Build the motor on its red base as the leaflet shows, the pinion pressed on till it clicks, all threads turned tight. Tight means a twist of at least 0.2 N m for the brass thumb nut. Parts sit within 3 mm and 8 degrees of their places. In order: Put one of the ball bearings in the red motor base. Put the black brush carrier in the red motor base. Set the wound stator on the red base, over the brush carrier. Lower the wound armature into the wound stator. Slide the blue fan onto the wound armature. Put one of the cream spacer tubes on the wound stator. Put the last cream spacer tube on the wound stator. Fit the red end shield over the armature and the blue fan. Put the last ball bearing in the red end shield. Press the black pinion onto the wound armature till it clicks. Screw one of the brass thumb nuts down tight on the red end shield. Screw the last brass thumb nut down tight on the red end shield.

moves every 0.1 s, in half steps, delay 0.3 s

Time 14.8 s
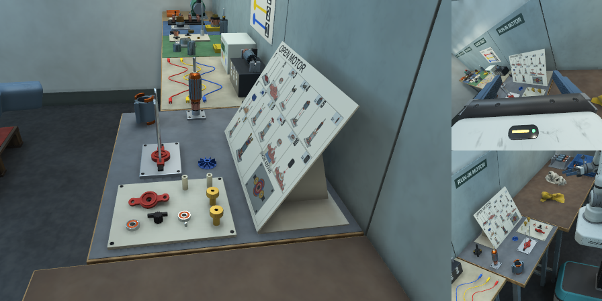C531 R458523325571516569562533429110e389436329

hold
R500502500
R500510500e500510500
R500520500e499522502
R500530500e499532502
R500538500e500538500
R500548500e503544495
R500552500e506546492
R500550500e505544493
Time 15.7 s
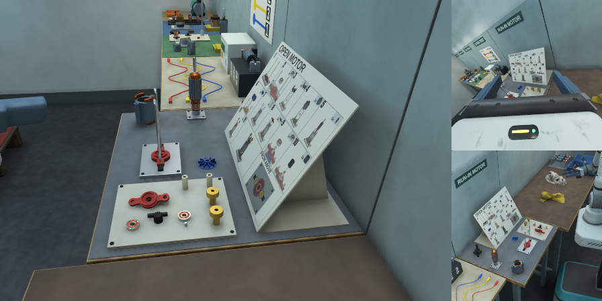C531 R457527325571516569562533429110e389440329

R500544500e501542498
R500542500e500542500
R500540500e498542503
R500540500e498542503
R500542500e500542500
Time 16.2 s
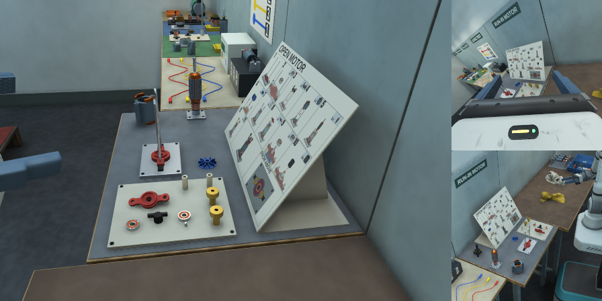C531 R458539325571516569562533429110e390452327

R500542500e500542500
R500544500e500542500
R500540500e498542503
R500542500e499542502
R500542500e500542500
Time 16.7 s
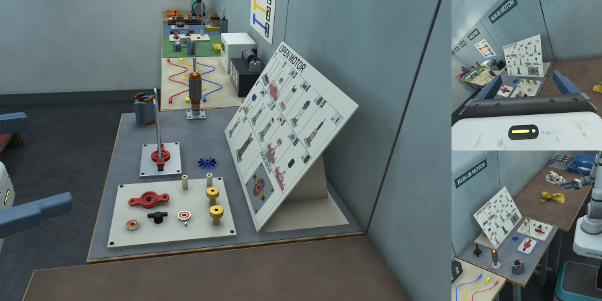C531 R458551325571516569562533429110e390463327

R500544500e501542498
R500542500e500542500
R500540500e499542502
R500540500e499542502
R500540500e499542502
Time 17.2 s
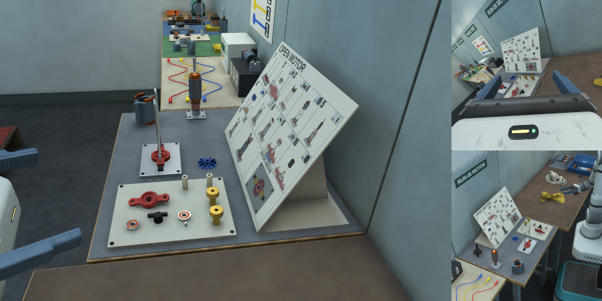C531 R457562325571516569562533429110e390474327

R500540500e499542502
R500542500e500542500
R500540500e498542503
R500532500e494540513
R500520500e494530513
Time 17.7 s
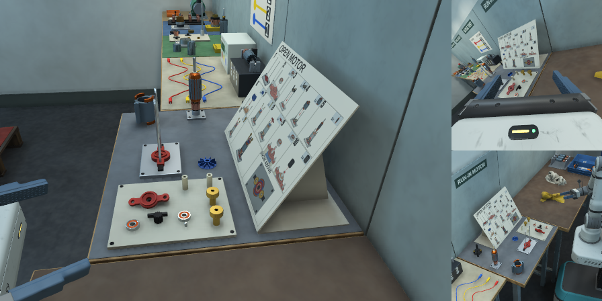C531 R457573325571516569562533429110e390485327

R500510500
hold
hold
hold
R498500506498496499500
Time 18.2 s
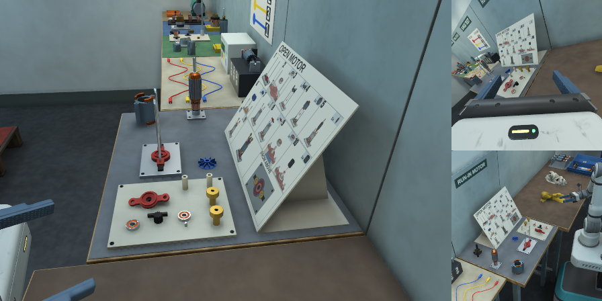C531 R457580325571516569562533429110e389494329

R498500513494492498500
R496500519488486496500
R497500522482480495500
R496500519476476493500
R496500519474474492500
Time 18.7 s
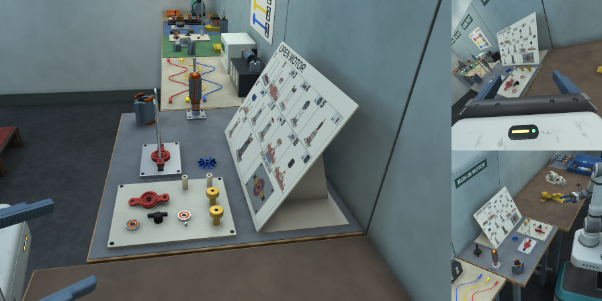C531 R457580326569517571564531430110e389493329

R496500519474472492500
R496500517475472490500
R497500515474472489500
R496502517475472490500
R496500517475470490500
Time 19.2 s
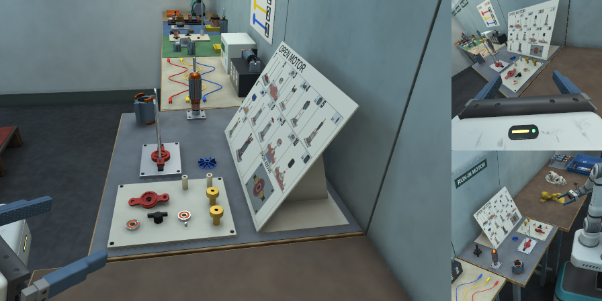C531 R456580331554529579580513441110e388493334

R494500515476470488460
R495500514476470488460
R497502515478470489460
R497502515478468489500
R495500514480468491460
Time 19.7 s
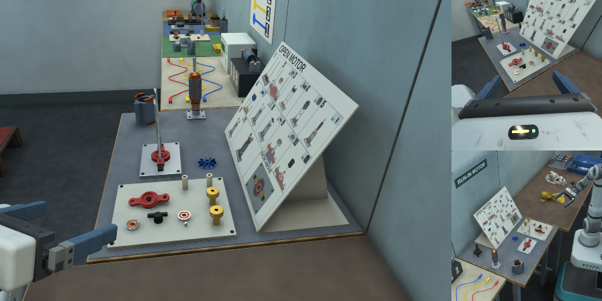C531 R455580336536543583593493464110e387492337

R495500514480468491460
R495500514481468489460
R497500515481468489465
R495500514481468489500
R495502514481466489500
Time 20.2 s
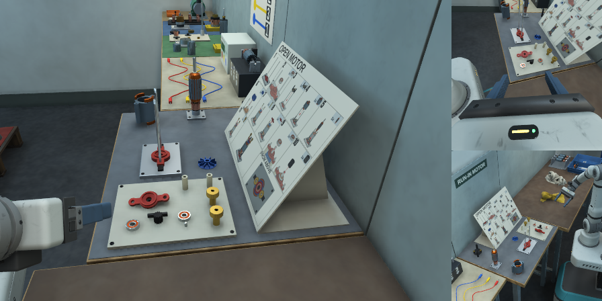C531 R454580340517556581598479494073e386492340

R495502514482466490500
R495500514484466489500
R495500514484466489500
R494500513485466490500
R496502512484466491500
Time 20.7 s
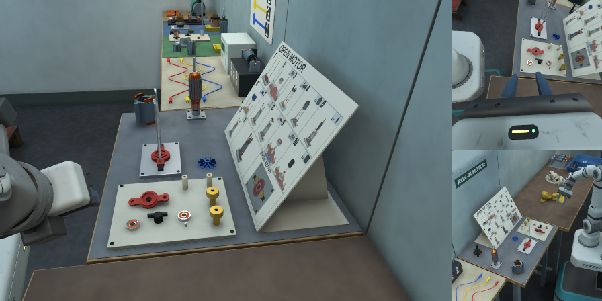C531 R452581343500569572592471528038e385492342

R496500512484466491500
R496500512485464490500
R495500511487464491500
R495500511487464491500
R496500512487464491500
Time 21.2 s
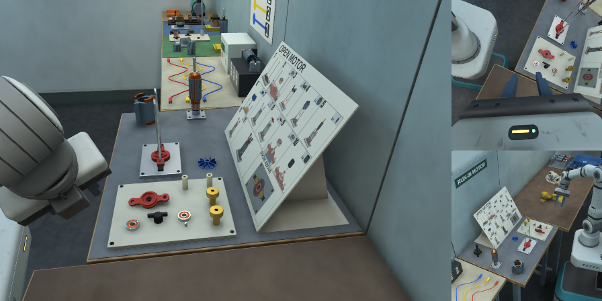C531 R451581347486579559575469559038e383492344

R498502510487464491500
R498502510486464492500
R498500510487464494500
R496500512489464492500
R498500510489462492500
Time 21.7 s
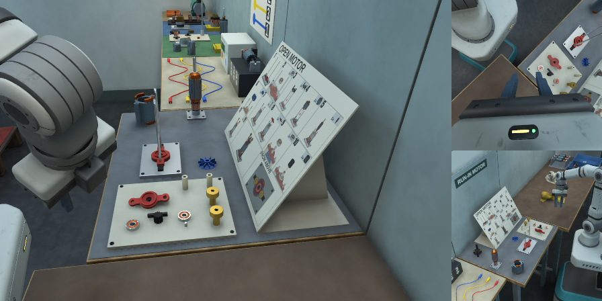C531 R450581350476587543548473583038e381492345

R495500511487462494500
R498500510489464495500
R498500510489464495500
R499500512489462495500
R499500512489462495500
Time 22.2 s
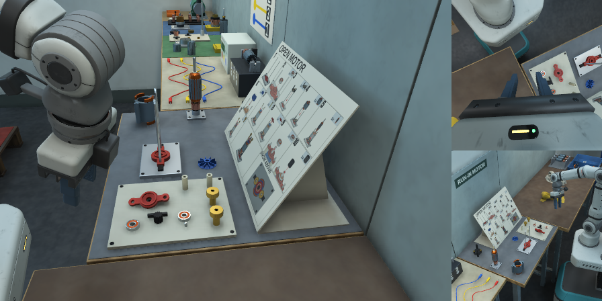C531 R449581353471593523516481597038e380492346

R498500510489462495500
R498500510491462496500
R499500512491462496500
R499502512490462498500
R499500512490462498500
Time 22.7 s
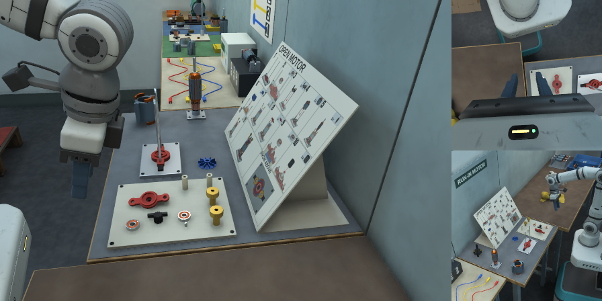C531 R448582356472596503481491598038e379492346

R499500512490464498500
R500500510490464498500
R499502512490462498500
R501502513490462498500
R501500513488462499500
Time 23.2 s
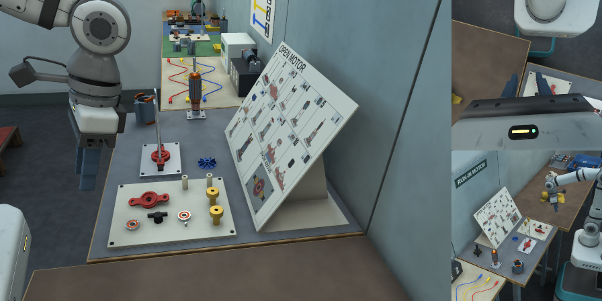C531 R448582359477596485448501586038e378492345

R500500510488462499500
R500502510488462499500
R501502513488462499500
R502500514488462499500
R501500513487464501500
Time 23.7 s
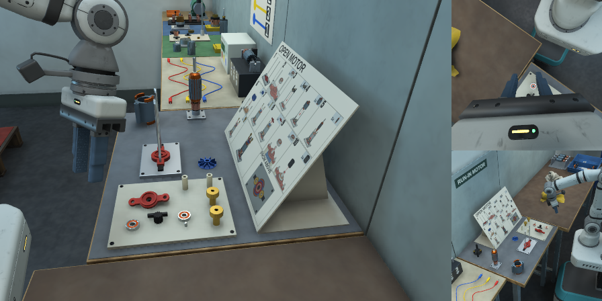C531 R448582362487594469422510562038e377492345

R501502513487464501500
R502504514487462501500
R502502514487462501500
R501502513486464502500
R501502513486464502500
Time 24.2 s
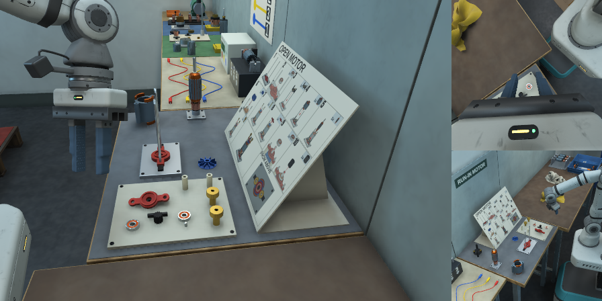C531 R448583365500590456406515531038e377492345

R502504514486464502500
R502504514484464501500
R502506514483464503500
R502506514483464503500
R502506514483464503500
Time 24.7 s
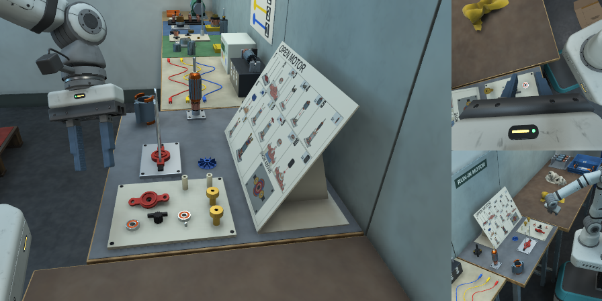C531 R448583368515584447401515496038e378492344

R502508514482466505500
R502510514482468505500
R504512512482472505500
R503514510484478506500
R504512508489486505500
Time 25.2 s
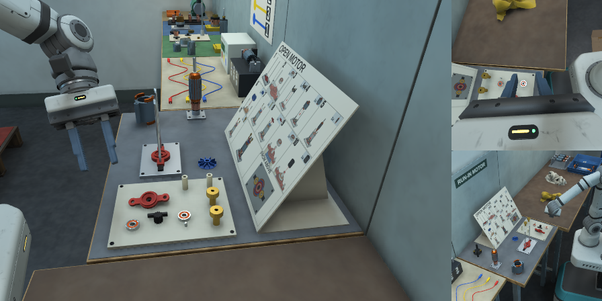C531 R449585372532575442408509462038e379492346

R504510505493492503500
R500506503496496502500
hold
hold
hold
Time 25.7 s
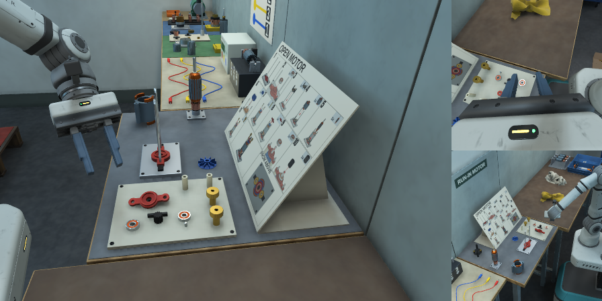C531 R450588374539569440416500446038e382492350

R501508506
R500518514
R501536530
R501552540
R505562535
R509566521
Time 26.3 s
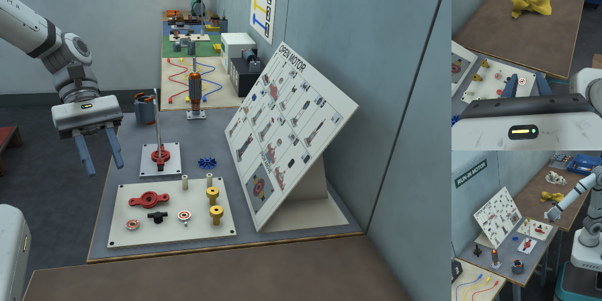C531 R450590376539569439416500445038e384492353

R516560499502498501500
R520552485
R515536479
R510522485
R506508492
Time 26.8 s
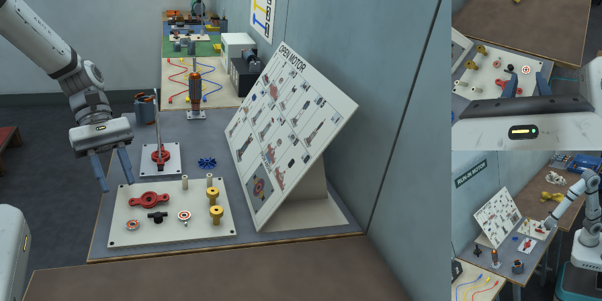C531 R452606382539569439416499445038e394495367

hold
hold
hold
R503504495
R507510490
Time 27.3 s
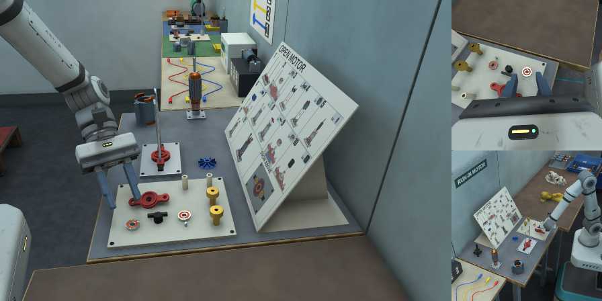C531 R455611379539569440417499445038e398496370

R511520481
R514528476
R514528476
R514522480
R508512489501500498500
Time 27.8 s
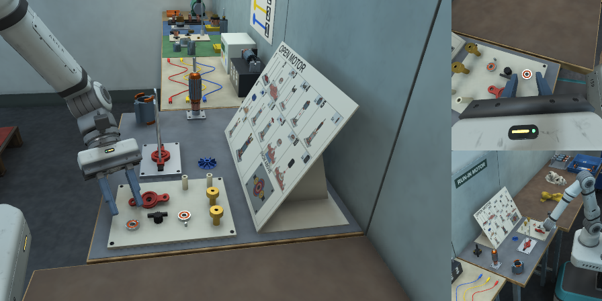C531 R456614376539569440417499445038e399497370

R505506493
hold
hold
R500500500500500500462
hold
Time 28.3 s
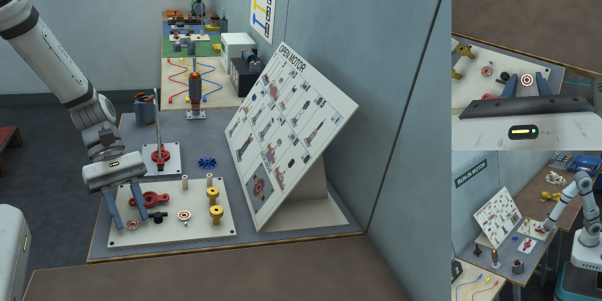C531 R459618372540569440417500445038e403498372

hold
hold
hold
hold
hold
R500496500
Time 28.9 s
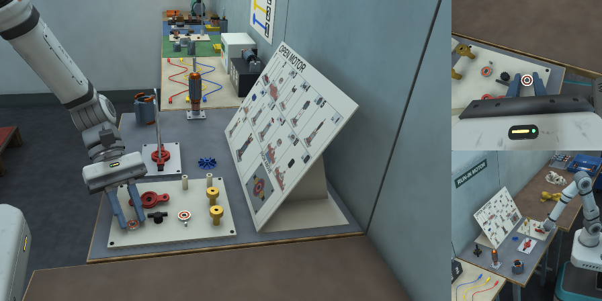C531 R459618372540569440417500445025e403498372

R500490500
R498480499
R498476499
R500476500
R500480500
R500486500
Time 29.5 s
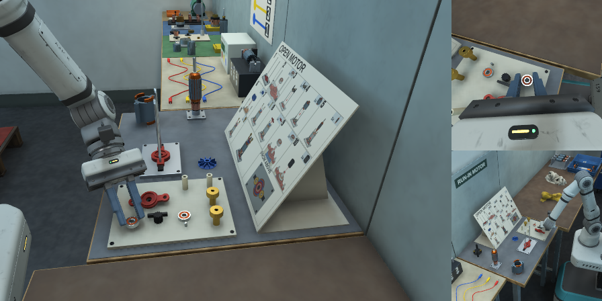C531 R459616372540570440417500445025e402497370

hold
hold
hold
R498498510500498500500
R494494523500496500500
R491490540500486500500
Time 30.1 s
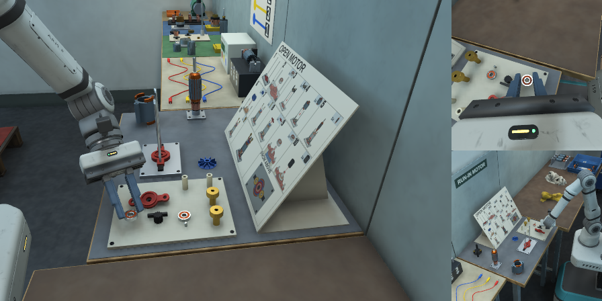C531 R459612372540570440417500445025e399496367

R488488552500478500500
R485486563500470500500
R484486567500464500500
R484484567502462501500
R483484566502464501500
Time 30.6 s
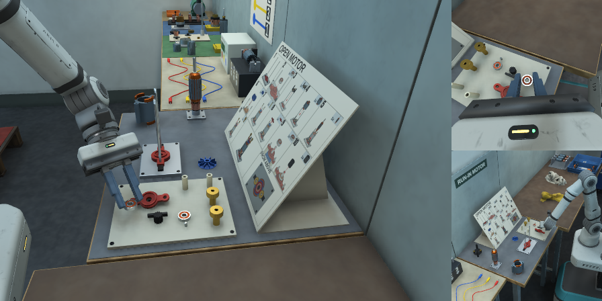C531 R457611380545569444422500437025e397496368

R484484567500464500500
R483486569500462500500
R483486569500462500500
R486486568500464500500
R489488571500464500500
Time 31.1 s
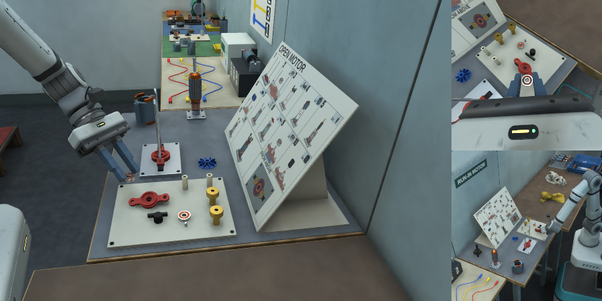C531 R452606398561570461446500416025e390494367

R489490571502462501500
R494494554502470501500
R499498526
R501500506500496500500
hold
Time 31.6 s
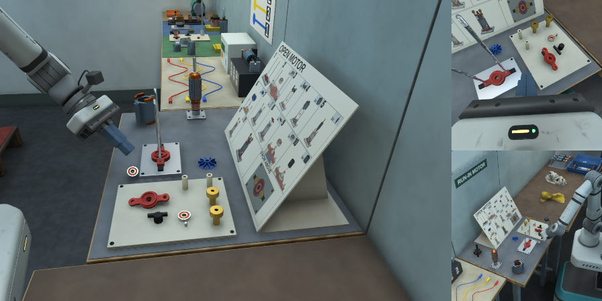C531 R449603416570570484478500402000e387494366

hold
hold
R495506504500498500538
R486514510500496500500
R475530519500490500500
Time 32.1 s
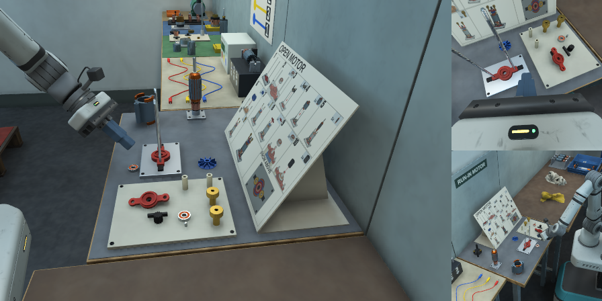C531 R449603419571570489484500401000e386494366

R466540525500488500500
R466538525500488500500
R473530520500490500500
R485518511
R491510506
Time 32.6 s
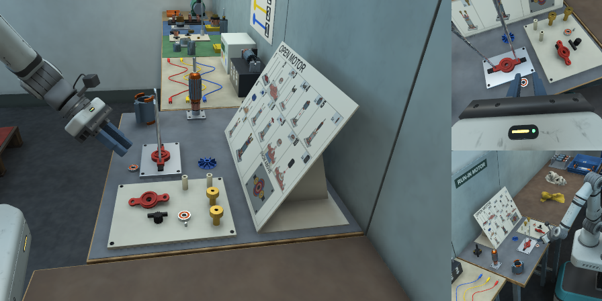C531 R444608423572570493490500400028e386495371

R496504502500498500500
hold
hold
R507504497
R514510498
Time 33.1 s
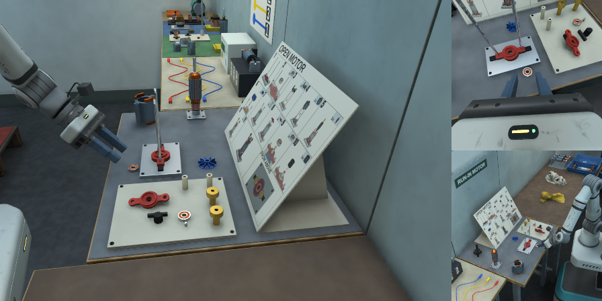C531 R440613426572569496495500400038e386496376

R522520496
R529526496
R529528496
R523522499502500501500
R513514499
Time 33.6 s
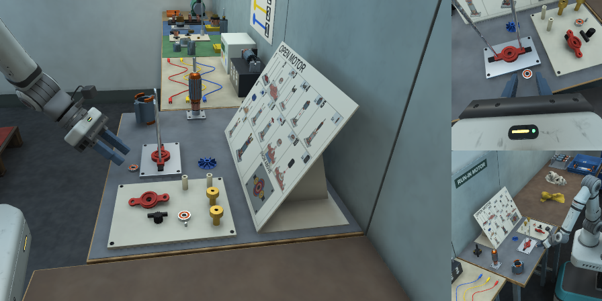C531 R442615425572569497496500400038e388497377

R507506500
R503502500
hold
R500500500500500500462
R500500500
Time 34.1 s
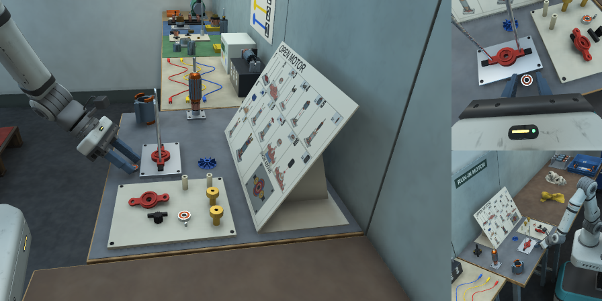C531 R447620425572570497496500400038e391499382

hold
hold
hold
hold
R500498500
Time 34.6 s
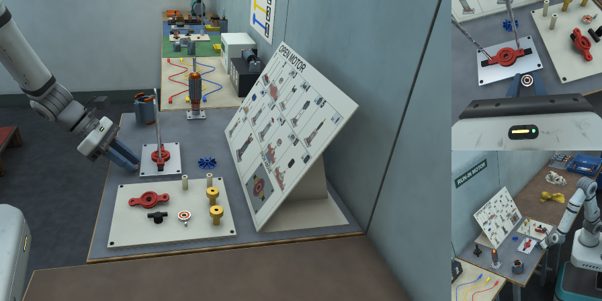C531 R448620425572570497496500400025e391499382

R500494500
R500490500
R500482500
R500476500
R500474500
R500478500
R500486500
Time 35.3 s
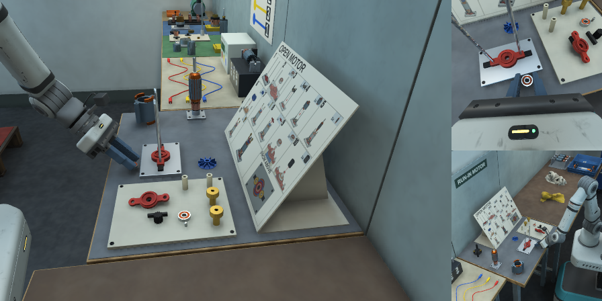C531 R448618425572570497496500400025e391498380

hold
hold
hold
R506494509500496500500
R512484518500492500500
R521474529498484499500
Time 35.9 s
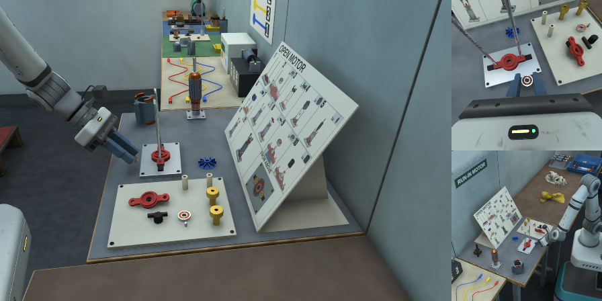C531 R447614425572570497495500400025e389497376

R528468537498478499500
R532474537500476500500
R534488529500480500500
R538508519500488500500
R542522513500494500500
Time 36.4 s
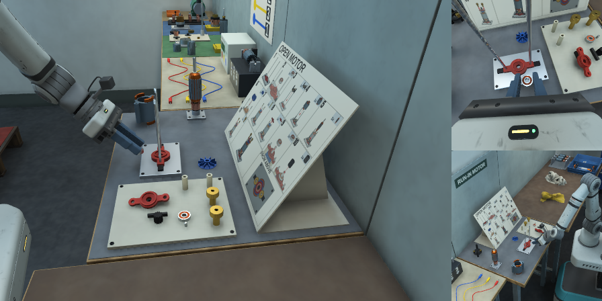C531 R451609431572570504506500400025e390496374

R536524508
R524516504
R512506501
hold
R500500500
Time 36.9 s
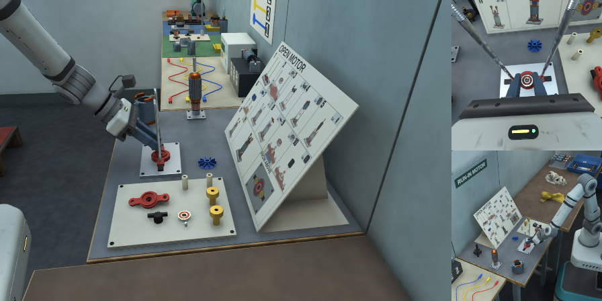C531 R461611436571570511516499401025e395498377

hold
hold
R498502499
R498506499501500498500
R498508499
R500510500
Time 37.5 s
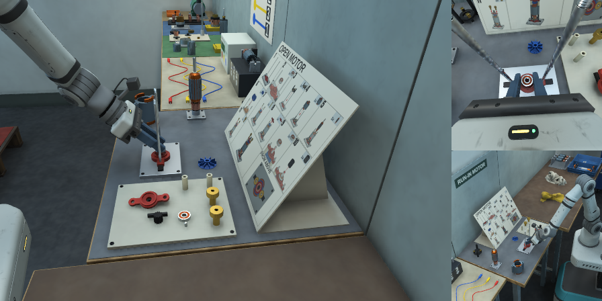C531 R463612436571570511516500401025e396498378

R500510500
R500512500
R500510500
R500500500
hold
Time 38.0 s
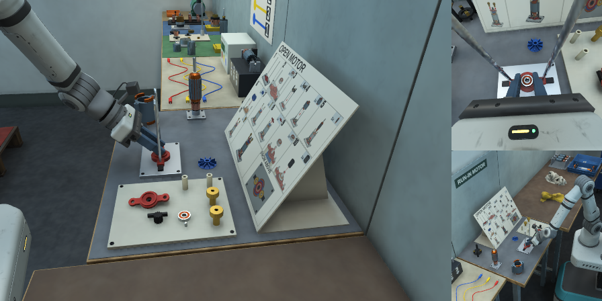C531 R463615436571569512516500401025e397499380

hold
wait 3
R500500500500500500510
R500500500502500501506
hold
R500500500500500500500
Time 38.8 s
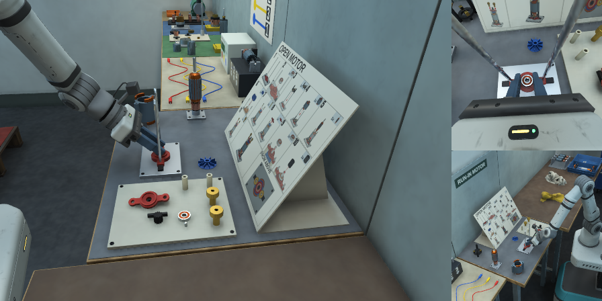C531 R463615436571569512516500401025e397499380

hold
R499494502
R500490500
R498488499
hold
hold
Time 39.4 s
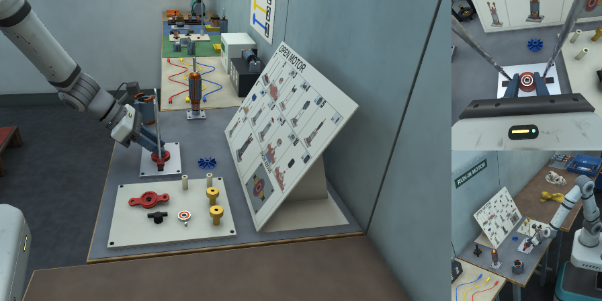C531 R463614436571569512516500401031e396499380

R500500500500500500481
hold
hold
hold
hold
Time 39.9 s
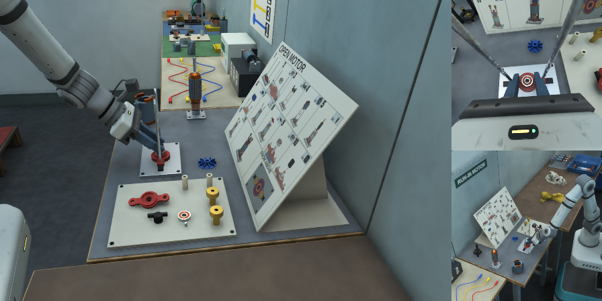C531 R462613436571569512516500401030e396498378

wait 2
R500502500
R500508500
R500510500
R500508500
R500512500
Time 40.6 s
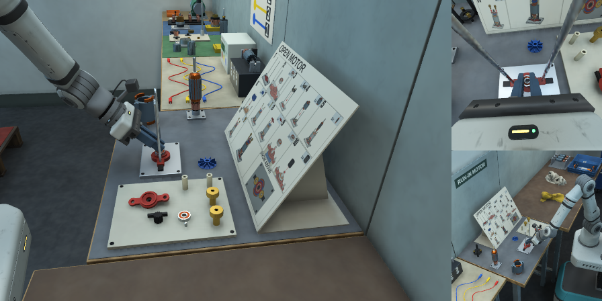C531 R462613436571569512516500401012e396499378

R500514500
R500518500
R501518498
R501520498
R501522498
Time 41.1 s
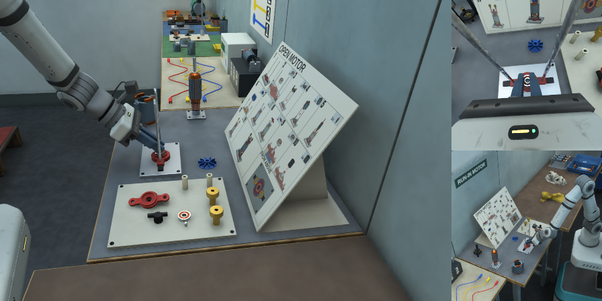C531 R462614436572568512516501401012e396499380

R502502501500500500500
R500500500498500503500
hold
R500502500500500503500
R500502500
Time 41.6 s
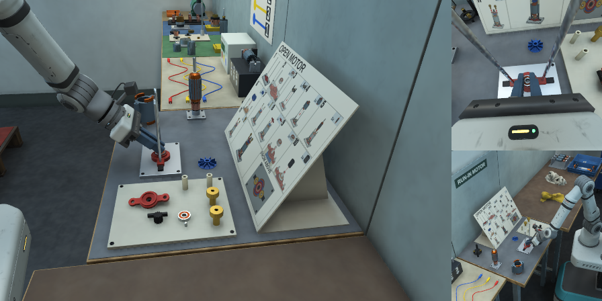C531 R463614436573567512516501401012e396499380

hold
hold
R494496498499500502500
R485488497499500502522
R476478496
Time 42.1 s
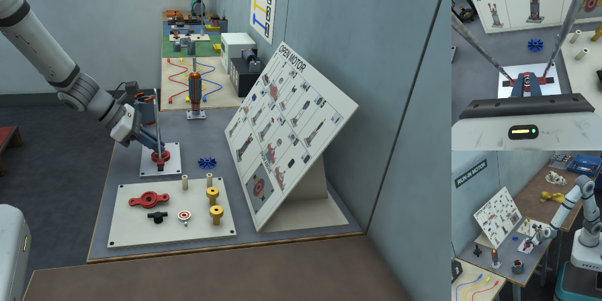C531 R463614436572569512516501401012e396499380

R472472495
R476476496
R484486499
R493494500
hold
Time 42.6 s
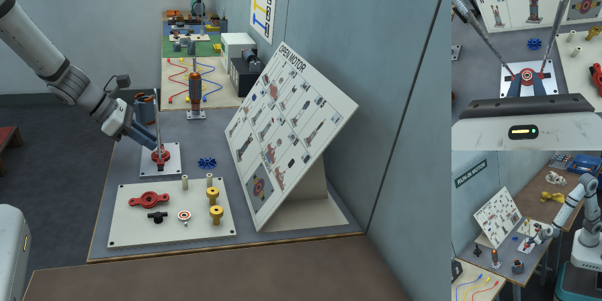C531 R458610435571569512516500401028e393497375

hold
hold
R493492500
R483480500500498500500
R473466508499494502500
R468454521498490506500
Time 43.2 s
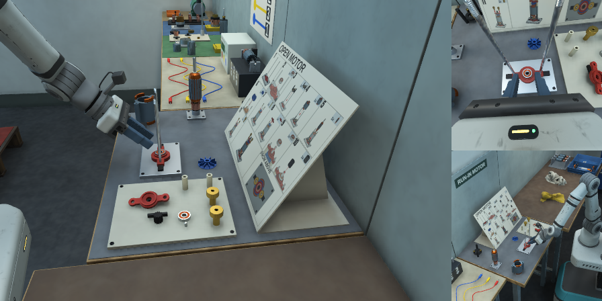C531 R456609435571569512516500401034e391496373

R476450544499486509500
R487454567498480510500
R507464588495476514500
R521472598496474517500
R533478596495476514500
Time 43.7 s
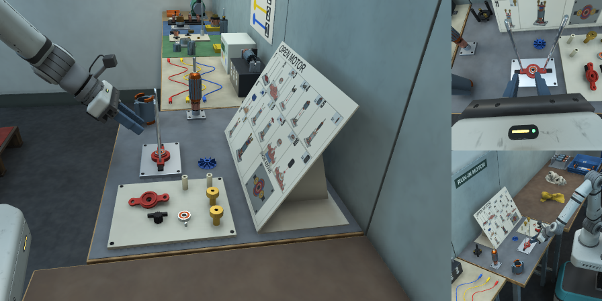C531 R450599440568572516523500403034e387494366

R538482588495476511500
R544484580495476511500
R550486574495476511500
R558486567495478511500
R564484562493478510500
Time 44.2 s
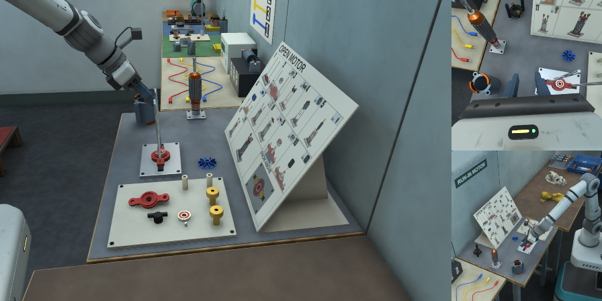C531 R455592463554581525543500410034e392497375

R577482557494482508500
R589482555495486507500
R598486549498492503500
R600492546
R596502541
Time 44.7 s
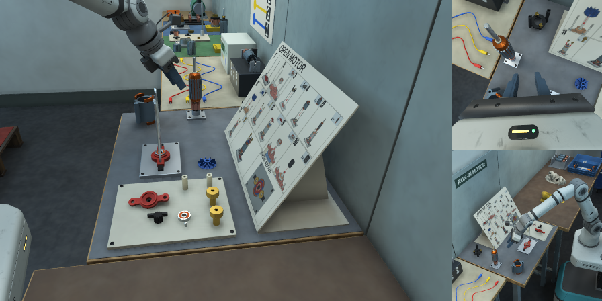C531 R471588482540587530560500420034e404505388

R589516540
R577528537
R563538532
R554546528
R546552528
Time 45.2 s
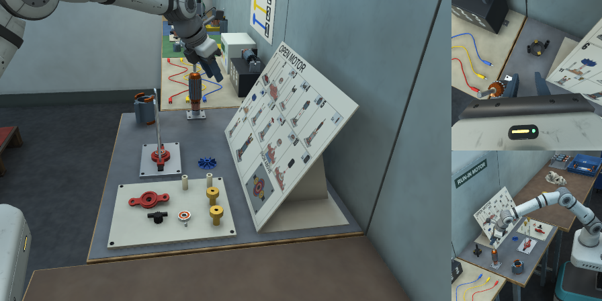C531 R495587494537588530563501422034e421520402

R539558528
R533556523
R523542516
R513526509
R505510503
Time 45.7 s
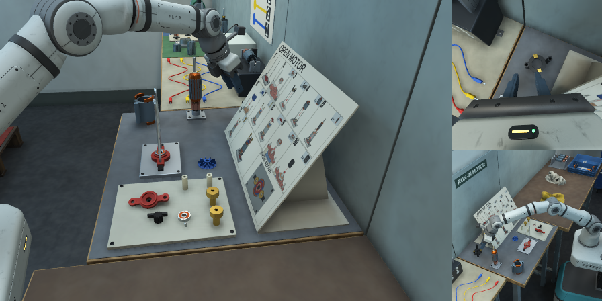C531 R509600502537588530563500422034e431537411

hold
hold
hold
hold
R503506502
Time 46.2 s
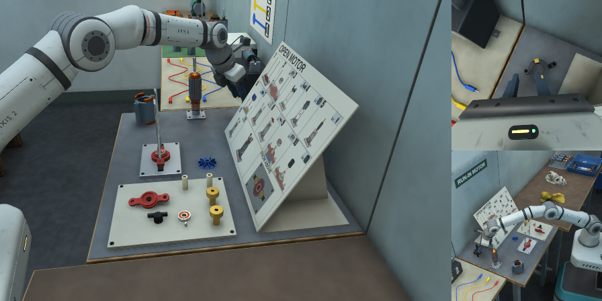C531 R513607505537588530562501422034e434543414

R505512506
R510524510
R514530512
R514532512
R510526510
R507514505500500500500
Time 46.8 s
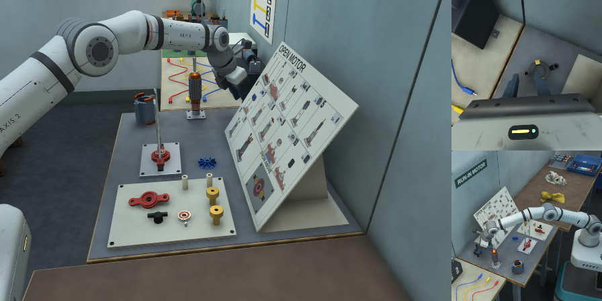C531 R514610506537588530562500422034e435546415

R505508503
hold
hold
hold
R500500500500500500466
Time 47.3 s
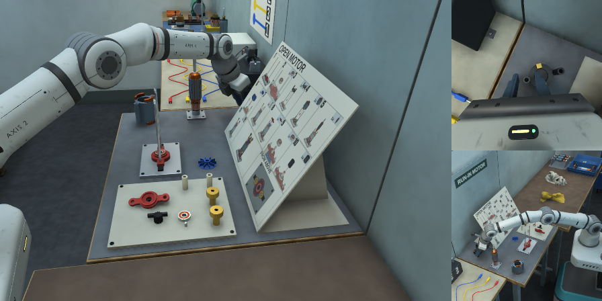C531 R517615508537588530562501422034e438553417

hold
hold
R498498499
hold
hold
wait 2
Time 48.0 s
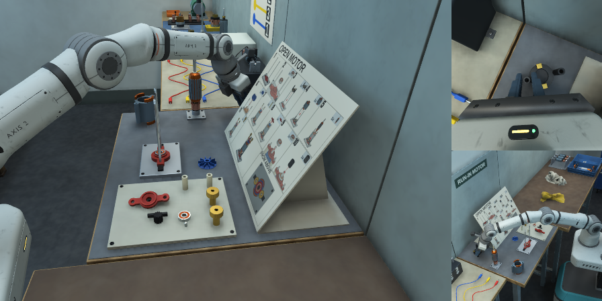C531 R517615508537588530562501422015e438553418

R500496500
R500490500
R500482500
R500474500
R500470500
R500470500
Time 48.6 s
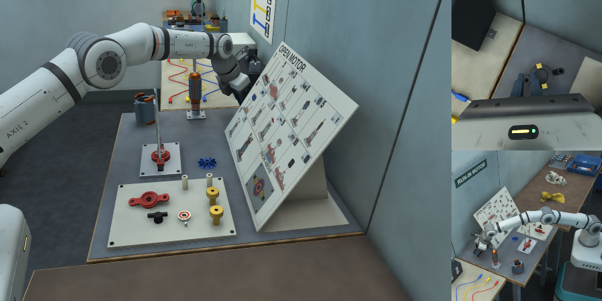C531 R516614508537588530562501422013e438553417

R498478499
R498490499
hold
hold
R500486500
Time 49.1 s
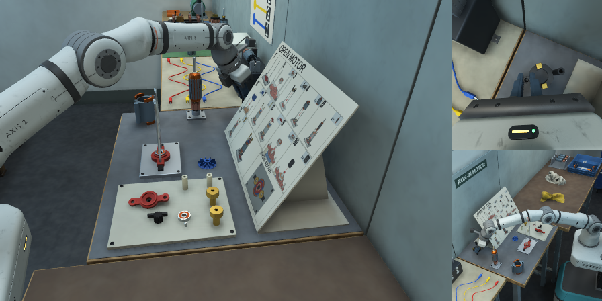C531 R516608508537588530563501422013e437552417

R498468499500502500500
R493442495500506500500
R486420492500512500500
R468406487500516500500
R451404480500520500500
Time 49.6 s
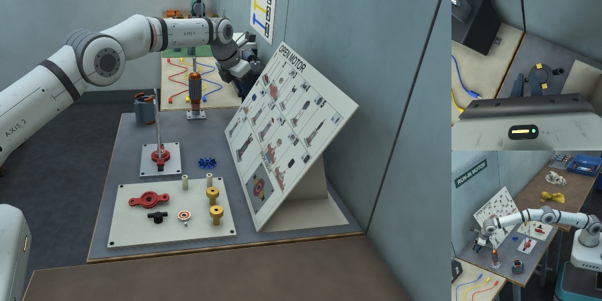C531 R516603508537588530562501421013e437551417

R432412472498522499500
R418428464498522499500
R407444459500522500500
R401456453500522500500
R403462447499520502500
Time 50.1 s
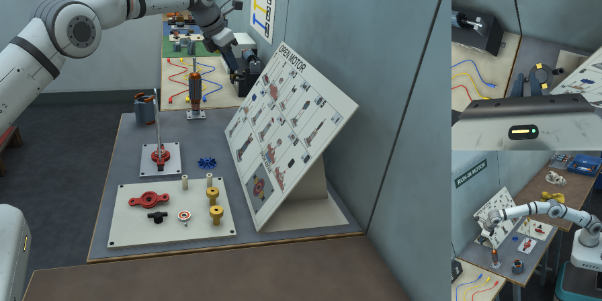C531 R504581503542588523548500412013e429537414

R409464438499520502500
R418464425499522502500
R427464417499522502500
R441462407499522502500
R451464399500522500500
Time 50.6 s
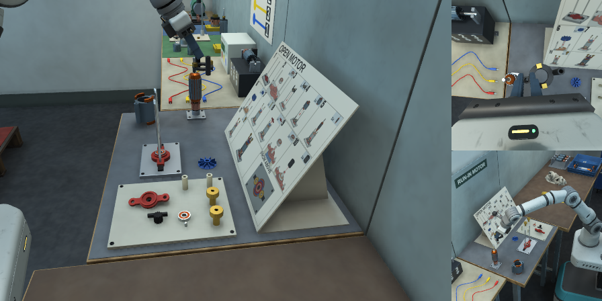C531 R480570488546588515530501405013e410513400

R457468394500522500500
R464472391497522500500
R471482399497520500500
R474496411499516502500
R482516436499510502500
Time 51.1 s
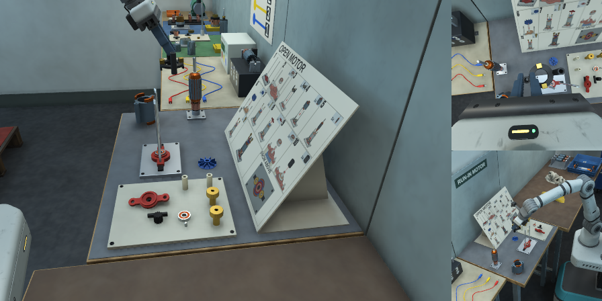C531 R466561462548587506511501401013e397499379

R489532460499506502500
R496538485
R498528496
R498514499
hold
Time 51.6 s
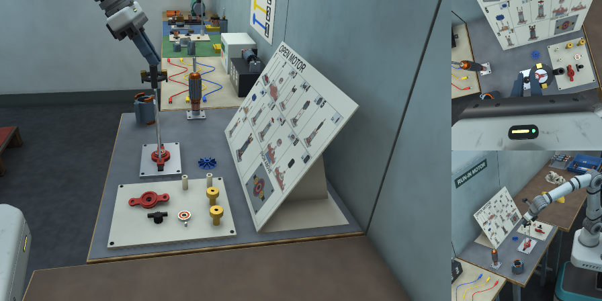C531 R461564445548588500500500400013e390494365

R500500500
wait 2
R500502503
R500504503
R500508503
R500508500
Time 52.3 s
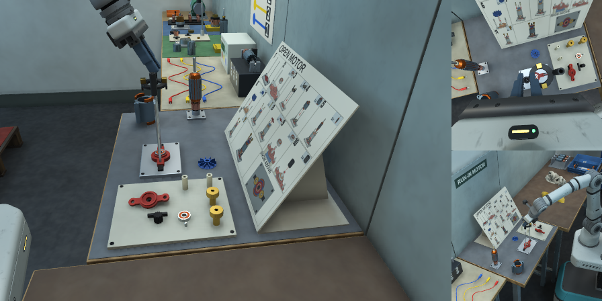C531 R461567444548588500500500400013e390494365

R500510500
R500510500
R500510500
R500510500
R500514500
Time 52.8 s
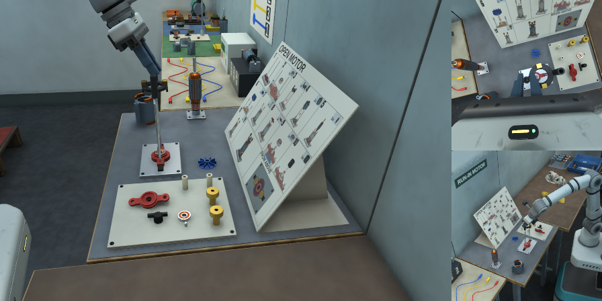C531 R461569445548588500500500400013e390494366

R500516503
R502512501
R500508503
R500506503
hold
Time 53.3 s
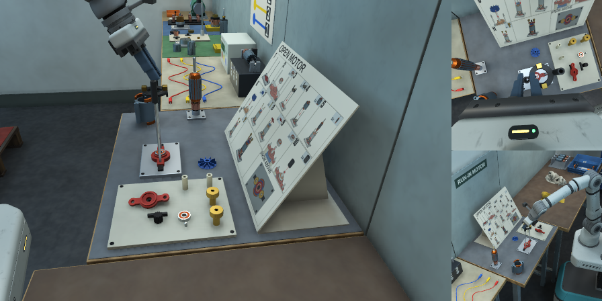C531 R461572445547588499499499400013e391494366

hold
R500516503503500500500
R500530503
R502552501
R500560503
R500570503
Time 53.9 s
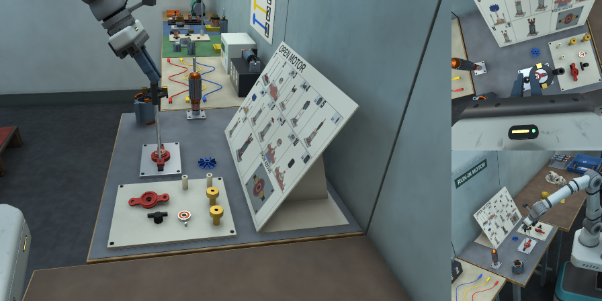C531 R461573444548588500500500400013e391494367

R500570503
R500570503
R500570503
R500572503
R500568503
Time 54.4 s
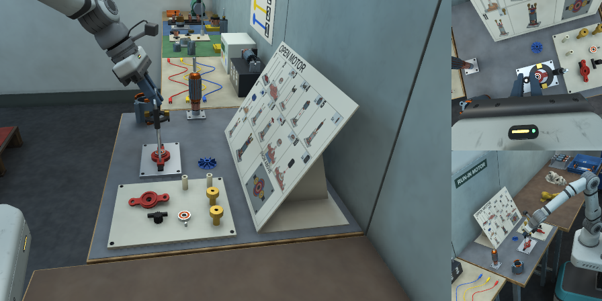C531 R461589444548588500499501400013e393496371

R500560503
R500548503
R500530503
R500514503
hold
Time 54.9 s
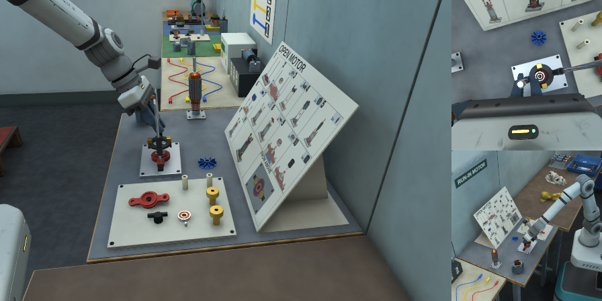C531 R461607444548588500499500400013e398499379

hold
R500500500500500500500
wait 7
R500500500500500500513
hold
hold
hold
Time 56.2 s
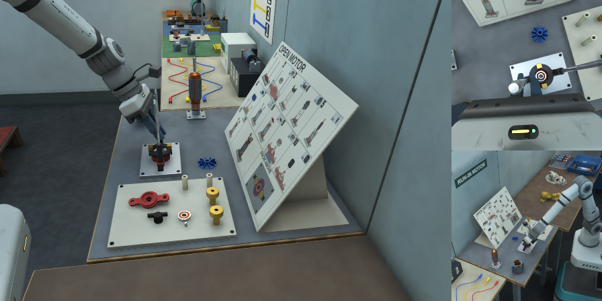C531 R461610444548588500499500400013e399500381

hold
hold
R497500500
R487500501
R476498503
R462494502500498500500
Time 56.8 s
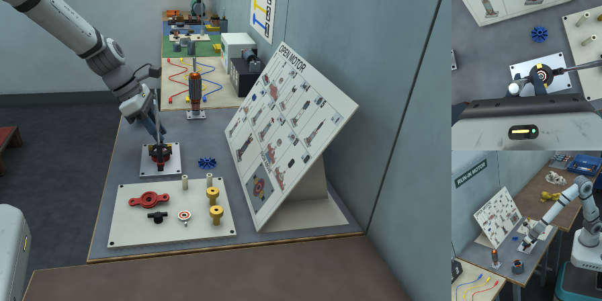C531 R461610444548588500499500400026e399500381

R454492502501494498500
R461490504502486497500
R470490508502480497500
R474488513503472495500
R476486517506466492540
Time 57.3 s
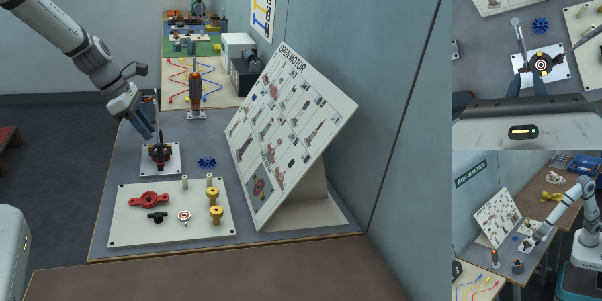C531 R452609445549587502502501400026e395499379

R478484521509464491540
R480484525507464493540
R483482527507464493540
R486480527509464491534
R488480528509464491500
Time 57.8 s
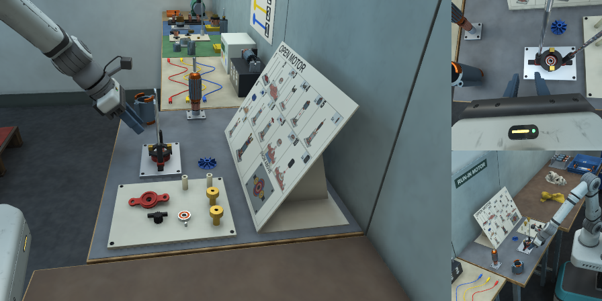C531 R446606449551583520530505405037e390496373

R488480531507464493500
R490478532507464493500
R491478533509462491500
R490478535509462491500
R492478536507464493500
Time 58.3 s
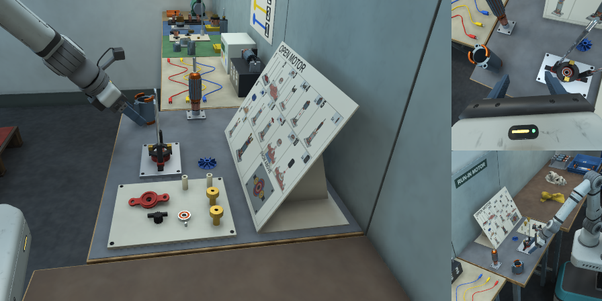C531 R443601457547578542560508420076e388494367

R492478536505464493500
R493482534505464493500
R493486534505464493500
R495488535503466492500
R495490535502468494500
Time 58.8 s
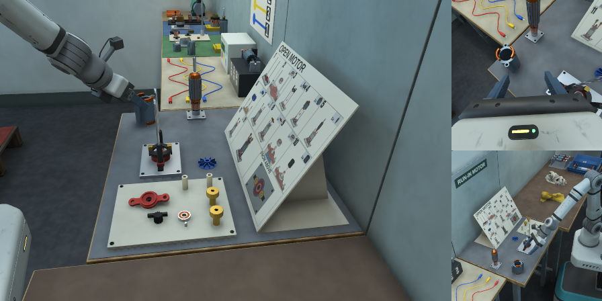C531 R440595466535571561583507445076e389494366

R496494534501468496500
R497500532501468496500
R497506532498472496500
R500512532500478497500
R501518530498484499500
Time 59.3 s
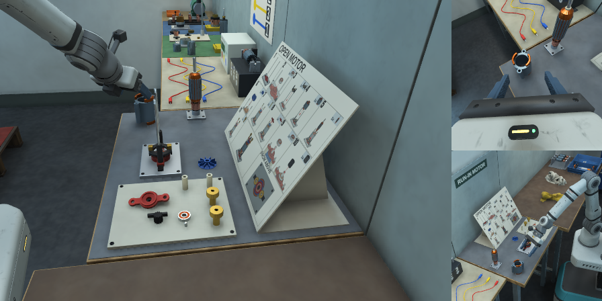C531 R439593475518569570596503473076e392495369

R503518524
R501512516
R500506507
hold
hold
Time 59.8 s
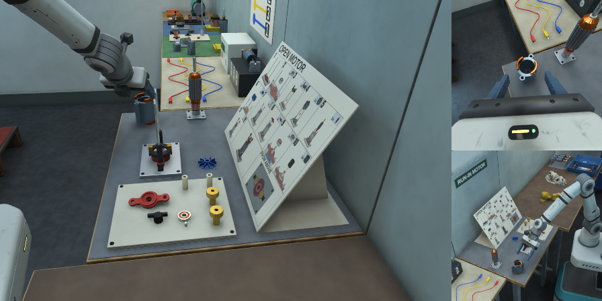C531 R439597483509570571599501487076e397498377

R500500500
R503506507
R503516517
R504528529
R505538538501498498500
R508536537
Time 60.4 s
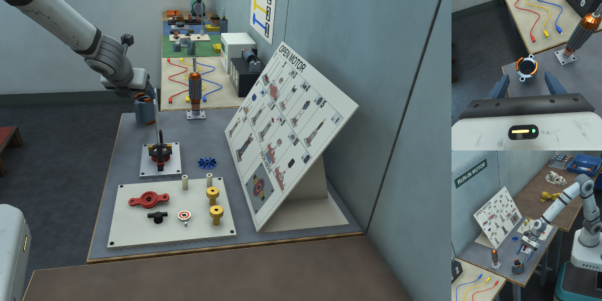C531 R439598484509569571599501487076e398499379

R505530531500500500500
R502518521
R500510510
R500502503
hold
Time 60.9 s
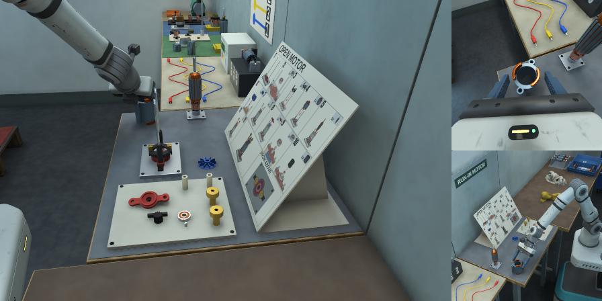C531 R440606492509569571599500488076e403504388

R500498500500500500460
R500500500500500500460
R500500500500500500460
R500500500500500500460
R500498500500500500460
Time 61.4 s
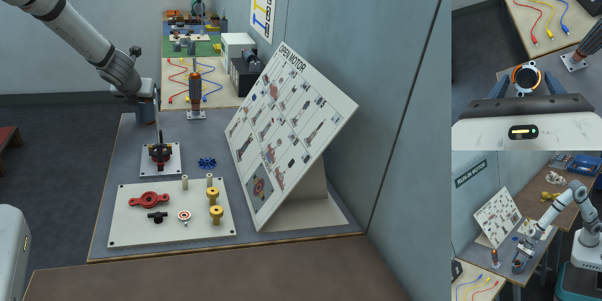C531 R440607494509569571599500488071e403505390

R500498500500500500490
R500498500500500500490
R500492500500500500490
R500486500
R500474500
R500464500
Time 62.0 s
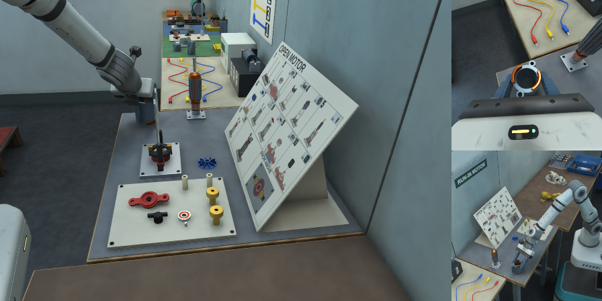C531 R440608494509570571599500488058e403505390

R498462499
R500464497503500500500
R500474497
hold
hold
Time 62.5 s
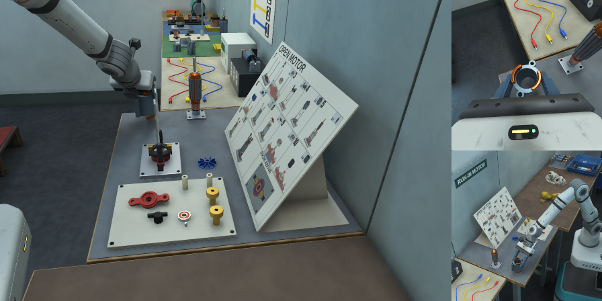C531 R440602494509570571599500488058e402504387

hold
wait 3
R498492499
hold
hold
R500494497
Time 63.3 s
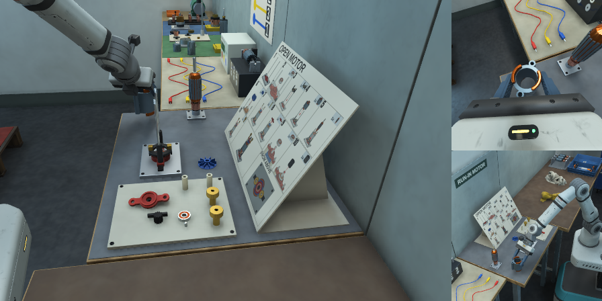C531 R440600494509569572599500488058e401503386

R500490497
R500484497
R501468496500496500500
R501446491500492500500
R505424482501486498500
R509408470503478500500
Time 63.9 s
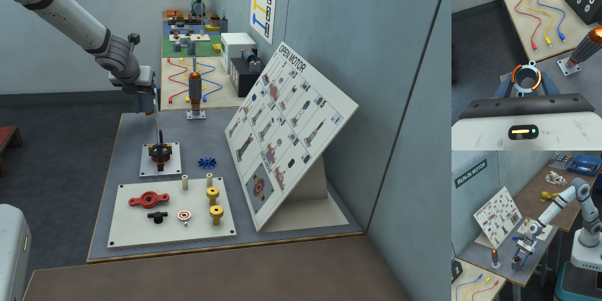C531 R440599494509569572599500488058e401502386

R515404457503474500500
R520408443501472498500
R524416431501472498500
R528426422502472501500
R530436416503472500500
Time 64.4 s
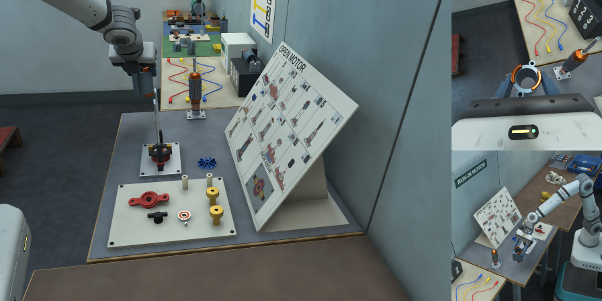C531 R442581488497569572600500503058e399498375

R529444413503472500500
R530448409503472500500
R532454405502472501500
R534460406502472501500
R532466410503472500500
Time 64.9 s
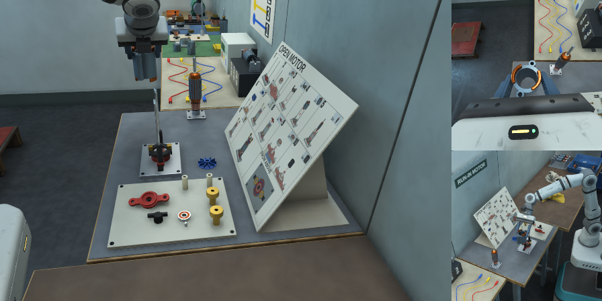C531 R449563468479569569596500529058e398495364

R529476420503478500500
R522490434502484501500
R515508454502488501500
R508522474
R504528488502496501500
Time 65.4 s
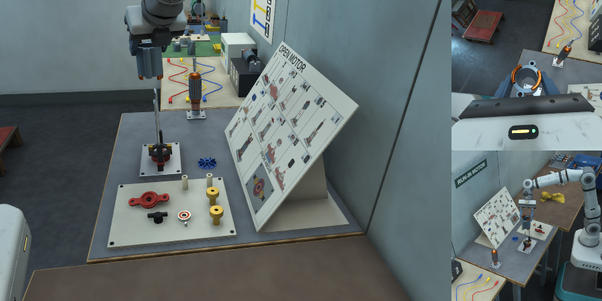C531 R458554444464569563586500550058e402495359

R502524494
R501514498
hold
R498496499
hold
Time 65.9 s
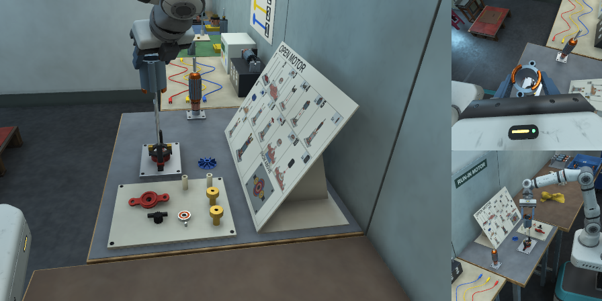C531 R460560438460569560583500555058e405496359

hold
hold
R498500499
R498504499
R498506499
R501506498
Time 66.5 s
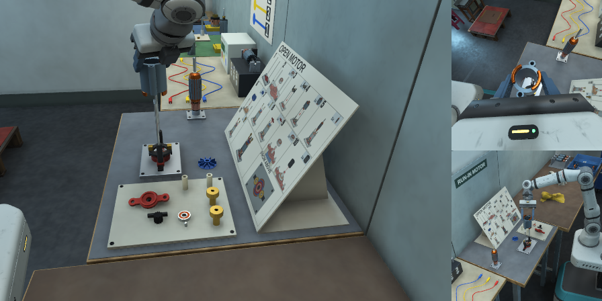C531 R460561438460569561583500555058e405496359

R501506498
R500506497
R500506497
R500508497500502500500
R500508500
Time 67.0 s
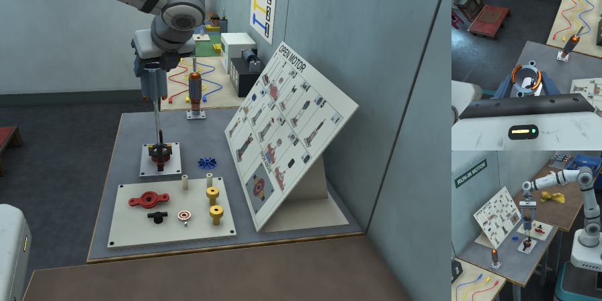C531 R460564438460569561583500555058e405496360

R498506499
R500506497
R500504497
hold
hold
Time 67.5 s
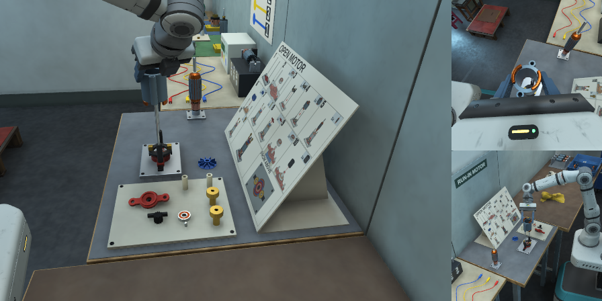C531 R460567438461569561584500555058e406496360

hold
R500504497
R500514497499498502500
R500532497
R500546497
R498554499
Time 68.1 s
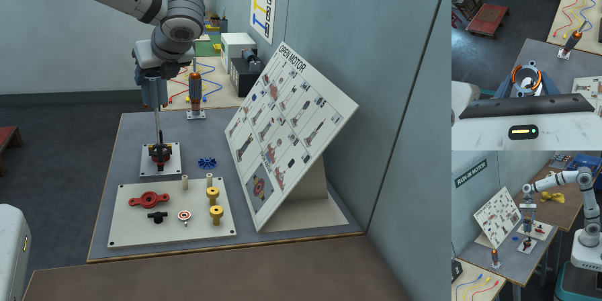C531 R460569438461569561584499555058e406496360

R498554499
R498552499502500501500
R500552497
R500544497
R500534497
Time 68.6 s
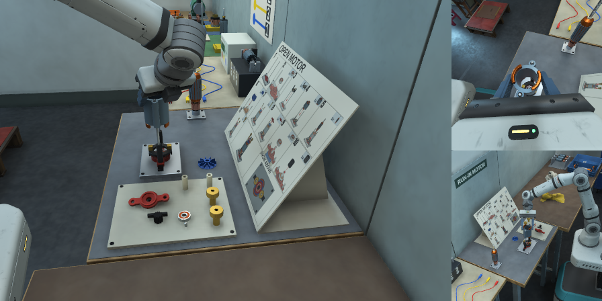C531 R460583438460569560583500555058e411498363

R500518497
R498508499
hold
hold
R501496498
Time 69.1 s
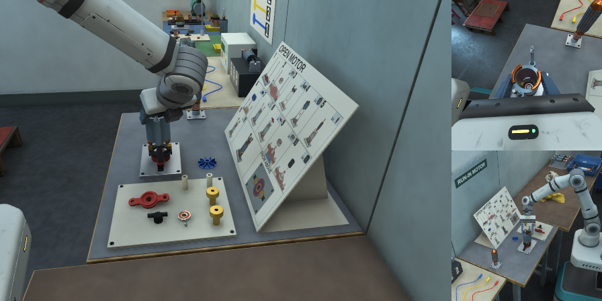C531 R460593438460569560583500555058e416501365

hold
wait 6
R500500500500500500511
hold
hold
hold
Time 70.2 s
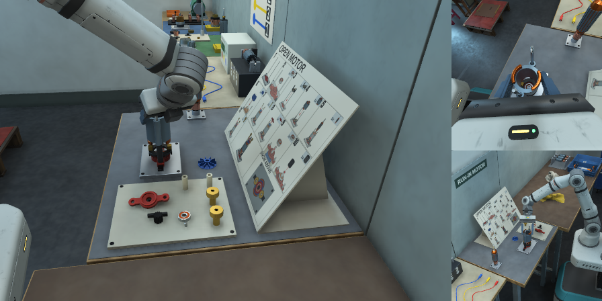C531 R460593438460569560583500555058e416501365

R498498499
R498490499
R498476499
R498454499
R499436502500502500500
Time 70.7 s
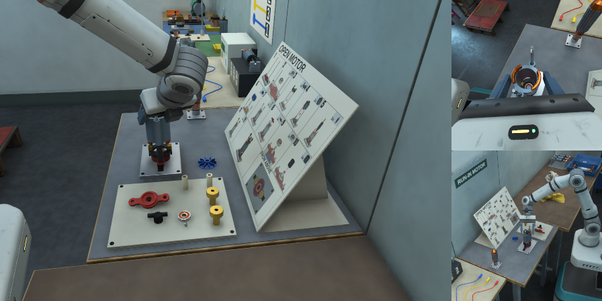C531 R460592438460569560583500555069e416501365

R503426507500504500500
R507428517500508500460
R517434539500512500460
R525440559500516500460
R532452579500520500465
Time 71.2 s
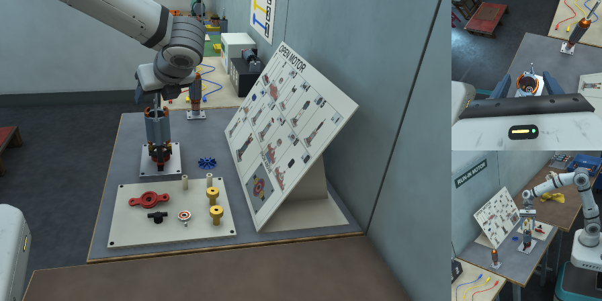C531 R460578439461569561584500554069e410498362

R536464591501522498500
R539478598501522498500
R540486599500520500500
R539494601500520500500
R538500602501522498500
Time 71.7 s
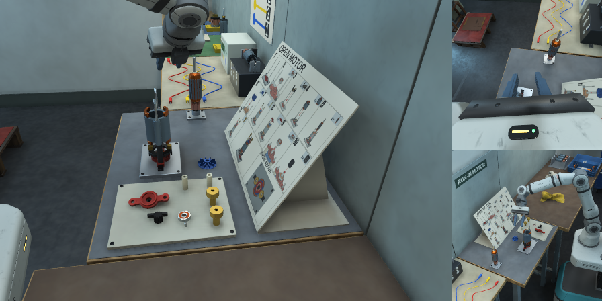C531 R468565457472569566592500539031e410499366

R534506602503522500500
R528514596503520500500
R518524579501514498500
R507528559501508498500
R501524537500504500500
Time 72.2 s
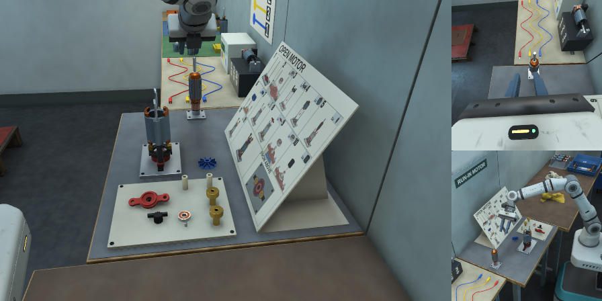C531 R477564484484569571598501522028e418506379

R499518522
hold
hold
R500500500
hold
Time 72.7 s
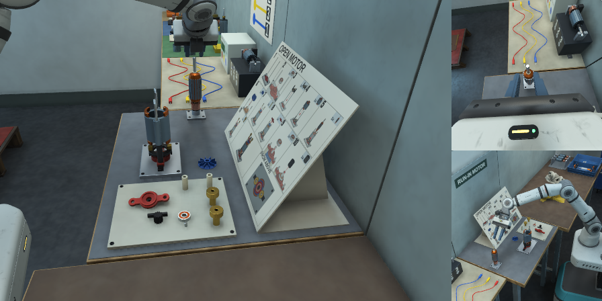C531 R478570496488569571599501517028e422511388

hold
hold
hold
R500502500
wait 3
R500506507
R500514514
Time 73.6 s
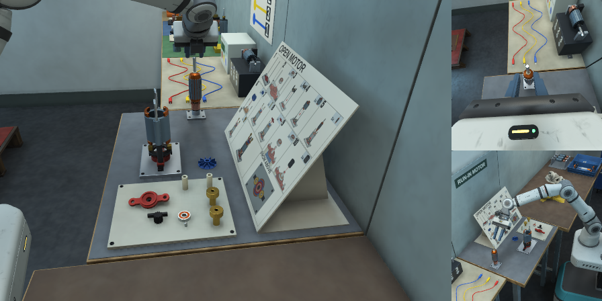C531 R478570496488569571599501517028e422512388

R498526528
R496532537
R496534537
R497528529
R496516519
R498508510
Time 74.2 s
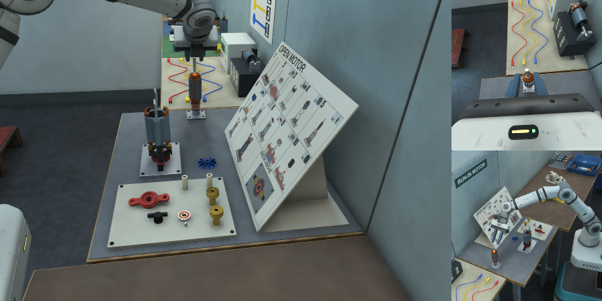C531 R478575501488569571599501517028e423515392

hold
hold
R500500500501500498472
hold
hold
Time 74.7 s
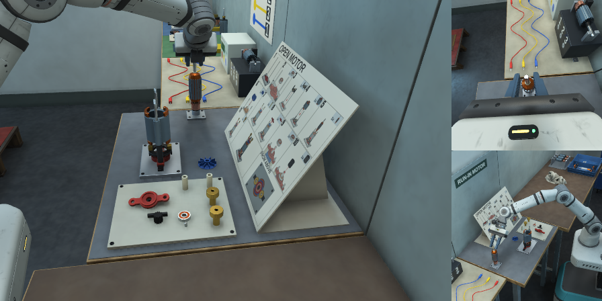C531 R477580506488569571599501517028e425518396

hold
hold
hold
hold
R500494500
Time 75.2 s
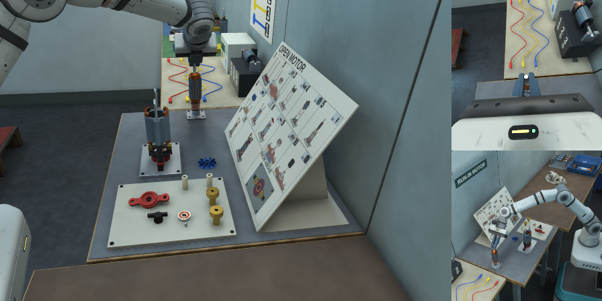C531 R477580506488569572599500517009e424518396

R498486499
R498472499
R500460497
R500460497502500501500
R501464498
R500476497
R500486497
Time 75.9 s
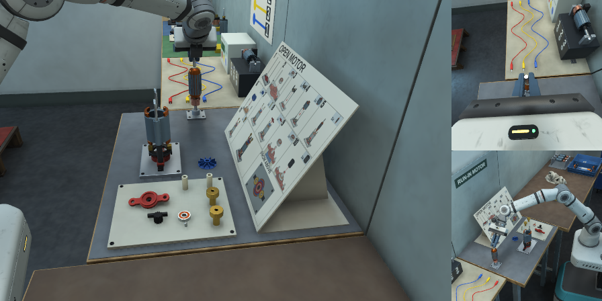C531 R477575506488569571599500517009e424517395

hold
hold
R497488490
R493478478
R489460456500502500500
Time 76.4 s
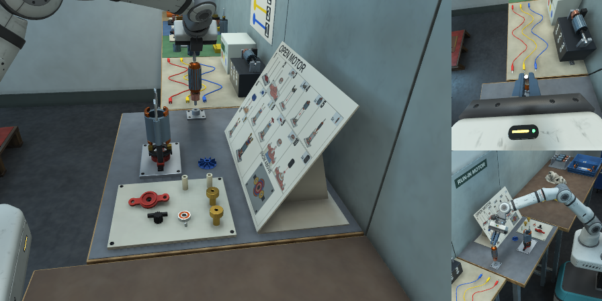C531 R477572506488569571599500517009e424516395

R485448438
R480434425501504498500
R477428418503504500500
R476426412502504501500
R477426411500504500500
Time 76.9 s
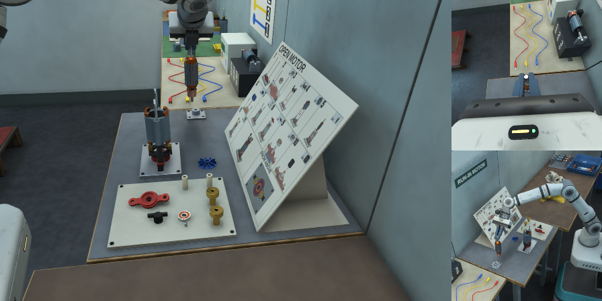C531 R475564496489569571599500515009e420511388

R479426412500504500500
R476424412503504500500
R477428411503504500500
R476432410500504500500
R475440407500504500500
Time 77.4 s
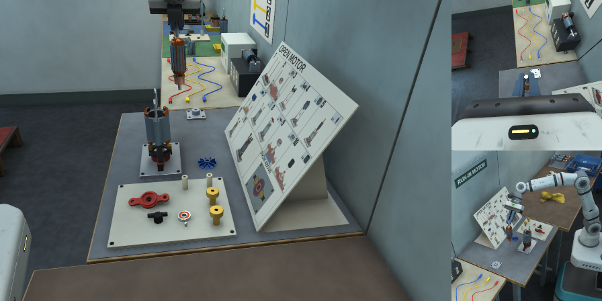C531 R469546473491569572599501511009e407499371

R476452405
R479472415503504500500
R482496429
R486522446500502500500
R490544461
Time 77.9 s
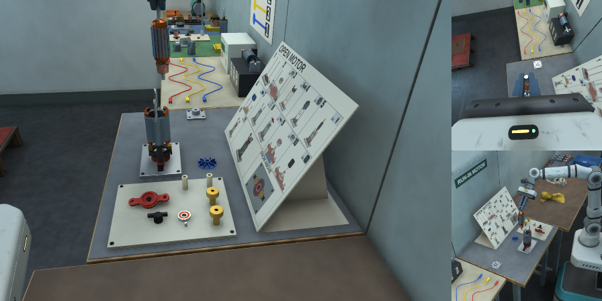C531 R463531449494569572600500508009e392493355

R495568479
R497582490
R498582496
R500572497
R500550497
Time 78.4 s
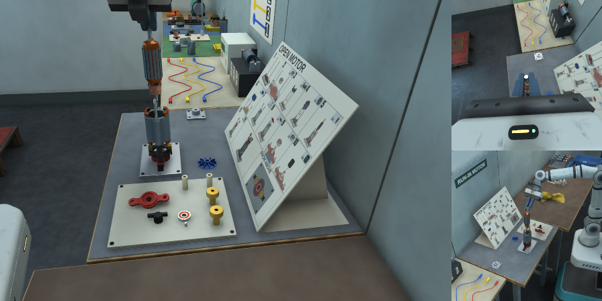C531 R461543439495569573600500506009e384492349

R500530497
hold
R498500499
hold
hold
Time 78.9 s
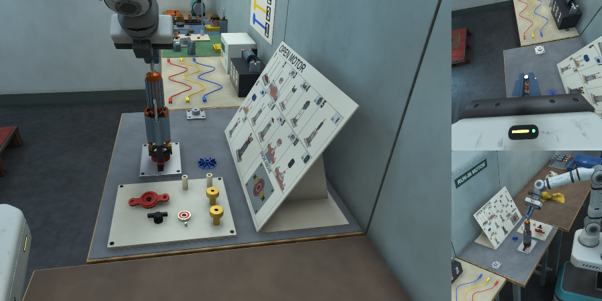C531 R461558438495569572600500506009e387492350

R500496497
R500500497
R500504497
R500506497
R500506497
R498506499
R498506499
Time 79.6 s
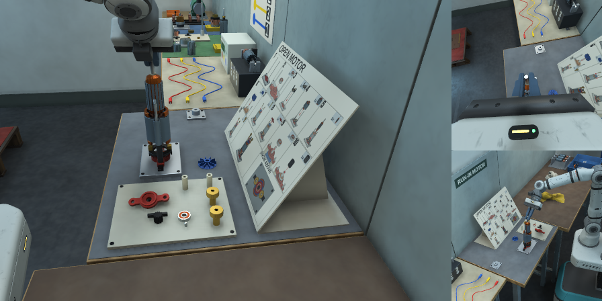C531 R461559438495569572600500506009e387492350

R498508499
R500508497
R501508498
R500506500
R498506499
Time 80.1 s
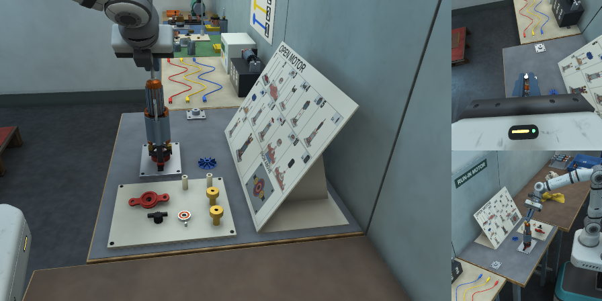C531 R461562438495569572600500506009e388492351

R498504499
hold
hold
hold
R500506497
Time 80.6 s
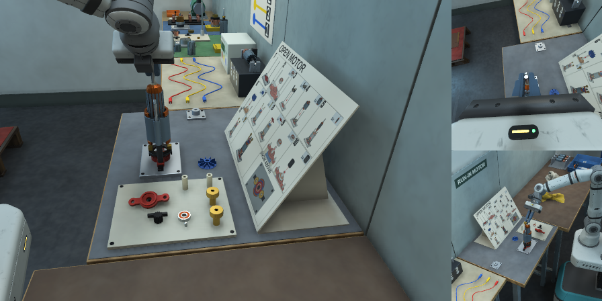C531 R461565438495569572600500506009e388492351

R500518497502502501500
R500526497
R500528500
R500530500
R498530499
R500530497
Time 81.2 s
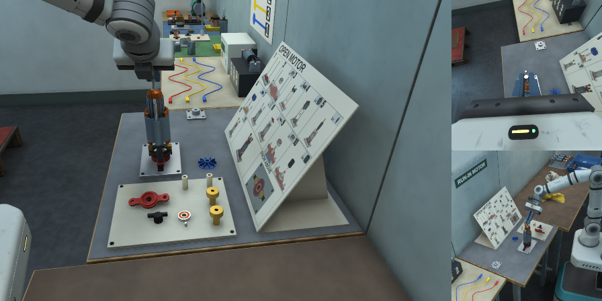C531 R461568438496569573600501505009e390492352

R500530497
R498520499
R498508499
hold
hold
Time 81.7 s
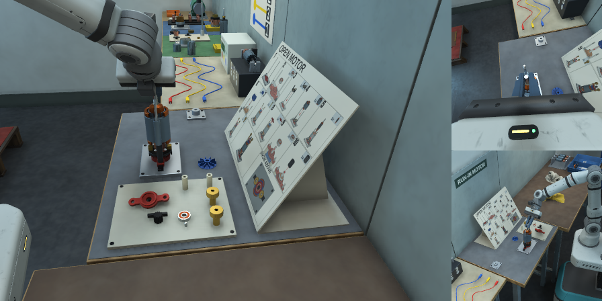C531 R461578438496569573600500505009e393493354

hold
R498502499500498500511
hold
hold
hold
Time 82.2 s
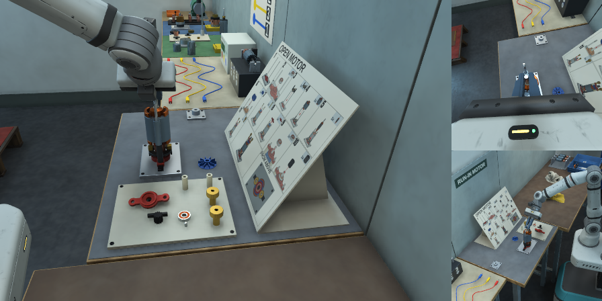C531 R461579438496569573600500505009e394493354

R500500500
hold
R501496496500502500500
R501488488
R501474474
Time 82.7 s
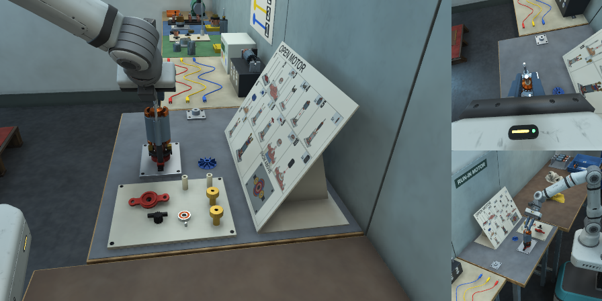C531 R461579438495569573600500506020e394493354

R502460460
R504456452
R512464455500502500500
R532478461497502500540
R555492463496504499540
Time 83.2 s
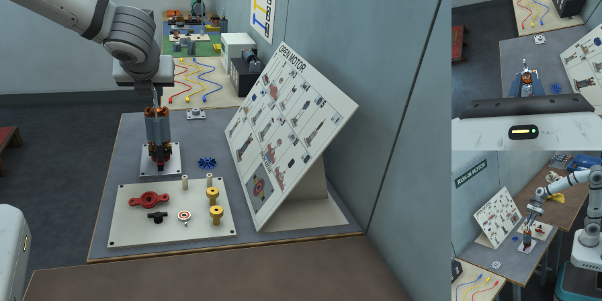C531 R461573432496569573600500505020e390492351

R573510468496504499540
R580526476494504501536
R578546489494504501500
R569568502496506499500
R553584515494506498500
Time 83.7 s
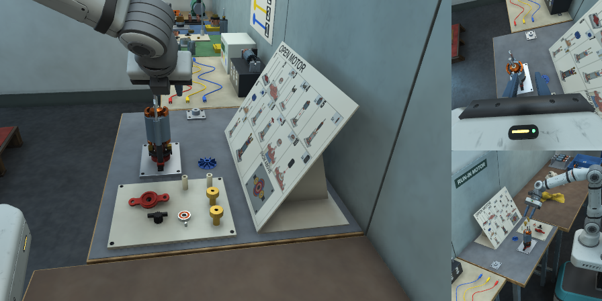C531 R474571422498570571600500503039e393493351

R537596524494506498500
R525600530496504499500
R516602533494504501500
R509594533494504501500
R505580528496504499500
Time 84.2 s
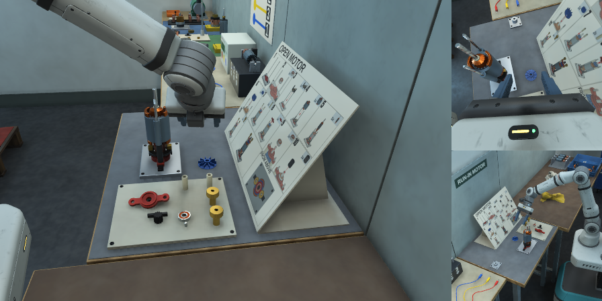C531 R489591425501574567600500498062e412498357

R502558521
R501538513
R500520507
hold
hold
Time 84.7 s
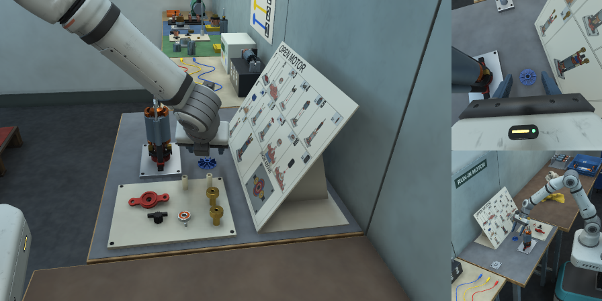C531 R491612432503576565600500496062e425505365

hold
hold
R500508503
R501518508
R502530514
R502532514
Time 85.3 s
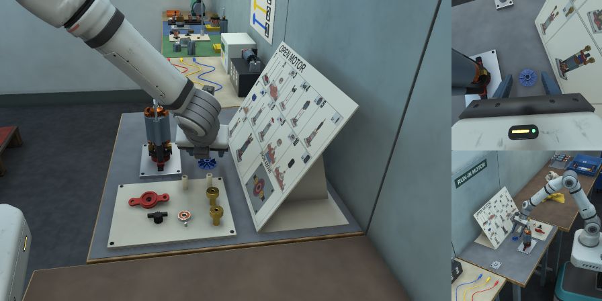C531 R491614433503576565600500495062e427506366

R501524508
R500512503
R500504500
hold
hold
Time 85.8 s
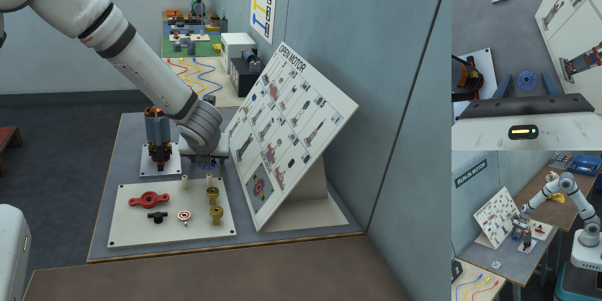C531 R491620435503576565600500495062e431509369

R500500500500502500460
R500500500500502500460
R500498500500500500460
R500498500500500500460
R500500500500500500460
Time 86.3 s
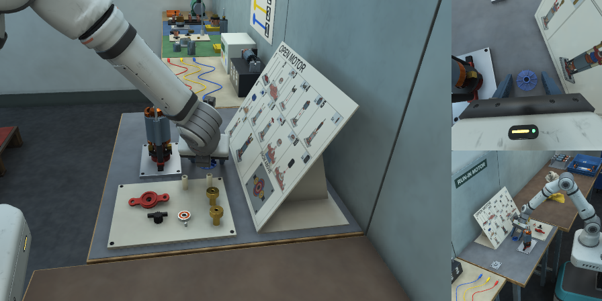C531 R491621435503576565600500495058e431509370

R500500500500500500490
R500498500500500500490
R500494500500500500490
R500490500
R500482500
R498476499
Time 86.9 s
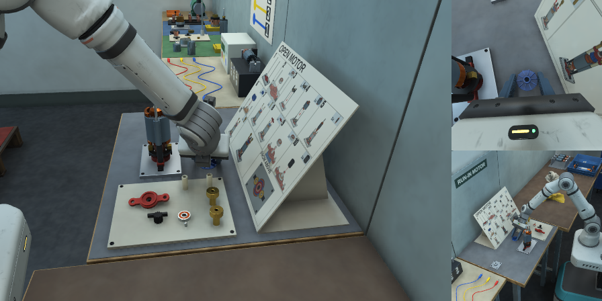C531 R491621435503576565600500495045e431509370

R498474499
R500478500
hold
R500496500
hold
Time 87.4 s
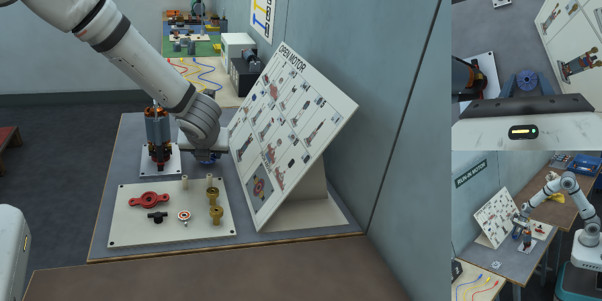C531 R491616435503576565600500495045e428507368

hold
R500488500
R500472500
R497446500500498500500
R494424501500496500500
R490404500500496500500
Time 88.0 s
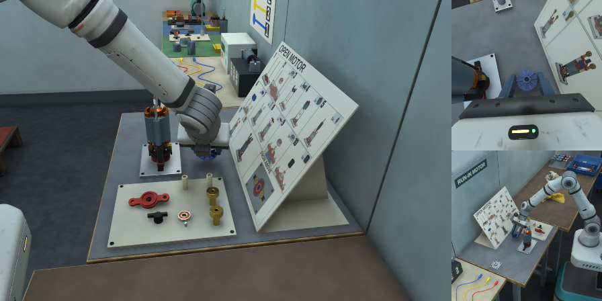C531 R491613436503576565600500495045e427507368

R486394500498494499500
R477390501498494499500
R469394503500494500500
R455400505500494500500
R442408506500494500500
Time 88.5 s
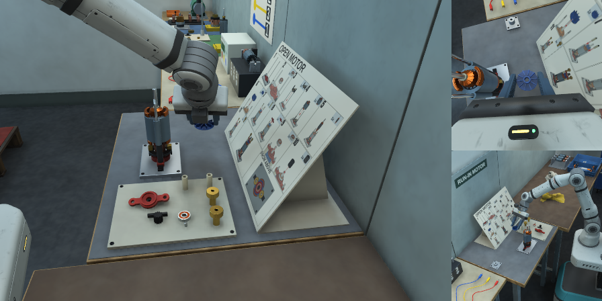C531 R489590436501577564600500499045e417501363

R428420508500494500500
R418438509
R421462508500496500500
R432482506500496500500
R455508505500496500500
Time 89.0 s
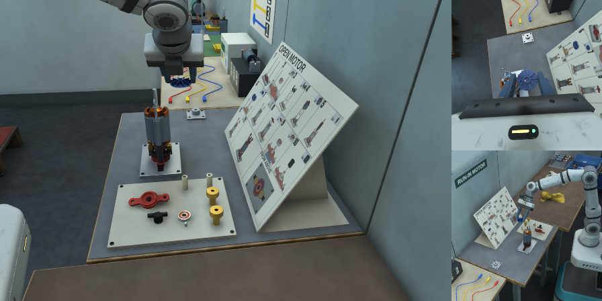C531 R474566437498577564600499503045e400494357

R473528503
R489534502
R497528500
R500514500
hold
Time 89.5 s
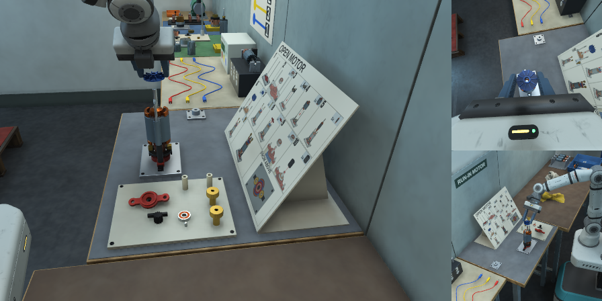C531 R461566438497577564600499506045e389492352

hold
R500500500
hold
R500502500502500501500
R502506501
R502508501502500501500
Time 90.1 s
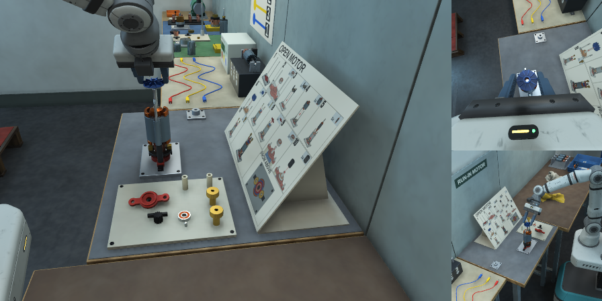C531 R461569438497577564600499506045e390492352

R500510500
R500510500
R500510500
R500510500
R500512500
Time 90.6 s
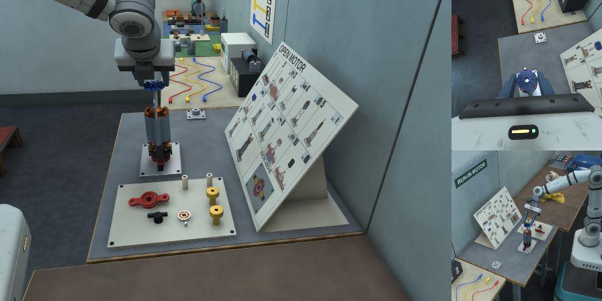C531 R461571438496576565600500506045e390493353

R500512500
R500512500
R500510500
R500510500
R500510500
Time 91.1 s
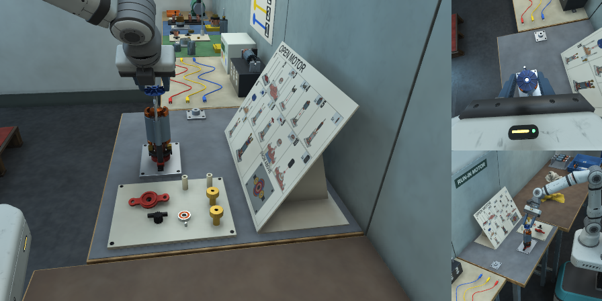C531 R461574438496576565600500506045e391493354

R500510500
R500510500
R500510500
R500510500
R500510500
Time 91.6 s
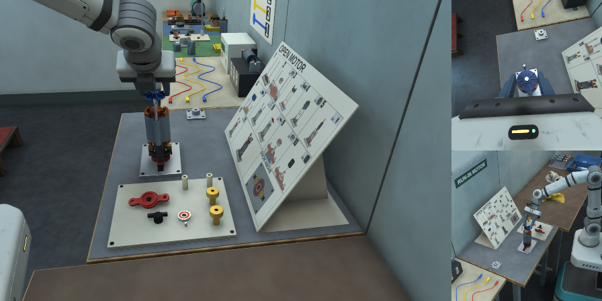C531 R461577438497576565600500506045e392493354

R500510500
R500512500
R500512500
R500510500
R500510500
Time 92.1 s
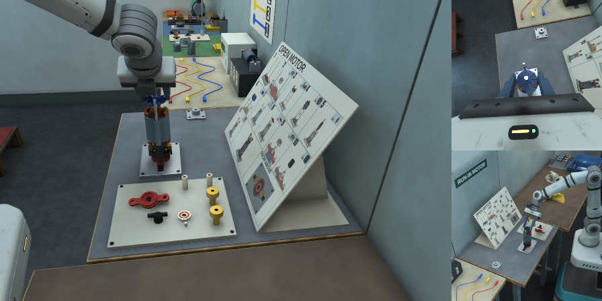C531 R461580438497576565600500506045e393493355

R500510500
R500510500
R498510499
hold
R502500501
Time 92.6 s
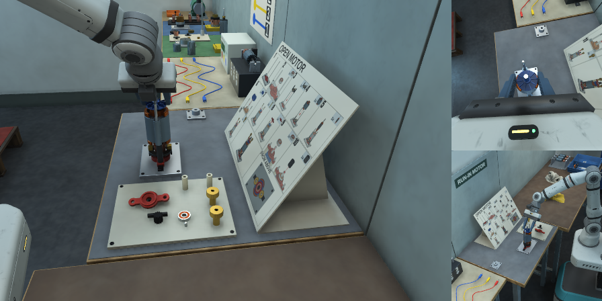C531 R461582438497576565600500506045e395493356

R502500501
hold
hold
hold
hold
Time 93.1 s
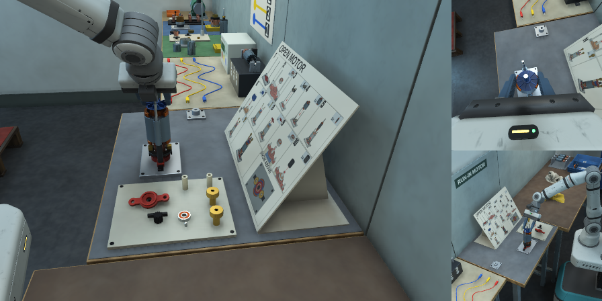C531 R461582438497576565600500506045e395493356

R500500500500500500510
R500500500500500500508
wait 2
R500498493
R501496481
R502494462
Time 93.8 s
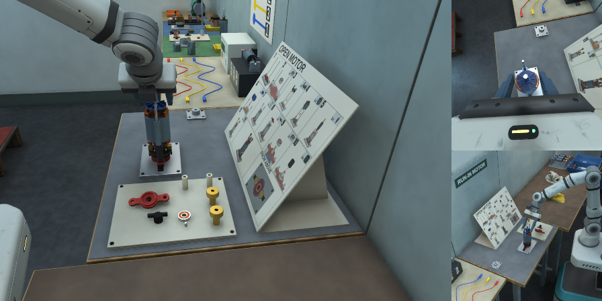C531 R461583438497576565600500506053e395493356

R504490442
R512494428500504500475
R524504424502510501500
R541518424502516501500
R558532421503520500500
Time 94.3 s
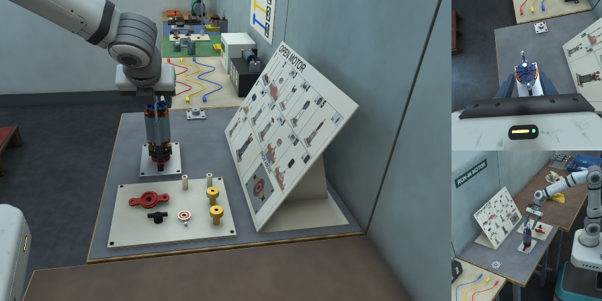C531 R462581431497576565600500506053e392493353

R568542421503520500500
R575550425503522500500
R576554436503522500500
R570558449503520500500
R561558469501516498500
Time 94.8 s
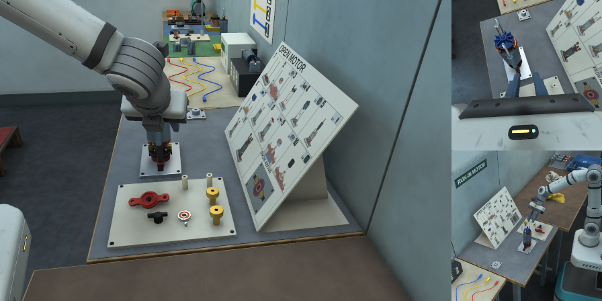C531 R474587410506574567600500492028e395493350

R544554497500512500500
R527544514500508500500
R513532519
R505516513
R501506506
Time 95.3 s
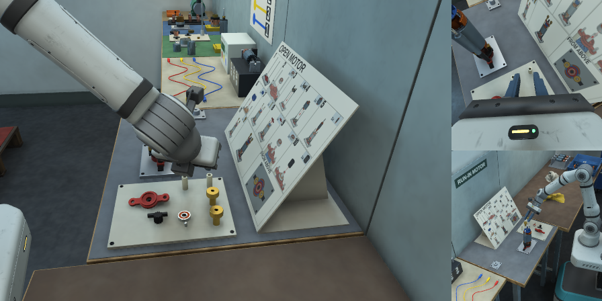C531 R491601400516573567597500476028e412497350

hold
hold
hold
R501504506
R504510512
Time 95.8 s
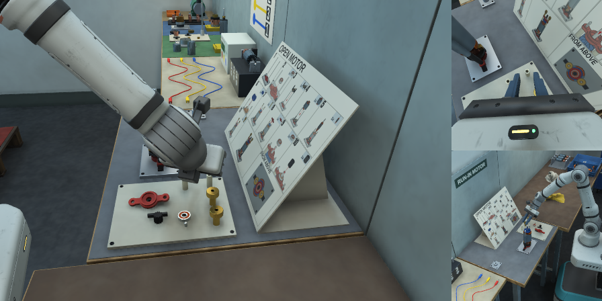C531 R493606403517573566597500474028e416499352

R506520519
R508526523
R508526523
R505522521
R504512512
R503506507
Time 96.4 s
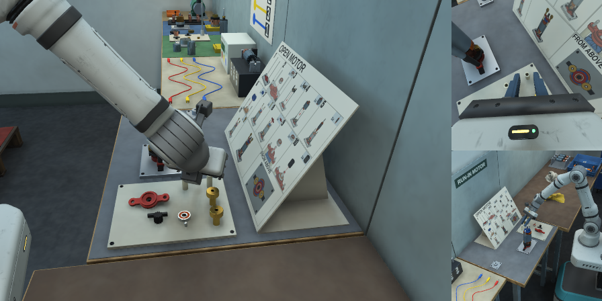C531 R494610406517573566597500474028e420501354

hold
hold
R500498500500498500472
hold
hold
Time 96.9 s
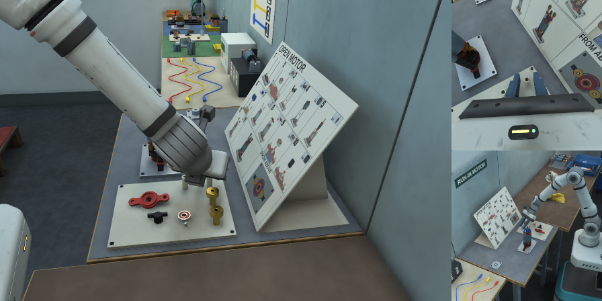C531 R495613409517573566597500474028e423502356

hold
hold
hold
hold
R498494499
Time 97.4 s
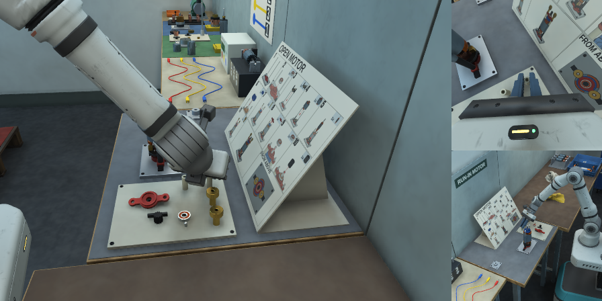C531 R495613409517573566597500475010e423502356

R498484499
R500472500
R500466500
R500466500
R498470499
R500482500
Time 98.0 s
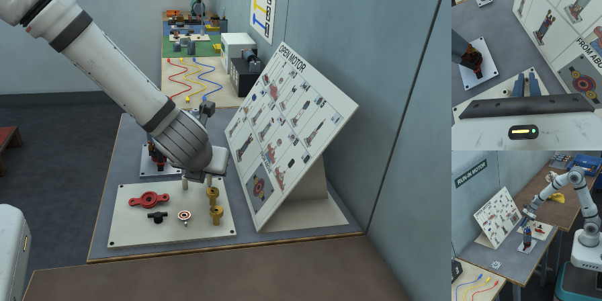C531 R495610409517573566597500475010e421501355

hold
hold
hold
R498486499
R497470500500498500500
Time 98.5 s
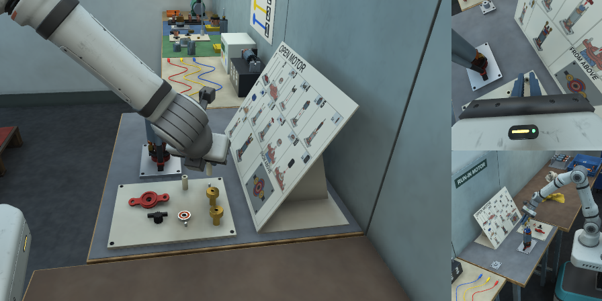C531 R495604409517573566597500475011e417500354

R488444506500490500500
R481422513500484500500
R465408522500480500500
R451404532500478500500
R439406538500476500500
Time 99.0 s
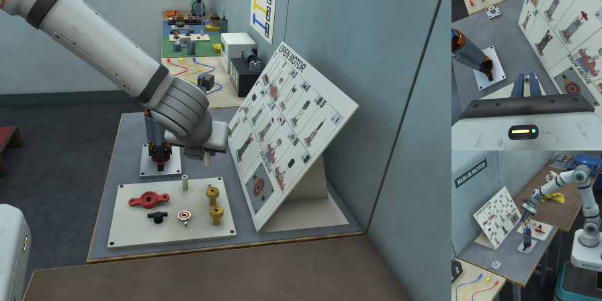C531 R493596410514573567598500480011e414498354

R433412543500474500500
R428420547502474501500
R427428549502476501500
R433442543502480501500
R442462537500484500500
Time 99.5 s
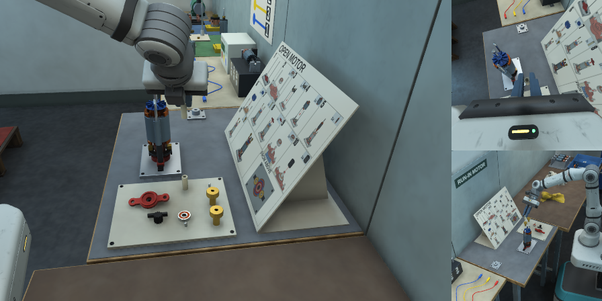C531 R478572419500573568600500501011e398494352

R458492529500488500500
R472516519
R487528508502498501500
R496526502
R500516500
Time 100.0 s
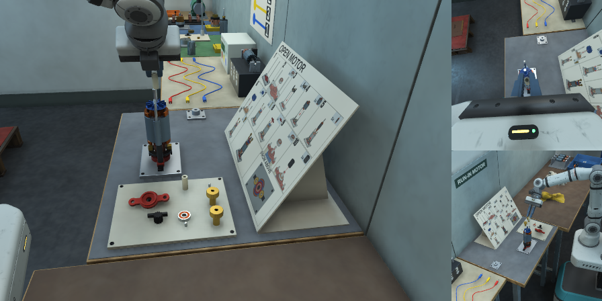C531 R463562429490573568599500516011e389492351

hold
hold
hold
hold
R502502501
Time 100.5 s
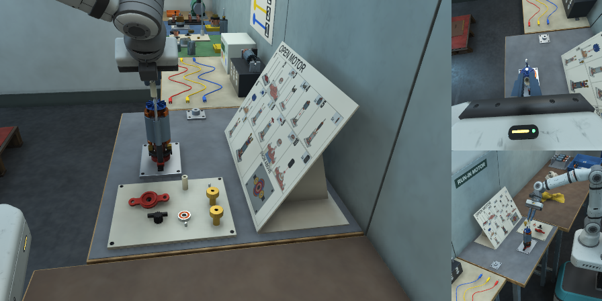C531 R462567430489572568599500516011e390492351

R502506501
R502508501
R500510500
R500510500
R500512500
R500512500
R500512500
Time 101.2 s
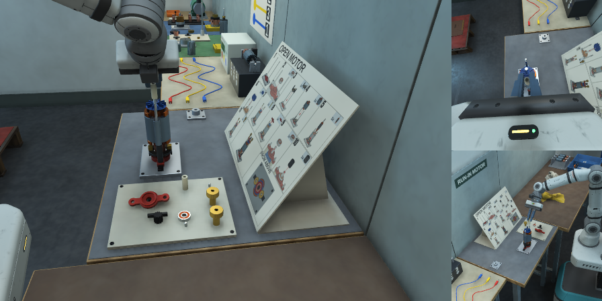C531 R462568430489572568599500516011e391493352

R500510500
R500510500
R500510500
R500512500
R500510500
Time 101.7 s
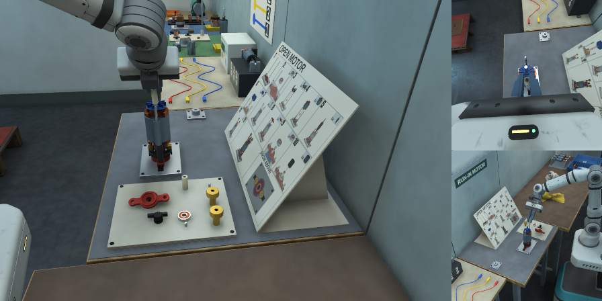C531 R462571430489573568599500516011e392493352

R500510500
R500510500
R501512498
R501512498
R500512500
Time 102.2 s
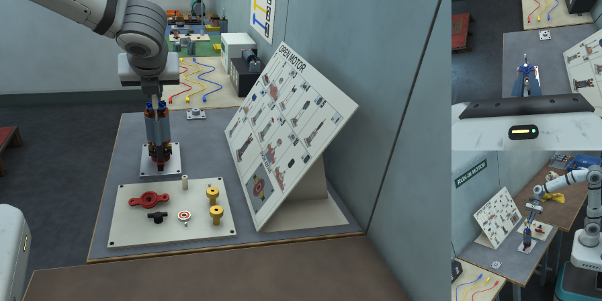C531 R462574430489572568599500516011e393493353

R500510500
R501510498
R501510498
R501512498
R501512498
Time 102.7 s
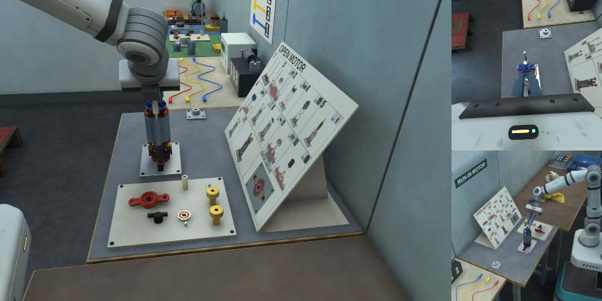C531 R462577430489573568599500516011e394493353

R501512498
R501512498
R501512498
R501510498
R501510498
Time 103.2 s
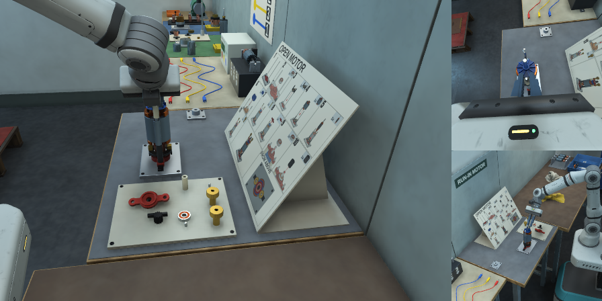C531 R462580430489572568599500516011e396493354

R500500500
hold
hold
hold
hold
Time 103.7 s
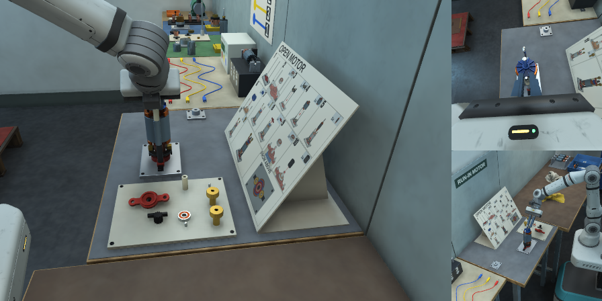C531 R462582430489572568599500516011e396493354

hold
R501500498500500500510
R501500498499500502508
hold
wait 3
R499498494
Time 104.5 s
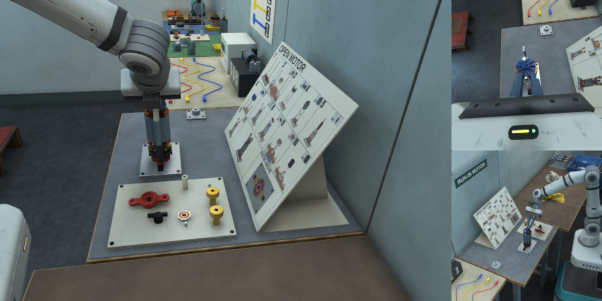C531 R463582430489573568599501516019e397494354

R501496484501500498500
R505494465
R509492445498502499500
R518500429496508499509
R526514421493516500500
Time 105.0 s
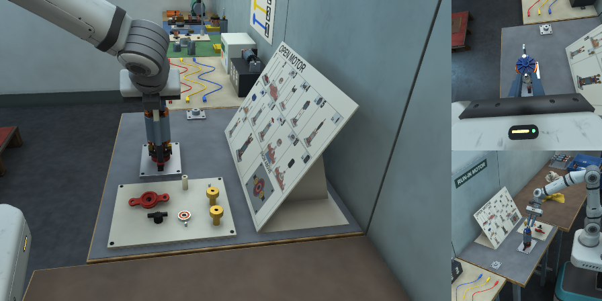C531 R463581427489573568599500516019e396493354

R536532418490520500500
R544550421488524499500
R548566431488526499500
R545572446488524499500
R538572470490520500500
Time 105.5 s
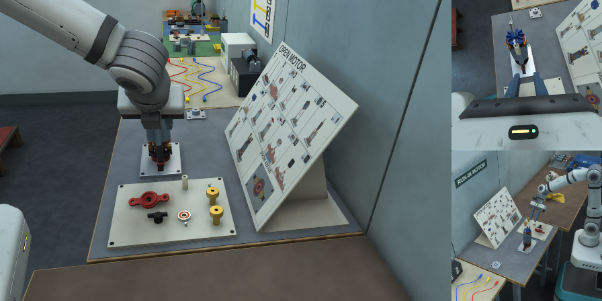C531 R470585408497576565600500504028e394493350

R526566498492516501500
R515552513494510501500
R506534516
R500518510
R499506504
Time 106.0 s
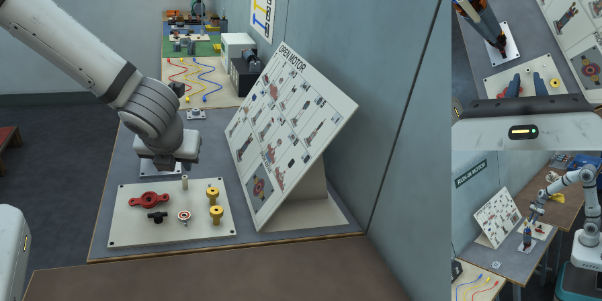C531 R479603400508581558599500486028e404495351

hold
hold
R502504504
R501510508
R503520517
R503526520
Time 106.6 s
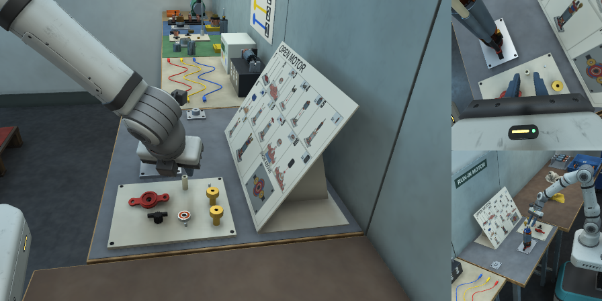C531 R480606402509582557599500485028e408496352

R503528520
R504522515
R500514510
R501506506
hold
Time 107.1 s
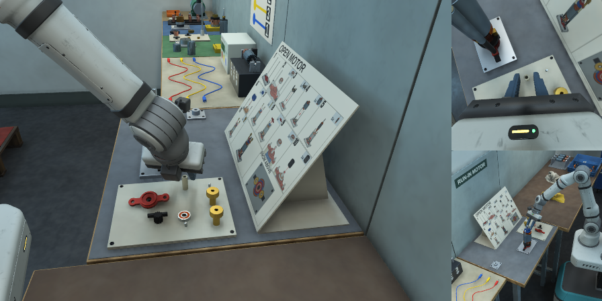C531 R481612406509582557599500485028e412498355

R500500500
R500500500500500500472
hold
hold
hold
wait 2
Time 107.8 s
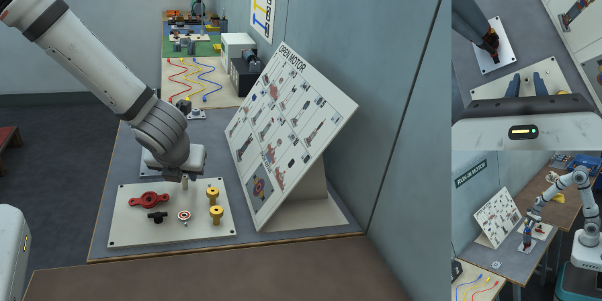C531 R481614407509582557599500485028e414498356

hold
R498492499
R498484499
R500474500
R500468500
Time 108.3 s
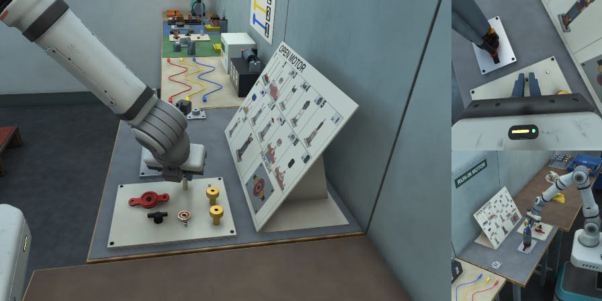C531 R481613407509582557599500485010e414498356

R500464500
R500468500
R500482500
R500494500
hold
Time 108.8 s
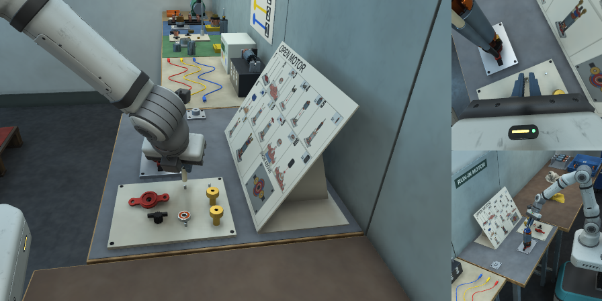C531 R481607407509582557599500485010e409497354

hold
R500490500
R499476502500498500500
R495452507500496500500
R491434516500494500500
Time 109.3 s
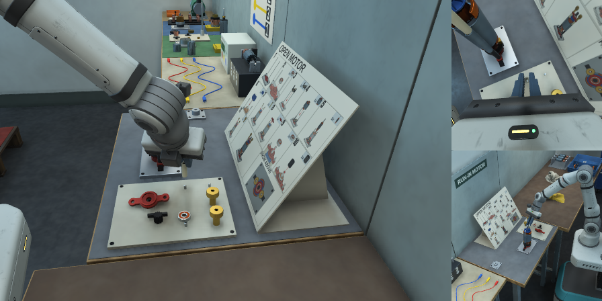C531 R481604407508582557599500485010e408496354

R485418528500490500500
R478412541500486500500
R474412550500486500500
R470416557500486500500
R466422562502486501500
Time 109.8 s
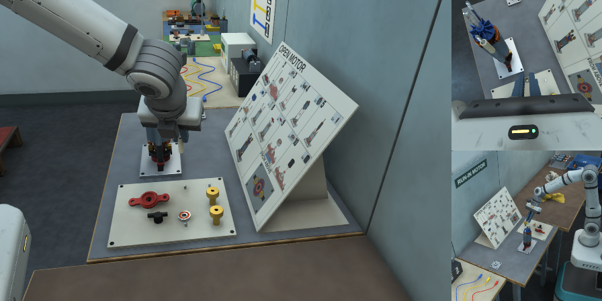C531 R478589411505582557600500491010e400494352

R466426566502486501500
R463428570502486501500
R462434571500486500500
R463446570500486500500
R467462565502488501500
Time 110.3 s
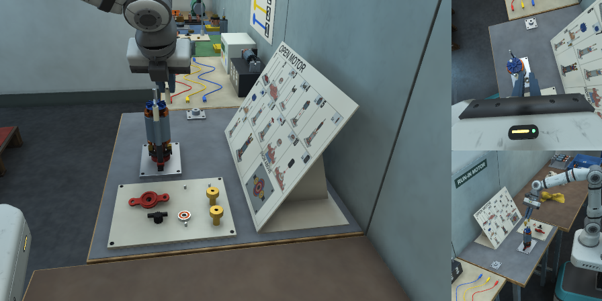C531 R470567427498582558600500504010e393493352

R472488554502490501500
R477510543501492498500
R486532527
R492544514502496501500
R499542504
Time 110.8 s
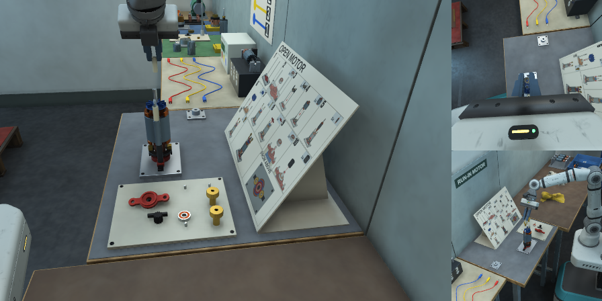C531 R461558444491582557599500515010e392493355

R502528501500500500500
R498512499
hold
R500500500
hold
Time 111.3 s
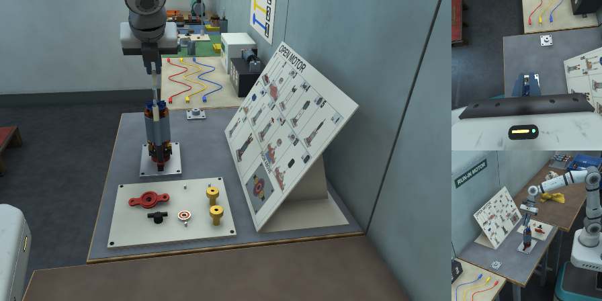C531 R459567446490581557599500517010e395494358

hold
R501502498
R503506500
R502510501
R500510500
R498510499
R500510500
R500512500
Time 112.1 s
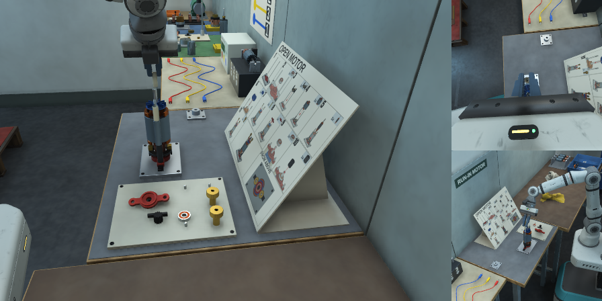C531 R460568447490581557599500516010e395494358

R500514500
R500512500500500500500
R500510500
R501510498
R501510498
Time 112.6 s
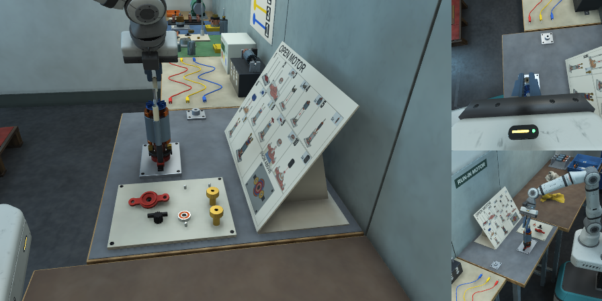C531 R459571447490581557599500516010e396494359

R500512500
R500512500
R500510500
R500510500
R500510500
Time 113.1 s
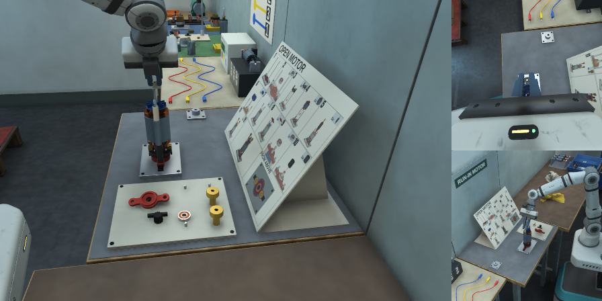C531 R459574446490581557599500516010e397494359

R500512500
R500512500
R501512498
R501510498
R501510498
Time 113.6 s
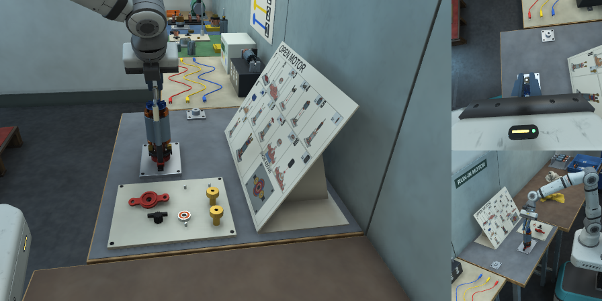C531 R459577447490581557599500516011e397494360

R501512498
R501512498
R501510498
R501510498
R501512498
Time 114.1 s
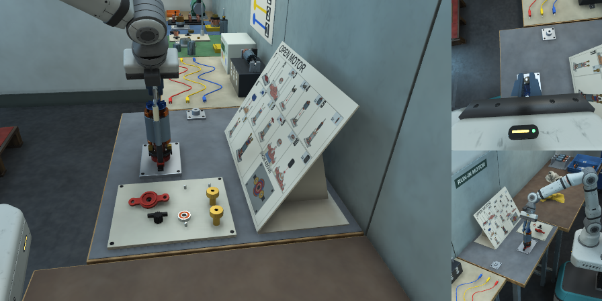C531 R459580447490581557599500516011e398495360

R501512498
R500500500
hold
hold
hold
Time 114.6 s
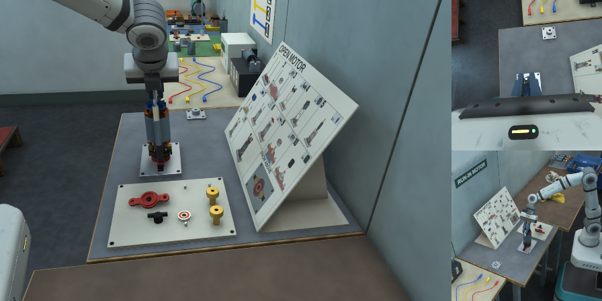C531 R459582447490581558599500516011e399495361

hold
hold
R501500498500500500510
R501500498500500500508
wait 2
R500496500
R500486497
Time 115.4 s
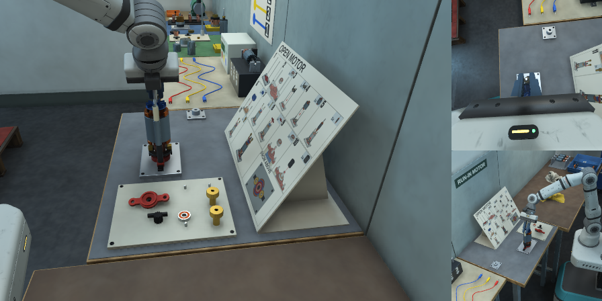C531 R459582447490581557599500516013e399495361

R501474491
R503456485
R505444482504504498500
R507444480508510496500
R508454479512518494500
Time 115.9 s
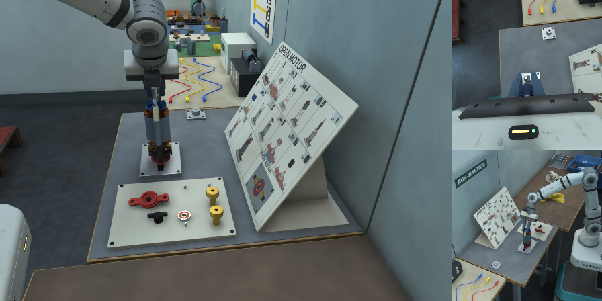C531 R460579446490581557599500516019e398494360

R517464475515524493500
R522470472515530496500
R527480472516532499500
R530490472514534500500
R532498471514534500500
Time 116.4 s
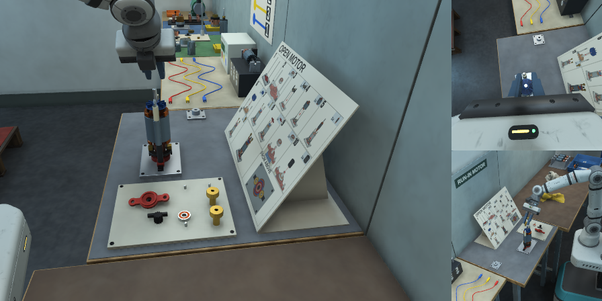C531 R462567440501577564600496504019e389492353

R534502473513534502539
R534508473512534504500
R535512471510536502500
R535514471510536502500
R536516474509534504500
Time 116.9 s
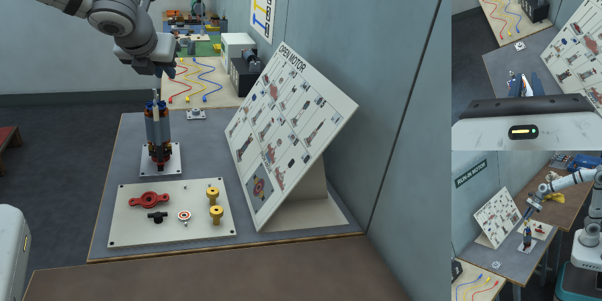C531 R470564433521568571596498474019e383492348

R537520475508534506500
R536522474508536506500
R531524470508536506500
R527526468507536505500
R524528466505536506500
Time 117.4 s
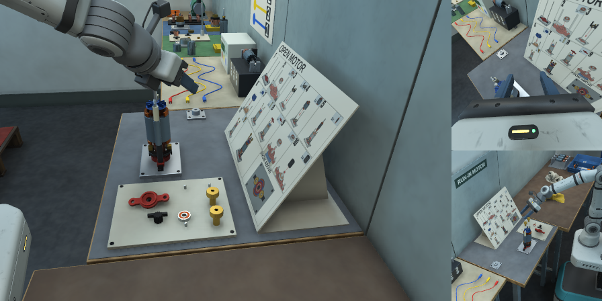C531 R480568425540563567583505445058e382492347

R518530464504534508500
R509534462504534508500
R498538462503536510500
R482538463501536508500
R472538463501536508500
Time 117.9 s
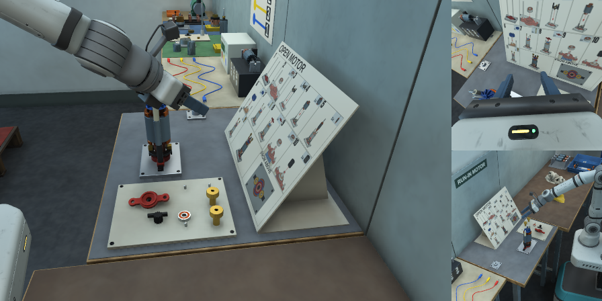C531 R487575417556562555561514422058e383492348

R461536465500534507500
R453534469499532509500
R446534472498532510500
R441534473496534512500
R438536474495534511500
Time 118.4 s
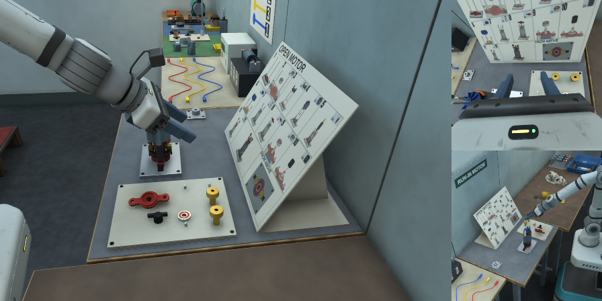C531 R482585407566566536531519407058e380492346

R438536474492532511500
R445538474491530513500
R451540476488530514500
R460544477485526514500
R471546479484522516500
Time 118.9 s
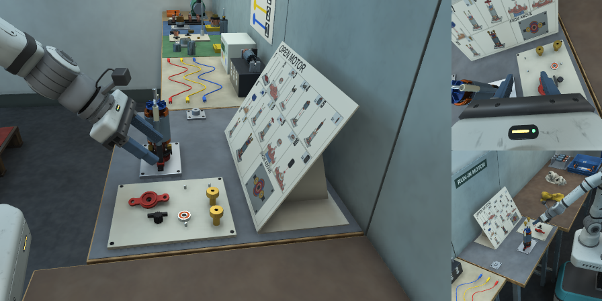C531 R466594399566574513501517401058e376492342

R490546483485518514500
R505540486489512509500
R513530492
R511518495499502502500
R506508499
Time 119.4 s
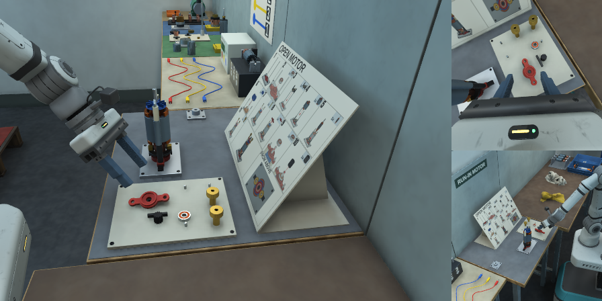C531 R457606393557581489477503403058e382492349

hold
hold
R494492501500504500500
R490482503500508500500
R485476504499516502500
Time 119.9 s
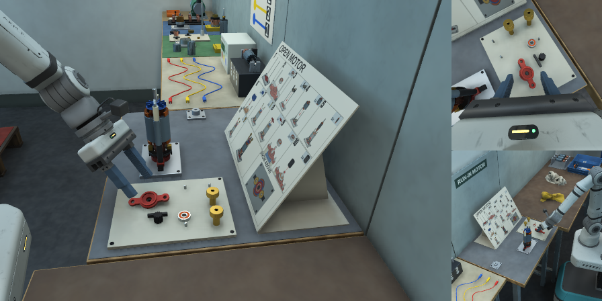C531 R459610392555582485474500403058e387492354

R483474503499526502500
R482472502499534504500
R483470500499536504497
R484470499499538504500
R484470499499538504500
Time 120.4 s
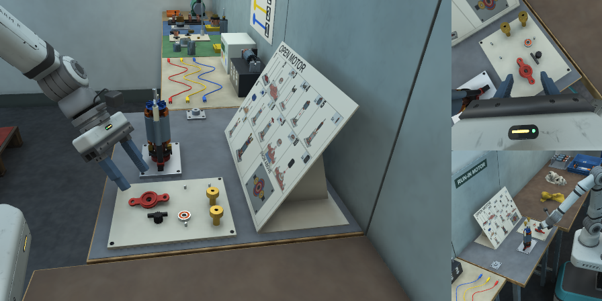C531 R457606393552582479463499407058e385492353

R488470496499538504500
R492470494499538504500
R501472488499540504500
R510478482499540504500
R518488481500538503500
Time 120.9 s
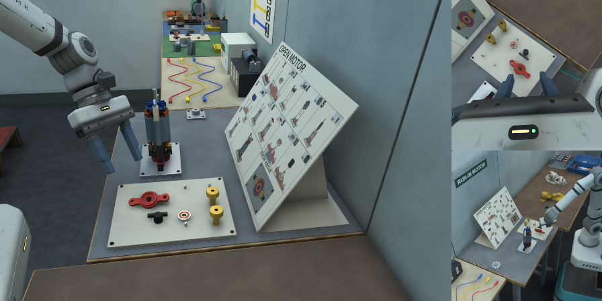C531 R452598392539584463435497424055e386492355

R524498480500538503500
R527504480502538504500
R528508481502538504500
R528510485502538504500
R526512487500538503500
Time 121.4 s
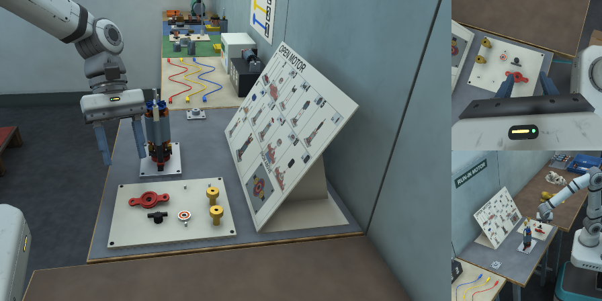C531 R455593389520586452412494452055e391493358

R527514490500538503500
R527514492502538504500
R526516501503538502500
R523516509503538502500
R517516517503538502500
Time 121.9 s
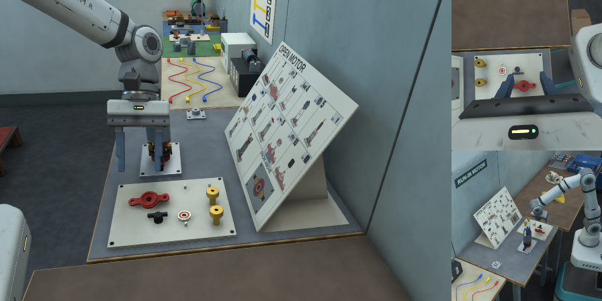C531 R462596385500587450402491485055e402496364

R514518522503538502500
R506516526503538502500
R501514530504538501500
R500514532504536501500
R498516530504536501500
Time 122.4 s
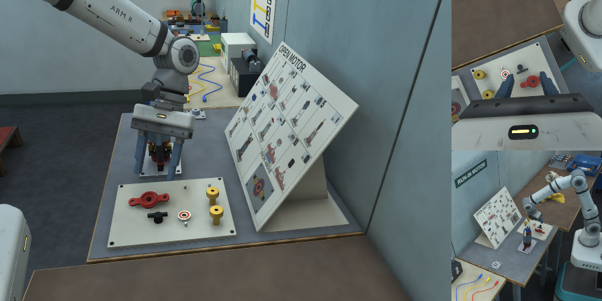C531 R468600388480588456403488520055e414501369

R499516526504532501500
R497516522504526501500
R495520514503520500500
R491524506502514501500
R489522495
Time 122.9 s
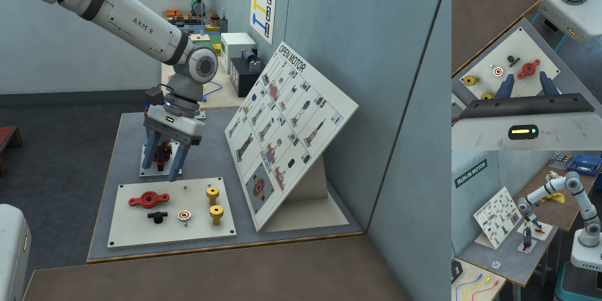C531 R468604396467589468414486550055e420504372

R490518490
R493510493501500498500
hold
R500500500500500500500
hold
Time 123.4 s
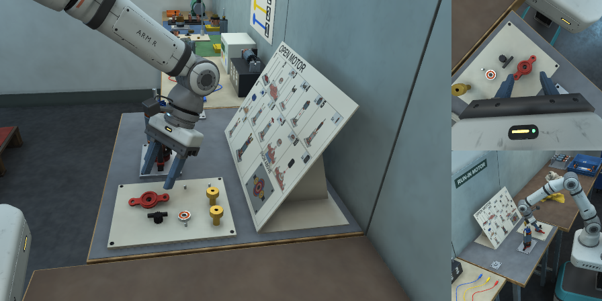C531 R466610397463589473420485558055e422505372

hold
R496504495
R492512490
R489522485499498502500
R485528480
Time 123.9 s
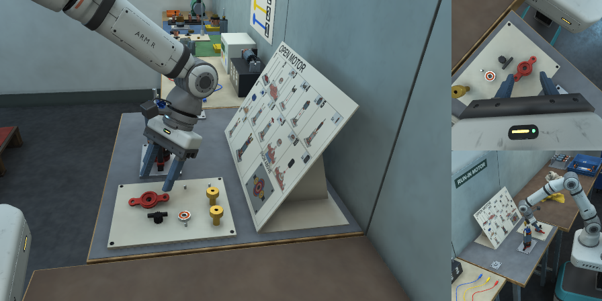C531 R465610396463589473420485559055e422505372

R485528480500500503500
R485522482
R491514489500500500500
R496506495
hold
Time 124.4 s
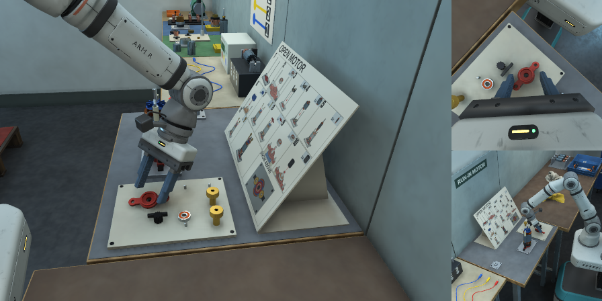C531 R462616392462588472420484558055e423505371

hold
R498500499500500500460
R498500499500500500460
R500500500500500500460
R500500500500500500460
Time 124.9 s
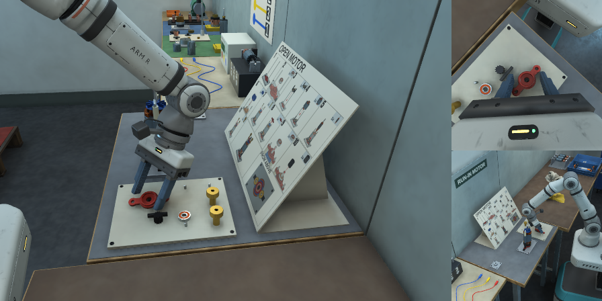C531 R461618391462588472420484558055e423505371

R500500500500500500460
hold
R500496500
R500492500
R500486500
R500478500
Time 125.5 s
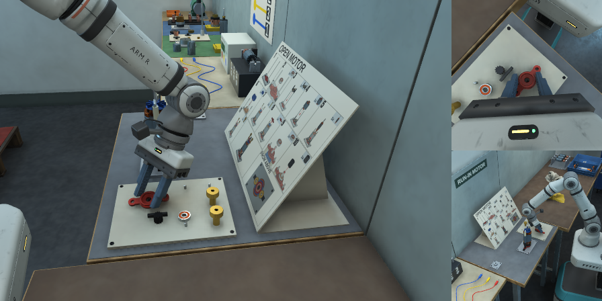C531 R461618391462588472420484558038e423505371

R500474500
R500476500
R500482500
hold
hold
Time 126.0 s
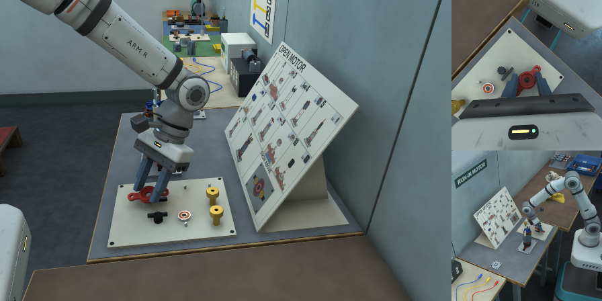C531 R461614391462588472420484558038e421504370

hold
R500488500500498500500
R500472500498492499500
R502456501496482499500
R502444504494474501500
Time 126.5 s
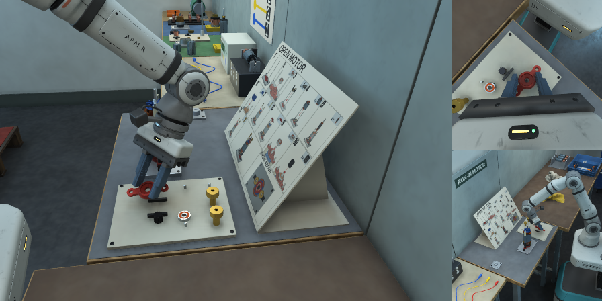C531 R461612391462588472420484558038e420503369

R502440504493468500500
R501438506491462499500
R501438508490460500500
R504438512491460499500
R503440517491462499500
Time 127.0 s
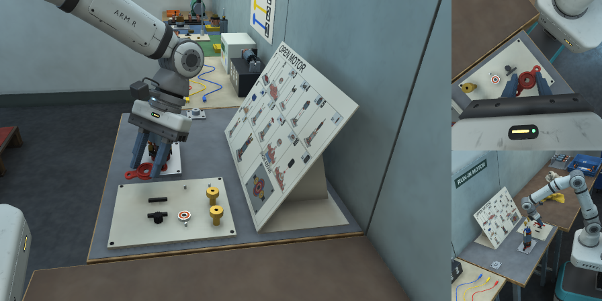C531 R462599391470587461409487540038e414501368

R501442520492462497500
R503444524492460497500
R502444528492460497500
R502448536493462495500
R502452538493462495500
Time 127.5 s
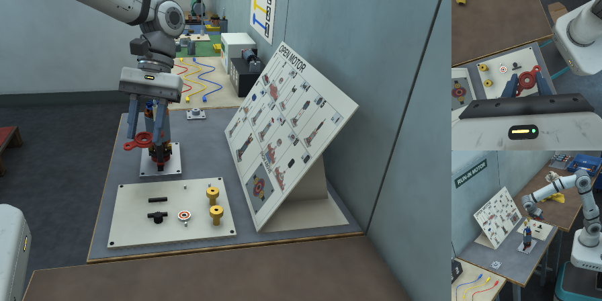C531 R462583395488584447401490506038e406498369

R502458543492460494500
R500462549493460493500
R501468554495462494500
R500474556496462495500
R500480559497460493500
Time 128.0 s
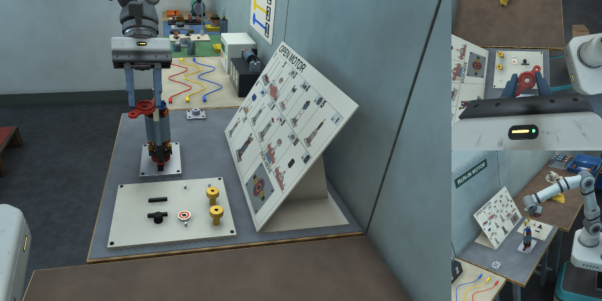C531 R462570405513580442405494471038e400497370

R499482560496460492500
R499484560497460490500
R501488562499462492500
R500494559499464492500
R501504554499468494500
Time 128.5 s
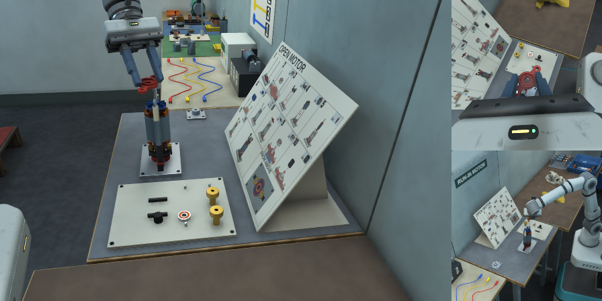C531 R462564420538576448421498439038e396497373

R500520542498476496500
R499532529500484497500
R500534514
R499528504
R500516500
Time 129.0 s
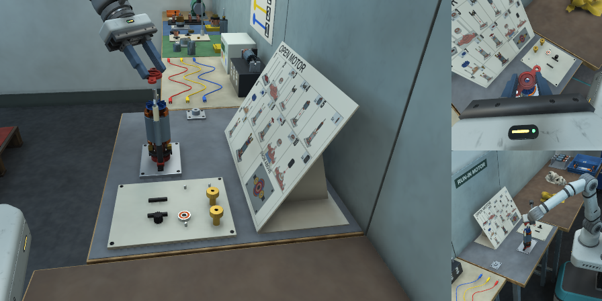C531 R462566434555573460440500420038e393497376

R500506500500498500500
hold
hold
hold
R498502499500502500500
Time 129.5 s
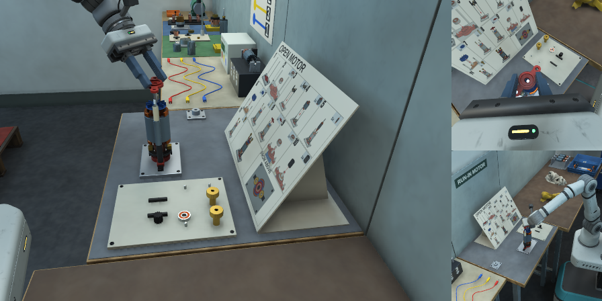C531 R462571435556573461443501418038e394498378

R498504499499502502500
R498508499
R501510498
R501510498
R500510500
R499510502
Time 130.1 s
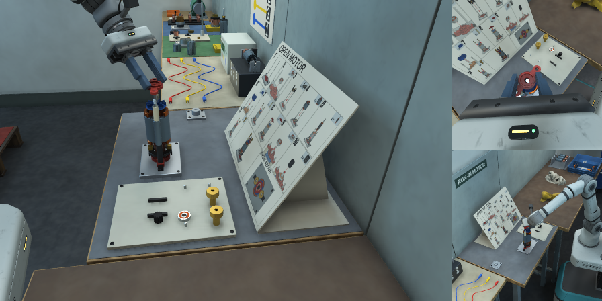C531 R462572435556573461442500419038e394498378

R499510502
R500510500
R501510498
R498510499
R498510499
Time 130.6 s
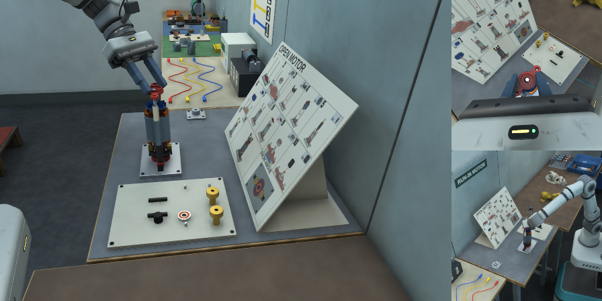C531 R462575435556573460442500419038e394498379

R500510500
R502510501
R500510500
R500510500
R500510500
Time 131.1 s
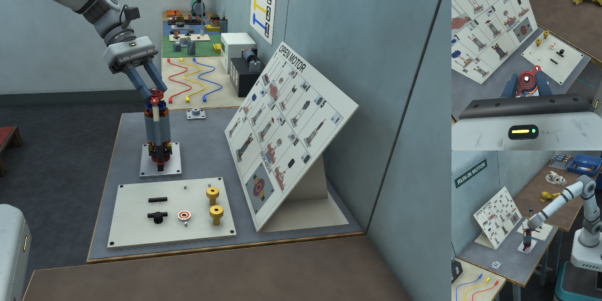C531 R462578435555573460442500419038e395499380

R500510500
hold
R500500500500500500500
hold
hold
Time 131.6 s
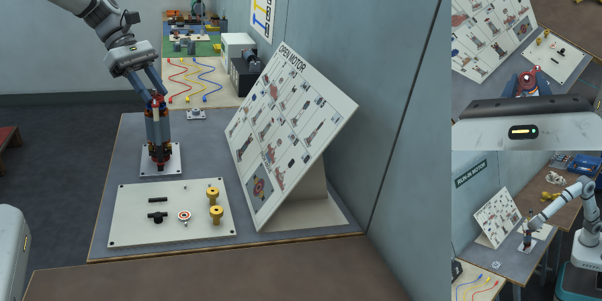C531 R462580435556573460442500419038e395499381

hold
hold
hold
R500500500500500500510
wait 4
R497492500
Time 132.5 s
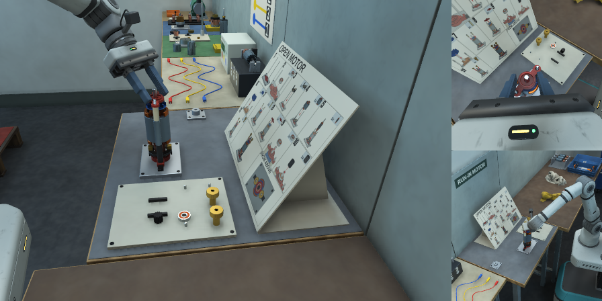C531 R462580435556573460442500419047e395499381

R493482503
R489468505
R485460507
R478462499
R469474488
R459490471
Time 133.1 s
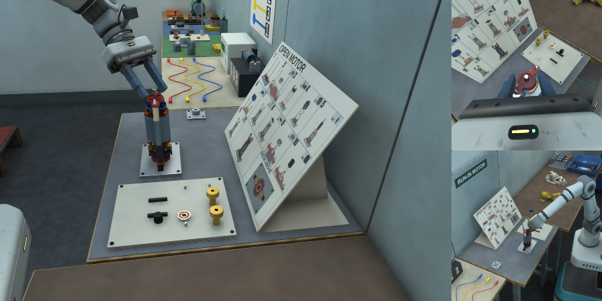C531 R461576435556573460442500419048e394499380

R447502453500500500490
R438516439
R433526428
R436536424
R441540420
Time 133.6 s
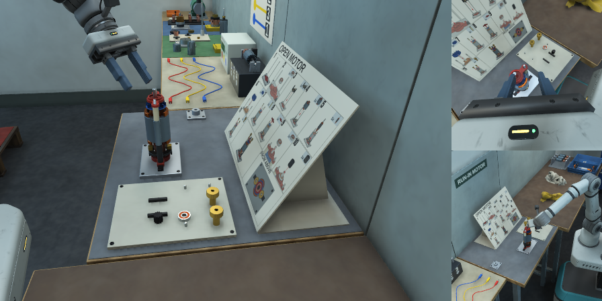C531 R452571430556573460442500418044e389496372

R460546421499502502500
R484548425
R514550434499504502500
R540548440
R566548451502504501500
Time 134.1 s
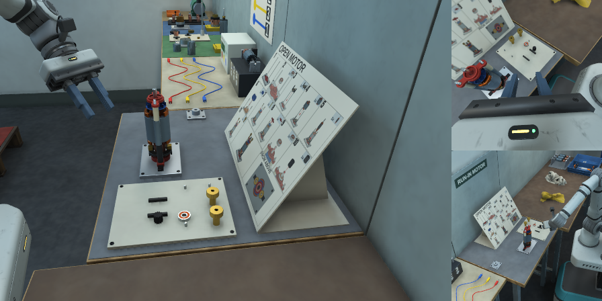C531 R437580410556573460442500419038e382492355

R584544461
R593542468499502502500
R594542471499502502500
R594544471500504500500
R590546470
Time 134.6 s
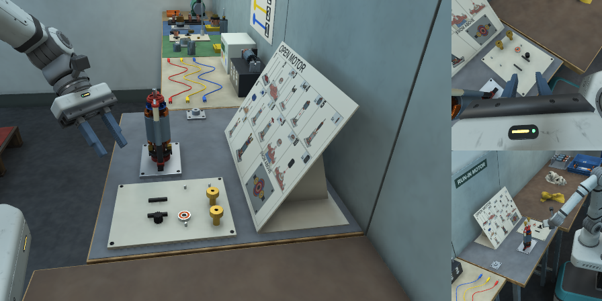C531 R449593395554573459440500420038e384492355

R577546471
R560544474
R538536480500500500500
R524524487
R512512494
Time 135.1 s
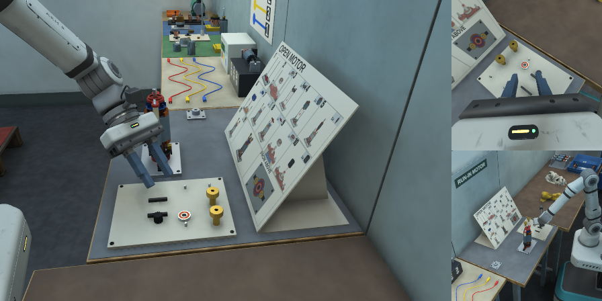C531 R472605388553574457437499422038e397495365

R504504498
hold
hold
R505504496
R509512491
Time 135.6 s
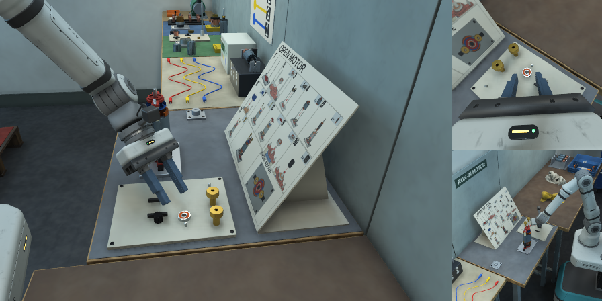C531 R478611384553574457437499422038e403497368

R515520486
R519526484
R520526485501500498500
R516524487
R510514492
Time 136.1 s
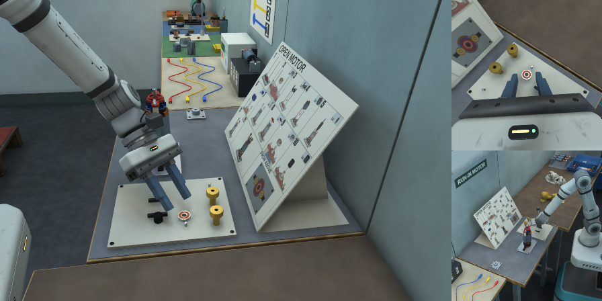C531 R480614382553574457437499422038e405498369

R506506495
hold
R500500500
R500500500500500500462
R500500500
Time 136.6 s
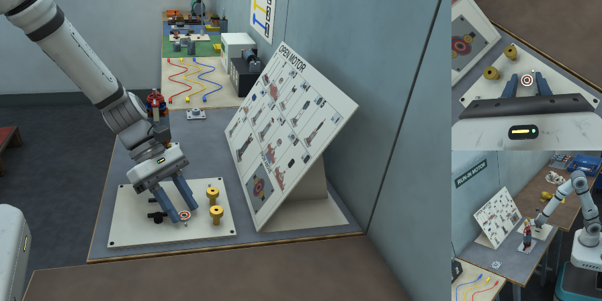C531 R484618380553573458437500422038e410500370

hold
hold
hold
hold
hold
R500494500
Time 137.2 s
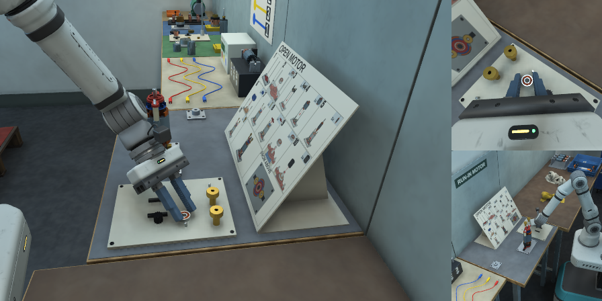C531 R484618380553573458437500422025e410500370

R500490500
R500482500
R498476499
R498474499
R500478500
hold
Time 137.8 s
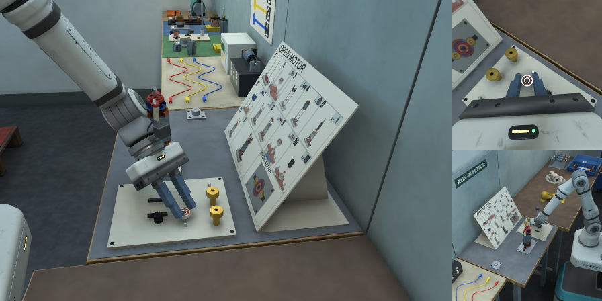C531 R484616380553573458437500422025e409499369

R500496500
hold
hold
R500486500500498500500
R500470503500494500500
R497446508500486500500
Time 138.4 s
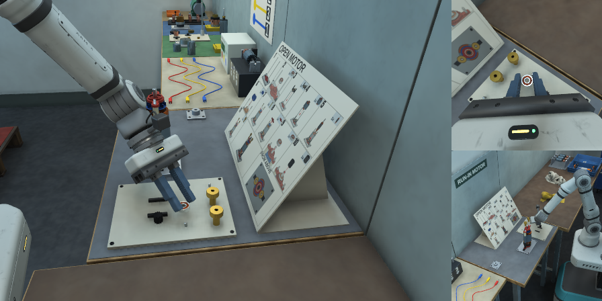C531 R483612380553573458437500422025e406498367

R495430514500476500500
R491420523500468500500
R490418532500462500500
R487420542500460500500
R483424549500460500500
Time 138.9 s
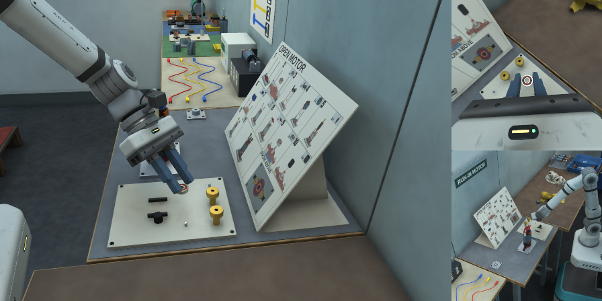C531 R483600382558574465448500415025e398495361

R481430555500460500500
R480436559500458500500
R480440564500458500500
R477444567500460500500
R475448570500460500500
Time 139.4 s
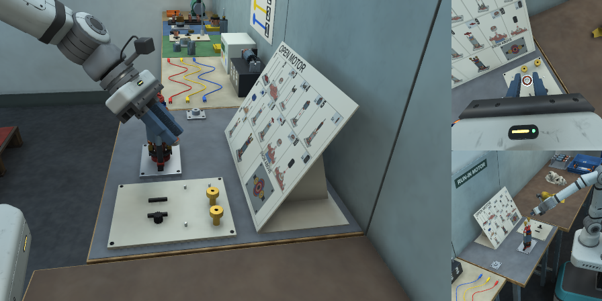C531 R478580394567574488482500402025e381492347

R474450572500460500500
R474452575500460500500
R473458576500460500500
R471464580502458501500
R469472579502460501500
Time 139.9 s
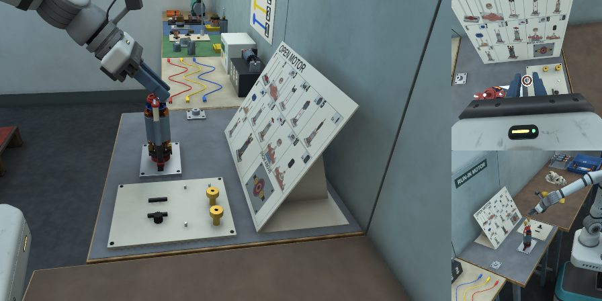C531 R472566412567574513519500402025e374492340

R474488572500464500500
R478508563500470500500
R483530545502478501500
R489546526502484501500
R494546513500490500500
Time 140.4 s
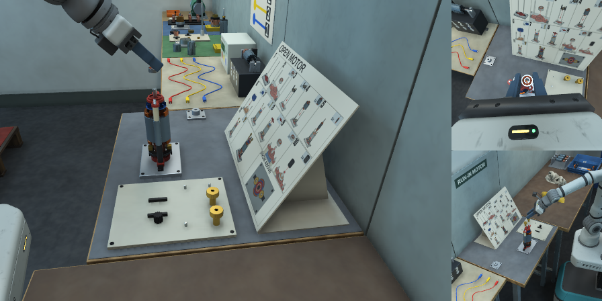C531 R464559432558574534551500414025e375492341

R498534503
R498516499
hold
hold
R500500500
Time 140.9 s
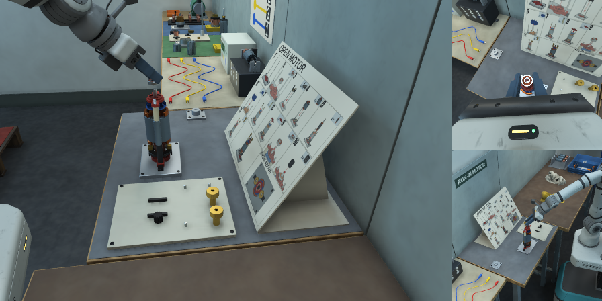C531 R462569437554574540560500420025e378492344

R500502500
R503506500502500501500
R503508500
R501510498
R498510499
R500512500
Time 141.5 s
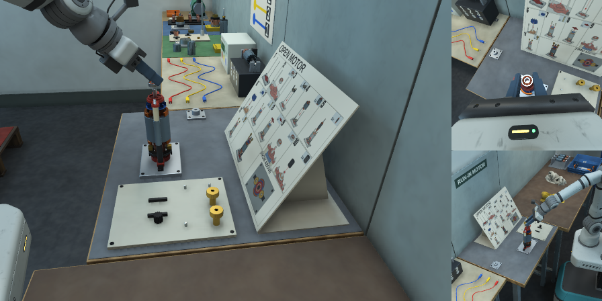C531 R462570437554574541560501420025e378492345

R500512500
R500512500
R500510500
R500510500
R500510500
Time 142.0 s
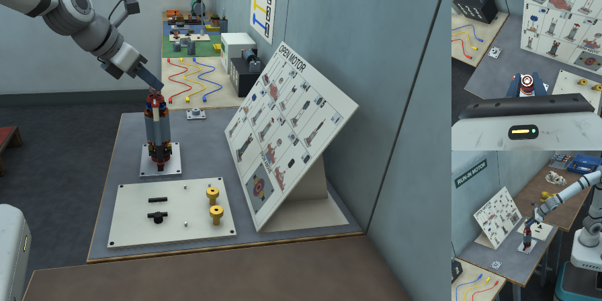C531 R462573437554574541560501420025e379492346

R500510500
R500512500
R500512500
R500512500
R500510500
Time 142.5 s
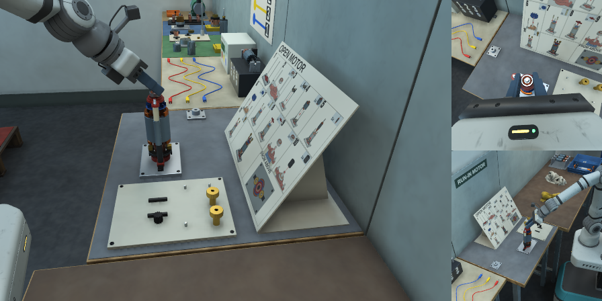C531 R462576437554574541560501420025e380492347

hold
R500500500
hold
hold
hold
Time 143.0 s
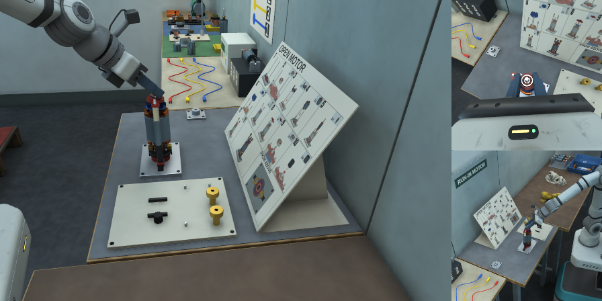C531 R462577437554573541560501420025e380492347

hold
hold
R500500500500500500510
R500500500500500500506
hold
hold
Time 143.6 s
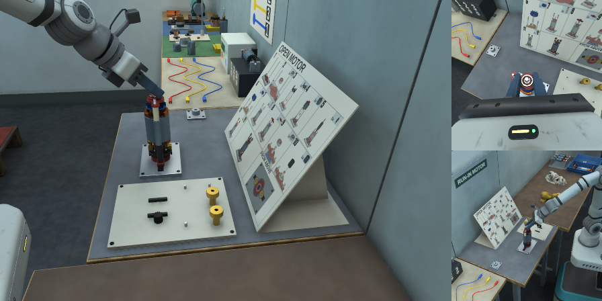C531 R462577437554574541560501420025e380492347

R498496499
R495484497
R491468491502500497500
R488454486504496491500
R487448476506492485500
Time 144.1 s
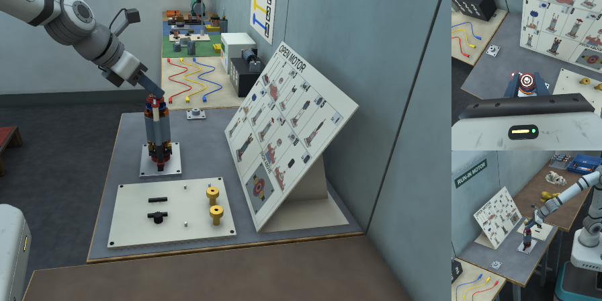C531 R462576437554574541560501420031e380492347

R495452465507490480500
R509466452504488476500
R525484440500488473500
R536504435495486472500
R542520434490486476500
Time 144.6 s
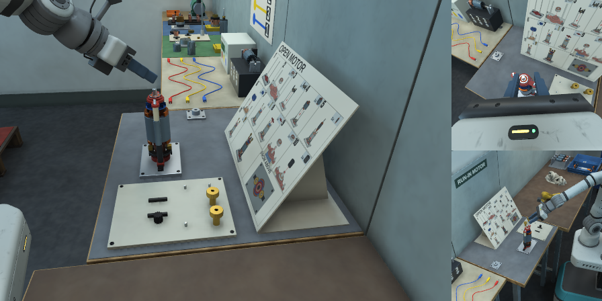C531 R460565431560565547564497423031e372492337

R546530435488486479500
R544532433486486485500
R539536430485486490500
R535544419485484494500
R526550411485482497500
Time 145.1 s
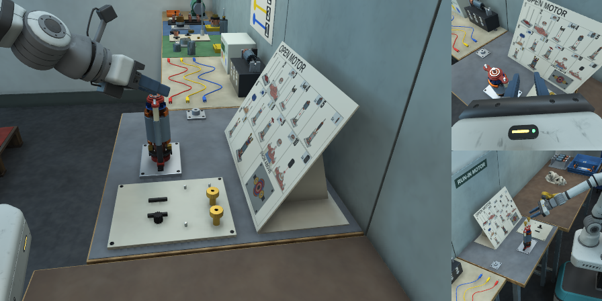C531 R471568414566554552571477433031e365493335

R515552405486480500500
R503550405487478505500
R490552403488478511500
R478552406490476518500
R472554414492476521500
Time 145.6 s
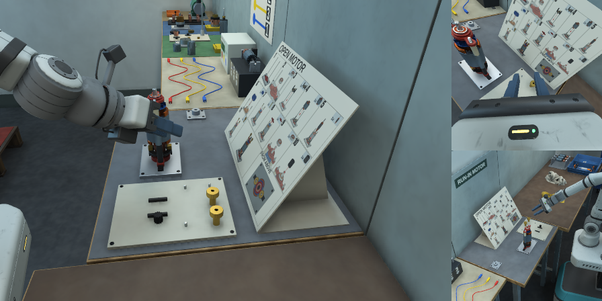C531 R478580392560558556580467449031e368492343

R475556428494474525500
R480556449499474526500
R487554474500474527500
R491554496502472526500
R495550511502472521500
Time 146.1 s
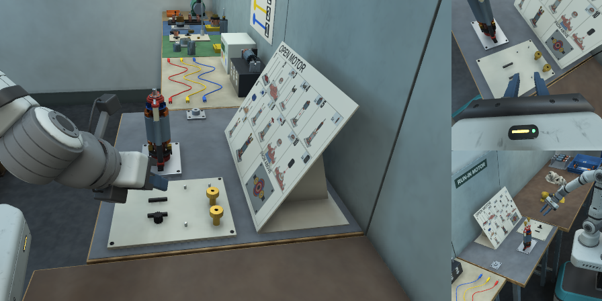C531 R472594370535570563593479471031e381492346

R498544520501476516500
R499536526501484513500
R501526523
R501516516
hold
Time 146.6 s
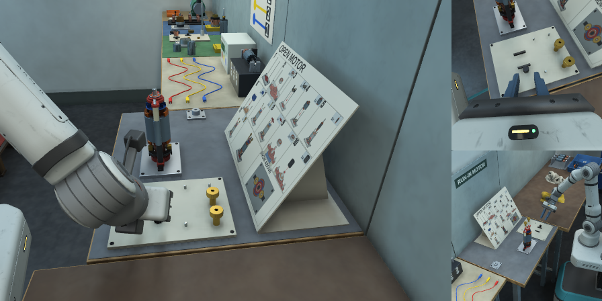C531 R470607371506573568600498493031e404495341

hold
hold
R499504504
R500512510
R502522518501498498500
R503528524
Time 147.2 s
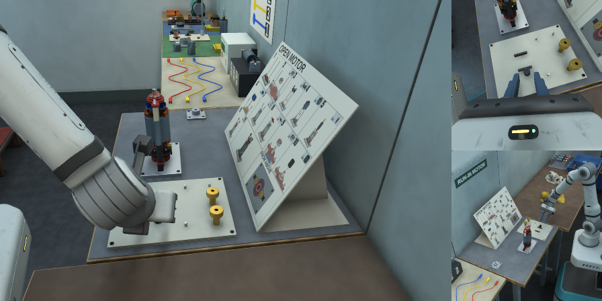C531 R470610374503573568600500495031e409496341

R502528526498500499500
R499522522
R501514513
R501506506
hold
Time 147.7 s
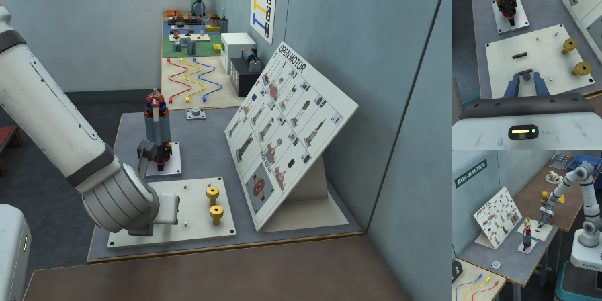C531 R471616378503573568600500495031e414498343

hold
R500500500500500500469
hold
hold
hold
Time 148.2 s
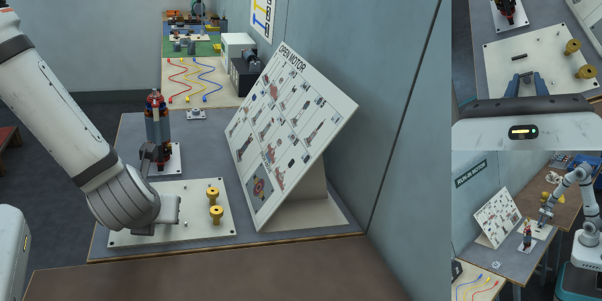C531 R471618380504573568600499495031e416499343

hold
hold
hold
R500494500
R500488500
R500478500
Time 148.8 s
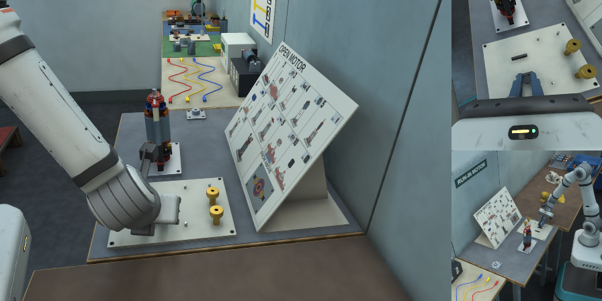C531 R471618380504573568600499495016e416499343

R500472500
R500470500
R500474500
R500484500
hold
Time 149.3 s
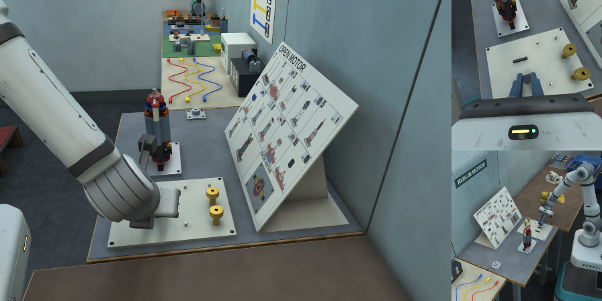C531 R471613380504573568600499495016e412497343

hold
hold
R499492509
R496480519500502500500
R494460537500504500500
R493444551500508500500
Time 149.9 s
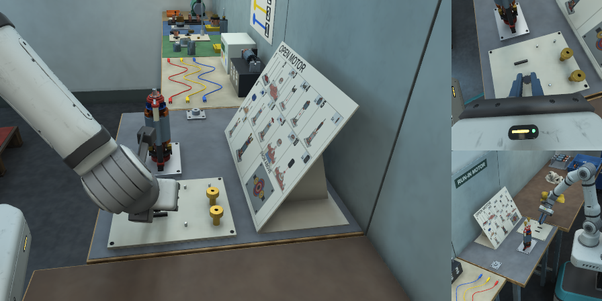C531 R471610380504573568600499495016e409496344

R491430565500510500500
R490422574500512500500
R489416578500512500500
R489416578503514500500
R490418576503514500500
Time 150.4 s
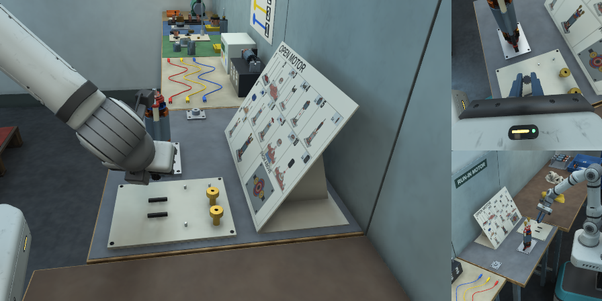C531 R469597393508574567599500489016e397493347

R489420575502514501500
R489420578502514501500
R490422581502514501500
R490428581500512500500
R491438579501512498500
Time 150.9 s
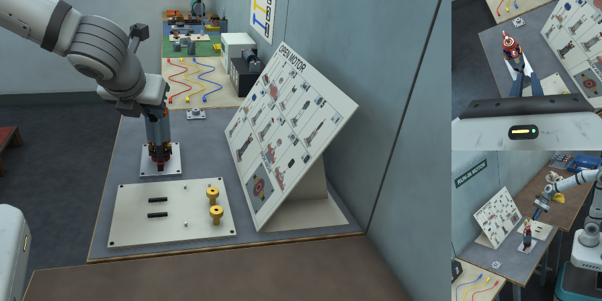C531 R465576414516573566597500477016e379492346

R489460571503510500500
R490486559502508501500
R496516541502506501500
R498536523
R499540509
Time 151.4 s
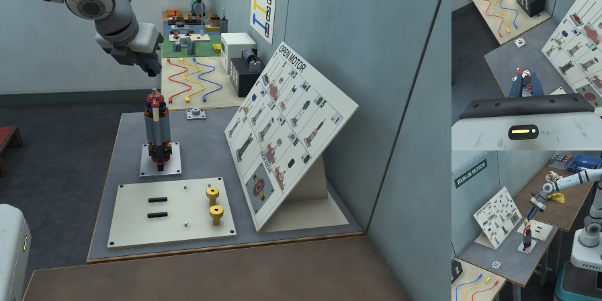C531 R462561433522573565594500467016e376492344

R499530502
R498516499
hold
hold
hold
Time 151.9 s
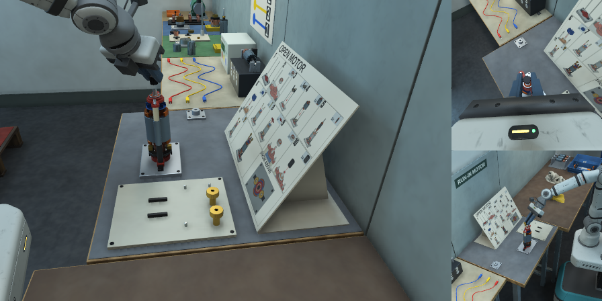C531 R462568438524573565594501465016e380492346

R500500500
R502504501
R502508501
R500510500
R500510500
R501510498
R500512500
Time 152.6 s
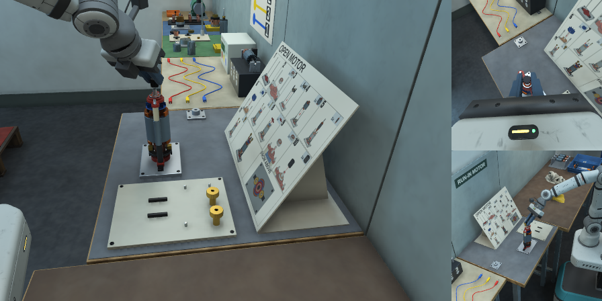C531 R462570438524573565594501465016e380492347

R500512500
R500512500
R500510500
R500510500
R500512500
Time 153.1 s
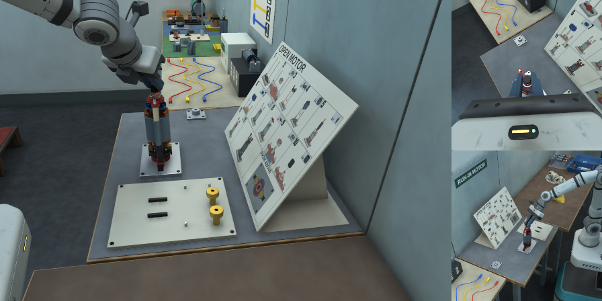C531 R462573438524573564594501465016e381492348

R498510499
R500500500
hold
hold
hold
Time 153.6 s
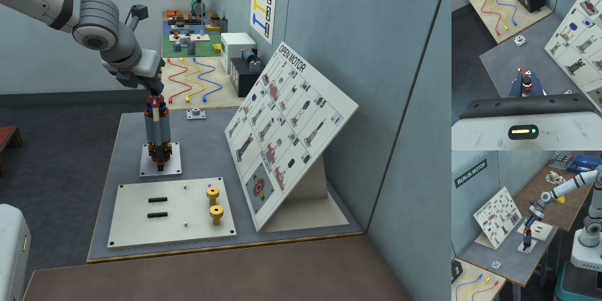C531 R462574438524572565594500465016e382492348

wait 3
R500504500
R500506500
R500510500
R500512500
R500516500
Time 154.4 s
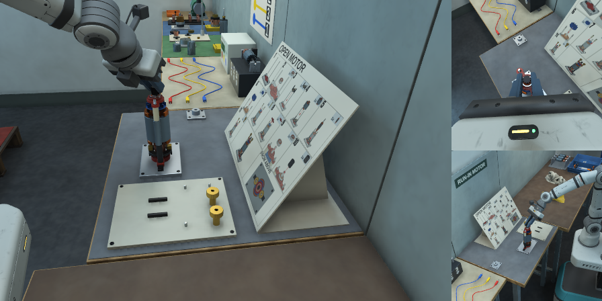C531 R462574438524572565594500465016e382492348

R500518500
R500522500
R500524500
R500526503
R500526503
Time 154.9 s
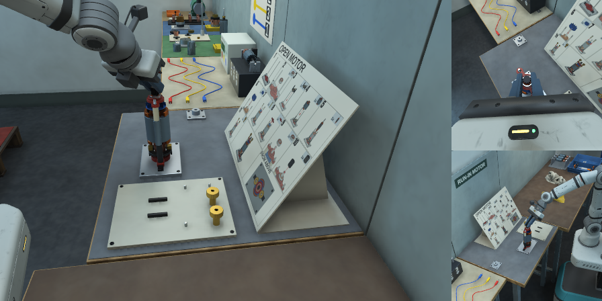C531 R462574438525571566594500465017e382492348

R502528501
R502502501500500500500
R502500501496500502500
hold
R500500500
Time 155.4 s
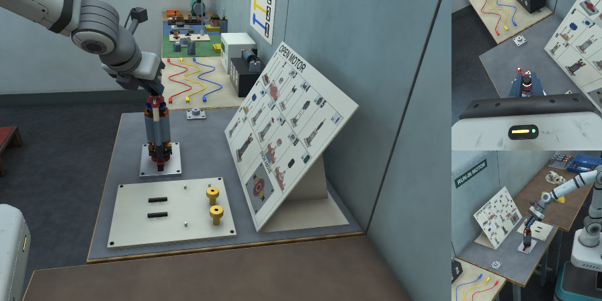C531 R462575438525571566594500465017e382492348

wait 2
R500500500499500502500
R500498500
hold
R498496499499500502500
hold
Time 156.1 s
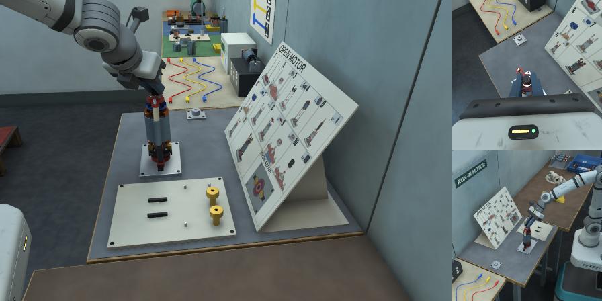C531 R462575438524572565594500465016e382492348

hold
R498498499
hold
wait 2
R500500500
hold
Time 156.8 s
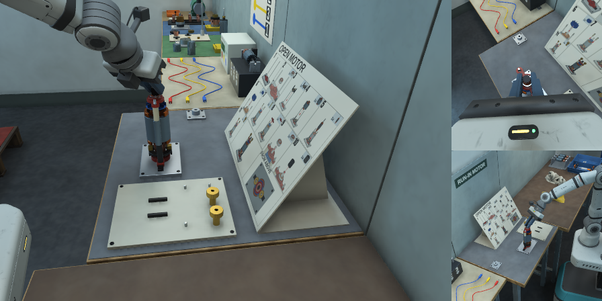C531 R462575438523573564594501465016e382492348

hold
hold
R498500499500500500510
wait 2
R500500500
hold
R500494497
R497486490
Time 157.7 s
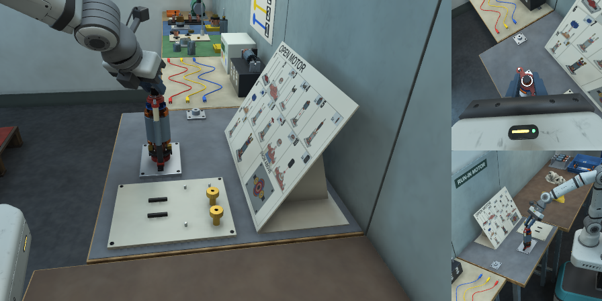C531 R462575438523573564594501465026e382492348

R493474478
R490466469501502498500
R492468463505506496500
R498478464509510494500
R509490467511516491500
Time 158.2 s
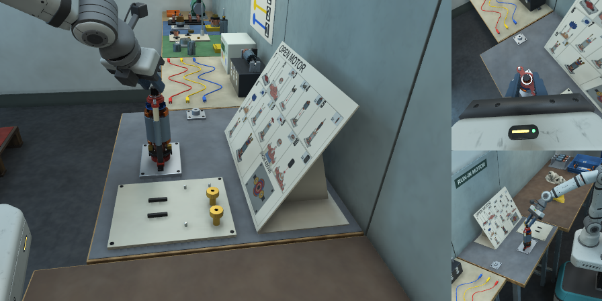C531 R461572436523573564594501465026e380492346

R517500465514524490514
R523506464512528489500
R526512462511532488500
R530518465506532487500
R530520465502534490500
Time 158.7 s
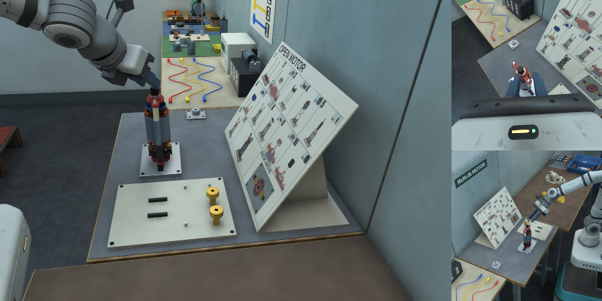C531 R462568427535566567589499454026e370492340

R531522466497532493500
R530524467493530495500
R529520476494526498500
R521514483493520500500
R515512486493516503500
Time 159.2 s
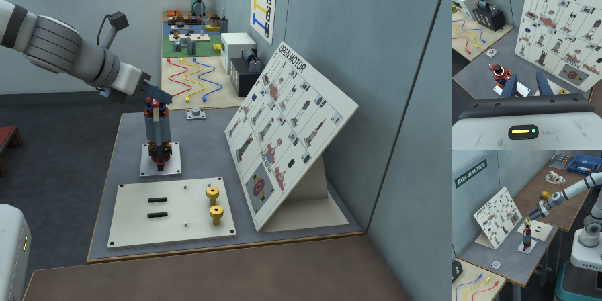C531 R470572417559558555571494430040e368493338

R512512486492514504500e513498506
R516512487492514504500
R521518481488520506500
R530520475485528511500
R531526473484530516500
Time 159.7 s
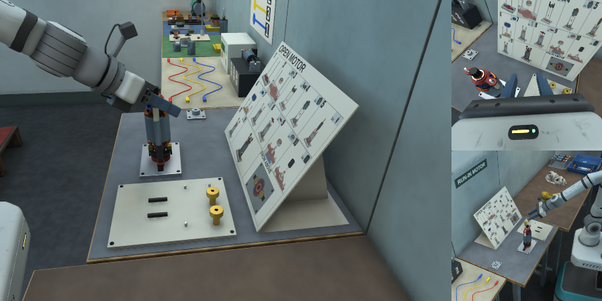C531 R475576412568562540558489419040e372491341

R530526475485528518500
R528526474486526520500
R527526475488526524500
R526526477489524526500
R526524477492524529500
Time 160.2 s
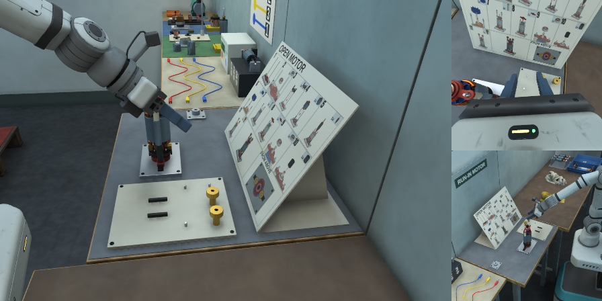C531 R482582406566573516540484410040e381492347

R523524477495522528500
R522526479497520529500
R521526481501518530500
R521526481503518531500
R517526480504518532500
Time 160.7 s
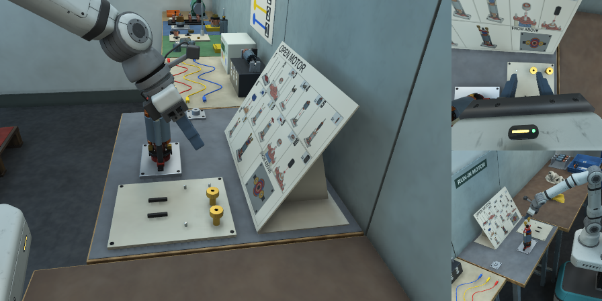C531 R489589400548588497524484404040e393493355

R516528484509516533500
R515530486511514532500
R513532485511512530500
R511536488509508526500
R507538493506506519500
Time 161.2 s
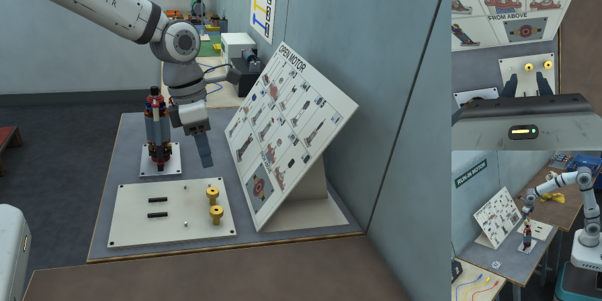C531 R494596396520598494512492401040e408497360

R503532495
R501522498
R498512499500500500500
hold
hold
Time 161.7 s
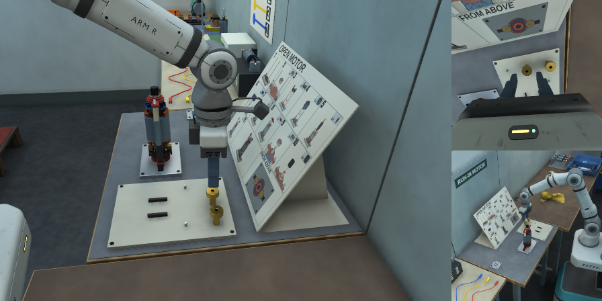C531 R496605393499600501506501400040e421502362

R500500500
R500508500
R500520500
R499530502
R497534500
R498526499
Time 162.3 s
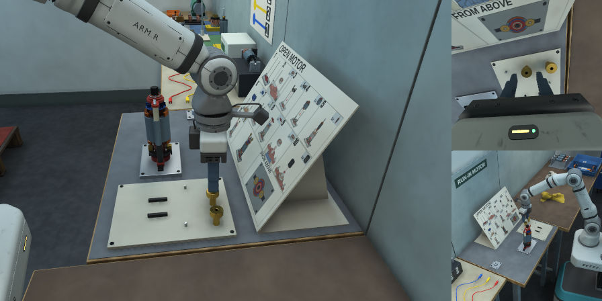C531 R496608393499600501506501400040e422503362

R498514499
R500504500
hold
R500500500500500500460
R500500500
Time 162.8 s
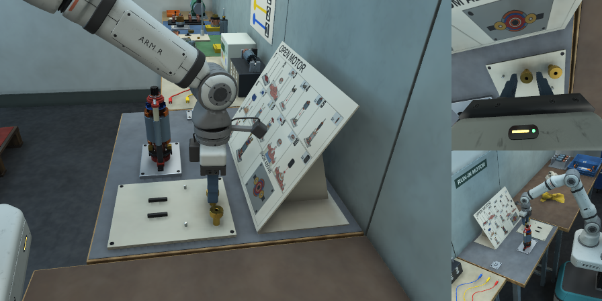C531 R496614393499600500506501400040e425504363

hold
hold
hold
hold
R500498500
R500492500
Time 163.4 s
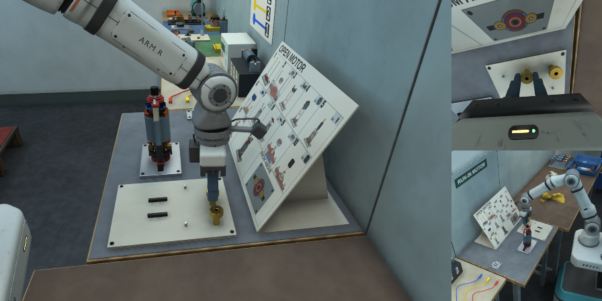C531 R496615393499600500506501400025e425504364

R500484500
R500472500
R500466500
R500464500
R500470500
R500482500
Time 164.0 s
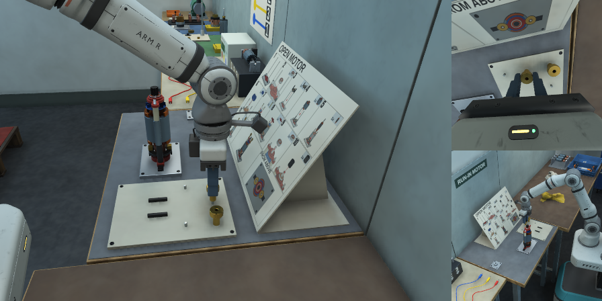C531 R496610393499600501506501400025e423503363

R500492500
hold
hold
R494492505
R486482512500498500500
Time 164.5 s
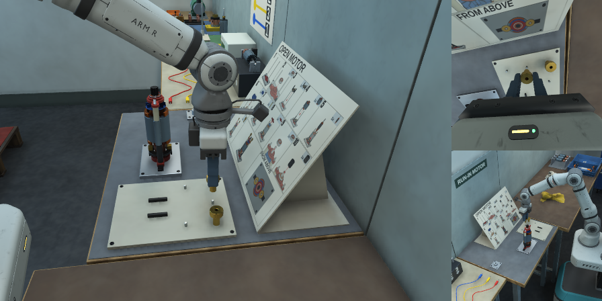C531 R496605393499600501506501400025e421502362

R474464526500494500500
R465448536500490500500
R455432547500488500500
R449426552500486500500
R447422555502484501500
R445422557502484501500
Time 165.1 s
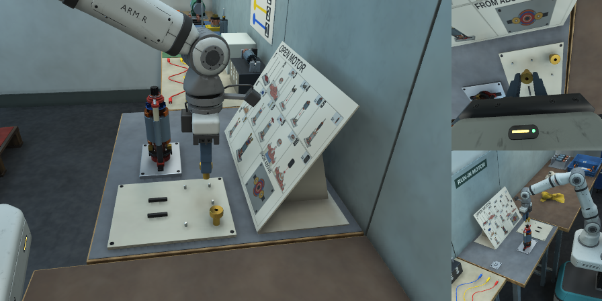C531 R491599398499600500510500400025e415500362

R445422557502484501500
R445424557500484500500
R448428556500484500500
R448436556499484502500
R453450550500488503500
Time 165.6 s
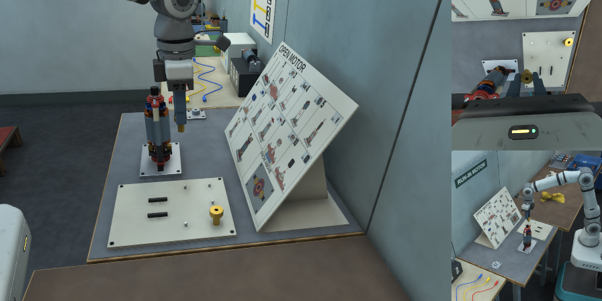C531 R477579412499600501524501403025e403496361

R460468540502492501500
R473494528502494501500
R482514519
R493524510
R496522502
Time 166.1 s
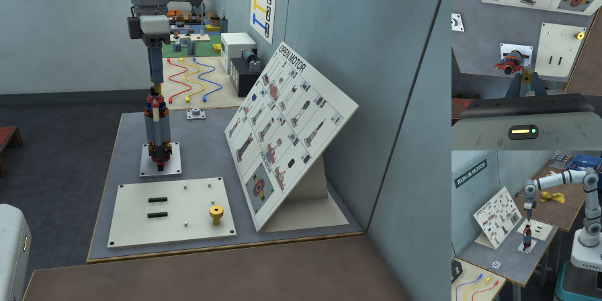C531 R464564425499600501535501406025e397495362

R500514500
hold
hold
hold
R501500498
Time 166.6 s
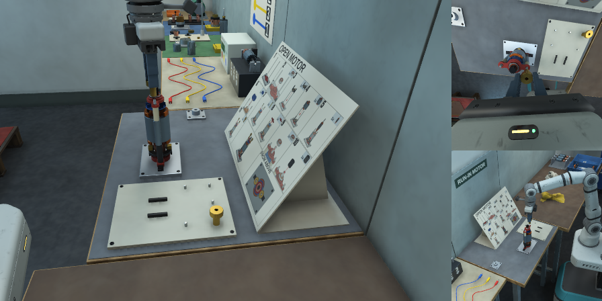C531 R461568428498600501537501407025e397495363

R501502498498500499500
R501506498
R500508500
R502510501
R502510501
R500510500
R498510499
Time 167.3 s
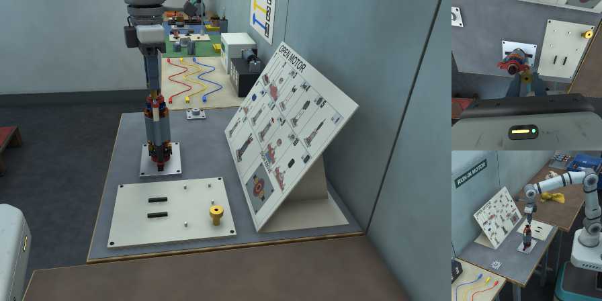C531 R462570428499600500537500407025e397495363

R498510499
R500510500
R501510498
R501500498
hold
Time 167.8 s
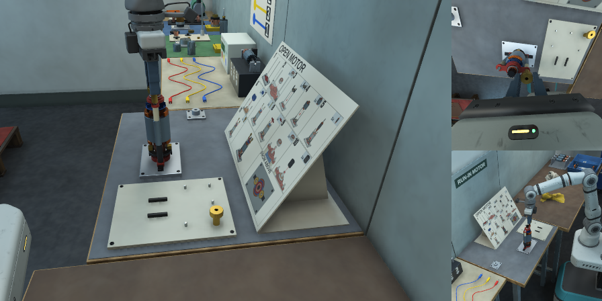C531 R462572428499600500537500407025e398495364

hold
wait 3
R501500498500516500500
R501500498500536500500
R501502498500566500500
R501502498500592500500
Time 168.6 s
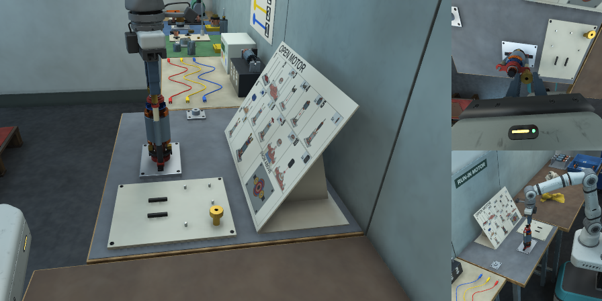C531 R462572428499600500537501407025e398495364

R501502498500606500500
R501500498500610500500
R501500498498610499500
R501500498498610499500
R500500497500610500500
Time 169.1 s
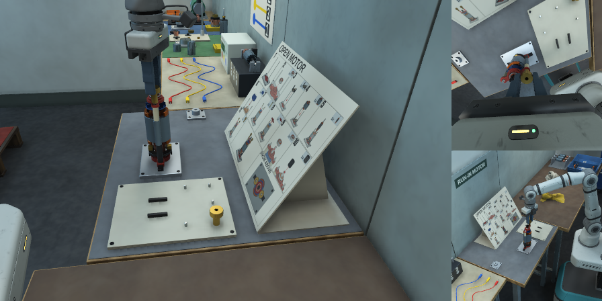C531 R462572428499600500475500403025e398495364

R500500497500608500500
R500500497500608500500
R500500497498608499500
R500500497498610499500
R500500497500610500500
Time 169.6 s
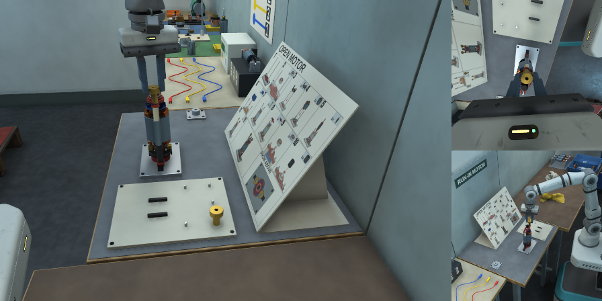C531 R462572428499600501405499468025e398495364

R500500497500608500500
R500500497500608500500
R500500497500608500500
R500500497500610500500
R500500497500610500500
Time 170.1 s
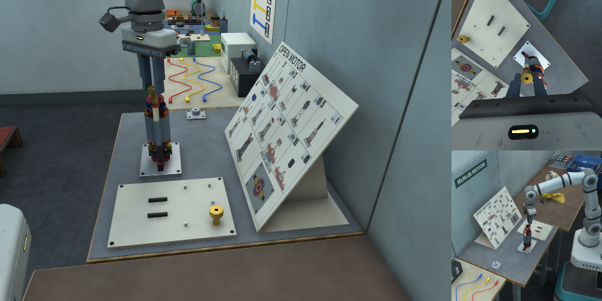C531 R462572428499600501421499562025e398495364

R500500497500608500500
R500500497500608500500
R500500497500608500500
R500500497500608500500
R498500499500610500500
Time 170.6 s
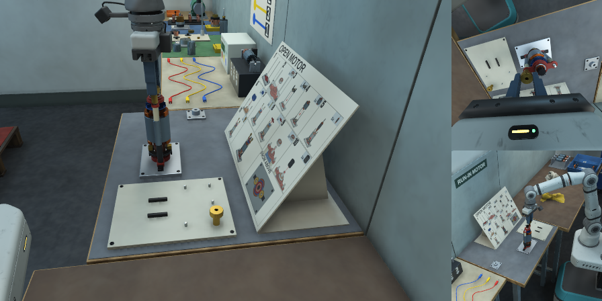C531 R462572428499600501508499600025e398495364

R498500499500610500500
R498500499500608500500
R498500499500608500500
R501500498500608500500
R501500498500610500500
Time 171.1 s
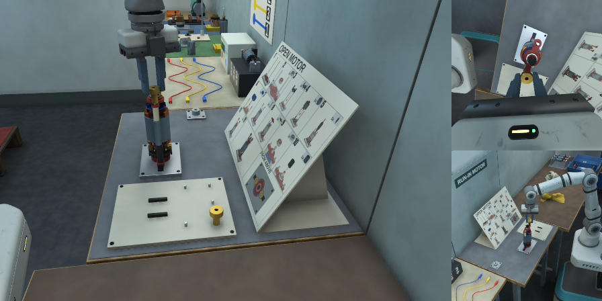C531 R462572428499600500588500548025e398495364

R501500498500602500510
R501500498500564500507
R501500498500524500500
hold
R499500502500498500500
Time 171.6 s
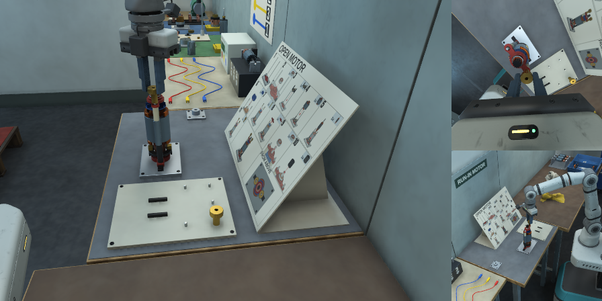C531 R462572428499600500589501455025e398495364

R499500502500484500500
R500498500500466500500
R500498500500434500500
R500500500500406500500
R500500500500390500500
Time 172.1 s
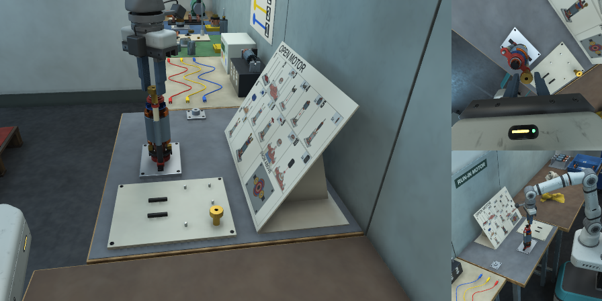C531 R462572428499600500586501449032e398495364

R500500500500388500500
R500500500500388500500
R500500500500388500500
R500500500500388500500
R500498500500388500500
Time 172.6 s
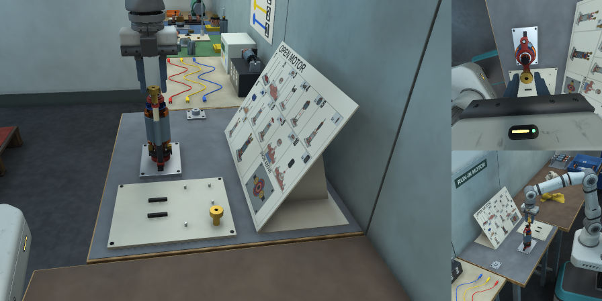C531 R462572428499600500596501528032e398495364

R500498500500388500500
R500500500500388500500
R498500499500388500500
R498500499500388500500
R500500500500388500500
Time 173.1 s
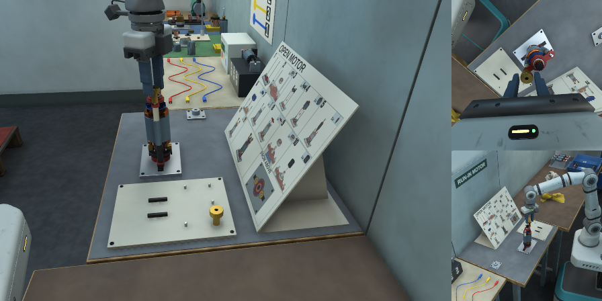C531 R462572428499600500526500596032e398495364

R500500500498390499500
R500500500498390499500
R500498500499388502500
R501498498499388502500
R501500498500388500500
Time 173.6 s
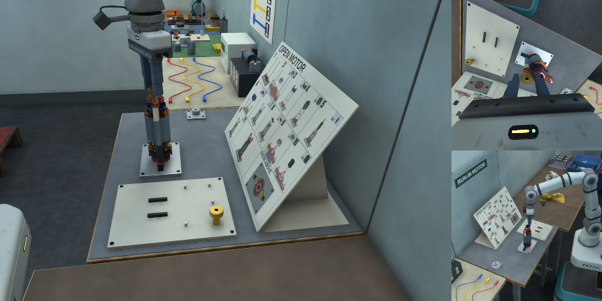C531 R462572428500600500432499574032e397495363

R500500500500388500500
R500500500500388500500
R500500500500388500500
R498500499500388500500
R500500500500388500500
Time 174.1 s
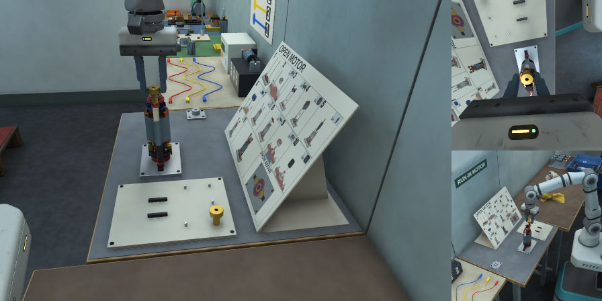C531 R462572428499600500402499481032e398495364

R500500500500388500500
R500500500500388500500
R500498500500388500500
R500500500500388500500
R500500500500396500500
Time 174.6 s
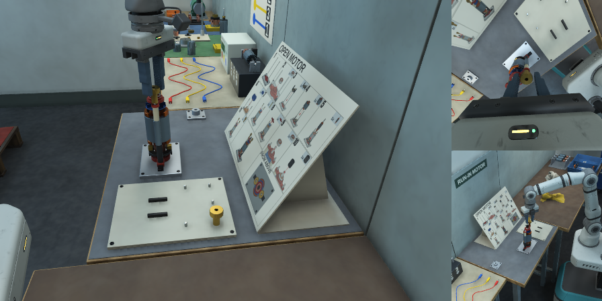C531 R462572428499600500465500406032e398495364

R500500500500434500500
R500498500500474500500
hold
R500500500500500500468
hold
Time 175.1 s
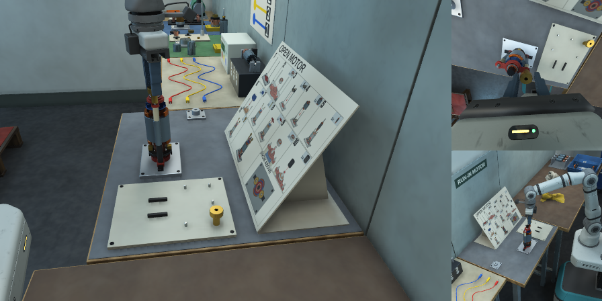C531 R462572428499600500550500414032e398495364

hold
hold
hold
hold
hold
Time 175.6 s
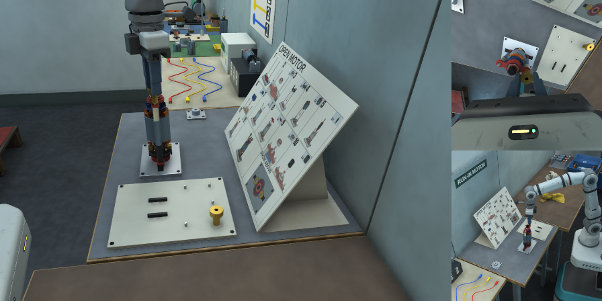C531 R462572428499600500552501415025e398495364

hold
R501500498500548500500
R501500498500594500500
R501500498500614500500
R501500498500616500500
R501500498500616500500
R501498498500616500500
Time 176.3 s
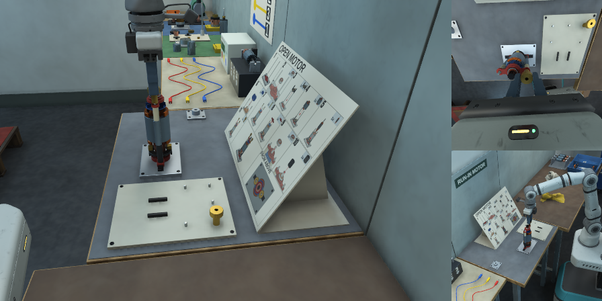C531 R462572428499600500512500401025e398495364

R501498498500616500500
R501498498500616500500
R501498498498616499500
R501498498498616499500
R501498498500616500500
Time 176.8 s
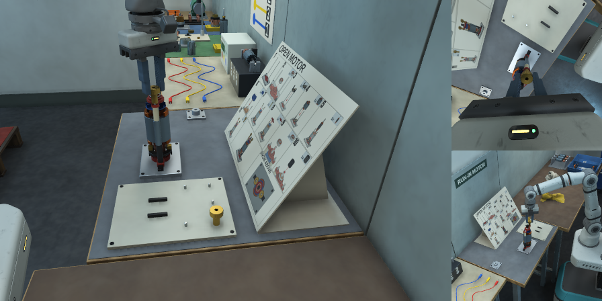C531 R462572428499600500421499439025e398495364

R501498498501616498500
R501498498501616498500
R501498498500614500500
R501498498500614500500
R501498498500616500500
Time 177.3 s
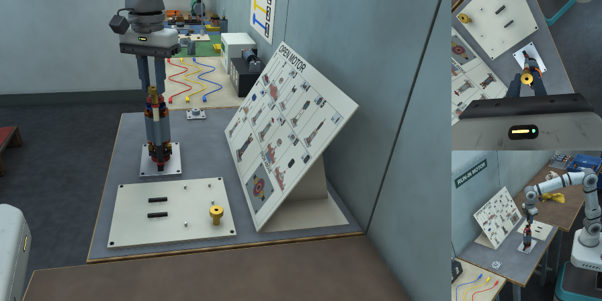C531 R462572428499600500408499538025e398495364

R501498498498616499500
R501498498500614500500
R501498498500614500500
R501498498500616500500
R501498498500616500500
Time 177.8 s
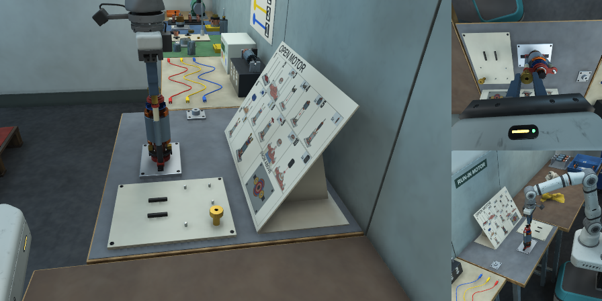C531 R462572428499600500486500599025e398495364

R501498498498614499500
R501498498498614499500
R501498498500616500500
R501498498501616498500
R501498498501614498500
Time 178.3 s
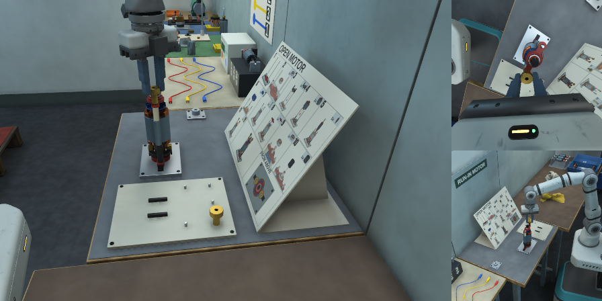C531 R462573428499600500579501562025e398495364

R501498498498614499500
R501498498498608499510
R501498498500568500508
R501498498501526498500
hold
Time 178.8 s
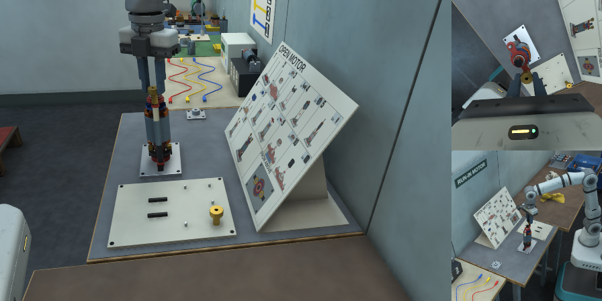C531 R462573428499600500593501464024e398495364

R497500500498492499500
R500500500500454500500
R500500500500412500500
R500498500500390500500
R500498500500386500500
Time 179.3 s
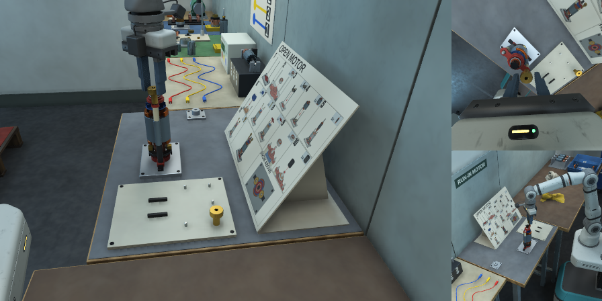C531 R462572428500600500586500450032e398495364

R500500500499384502500
R500500500499384502500
R500500500500386500500
R500500500500386500500
R500500500500386500500
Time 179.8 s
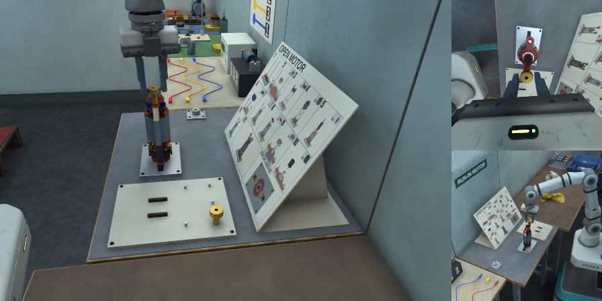C531 R462572428499600500589501545032e398495364

R500500500500386500500
R498500499500386500500
R498498499500386500500
R500498500500384500500
R500500500500384500500
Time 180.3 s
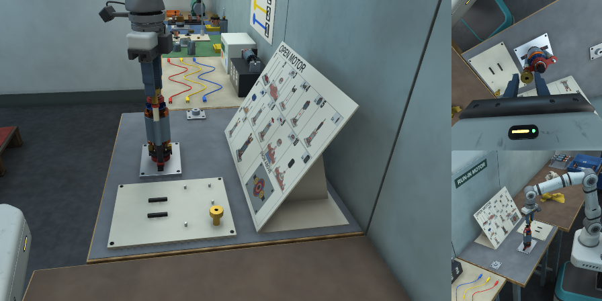C531 R462572428499600500506500600032e398495364

R500500500500386500500
R500500500500386500500
R500500500498386499500
R500500500498386499500
R500500500499386502500
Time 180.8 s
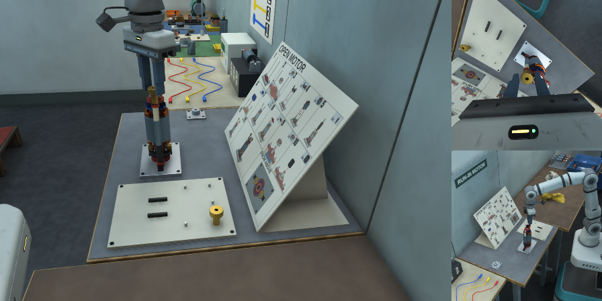C531 R462572428499600501417499556032e397495363

R500498500499386502500
R500500500500384500500
R500500500500384500500
R501500498500386500500
R500500500500386500500
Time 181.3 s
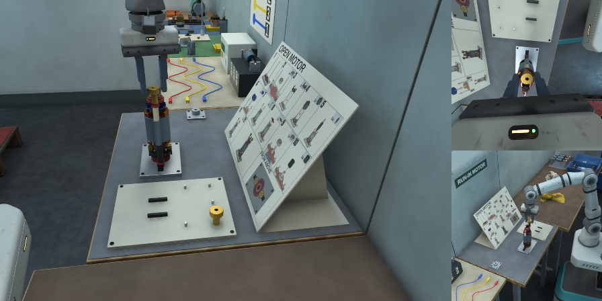C531 R462572428499600500410499457032e398495364

R500500500500386500500
R500498500500386500500
R500498500500386500500
R500500500500392500500
R500500500500430500500
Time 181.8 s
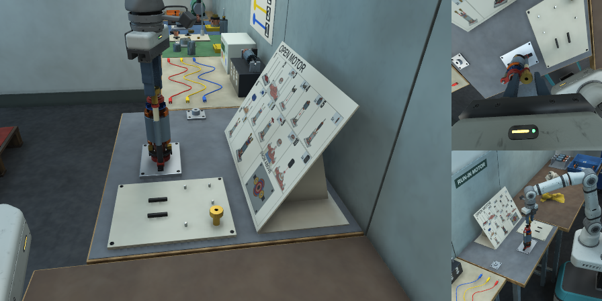C531 R462572428499600500492500400032e398495364

hold
hold
R500500500500500500468
R500500500
hold
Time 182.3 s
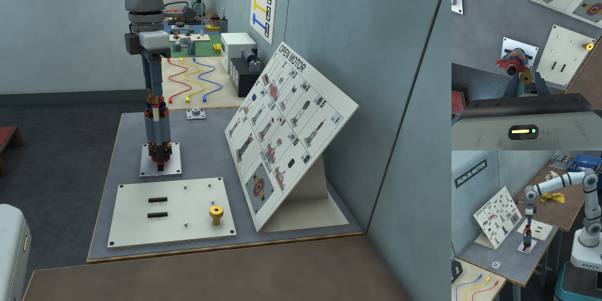C531 R462572428500600500551500414032e398495364

hold
hold
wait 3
R501500498500546500500
R501500498500594500500
R501500498500614500500
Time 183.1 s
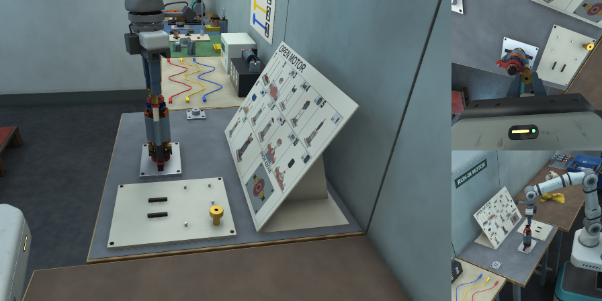C531 R462572428499600500552500414023e398495364

R501500498500616500500
R501500498500616500500
R501498498500616500500
R501498498501616498500
R501498498501616498500
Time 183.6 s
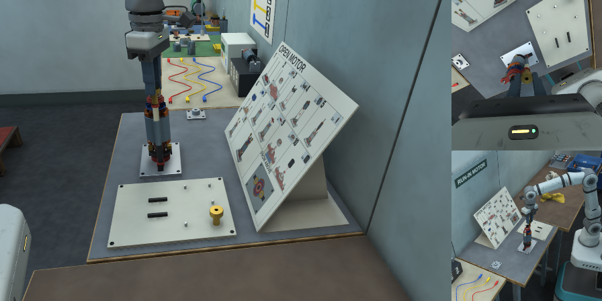C531 R462572428499600500471500404023e398495364

R501498498500616500500
R501498498500616500500
R501498498500616500500
R501498498500616500500
R501498498500616500500
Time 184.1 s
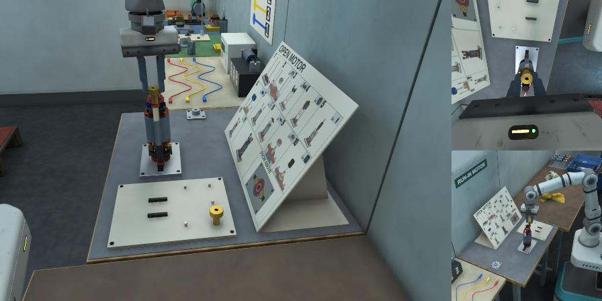C531 R462572428499600500403499477023e398495364

R501498498500614500500
R501498498498614499500
R501498498498616499500
R501498498500616500500
R501498498501616498500
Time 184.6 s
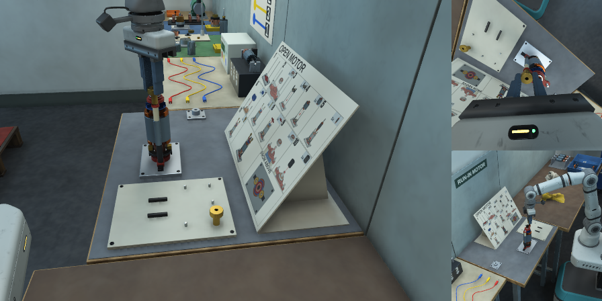C531 R462572428499600500430499572023e398495364

R501498498498616499500
R501498498498616499500
R501498498500616500500
R501498498500616500500
R501498498498614499500
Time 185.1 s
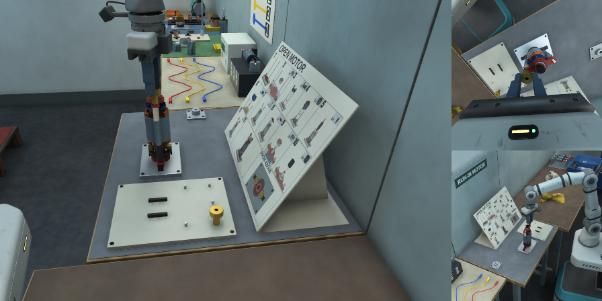C531 R462572428499600500527500596023e398495364

R501498498498614499500
R501498498500616500500
R501498498500616500500
R501498498498614499500
R501498498498606499510
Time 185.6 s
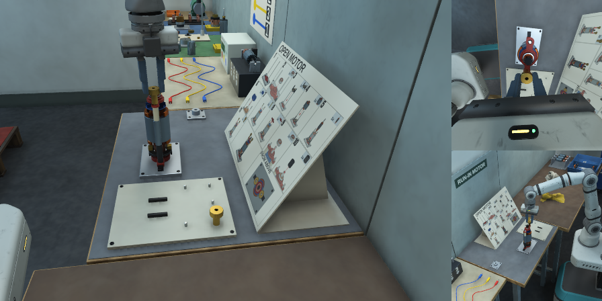C531 R462573428499600500597501525023e398495364

R501498498500568500509
R501498498500528500500
hold
R497500500498492499500
R498500499500452500500
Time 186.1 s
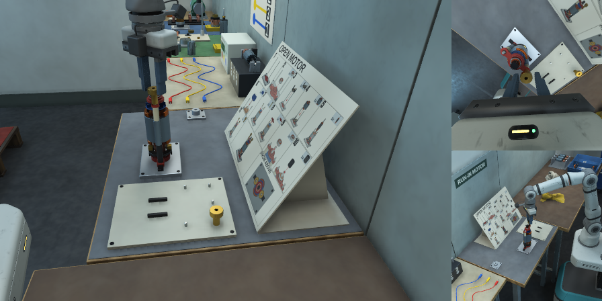C531 R462572428499600501584501446033e398495364

R500500500500410500500
R500500500500390500500
R500500500500386500500
R500498500500386500500
R500498500500386500500
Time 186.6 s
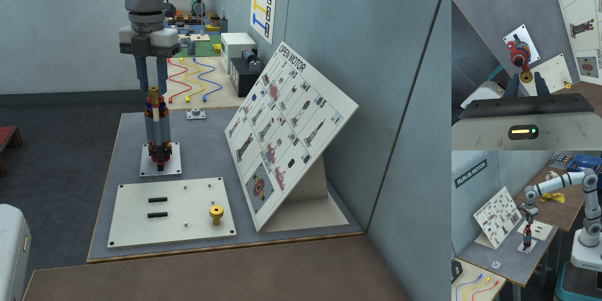C531 R462572428499600500599501485032e398495364

R500500500500386500500
R500500500500386500500
R500500500500386500500
R500498500499384502500
R500498500499384502500
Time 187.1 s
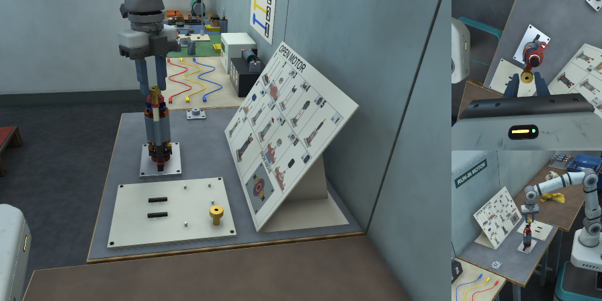C531 R462572428500600500563500577032e398495364

R500500500500386500500
R498500499500386500500
R500500500500386500500
R502500501500386500500
R500500500500386500500
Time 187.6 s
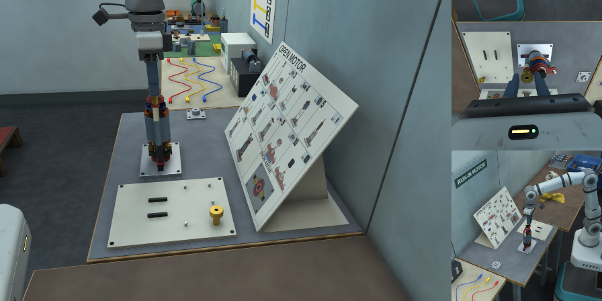C531 R462572428499600500465500594032e398495364

R498500499500384500500
R500500500500384500500
R500500500500386500500
R500498500498386499500
R500498500498386499500
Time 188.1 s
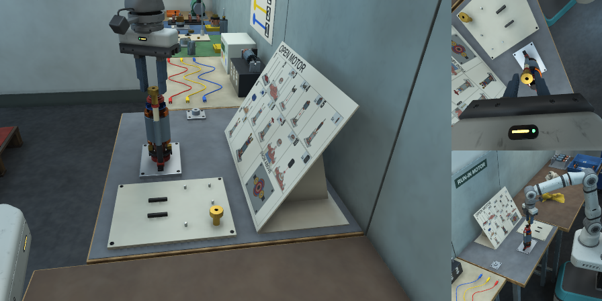C531 R462572428499600501401499517032e398495364

R500500500500386500500
R501500498499386502500
R500500500500384500500
R500500500500384500500
R498500499500386500500
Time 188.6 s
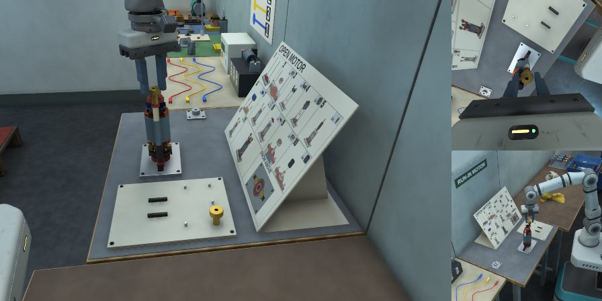C531 R462572428499600500435500424032e398495364

R500500500500386500500
R500500500500394500500
R500500500500432500500
R500498500500474500500
hold
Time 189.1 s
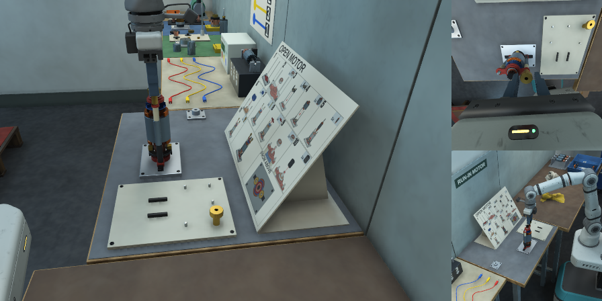C531 R462572428499600500533500406032e398495364

R500500500500500500468
hold
hold
hold
hold
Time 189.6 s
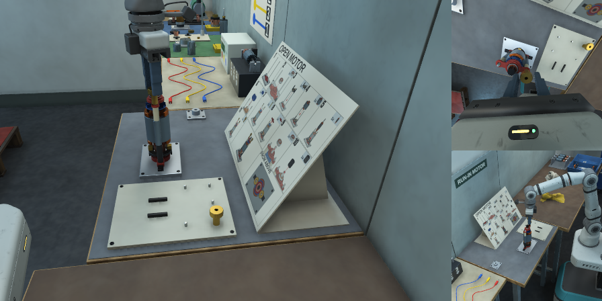C531 R462572428500600500552500414032e398495364

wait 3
R501498498500546500500
R501498498500592500500
R501498498500614500500
R501498498500616500500
R501498498500616500500
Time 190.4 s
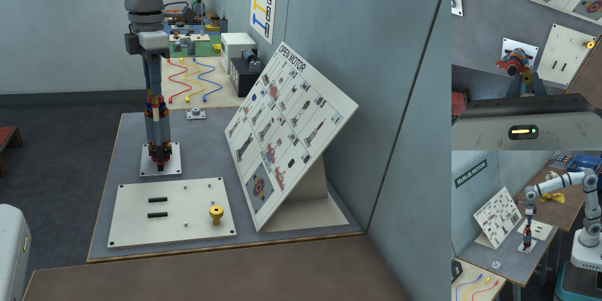C531 R462572428499600500542500409025e398495364

R501498498500616500500
R501498498500616500500
R501498498501616498500
R501498498501616498500
R501498498500616500500
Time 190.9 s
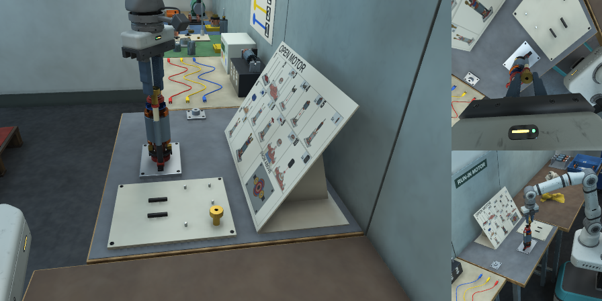C531 R462572428499600500443500418025e398495364

R501498498500616500500
R501498498500616500500
R501498498500616500500
R501498498500616500500
R501498498500616500500
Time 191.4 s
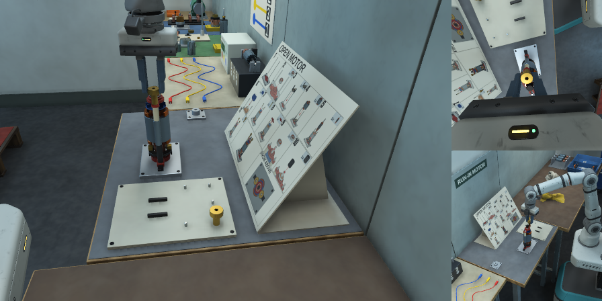C531 R462572428499600501400499507025e398495364

R501498498500616500500
R501498498500616500500
R501498498500616500500
R501498498500616500500
R501498498500618500500
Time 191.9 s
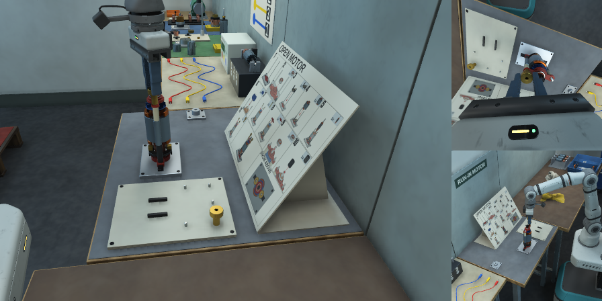C531 R462572428499600500456499590025e398495364

R501498498500618500500
R501498498500616500500
R501498498500616500500
R501498498498616499500
R501498498498616499500
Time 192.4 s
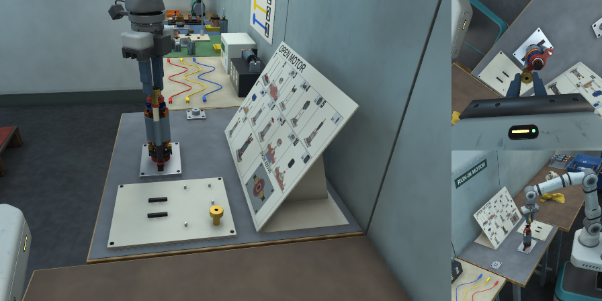C531 R462573428499600500555500583025e398495364

R501498498500616500500
R501498498501616498500
R501498498500608500510
R501498498498568499507
R501498498498526499500
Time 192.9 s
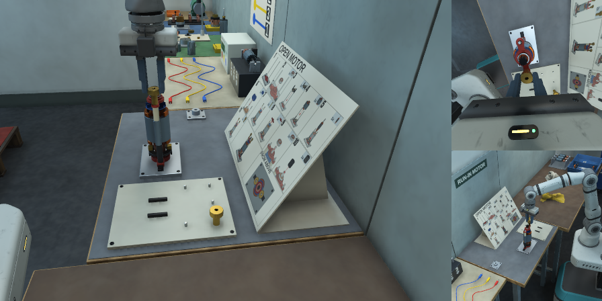C531 R462573428499600500600501494025e398495364

hold
R500500500500494500500
R500500500500458500500
R498500499500418500500
R498498499500398500500
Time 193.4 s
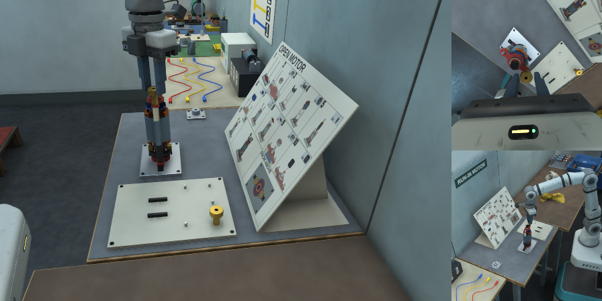C531 R462572428499600500584500446032e398495364

R500498500500394500500
R502500501500394500500
R500500500499394502500
R500500500499394502500
R500500500500394500500
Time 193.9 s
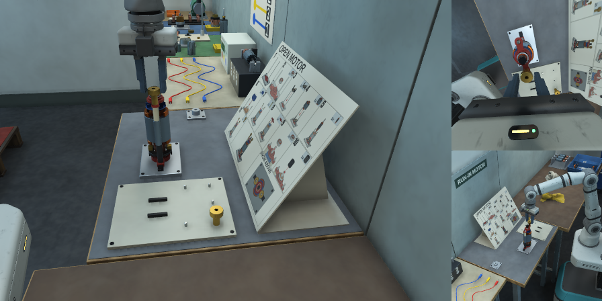C531 R462572428500600500599500511032e397495364

R500500500500394500500
R498498499500394500500
R500498500499394502500
R500500500499396502500
R500500500500396500500
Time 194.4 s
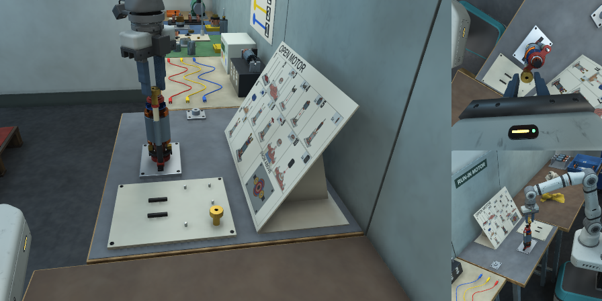C531 R462572428500600500548500588032e398495364

R500500500500394500500
R500500500500394500500
R500500500500394500500
R500500500500394500500
R500498500500394500500
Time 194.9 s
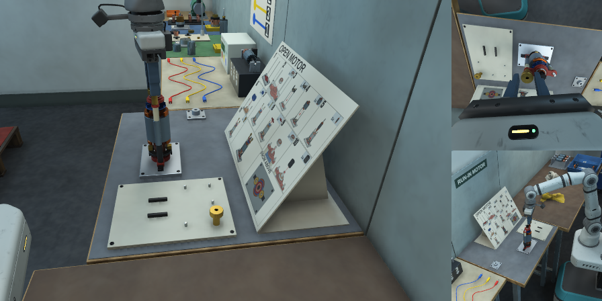C531 R462572428500600500456500590032e398495364

R500500500499394502500
R500500500499402502500
R500500500500438500500
R500500500500476500500
hold
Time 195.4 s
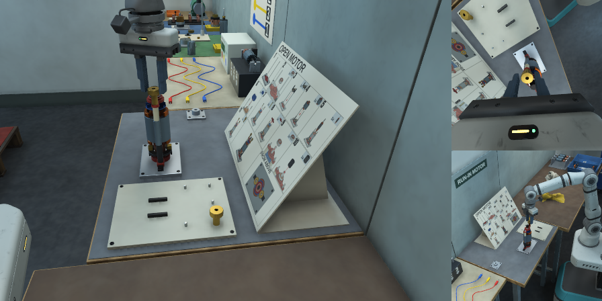C531 R462572428499600500401499515032e398495364

R500500500500500500468
hold
hold
hold
hold
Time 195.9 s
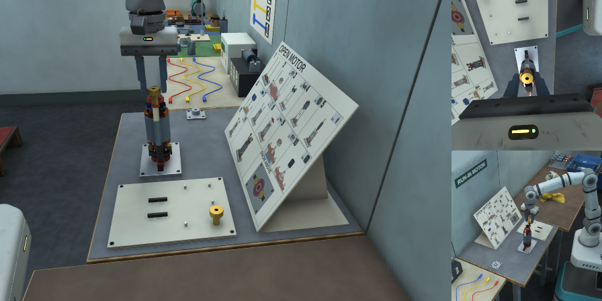C531 R462572428499600500401499487032e398495364

hold
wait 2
R500498500500542500500
R500498500500586500500
R500498500501604498500
R500498500501606498500
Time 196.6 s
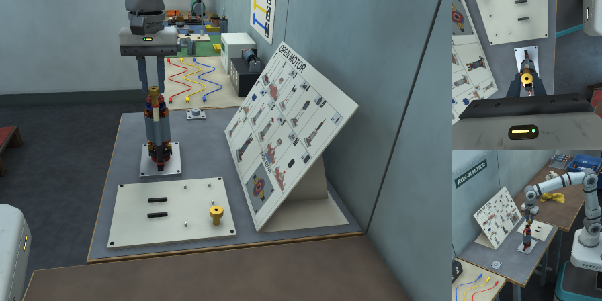C531 R462572428499600500401499487023e398495364

R502498501500606500500
R503498500500606500500
R503498500500606500500
R503498500498606499500
R503498500498606499500
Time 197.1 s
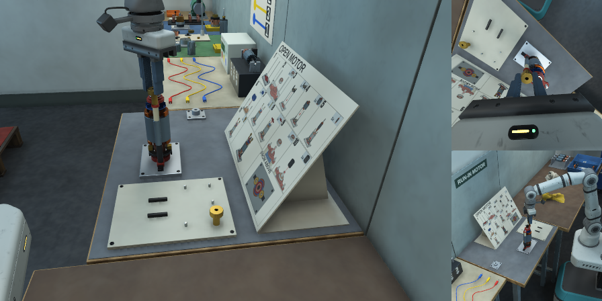C531 R462572428499600500426499568023e398495364

R503498500498606499500
R503498500501606498500
R502498497500606497500
R502498497498606499500
R502498497500606500500
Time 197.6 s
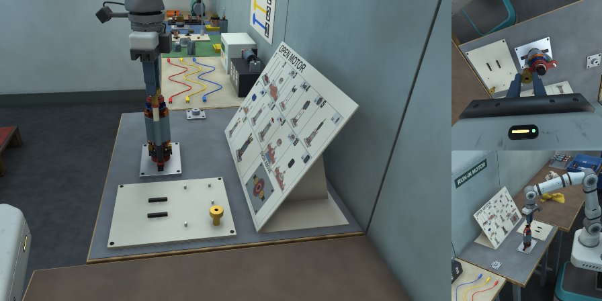C531 R462572428499600500513500599023e398495364

R502498497500606500500
R502498497500606500500
R500500500500482500500
hold
R499500502500462500500
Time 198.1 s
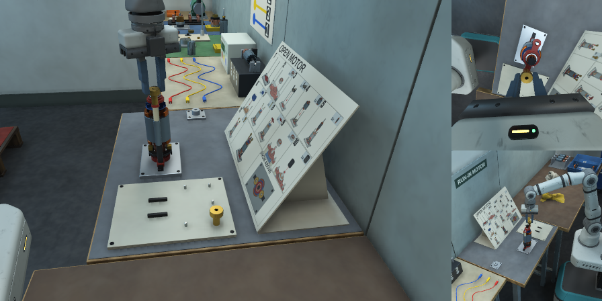C531 R462572428499600500588501547025e398495364

R499500502
hold
R499500502500500500512
hold
hold
hold
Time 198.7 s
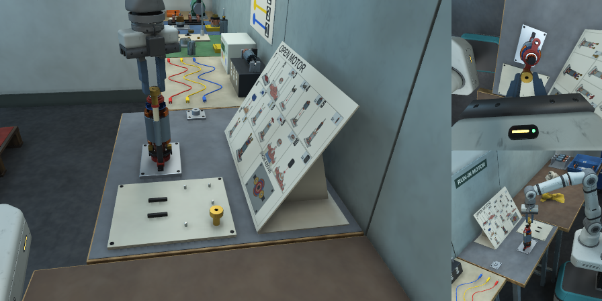C531 R462572428499600500584500554024e398495364

hold
hold
R500498500
R501488498
R501476498
R501460496
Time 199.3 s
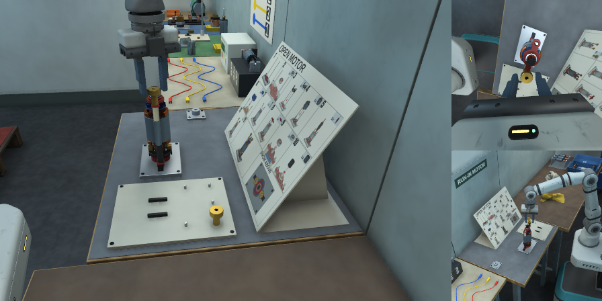C531 R462572428499600500584500554036e398495364

R503450492500496500500
R514454480500492500500
R526468467500486500504
R540490447500480500500
R548510431500476500500
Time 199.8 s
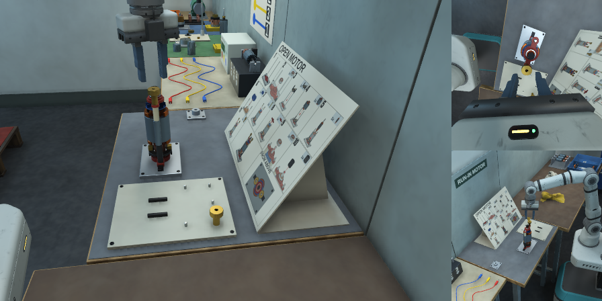C531 R463563427499600501583500555036e397495362

R555530421500472500500
R556544420498470499500
R556552420498470499500
R554556423498470499500
R555558426500470500500
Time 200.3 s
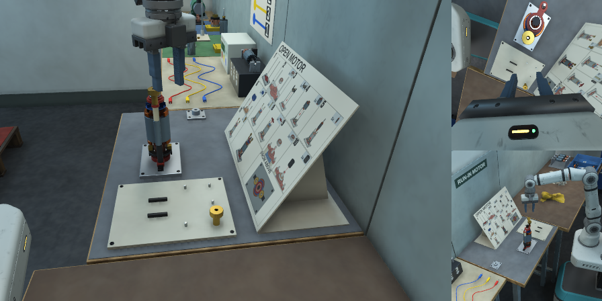C531 R475565411499600501570500571040e398494359

R553562427500470500500
R549568430498470499500
R546574435498470499500
R539580444500470500500
R533586453500472500500
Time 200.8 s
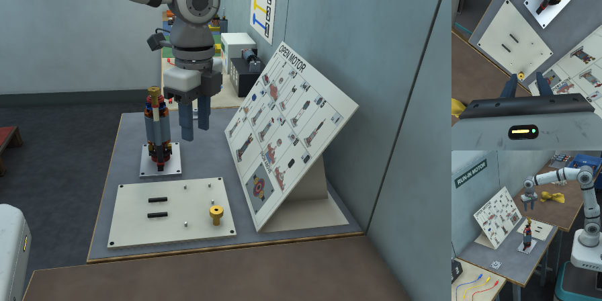C531 R489581391499600501548499588040e406496357

R522580469498478499500
R510568482498486499500
R505548493
R501530498
R500512500
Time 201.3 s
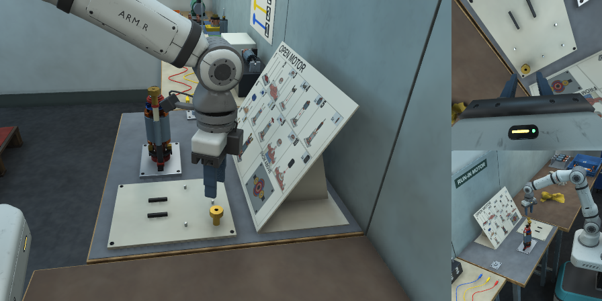C531 R498602379499600501527500596040e418500356

hold
hold
R500510500
R500520500
R500530500
R500534500
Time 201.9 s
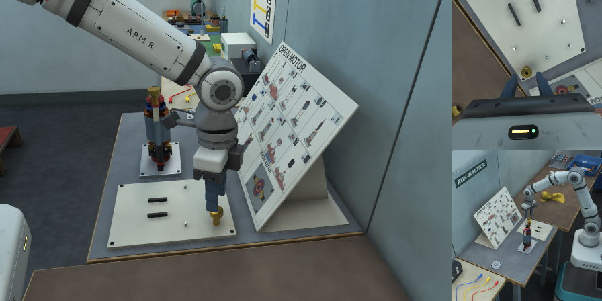C531 R498607378499600500525500597040e421502357

R500526500
R500514500
hold
hold
R500498500500500500460
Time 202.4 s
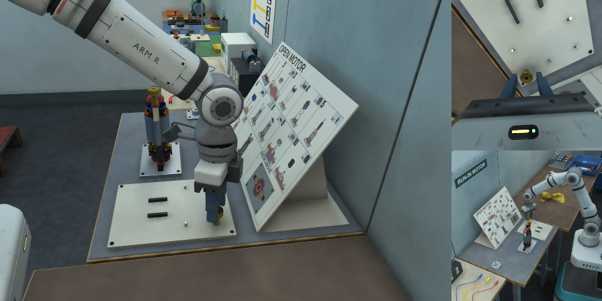C531 R498614378499600500525500597040e425503358

hold
hold
R500500500
hold
hold
hold
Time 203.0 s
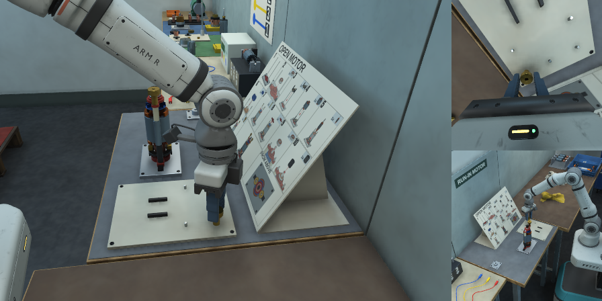C531 R498615378499600500525500597025e425503358

R500494500
R500484500
R500472500
R500466500
R500464500
R500468500
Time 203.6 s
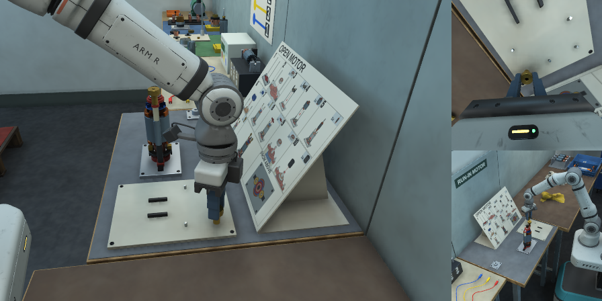C531 R498613378499600500525500597023e424503358

R500482500
R500494500
hold
hold
R494490508500498500500
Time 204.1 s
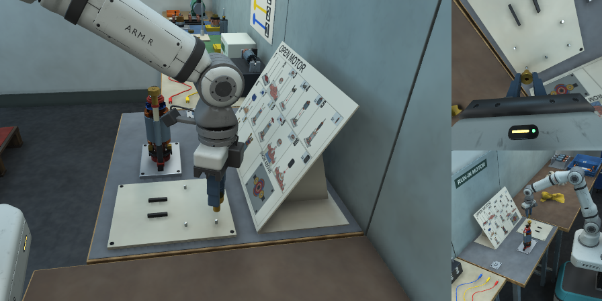C531 R498606379499600500525500597023e421501357

R489480519500496500500
R480464535500486500500
R472454546500478500500
R465444556500468500500
R463440560500464500500
R464440558500460500500
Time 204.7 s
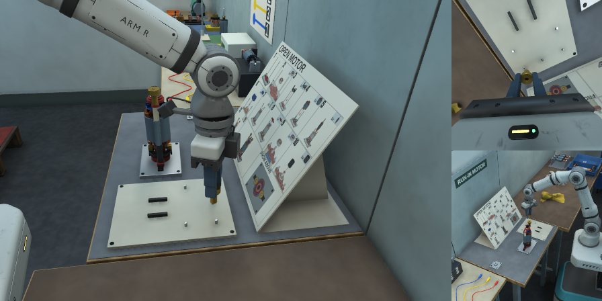C531 R496602382499600500521500598023e418500357

R464442558502460501500
R464440558502460501500
R466440559500462500500
R466440559500460500500
R466442559502460501500
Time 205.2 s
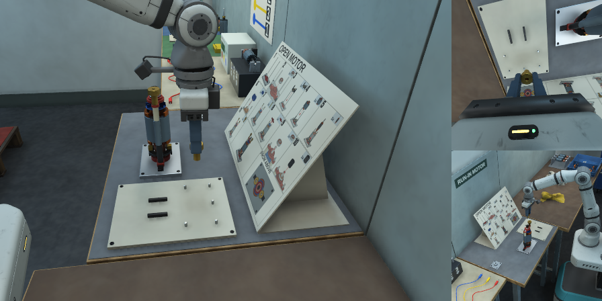C531 R487587397500600500488500599023e408497359

R466442559502460501500
R465442561500462500500
R465444564500462500500
R465446564500460500500
R464450565500460500500
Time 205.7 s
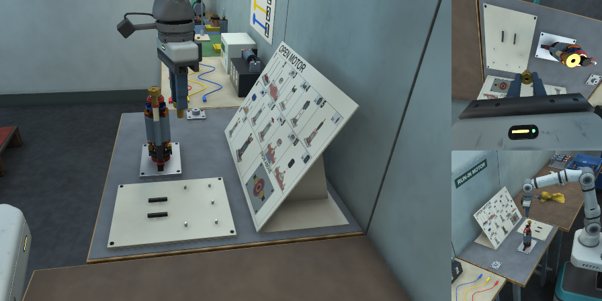C531 R477571413499600501453499588023e402495361

R463456567502462501500
R462466568500462503500
R463478570499462502500
R466502562500466500500
R474524548502472501500
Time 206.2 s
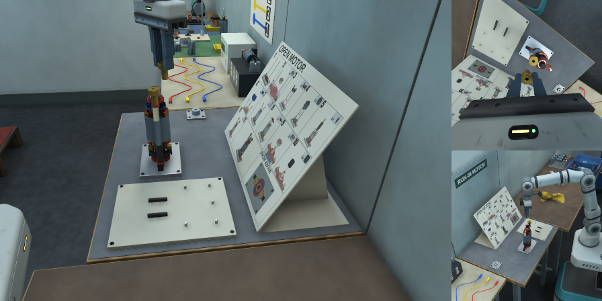C531 R467558430500600500425499566023e400496366

R485548528502480501500
R493560517500486500500
R495550507500492500500
R497532500
R498514499
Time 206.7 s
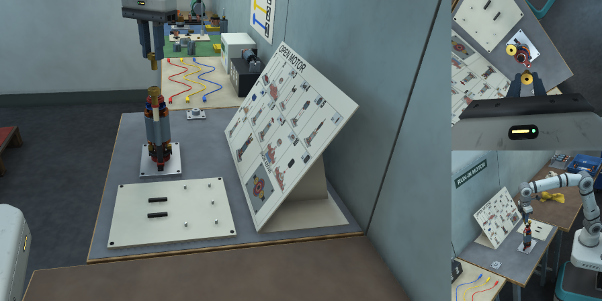C531 R460560444499600500410499543023e401498372

R500504500
hold
hold
R500500500
R500504500501500498500
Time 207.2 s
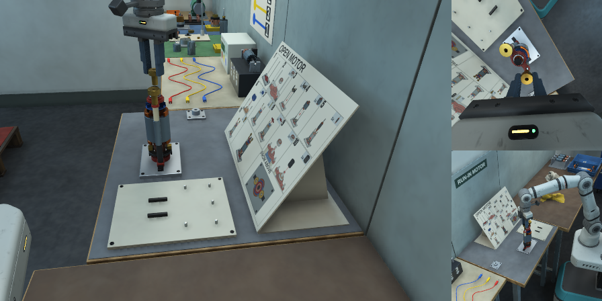C531 R459568445499600500408499540023e402498373

R500508500
R500508500
R500510500
R500510500
R498510499
R500510500
R500512500
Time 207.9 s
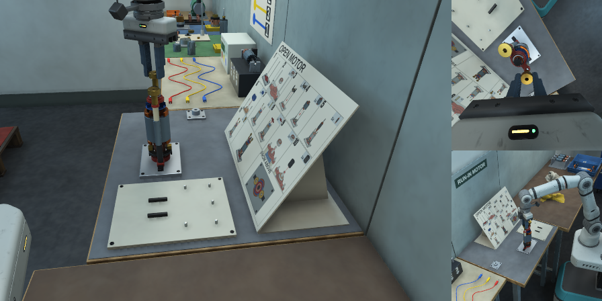C531 R459570445499600501408499540023e402498373

R501512498
R500500500
hold
hold
hold
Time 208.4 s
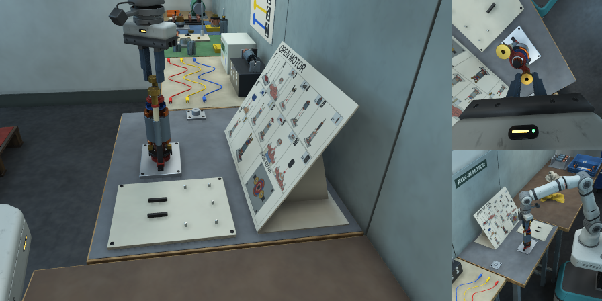C531 R459572444499600501408499540023e402498373

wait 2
R503500500500516500500
R503500500500536500500
R503500500500564500500
R503500500500590500500
R503500500500604500500
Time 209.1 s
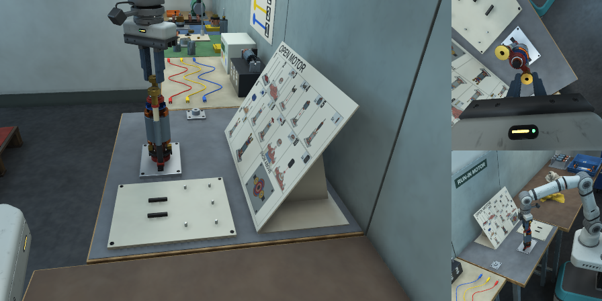C531 R459572445499600501412499547023e402498373

R503500500500606500500
R503500500500606500500
R503500500500606500500
R503500500500606500500
R503500500500606500500
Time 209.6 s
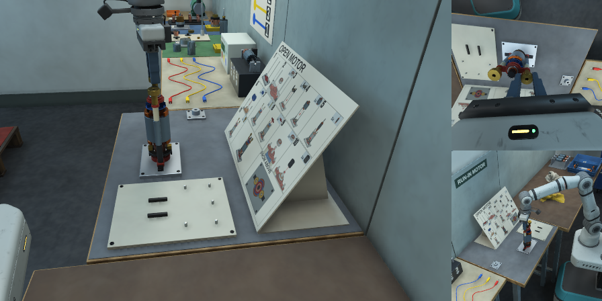C531 R459572445499600500474499597023e402498373

R503500500500608500500
R503500500500608500500
R501500498500606500500
R501500498500606500500
R501500498500606500500
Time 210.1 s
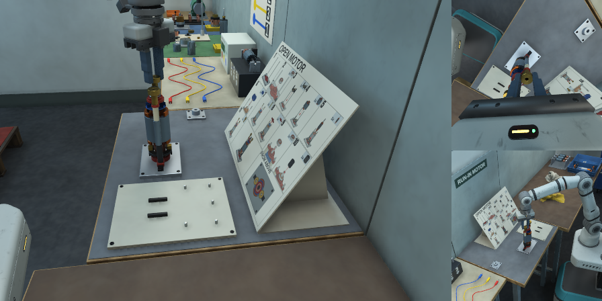C531 R459572445499600500565500576023e402498373

R501500498500606500500
R501500498500606500500
R501500498500600500510
R501500498500564500509
hold
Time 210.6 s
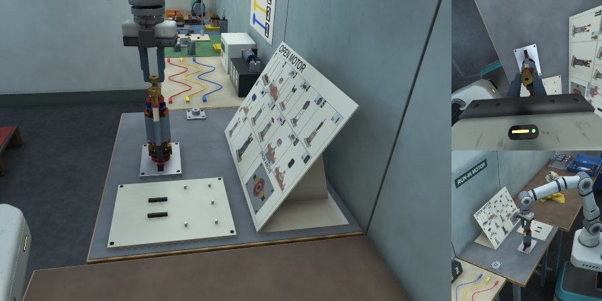C531 R459572445499600500600501492023e402498373

R500500500501504498500
R500500500501498498500
R500498500500484500500
R500498503500464500500
R500500503500432500500
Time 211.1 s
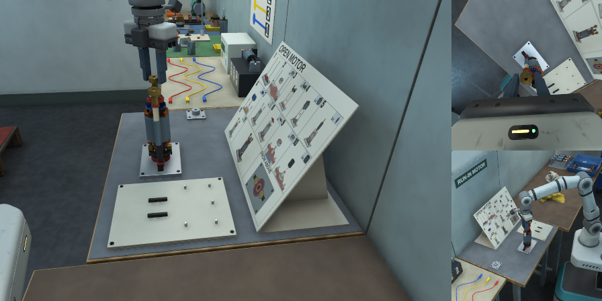C531 R459572445499600501589501455032e402498373

R500500500500406500500
R500500500500392500500
R500500500500388500500
R500500500500388500500
R500500500500388500500
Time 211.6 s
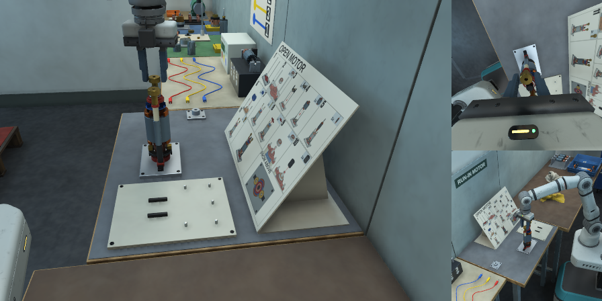C531 R459572445499600501600501509032e402498373

R500500500500388500500
R500498500500388500500
R500498500500388500500
R500500500500388500500
R498500499500388500500
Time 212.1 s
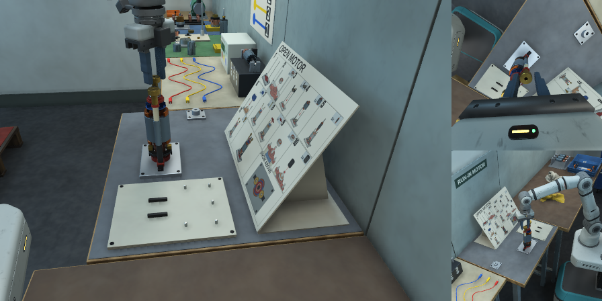C531 R459572445499600501545500589032e402498373

R498500499500388500500
R500500500500388500500
R500500500500390500500
R500500500500390500500
R500498500501388498500
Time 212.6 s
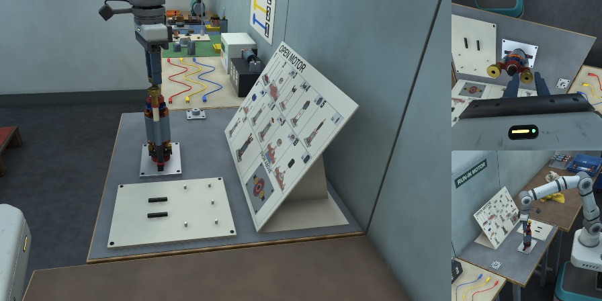C531 R459572445499600501447499585032e402498373

R500500500501388498500
R500500500498388499500
R500500500498388499500
R500500500500388500500
R501498498500388500500
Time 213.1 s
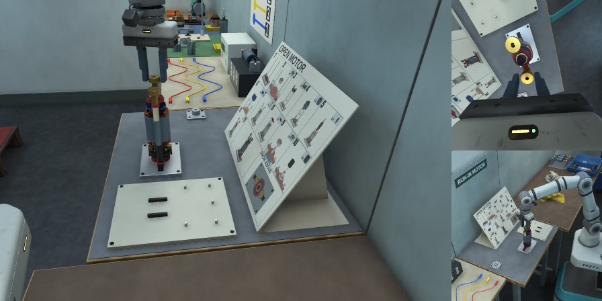C531 R459572445499600501400499501032e402498373

R500498500500388500500
R500500500500388500500
R500500500500388500500
R500500500500388500500
R500500500500388500500
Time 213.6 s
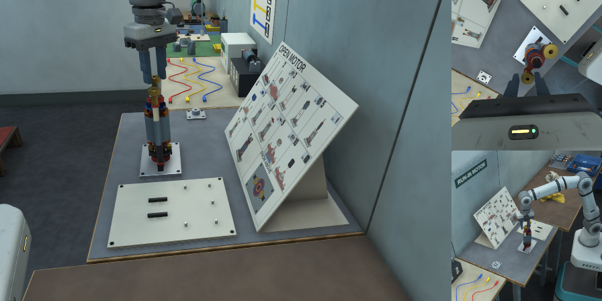C531 R459572445499600500447500415032e402498373

R498500499500388500500
R498500499501396498500
R500498500501434498500
R500498500500474500500
hold
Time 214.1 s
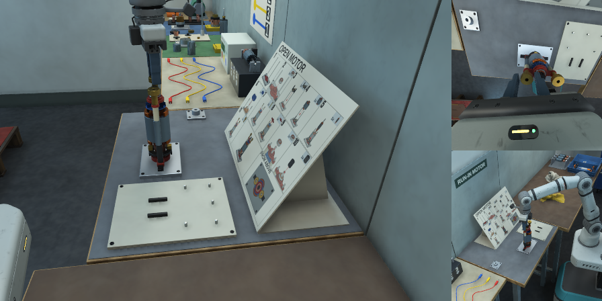C531 R459572445499600500544500410032e402498374

R500500500500500500468
R500500500
hold
hold
hold
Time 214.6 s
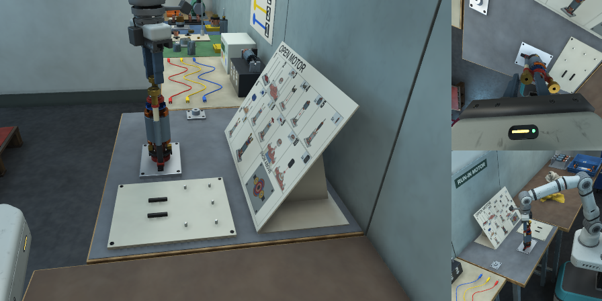C531 R459572445500600500561501421032e402498373

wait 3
R500500500500548500500
R500500500502594501500
R500500500502612501500
R500500500500614500500
R499500502500616500500
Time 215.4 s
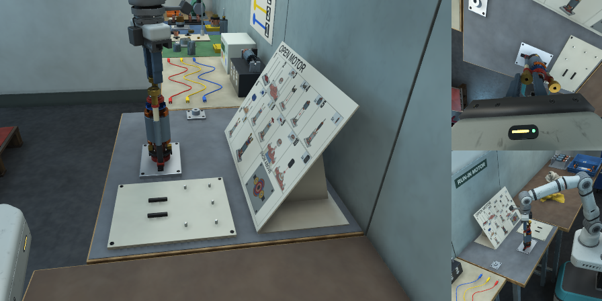C531 R459572445500600500551501414025e402498373

R499500502502614501500
R499500502502614501500
R500500503502614501500
R500500503500616500500
R500500503500616500500
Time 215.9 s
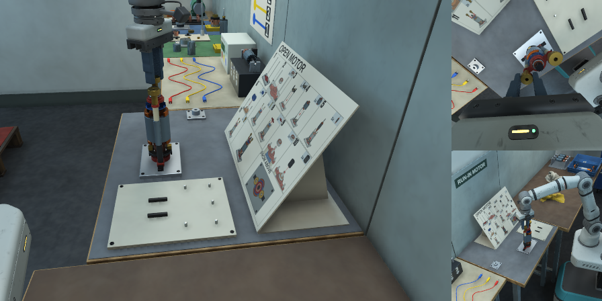C531 R459572444499600500452500412025e402498373

R502500504502614501500
R502500504503614500500
R502500504501616498500
R502500504500616500500
R502500504500614500500
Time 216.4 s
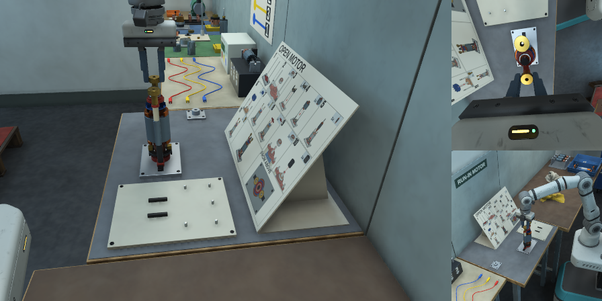C531 R459572444499600500400499497025e402498373

R505500503501614498500
R505500503501614498500
R505500503501616498500
R506500502501616498500
R504500501501614498500
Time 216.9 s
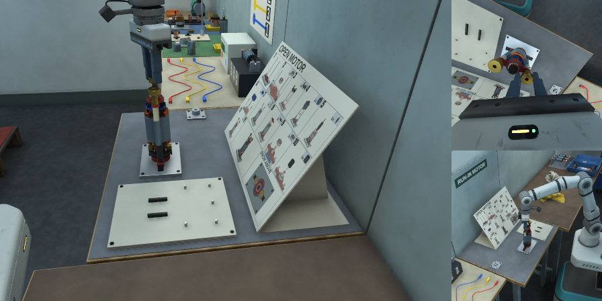C531 R459572444499600500447499585025e402498373

R504498501501614498500
R504498501501614498500
R504498501500616500500
R504498501500616500500
R504498498500614500500
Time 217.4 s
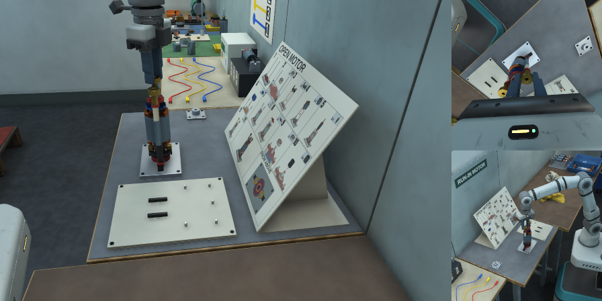C531 R459572445499600500546500589025e402498373

R503498500498614499500
R503498500498616499500
R503498500500608500510
R501498498500568500507
R501498498500526500500
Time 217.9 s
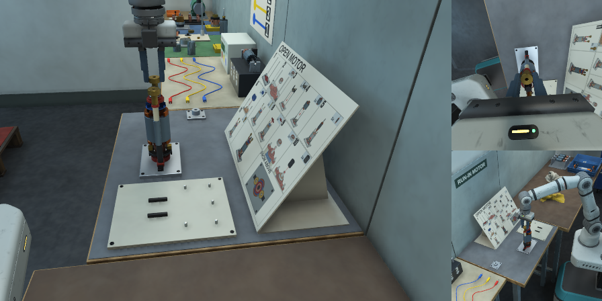C531 R459572445499600501600501505025e402498373

hold
R500500500500492500500
R500500500500454500500
R500500500500412500500
R500500500501390498500
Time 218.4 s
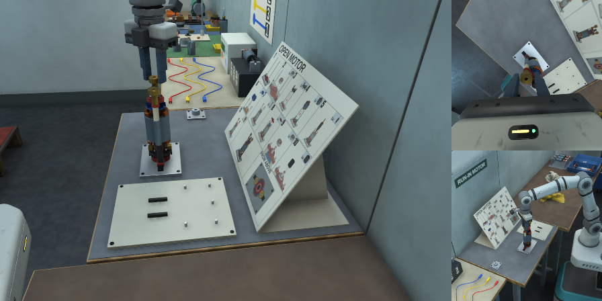C531 R459572445499600501589501455032e402498373

R500500500501386498500
R500500500500384500500
R500500500498384499500
R500500500500386500500
R498498499500386500500
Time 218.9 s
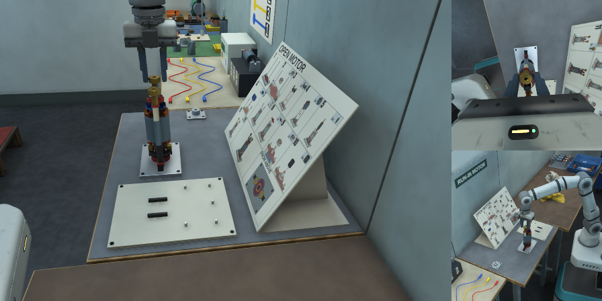C531 R459572445499600501597500526032e402498373

R500500500500386500500
R500500500500386500500
R500500500500386500500
R500500500500386500500
R500500500500384500500
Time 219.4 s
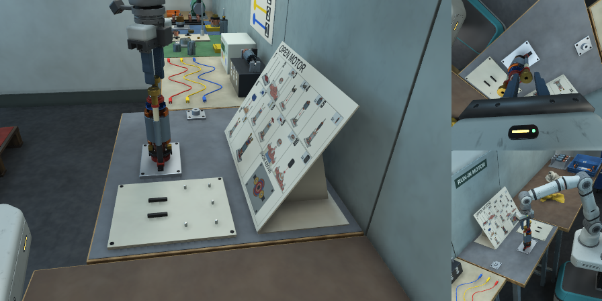C531 R459572445499600501526500597032e402498373

R500498500500384500500
R500498500500386500500
R500500500501386498500
R500500500501386498500
R498500499498386499500
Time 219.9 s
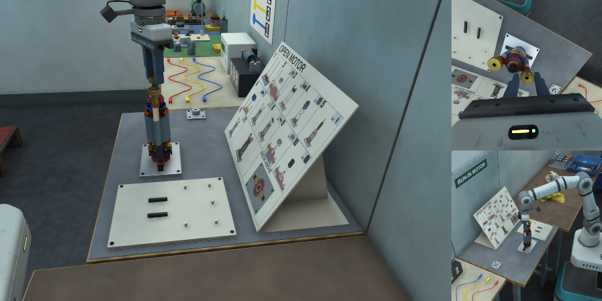C531 R459572445499600501430499571032e402498373

R500500500498386499500
R500500500500384500500
R500498500500384500500
R500500500500386500500
R500500500500386500500
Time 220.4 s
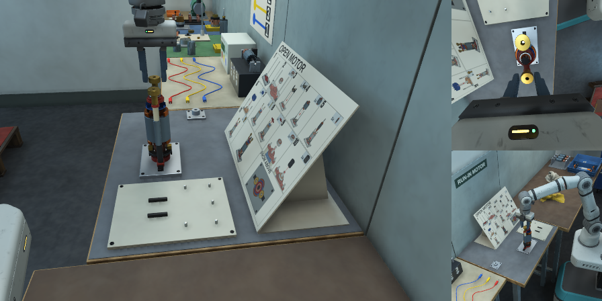C531 R459572445499600500403499476032e402498373

R500500500500386500500
R500498500501386498500
R500500500501386498500
R498500499500386500500
R500500500500392500500
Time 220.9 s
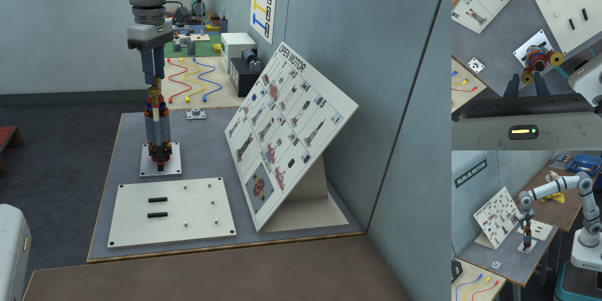C531 R459572445499600500472500404032e402498374

R500500500500430500500
hold
R500500500500496500500
R500500500500500500468
hold
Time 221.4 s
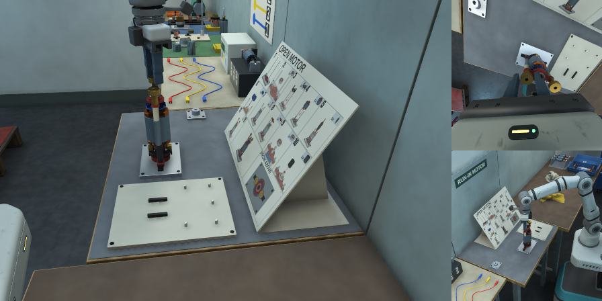C531 R459572445499600501559501419032e402498373

hold
hold
hold
hold
hold
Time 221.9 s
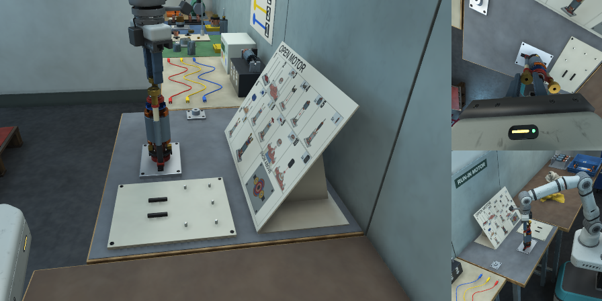C531 R459572445499600501561501421025e402498373

hold
R500498500500546500500
R500498500500594500500
R500498500500614500500
R500498500500614500500
R499498502500614500500
R499498502500614500500
R499498502500614500500
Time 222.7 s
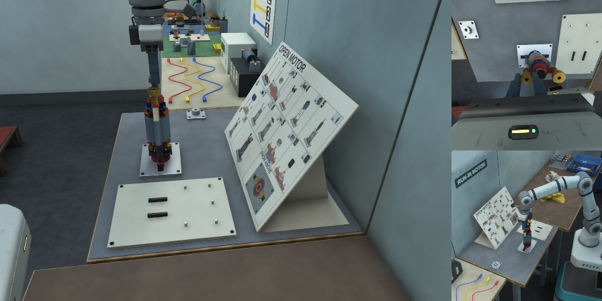C531 R459572445499600501512501401025e402498373

R500498503500614500500
R500498503502616501500
R500498503502616501500
R502498504502614501500
R502498504500614500500
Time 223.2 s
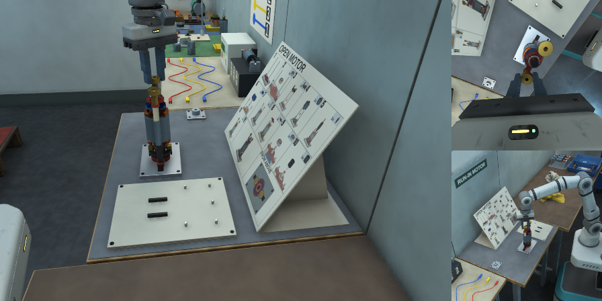C531 R459573444499600500421500439025e402498373

R502498504500616500500
R502498504501616498500
R502498504501614498500
R505498503501614498500
R505498503501614498500
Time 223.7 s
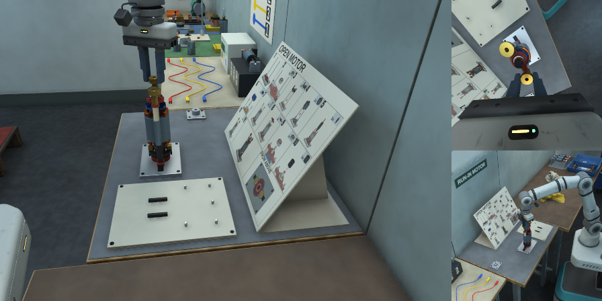C531 R459573444499600500408499538025e402498373

R505498503501614498500
R506498502501616498500
R504498501501616498500
R504498501501614498500
R504498501501614498500
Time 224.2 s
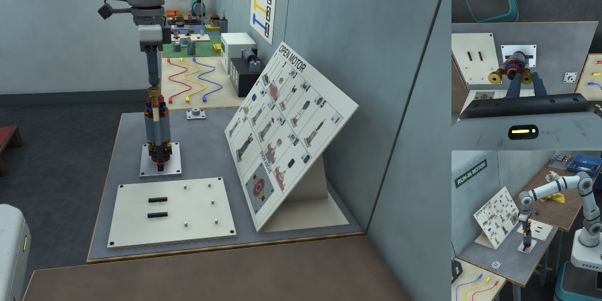C531 R459573445499600500486500599025e402498373

R504498501500614500500
R504498501500616500500
R504498498500616500500
R504498498500614500500
R503498500500614500500
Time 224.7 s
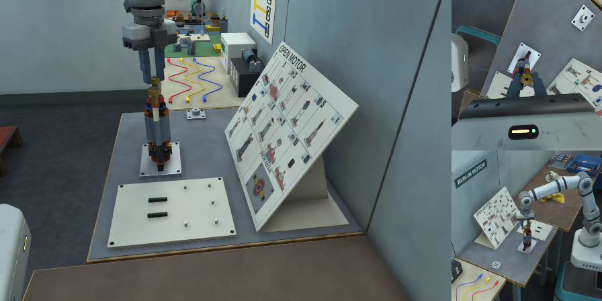C531 R459573445499600501578501562025e402498373

R503496500500608500510
R501496498500568500507
R501496498500526500500
hold
R500502500500492500500
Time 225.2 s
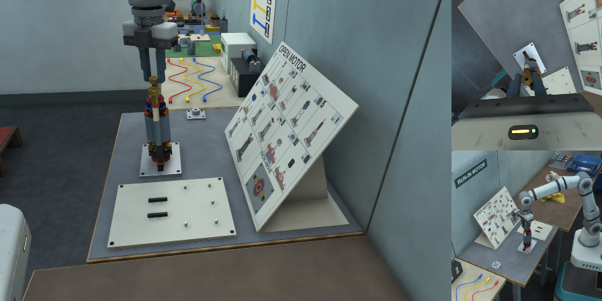C531 R459573445499600501594501465025e402498373

R500500500500454500500
R500500500498412499500
R500500500498390499500
R500500500500386500500
R500500500500386500500
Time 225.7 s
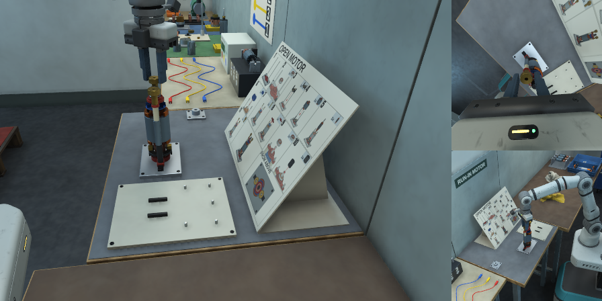C531 R459572445499600501594501467032e402498373

R500500500500384500500
R500500500500384500500
R500498500500386500500
R500498500500386500500
R500500500500386500500
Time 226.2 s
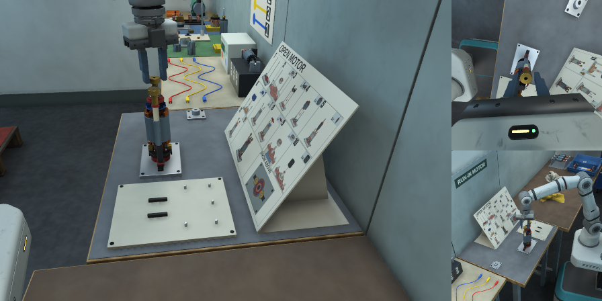C531 R459572445499600500577500563032e402498373

R500500500500386500500
R500500500500386500500
R498500499500384500500
R500500500500384500500
R500498500500386500500
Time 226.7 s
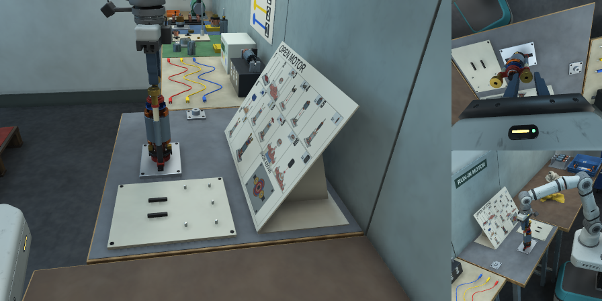C531 R459572445499600501485499599032e402498373

R500500500498386499500
R500500500498386499500
R500500500500386500500
R500498500500386500500
R498498499500386500500
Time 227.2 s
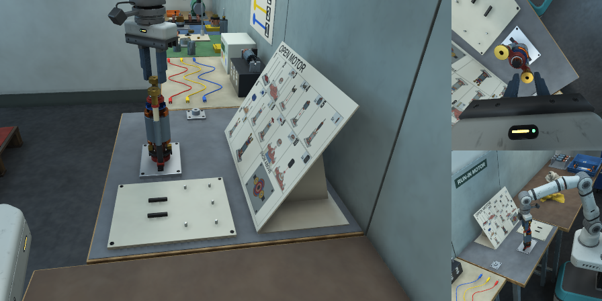C531 R459572445499600500407499537032e402498373

R500500500500384500500
R500500500500384500500
R500500500500386500500
R498500499500386500500
R500500500500386500500
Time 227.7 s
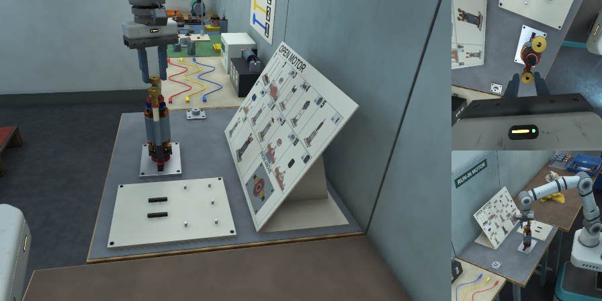C531 R459572445499600500421499438032e402498373

R500500500500386500500
R500498500500386500500
R500498500502392501500
R500500500502430501500
hold
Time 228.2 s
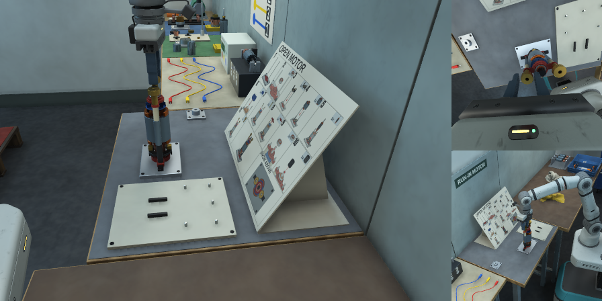C531 R459572445499600500513500401032e402498374

R500500500
R500498500501500498468
hold
hold
hold
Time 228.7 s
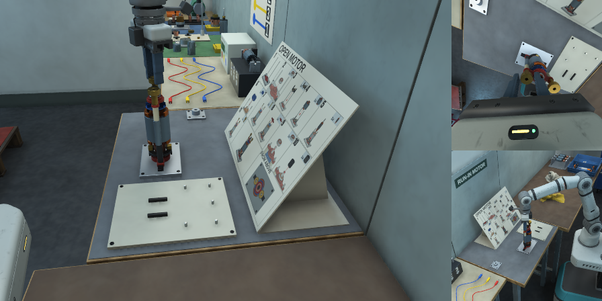C531 R459572445499600501561501420032e402498373

hold
hold
R500500500499546502500
R500500500499594502500
R500500500500614500500
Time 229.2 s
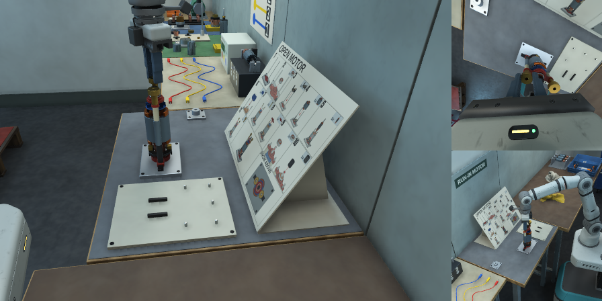C531 R459572445499600501561501421023e402498373

R500500500500614500500
R500500500500614500500
R499500502500614500500
R499500502500614500500
R500500503500616500500
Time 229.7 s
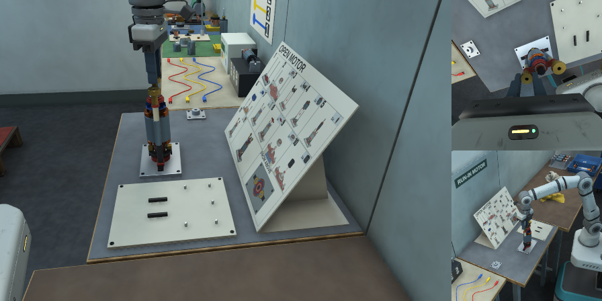C531 R459572445499600501481501402023e402498373

R500500503500616500500
R500500503502614501500
R502500504502614501500
R502500504502614501500
R502500504500616500500
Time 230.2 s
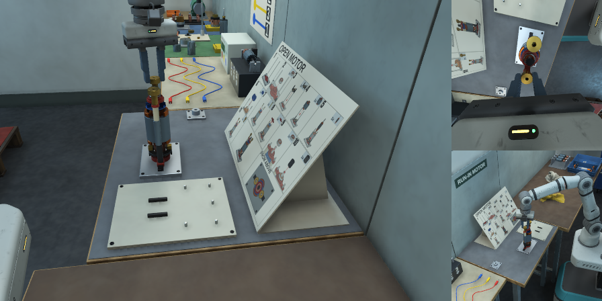C531 R459572444499600500406500467023e402498373

R502500504500616500500
R502500504500614500500
R505500503501614498500
R505500503501614498500
R505500503501616498500
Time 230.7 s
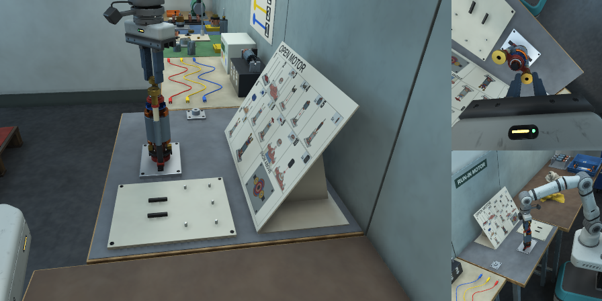C531 R459572444499600500424499565023e402498373

R506500502501616498500
R506500502501614498500
R504500501501614498500
R504500501501614498500
R504500501500614500500
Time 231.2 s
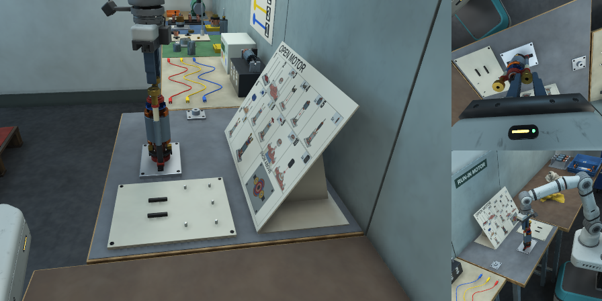C531 R459572445499600500517500598023e402498373

R506500499500616500500
R504500498500616500500
R504500498500614500500
R504500498500614500500
R503498500500608500510
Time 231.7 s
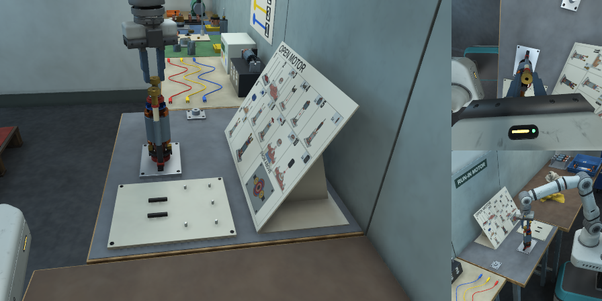C531 R459572445499600501594501535023e402498373

R501498498500570500509
hold
hold
R500500500500492500500
R500500500500454500500
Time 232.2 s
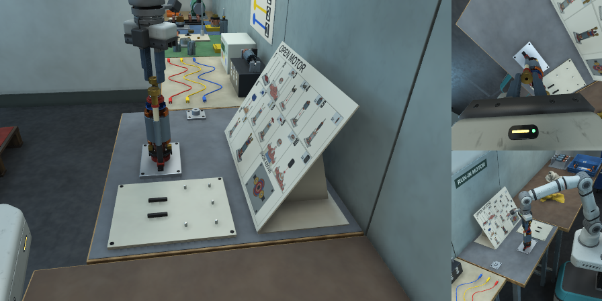C531 R459572445499600501589501455029e402498373

R500500500500412500500
R500500500500390500500
R500500500500386500500
R500500500500386500500
R500500500500384500500
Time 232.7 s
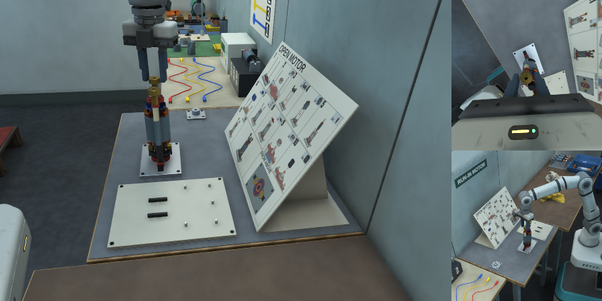C531 R459572445499600501600501495032e402498373

R500500500500384500500
R500500500500386500500
R500500500501386498500
R500498500501386498500
R498498499500386500500
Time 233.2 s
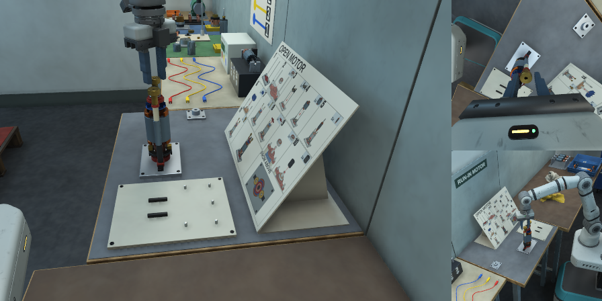C531 R459572445499600501554500584032e402498373

R500500500498386499500
R500500500498384499500
R500500500500384500500
R500500500500386500500
R500500500500386500500
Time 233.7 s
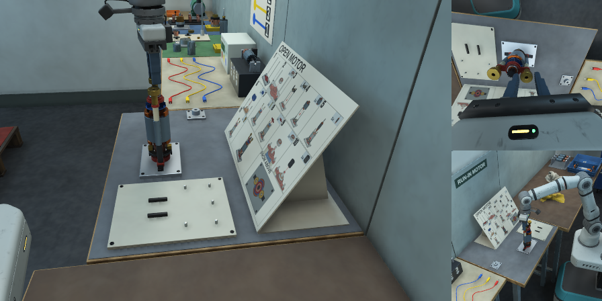C531 R459572445499600501455499589032e402498373

R500500500500386500500
R500500500500386500500
R500500500500386500500
R500498500500386500500
R500498500500384500500
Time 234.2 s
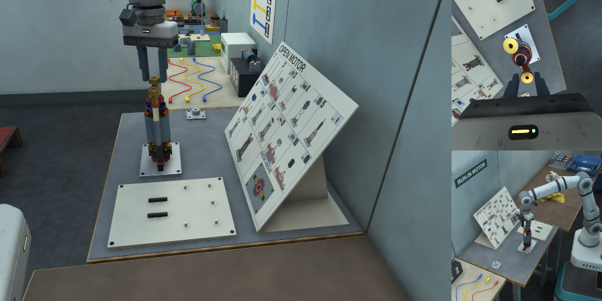C531 R459572445499600501400499507032e402498373

R500500500501384498500
R498500499501386498500
R498500499500386500500
R500500500500386500500
R502500501500386500500
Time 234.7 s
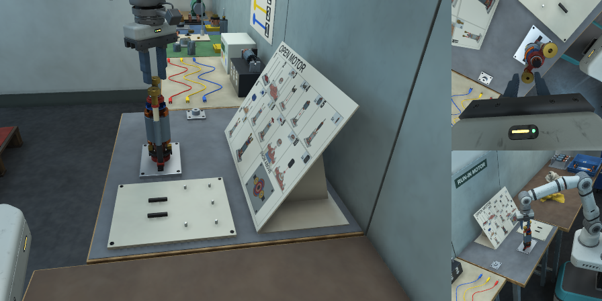C531 R459572445499600501444500417032e402498373

R501498498501386498500
R500500500501392498500
R500500500500432500500
R500500500500474500500
hold
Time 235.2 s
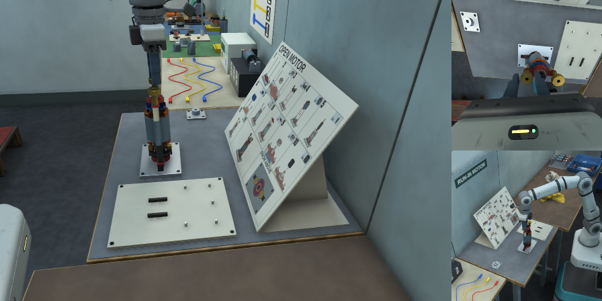C531 R459572445499600501543501410032e402498373

R498498499500500500468
hold
hold
R500500500
hold
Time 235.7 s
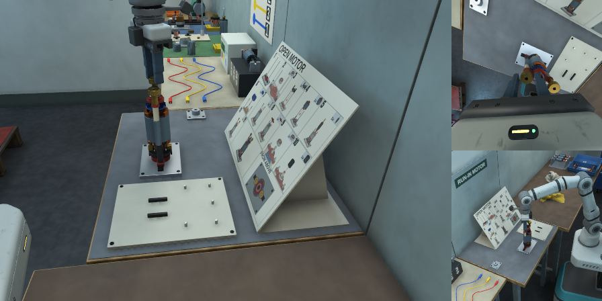C531 R459572445499600501560501420032e402498373

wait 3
R500500500500546500500
R500500500500592500500
R500500500500614500500
R500500500500614500500
R500500500500614500500
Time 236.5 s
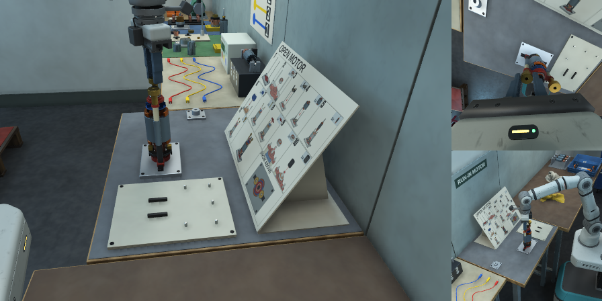C531 R459572445499600501551501414025e402498373

R499500502500614500500
R500500503500616500500
R500500503500616500500
R500500503500614500500
R500500503502614501500
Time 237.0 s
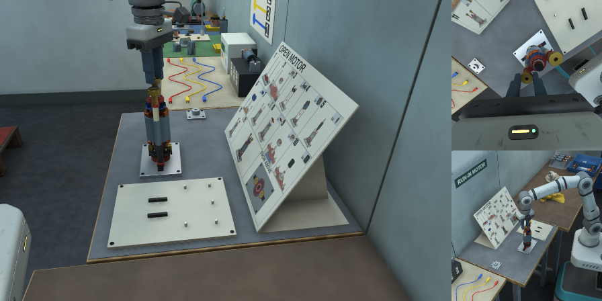C531 R459572444499600501452500412025e402498373

R500500503502614501500
R502500504500614500500
R502500504500614500500
R502500504502616501500
R502500504503616500500
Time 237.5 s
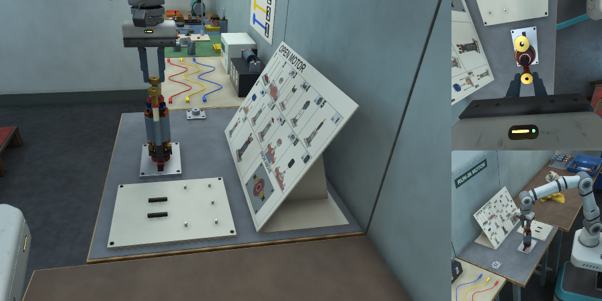C531 R459572444499600500400499497025e402498373

R503500502501614498500
R505500503500614500500
R505500503500614500500
R506498502501616498500
R504498501501616498500
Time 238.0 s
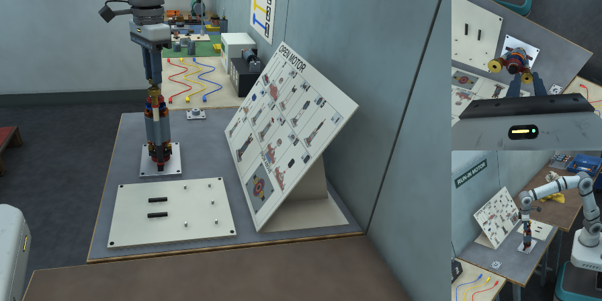C531 R459572444499600500447499585025e402498373

R504498501501614498500
R504498501501614498500
R504498501500616500500
R500500503500616500500
R500500503500616500500
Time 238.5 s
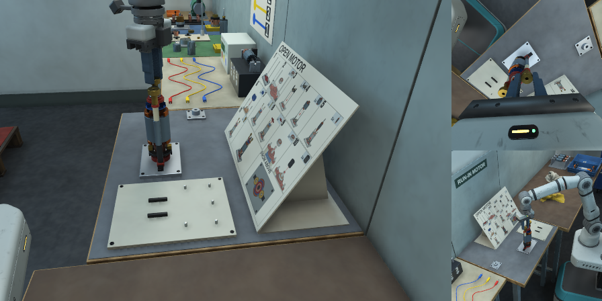C531 R459572445499600501546500589025e402498373

R500500500500490500500
hold
R501500498500466500500
hold
hold
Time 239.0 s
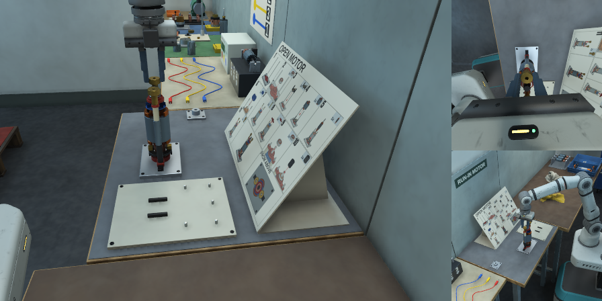C531 R459572445499600500594501535024e402498373

R501500498500500500517
hold
hold
R500500500
hold
hold
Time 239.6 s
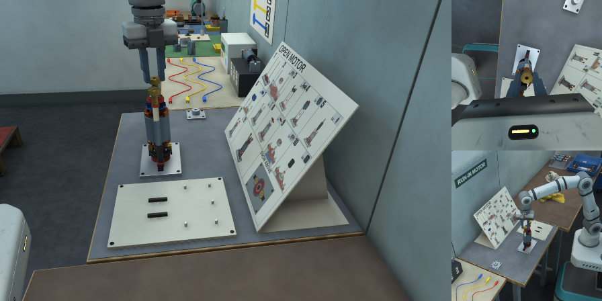C531 R459572444499600500587501549029e402498373

hold
R500490500
R500478500
R498456499
R495436497500500500529
R491426491
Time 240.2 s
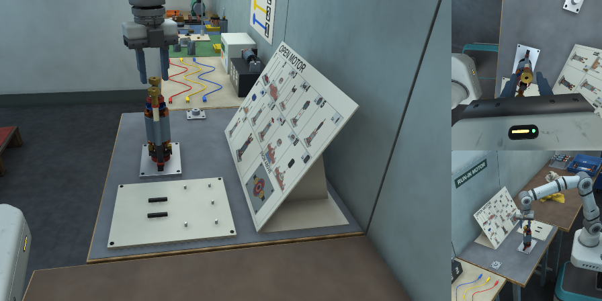C531 R459572445499600500587501549040e402498373

R486424485
R478430475
R471438468
R463448459
R456458455
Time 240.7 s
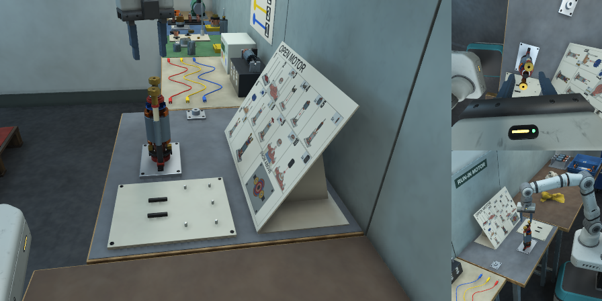C531 R457556443499600501587501549055e400497370

R455470453
R463482459
R474492472
R484498484
hold
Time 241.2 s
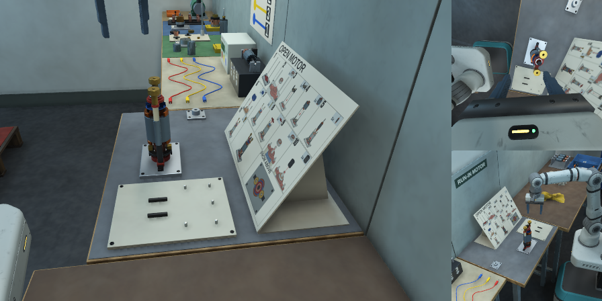C531 R448543432499600501587501549069e391493360

hold
hold
hold
hold
hold
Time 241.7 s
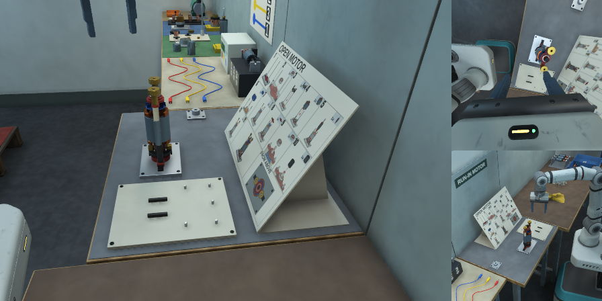C531 R444542428499600500587501549069e387492356

hold
hold
hold
hold
hold
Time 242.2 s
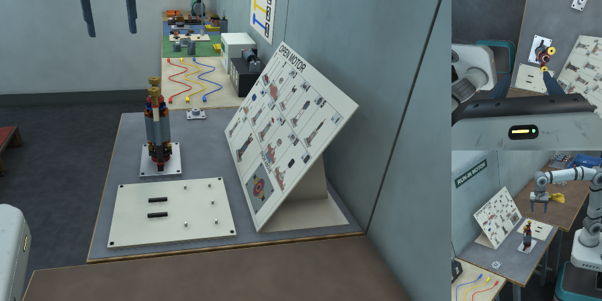C531 R444542428499600500587501549069e387492356

done
